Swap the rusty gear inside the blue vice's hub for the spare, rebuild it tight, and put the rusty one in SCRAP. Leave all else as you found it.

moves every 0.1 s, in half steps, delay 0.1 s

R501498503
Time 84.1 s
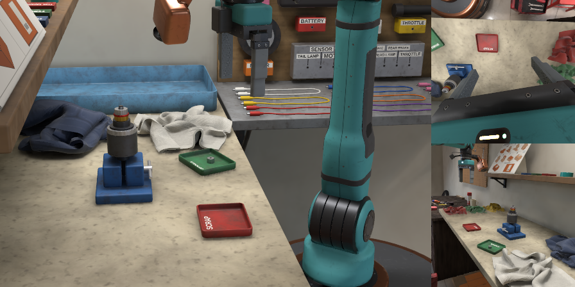C520 R511569500500600500538500407110

E510508
E536529
E569556
E598578
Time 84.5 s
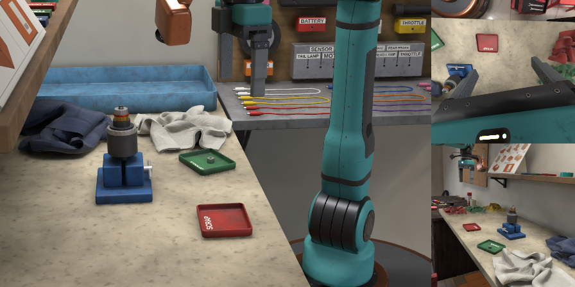C520 R511569500500600500538500407110

E609587
E598579
E568555
hold
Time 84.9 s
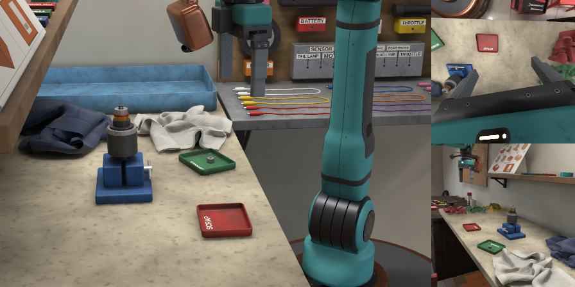C520 R511569500500600500538500407110

hold
hold
hold
hold
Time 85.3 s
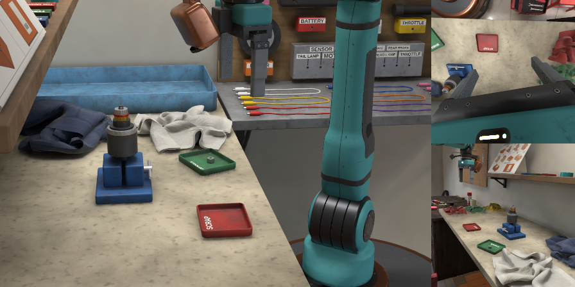C520 R511569500500600500538500407110

hold
R489498515500522500460
R475500529500546500460
R452504552500564500460
R432508571500572500466
R416510586500574500500
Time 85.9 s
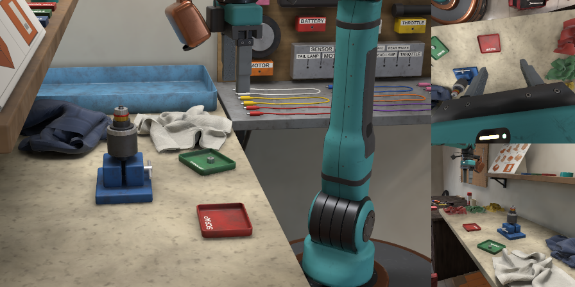C520 R507570504500600500517500401049

R406510598500576500500
R402510602500576502500
R400512607500576502500
R398512607500576502500
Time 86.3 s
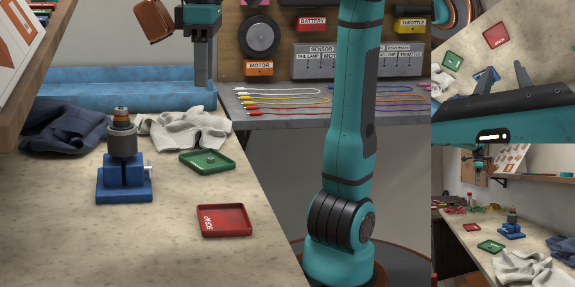C520 R495572516501600499482500402044

R397514605501576502500
R398516604503576501500
R397520604503576501500
R397524605503576501500
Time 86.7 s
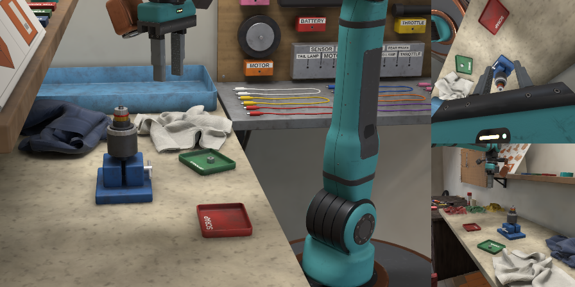C520 R479574532500600499445499417044

R399526604500576500500
R406532598500576500500
R416536589502576501500
R435538567502576501500
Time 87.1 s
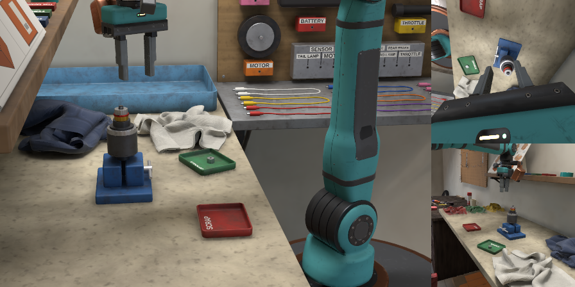C520 R462579549501600499414500450044

R456538547502572501500
R476526527502554501500
hold
hold
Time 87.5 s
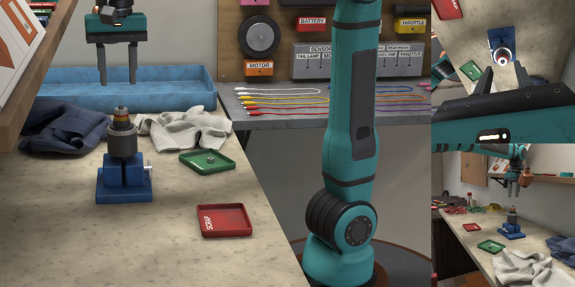C520 R455584556500600499402500480044

hold
hold
hold
hold
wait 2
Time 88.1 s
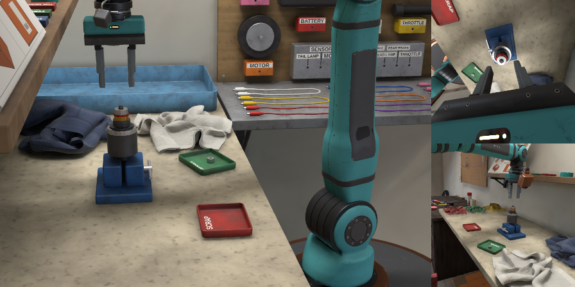C520 R454585556500600500401500486044

R504496501
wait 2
R507506509
R510518514
R510534516500502500500
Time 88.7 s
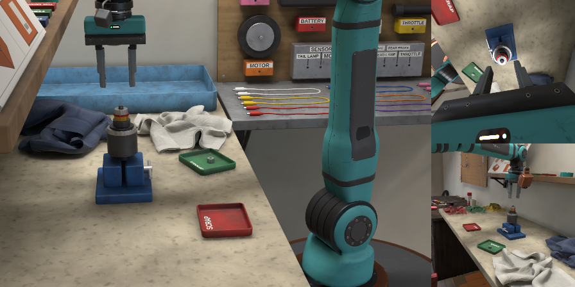C520 R455585557500600500401500486044

R507544509
R503554505
R502554502
R502548502
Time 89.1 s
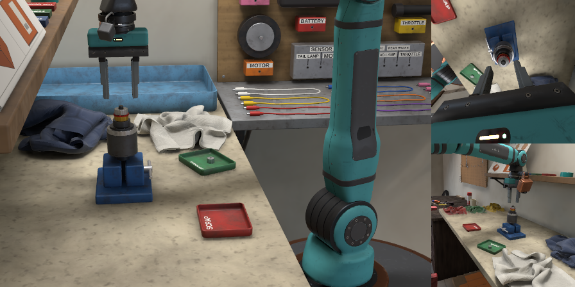C520 R456592558500600500401500487044

R502536502
R502522500
R502510500
hold
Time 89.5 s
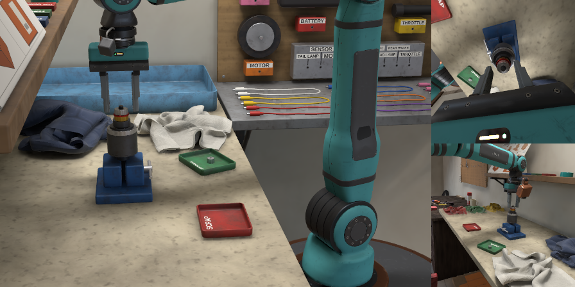C520 R456598558500600500401500487044

hold
hold
R502498500500500502460
R502498500500500502460
R502498500500500500471
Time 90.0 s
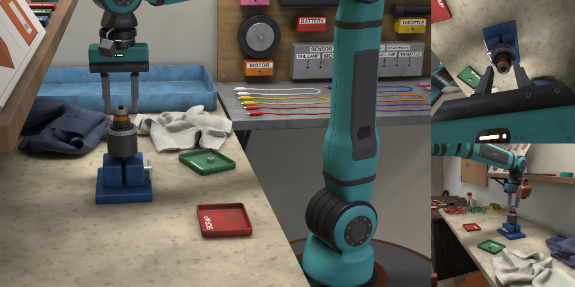C520 R456598558500600500401500487029

hold
R504498503500492500500
R504498501500454500500
R504498501500408500500
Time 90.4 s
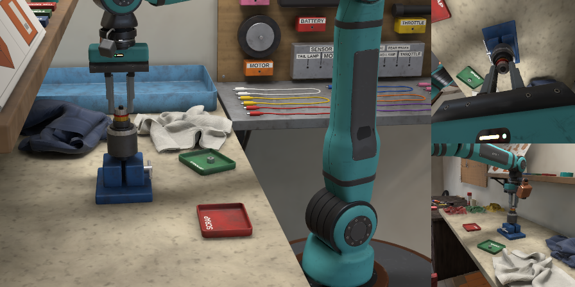C520 R455598558500600500401500486025

R504498501500370500500
R504498501500350500500
R504498502500344500500
R504498501500342500500
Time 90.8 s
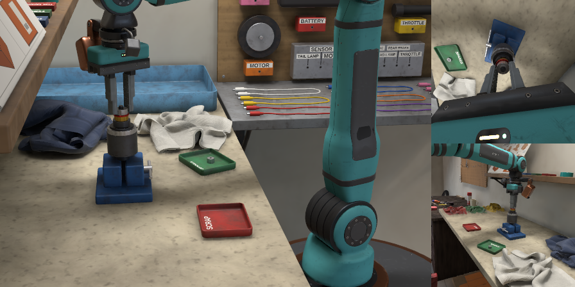C520 R455598558500600500429500429025

R504498502500342500500
R504498503500340500500
R505498503500340500500
R504498502500340500500
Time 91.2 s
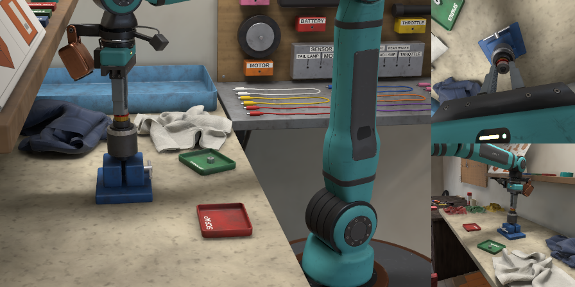C520 R455598558500600500504500400025

R506498503500340500500
R505498504500340500500
R505498503501340498500
R504498504501340499500
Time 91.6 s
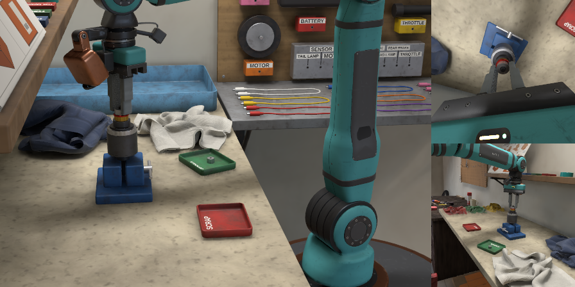C520 R455598558499600499583500445025

R505498504502340499500
R503498503502340499500
R503498504502342500500
R504498504502342500500
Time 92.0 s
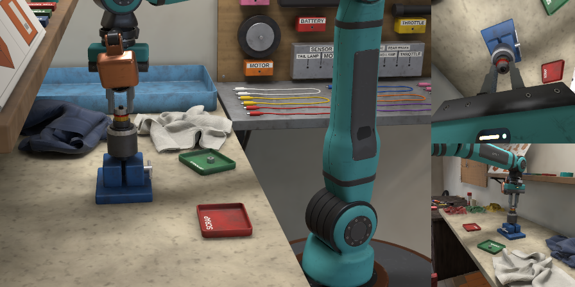C520 R456598558500600499599500515025

R503498505502340501500
R503498504502340501500
R502498504500340500500
R503498503500348500500
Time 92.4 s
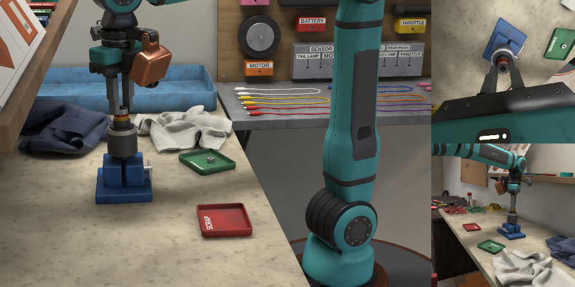C520 R456598558500600500555500583025

R502498504500386500500
hold
hold
hold
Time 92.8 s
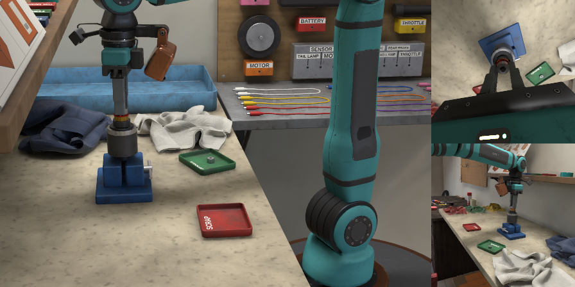C520 R456598558500600500500500600025

hold
hold
R502498502500498500510
R502498502500500500508
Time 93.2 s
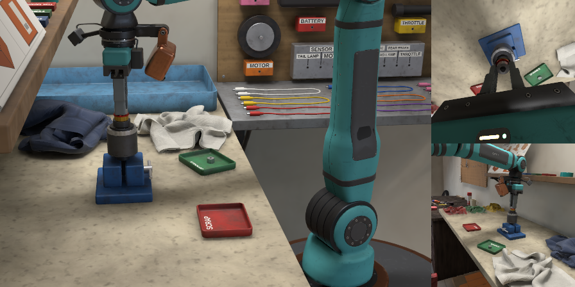C520 R456598558500600500499500600025

hold
hold
R502498502500506500500
R502498502500546500500
R502498502500592500500
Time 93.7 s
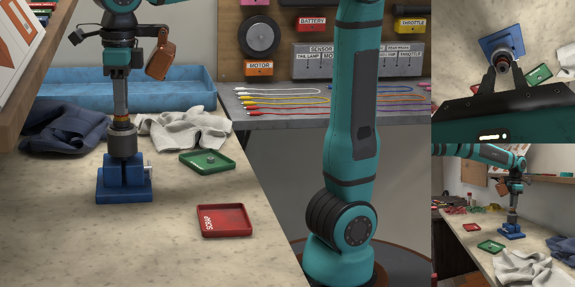C520 R456598558500600500499500600033

R502498500500630500500
R502498500500648500500
R502498499500654500500
R501498502500656500500
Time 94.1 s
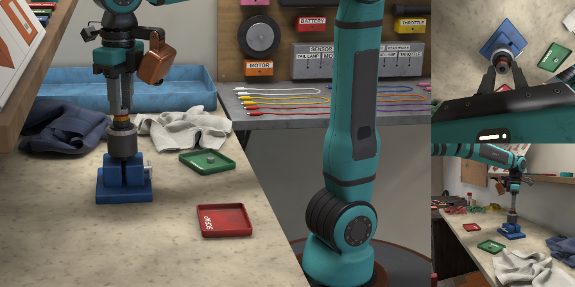C520 R456598558500600500551500586033

R501498501500658500500
R502498501500658500500
R502498501500658500500
R502498500500658500500
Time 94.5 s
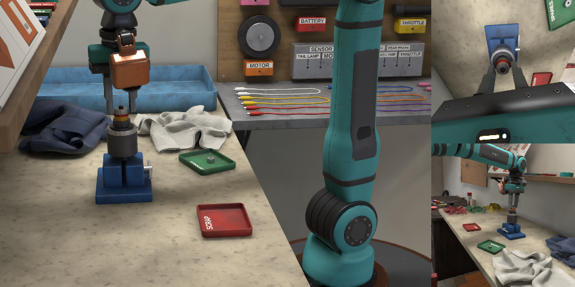C520 R456598558500600500598500520033

R502496502500658500500
R502496502500658502500
R503496501501658502500
R503498500500658500500
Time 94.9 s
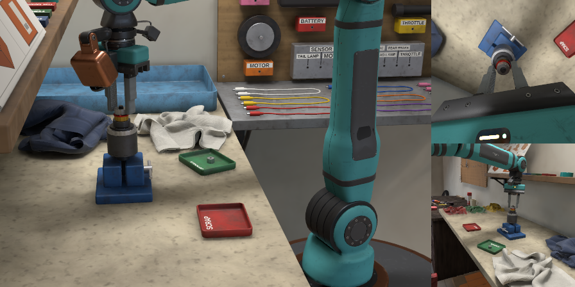C520 R456598558500600500574500432033

R501498501500658500500
R502498501500658500500
R502498501500658500500
R502498500500658500500
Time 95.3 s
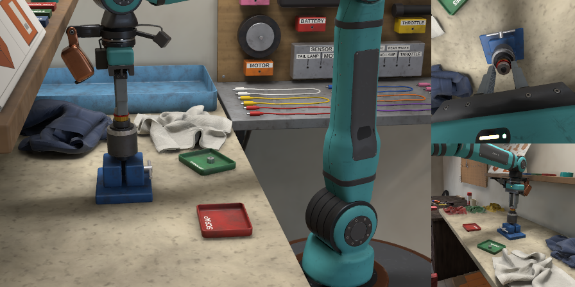C520 R456598558500600500510500400033

R502498500500658500500
R501498502500658500500
R501498502500658500500
R501498501501658499500
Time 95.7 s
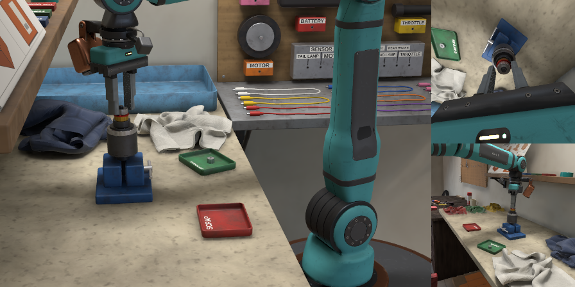C520 R456598558500600499425499433033

R502498501501658498500
R502498501501658498500
R502498500500658500500
R502498500500650500500
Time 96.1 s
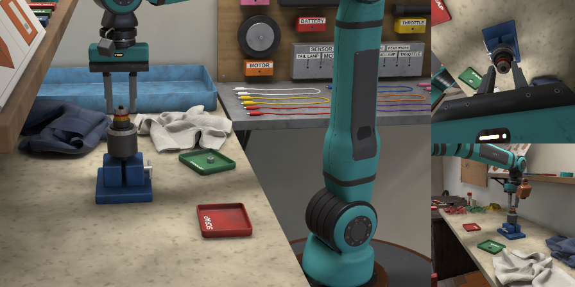C520 R456598558500600500400500500033

R502498500500612500500
hold
R501498502500530500500
R501498502500510500467
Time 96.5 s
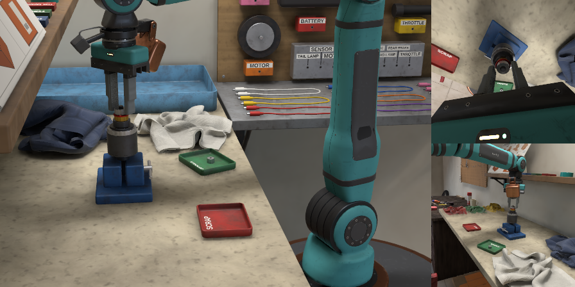C520 R456598558500600500421500562033

hold
hold
hold
R501498502500492500500
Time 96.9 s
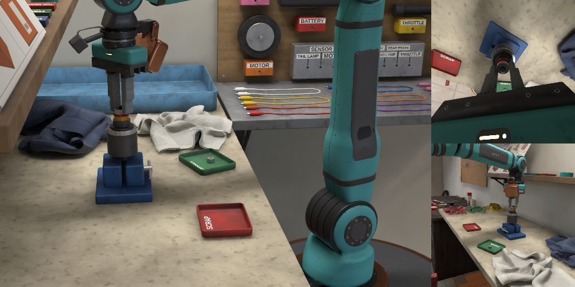C520 R456598558500600500424500565024

R501498502500454500500
R501498502500408500500
R501498502500370500500
R503498501500352500500
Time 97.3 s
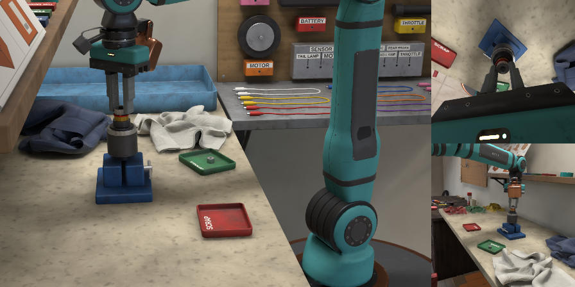C520 R456598558500600500410500543024

R503498501500346500500
R502498500500344500500
R504498500500342500500
R504498501500342500500
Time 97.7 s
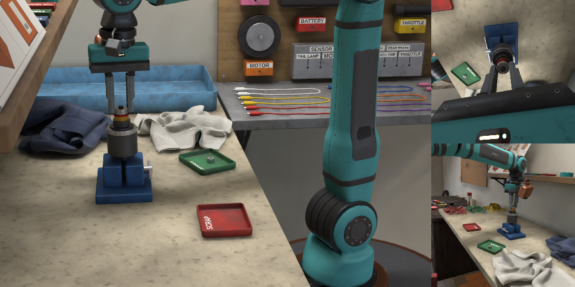C520 R455598558500600500407500464024

R504498500500342500500
R504498501500342500500
R504498502500342500500
R505498502500342500500
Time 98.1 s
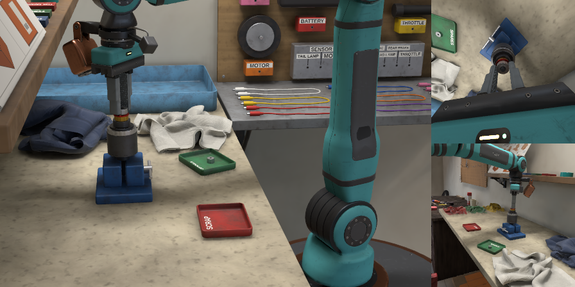C520 R455598558500600500464500407024

R505498503500342500500
R506498502500342500500
R506498503500342500500
R505498504500342500500
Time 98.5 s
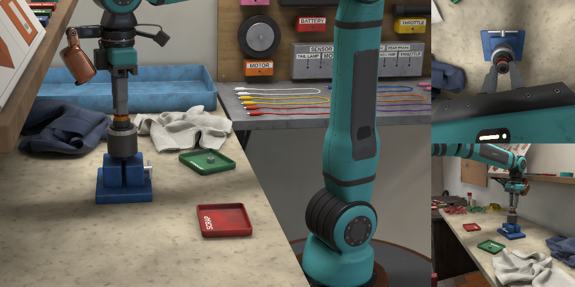C520 R455598558500600500545500411024

R505498503500342500500
R504498504501342499500
R505498504502340499500
R504498505502340499500
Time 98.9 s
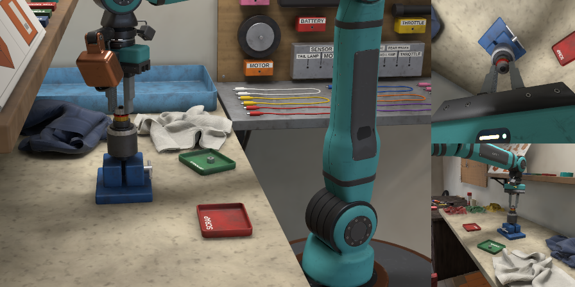C520 R455598558500600499599500484024

R503498506502342500500
R504498504502342500500
R503498505502342501500
R502498505502342501500
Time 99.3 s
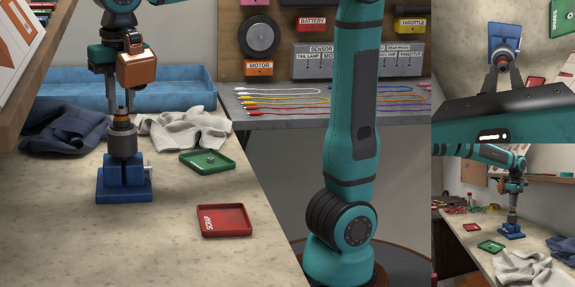C520 R456598558500600500578500563024

R502498504500342500500
R501498504500350500500
R502498504500388500500
hold
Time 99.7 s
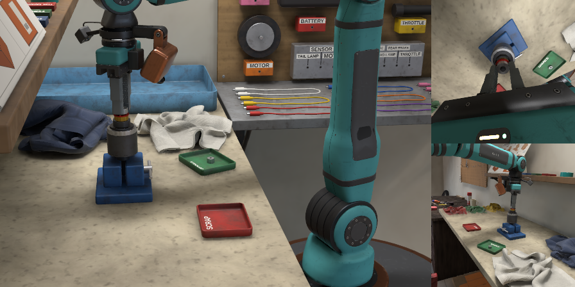C520 R456598558500600500518500598024

R500498504500470500500
hold
hold
hold
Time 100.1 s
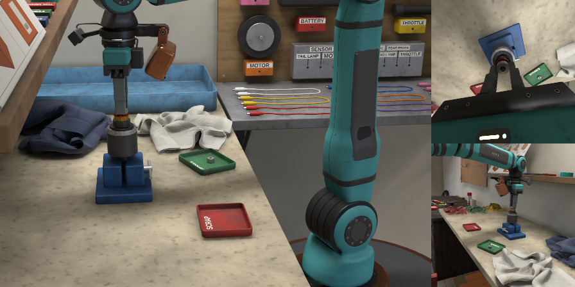C520 R456598558500600500498500600024

hold
R500498502500502502510
R500498502500502502509
R502498502500508500500
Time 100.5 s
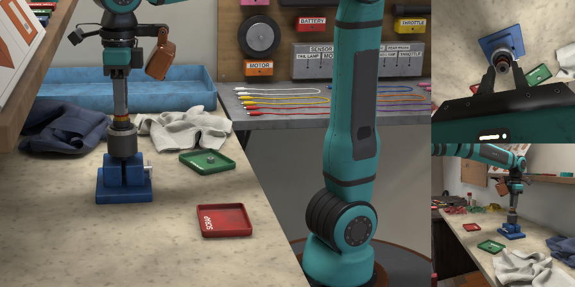C520 R456598558500600500498500600034

R504496500500546500500
R502498500500592500500
R502498500500630500500
R502498502500648500500
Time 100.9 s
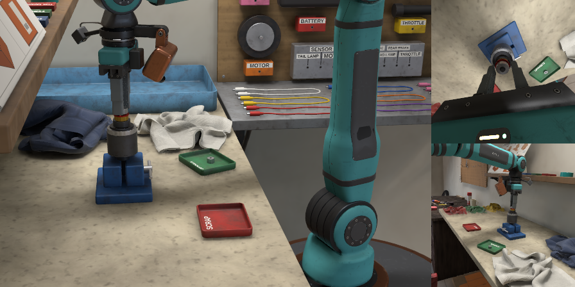C520 R456598558500600500524500597033

R503498501498654501500
R501496502498658501500
R501496501500658500500
R502498501500658500500
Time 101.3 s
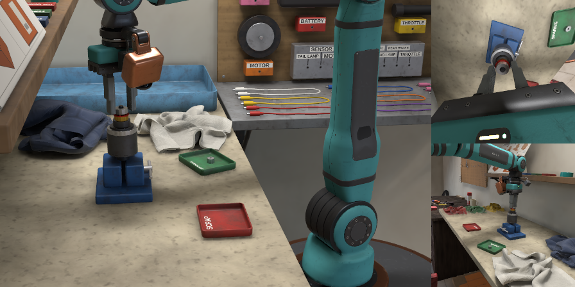C520 R456598558500600500587500549033

R502498501500658500500
R502498500500658500500
R502498500500658500500
R502498502500658500500
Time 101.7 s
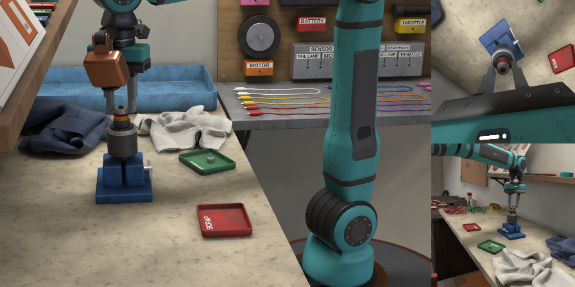C520 R456598558500600500595500468033

R503498501500658500500
R501498502500658500500
R501498501500658500500
R502498501502658501500
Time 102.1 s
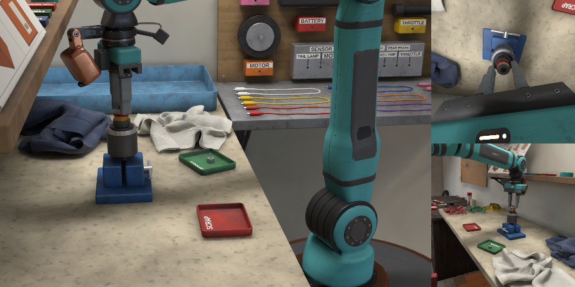C520 R456598558501600500540499408033

R502498501502658501500
R502498500500658500500
R502498500500658500500
R503498501500658500500
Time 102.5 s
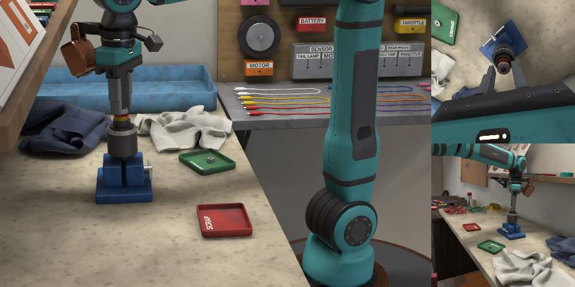C520 R456598558500600500459500409033

R503496501500658500500
R501498501500658500500
R502498501500658500500
R502498501501658498500
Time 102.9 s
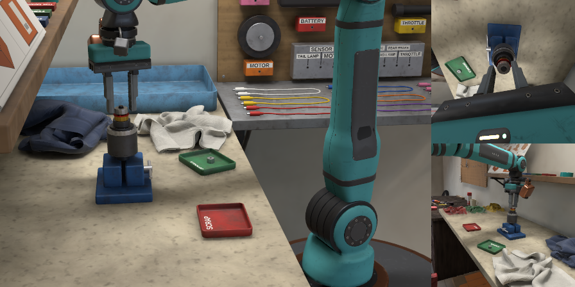C520 R456598558500600499405500469033

R502498500500658498500
R502498500500650500500
R500498500500612500500
R501498502500568500500
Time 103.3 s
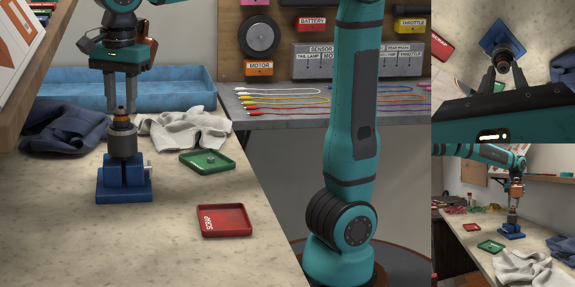C520 R456598558500600500416500555033

hold
R501498502500510500467
hold
hold
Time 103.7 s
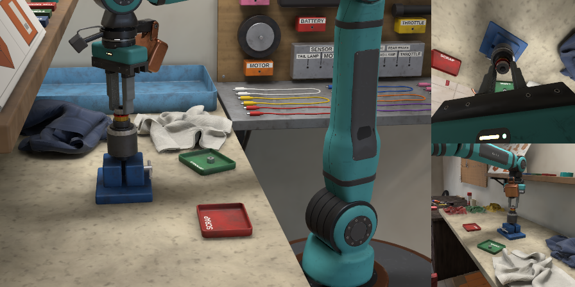C520 R456598558500600500424500565025

hold
R501496502500492500500
R501496502500454500500
R501496502500408500500
R501496502500370500500
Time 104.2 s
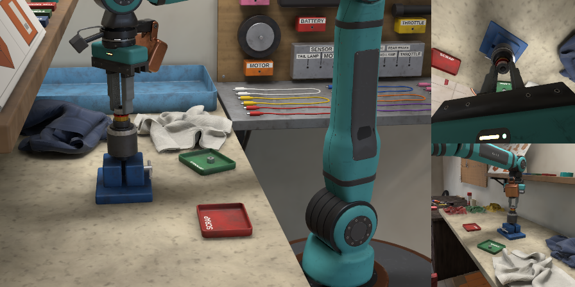C520 R456598558500600500418500557025

R503496501500352500500
R503496501500346500500
R502496500500344500500
R504496500500342500500
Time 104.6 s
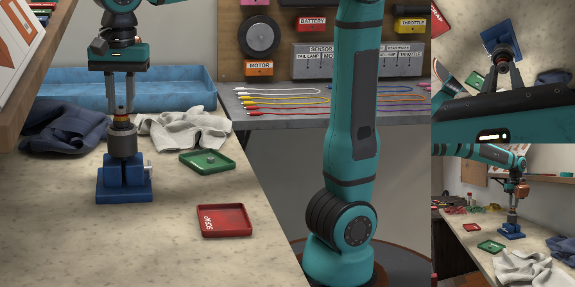C520 R455598558500600500400500495025

R504496501500342500500
R504496500500342500500
R504496501500342500500
R504496502500342500500
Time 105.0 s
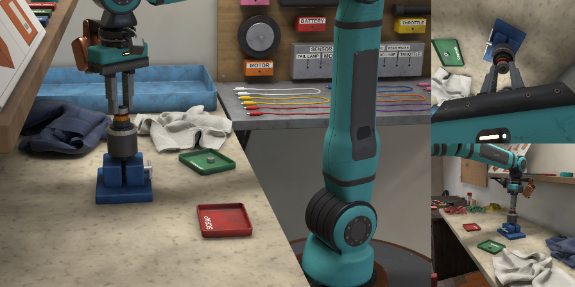C520 R455598558500600500437500423025

R505496502500342500500
R505496503500342500500
R506496502500342500500
R506496503500342500500
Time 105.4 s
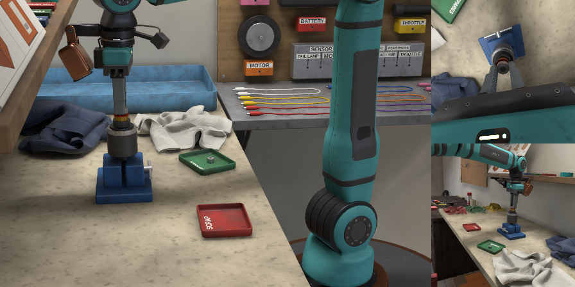C520 R455598558500600500515500401025

R505496504500340500500
R505496503500340500500
R504496504501342499500
R505496504502342499500
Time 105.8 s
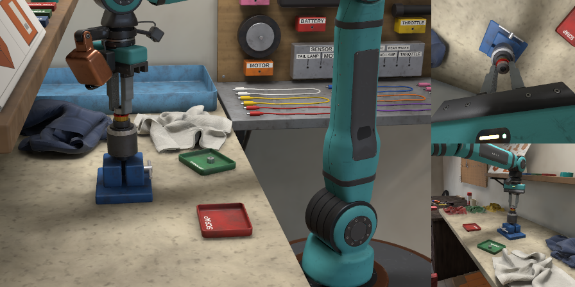C520 R455598558499600499584500445025

R504496505502342499500
R503496506502342500500
R504496504502342500500
R503496505502342501500
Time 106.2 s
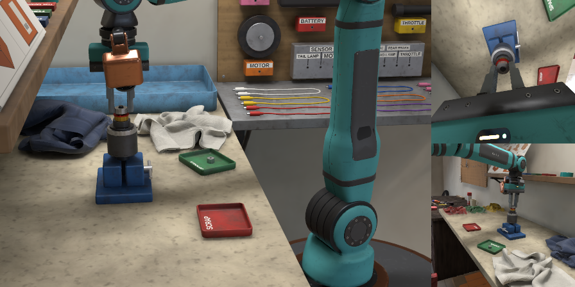C520 R456598558500600499597500525025

R502496505502342501500
R502496504502342501500
R501496504501350502500
R502496504501388502500
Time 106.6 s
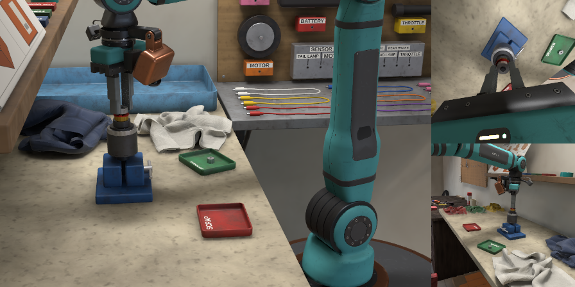C520 R456598558500600499546500589025

hold
R500496504500470500500
hold
hold
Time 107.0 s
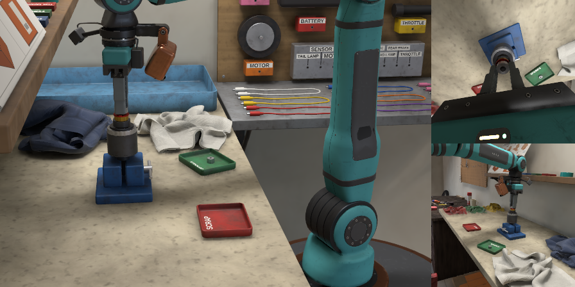C520 R456598558500600500500500600025

hold
hold
R502496502500502500510
R502496502500502500508
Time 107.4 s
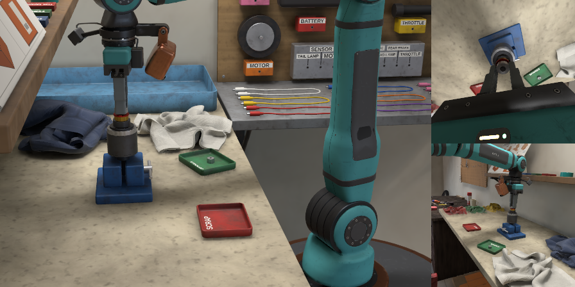C520 R456598558500600500498500600025

R502498502
hold
R502498500500508500500
R502498500500546500500
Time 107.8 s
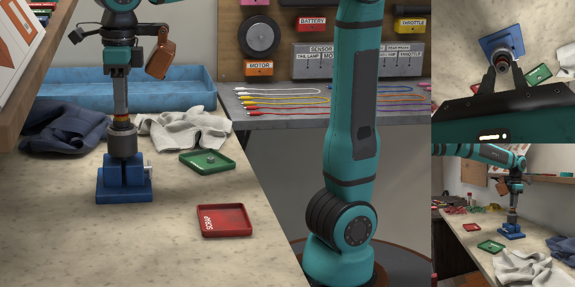C520 R456598558500600500498500600033

R502498500500592500500
R502498502500628500500
R500498502500648500500
R501498502500654500500
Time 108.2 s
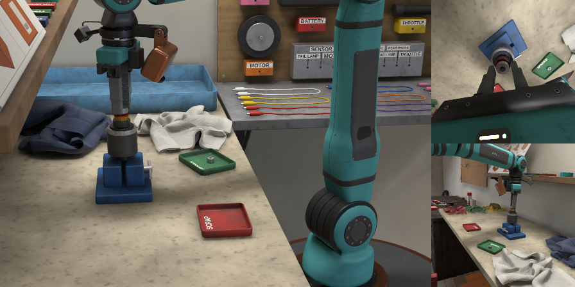C520 R456598558500600500542500591033

R501498502500658500500
R501498501500658500500
R502498501500658500500
R502498501500658500500
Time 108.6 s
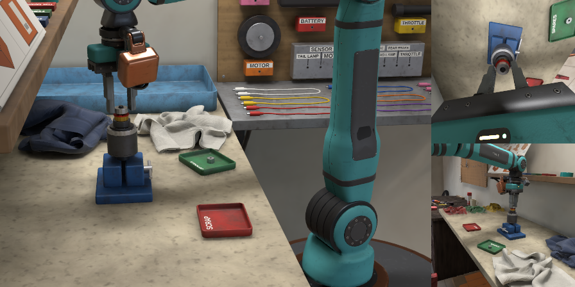C520 R456598558500600500592500540033

R502498500500658500500
R502498500500658500500
R502498500500658500500
R503498501500658500500
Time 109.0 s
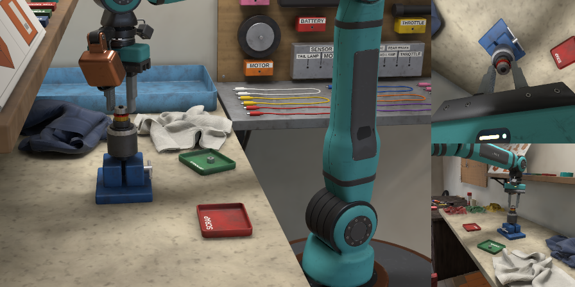C520 R456598558500600500586500449033

R503498500500658500500
R501496501500658500500
R502496501502658501500
R502498501502658501500
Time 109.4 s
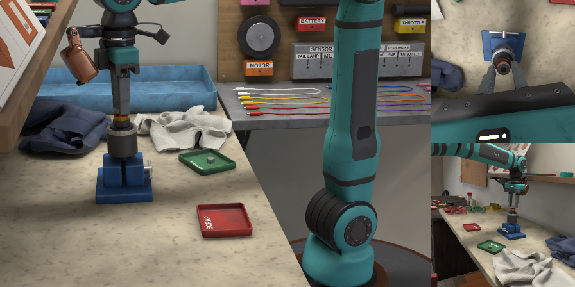C520 R456598558500600499530499405033

R502498500500658500500
R502498500500658500500
R503498501500658500500
R501498502500658500500
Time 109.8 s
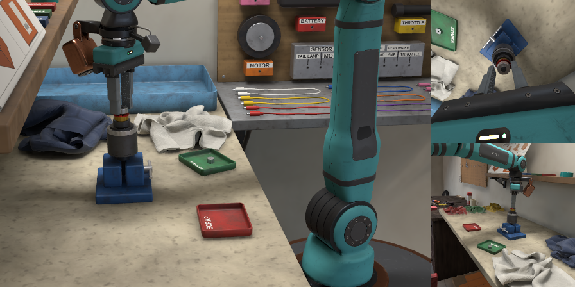C520 R456598558500600500449500414033

R501498501500658500500
R502498501500658500500
R502498501500658500500
R502498500500658498500
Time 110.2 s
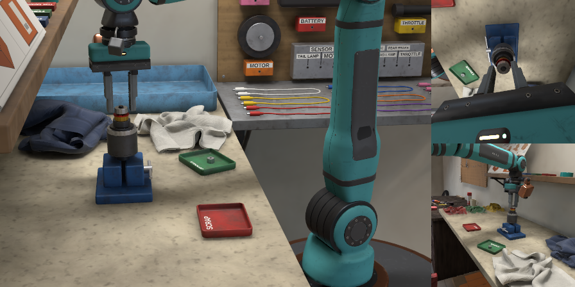C520 R456598558500600500401500490033

R502498500500650498500
R502498500500612498500
R503498501500566500500
hold
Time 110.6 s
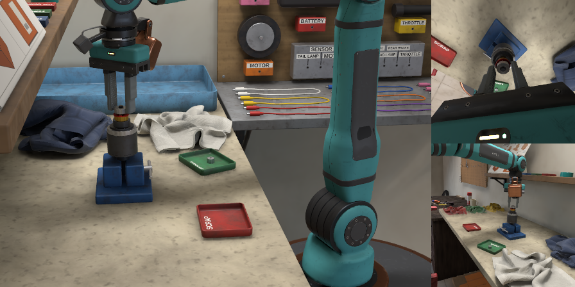C520 R456598558500600500416500555033

R501498502500510500467
hold
hold
hold
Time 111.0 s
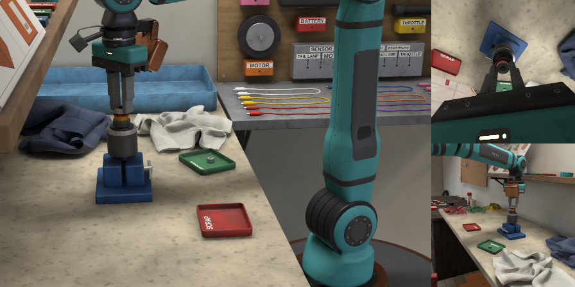C520 R456598558500600500424500565025

R501498502500492500500
R501498502500454500500
R501498502500408500500
R501498502500372500500
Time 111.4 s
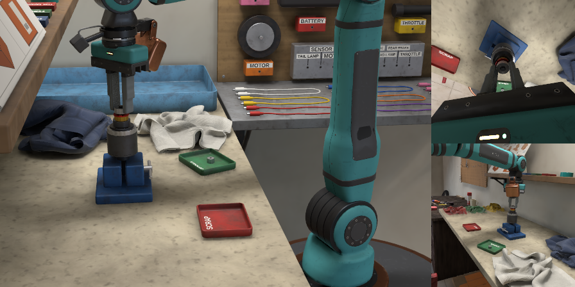C520 R456598558500600500418500557025

R502498499500352500500
R502498499500346500500
R502498500500342500500
R504498500500342500500
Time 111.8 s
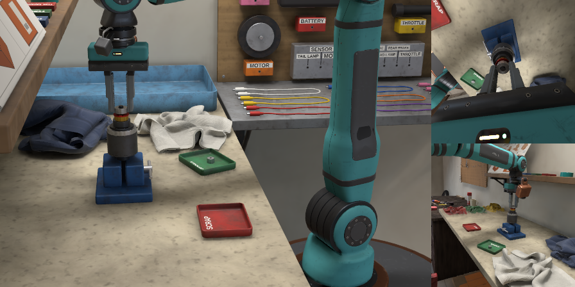C520 R455598558500600500401500484025

R504498501500342500500
R504498500500342500500
R504498501500342500500
R506498501500342500500
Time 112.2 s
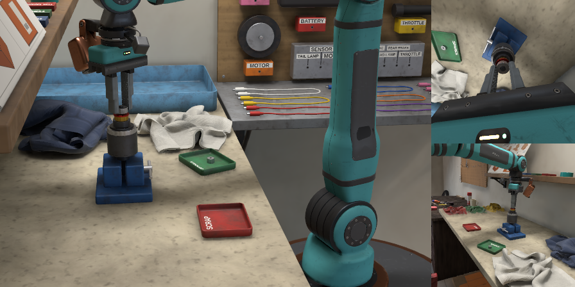C520 R455598558500600500445500416025

R505498502500342500500
R507498502500342500500
R506498502500342500500
R506498503500342500500
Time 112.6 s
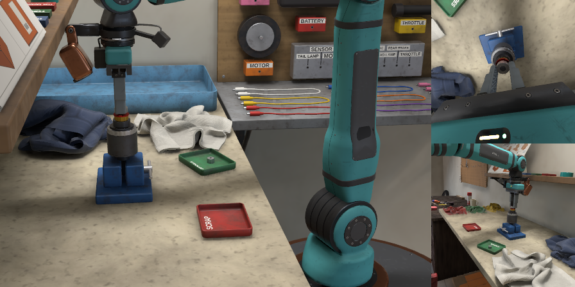C520 R455598558499600500525500403025

R505498504501342498500
R505498503501342498500
R504498504501342499500
R505498504502342499500
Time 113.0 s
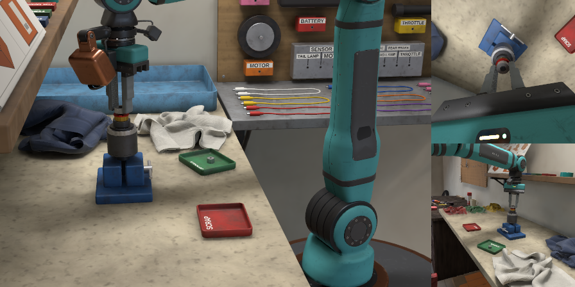C520 R455597558499600499589500454025

R504498505502340499500
R503498506502340500500
R504498506502342500500
R503498505502342501500
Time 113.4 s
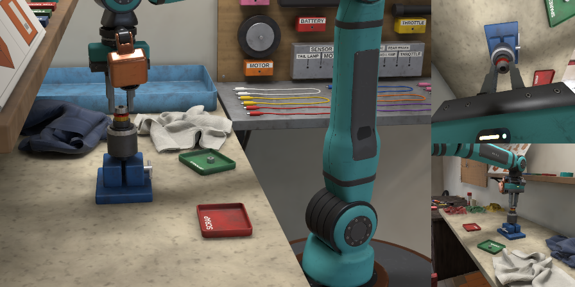C520 R456597558500600499593500536025

R502498505502342501500
R502498504502342501500
R501498504501350502500
R500498504501388502500
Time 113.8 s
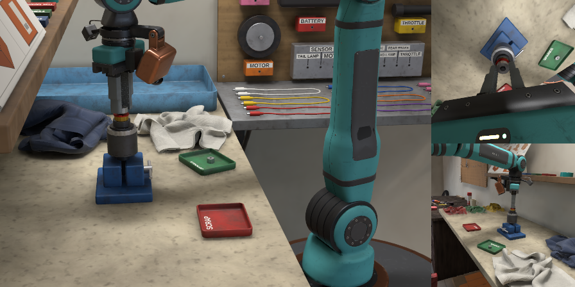C520 R456597558500600500527500596025

hold
R500498504500470500500
hold
hold
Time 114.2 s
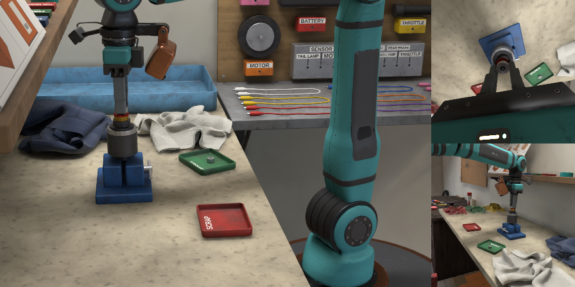C520 R456597558500600500499500600025

hold
hold
R500498502500502500510
R500498502500502500508
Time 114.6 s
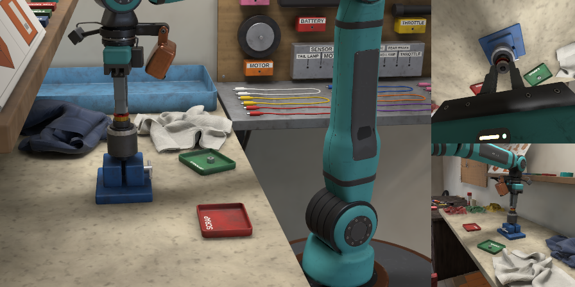C520 R456597558500600500497500600034

hold
hold
R502496502500508502500
R502496502500546500500
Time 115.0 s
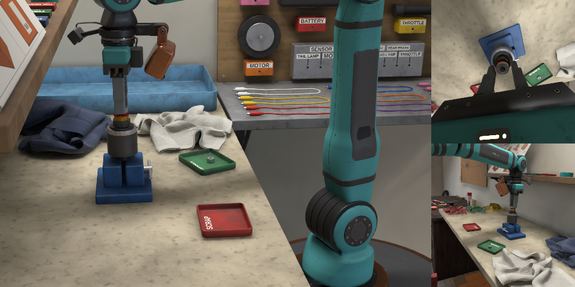C520 R456597558500600500499500600033

R502498502500592500500
R502498500500630500500
R502498500500648500500
R503498501500654500500
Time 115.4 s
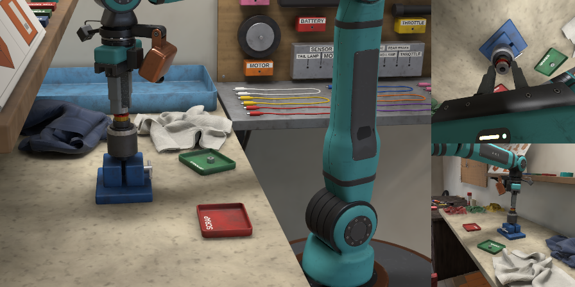C520 R456597558500600500542500591033

R503498501500656500500
R501498501500658500500
R502498501500658500500
R502498501500658500500
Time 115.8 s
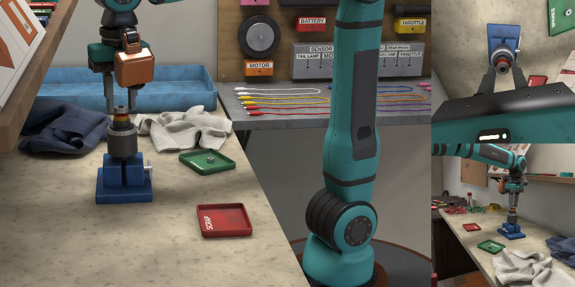C520 R456597558500600500595500530033

R502498500500658500500
R502498500500658500500
R502498502500658500500
R503498501500658500500
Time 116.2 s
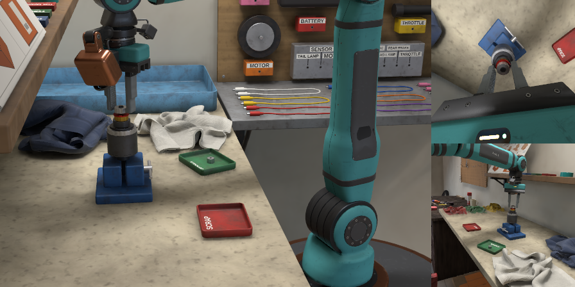C520 R456597558500600500586500449033

R501496502500658500500
R501496501501658501500
R502498501502658501500
R502498501502658501500
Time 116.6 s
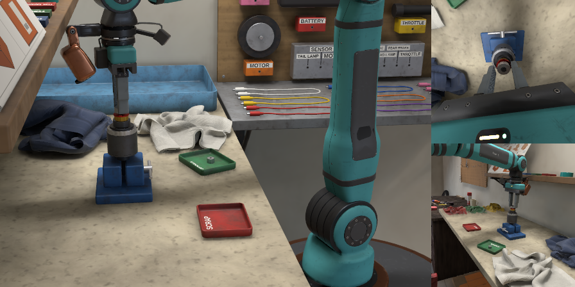C520 R456597558500600500510500400033

R502498500500658500500
R502498500500658500500
R503498501500658500500
R503498501500658500500
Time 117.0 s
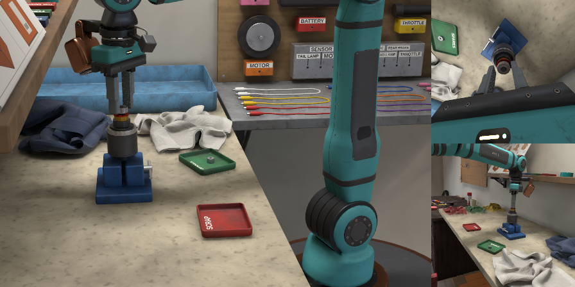C520 R456597558500600500441500419033

R501498501500658500500
R502498501500658500500
R502498501500658500500
R502498500500658500500
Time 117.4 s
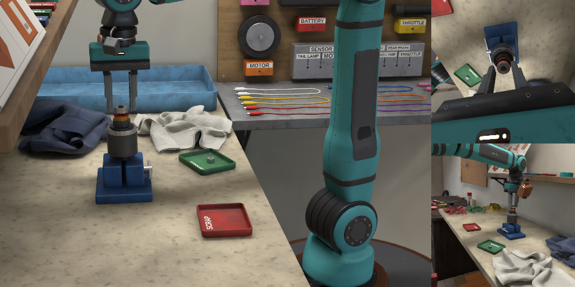C520 R456597558500600499401500490033

R502498500500652500500
R500498500500612500500
R501498502500566500500
hold
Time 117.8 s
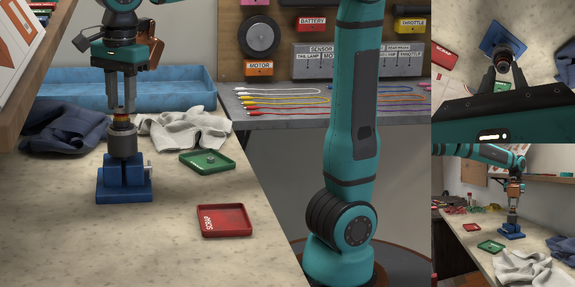C520 R456597558499600500421500562033

R501498502500510500467
hold
hold
hold
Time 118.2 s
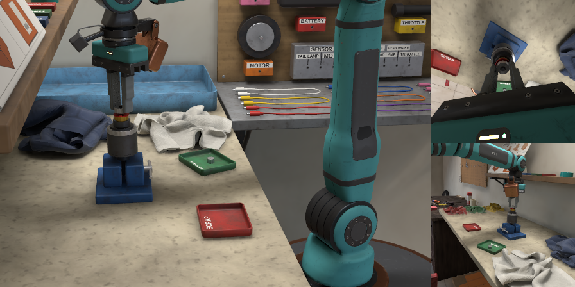C520 R456597558500600500424500565024

R501498502500492500500
R501498502500454500500
R501498502500410500500
R501498502500374500500
R503498501500356500500
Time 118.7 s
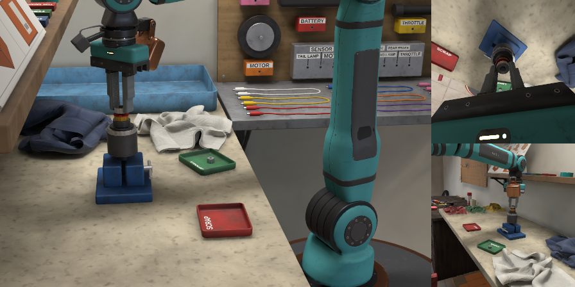C520 R456597558500600500414500551024

R503498501500350500500
R502496500500346500500
R504496500500346500500
R504496501500346500500
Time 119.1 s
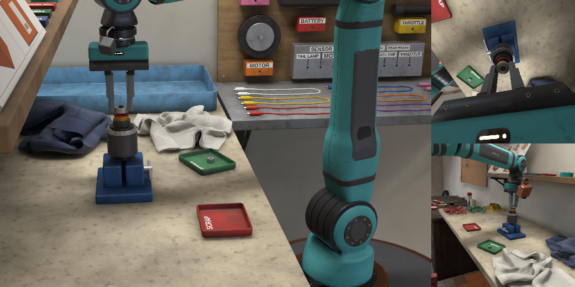C520 R455597558500600500406500466024

R504496500500346500500
R504498501500344500500
R504498502500344500500
R505496502500344500500
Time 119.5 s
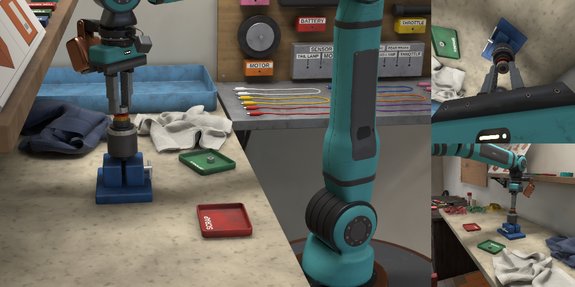C520 R455597558500600500451500413024

R505496503500346500500
R506496501500346500500
R506496503500346500500
R505498504500346500500
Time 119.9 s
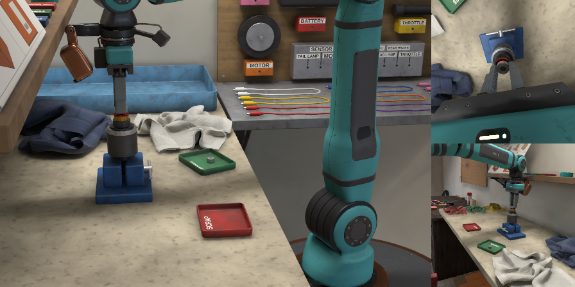C520 R455597558500600500530500405024

R505498503500344500500
R505496504500344500500
R505496504502344499500
R504496505502346499500
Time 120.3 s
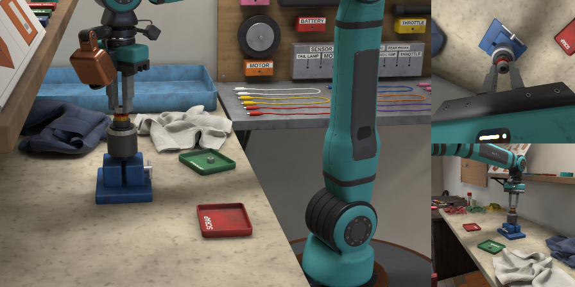C520 R455597558499600499590500457024

R503496505502346500500
R504498506502346500500
R503498505502346500500
R502496505502352501500
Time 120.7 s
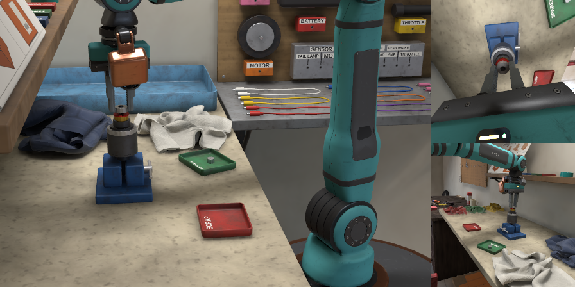C520 R456597558500600499589500546024

R502494504500390500500
R501490504
hold
hold
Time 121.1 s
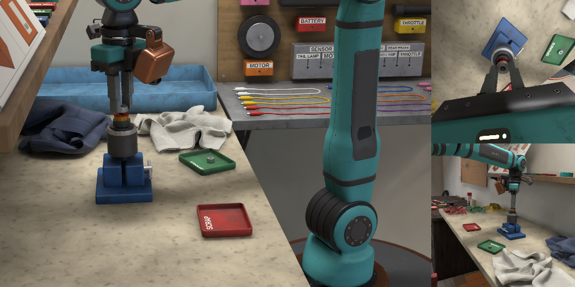C520 R456597558500600499551501586024

hold
hold
hold
R502484503
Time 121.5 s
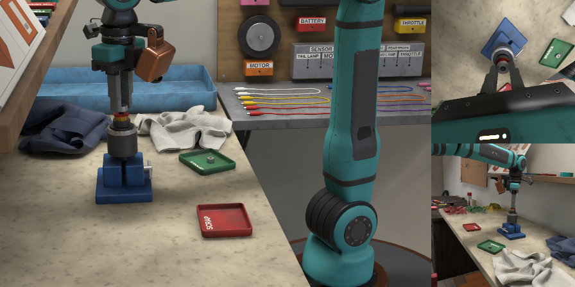C520 R456597558500600499549501587024

R501474506
R502462515
R502458533503508501500
R504462564503524501500
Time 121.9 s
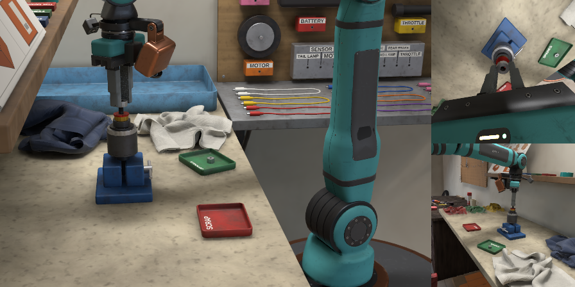C520 R456593559500600499549501587024

R506474591500542500500
R507484615500556500500
R507494631500562500500
R507514633500566500500
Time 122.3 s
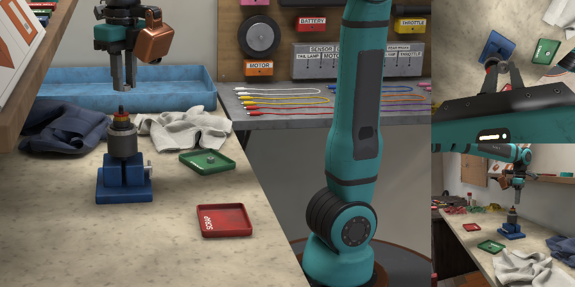C520 R456589572500600499566501575024

R507538629501566501500
R505568612501566501500
R506594594503566500500
R505616569503566499500
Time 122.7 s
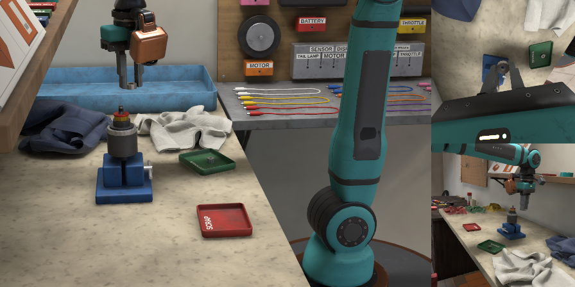C520 R457596591500600499588501548024

R506628552501566498500
R506634534500566500500
R503634524500564500500
R503628515500560502500
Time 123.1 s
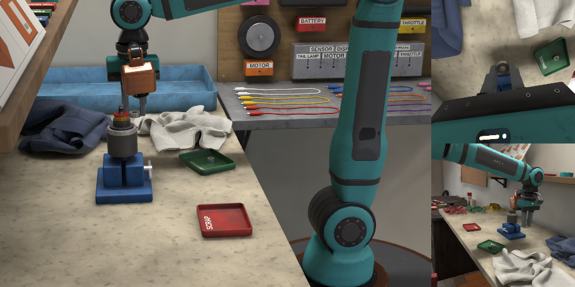C520 R457615599500600500599500515024

R503616508500552502500
R502592504500536502500
R502570502
R502548500500508500500
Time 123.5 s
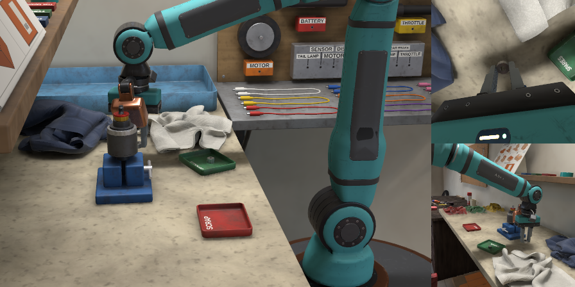C520 R457634601500600500599500488024

R504534500
hold
R502508500
hold
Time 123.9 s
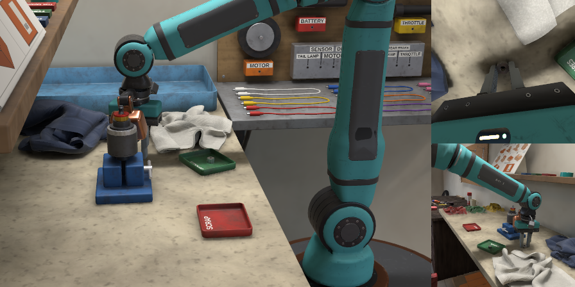C520 R457638601500600500599500487024

hold
R502502500500500500514
hold
hold
hold
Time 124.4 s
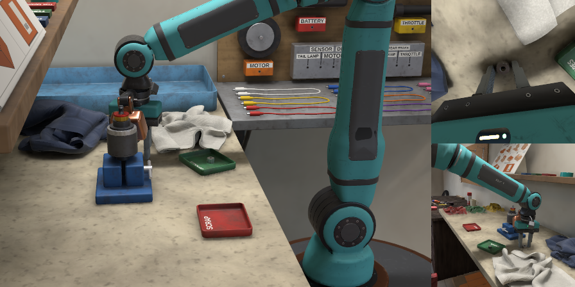C520 R457639601500600500599500487038

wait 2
R502478500
R502458500
R502424500500502500500
R500396498500506500500
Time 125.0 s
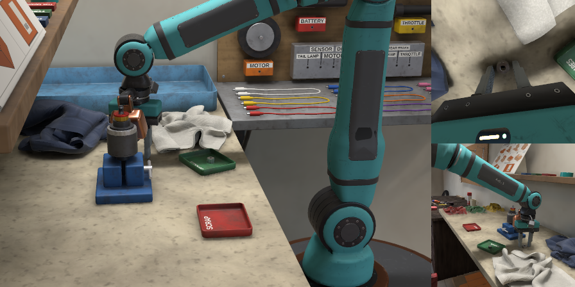C520 R457637601500600500599500487038

R501374494500512500500
R500360488500516500500
R500354478500518500500
R500354465500518500506
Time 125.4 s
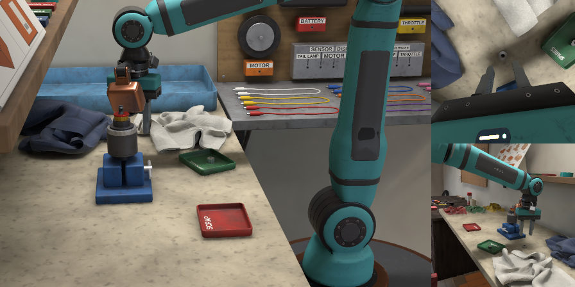C520 R457617600500600500598500481038

R501360447500518500500
R500372428500518500500
R500400403500516500500
R498428382500518500500
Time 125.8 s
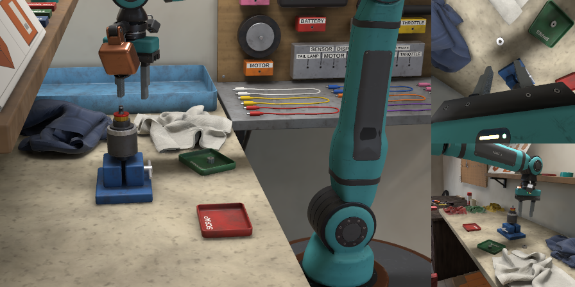C520 R457597591500600500596500472044

R498460365500518500500
R497482358499518498500
R497502367499516498500
R497514383498512501500
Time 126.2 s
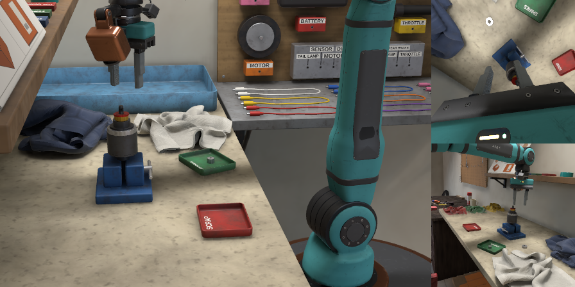C520 R456590574500600500593500464044

R499532418498508501500
R500542450
R503546477
R502542490
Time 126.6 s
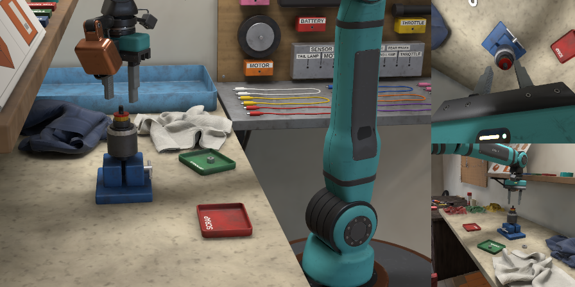C520 R456594559500600500591500459044

R501530497
hold
hold
R503500501
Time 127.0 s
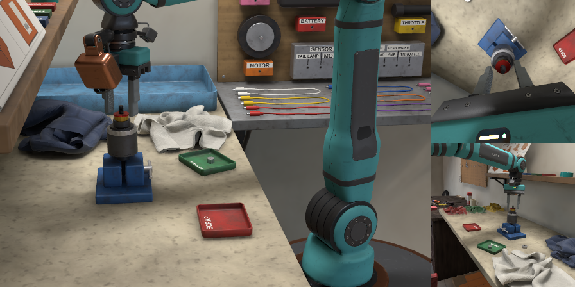C520 R456599558500600500591500459044

hold
hold
R503498501500500500460
R501498502500500500460
R501498502500500500460
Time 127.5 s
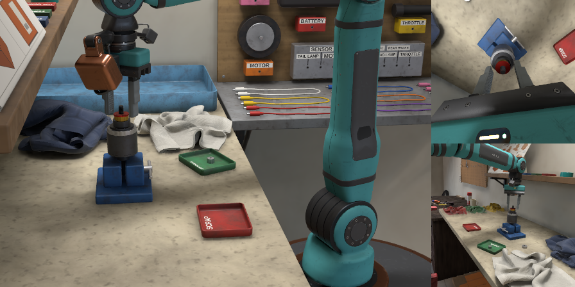C520 R456599558500600500591500459043

R503498501500500500490
R503498501500500500490
R503498501500500500490
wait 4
R501488502
R501478502
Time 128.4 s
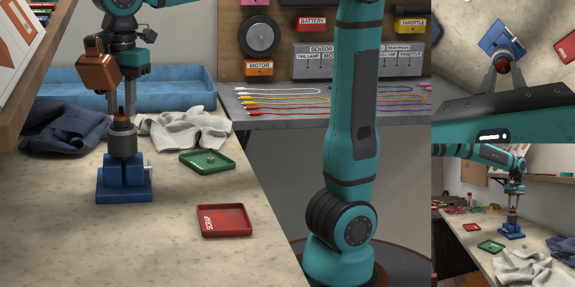C520 R456599558500600500591500459030

R501468502
R504462500500502500500
R516458497500506500500
R534458493500512500500
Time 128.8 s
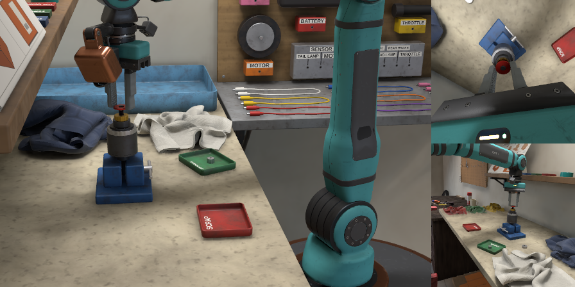C520 R456595558500600500591500458030

R569464488500532500500
R600474482500552500500
R627484478500570500500
R639494474500578500500
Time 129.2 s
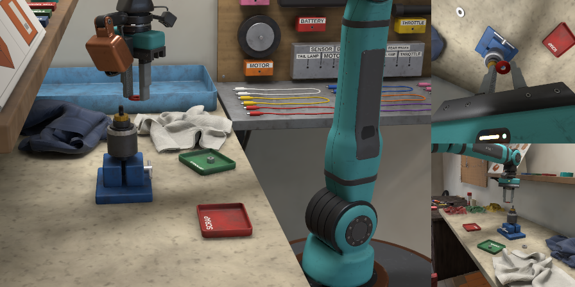C520 R466590556500600500582500443030

R646510473499582498500
R645526472499584499500
R636552476498584499500
R623574479498584499500
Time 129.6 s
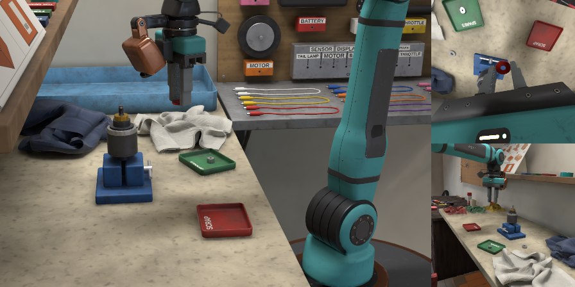C520 R487592552500600500551500414030

R604600482498584499500
R585618486500584500500
R565632490500582500500
R546640492500582500500
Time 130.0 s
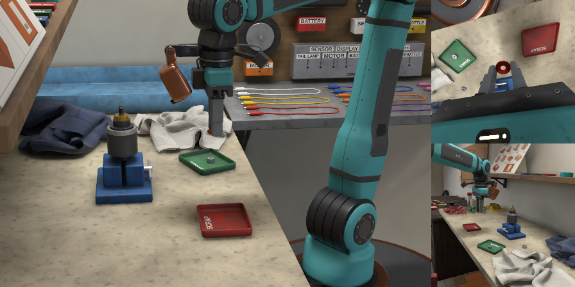C520 R503607549500600500509500400030

R530638495500578500500
R520630499500572500500
R510606500500552500500
R506582500
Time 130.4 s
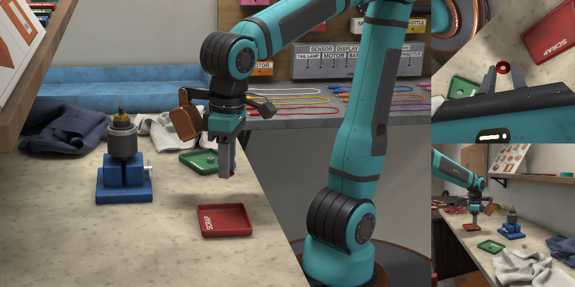C520 R508629548500600500469500405030

R504556500
R503538501
R503522501498502501500
hold
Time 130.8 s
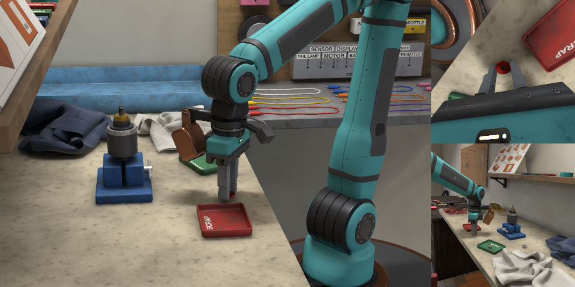C520 R508638548500600500460500408030

hold
hold
R500500500
hold
R500500500500500500514
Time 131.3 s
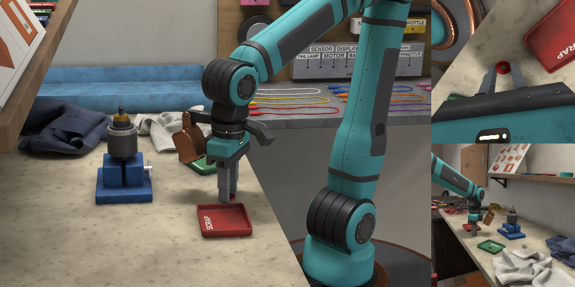C520 R508639548500600500460500408030

hold
hold
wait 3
R501482502
R501460502
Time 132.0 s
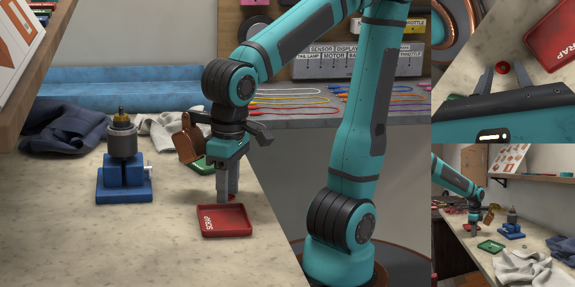C520 R508639548500600500460500408043

R501428502500508500500
R499402503500518500500
R495384502500532500500
R490374502500540500500
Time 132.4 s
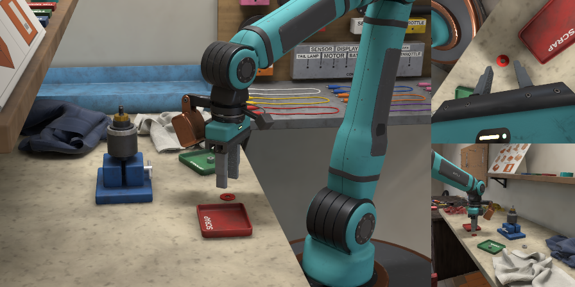C520 R508627548500600500453500412044

R482370505500546500500
R472370508500548500496
R459374511500548500500
R444380513500548500500
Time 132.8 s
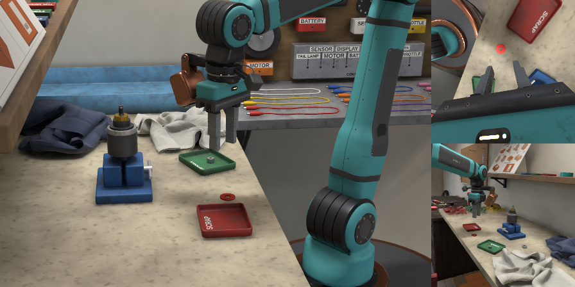C520 R504607549500600499433499426040

R426394516500548500500
R408412519501550499500
R391436522501550498500
R381460525501550498500
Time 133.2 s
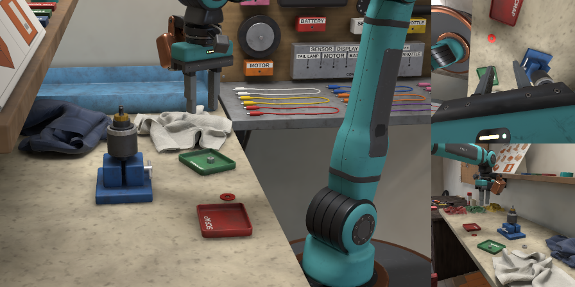C520 R493593551500600499418500443040

R374478525500548500500
R372490527500548500500
R372498527502548501500
R375504527502548501500
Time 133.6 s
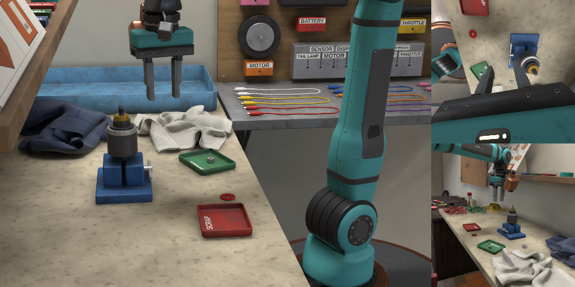C520 R474590554501600499406500466040

R393516524501538503500
R417528518499528502500
R449540512
R475550506
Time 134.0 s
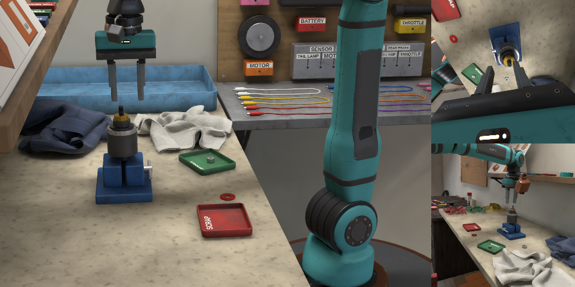C520 R458592558500600499401500485040

R492550503
R500544502
R500530502
R502516500
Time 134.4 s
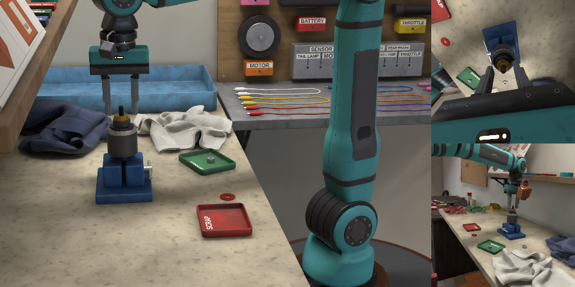C520 R456600558500600499401500487040

hold
hold
hold
R502498502500500500460
hold
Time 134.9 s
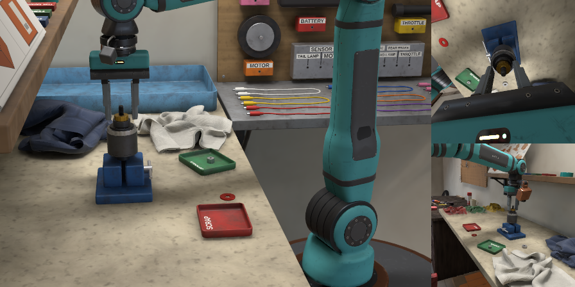C520 R456602558500600499401500487040

hold
hold
R502498500500492500500
R502498500500454500500
R502498500500408500500
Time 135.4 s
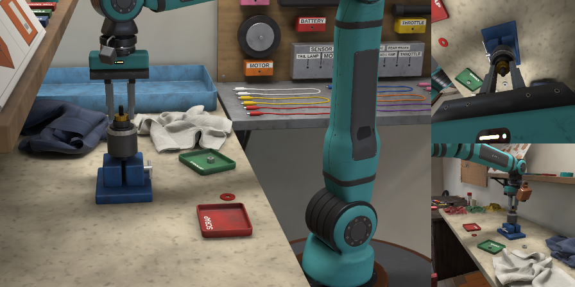C520 R456602558500600499401500486027

R502498500500370500500
R502498501500352500500
R502498501500346500500
R502498501499344502500
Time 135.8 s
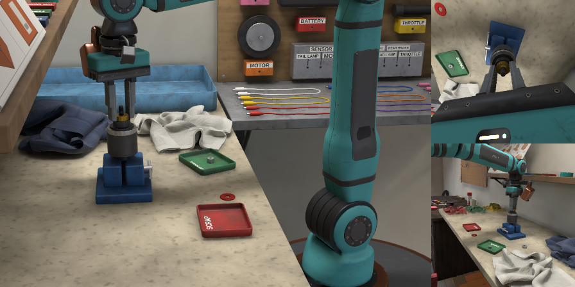C520 R455602558500600499423500437027

R503498500498342501500
R503498501499342503500
R502498501499342502500
R502498502498342502500
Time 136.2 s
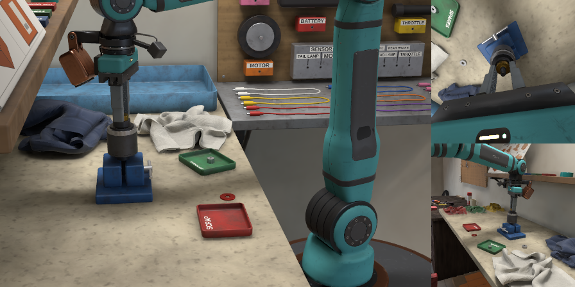C520 R455602558500600500495500400027

R504498503500342500500
R504498501500342500500
R503498502500342500500
R503498503500342500500
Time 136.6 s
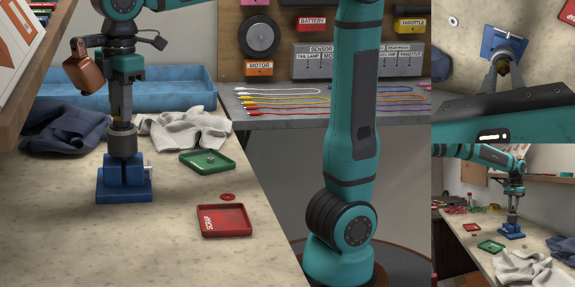C520 R455601558500600500570500429027

R503498501500342500500
R503498501500342500500
R502498502500342500500
R502498502500342500500
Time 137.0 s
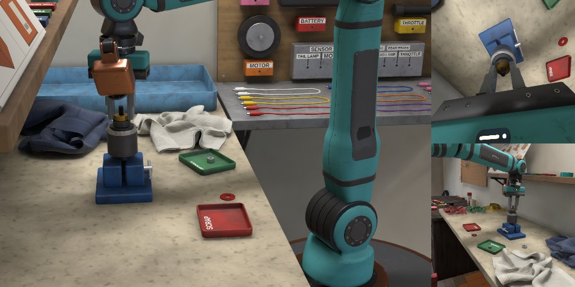C520 R456601558500600500599500515027

R501498502500342500500
R502498501500342500500
R502498501499342502500
R501498502498348501500
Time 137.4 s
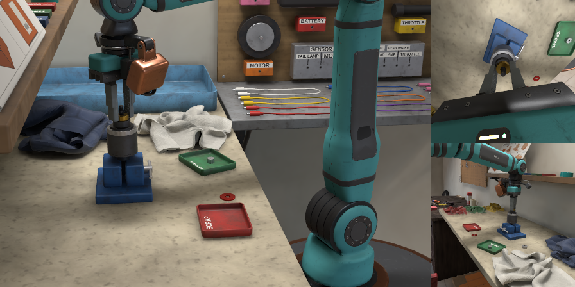C520 R456601558500600500555500583027

R503498501498388501500
R502498501500432500500
hold
hold
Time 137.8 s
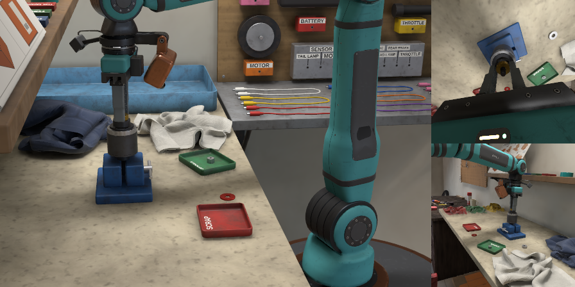C520 R456601558500600500503500600027

hold
hold
R502498502500500500510
R502498502500500500508
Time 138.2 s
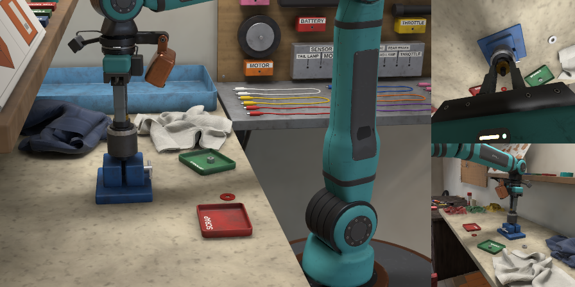C520 R456601558500600500498500600027

hold
hold
R502498500500508500500
R502498500500548500500
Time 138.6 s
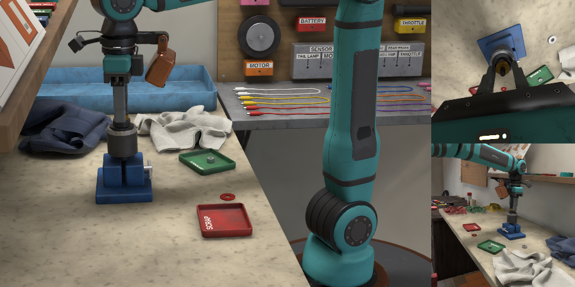C520 R456601558500600500498500600035

R502498500500592500500
R502498500500630500500
R502496502500648500500
R503496501500654500500
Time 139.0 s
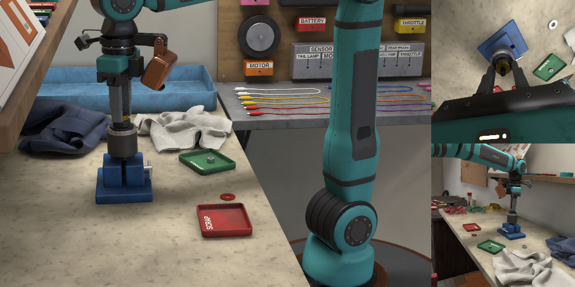C520 R456601558500600500533500594035

R501498502498656501500
R501498501499658501500
R502498501500658500500
R502498501500658500500
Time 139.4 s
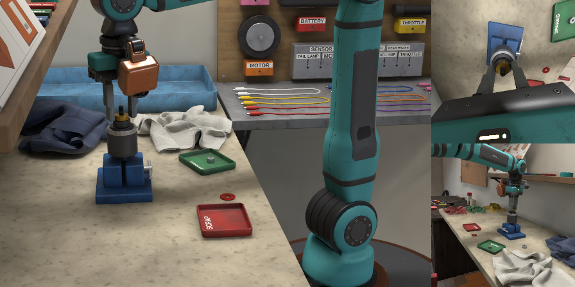C520 R456601558500600500592500540035

R502498500500658500500
R502498500500658500500
R502498502500658500500
R503498501500658500500
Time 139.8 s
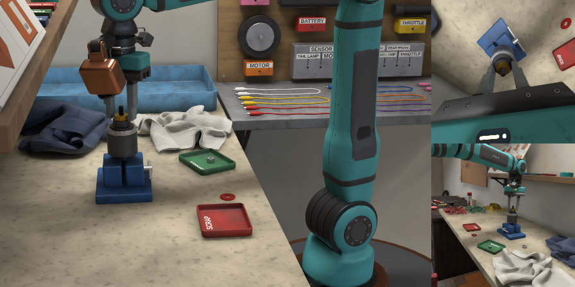C520 R456601558500600500591500459035

R501498502500658500500
R501498501500658500500
R502498501500658500500
R502498501500658500500
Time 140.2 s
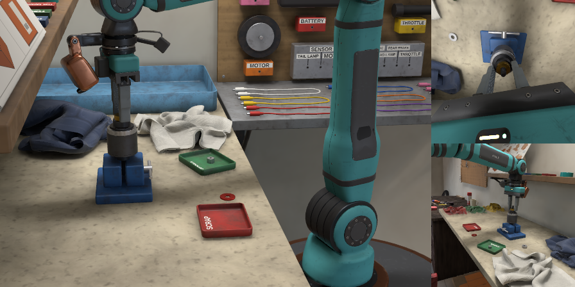C520 R456601558500600499530499405035

R502496500500658500500
R502496500500658500500
R503498501502658499500
R501498502502658499500
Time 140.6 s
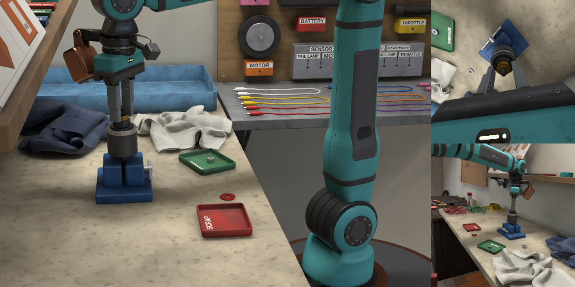C520 R456601558500600499441499419035

R501498501501658499500
R500498500500658500500
R502498501500658500500
R502498500500658500500
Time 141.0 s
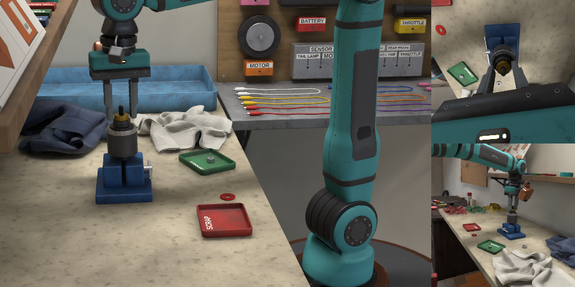C520 R456601558500600500402500480035

R502498500500650500500
R502498500500612500500
hold
R501498502499530498500
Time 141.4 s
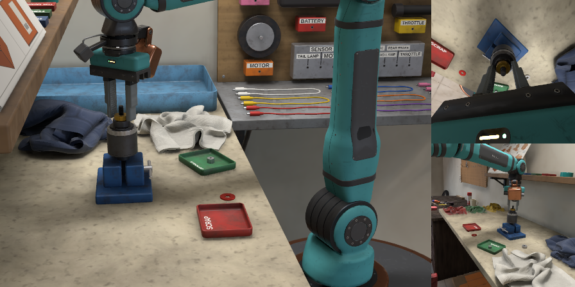C520 R456601558500600500419500559035

R501498502499510498465
hold
hold
R501498502500500500500
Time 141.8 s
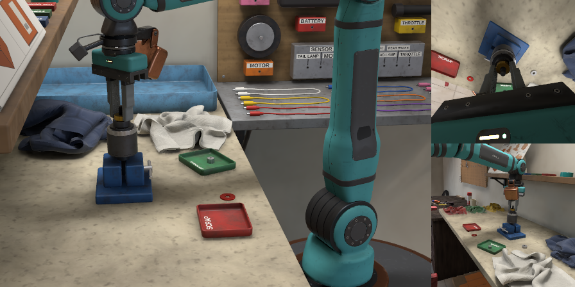C520 R456601558500600500424500565026

R501498502500492500500
R501498502500454500500
R501498502500408500500
R503498500500372500500
R503498501500352500500
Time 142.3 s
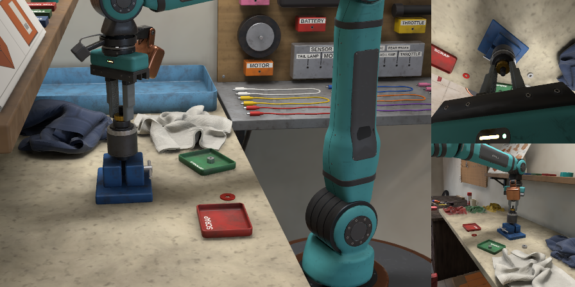C520 R456601558500600500410500543026

R503498501500346500500
R502498500500342502500
R502496500500342502500
R502496501499342502500
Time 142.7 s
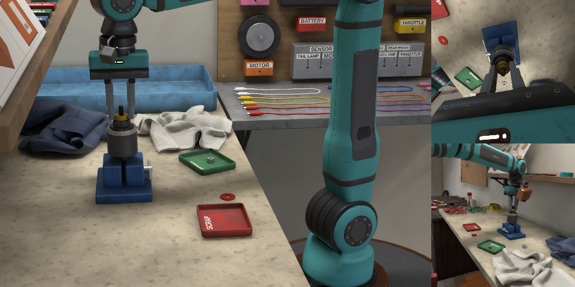C520 R455601558500600500403500474026

R502498501499342502500
R503498500499342502500
R503498500498342501500
R503498501498342501500
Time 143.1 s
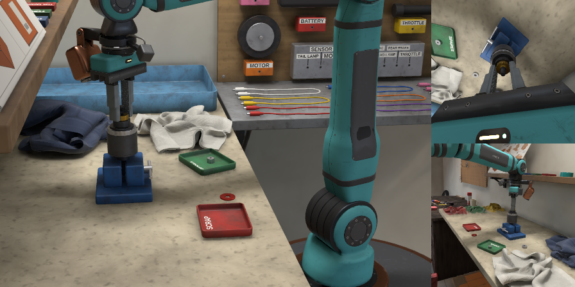C520 R455601558500600500454500411026

R502496501498342501500
R504496502498342500500
R504498503498342500500
R504498501500342500500
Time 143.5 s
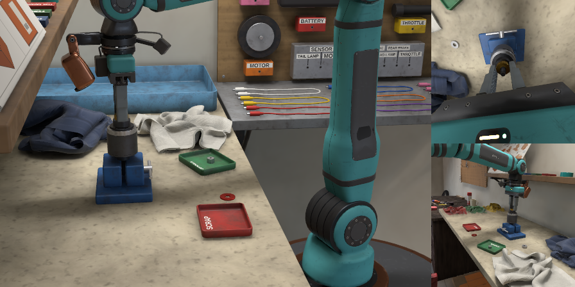C520 R455601558500600500545500411026

R503498502500342500500
R503498503500342500500
R504496502500342500500
R503496503500342500500
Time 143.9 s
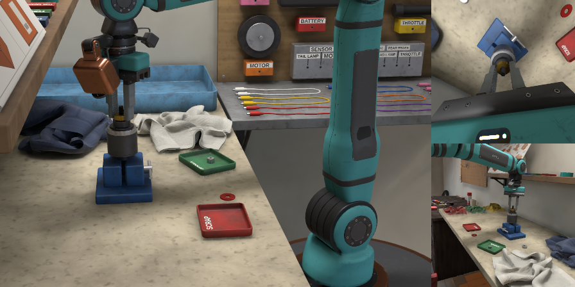C520 R455601558500600500593500464026

R502498502500342500500
R502498502500342500500
R501498502500340500500
R501498503500340500500
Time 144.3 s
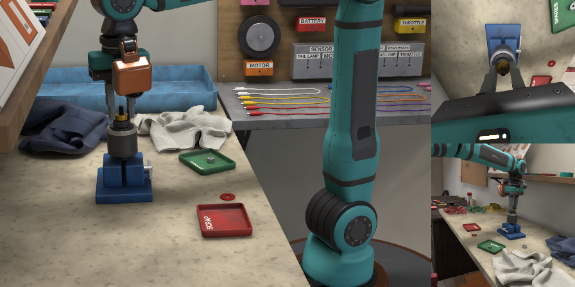C520 R456601558500600500589500545026

R502496501499342502500
R501496502498350501500
R501498502498388501500
hold
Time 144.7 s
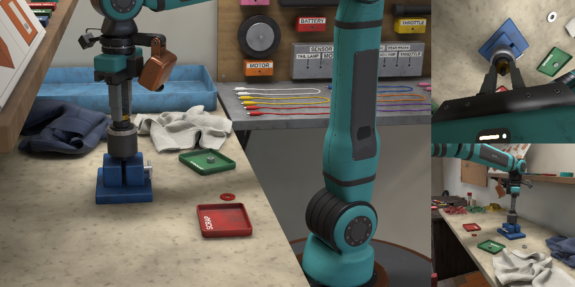C520 R456601558500600500527500596026

hold
R502498502500490500500
hold
hold
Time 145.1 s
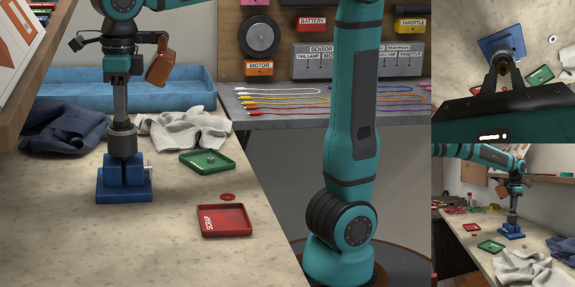C520 R456601558500600500499500600026

R502498502500500500510
R502498502500500500509
hold
hold
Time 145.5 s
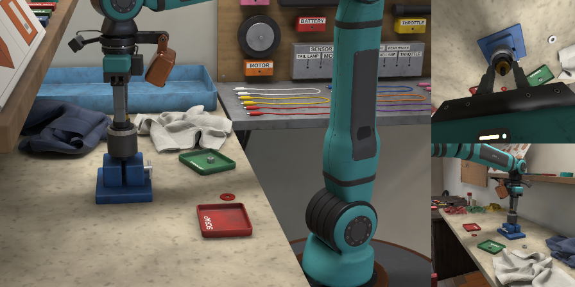C520 R456601558500600500498500600035

R502496500500508500500
R502496500500546500500
R502498500500592500500
R502498500500628500500
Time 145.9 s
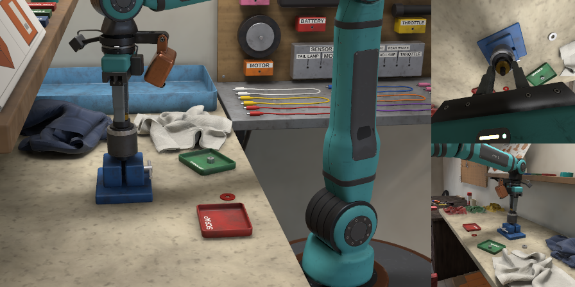C520 R456601558500600500509500600035

R502498502500648500500
R501498502500654500500
R501498502500658500500
R501498501500658500500
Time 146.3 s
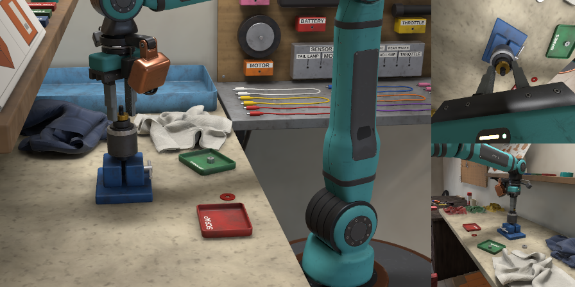C520 R456601558500600500575500566035

R502498501500658500500
R502498501500658500500
R502498500500658500500
R502498500500658502500
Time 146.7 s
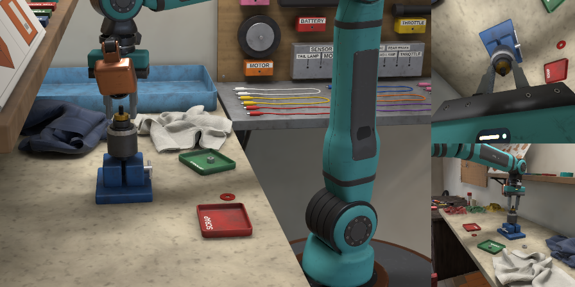C520 R456601558501600500599499489035

R502498502500658502500
R503496501500658500500
R503496500500658500500
R501498501500658500500
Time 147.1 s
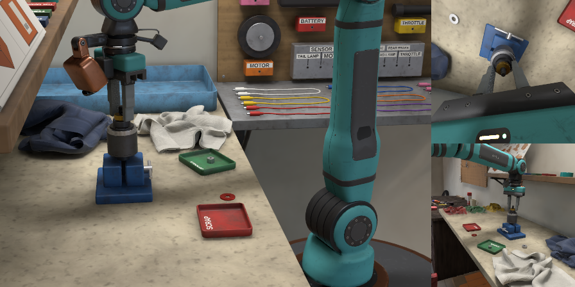C520 R456601558500600500558500419035

R502498501500658500500
R502498501500658500500
R502498500500658500500
R502498500500658500500
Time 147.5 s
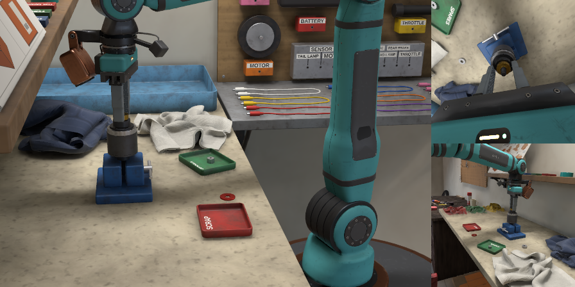C520 R456601558500600499479499402035

R500498500500658500500
R501498502502658499500
R501498501501658499500
R502498501501658498500
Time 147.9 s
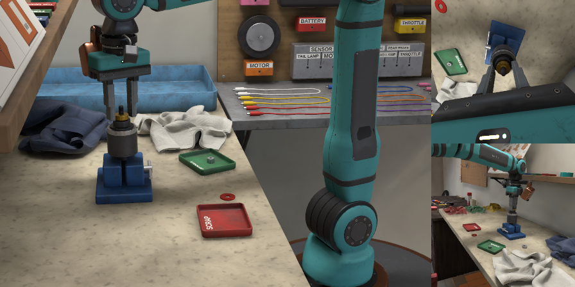C520 R456601558500600500413500450035

R502498501500658500500
R502498500500658500500
R502498500500650500500
R502498500500612500500
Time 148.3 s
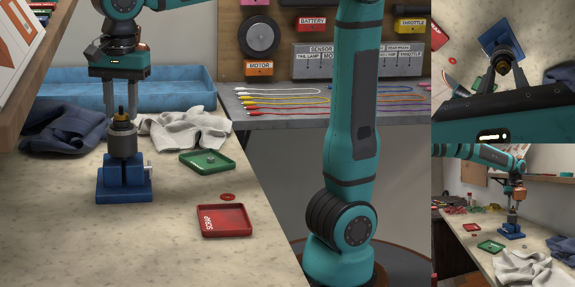C520 R456601558500600500405500531035

hold
R501498502500530500500
R501498502500510500465
hold
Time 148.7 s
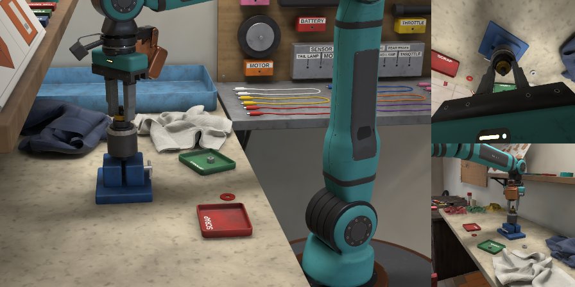C520 R456601558500600500424500565035

hold
hold
R501496502500492500500
R501496502500454500500
R501496502500408500500
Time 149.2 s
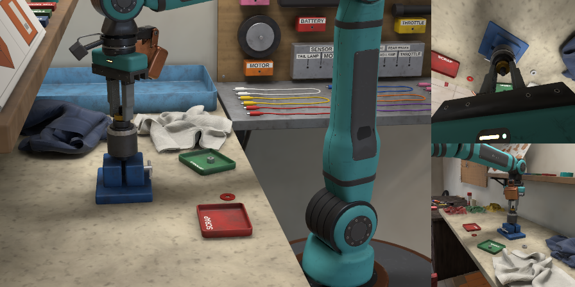C520 R456601558500600500424500565027

R503496500500370500500
R503496501500352500500
R503496501500346500500
R502496500500344500500
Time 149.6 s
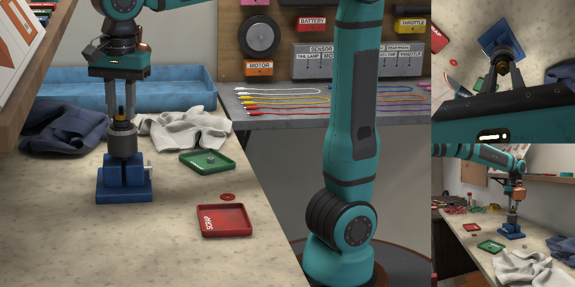C520 R456601558500600500401500515027

R502496500500342500500
R502496501500342500500
R502496501500342500500
R503496500500342500500
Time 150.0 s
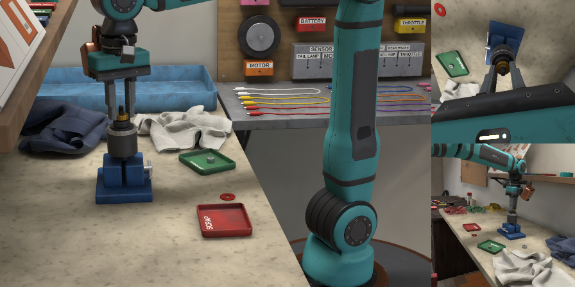C520 R455601558500600500422500437027

R503496500500342500500
R503496501500342500500
R502496501500342500500
R504496502500342500500
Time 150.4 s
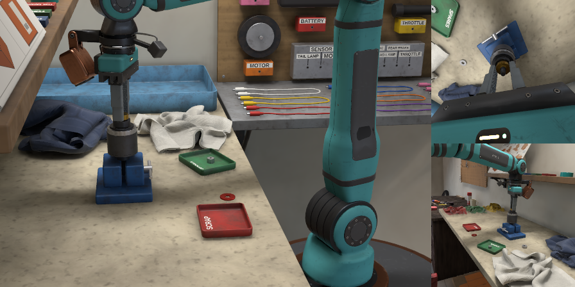C520 R455601558500600500494500400027

R504496503500342500500
R504496501500342500500
R503496502500342500500
R503496503500342500500
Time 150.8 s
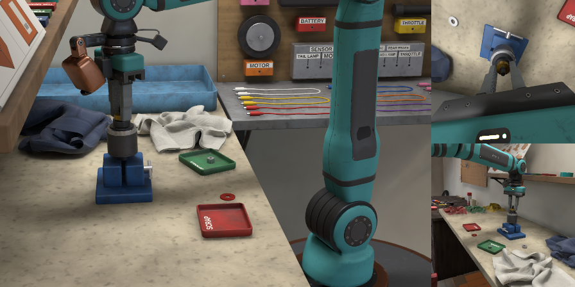C520 R455601558500600500577500437027

R504496502500342500500
R503496503500340500500
R502496502500340500500
R502496502500342500500
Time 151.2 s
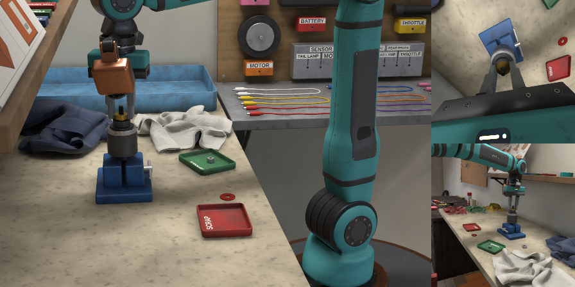C520 R456601558500600500599500515027

R501496502500342500500
R501496503499342502500
R502496501499342502500
R501496502498350501500
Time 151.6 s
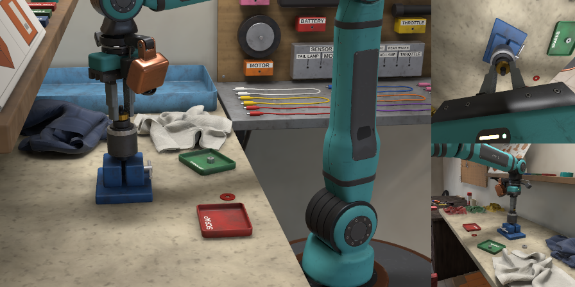C520 R456601558500600500563500577027

R501496502500388500500
hold
R502496502500470500500
hold
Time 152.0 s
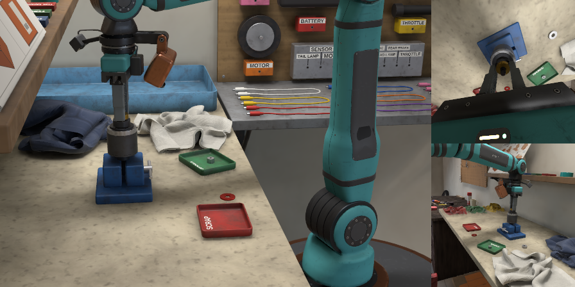C520 R456601558500600500503500600027

hold
hold
hold
R502496502500500502510
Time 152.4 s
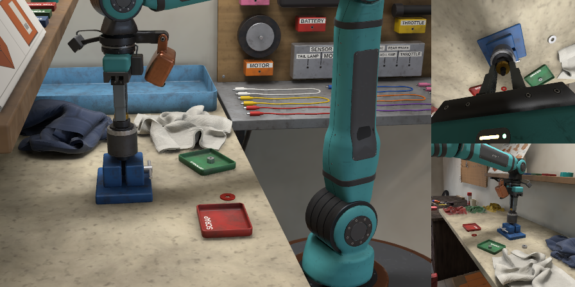C520 R456601558500600500498500600027

R502496502500500500508
hold
hold
R500500500498508500500
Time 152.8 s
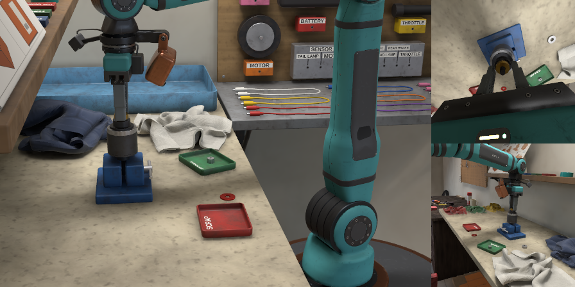C520 R456601558500600500498500600035

R502498500500546500500
R502498500500592500500
R502498500500630500500
R502498502500648500500
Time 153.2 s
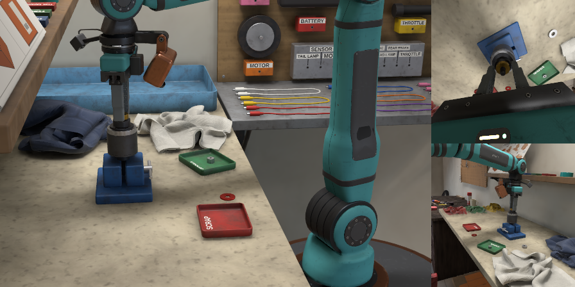C520 R456601558500600500516500599035

R501498502500654500500
R501498502500656500500
R501498501500658500500
R502498501500658500500
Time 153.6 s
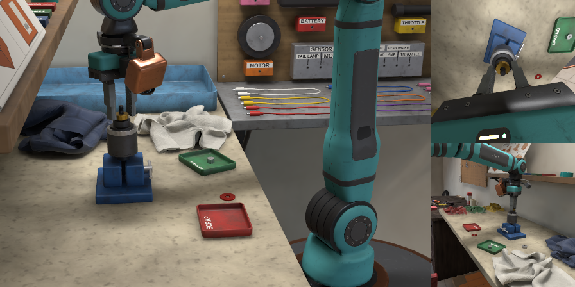C520 R456601558500600500581500558035

R502498501500658500500
R502498500500658500500
R502498500500658500500
R502498502500658500500
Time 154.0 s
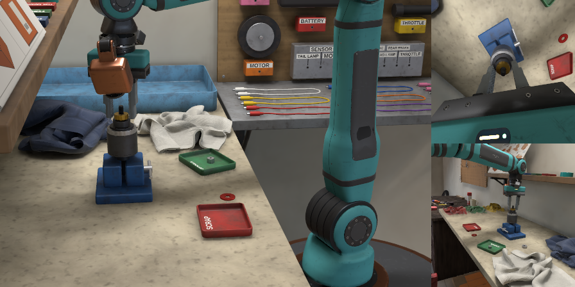C520 R456601558500600500595499469035

R503498501500658500500
R503498500500658500500
R501498501500658500500
R502498501502658501500
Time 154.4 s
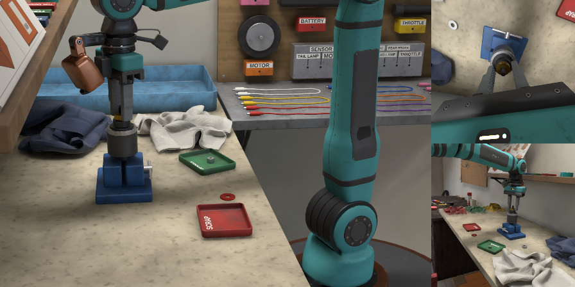C520 R456601558500600499550499413035

R502498501502658501500
R502496500502658500500
R502496500500658500500
R503496501500658500500
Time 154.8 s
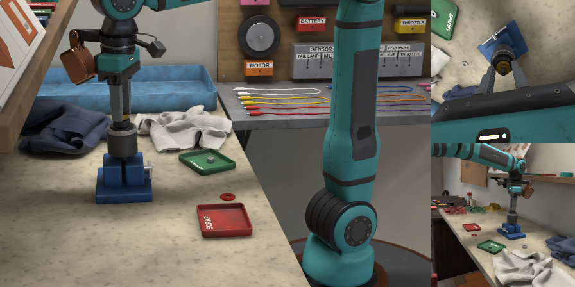C520 R456601558500600500469500405035

R501498502500658500500
R501498501500658500500
R502498501500658500500
R502498501500658500500
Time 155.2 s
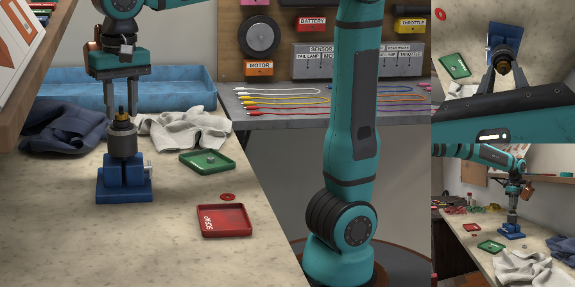C520 R456601558500600500405500469035

R502498500500658500500
R502498500500652498500
R502498500500612498500
R500498500499566498500
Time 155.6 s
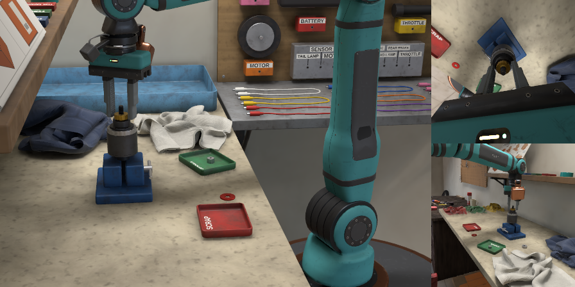C520 R456601558500600500409500540035

R501498502
R501498502500510500465
hold
hold
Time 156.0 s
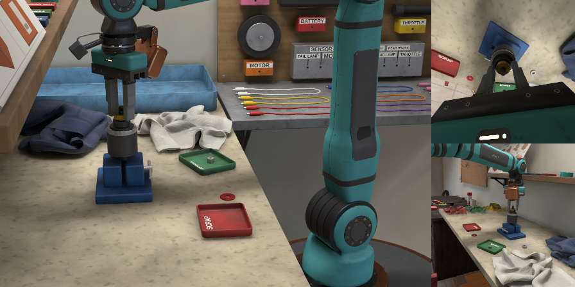C520 R456601558500600500424500565027

hold
R501498502500492500500
R501498502500454500500
R501498502500408500500
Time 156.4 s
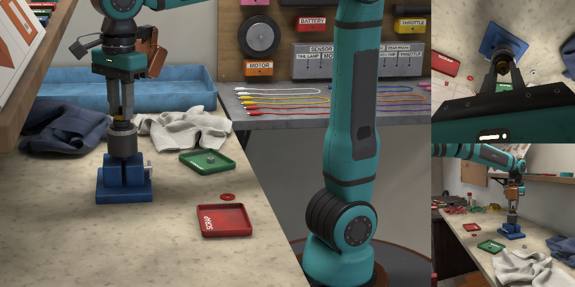C520 R456601558500600500423500564027

R503498500498372501500
R503498501499352503500
R503498501499346503500
R502498502500342502500
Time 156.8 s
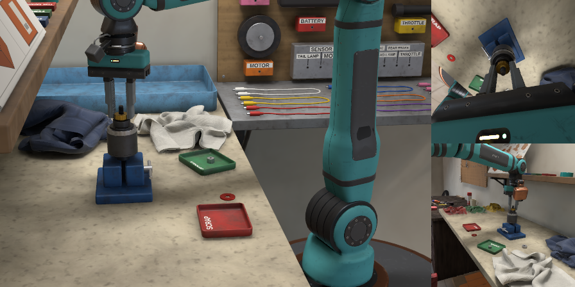C520 R456601558500600500400500505027

R502498500500342502500
R502498501499342502500
R502498501499342502500
R502498501499342502500
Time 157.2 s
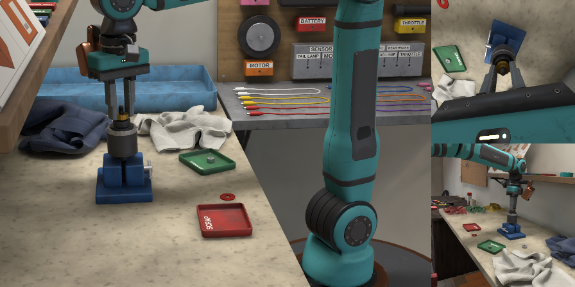C520 R455601558500600500429500429027

R503498500498342501500
R503498501498342501500
R502498501498342501500
R504498502498342500500
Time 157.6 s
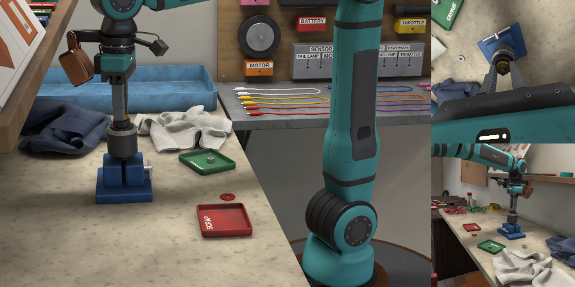C520 R455601558500600500505500400027

R504498501498342500500
R504498501498342499500
R503498502498342499500
R503498503499342499500
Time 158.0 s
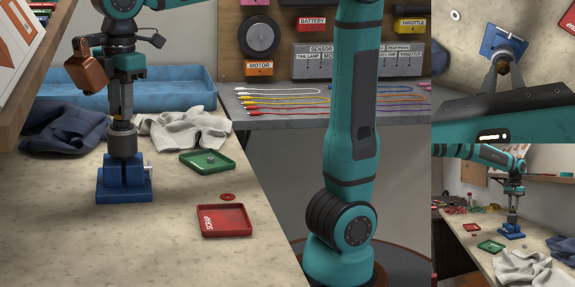C520 R455601558500600500584500445027

R504498502500342500500
R503498501500342500500
R502498502500342500500
R502498502500340500500
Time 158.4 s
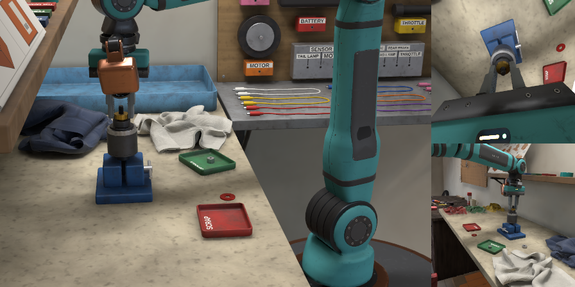C520 R456601558500600500599500515027

R501498502500340500500
R502498501500342500500
R502498501500342500500
R501498502500350500500
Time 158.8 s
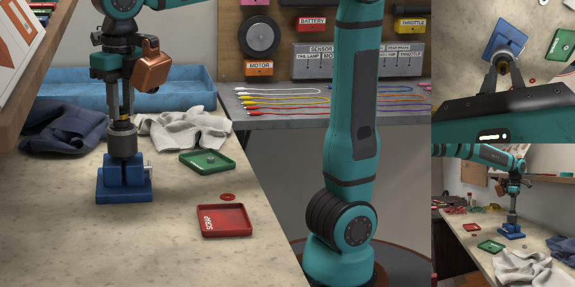C520 R456601558500600500555500584027

R501498502500388500500
R502498501500434500500
hold
hold
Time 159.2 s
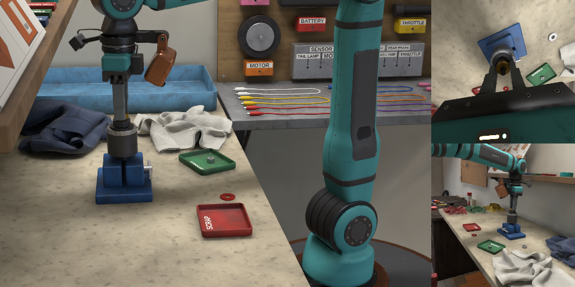C520 R456601558500600500500500600027

R502498502500496500500
hold
hold
hold
R502498502500500500510
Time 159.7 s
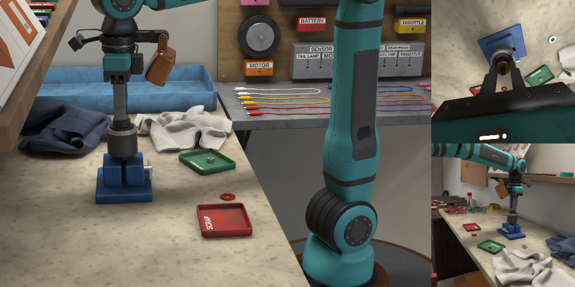C520 R456601558500600500498500600027

R502498502500500500508
hold
hold
R502498500500508500500
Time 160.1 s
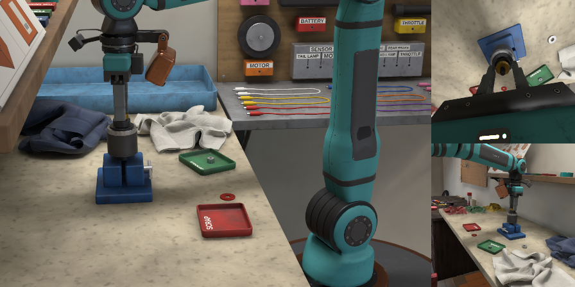C520 R456601558500600500498500600035

R502498500500546500500
R502498500500592500500
R502498500500630500500
R502498502500648500500
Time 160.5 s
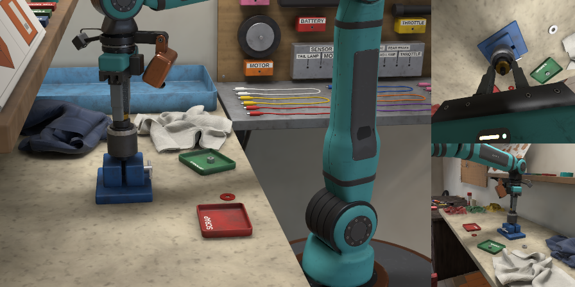C520 R456601558500600500524500597035

R501498502500654500500
R501496502500656500500
R501496501500658500500
R502498501500658500500
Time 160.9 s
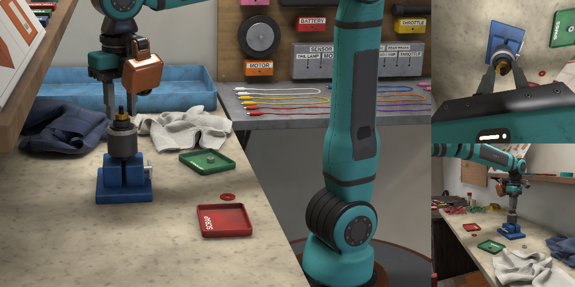C520 R456601558500600500587500549035

R502498501500658500500
R502498500500658500500
R502498500500658500500
R502498500500658500500
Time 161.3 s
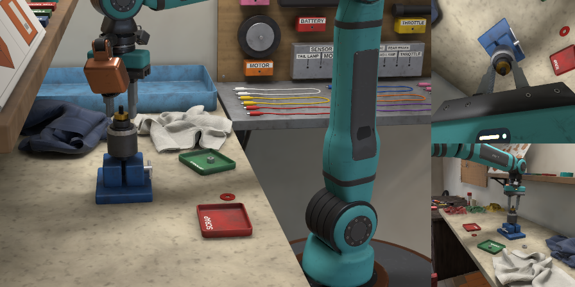C520 R456601558500600500595500468035

R503498501500658500500
R501498502500658500500
R501498501500658500500
R502498501500658500500
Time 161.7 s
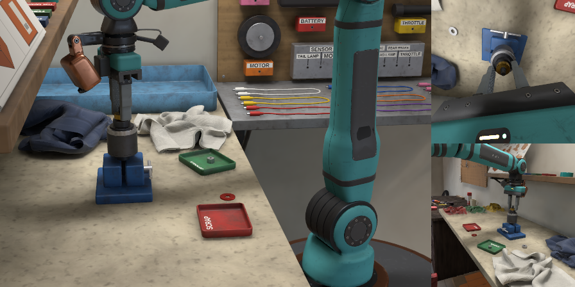C520 R456601558501600500540499408035

R502498501500658500500
R502496500502658500500
R502496502502658500500
R503498501502658499500
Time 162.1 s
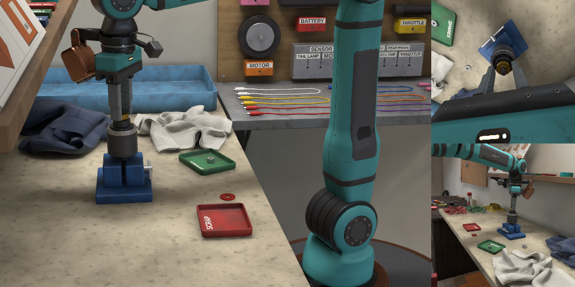C520 R456601558500600500450500414035

R503498501500658500500
R503498500500658500500
R502498501500658500500
R500498500500658500500
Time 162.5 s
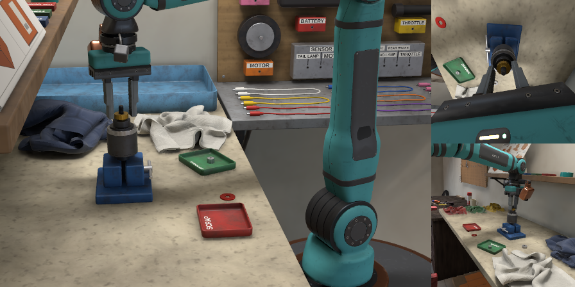C520 R456601558500600499402500479035

R500498500500658500500
R502498500500652500500
R502498502500612498500
R503498501499566498500
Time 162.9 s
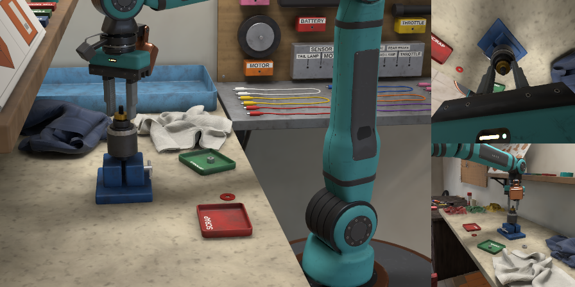C520 R456601558500600500413500549035

hold
R501498502500510500465
hold
hold
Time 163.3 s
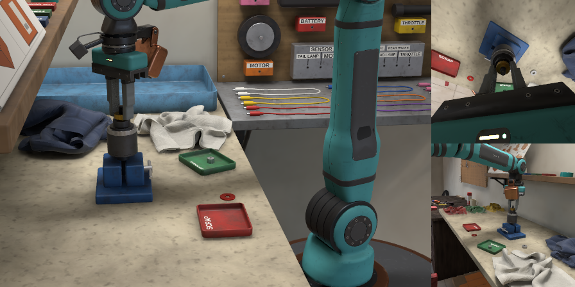C520 R456601558500600499424500565027

hold
R501498502500492500500
R501498502500454500500
R501498502500410500500
R503498500501374502500
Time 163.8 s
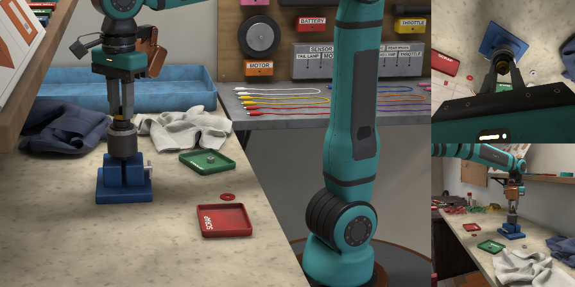C520 R456601558500600499421501561026

R503498501501356502500
R503498501501350502500
R502496500500346502500
R502496500500346502500
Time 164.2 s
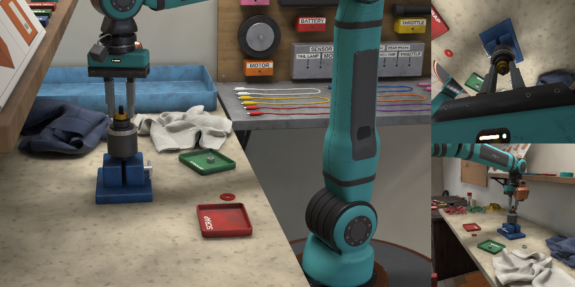C520 R456601558500600500400500496026

R502496500500346502500
R502496501499346502500
R503498500499344502500
R503498500498344501500
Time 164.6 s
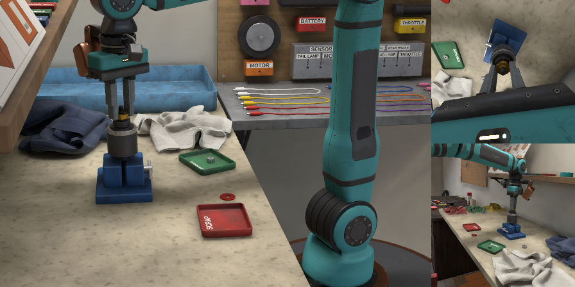C520 R455601558500600500434500425026

R503496501498344501500
R504496501498346501500
R504496502498346500500
R504496502498346500500
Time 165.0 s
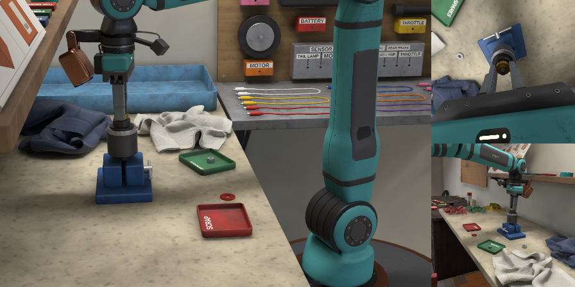C520 R455601558500600500510500401026

R504498501498344499500
R503498502498344499500
R503496503498346499500
R504496502500346500500
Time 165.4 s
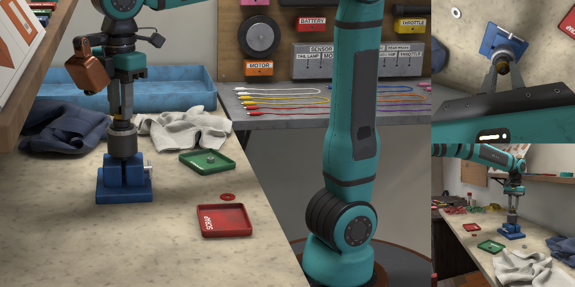C520 R455601558500600500585500448026

R504496503500346500500
R502496501500344500500
R502498502500344500500
R502498502500346500500
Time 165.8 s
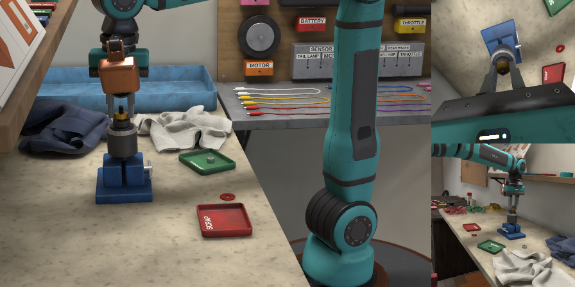C520 R456601558499600500599501517026

R501496503500354500500
R502494501500392500500
R501490501500434500500
hold
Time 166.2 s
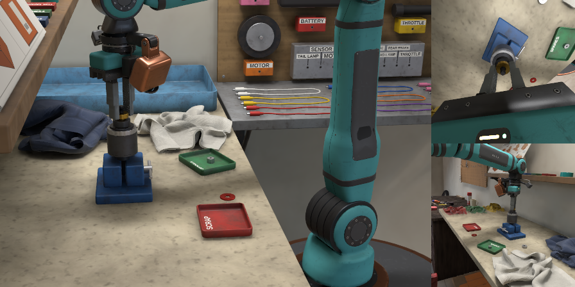C520 R456600558500600499559501580026

hold
hold
hold
hold
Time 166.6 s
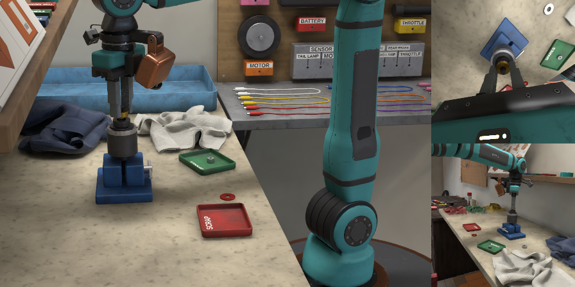C520 R456600558500600499548501587026

R503486501
R503476501
R503468501
R503464501
R504460503
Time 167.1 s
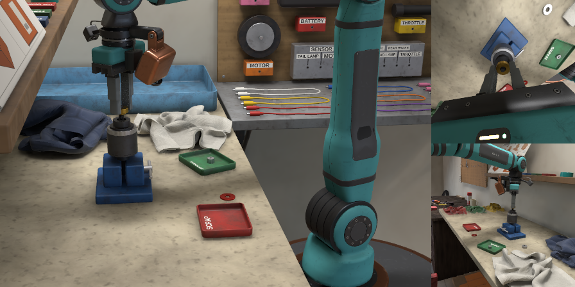C520 R456597558500600499549501587026

R511458503500502500500
R534460504500514500500
R565464505502528499500
R599472508500544500500
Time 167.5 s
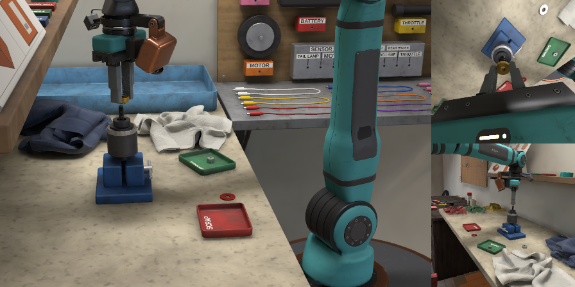C520 R457592558500600499550501587026

R624484509500556500500
R637502510500564500500
R640520511500568500500
R627550509499568499500
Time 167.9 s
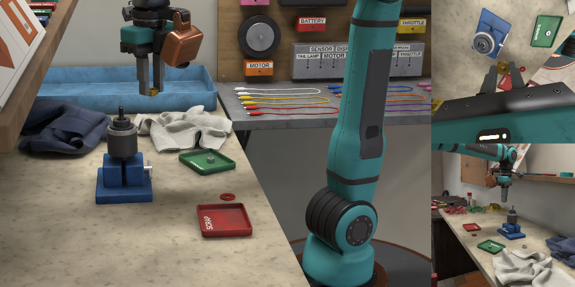C520 R473589559500600500571501571026

R610580508498568499500
R586608506498570499500
R564628504501570498500
R545638503500570500500
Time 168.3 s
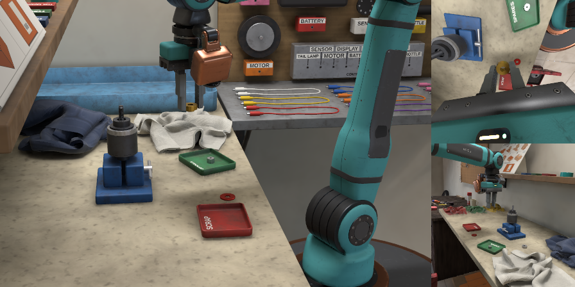C520 R492601561500600500593500537026

R531642502500568500500
R520636503498566500500
R514626504498558500500
R508602502500542500500
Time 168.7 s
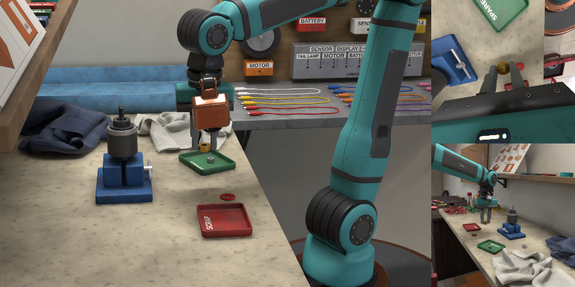C520 R497621561500600500600500505026

R504578502
R502554500
R502538500
R502522500
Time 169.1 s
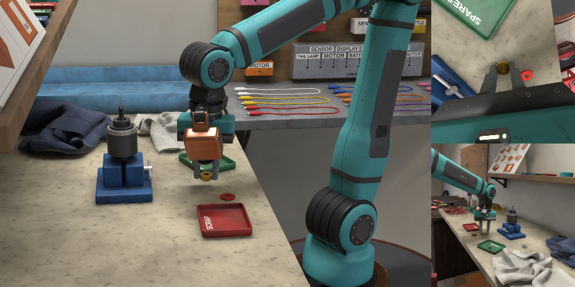C520 R497635561500600500599500487026

hold
hold
hold
R502498502498500500514
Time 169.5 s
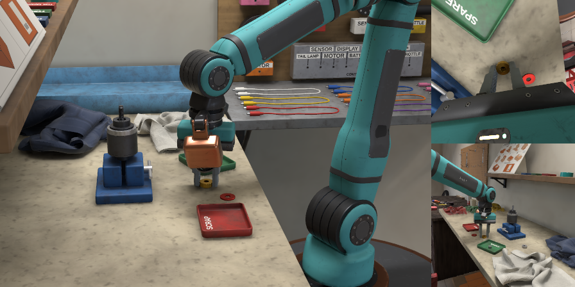C520 R497638561500600500599500487026

hold
hold
R500498502500500500500
hold
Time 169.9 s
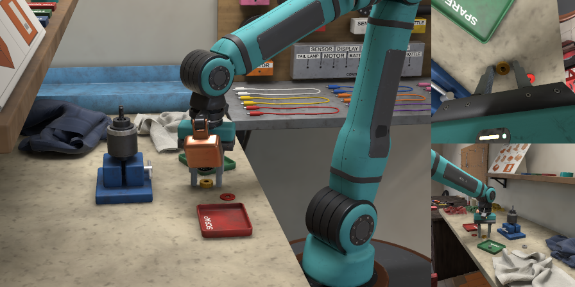C520 R497638561500600499599500487040

hold
R502498500
R502496500
R502482500
R502462502500504500500
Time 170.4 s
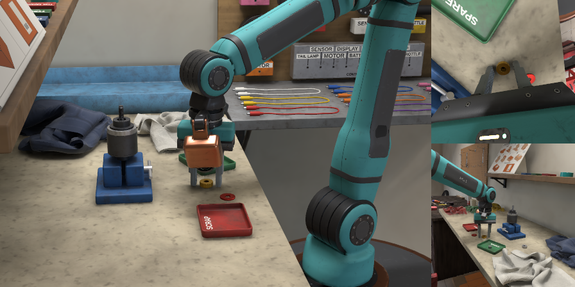C520 R497638561500600500599500487040

R500436502500520500500
R500414502500540500500
R498400500500564500500
R496394501500584500500
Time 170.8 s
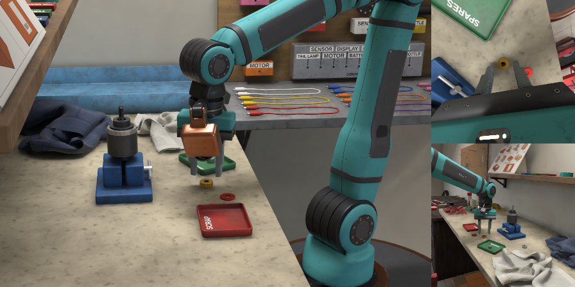C520 R497630561500600500598500479040

R492392500500596500500
R487392499500602500536
R481394500500604500500
R473396498500604500500
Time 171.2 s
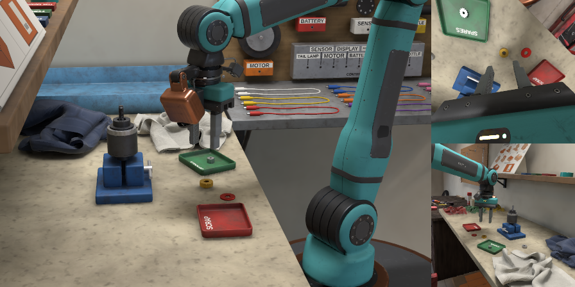C520 R496614561500600499578500438046

R463400498500606500500
R452406498500606500500
R438418497501606498500
R425432497503604499500
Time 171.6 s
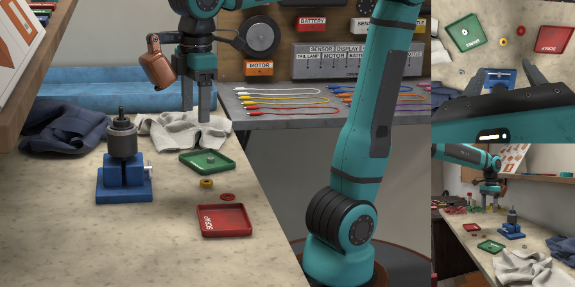C520 R491599560500600499533499406076

R411452495502604500500
R404470495502604500500
R399486494500604500500
R396494495500604500500
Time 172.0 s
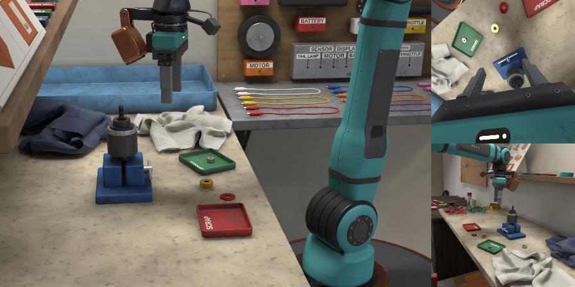C520 R478590560500600500478500402076

R397504494500600500500
R403512493501592502500
R425526496501566502500
R448540497
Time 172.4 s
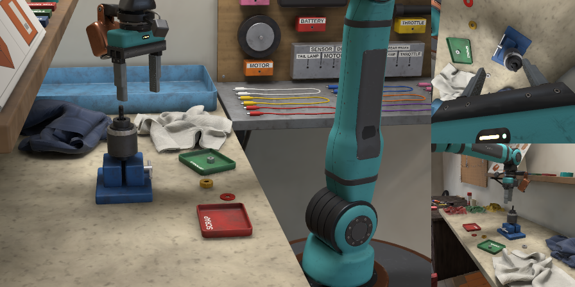C520 R463590559501600500431500427076

R473564500500516500500
R490582500
R497588500
R500584500
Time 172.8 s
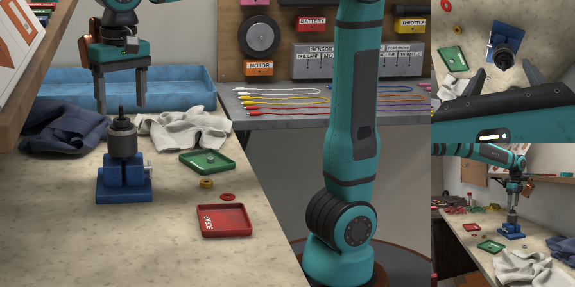C520 R456599558500600500420500440076

R502568501
R502552501
R502532501
hold
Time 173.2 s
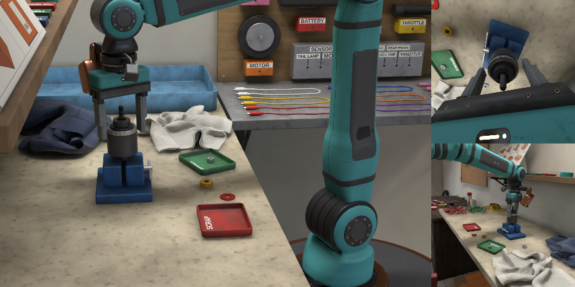C520 R456611558500600500420500440076

hold
hold
hold
R502498501500500500460
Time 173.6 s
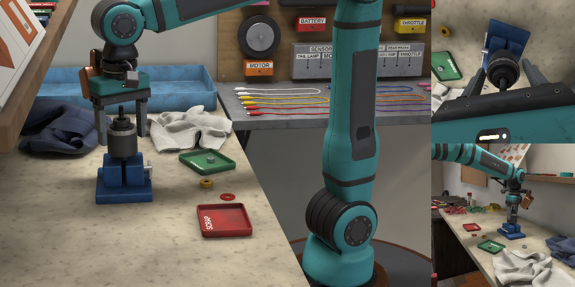C520 R456613558500600500420500440076

R502498501500500500460
R502498501500500500460
R502498501500500500490
R502498501500500500490
R502498501500500500490
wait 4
R502482501
R502468501
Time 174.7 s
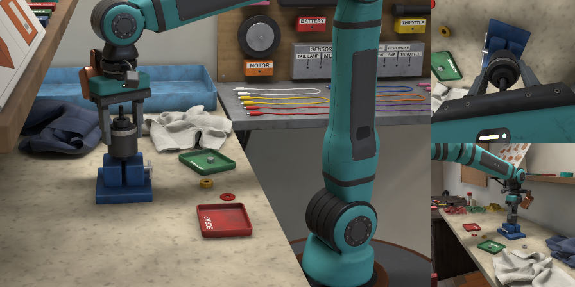C520 R456613558500600500420500440059

R502452501
R503442500
R503436500
R502436501
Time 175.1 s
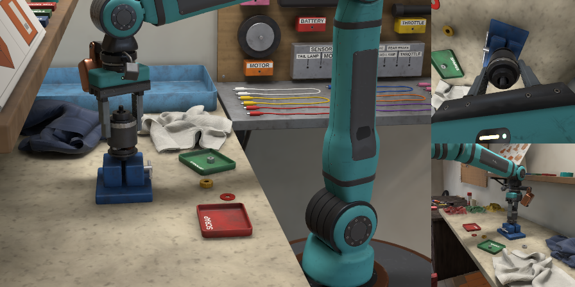C520 R456608558500600500420500440059

R502436501
R502438501
R502438501
R502438501
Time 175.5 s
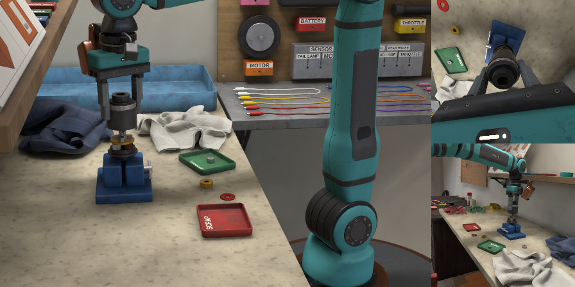C520 R456599558500600500420500440059

R503438500
R504440495
R509446472
R514454445
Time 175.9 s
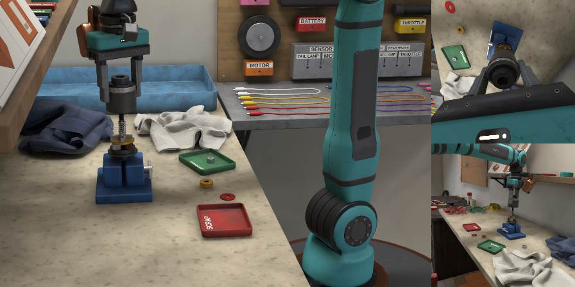C520 R456590558500600500420500440059

R523466410
R529478384
R535488366
R537496358
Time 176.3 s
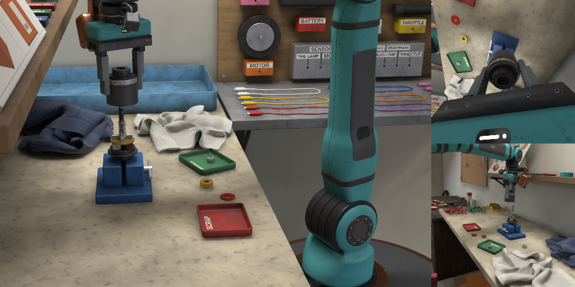C520 R458585547500600500420500440059

R537504355
R537512355
R537524358
R538538361
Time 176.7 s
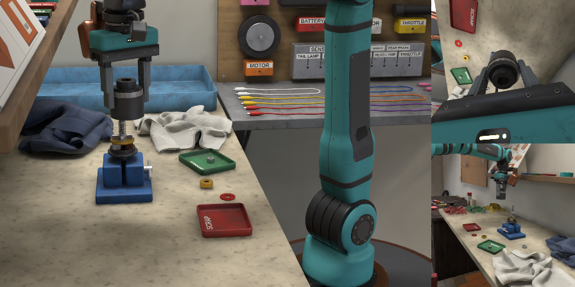C520 R463586525500600500420500440059

R536554367
R533570377
R529588392
R525606406
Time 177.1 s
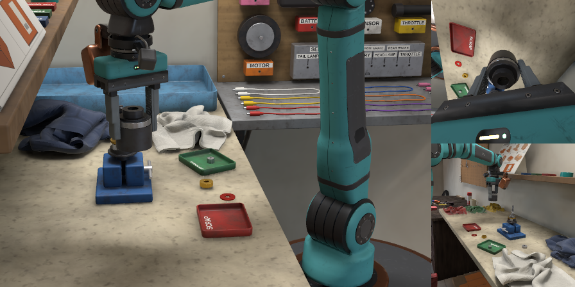C520 R468593504500600500420500440059

R521622426
R515630444
R509630464
R506624479
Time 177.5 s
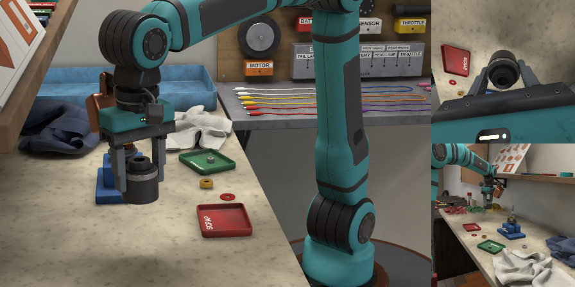C520 R472611491500600500420500440059

R504602491
R503578500
R502552501
R500534503
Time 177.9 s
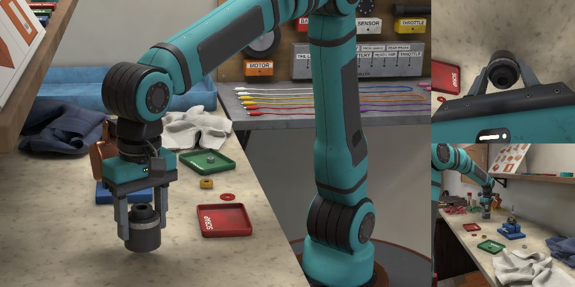C520 R472630488500600500420500440059

R500518503
hold
hold
hold
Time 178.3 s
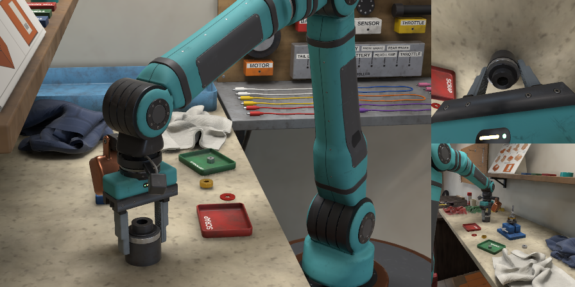C520 R472634488500600500420500440059

hold
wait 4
R500498503500500500517
hold
hold
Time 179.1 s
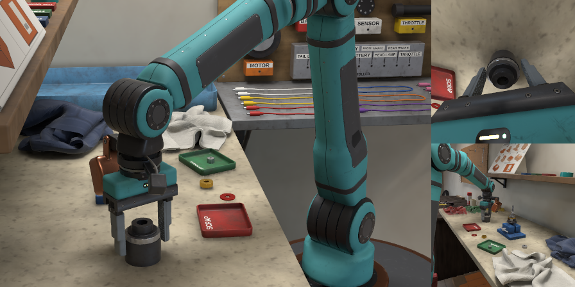C520 R472634488500600500420500440076

hold
R500498503
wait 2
R502480504
R502458504499502502500
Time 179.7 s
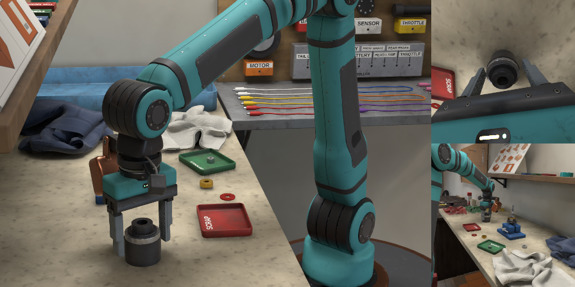C520 R472634488500600500420500440076

R500426503499506502500
R500400503499510502500
R498378509500514500500
R497366518500518500500
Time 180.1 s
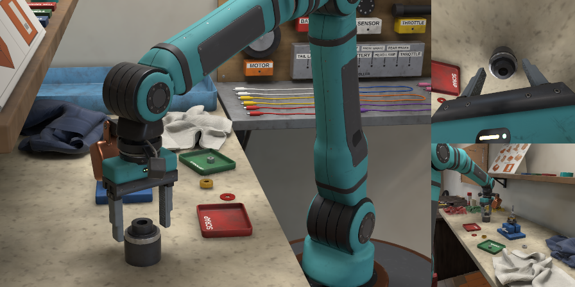C520 R472623488500600499418499442076

R494362537500520500500
R490366556500522500486
R484382579500524500500
R479400601501524498500
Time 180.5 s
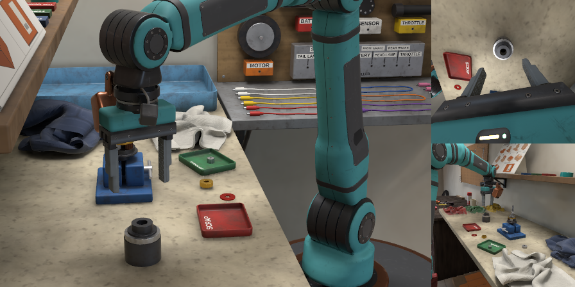C520 R471606492500600499413499450068

R472422619501524498500
R471442631500522500500
R470462638500522500500
R468478643500522500500
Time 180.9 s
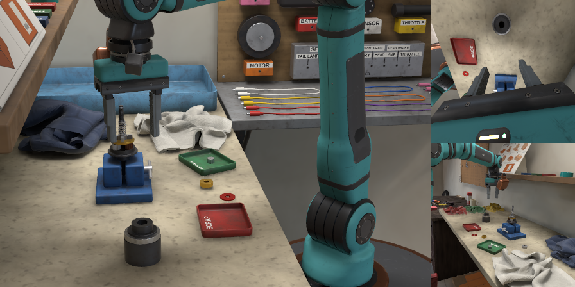C520 R467592508500600499408500461062

R468488644502522501500
R466494645502522501500
R467496645502524501500
R467500644502524501500
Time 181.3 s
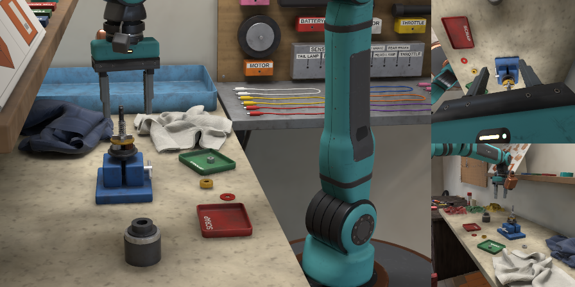C520 R462590532500600499404500474062

R469504637500522500500
R474512621502520500500
R481526592502514500500
R488542561
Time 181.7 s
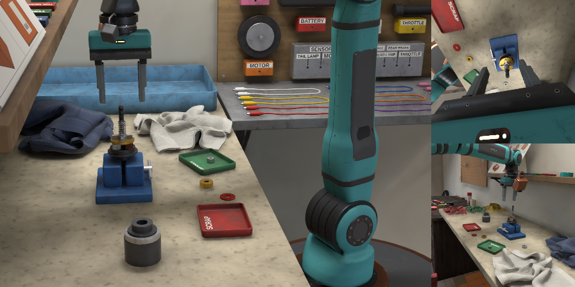C520 R457590551501600499401500484062

R493566533
R498584514
R501590506
R502584502
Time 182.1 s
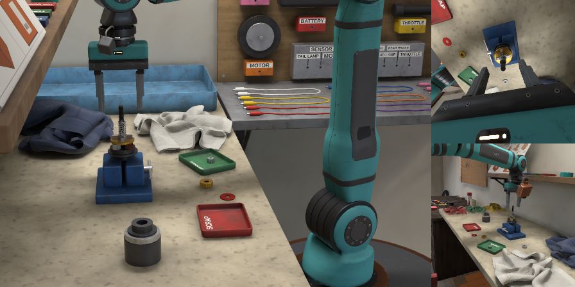C520 R455601558501600500401500488062

R502568500
R502552500
R502532500
hold
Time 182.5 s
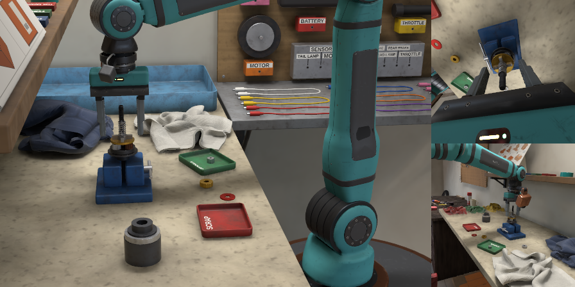C520 R455611558500600500401500488062

hold
hold
hold
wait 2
R502498500
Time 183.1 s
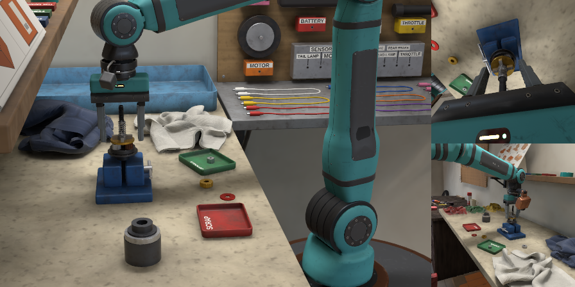C520 R455613558500600500401500488062

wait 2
R502500500500500500460
R502498500500500500460
R502498500500500500460
R502498500500500502490
R502498500498500502490
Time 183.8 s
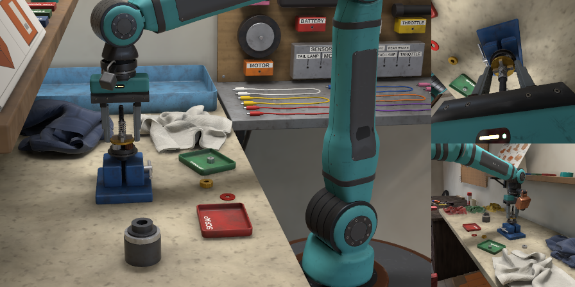C520 R456613558500600500401500488047

R502498500498500500490
R502498500500500500500
hold
hold
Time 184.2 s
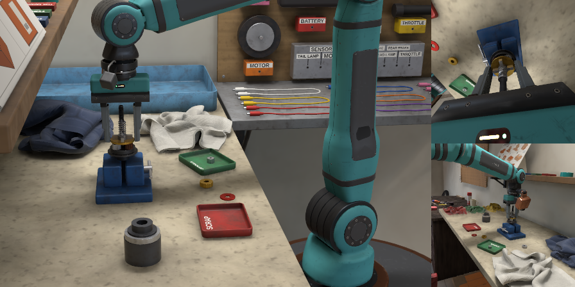C520 R456613558500600500401500488047

hold
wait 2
R502484500
R502470500
R502454502
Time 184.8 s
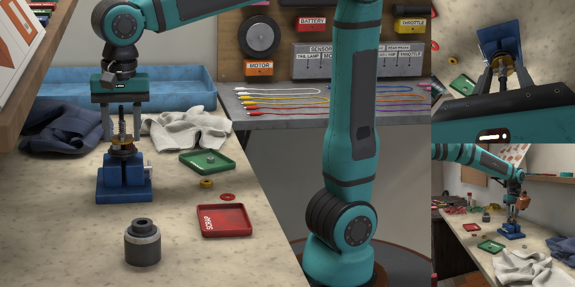C520 R456612558500600500401500488047

R502442502
R502436502
R502432500
R502432500
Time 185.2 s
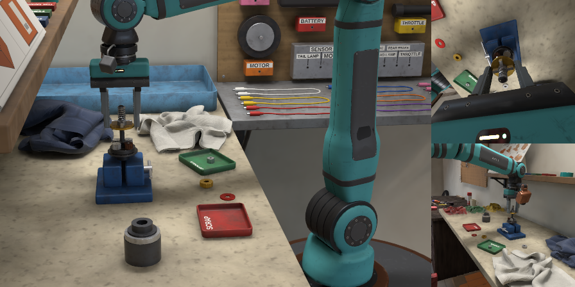C520 R456604558500600500401500488047

R502434500
R502440500
R502450500
R502466502
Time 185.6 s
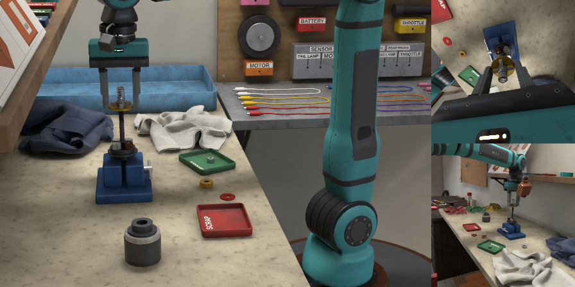C520 R456595558500600500401500488047

hold
hold
hold
R502496500
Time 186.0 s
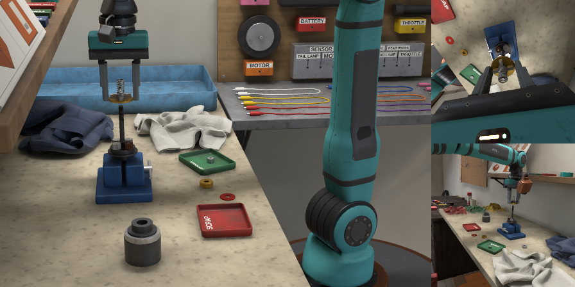C520 R456592558500600500401500488047

hold
R502496498
R505492493
R508488485
R514486469
R520486454
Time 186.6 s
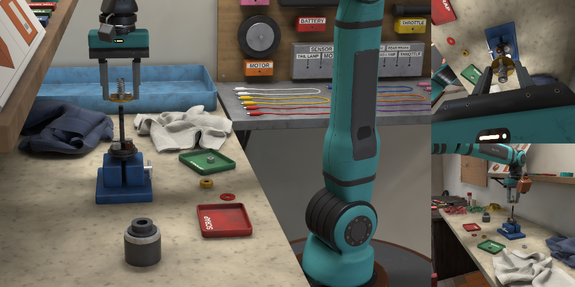C520 R456591556500600500401500488047

R528490437
R534494424
R537496412498500500500
R540498406
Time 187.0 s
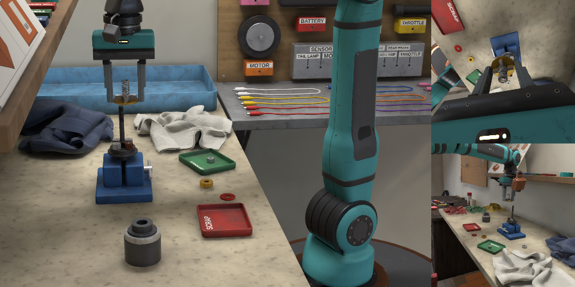C520 R460590547500600500401500488047

R540506406
R539516410
R537534416
R534552424
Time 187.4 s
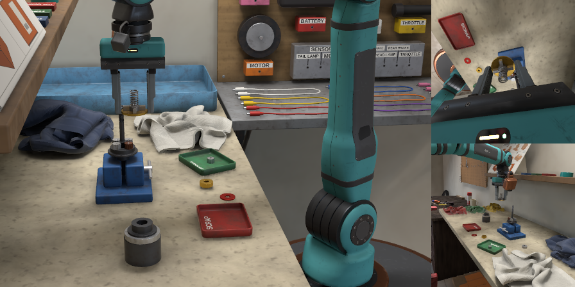C520 R466592531500600500401500488047

R528570437
R524582449
R519590460
R516594470
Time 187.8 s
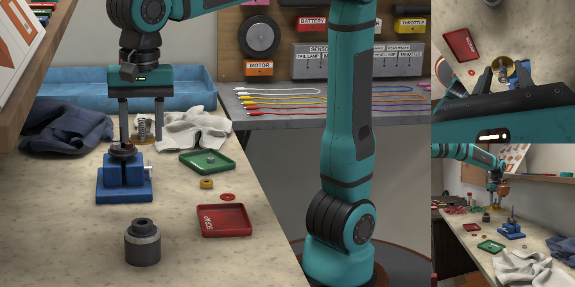C520 R470604522500600500401500488047

R511598477
R510600485
R507600489
R505598493
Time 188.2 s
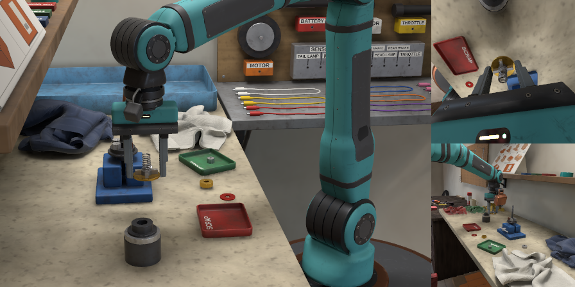C520 R472620519500600500401500488047

R504588497
R502578498
R502562500
R502550502
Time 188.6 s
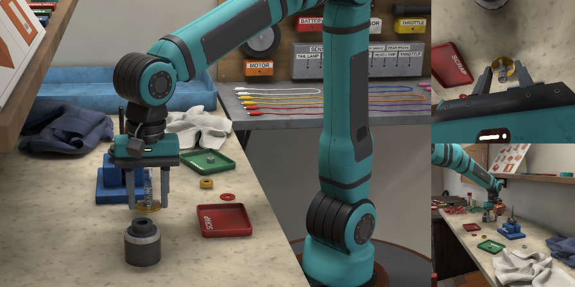C520 R472632518500600500401500488047

R502538502
R502528502
R502516502
R500508502
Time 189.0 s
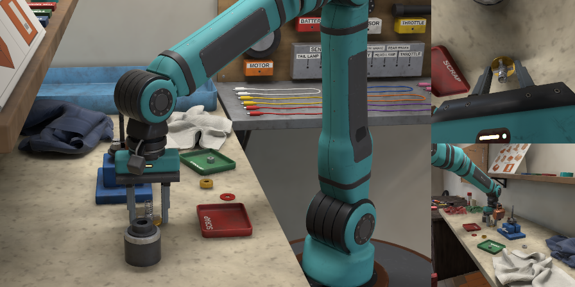C520 R472638518500600500401500488047

hold
hold
hold
hold
R502498502500500500515
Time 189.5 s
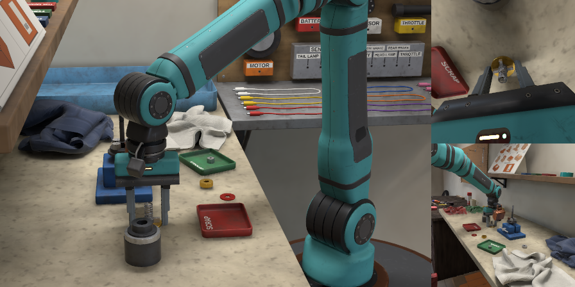C520 R472639518500600500401500488047

hold
hold
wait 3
R502478500
R502458500500498500500
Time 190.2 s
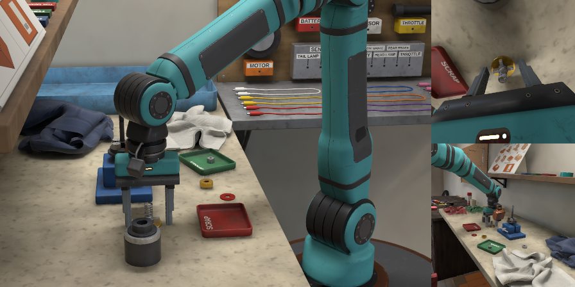C520 R472639518500600500401500488062

R502438500500480500500
R500430502500458500500
R500428502500430500500
R500428502500410500500
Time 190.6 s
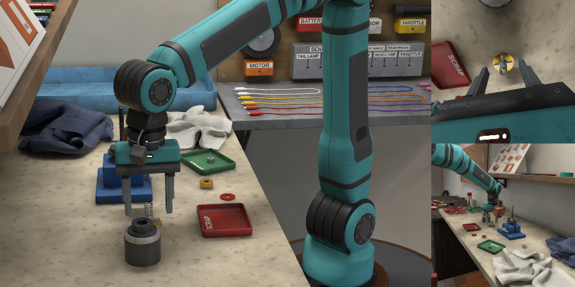C520 R472632518500600500402500480062

R501428504499396502500
R500430504499390502464
R501428506499388502500
R499430507500388500500
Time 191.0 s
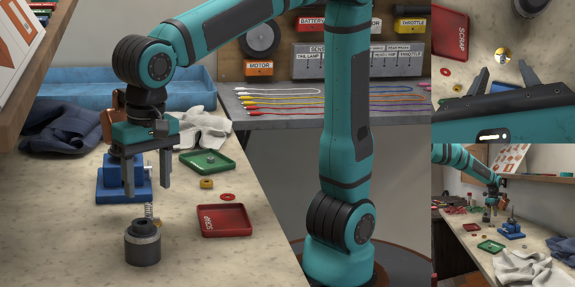C520 R472621518500600500424500435058

R499430508500388500500
R498430511500386500500
R498430514500386500500
R497430518500386500500
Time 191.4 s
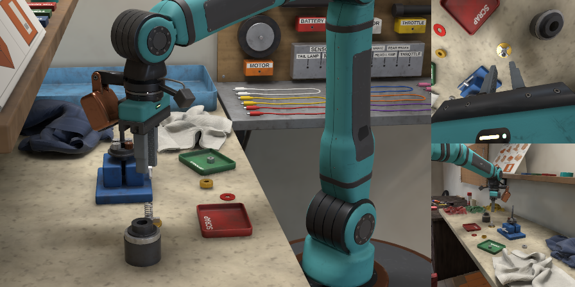C520 R471611519500600500473500404026

R496432521500388500500
R495434524500388500500
R493436529500388500500
R490440537500386500500
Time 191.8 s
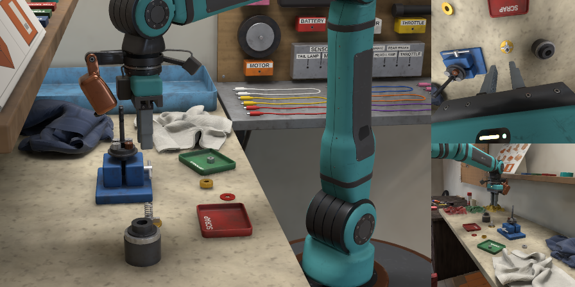C520 R471601522500600500533500405026

R487446543500386500500
R486456549500386500500
R483466557500386500500
R482476563500388500500
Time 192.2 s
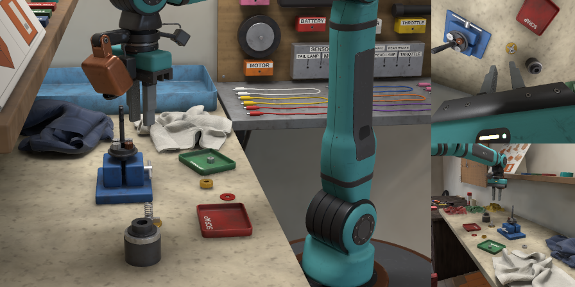C520 R469592527500600500580500441026

R480486565500388500500
R481492566500388500500
R480496567500386500500
R481498567500386500500
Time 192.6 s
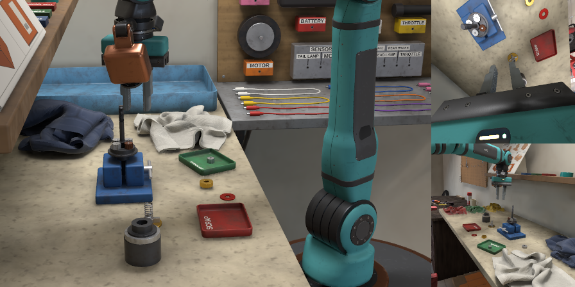C520 R466590537500600500600500496026

R481500566500386500500
R480504565500390500500
R480510565500402500500
R483520560500420500500
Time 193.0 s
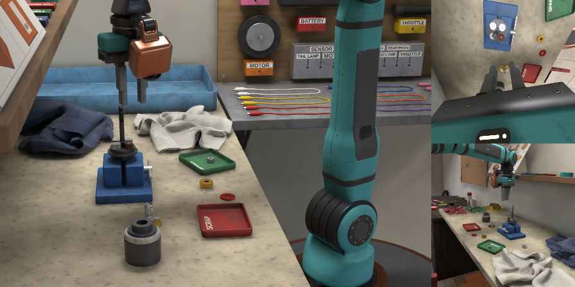C520 R462590548500600499581500559026

R487538547502448501500
R494558528
R499580514
R501594504
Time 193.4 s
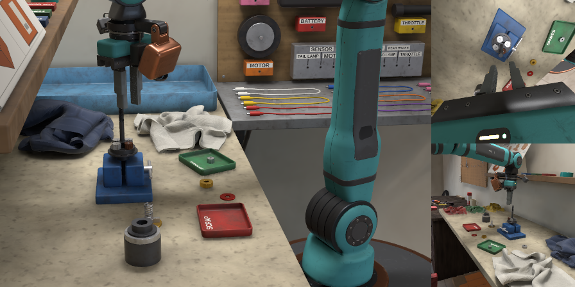C520 R460595554500600500562500579026

R501588502
R501570502
R501542502
hold
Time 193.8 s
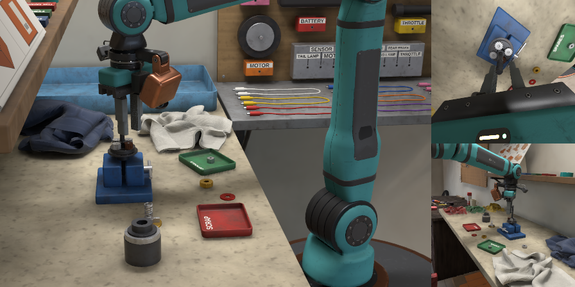C520 R460609555500600500560500580026

R503508500
hold
hold
hold
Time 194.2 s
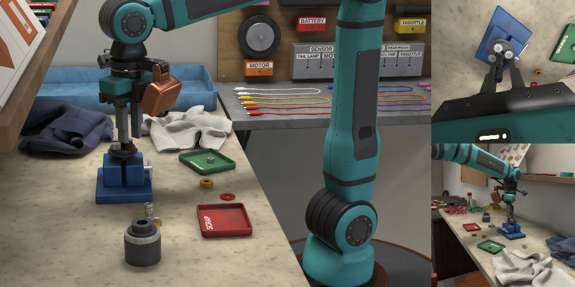C520 R460612555500600500560500580026

R501506502
R500514500
R500518500
R500516500
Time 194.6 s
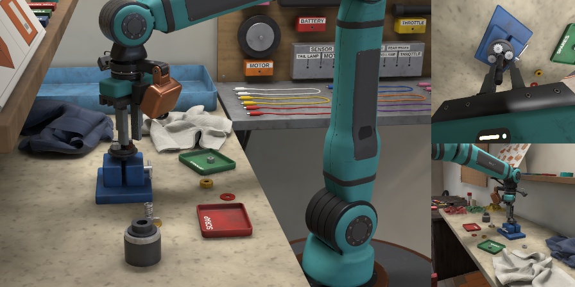C520 R460613555500600500560500580026

R503510500
hold
hold
R501500502
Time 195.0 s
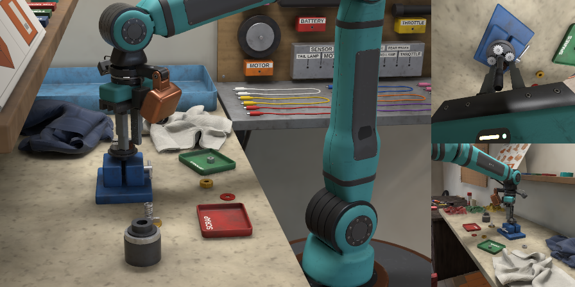C520 R460615555500600500560500580026

R501500502500500500474
hold
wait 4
R501490502
R501480502
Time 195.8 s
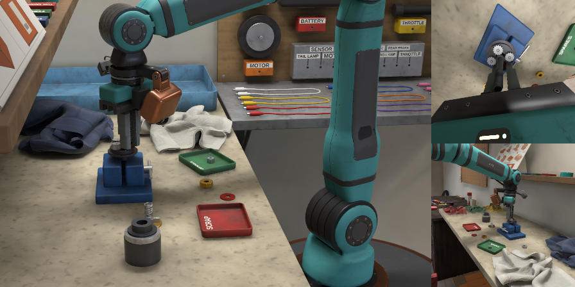C520 R460615555500600500560500580015

R501470502
R503462500
R503444500
R501424502
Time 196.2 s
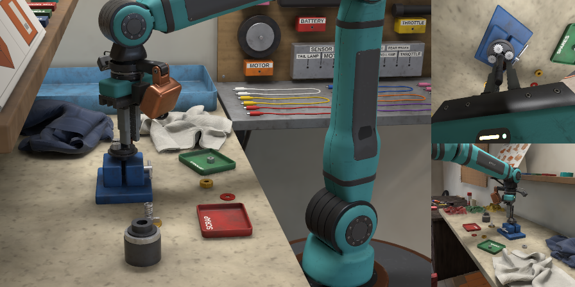C520 R460611555500600500560500580015

R501406502
R503396500
R511406494
R522424486500498500500
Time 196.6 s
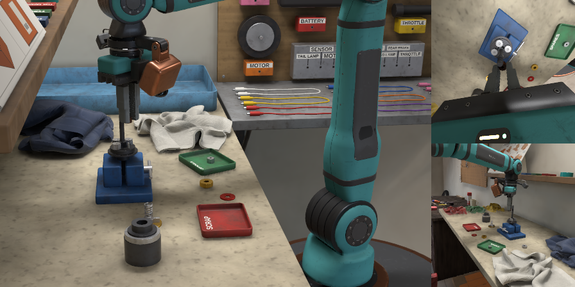C520 R460600555500600500560500580015

R547448466500492500500
R573466447500484500500
R597480430500478500500
R614490419499476498500
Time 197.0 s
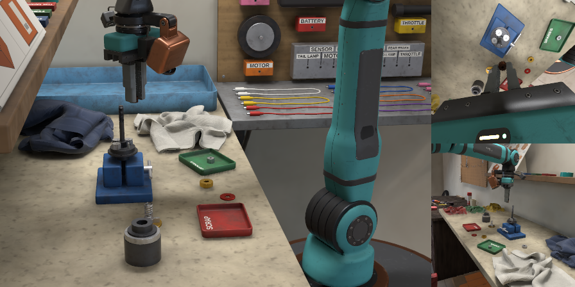C520 R465590551500600500558500581015

R620500413499476498500
R622510412497476499500
R620526412497474499500
R618542416497474499500
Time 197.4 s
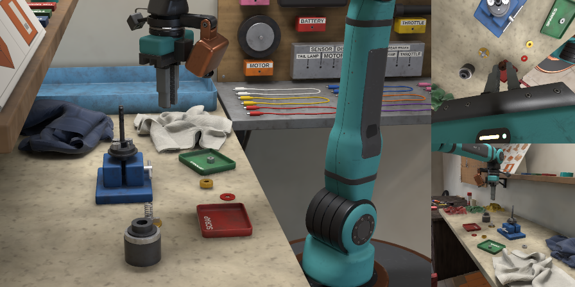C520 R482589538500600500547500588015

R609564422499474498500
R598586430499474498500
R580608443499474498500
R563624457499476498500
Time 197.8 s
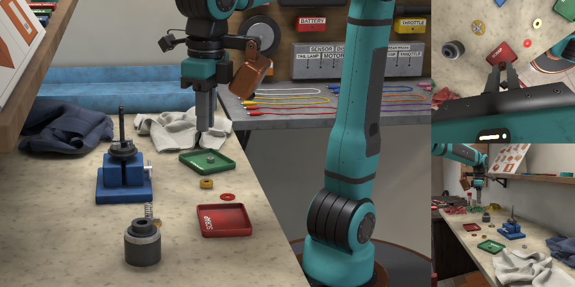C520 R499598525500600500535500594015

R542630473498478501500
R525628484498482501500
R513608493
R506582499500492500500
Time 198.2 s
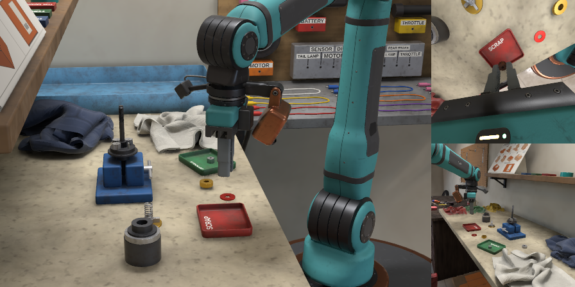C520 R507617520500600500523500597015

R502550502
hold
hold
hold
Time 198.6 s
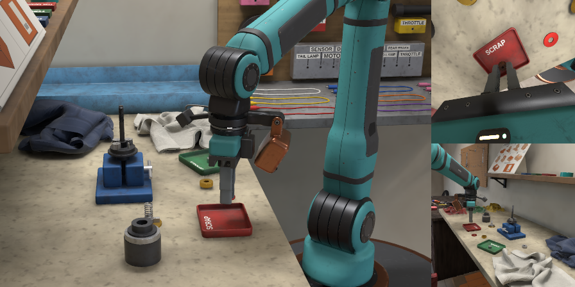C520 R507628519500600500520500598015

hold
R502512500
R502528500
R500540500
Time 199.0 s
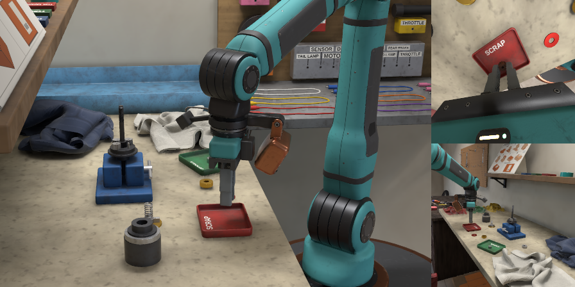C520 R507630519500600500520500598015

R500542502
R500536502
R502528502
R502518502
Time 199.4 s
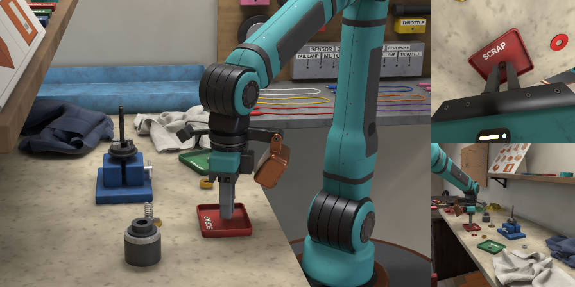C520 R507635519500600500520500598015

hold
R500502502
hold
R500498502
hold
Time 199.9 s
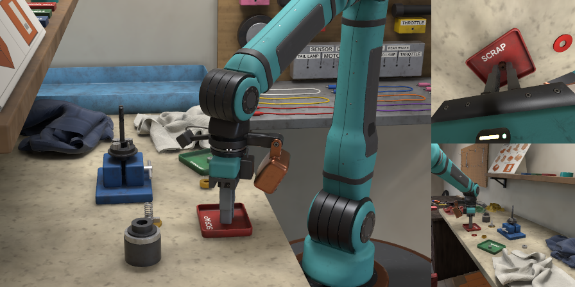C520 R507637519500600500520500598015

R500498502500500500510
R500498502500500500509
hold
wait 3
R502480502
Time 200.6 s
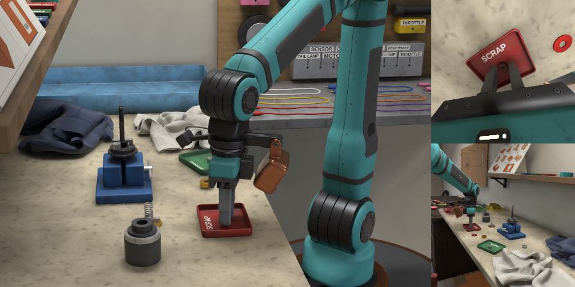C520 R507637519500600500520500598024

R503464504
R500448512498502500500
R499442527498504500500
R495446558500506500500
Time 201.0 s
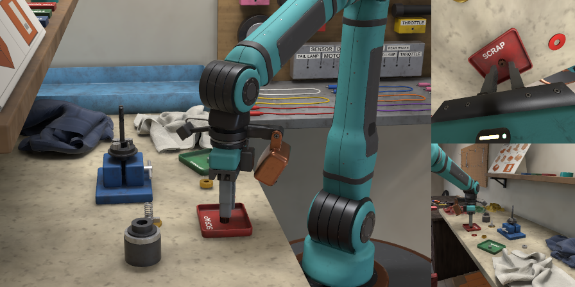C520 R507632520500600500520500598024

R492454590500508500500
R489466617500510500500
R488474634500510500500
R487482641500510500500
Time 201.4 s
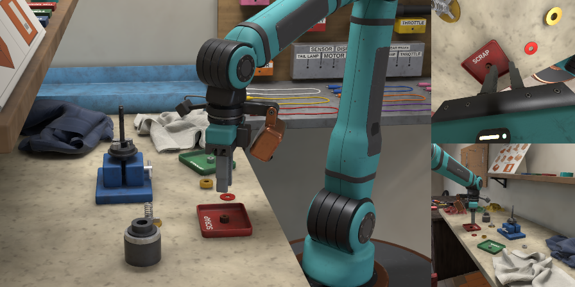C520 R505625535500600499525501597024

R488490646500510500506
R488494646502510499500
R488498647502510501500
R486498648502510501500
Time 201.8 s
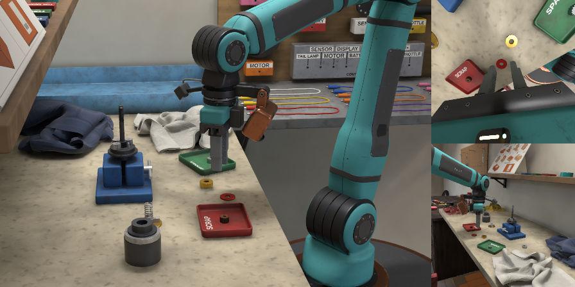C520 R504624555501600499529501596030

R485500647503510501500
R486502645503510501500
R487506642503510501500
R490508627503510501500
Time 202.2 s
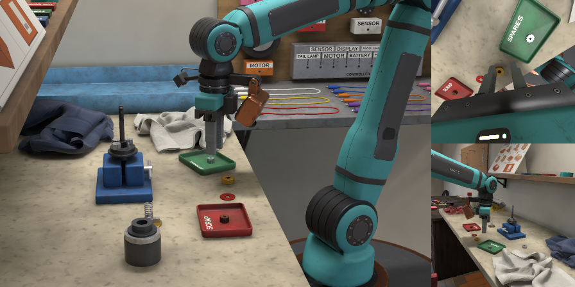C520 R501624577500600499534501594030

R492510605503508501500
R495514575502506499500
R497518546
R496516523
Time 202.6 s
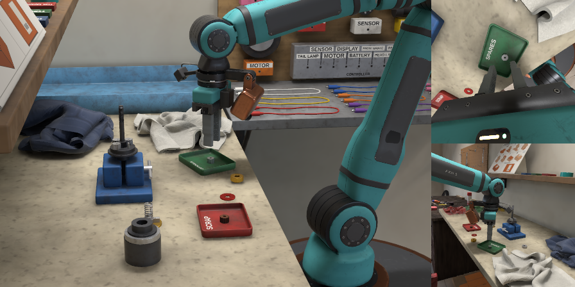C520 R500627593500600499538501592030

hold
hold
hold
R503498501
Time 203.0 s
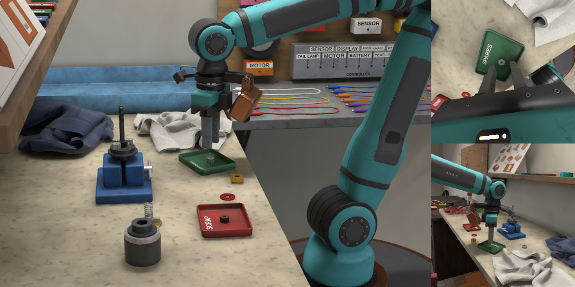C520 R499628594500600500538500592030

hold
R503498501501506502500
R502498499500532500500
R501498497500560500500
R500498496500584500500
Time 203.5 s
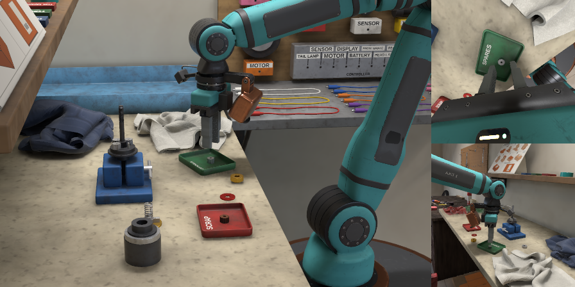C520 R499628594500600500549500587030

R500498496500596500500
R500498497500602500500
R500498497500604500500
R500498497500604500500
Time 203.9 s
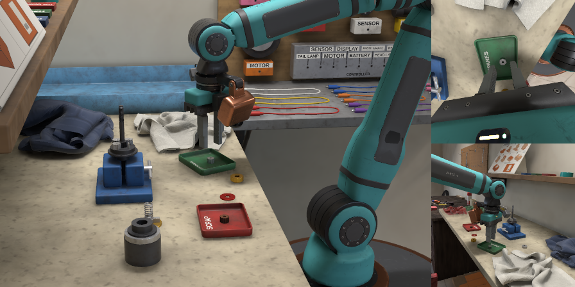C520 R499628593500600500582500557030

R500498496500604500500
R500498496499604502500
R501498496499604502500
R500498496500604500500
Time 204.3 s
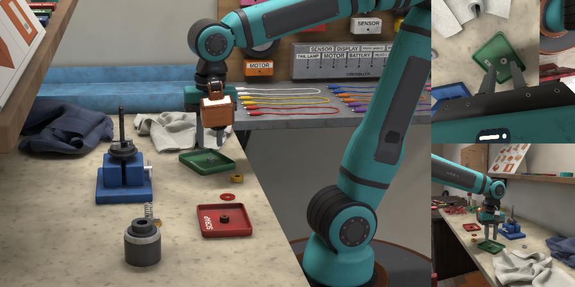C520 R499628593500600500600500505030

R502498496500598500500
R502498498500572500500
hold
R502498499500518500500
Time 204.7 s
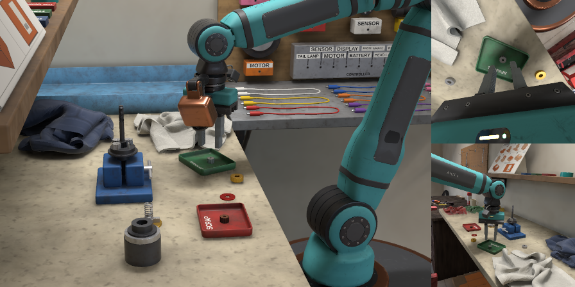C520 R499628592500600500591500459030

R500498500
hold
hold
R503512501
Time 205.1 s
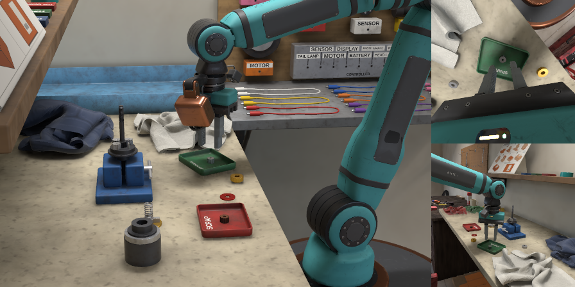C520 R499628592500600500589500454030

R503526501
R503540501
R500544500
R500540500
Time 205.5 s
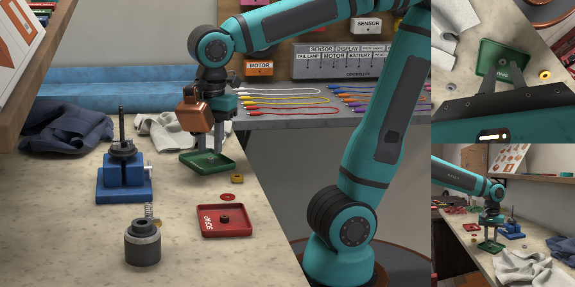C520 R499633592500600500589500454030

R500530500
R503518501
R503508501
hold
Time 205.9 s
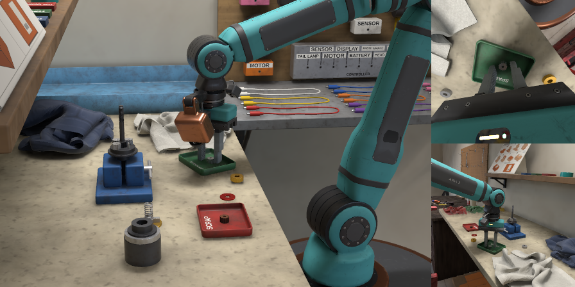C520 R499637592500600500589500454030

hold
hold
R501498502500500500470
hold
hold
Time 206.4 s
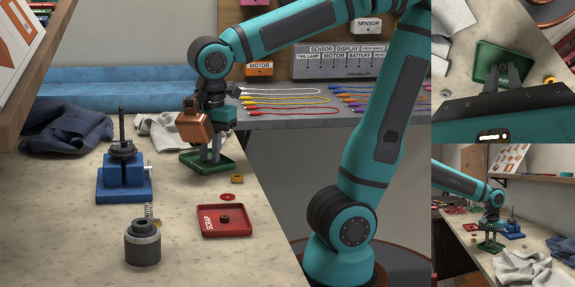C520 R499637592500600500589500454015

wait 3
R502484499
R502468499501498502500
R502438499501490502500
R500412500502478504500
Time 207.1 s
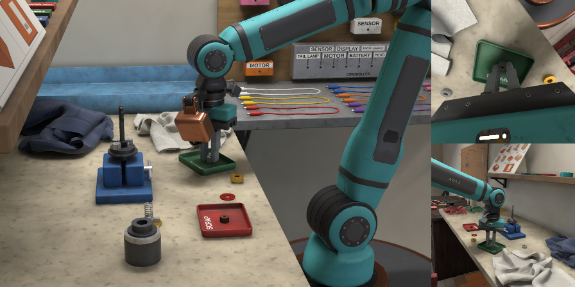C520 R499636592500600500589500454015

R496386497504460504500
R490366493508444507500
R481354486510432509500
R472352477511426509500
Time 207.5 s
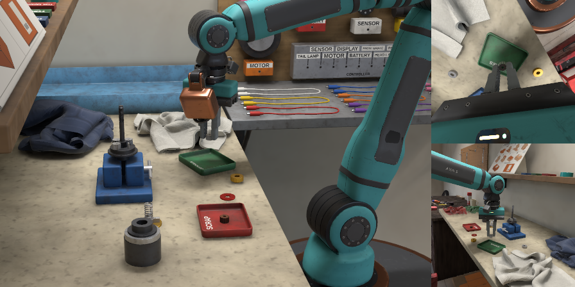C520 R498621591498600502595503470015

R459358462512426508500
R443372446515424506500
R427396427516424504500
R411422410516424503500
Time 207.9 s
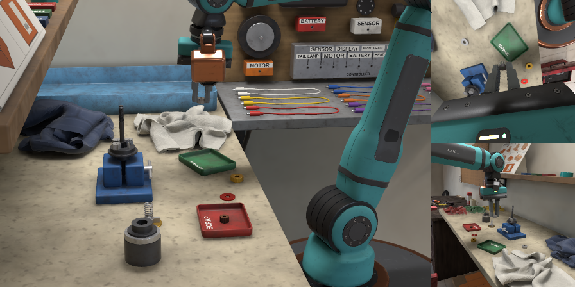C520 R491597585491599507599508514015

R401452400518426503500
R394474392518426503500
R393490390518426503500
R396500392519428503500
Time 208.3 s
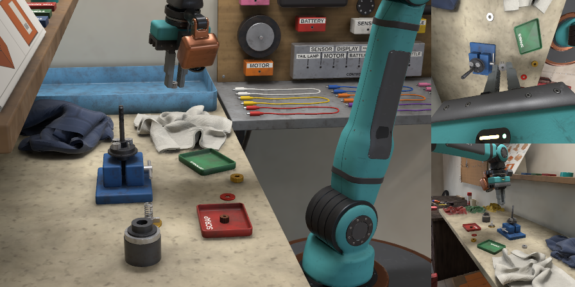C520 R478589573487599511588507547015

R410512408516438501500
R428524427513452503500
R453544453507470501500
R477564475504484502500
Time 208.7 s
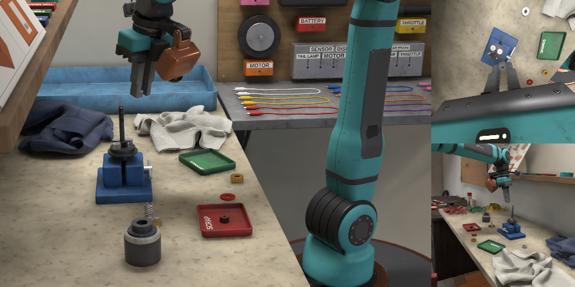C520 R463590558482597515566501575015

R492580491
R499588498
R503578500
R503562500
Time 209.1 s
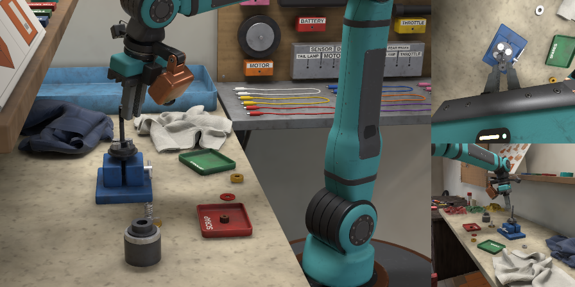C520 R460601554480597515561500579015

R503538500
hold
hold
hold
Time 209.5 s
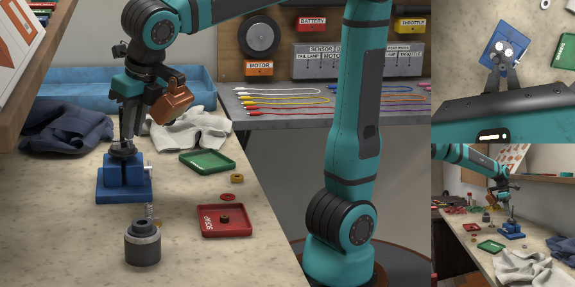C520 R460609554480597515561500579015

R501498502
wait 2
R500502503
R500508503
R500510503
R500512503
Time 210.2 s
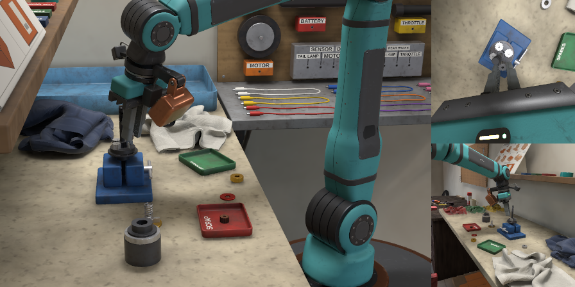C520 R460610554480597515561500579015

R501510502
R501508502
R500506500
hold
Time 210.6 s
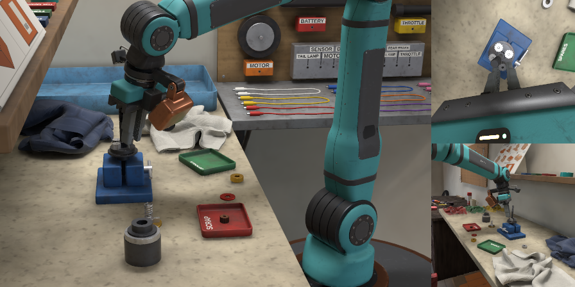C520 R460612555480597515561500579015

R500502503
R500500503
R498500504
R498500504
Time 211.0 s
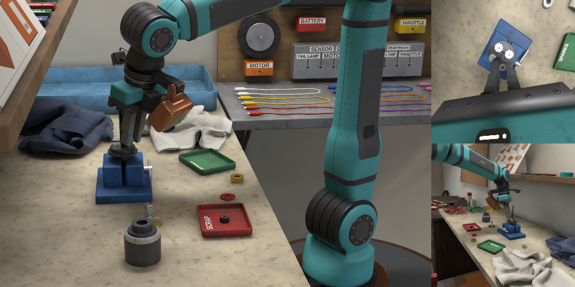C520 R460613555480597515561500579015

R498500504
R500500503499500498500
R500500503492500491500
R501498502485500481500
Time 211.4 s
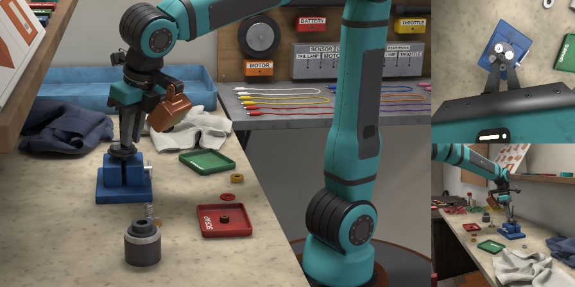C520 R459613555481597515561500579015

R501500502477500472500
R503498500475500469500
R502498499480500475500
R503498500488500484500
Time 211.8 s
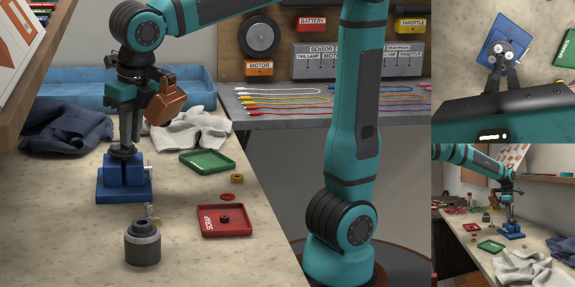C520 R460613555492600506561500579015

hold
R503498500
hold
hold
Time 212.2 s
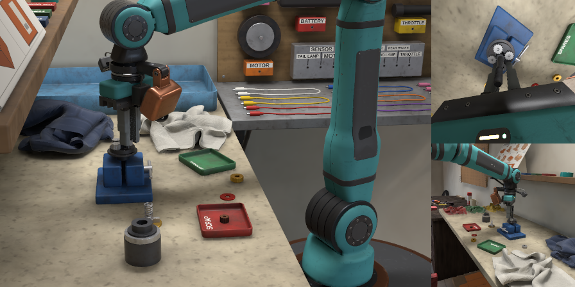C520 R460613555499600500561500579015

R503500500499500498500
R503502500
R501506502
R501508502
hold
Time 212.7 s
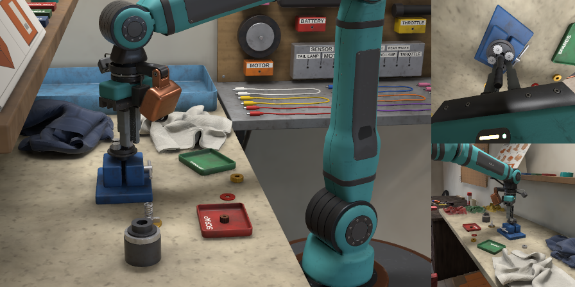C520 R460614555500600500561500579015

R502506499
hold
hold
hold
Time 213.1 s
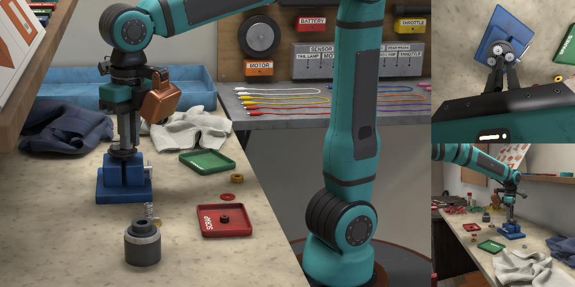C520 R460615555500600500561500579015

R501498502499500498511
hold
hold
hold
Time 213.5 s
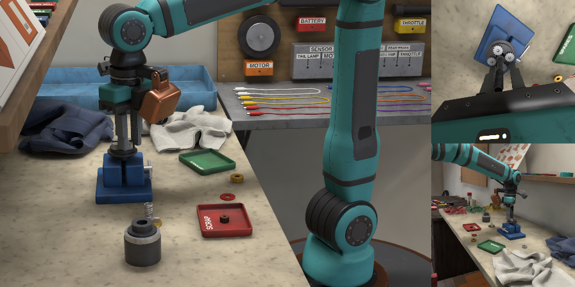C520 R460615555500600500561500579026

R503498500
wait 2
R501480502
R501458502
R501424502
R501398502
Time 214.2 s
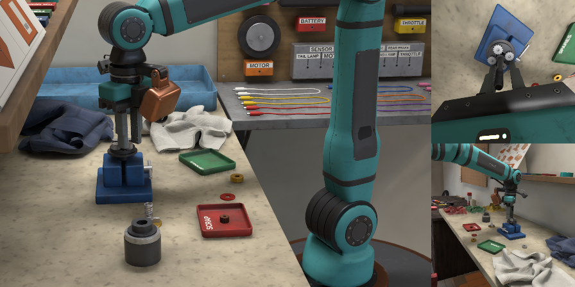C520 R460613555500600500561500579026

R501390502
R503396498501502502500
R508416484501512502500
R515436463500526500500
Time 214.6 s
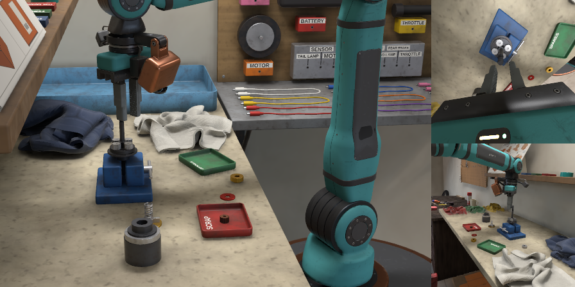C520 R460596555500600500562500579026

R522458444500554500500
R525476428500578500500
R528488423500598500500
R529494418500606500536
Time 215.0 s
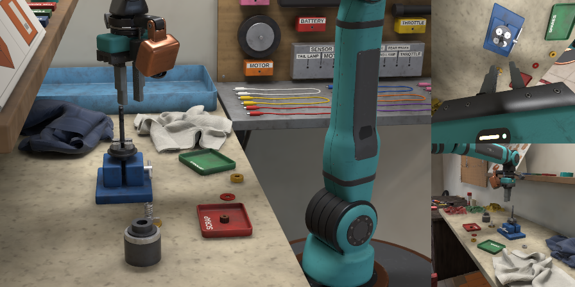C520 R462590548500600500577500564026

R530498417498610499500
R530502417498610499500
R529512419498610499500
R527524423500610500500
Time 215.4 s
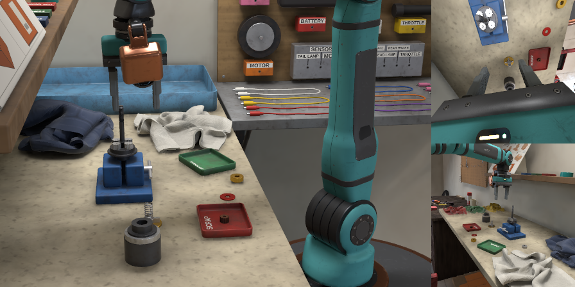C520 R466590535500600500599500512062

R526540431500612500500
R522554441500612500500
R519566454498612501500
R515574463498610501500
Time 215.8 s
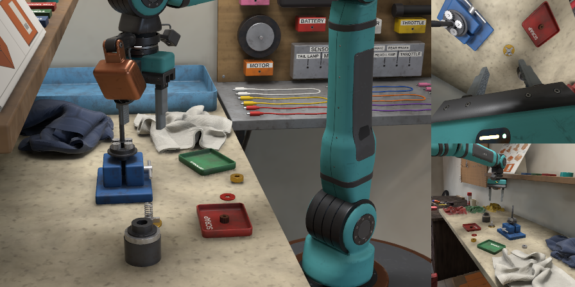C520 R470595524500600500589500455062

R512580475498610501500
R507582482500608500500
R506586489500598500500
R503586495500582500500
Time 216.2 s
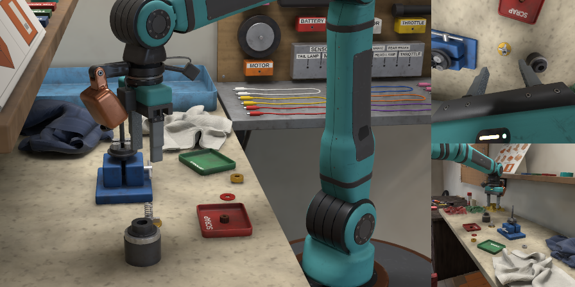C520 R472607519500600500550500413062

R503580499500554500500
R502566501500530500500
R502544502
R502522502
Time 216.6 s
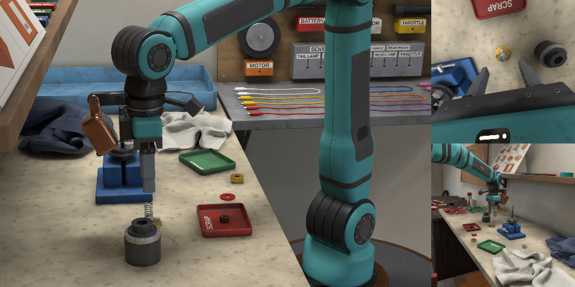C520 R472620518500600500516500401062

hold
hold
hold
hold
R502514502
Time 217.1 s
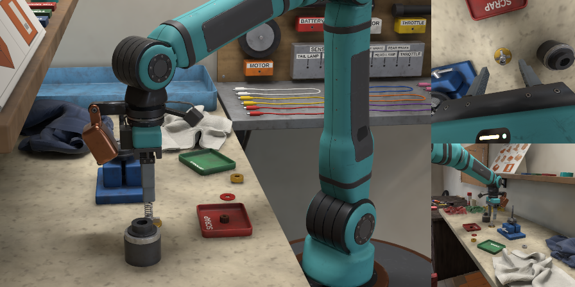C520 R472623518500600500514500401062

R500530502
R500548502
R500556502
R502560502
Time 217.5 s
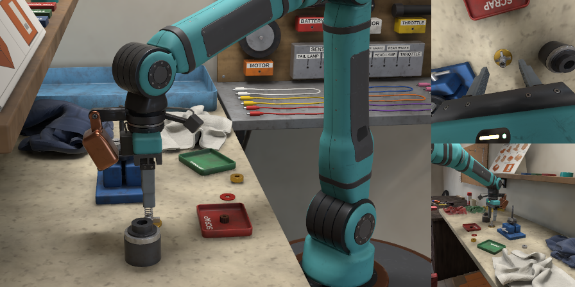C520 R472627518500600500514500401062

R502558502
R502548500
R502536500
R502520502
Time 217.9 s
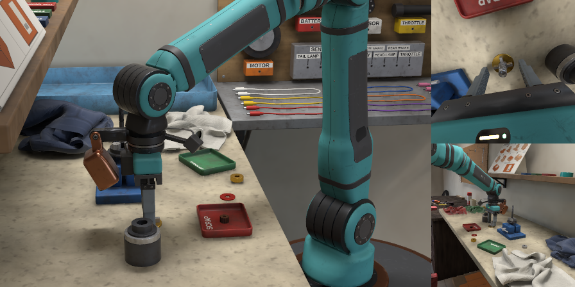C520 R472636518500600500514500401062

hold
hold
hold
hold
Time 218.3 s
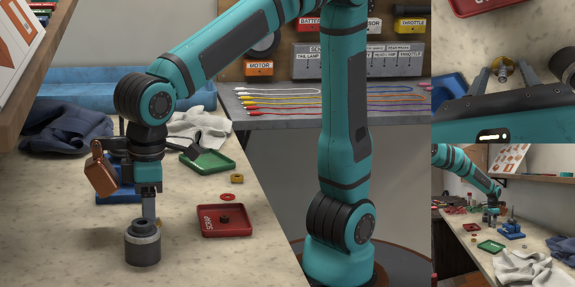C520 R472639518500600500514500401062

R500498500500500502460
R500498500500500502460
R502498502500500500460
R502498502500500500490
R502498502500500500490
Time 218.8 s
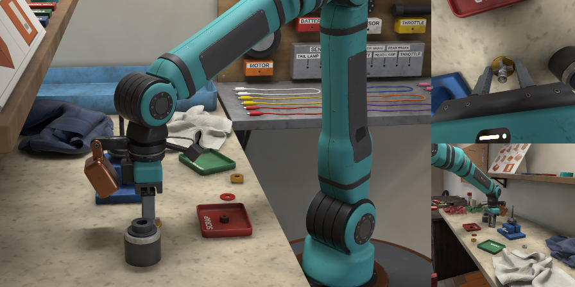C520 R472639518500600500514500401047

R502498502500500500490
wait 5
R502484502
R502470502
R500450502500506500500
R500432502500512500500
R500416502500528500500
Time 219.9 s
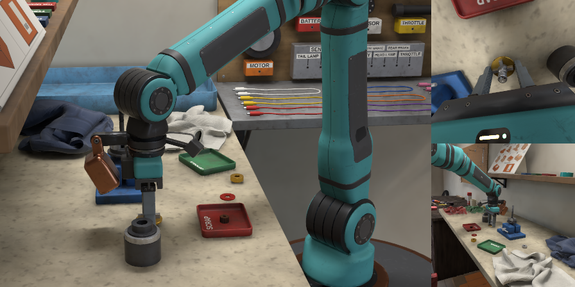C520 R472635518500600500513500401047

R500404504500544500500
R499394508500556500500
R498390514500562500500
R495388518500564500500
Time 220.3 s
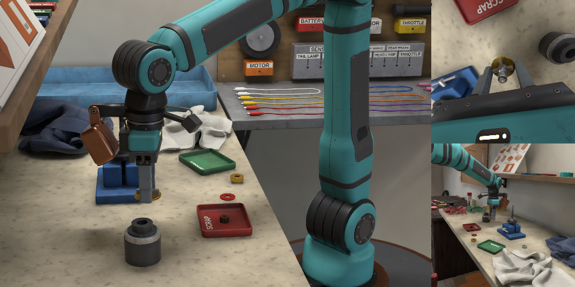C520 R472623518500600500495500400047

R493390523500566500500
R491394531500566500500
R486398540500566500500
R480404552500564500500
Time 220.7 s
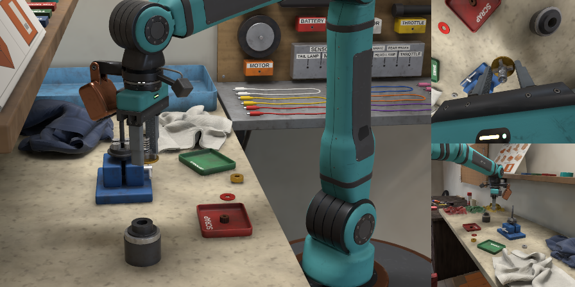C520 R471606521500600500461500408047

R476414562500564500500
R471434576500564500500
R467452588500564500500
R463472596500564500500
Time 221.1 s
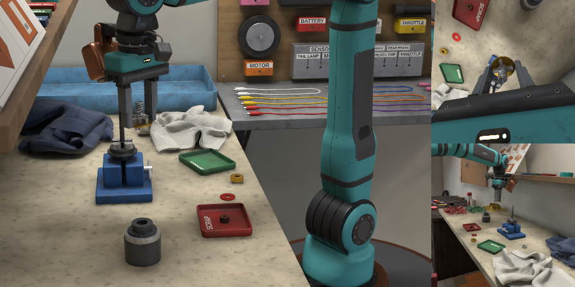C520 R466592531500600499429500429047

R463484599500564500500
R462494599502566501500
R463498595502564501500
R467504584502562501500
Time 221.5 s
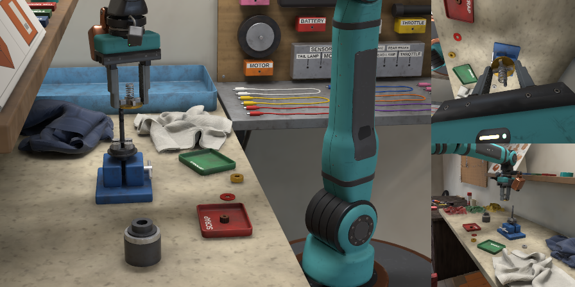C520 R460590546500600499409500458047

R475508572502554501500
R482514551500538500500
R490516535
R494512519
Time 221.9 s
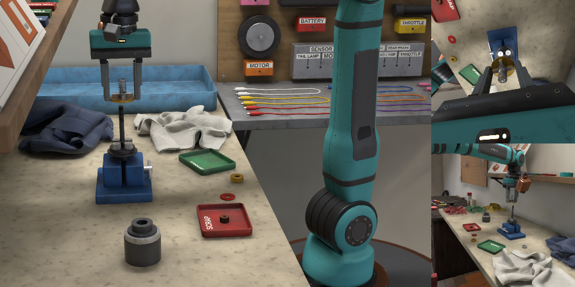C520 R456591556500600500402500482047

R498506510
hold
hold
hold
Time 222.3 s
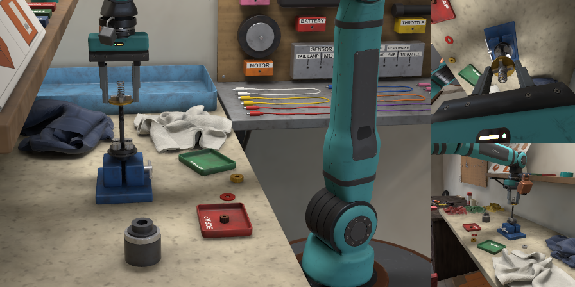C520 R456593558500600499401500486047

R502506502
R502514502
R502520500
R500522500
R502524500
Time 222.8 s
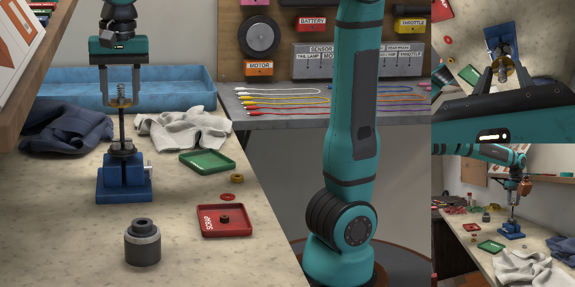C520 R456595558500600499401500485047

R502526500
R502532500
R502542500
R502550500
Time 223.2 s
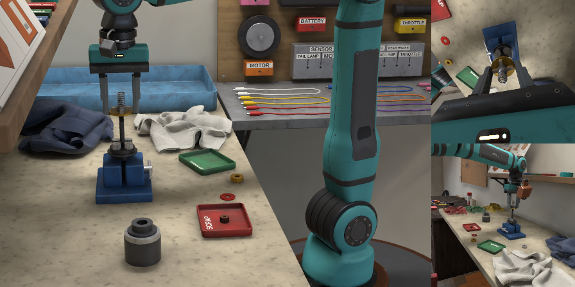C520 R455600558500600499401500485047

R502556502
R502552502
R502546502
R502536500
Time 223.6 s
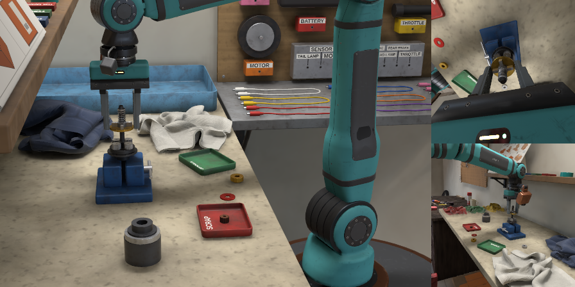C520 R455608558500600499401500485047

R502526500
R502514500
R502506500
hold
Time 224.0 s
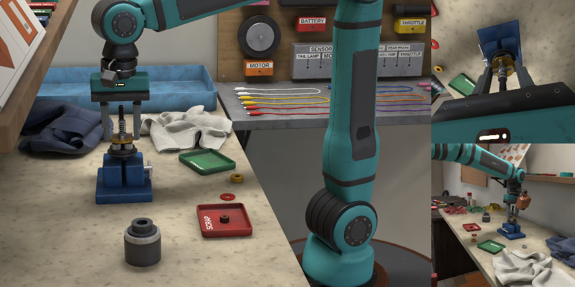C520 R455613558500600499401500485047

hold
hold
R502498500500502500515
hold
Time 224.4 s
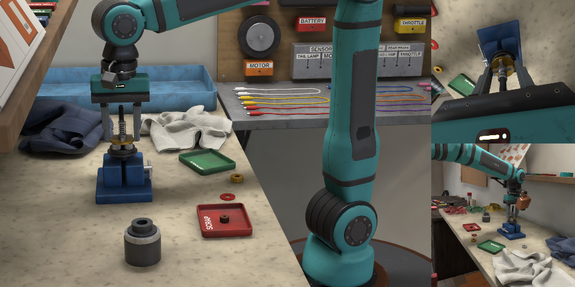C520 R455613558500600499401500486059

hold
hold
R502498502
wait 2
R502478500
R502456500
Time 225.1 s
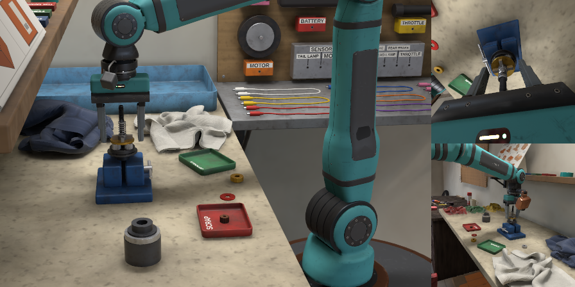C520 R455613558500600499401500486062

R502424500
R502400500
R502396500
R503404494500498500500
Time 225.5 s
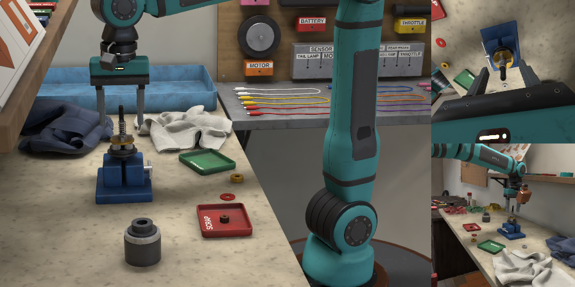C520 R456602558500600499401500486062

R508426471500490500500
R516448442500480500500
R524468407500468500500
R531482384500458500500
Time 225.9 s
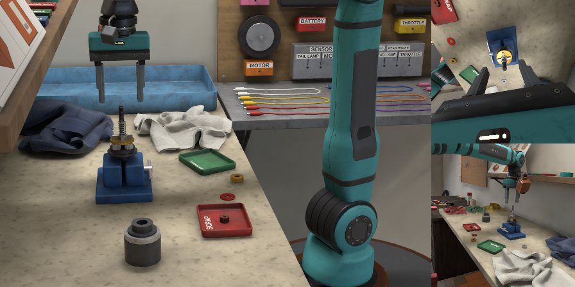C520 R457591551500600500402500478062

R533492370500452500500
R536496365500450500514
R536502362500448500500
R536504361498448499500
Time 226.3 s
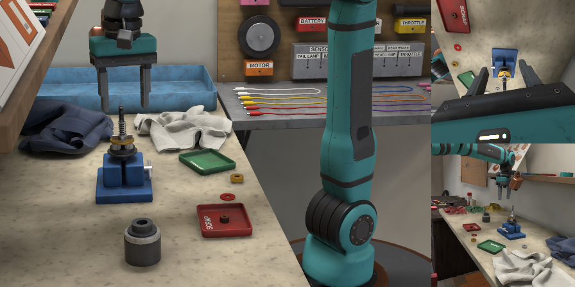C520 R461590534500600500410500457074

R535510363498448499500
R535518365498448499500
R536526366498448499500
R535538368497448500500
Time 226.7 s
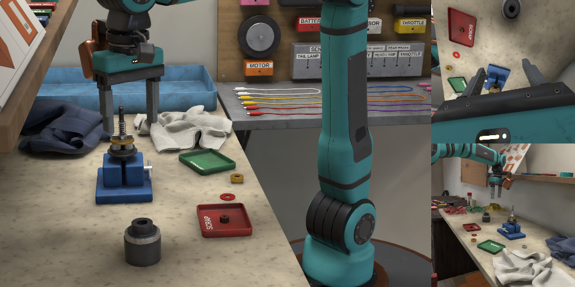C520 R466592513500600501425500434076

R531554376497448500500
R528572389499450501500
R522592416500454500500
R516604442500460500500
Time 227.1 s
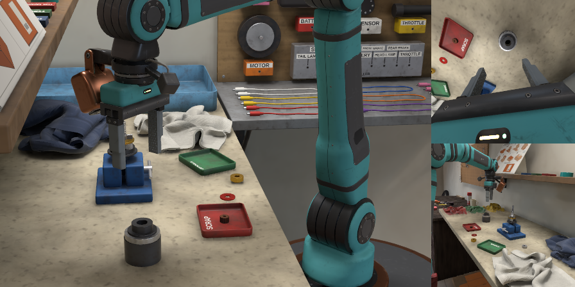C520 R471602492500600500448500415076

R510596470
R505578488497486499500
R504548498
hold
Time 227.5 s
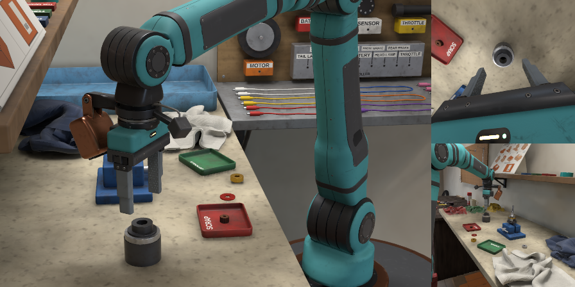C520 R472615488500600500458500409076

R501508502
hold
hold
hold
hold
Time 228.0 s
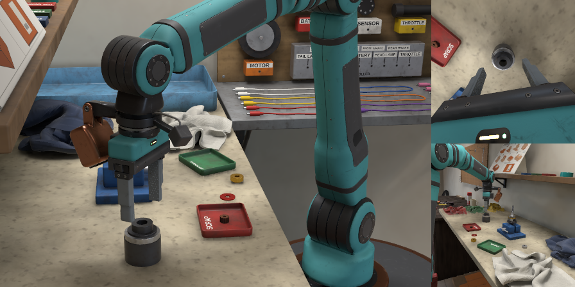C520 R472617488500600500458500409076

hold
R500496504
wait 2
R501514502
R501530502
R501550502
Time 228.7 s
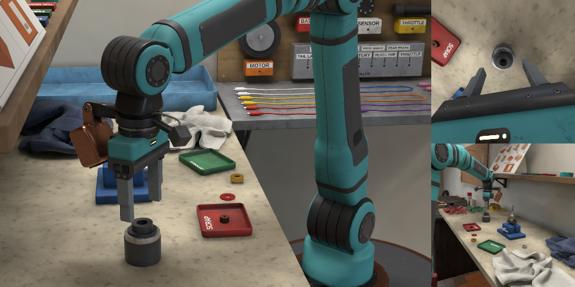C520 R472618488500600500458500409076

R501560502
R502564504
R502562504
R502550504
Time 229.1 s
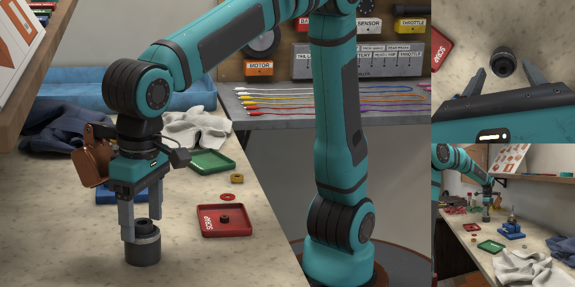C520 R472629488500600500458500409076

R501536502
R501522502
hold
hold
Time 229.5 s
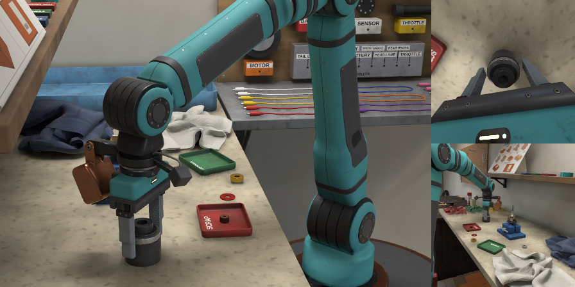C520 R472634488500600500458500409076

hold
hold
R501496502500500500460
R501496502500500500460
R501496502500500500460
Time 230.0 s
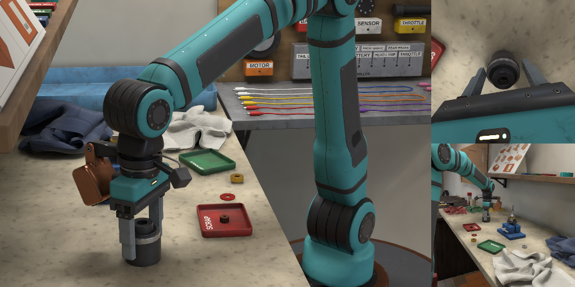C520 R472634488500600500458500409065

R501496502500500500490
R501496502500500500490
R501496502500500500490
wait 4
R501482502
R502466504
R502436504500502500500
R500410504498506501500
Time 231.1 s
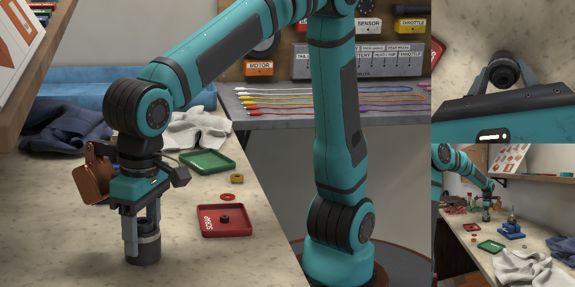C520 R472632488500600500458500409059

R499382507500514500500
R498366510500518500500
R496358520500522500500
R494358532500524500500
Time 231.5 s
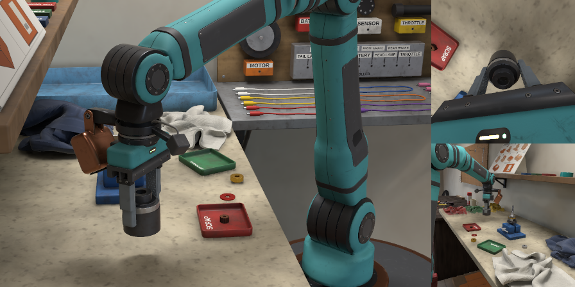C520 R472618489500600500453500412059

R489364554500524500500
R485374572500524500500
R479392592500524500500
R476410609500524500500
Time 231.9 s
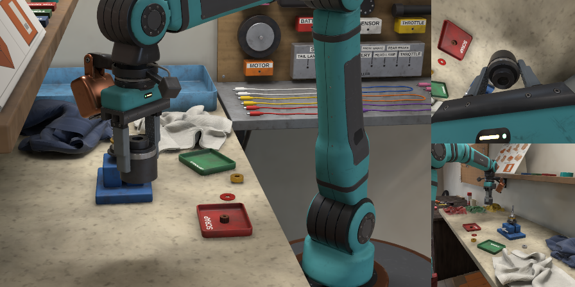C520 R471598495500600500443500418059

R472432623500524500500
R470452632501524502500
R468470638501524502500
R468482640501524501500
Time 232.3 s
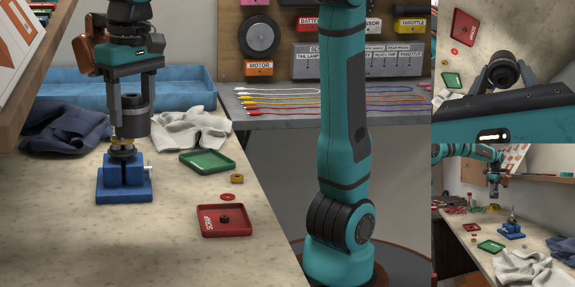C520 R466586514500600499431500427059

R468490642500524500500
R467494643500524500500
R468496643500524500500
R469498639502524501500
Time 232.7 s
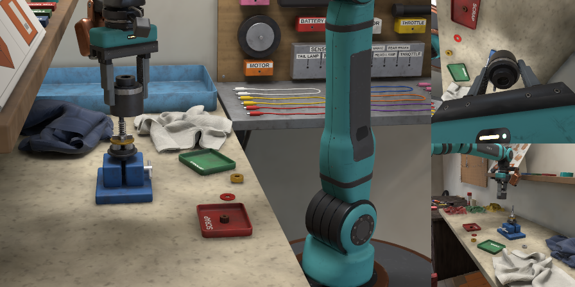C520 R461584533500600499424500435059

R473504624502522501500
R477508602502520501500
R483514573502514501500
R491516547
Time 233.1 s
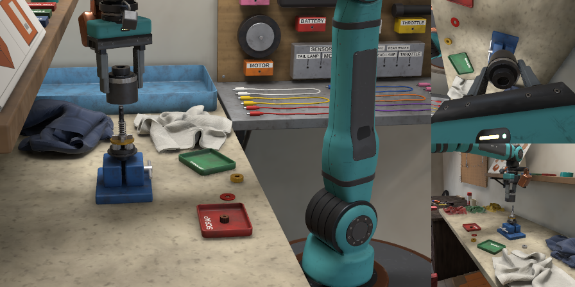C520 R457585554500600499416500446059

R496512526
R500506512500502500500
hold
hold
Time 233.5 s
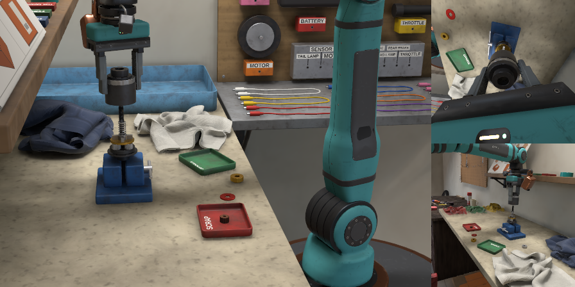C520 R456588558500600500415500448059

hold
R502496501
hold
hold
R503496499
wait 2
R502514501
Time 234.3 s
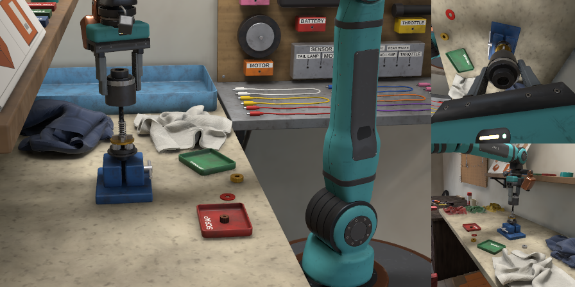C520 R456588558500600500414500448059

R502534501
R502556501
R502568501
R502572501
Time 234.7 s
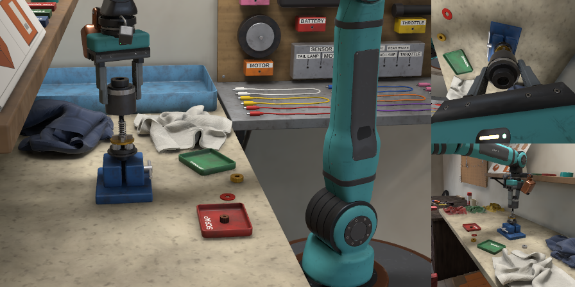C520 R455594558500600500414500448059

R502570501
R502556501
R502540501
R502528501
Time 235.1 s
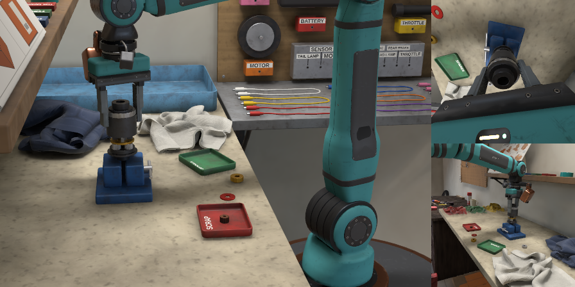C520 R455606558500600500414500448059

R502520501
R502512501
hold
hold
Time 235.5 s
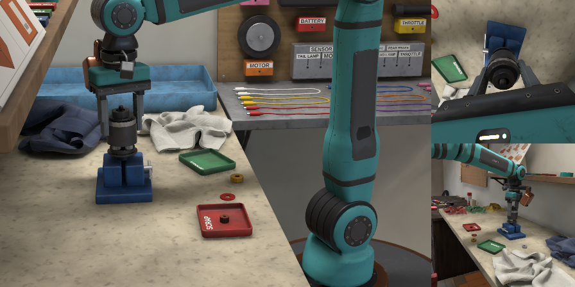C520 R455609558500600500414500448059

hold
hold
R502502501
R502508501
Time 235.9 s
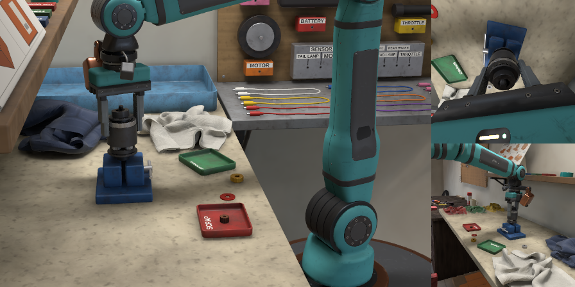C520 R455609558500600500414500448059

R502512501
R502512501
hold
hold
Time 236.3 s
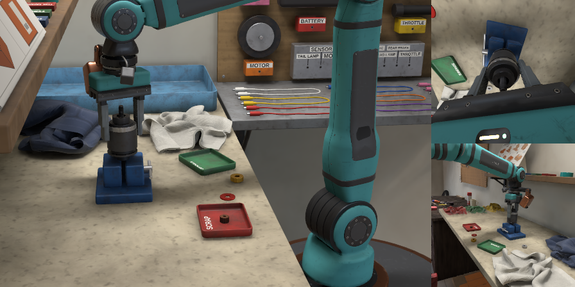C520 R455612558500600500414500448059

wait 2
R502498501
R502500501
R502502501
R502502501
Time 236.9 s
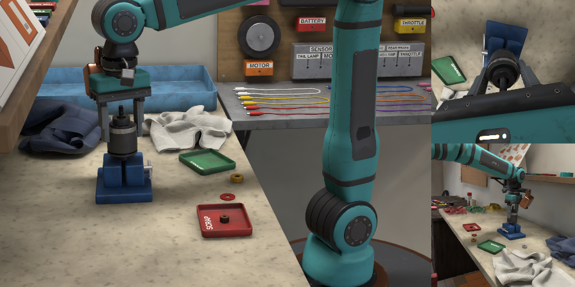C520 R455612558500600500414500448059

R502502501
hold
hold
R502500501500500500517
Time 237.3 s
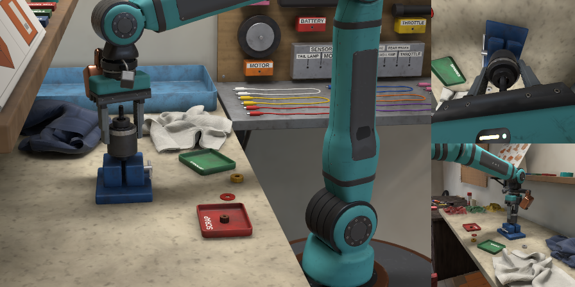C520 R455613558500600499414500448059

hold
hold
hold
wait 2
R503480499
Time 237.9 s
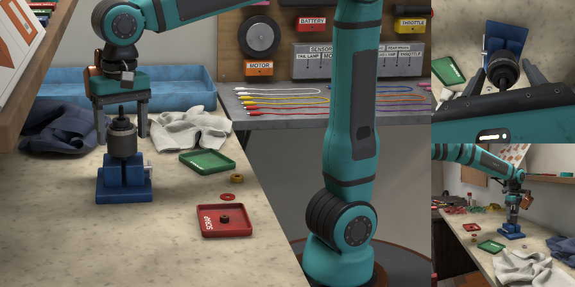C520 R455613558500600499414500448076

R503460499
R502428501
R502408501
R502400501
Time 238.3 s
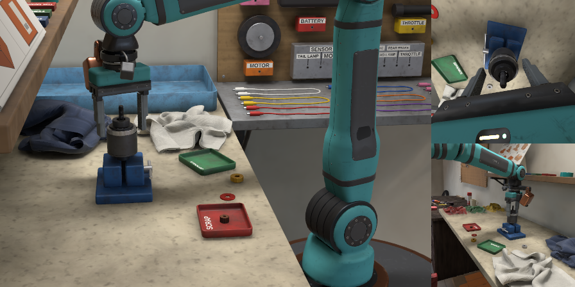C520 R455607558500600499414500448076

R506406501500498500500
R523424504500488500500
R546444509500474500500
R580462514500450500500
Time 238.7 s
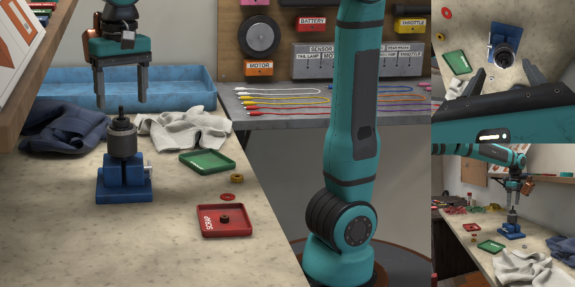C520 R457594558500600500416500446076

R609478520500428500500
R630488524500412500500
R640496526500404500464
R643506526500402500500
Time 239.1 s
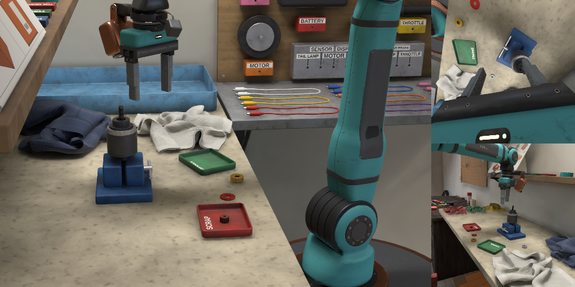C520 R475590562500600500446500416064

R643518527500402500500
R638534526500402500500
R634552524500402500500
R620574523500400500500
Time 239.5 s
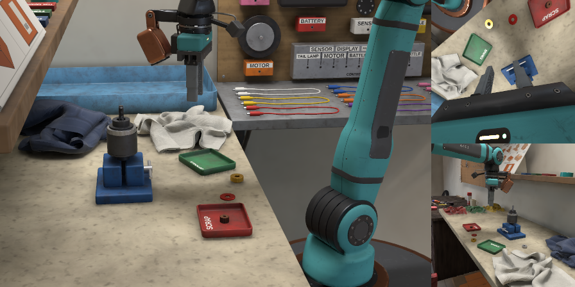C520 R494593565500600500489500401040

R605594519500400500500
R581612515500400498500
R561624512500404498500
R540626508500414500500
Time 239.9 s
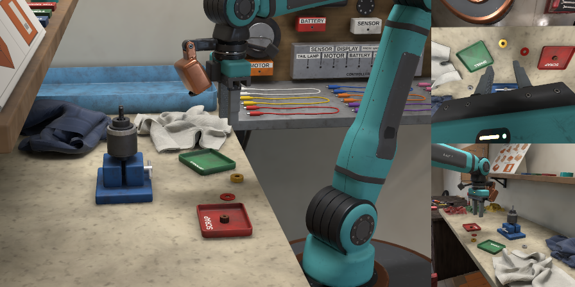C520 R510608568500600500541500409040

R524622506498430499500
R512600503498454499500
R507578501
R503546500500490500500
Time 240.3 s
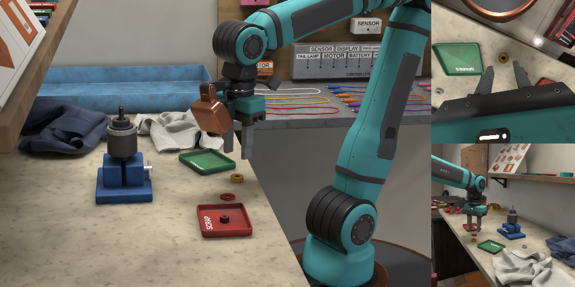C520 R513627568500600500571500430040

R503524500
hold
hold
hold
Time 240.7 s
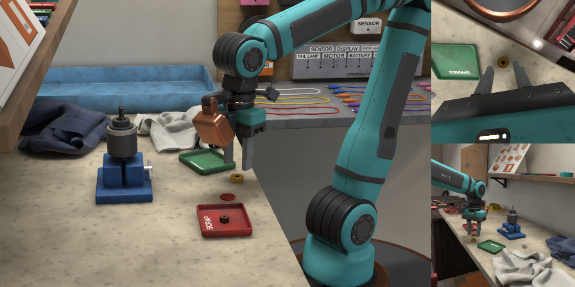C520 R513631568500600500572500431040

hold
R500510500
R500522500
R500530500
R501534501
R501530501
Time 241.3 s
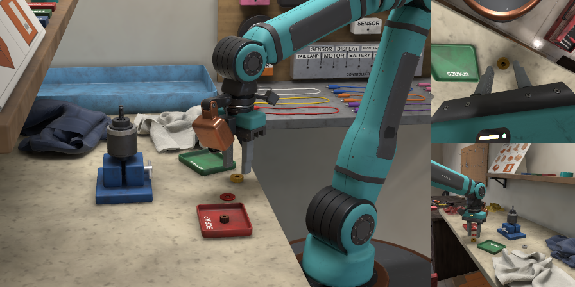C520 R513633568500600500572500431040

R501524501
hold
R503508500
hold
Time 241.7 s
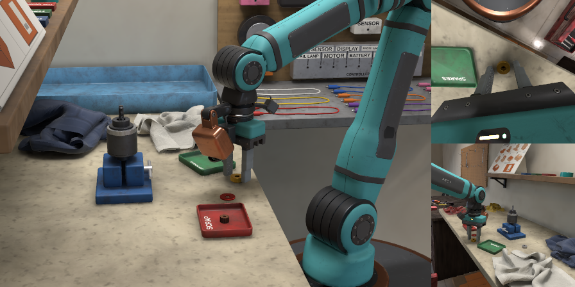C520 R513637568500600500572500431040

hold
hold
R500498500
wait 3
R500498500
hold
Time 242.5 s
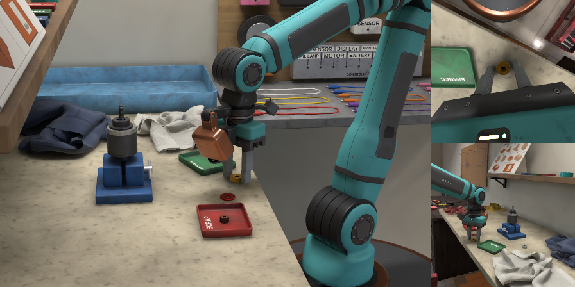C520 R513638568500600500572500431040

hold
R501498501500500500460
hold
hold
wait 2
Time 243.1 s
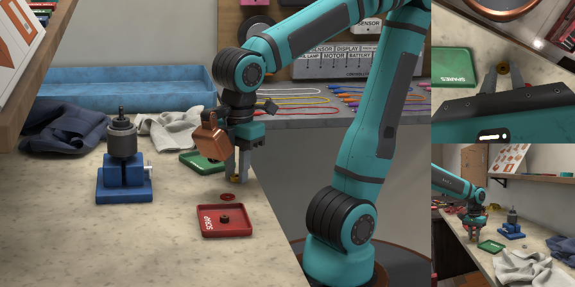C520 R513638568500600500572500431026

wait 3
R503498500
hold
hold
R501482501
R501462501500498500500
R500430500500484500500
R500402500500468500500
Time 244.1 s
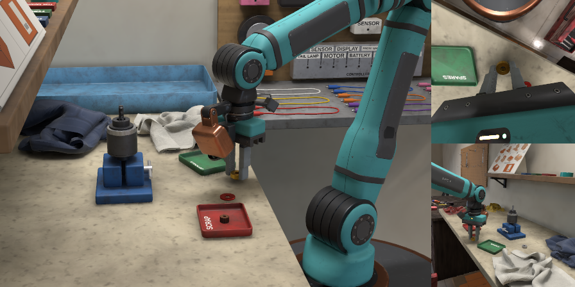C520 R513634568500600500573500432026

R493376498500444500500
R486360499500428500500
R472352496500416500500
R459352494500412500500
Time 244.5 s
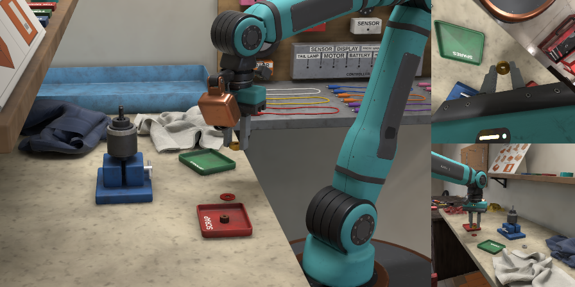C520 R512617568500600500589500454026

R439362490500408500500
R418376486500408500500
R393400481500408500500
R373424479500408500500
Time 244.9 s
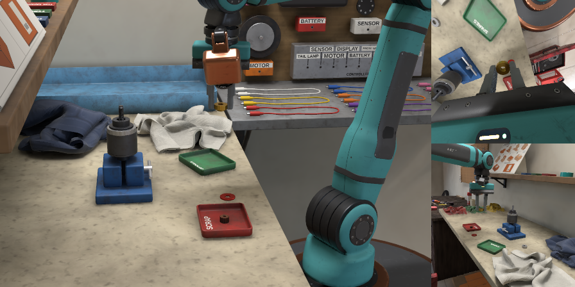C520 R503596566500600500600500501026

R359452477500408500500
R352474476502408500500
R349490474501408503500
R351498475501408503500
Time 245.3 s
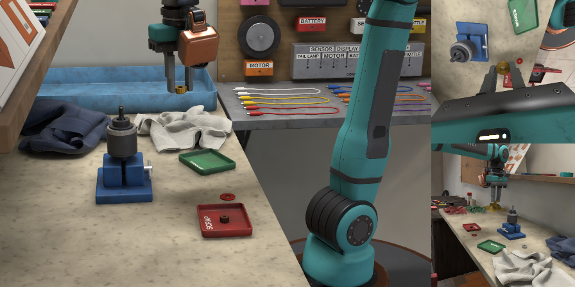C520 R481588563501600500588500547026

R364504477499410502500
R384510481500416500500
R417516486500440500500
R447518493501464502500
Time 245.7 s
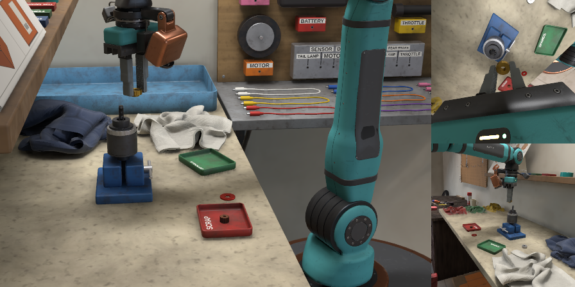C520 R461589559501600500557500582026

R473514496
hold
hold
hold
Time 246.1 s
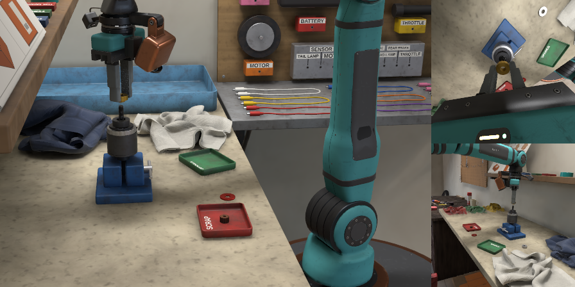C520 R456592558500600500548500588026

hold
R503508501
R503516501
R503524501
R502528499
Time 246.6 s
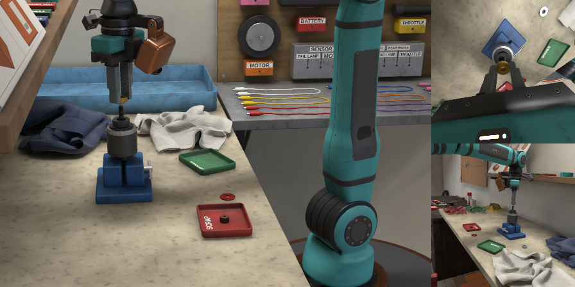C520 R456593558500600500548500588026

R502530499
R503530501
R503526501
R503522501
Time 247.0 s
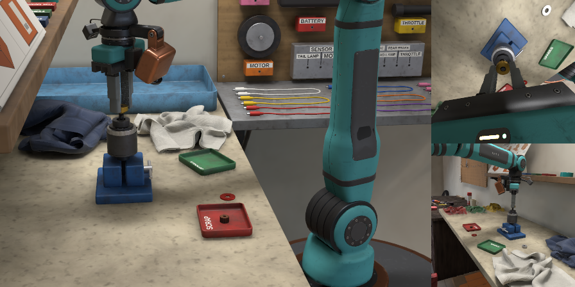C520 R456598558500600500548500588026

hold
R501508502
hold
hold
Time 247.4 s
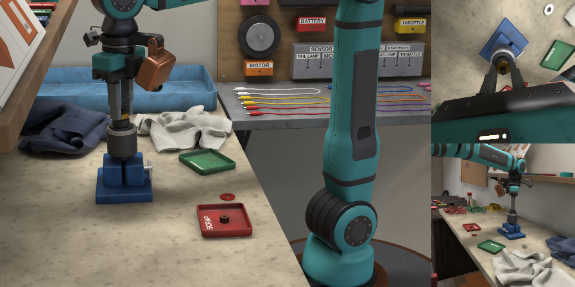C520 R456601558500600500548500588026

R501500502498546501500
R501500502498592501500
R503500501500630500500
R503500500500646500500
R502500501500652500500
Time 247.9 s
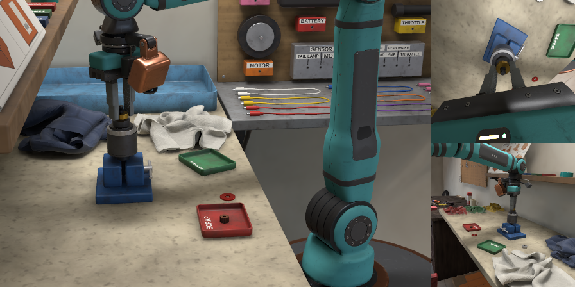C520 R456601558500600500575500566026

R502500501500656500500
R502500501500656500500
R504500502500656500500
R502500502500656500500
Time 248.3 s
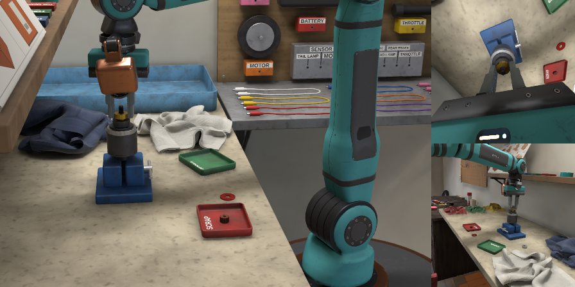C520 R455601558500600500600500492026

R502500501500656500500
R504500503500656500500
R504500502500656500500
R504500501500656500500
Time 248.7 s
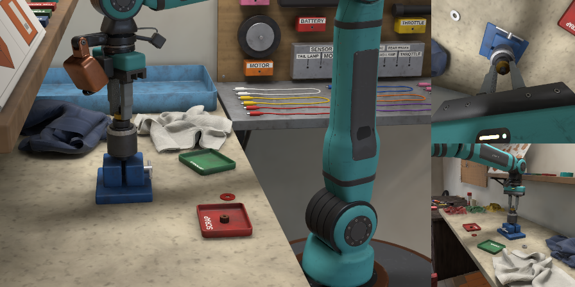C520 R455601558500600500562500422026

R504500500500656500500
R504500501500656500500
R504500500500656500500
R504500499500656500500
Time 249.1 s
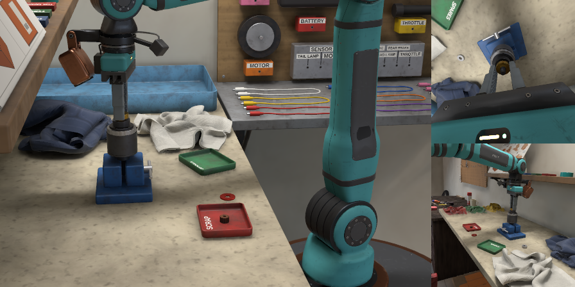C520 R455601558500600500485500401026

R504500500500656500500
R504500500500656500500
R504500499500656500500
R503500499500656500500
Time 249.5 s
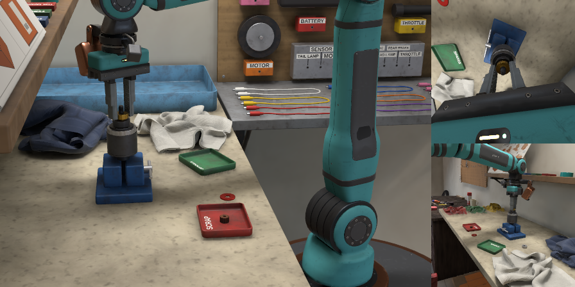C520 R455601558500600500418500443026

R503500499500656500500
R502500498500656500500
R502500498500650500500
R502500500500612500500
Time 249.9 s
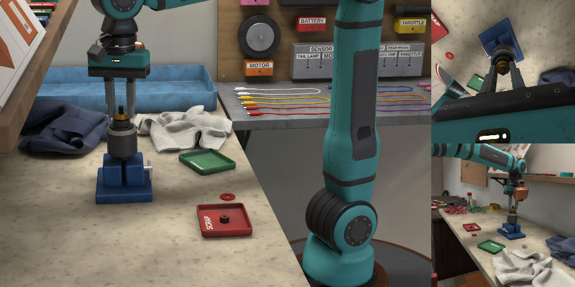C520 R456601558500600500402500521026

hold
R502500499
hold
hold
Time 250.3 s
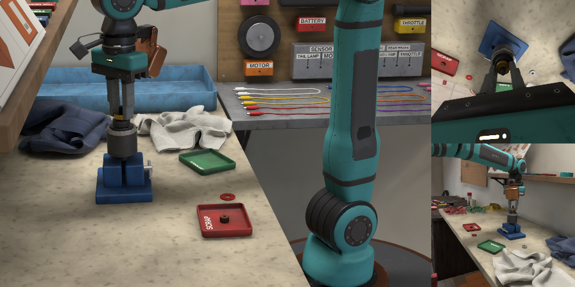C520 R456601558500600500423500564026

hold
R502500499500502500510
R502500499500502500509
hold
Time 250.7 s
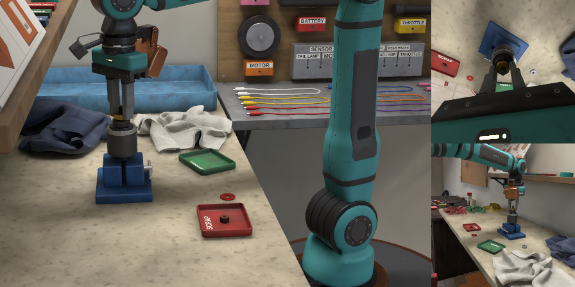C520 R456601558500600500424500565036

hold
R504496502498492501500
R501498502498454501500
R501498502498408501500
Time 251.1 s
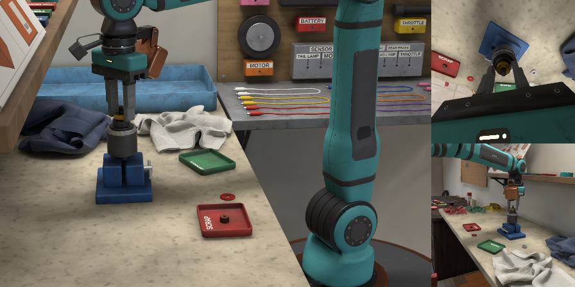C520 R456601558500600500424500565035

R501498502500370500500
R503498501500352500500
R503498501500346500500
R502498500500342500500
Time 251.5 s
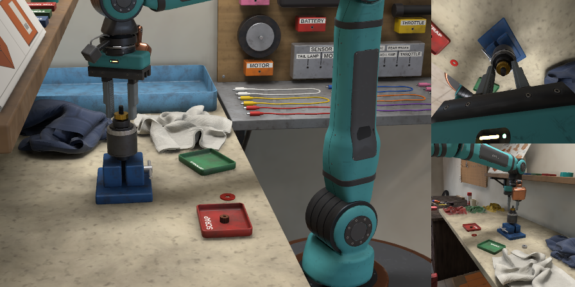C520 R456601558500600500401500515035

R502498500500342502500
R502496501499342502500
R502496501499342502500
R502496501500342500500
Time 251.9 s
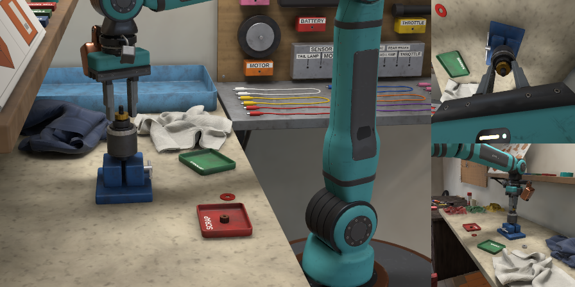C520 R456601558500600500429500429035

R501498502500342500500
R501498502500342500500
R502498501500342500500
R502498502498342500500
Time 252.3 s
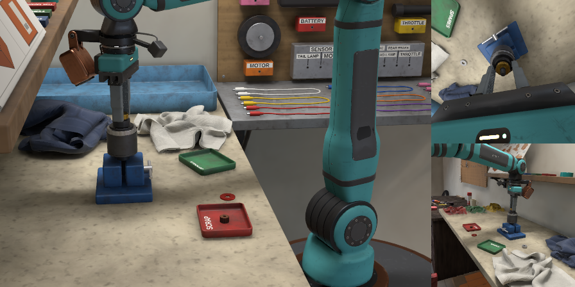C520 R456601558500600500494500400035

R502498500498342500500
R502498501498342499500
R502498501499342502500
R501498501499342501500
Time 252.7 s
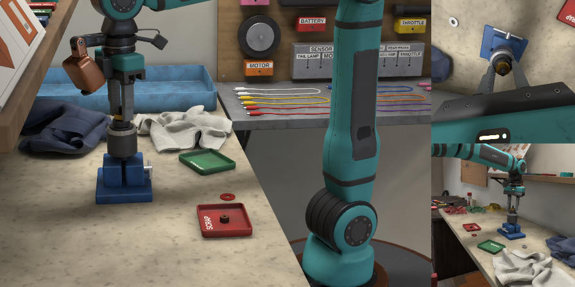C520 R456601558500600500570500429035

R501498502500342500500
R503498501500342500500
R502498500500342500500
R502498500500342500500
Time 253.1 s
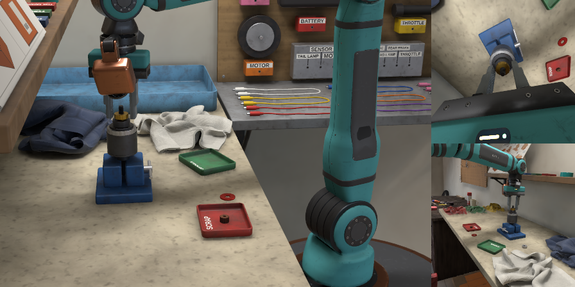C520 R456601558500600500599500515035

R502498501500342500500
R502498501500342500500
R502498501500342500500
R501498502500350500500
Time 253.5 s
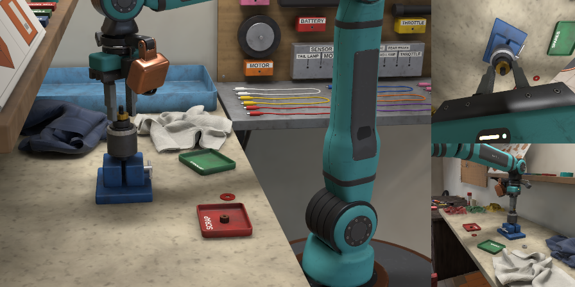C520 R456601558500600500563500577035

R501498502500388500500
R501498502500434500500
R502498500500470500500
R502496500500490500465
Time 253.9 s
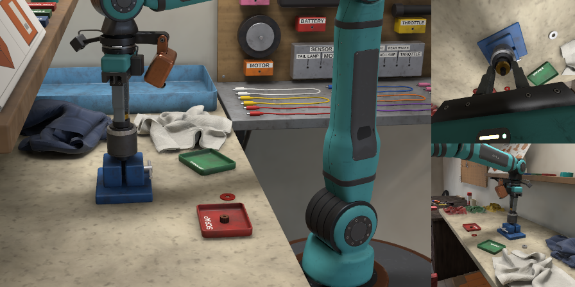C520 R456601558500600500501500600035

hold
hold
hold
R502496500500508500500
R502498500500546500500
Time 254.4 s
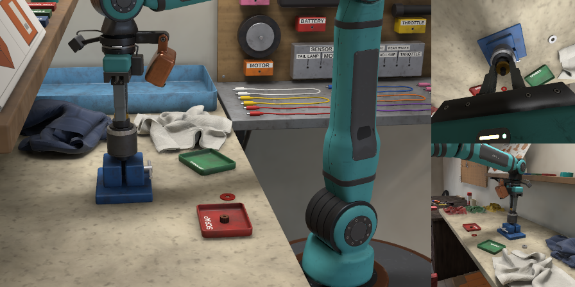C520 R456601558500600500498500600026

R502498500500592500500
R502498500500630500500
R502498500500648500500
R503498501500654500500
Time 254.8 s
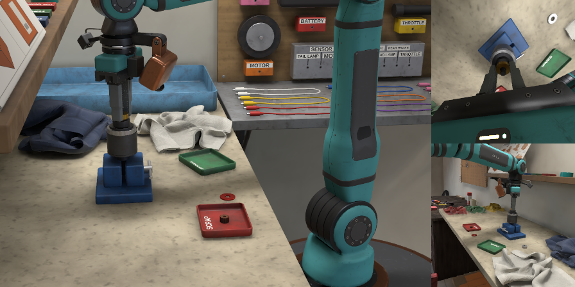C520 R456601558500600500543500590026

R503498501500656500500
R501498501500658500500
R502498501500658500500
R502498501501658498500
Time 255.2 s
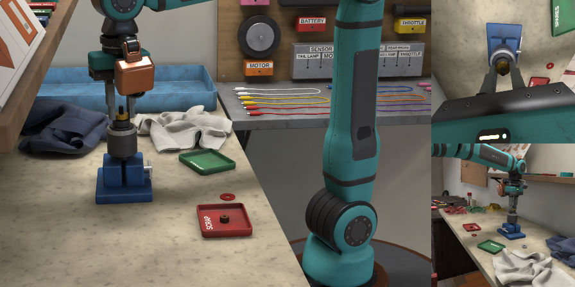C520 R456601558500600500595500530026

R504498501500658498500
R504498502500658498500
R502498502500658500500
R503498501500658500500
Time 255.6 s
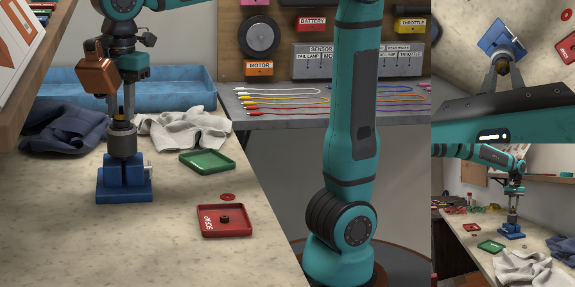C520 R455601558500600500586500449026

R504498502500658500500
R504498501500658500500
R504498500500658500500
R504498501500658500500
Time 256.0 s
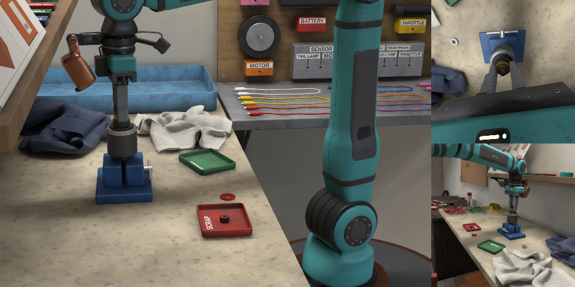C520 R455601558500600500520500402026

R504498500500658498500
R504498500500658498500
R504498501499658498500
R504498500500658500500
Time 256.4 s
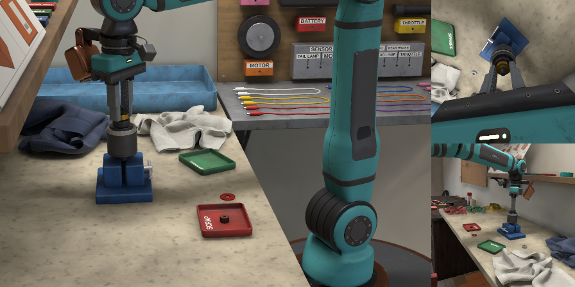C520 R455601558500600500433500426026

R504498499500660500500
R503498500500660500500
R503498499500658500500
R502498498498658500500
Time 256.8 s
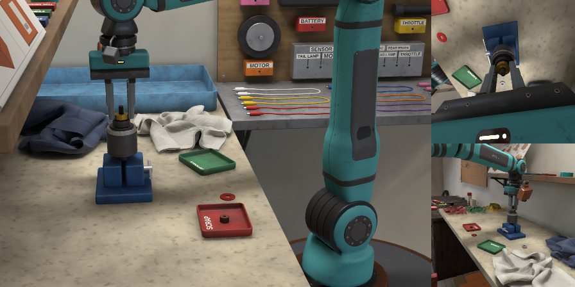C520 R455601558500600500400500490026

R502498500500650500500
R502498500500612500500
R502498499500566500500
hold
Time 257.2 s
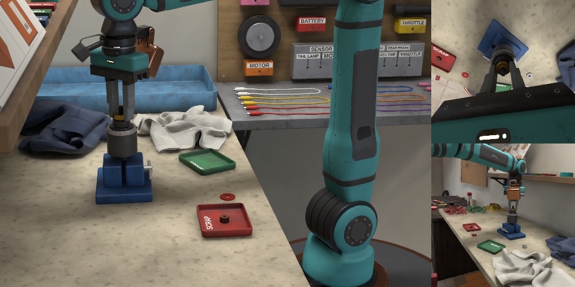C520 R456601558500600500419500559026

hold
hold
hold
R502498499498500501510
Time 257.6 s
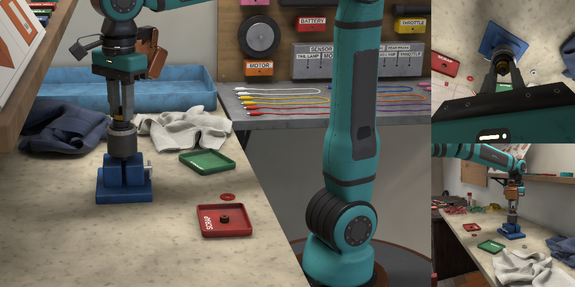C520 R456601558500600500424500565026

R502498499498500501509
hold
R503496500500500500500
R501496502500492500500
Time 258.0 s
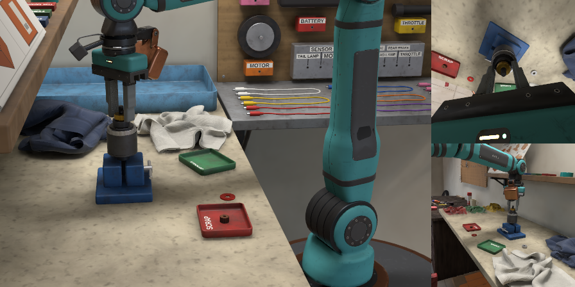C520 R456601558500600500424500565035

R501496502500454500500
R501498502500408500500
R503498500500370500500
R503498501500352500500
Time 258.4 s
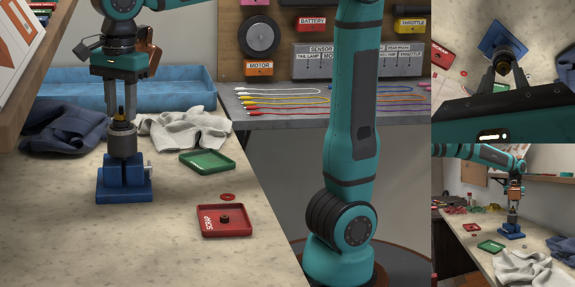C520 R456601558500600500410500543035

R503498501500346500500
R502498502500344502500
R502498502500342502500
R502498501499342502500
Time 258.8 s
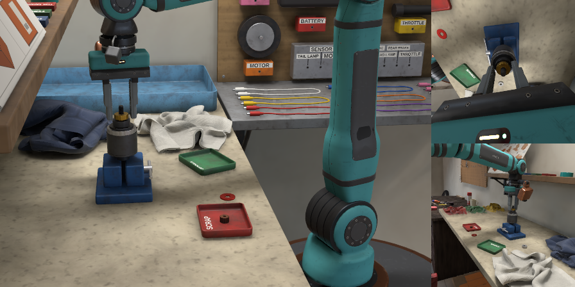C520 R456601558500600500406500465035

R502498501500342500500
R502498501500342500500
R501498502500342500500
R503498501498342501500
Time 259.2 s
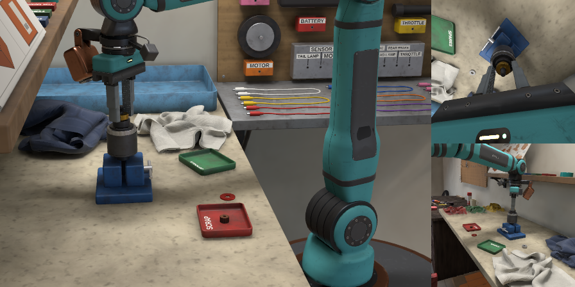C520 R456601558500600500464500407035

R502498501498342501500
R502498500500342500500
R502498500500342500500
R502498501500342500500
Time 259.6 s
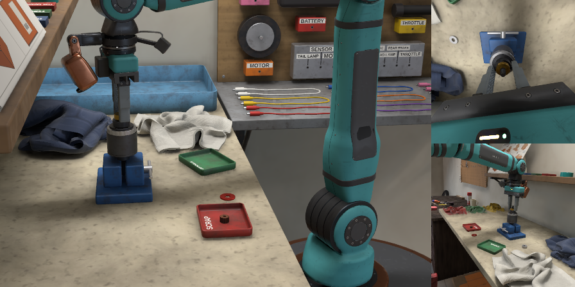C520 R456601558500600500545500411035

R502498501500342500500
R501496501500342500500
R501496502500342500500
R501498502500342500500
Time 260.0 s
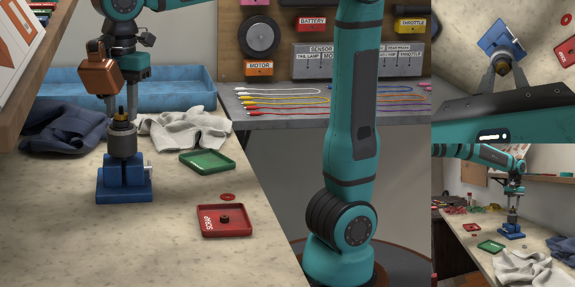C520 R456601558500600500596500473035

R502498502500342500500
R502498500500342500500
R502498501500342500500
R502498501500342500500
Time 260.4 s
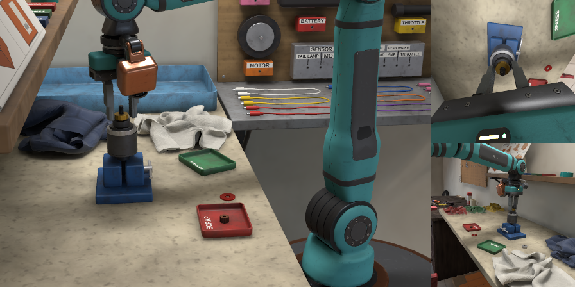C520 R456601558500600500584500554035

R502498501500342500500
R501498502500348500500
R500498500500388500500
R500498500500432500500
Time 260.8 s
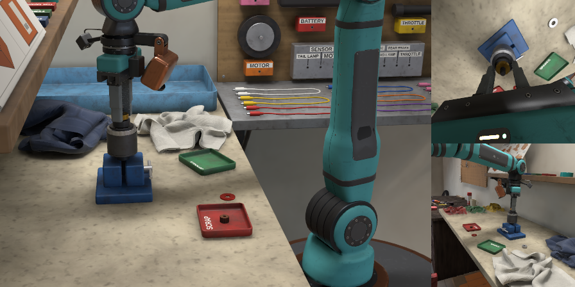C520 R456601558500600500518500598035

hold
R502498500500490500465
hold
hold
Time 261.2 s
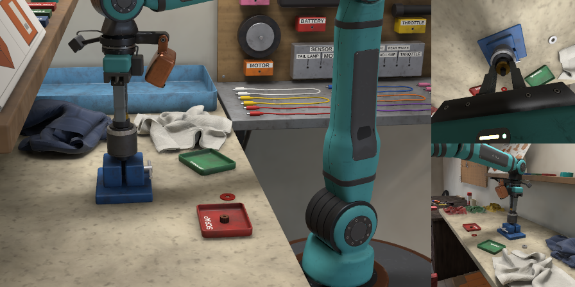C520 R456601558500600500498500600027

hold
R502498500500508500500
R502498500500546500500
R502498500500592500500
R502498500500630500500
R502498500500648498500
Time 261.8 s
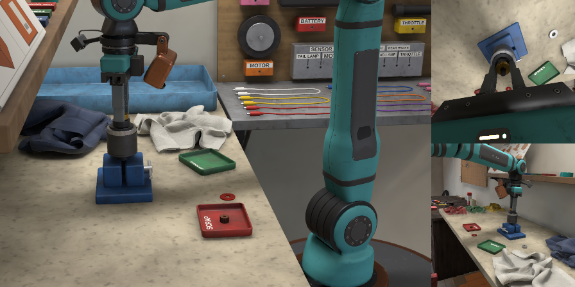C520 R456601558500600500516500599027

R503498501499654498500
R503498501499656498500
R503498500500658500500
R503498500500658500500
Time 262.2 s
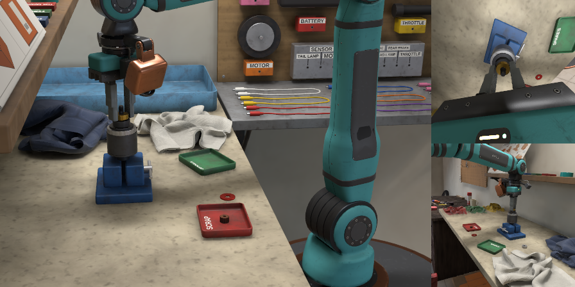C520 R456601558500600500587500549027

R502498501500658500500
R504498501500658500500
R504498500500658500500
R502498502500658498500
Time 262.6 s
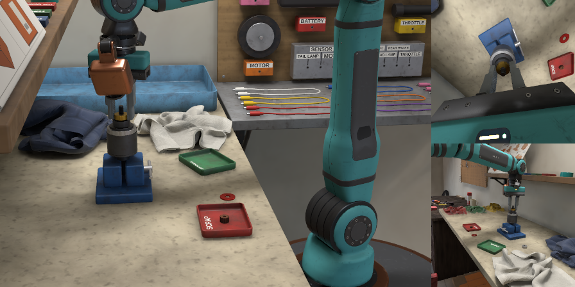C520 R455601558500600500595500469027

R503498501499658498500
R503498500499658498500
R503498500499658499500
R503498499498660499500
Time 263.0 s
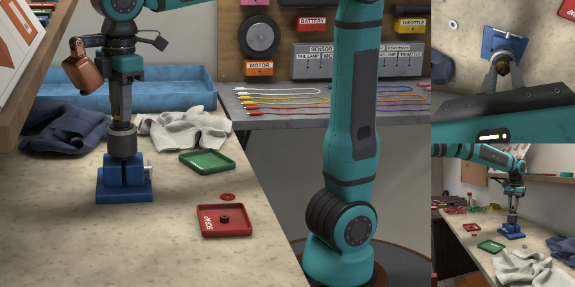C520 R455601558500600500550500413027

R504498501500660500500
R504498500500658500500
R504498500500658500500
R503498501500658500500
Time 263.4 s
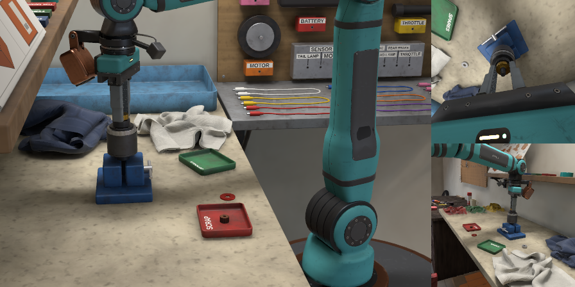C520 R455601558500600500468500405027

R503498501500658500500
R503498500500658500500
R503498500500658500500
R503498499500658500500
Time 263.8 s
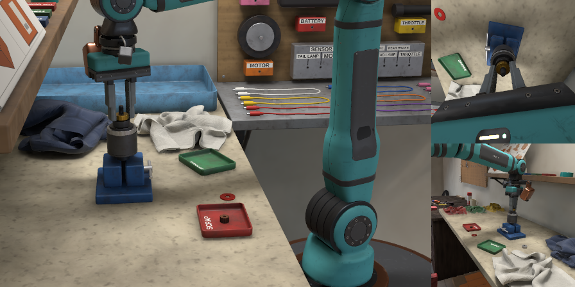C520 R456602558500600500405500469027

R502498500500658500500
R502498500500652500500
R502498500500612500500
R503498501500568500500
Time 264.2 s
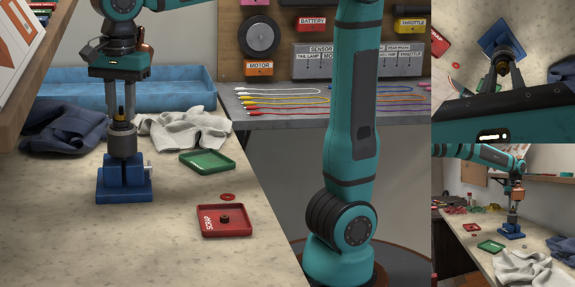C520 R456602558500600500409500540027

hold
hold
hold
hold
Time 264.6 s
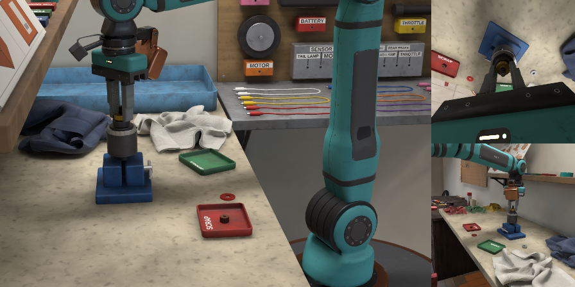C520 R456602558500600500424500565027

R503498500500500500510
R503498500500500500508
R503498500500492500500
R501498502500454500500
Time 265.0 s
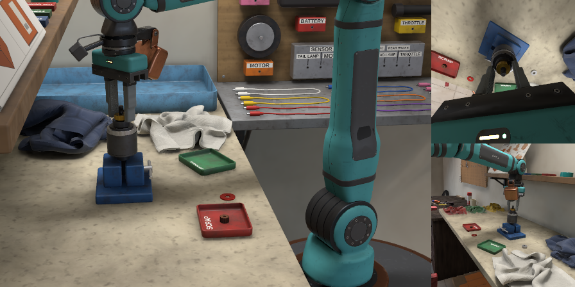C520 R456602558500600500424500565035

R501498502500408500500
R501498502500370500500
R503496501500352500500
R502496499498346501500
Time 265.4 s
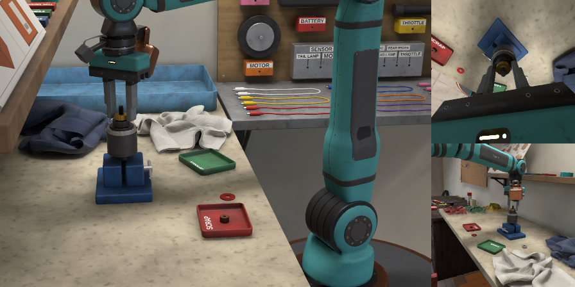C520 R456602558500600500406500535035

R502496500498342502500
R502498500500342502500
R502498501499342502500
R502498501500342500500
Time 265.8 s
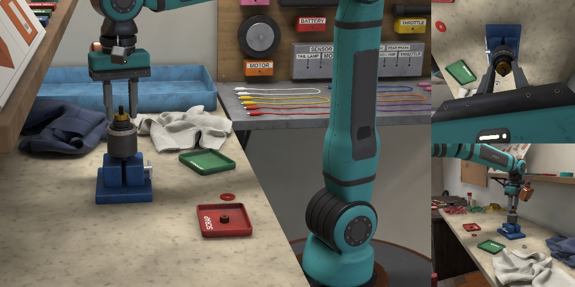C520 R456601558500600500416500446035

R502498501500342500500
R501498502500342500500
R503498501498342501500
R502498501498342501500
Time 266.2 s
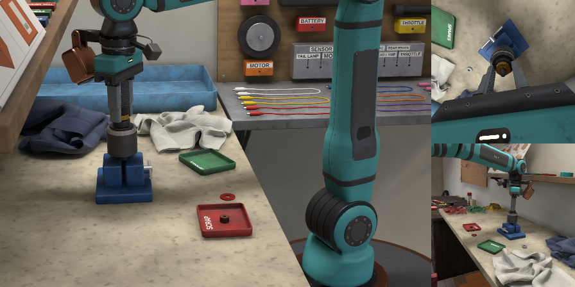C520 R456601558500600500474500403035

R502498502498342500500
R502498502500342500500
R502498501500342500500
R502498501499342502500
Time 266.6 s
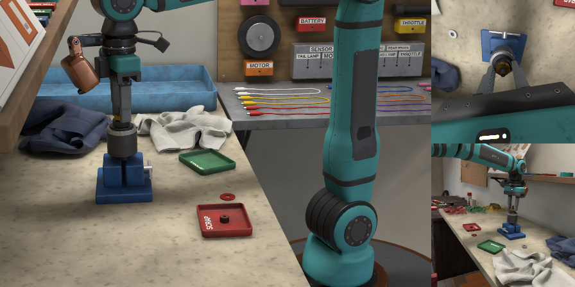C520 R456602558500600500554500416035

R501498501499342501500
R501498502498342501500
R500498500500342500500
R500498500500342500500
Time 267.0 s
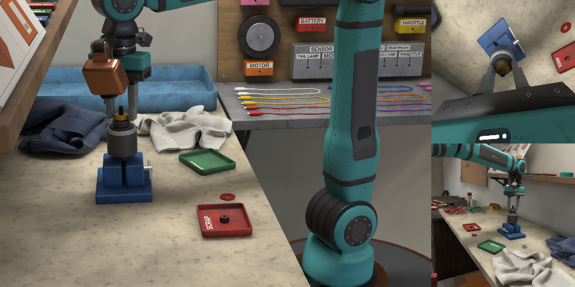C520 R456602558500600500599500484035

R502498500500342500500
R502498501500342500500
R502496501500342500500
R502498501500342500500
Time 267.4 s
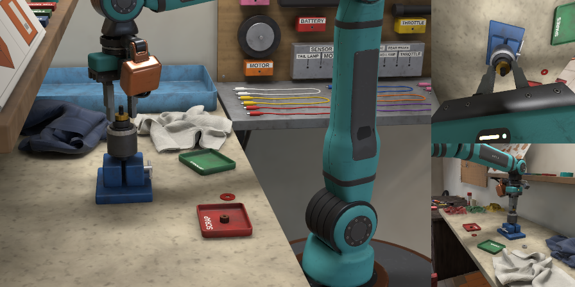C520 R456602558500600500578500562035

R501498502500350500500
R503498501500388500500
hold
R502498500500470500500
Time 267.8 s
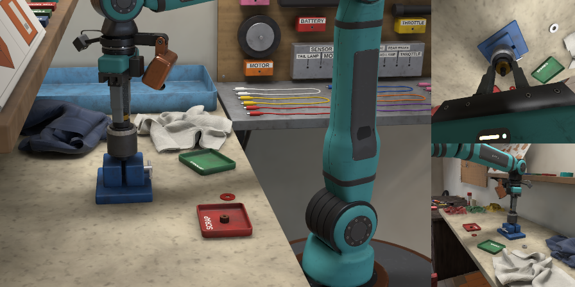C520 R456602558500600499511500599035

R502498500500490500465
hold
hold
hold
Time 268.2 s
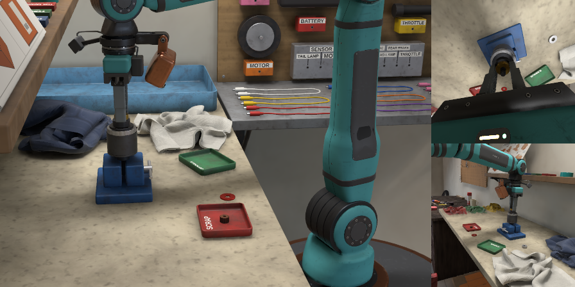C520 R456602558500600500498500600026

R502498500500508500500
R502498500500546500500
R502498500500592500500
R502498500500628500500
R502498500500648500500
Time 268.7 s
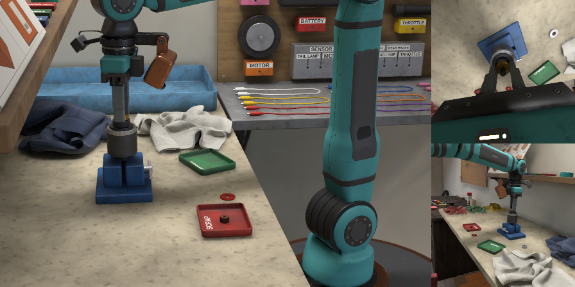C520 R456602558500600500516500599026

R503498501500654500500
R501498502500658500500
R501498501500658500500
R502498501500658500500
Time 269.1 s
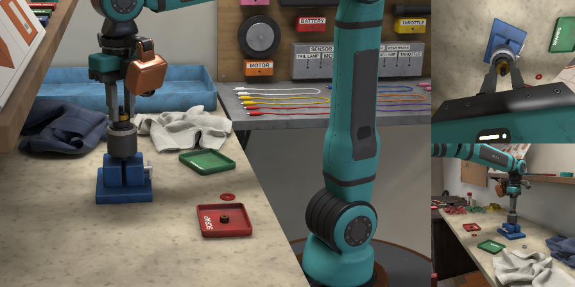C520 R456602558500600500587500549026

R502498501500658500500
R504498501500658500500
R504498502500658498500
R502498502500658498500
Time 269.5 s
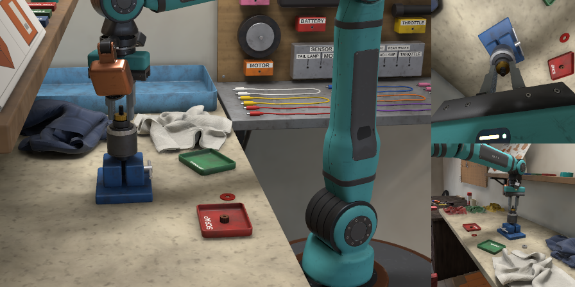C520 R455602558500600500598500478026

R503498503499658498500
R504498502499658498500
R504498501500658500500
R504498500500658500500
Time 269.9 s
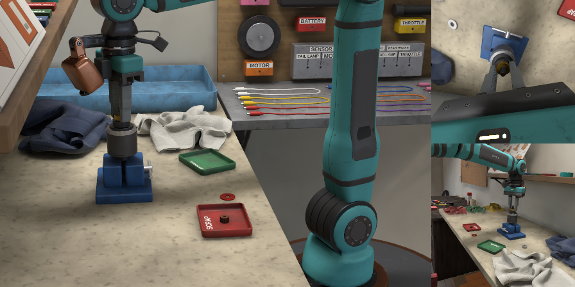C520 R455602558500600500549500413026

R504498501500658500500
R504498500500658500500
R504498500500658500500
R504498501500658500500
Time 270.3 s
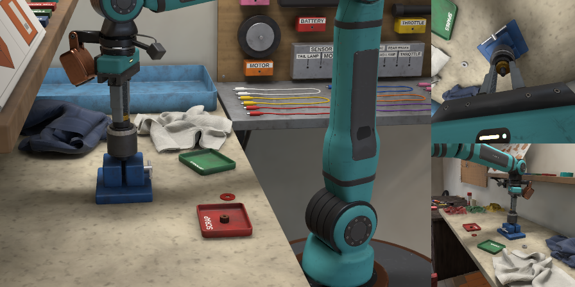C520 R455602558500600500469500405026

R504498500500658500500
R504498499500658500500
R503498500498660499500
R503498499500660500500
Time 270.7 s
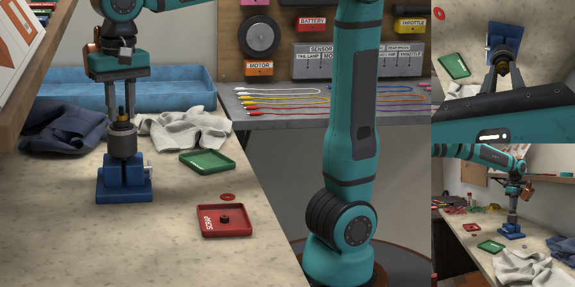C520 R455602558500600500405500469026

R502498498500658500500
R502498498500650500500
R502498500500612500500
hold
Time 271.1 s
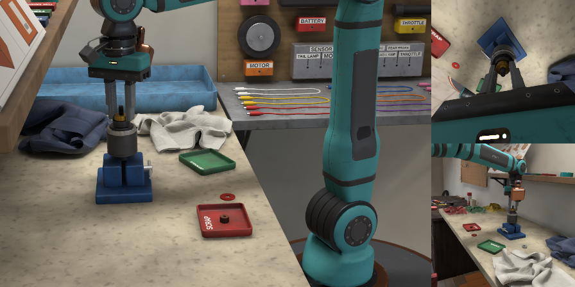C520 R456602558500600500409500541026

hold
hold
hold
hold
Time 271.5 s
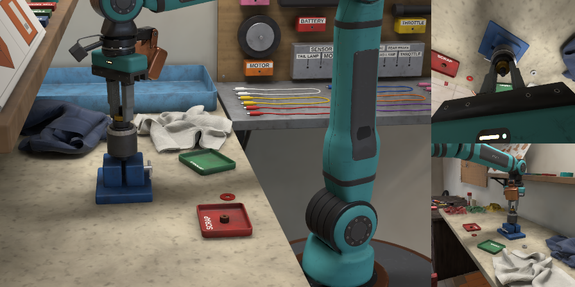C520 R456602558501600500424500565026

R502498499498500501510
R502498499498500501509
hold
hold
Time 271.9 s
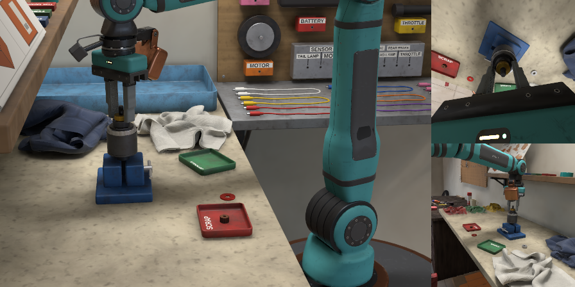C520 R456602558500600500424501565035

R503496500500492500500
R503496500500454500500
R503498500501408502500
R501498502501370502500
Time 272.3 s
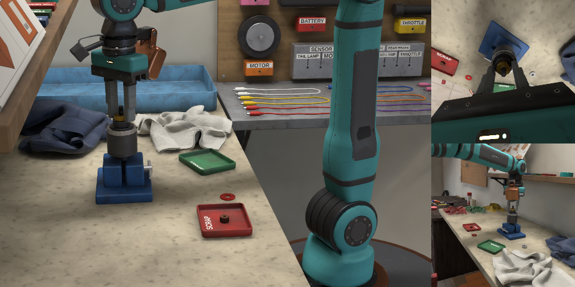C520 R456602558500600499418501557035

R501498502501352502500
R503498501500346500500
R502498502500344500500
R502498500500342500500
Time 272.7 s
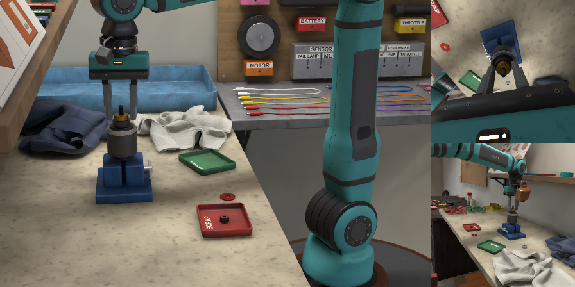C520 R456602558500600500401500484035

R502498501500342500500
R502498501500342500500
R502498501499342502500
R501498502498342501500
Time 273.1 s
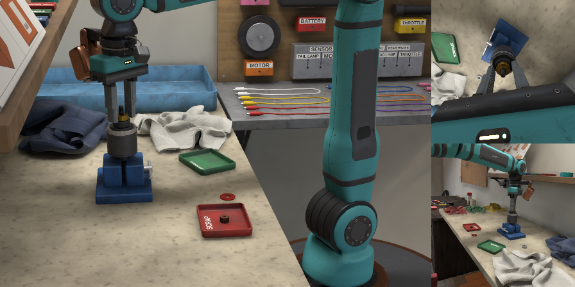C520 R456602558500600500445500416035

R503496501498342501500
R502498501500342500500
R502498502500342500500
R502498500500342500500
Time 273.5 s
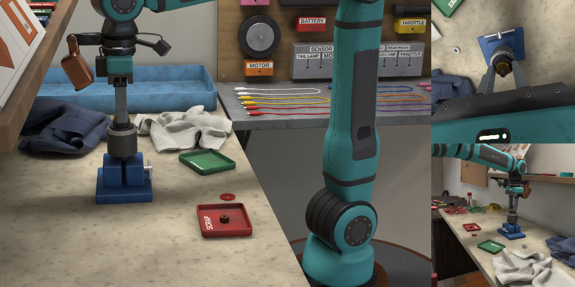C520 R456602558500600500525500403035

R502498501500342500500
R502498501500342500500
R501498501500342500500
R501498502500342500500
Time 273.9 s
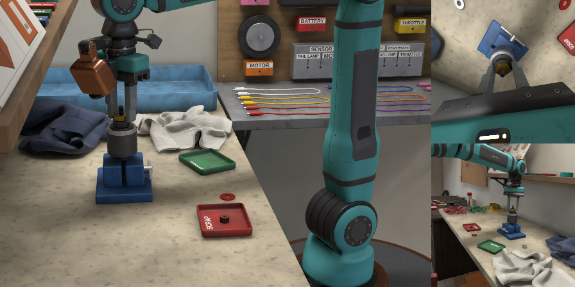C520 R456602558500600500593500464035

R501498502500342500500
R502498500500342500500
R502498500500342500500
R502496501500342500500
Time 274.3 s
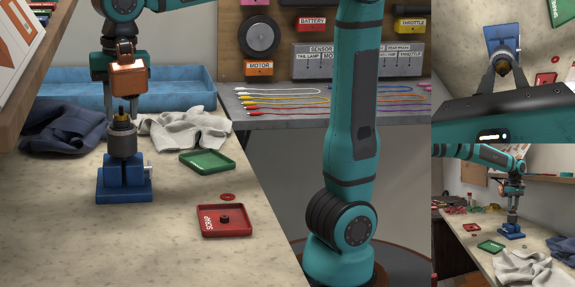C520 R456602558500600500594500535035

R502496501500342500500
R502498501500342500500
R501498502500348500500
R501498502500388500500
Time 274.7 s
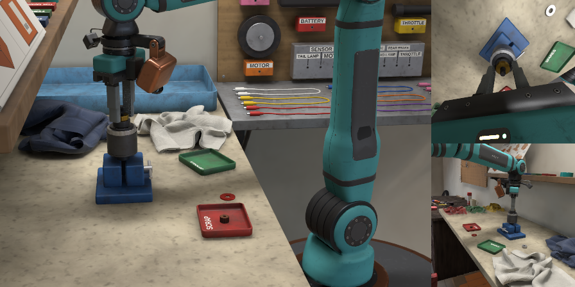C520 R456602558499600500537500593035

R500498500500434500500
R502498500
R502498500500490500465
hold
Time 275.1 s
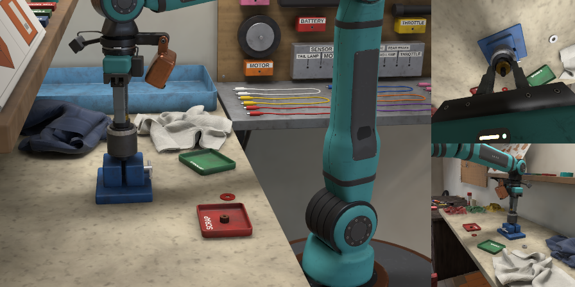C520 R456602558500600499499501600033

hold
hold
R502498500500508500500
R502498500500546500500
R502498500500592500500
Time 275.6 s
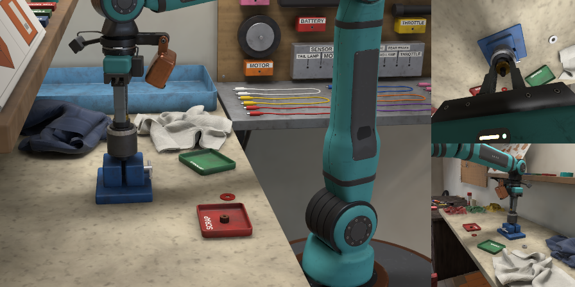C520 R456602558500600500500500600027

R502498500500628498500
R502498500500646498500
R503498501499654498500
R503498501500656500500
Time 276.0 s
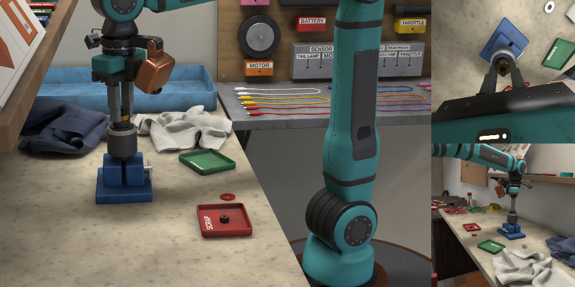C520 R456602558500600500559500580027

R501498501500658500500
R502498501500656500500
R502498501500658500500
R502498500500658500500
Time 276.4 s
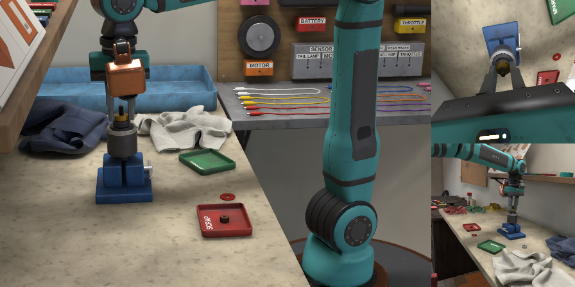C520 R456602558500600500600500500027

R504498502500658500500
R502498502500658500500
R503498501500658500500
R503498500500658500500
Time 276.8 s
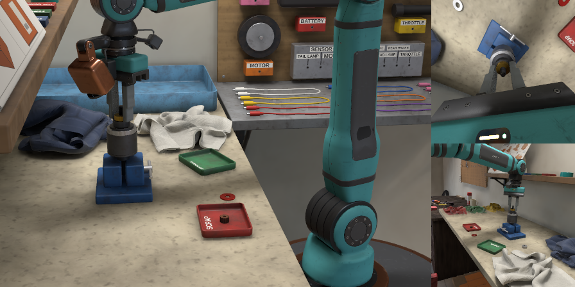C520 R455602558500600500575500433027

R504498501500656500500
R504496500500656500500
R504498501500656500500
R504498500500658500500
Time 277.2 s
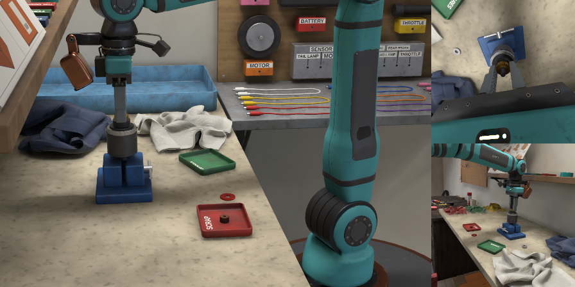C520 R455602558500600500501500400027

R504498500500658500500
R504498501500658500500
R504498500500658500500
R503498500500658500500
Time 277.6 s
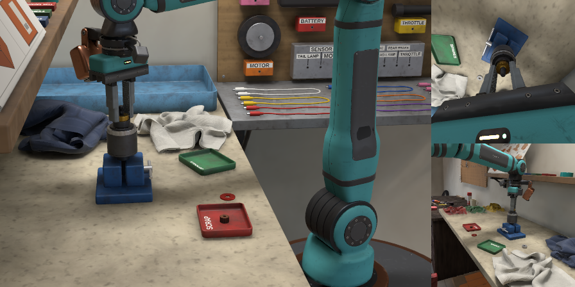C520 R455602558500600500427500432027

R503496500500658500500
R502496501500650500500
R502496500500612500500
R504496502500568500500
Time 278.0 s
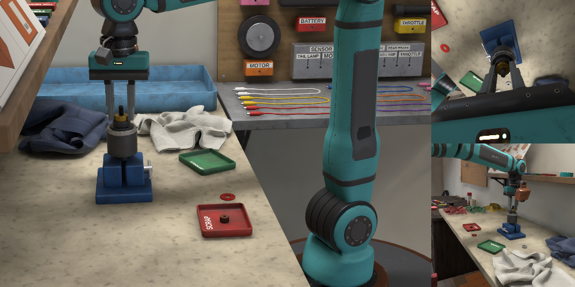C520 R455602558500600500401500512027

hold
hold
hold
R502498501500504498500
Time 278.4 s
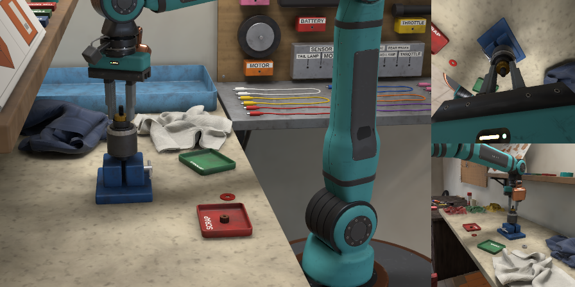C520 R456602558499600500403499525027

hold
hold
R502498501499502498513
hold
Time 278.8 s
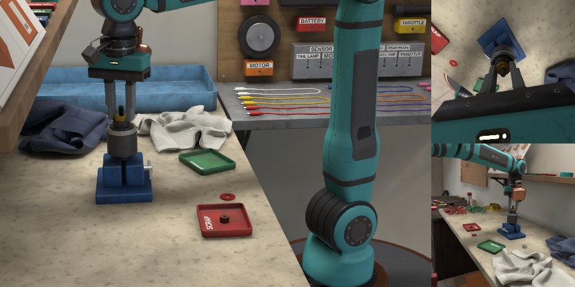C520 R456602558500600500403500525027

hold
R502498499
R502498499500500500500
hold
hold
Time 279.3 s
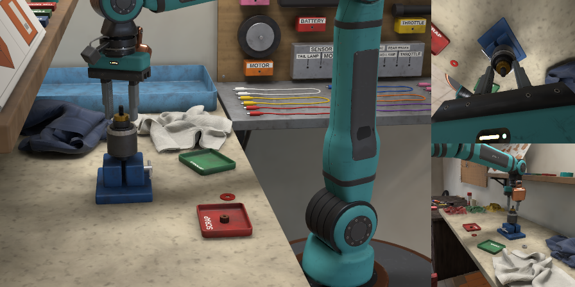C520 R456602558500600500403500526040

R502478501
R502458501
R506442500
R516438498500498500500
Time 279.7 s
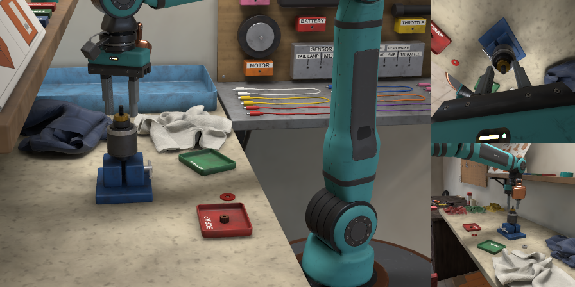C520 R456599558500600500403500526040

R542446493500484500500
R573458487500470500500
R609472481500454500500
R632486477498444500500
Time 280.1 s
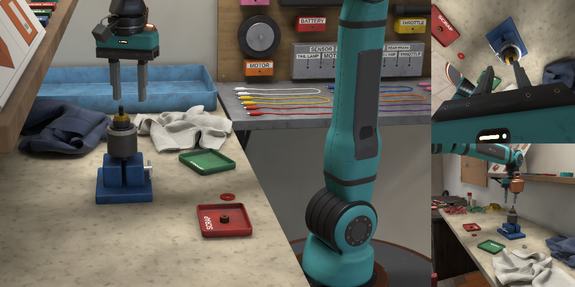C520 R462591557500600500402500517040

R646498475498438500500
R649512474500434500504
R646530474500434500500
R637552476500434500500
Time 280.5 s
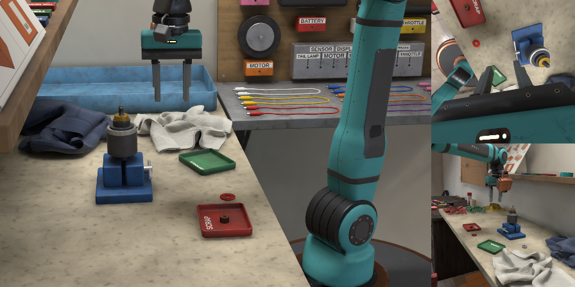C520 R484591553500600500401500485044

R622578479498434500500
R605602482498434499500
R580622486498434499500
R560636492501436498500
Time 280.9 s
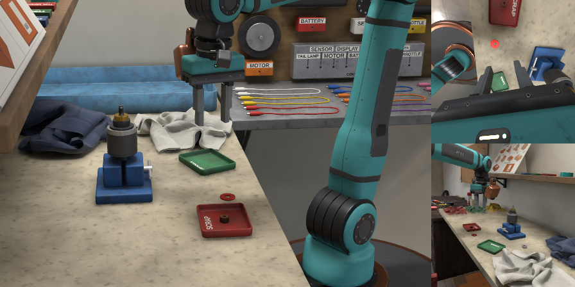C520 R502603549499600500412499452044

R538638495500442500500
R524632498500450500500
R511610499500466500500
R506584500
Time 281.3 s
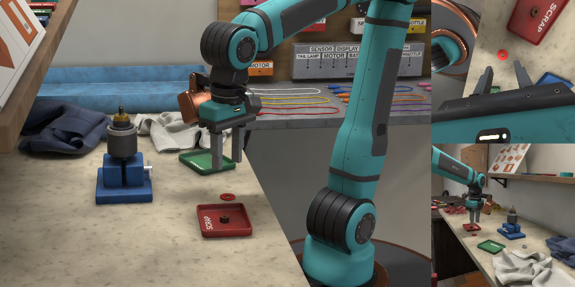C520 R508624548500600500431500428044

R503550500
R503524500
hold
hold
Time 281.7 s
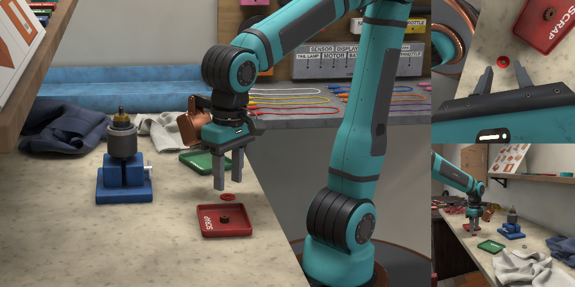C520 R508633548500600500435500424044

hold
hold
R501514502
R501528502
R501536502
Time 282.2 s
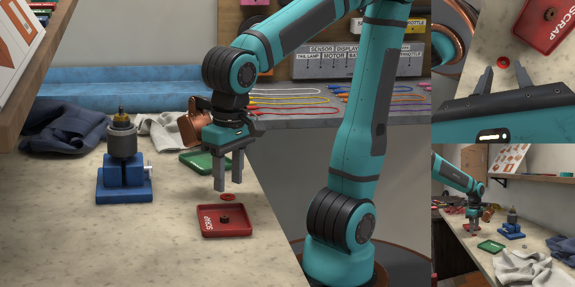C520 R508634548500600500435500424044

R501534502
R501522502
hold
hold
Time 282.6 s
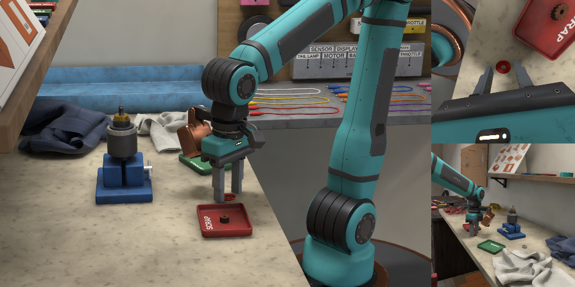C520 R508639548500600500435500424044

hold
hold
R500498500500500500460
R500498500500500500460
R500498500500500500460
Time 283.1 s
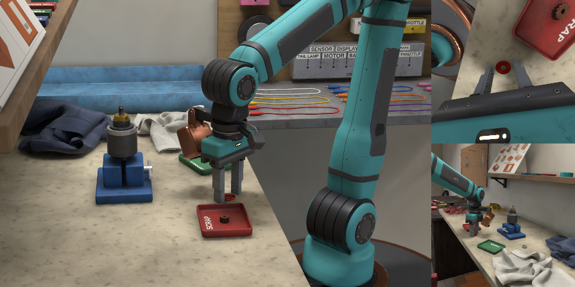C520 R508639548500600500435500424031

R501498502498500501490
R501498502498500501490
R503498500500500500490
hold
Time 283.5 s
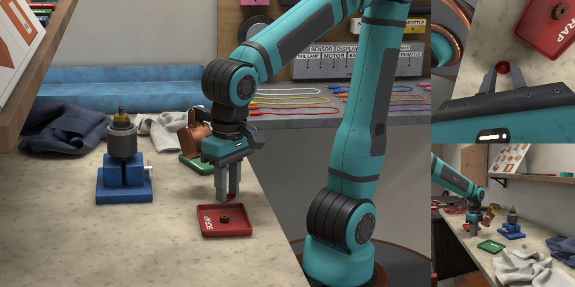C520 R508639548500600500435500424029

R503498500500500500500
R501498502
hold
hold
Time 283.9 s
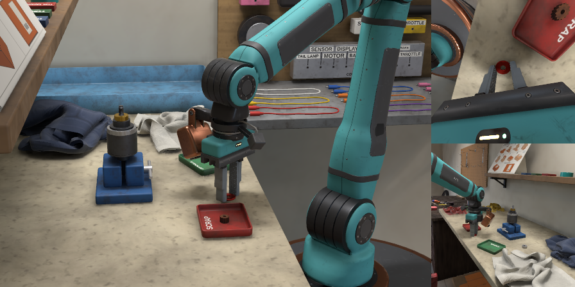C520 R508639548500600500435500424029

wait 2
R501484502
R501466502500498500500
R500436500500486500500
R498408501500470500500
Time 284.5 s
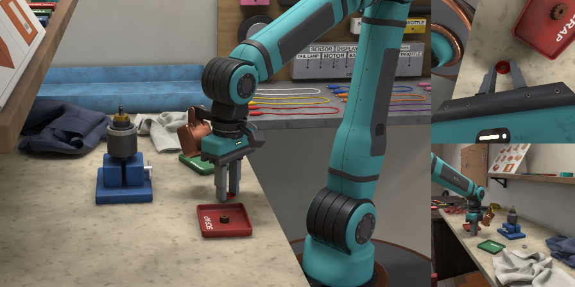C520 R508636548500600500435500424029

R494384502500446500500
R490366503500428500500
R480356506500414500500
R468354508500410500500
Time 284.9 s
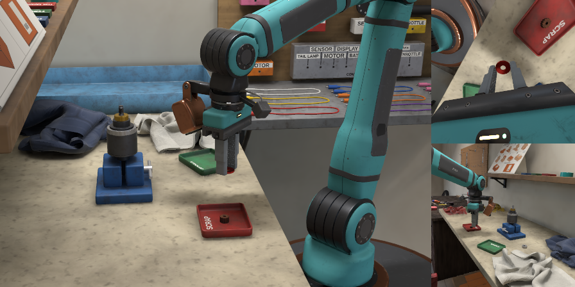C520 R507622548500600500453500412029

R449362511500406500500
R430372516500406500500
R408394520500406500500
R388416524500406500500
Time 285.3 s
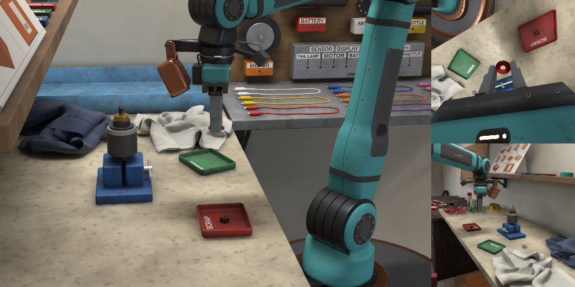C520 R501601549500600500500500400029

R372446526500406500500
R361468528500406500500
R357486529500406500500
R358496529501406503500
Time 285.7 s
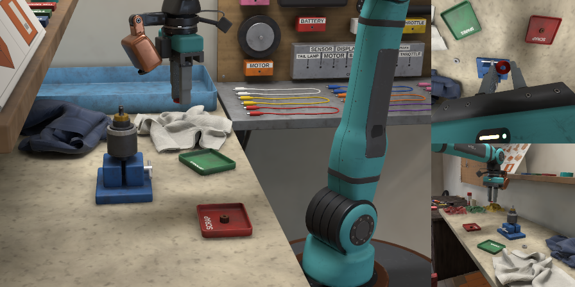C520 R480590553501600499554499416029

R373504529500410503500
R392508525500416503500
R423514517501440502500
R450516512
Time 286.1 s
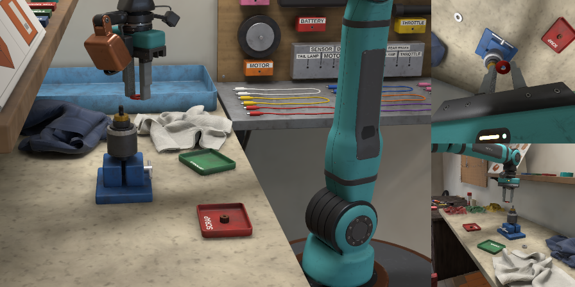C520 R462590557500600500583499445029

R474514507
hold
hold
R500500500
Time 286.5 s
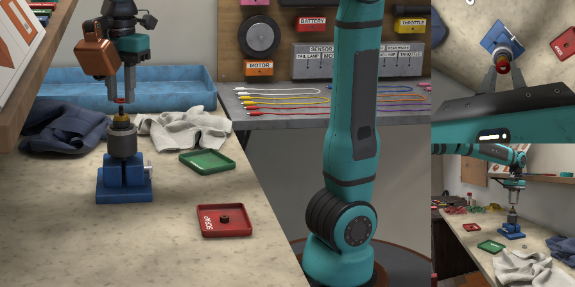C520 R456593558500600500591500458029

hold
hold
R503508501
R503516501
R503524501
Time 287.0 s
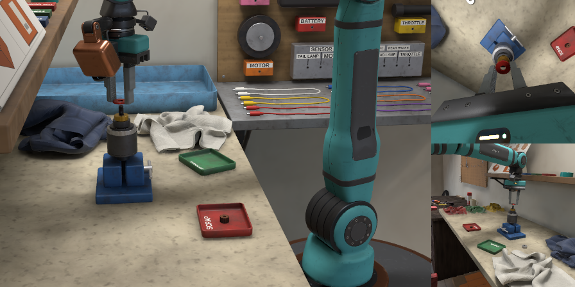C520 R455594558500600500591500458029

R502528499
R502526499
R502522499
R503514501
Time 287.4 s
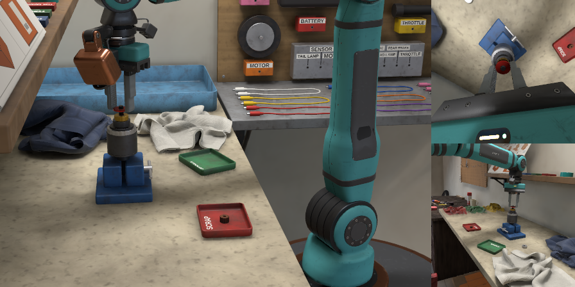C520 R455597558500600500591500458029

hold
hold
R501500502
hold
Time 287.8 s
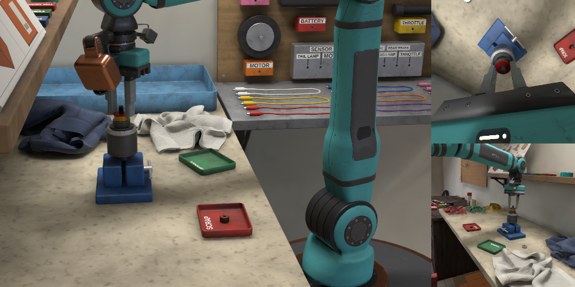C520 R455600558500600500591500458029

hold
hold
R503498501500500500515
hold
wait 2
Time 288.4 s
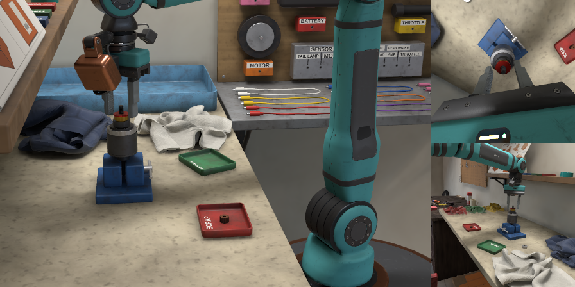C520 R456600558500600500591500458044

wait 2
R500480500
R501462502
R501448513
R504446527500498500500
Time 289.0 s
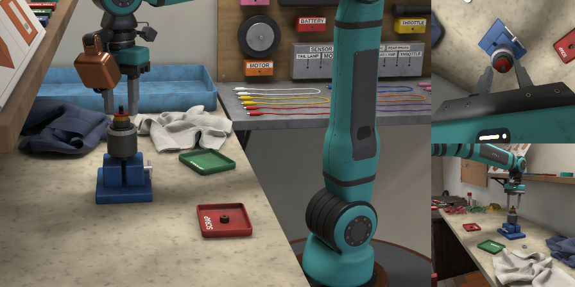C520 R455598558500600500591500458044

R504456560500492500500
R505470592500486500500
R507482622500480500500
R508494640500478500500
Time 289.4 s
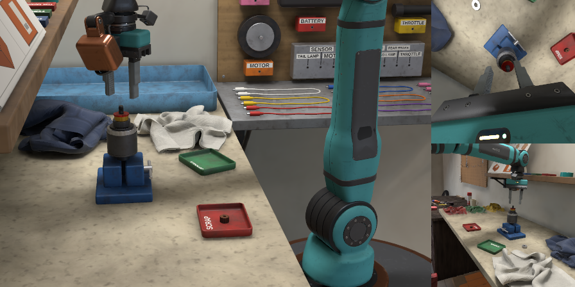C520 R456591565500600500592500461044

R508516643500476500500
R507542638500476500494
R508574620500476500500
R508602598500478500500
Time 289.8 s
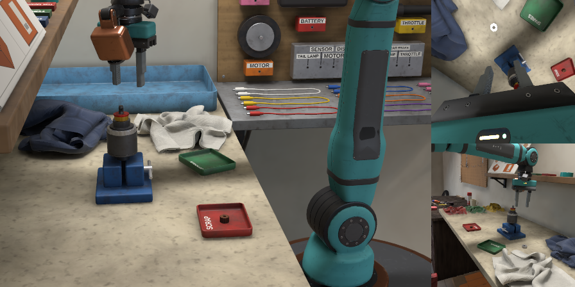C520 R456592586500600499596500472038

R506624573502478501500
R505636550502478502500
R504638530502478502500
R503632516500482500500
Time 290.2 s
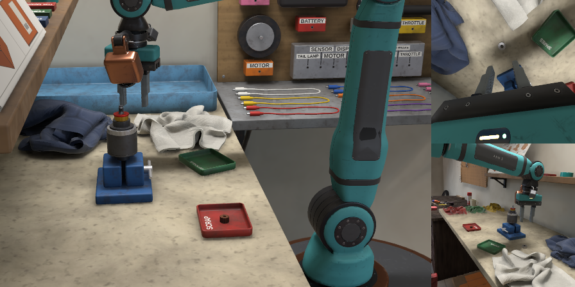C520 R457609599500600499599500484038

R503610508500488500500
R502584504
R502550502
hold
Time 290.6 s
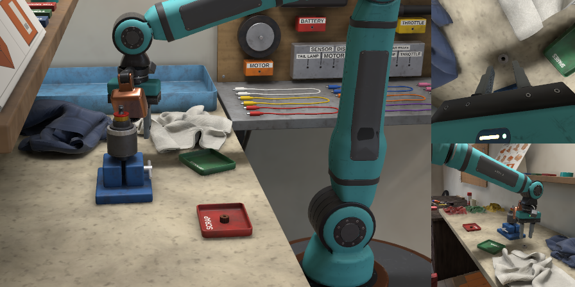C520 R457629601500600500600500492038

R502508500
hold
hold
hold
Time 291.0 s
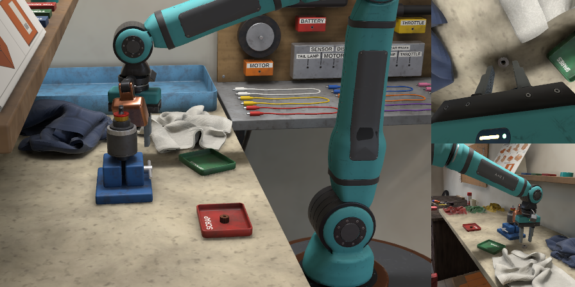C520 R457631601500600500600500492038

R502510500
R502522502
R502532502
R502532502
R502530500
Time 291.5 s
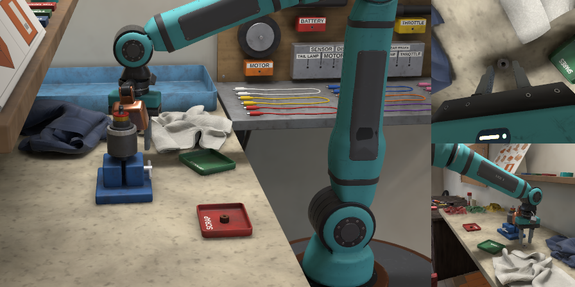C520 R457634601500600500600500492038

R504524500
hold
R502506500
hold
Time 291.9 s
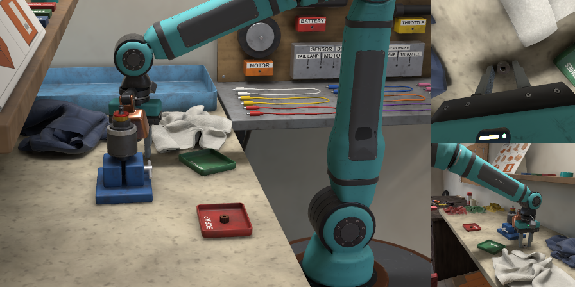C520 R457638601500600500600500492038

hold
hold
R502498500500500500462
hold
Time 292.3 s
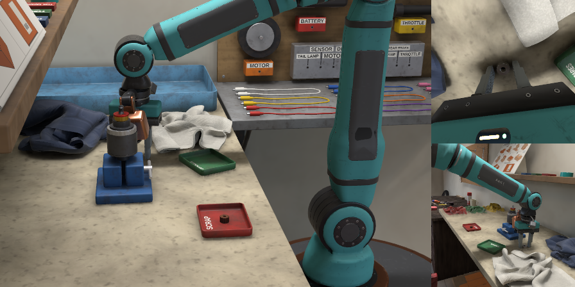C520 R457639601500600500600500492030

hold
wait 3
R502482500
R502464500500498500500
R502432500500490500500
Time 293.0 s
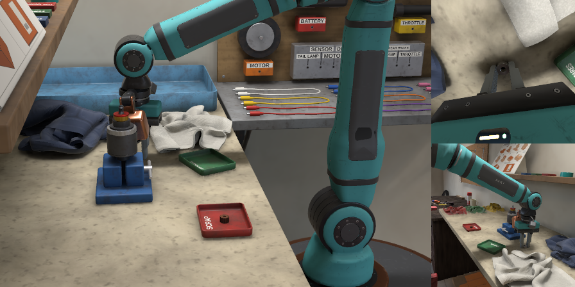C520 R457638601500600500600500492024

R500404498500478500500
R502378494500462500500
R502360488500450500500
R502352480500442500500
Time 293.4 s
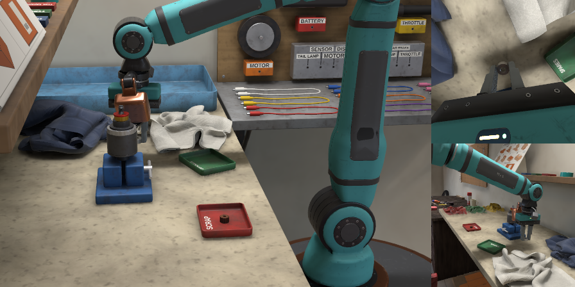C520 R457626601500600500600500501024

R501350468500438500500
R500356449500436500500
R499368430500436500500
R498394404500436500500
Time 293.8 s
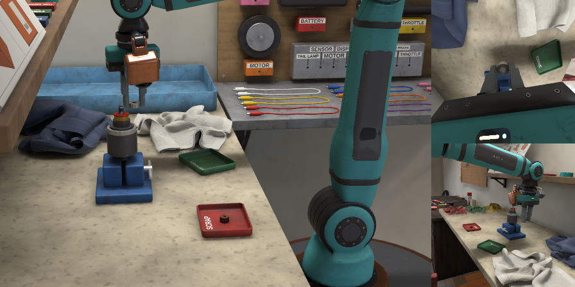C520 R457604597500600500595500532024

R497424381500436500500
R496454364500436500500
R496478356500436500500
R495496367498438499500
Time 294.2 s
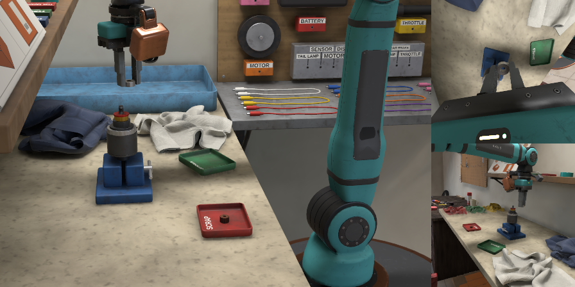C520 R456590578500600501576500565024

R499506384497442500500
R500516416497458500500
R500518444
R501514470
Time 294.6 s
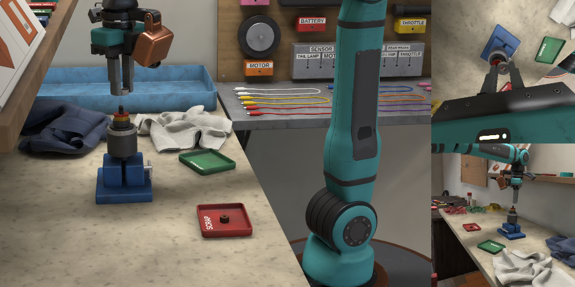C520 R456590562500600500556500583024

hold
hold
hold
R501500502
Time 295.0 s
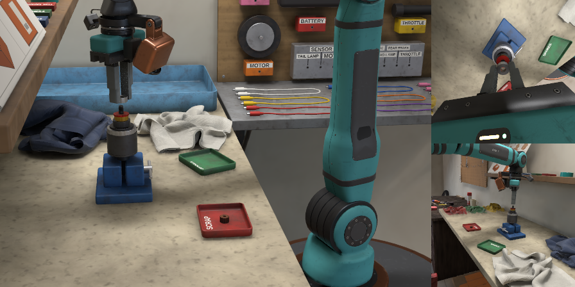C520 R456592558500600500552500585024

hold
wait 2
R501504502
R503512501
R503518501
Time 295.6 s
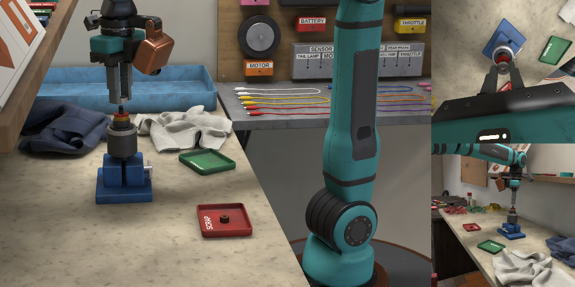C520 R455593558500600500552500585024

R502520499
R500520500
R501518502
hold
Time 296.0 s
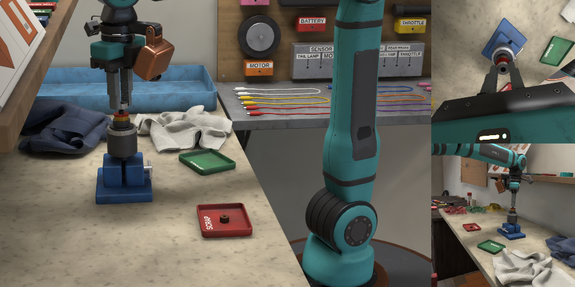C520 R455596558500600500552500585024

hold
hold
R503500501500544500500
R503500501500590500500
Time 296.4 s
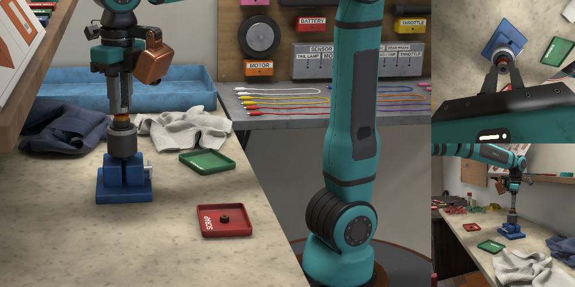C520 R455597558500600500552500585024

R503500501500628500500
R501500502500646500500
R502500501500652500500
R502500501500654500500
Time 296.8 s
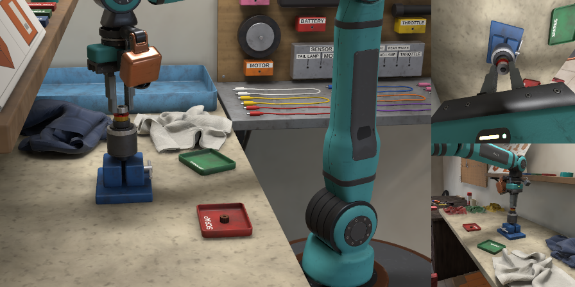C520 R455597558500600500593500537024

R502500501500654500500
R502500500500654500500
R502500500500654500500
R501500502500654500500
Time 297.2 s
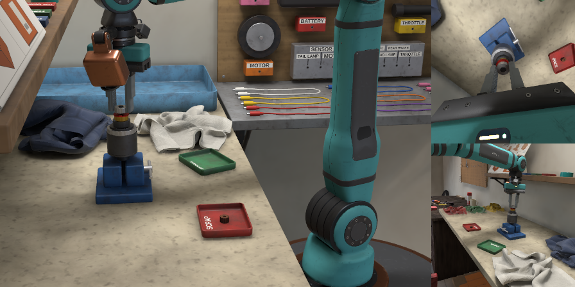C520 R456598558500600500595500468024

R501500502500654500500
R501500501500654500500
R502500501500654500500
R502500501500654500500
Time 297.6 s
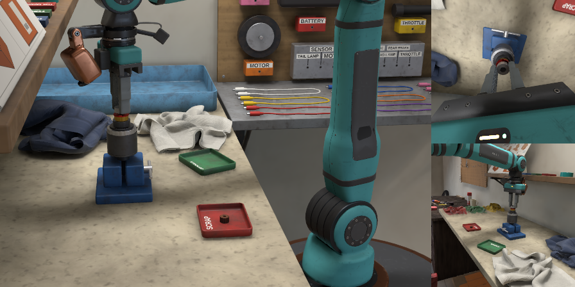C520 R456598558500600500542500409024

R502500500500654500500
R500500500500654500500
R500500502500654500500
R501500502500654500500
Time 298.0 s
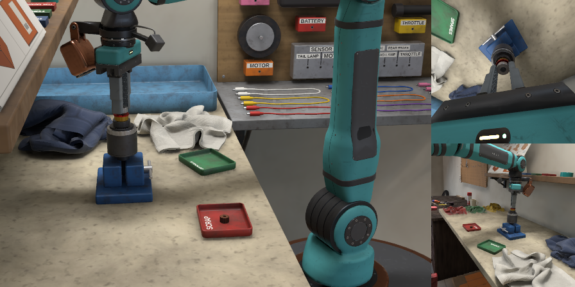C520 R456598558500600500454500411024

R501500502500654500500
R501500501500654500500
R502500501500652500500
R502500501500652500500
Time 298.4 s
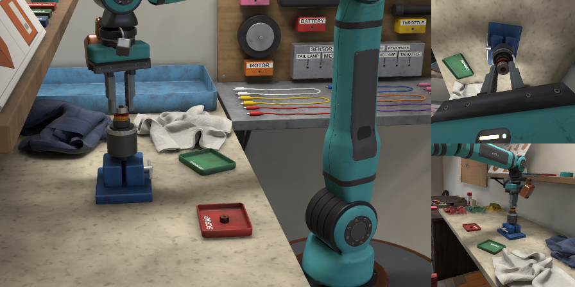C520 R456598558500600500407500463024

R502500502500654500500
R502500502498646500500
R500500502498610500500
hold
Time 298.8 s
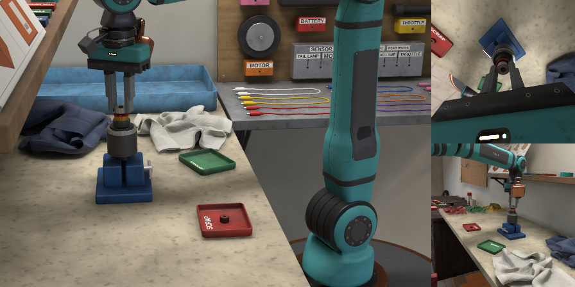C520 R455598558500600500413500549024

R501500502500528500500
R501500502500510500500
hold
hold
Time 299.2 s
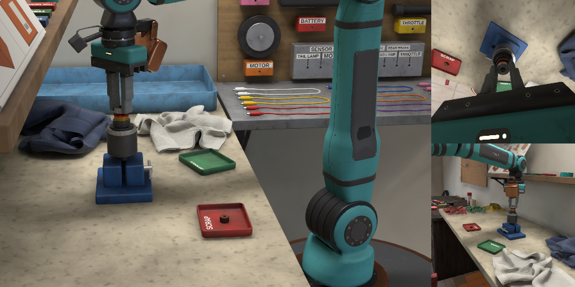C520 R455598558500600500424500565024

hold
R501500502500500500510
R501500502500500500509
hold
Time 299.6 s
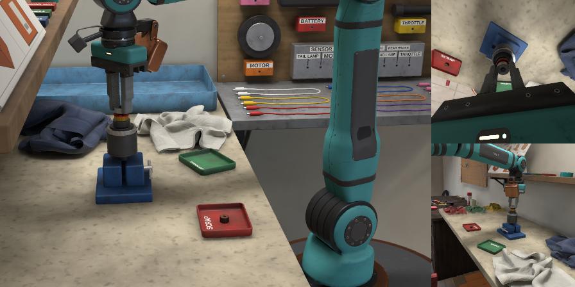C520 R455598558500600500424500565034

hold
R503498500500492500500
R503498500500452500500
R503498500500408500500
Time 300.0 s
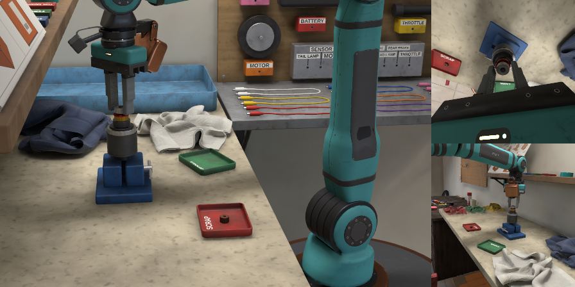C520 R455598558500600500423500564033

R501498502500370500500
R501496502500352500500
R501496502500346500500
R502498502500344502500
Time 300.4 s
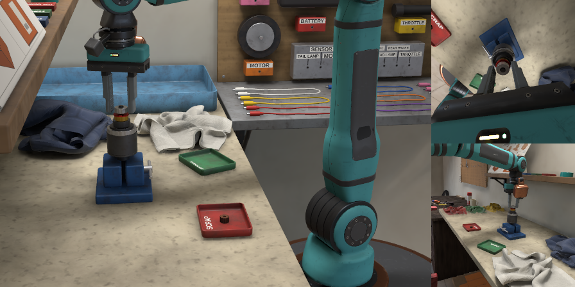C520 R455598558501600500400501505033

R502498500500342502500
R502498501499342502500
R502498501500342500500
R502498501500342500500
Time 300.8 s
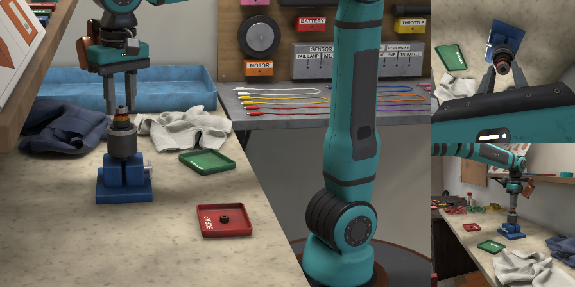C520 R455598558500600500429500429033

R503498500500342500500
R503498501498342501500
R502498501498342501500
R502498502500342500500
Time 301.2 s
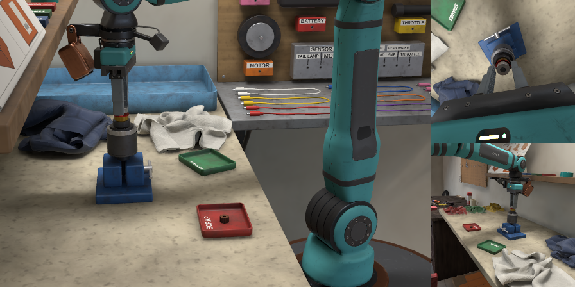C520 R456598558500600500505500400033

R502498500500342500500
R502498501500342500500
R502498501500342500500
R501498501500342500500
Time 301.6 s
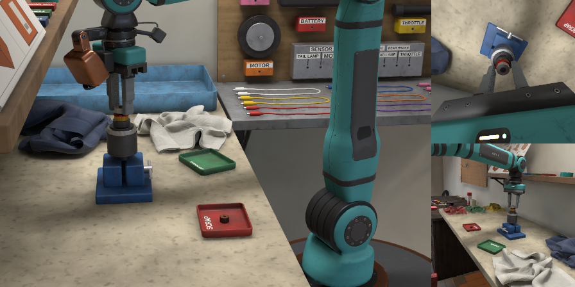C520 R456598558500600500584500445033

R501498502500342500500
R500498500500342500500
R500496500500342500500
R502496500500342500500
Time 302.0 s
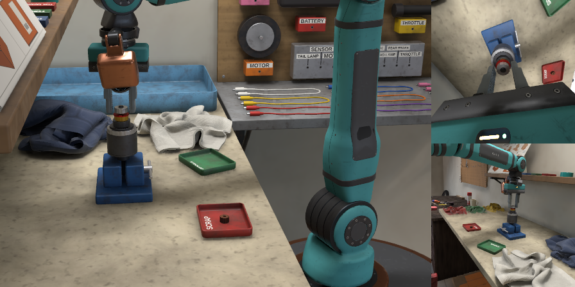C520 R455598558500600500597500525033

R502498501500342500500
R502498501500342500500
R502498501500342500500
R501498502500348500500
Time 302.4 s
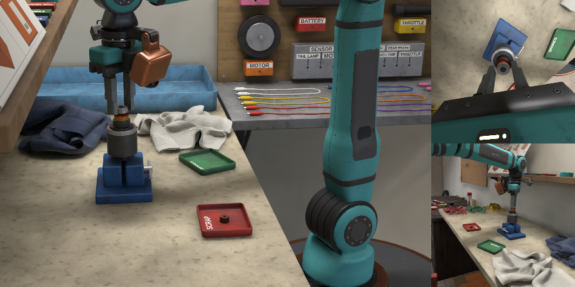C520 R455598558500600500546501589033

R503498501500388500500
R502498501500434500500
hold
R502498502502490500467
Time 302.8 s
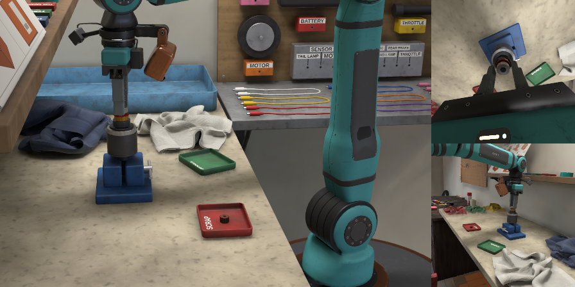C520 R456598558500600499501501600033

hold
hold
R502498500500500500500
R502498500500508500500
R502498500500546500500
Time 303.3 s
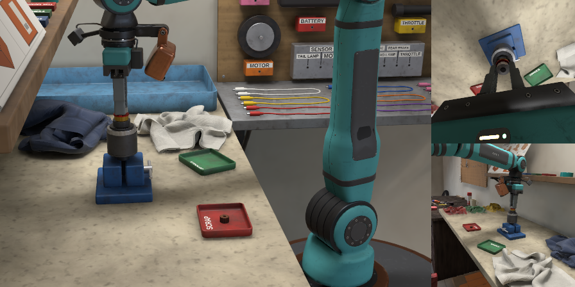C520 R456598558500600500498500600025

R502498502500592500500
R502498502500630500500
R500498502500648500500
R501498502500654500500
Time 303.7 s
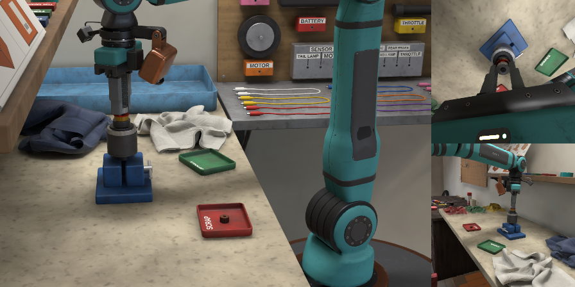C520 R456598558500600500543500590025

R501498502500656500500
R501498501500658500500
R502498501500658500500
R502498501500658500500
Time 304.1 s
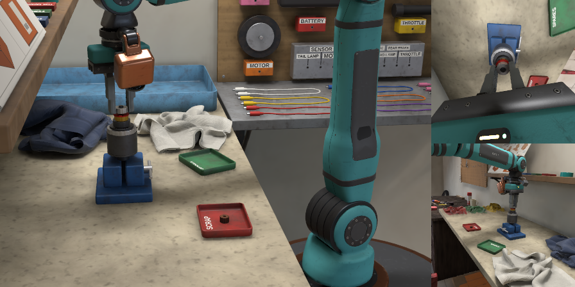C520 R456598558500600500595500530025

R502498500500658500500
R502498502500658500500
R502498502500658500500
R501498502500658500500
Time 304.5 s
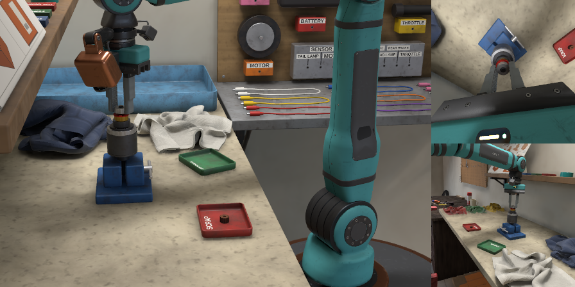C520 R456598558500600500586500449025

R501498502500658500500
R501498501500658500500
R502498501500658500500
R502498501500658500500
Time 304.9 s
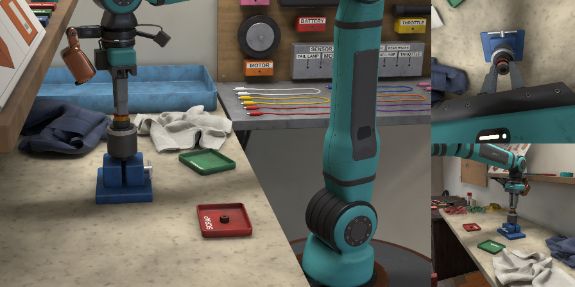C520 R455598558500600500520500402025

R502498500500658500500
R502498502500658500500
R501498502500660500500
R501498502500660500500
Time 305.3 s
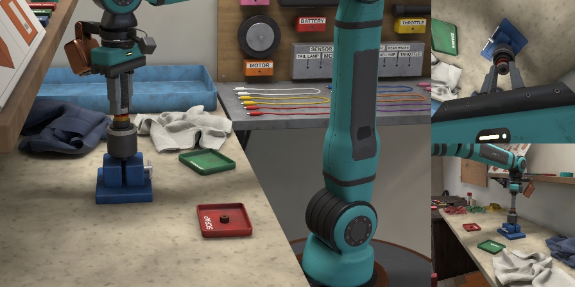C520 R456598558500600500441500419025

R501498501500658500500
R502498501500658500500
R502498501500658500500
R502498500500658500500
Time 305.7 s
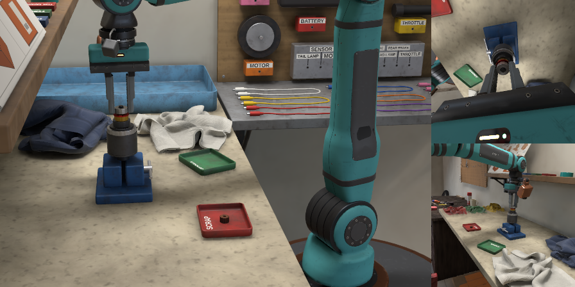C520 R456598558500600500400500500025

R502498500500650500500
R502498502500612500500
hold
R501498502500530500500
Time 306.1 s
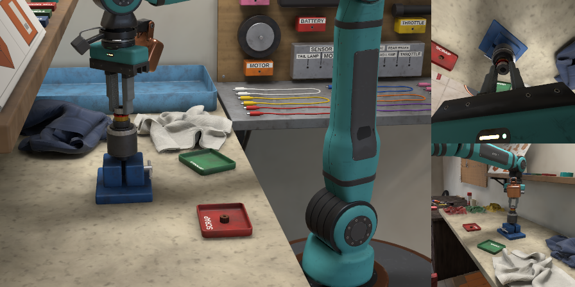C520 R456598558500600500419500559025

hold
hold
hold
hold
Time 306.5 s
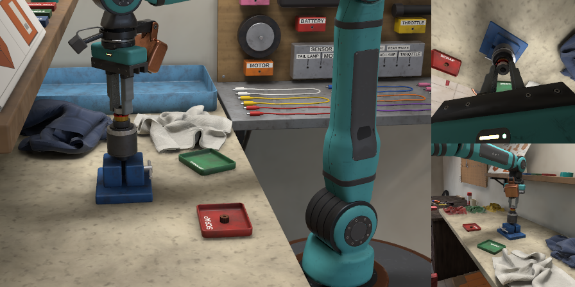C520 R456598558500600500424500565025

R501498502500500500510
R501498502500500500508
hold
hold
R503498500500492500500
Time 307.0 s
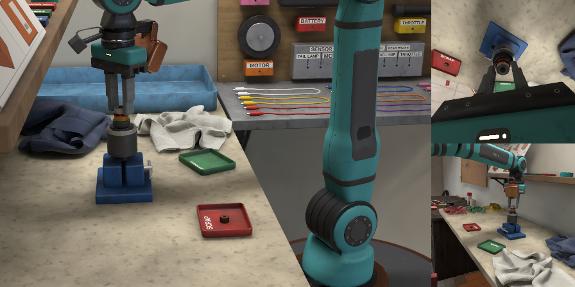C520 R455598558500600500424500565033

R503498500500454500500
R503498500500408500500
R501498502500370500500
R501498502500352500500
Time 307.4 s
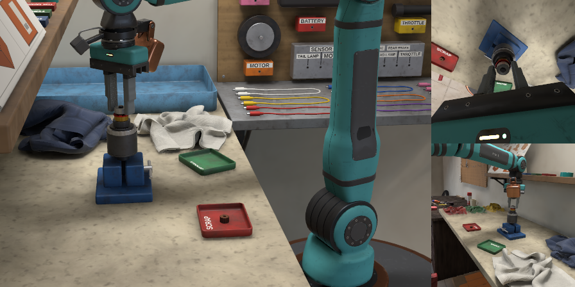C520 R456598558500600500414500551033

R501496502498346501500
R502496500498344502500
R502496500500342502500
R502498501499342502500
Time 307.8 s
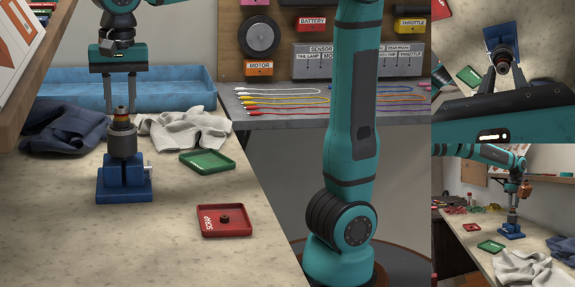C520 R455598558501600500403500474033

R502498501500342500500
R502498501500342500500
R501498502500342500500
R503498501498342501500
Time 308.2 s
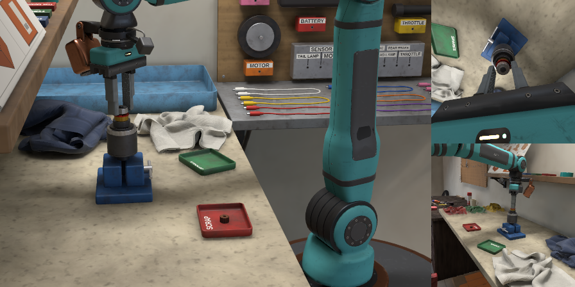C520 R455598558500600500454500411033

R502498501498342501500
R502498500498342500500
R502498500500342500500
R502498501500342500500
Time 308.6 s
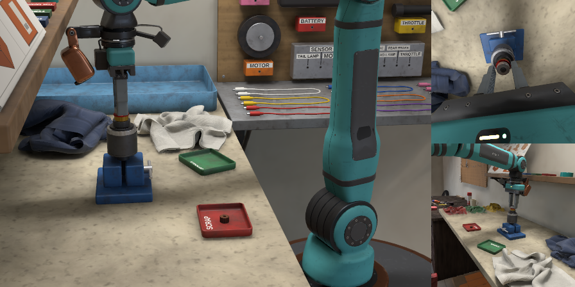C520 R456598558500600500535500406033

R502498501500342500500
R501498501499342501500
R501498502498342501500
R501498502500342500500
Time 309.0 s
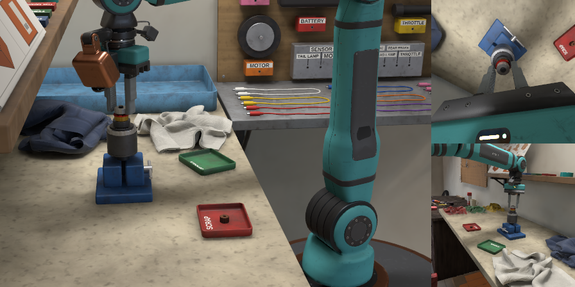C520 R455598558500600500596500473033

R502498502500342500500
R502498500500342500500
R502498501500342500500
R502498501500342500500
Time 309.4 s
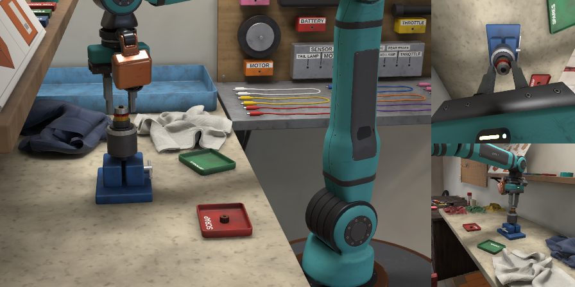C520 R456598558500600500589500545033

R502498501500342500500
R501498502500348500500
R501498502500388500500
R502498499500434500500
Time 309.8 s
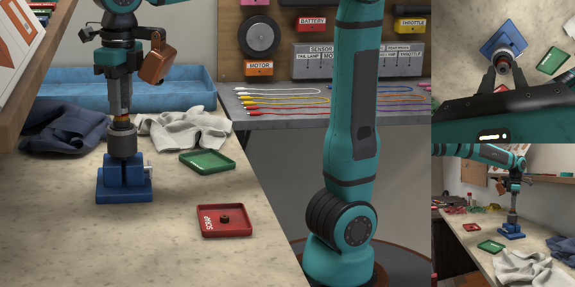C520 R456598558500600500527500596033

R502498500
R502498500500490500467
hold
hold
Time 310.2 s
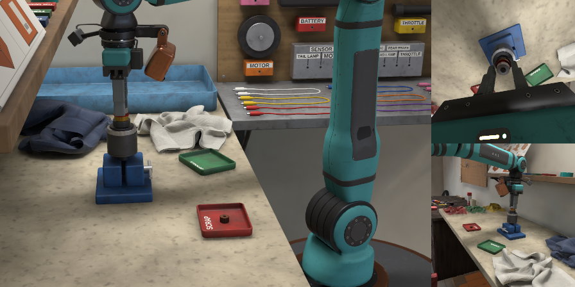C520 R456598558500600500499500600027

hold
R502496502500508500500
R502496502500546500500
R502498502500592500500
R502498502500630500500
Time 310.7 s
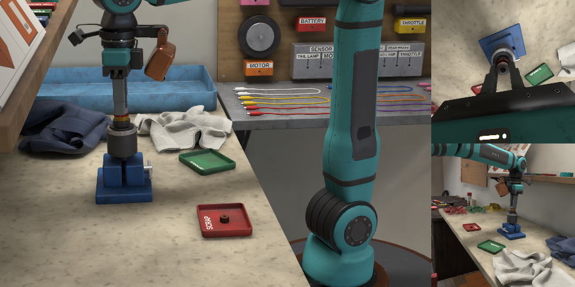C520 R456598558500600500503500600024

R502498502500648500500
R503498501500654500500
R501498502500656500500
R501498501500658500500
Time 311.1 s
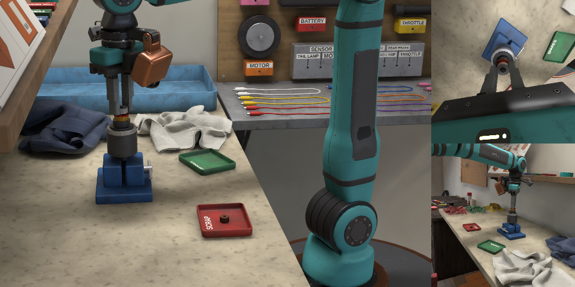C520 R456598558500600500568500573024

R502498501500658500500
R502498501500658500500
R502498500500658500500
R502498500500658500500
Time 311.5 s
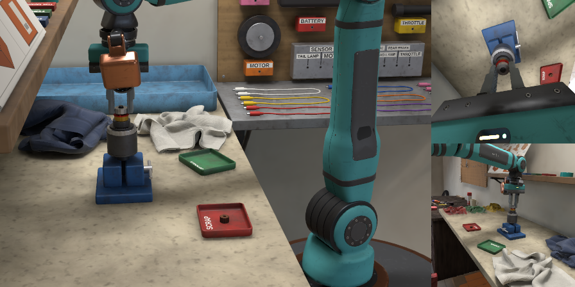C520 R456598558500600500600500499024

R502498502500658498500
R501498502499658498500
R501498502499658498500
R501498501500658500500
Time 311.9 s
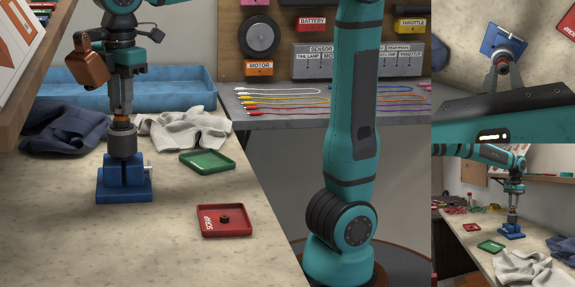C520 R456598558500600500566500425024

R502498501500658500500
R502498501500658500500
R502498500500658500500
R502498502500658500500
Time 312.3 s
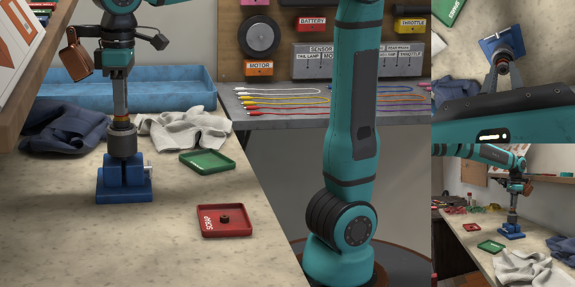C520 R456598558500600500489500401024

R501498502500658500500
R501498502500658500500
R501498501500660500500
R502498501500660500500
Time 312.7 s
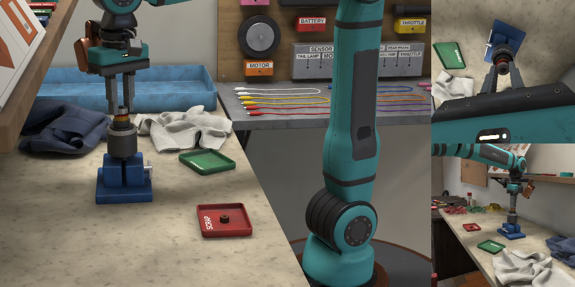C520 R456598558500600500419500441024

R502498501500658500500
R502498500500658500500
R502498502500650500500
R502498502500612500500
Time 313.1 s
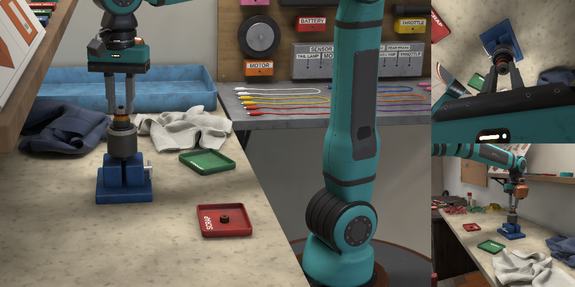C520 R456598558500600500402500521024

R501498502500566500500
hold
hold
R501496502500504500500
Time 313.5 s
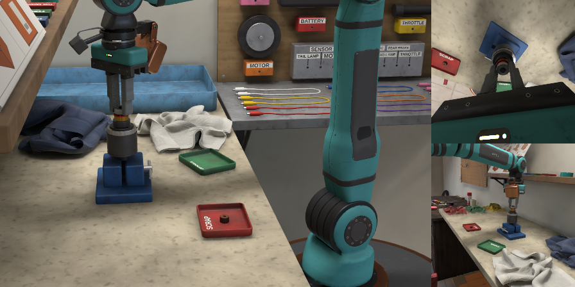C520 R456598558500600500423500564024

hold
hold
R501496502500500500510
R501496502500500500509
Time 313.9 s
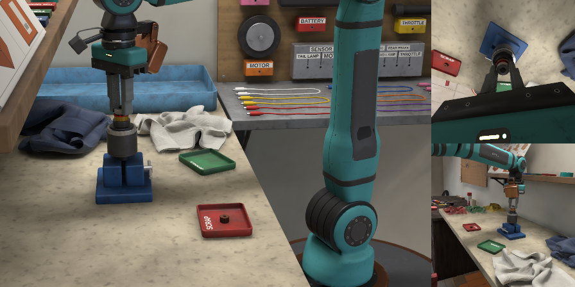C520 R456598558500600500424500565024

hold
hold
R503498500500492500500
R503498500500454500500
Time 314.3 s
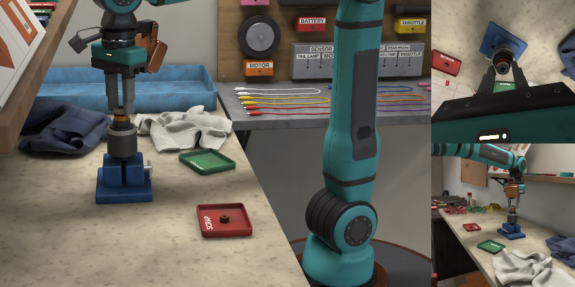C520 R455598558500600500424500565033

R503498500500408500500
R501498502500372500500
R501498502500352500500
R501498502500346500500
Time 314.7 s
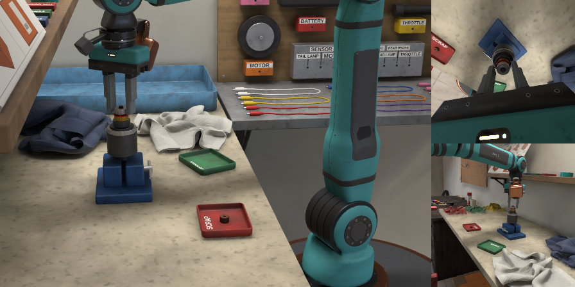C520 R455598558500600500403500525033

R502498500500342500500
R502498500500342502500
R502498501499342502500
R502498501499342502500
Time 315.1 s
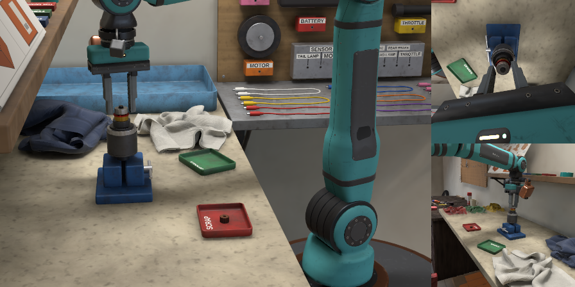C520 R455598558500600500411500455033

R502498501500342500500
R501498502500342500500
R503498501500342500500
R502498501498342501500
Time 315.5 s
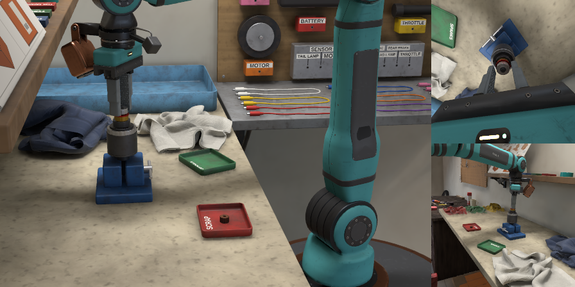C520 R455598558500600500474500403033

R502498500498342500500
R502498500500342500500
R502498501500342500500
R502498501500342500500
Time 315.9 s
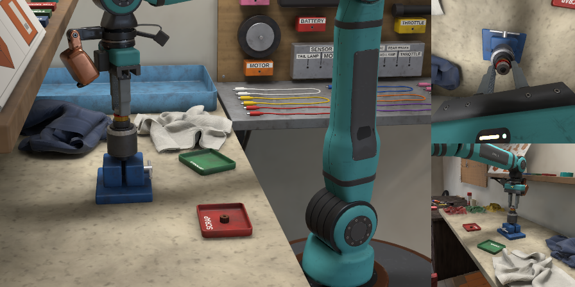C520 R455598558500600500563500422033

R501498501500342500500
R501498502500342500500
R501498502500342500500
R502498502500342500500
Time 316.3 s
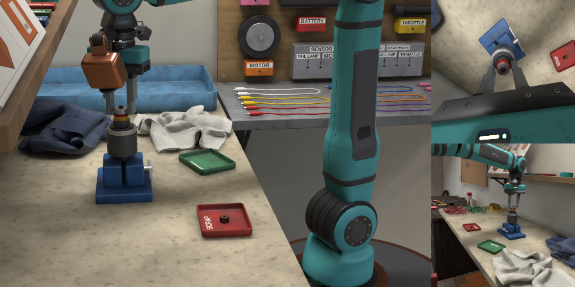C520 R455598558500600500599500484033

R502498500500342500500
R502498501500342500500
R502498501500342500500
R502498501500342500500
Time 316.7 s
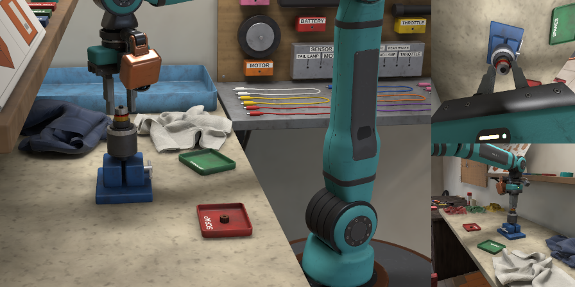C520 R456598558500600500578500562033

R501498502500350500500
R503498501500388500500
hold
R502498500500470500500
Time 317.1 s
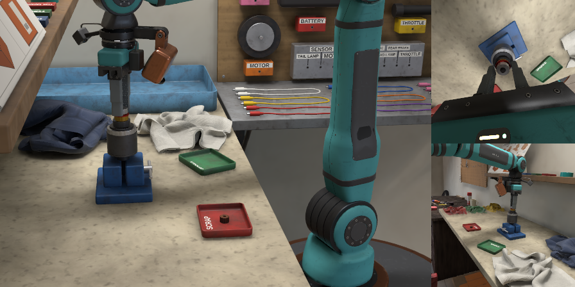C520 R455598558500600500511500599033

R502496500500490500467
hold
hold
hold
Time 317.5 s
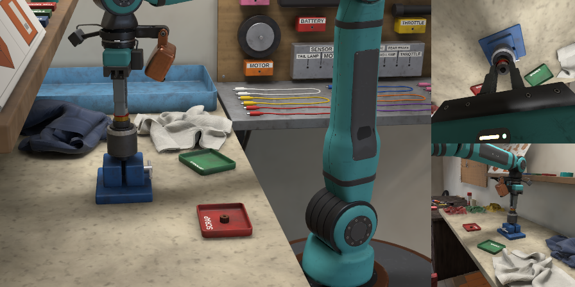C520 R456598558500600500498500600024

R502498502500508500500
R502498502500546500500
R502498502500592500500
R502498502500628500500
R500498502500648498500
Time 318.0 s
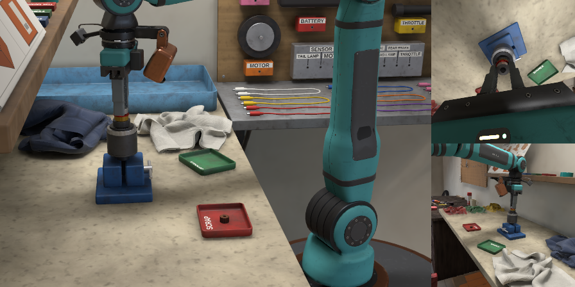C520 R456598558500600500516500599024

R501498502499654498500
R501498502500658500500
R501498501500658500500
R502498501500658500500
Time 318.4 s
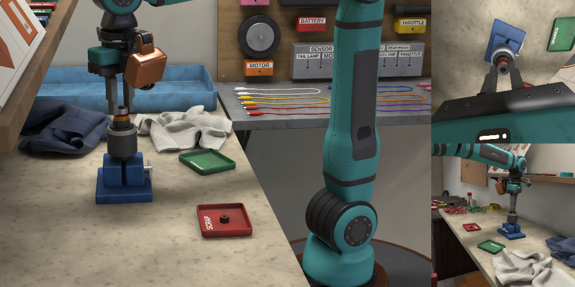C520 R456598558500600500582500558024

R502498501500658500500
R502498500500658500500
R502498502500658500500
R502498502500658500500
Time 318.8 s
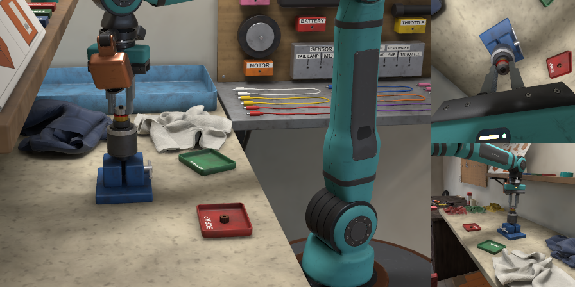C520 R455599558500600500598500478024

R501498502500658500500
R501498502500658500500
R501498501500658500500
R502498501500658500500
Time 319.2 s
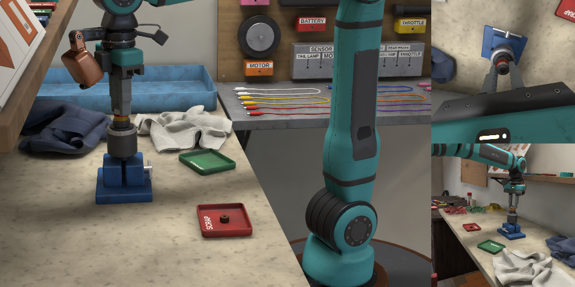C520 R455599558500600500549500413024

R502498501500658500500
R502498500500658500500
R502498502500658500500
R503498501500658500500
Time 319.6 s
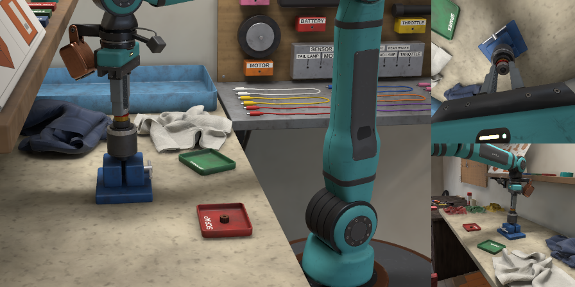C520 R455599558500600500459500409024

R501498502500658500500
R501498501500658500500
R502498501500658500500
R502498501500658500500
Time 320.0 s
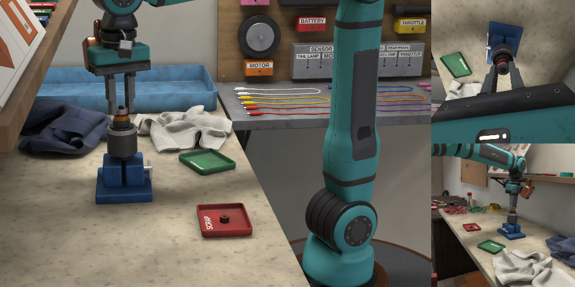C520 R456599558500600500409500460024

R502498500500660500500
R502498500500652500500
R500498502500612500500
R501498502500566500500
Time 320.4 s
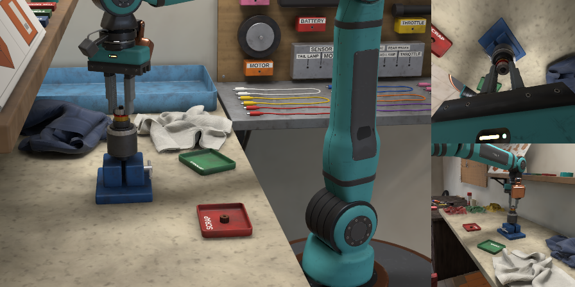C520 R456599558500600500409500541024

hold
hold
hold
hold
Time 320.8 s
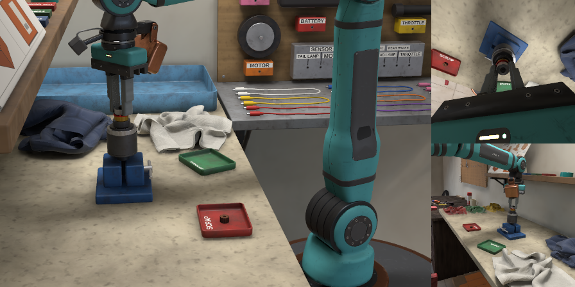C520 R456599558500600500424500565024

R501498502498500501510
R501498502498500501509
hold
R503496500500500500500
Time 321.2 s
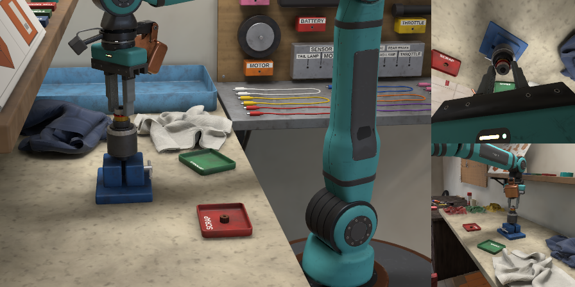C520 R455599558500600500424500565033

R503496500500492500500
R503498500500454500500
R501498502500408500500
R501498502500372500500
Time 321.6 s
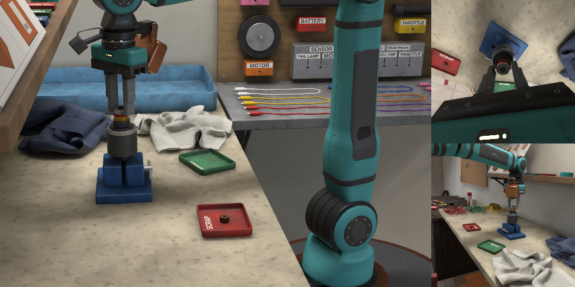C520 R456599558500600500421500561033

R500498500500352500500
R502498499500346500500
R502498500500342502500
R502498500500342502500
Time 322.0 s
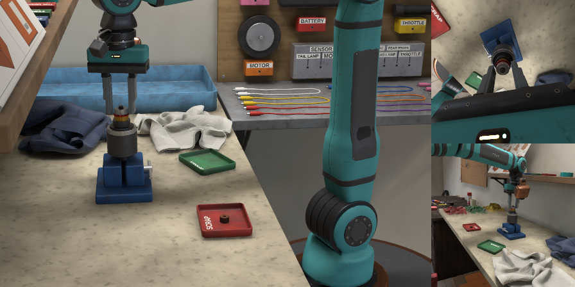C520 R455599558501600500401500484033

R502498501499342502500
R502498501500342500500
R502498501500342500500
R501498502500342500500
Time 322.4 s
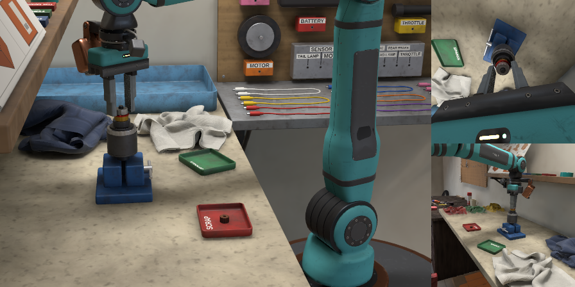C520 R455599558500600500437500422033

R503496501498342501500
R502496501498342501500
R502498502500342500500
R502498502500342500500
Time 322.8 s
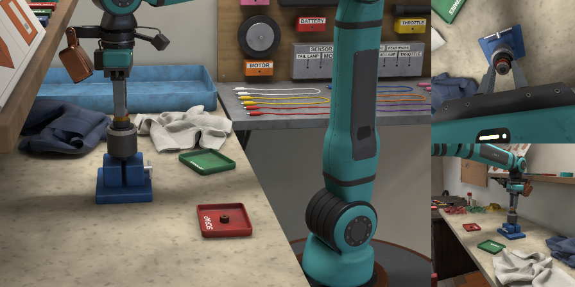C520 R455599558500600500515500401033

R502498501500342500500
R502498501500342500500
R501498501500342500500
R501498502500342500500
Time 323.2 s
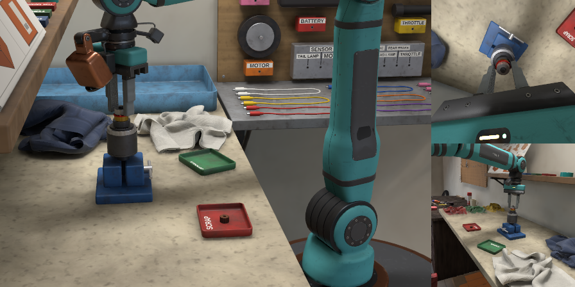C520 R455599558500600500584500445033

R503498501500342500500
R502498500500342500500
R502498500500342500500
R502498501500342500500
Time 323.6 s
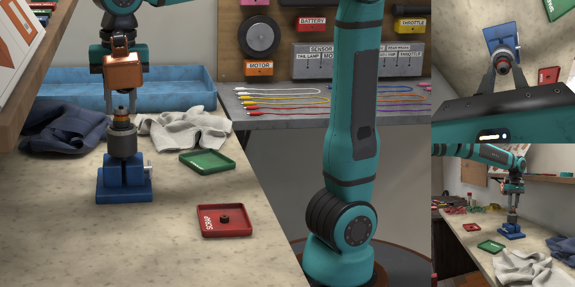C520 R456599558500600500597500525033

R502498501500342500500
R502498501500342500500
R501498502500350500500
R501498502500388500500
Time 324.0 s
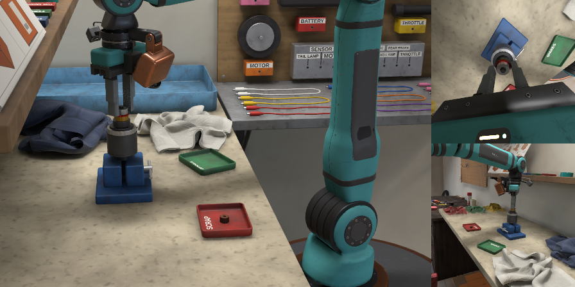C520 R456599558499600500546500589033

hold
hold
R502498500500490500467
hold
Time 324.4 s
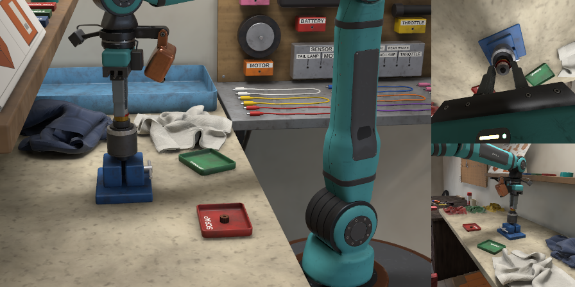C520 R455599558500600499499501600033

hold
hold
R502498502500508500500
R502498502500542500500
R502498502500584500500
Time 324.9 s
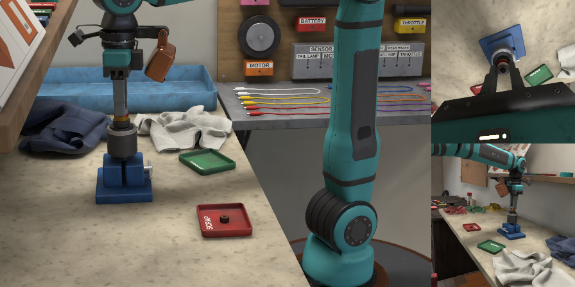C520 R455599558500600499499501600025

R502498502500620498500
R502498502500638498500
R503498501499644498500
R503498501500646500500
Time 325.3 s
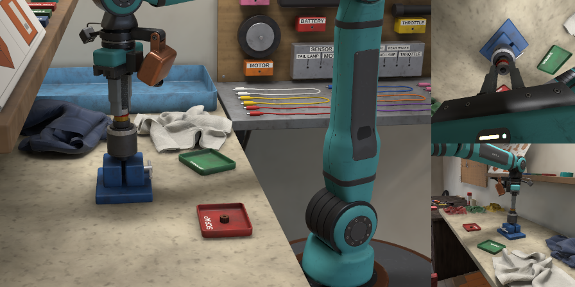C520 R455599558500600500556500583025

R501498502500646500500
R502496501500646500500
R502496501500646500500
R502496501500646500500
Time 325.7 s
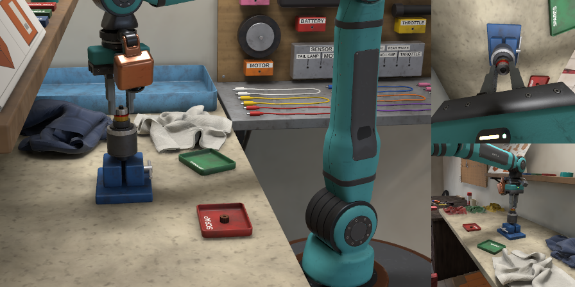C520 R455599558500600500596500530025

R502496500500646498500
R502496500500646498500
R502496499499646498500
R501496502500646500500
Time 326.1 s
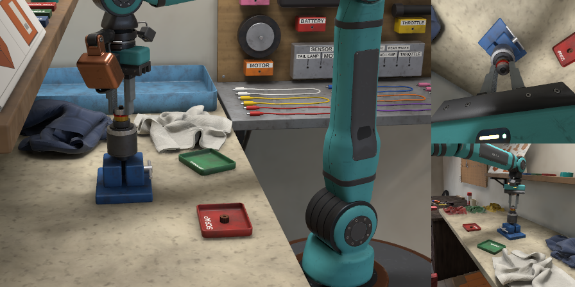C520 R456599558500600500589500454025

R501496502500648500500
R502496501500648500500
R502496501500648500500
R502496501500646500500
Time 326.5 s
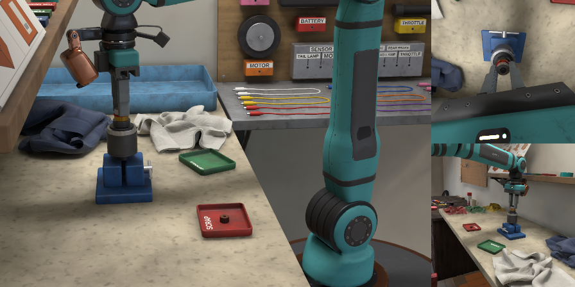C520 R456599558500600500522500402025

R500496500500646500500
R500496502500646500500
R501496502500646500500
R501496502500646500500
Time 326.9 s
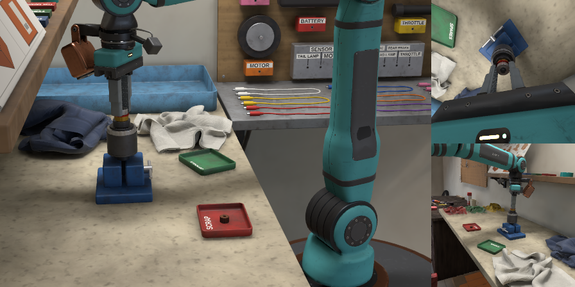C520 R456599558500600500456500410025

R501496502500646500500
R501496501500646500500
R502496501500648500500
R502496501500642500500
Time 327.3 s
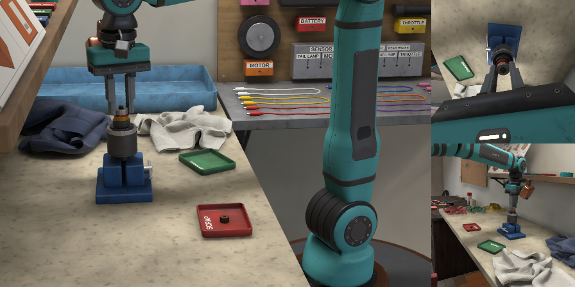C520 R455599558500600500403500475025

R502496500500606500500
hold
R500496502500530500500
hold
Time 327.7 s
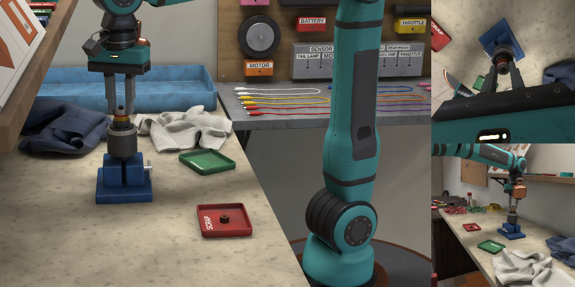C520 R456599558500600500403500526025

hold
hold
R501498502500502500513
hold
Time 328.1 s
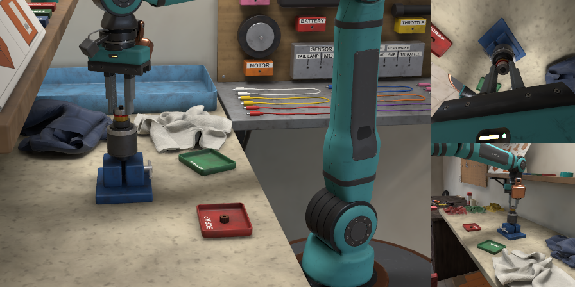C520 R456599558500600500405500530025

hold
R502498499500500500500
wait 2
R503484501
R503466501
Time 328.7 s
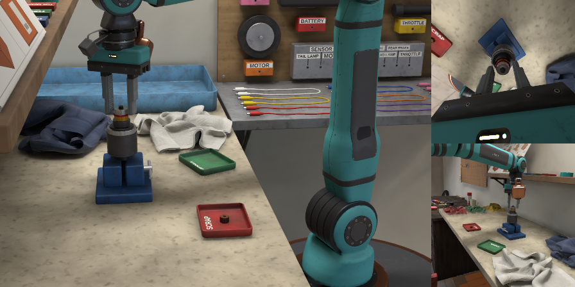C520 R455599558500600500405500531038

R503442501
R503424501
R503412501
R503410501
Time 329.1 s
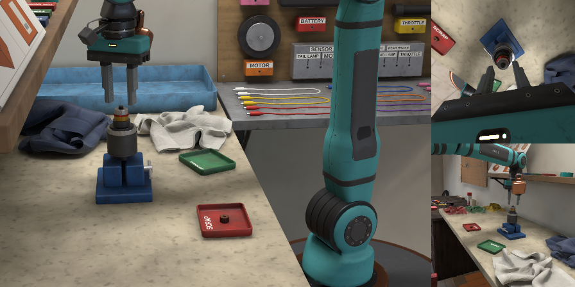C520 R455592558500600500405500531038

R503422501
R503438501
R501460502
hold
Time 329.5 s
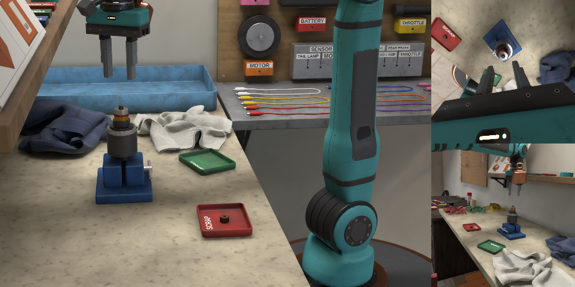C520 R456579558500600500405500531038

hold
hold
hold
hold
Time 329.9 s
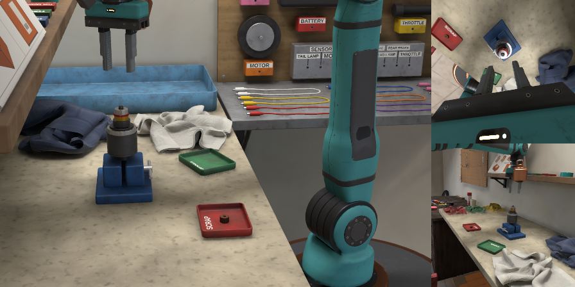C520 R455577558500600500405500531038

hold
hold
hold
hold
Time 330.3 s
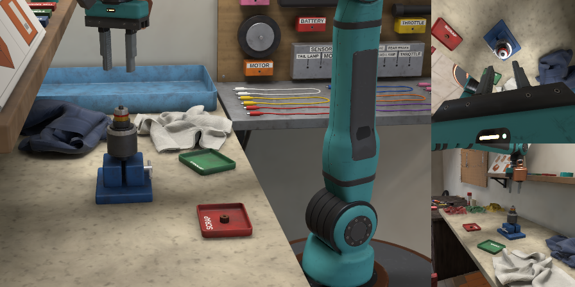C520 R455577558500600500405500531038

hold
hold
hold
hold
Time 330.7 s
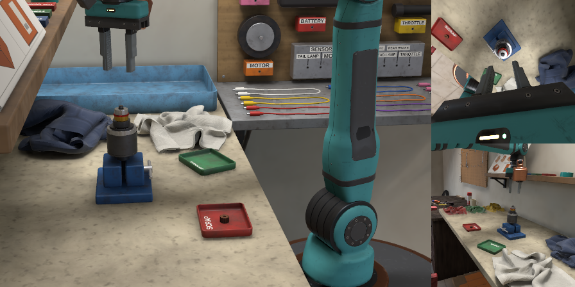C520 R455577558500600500405500531038

done
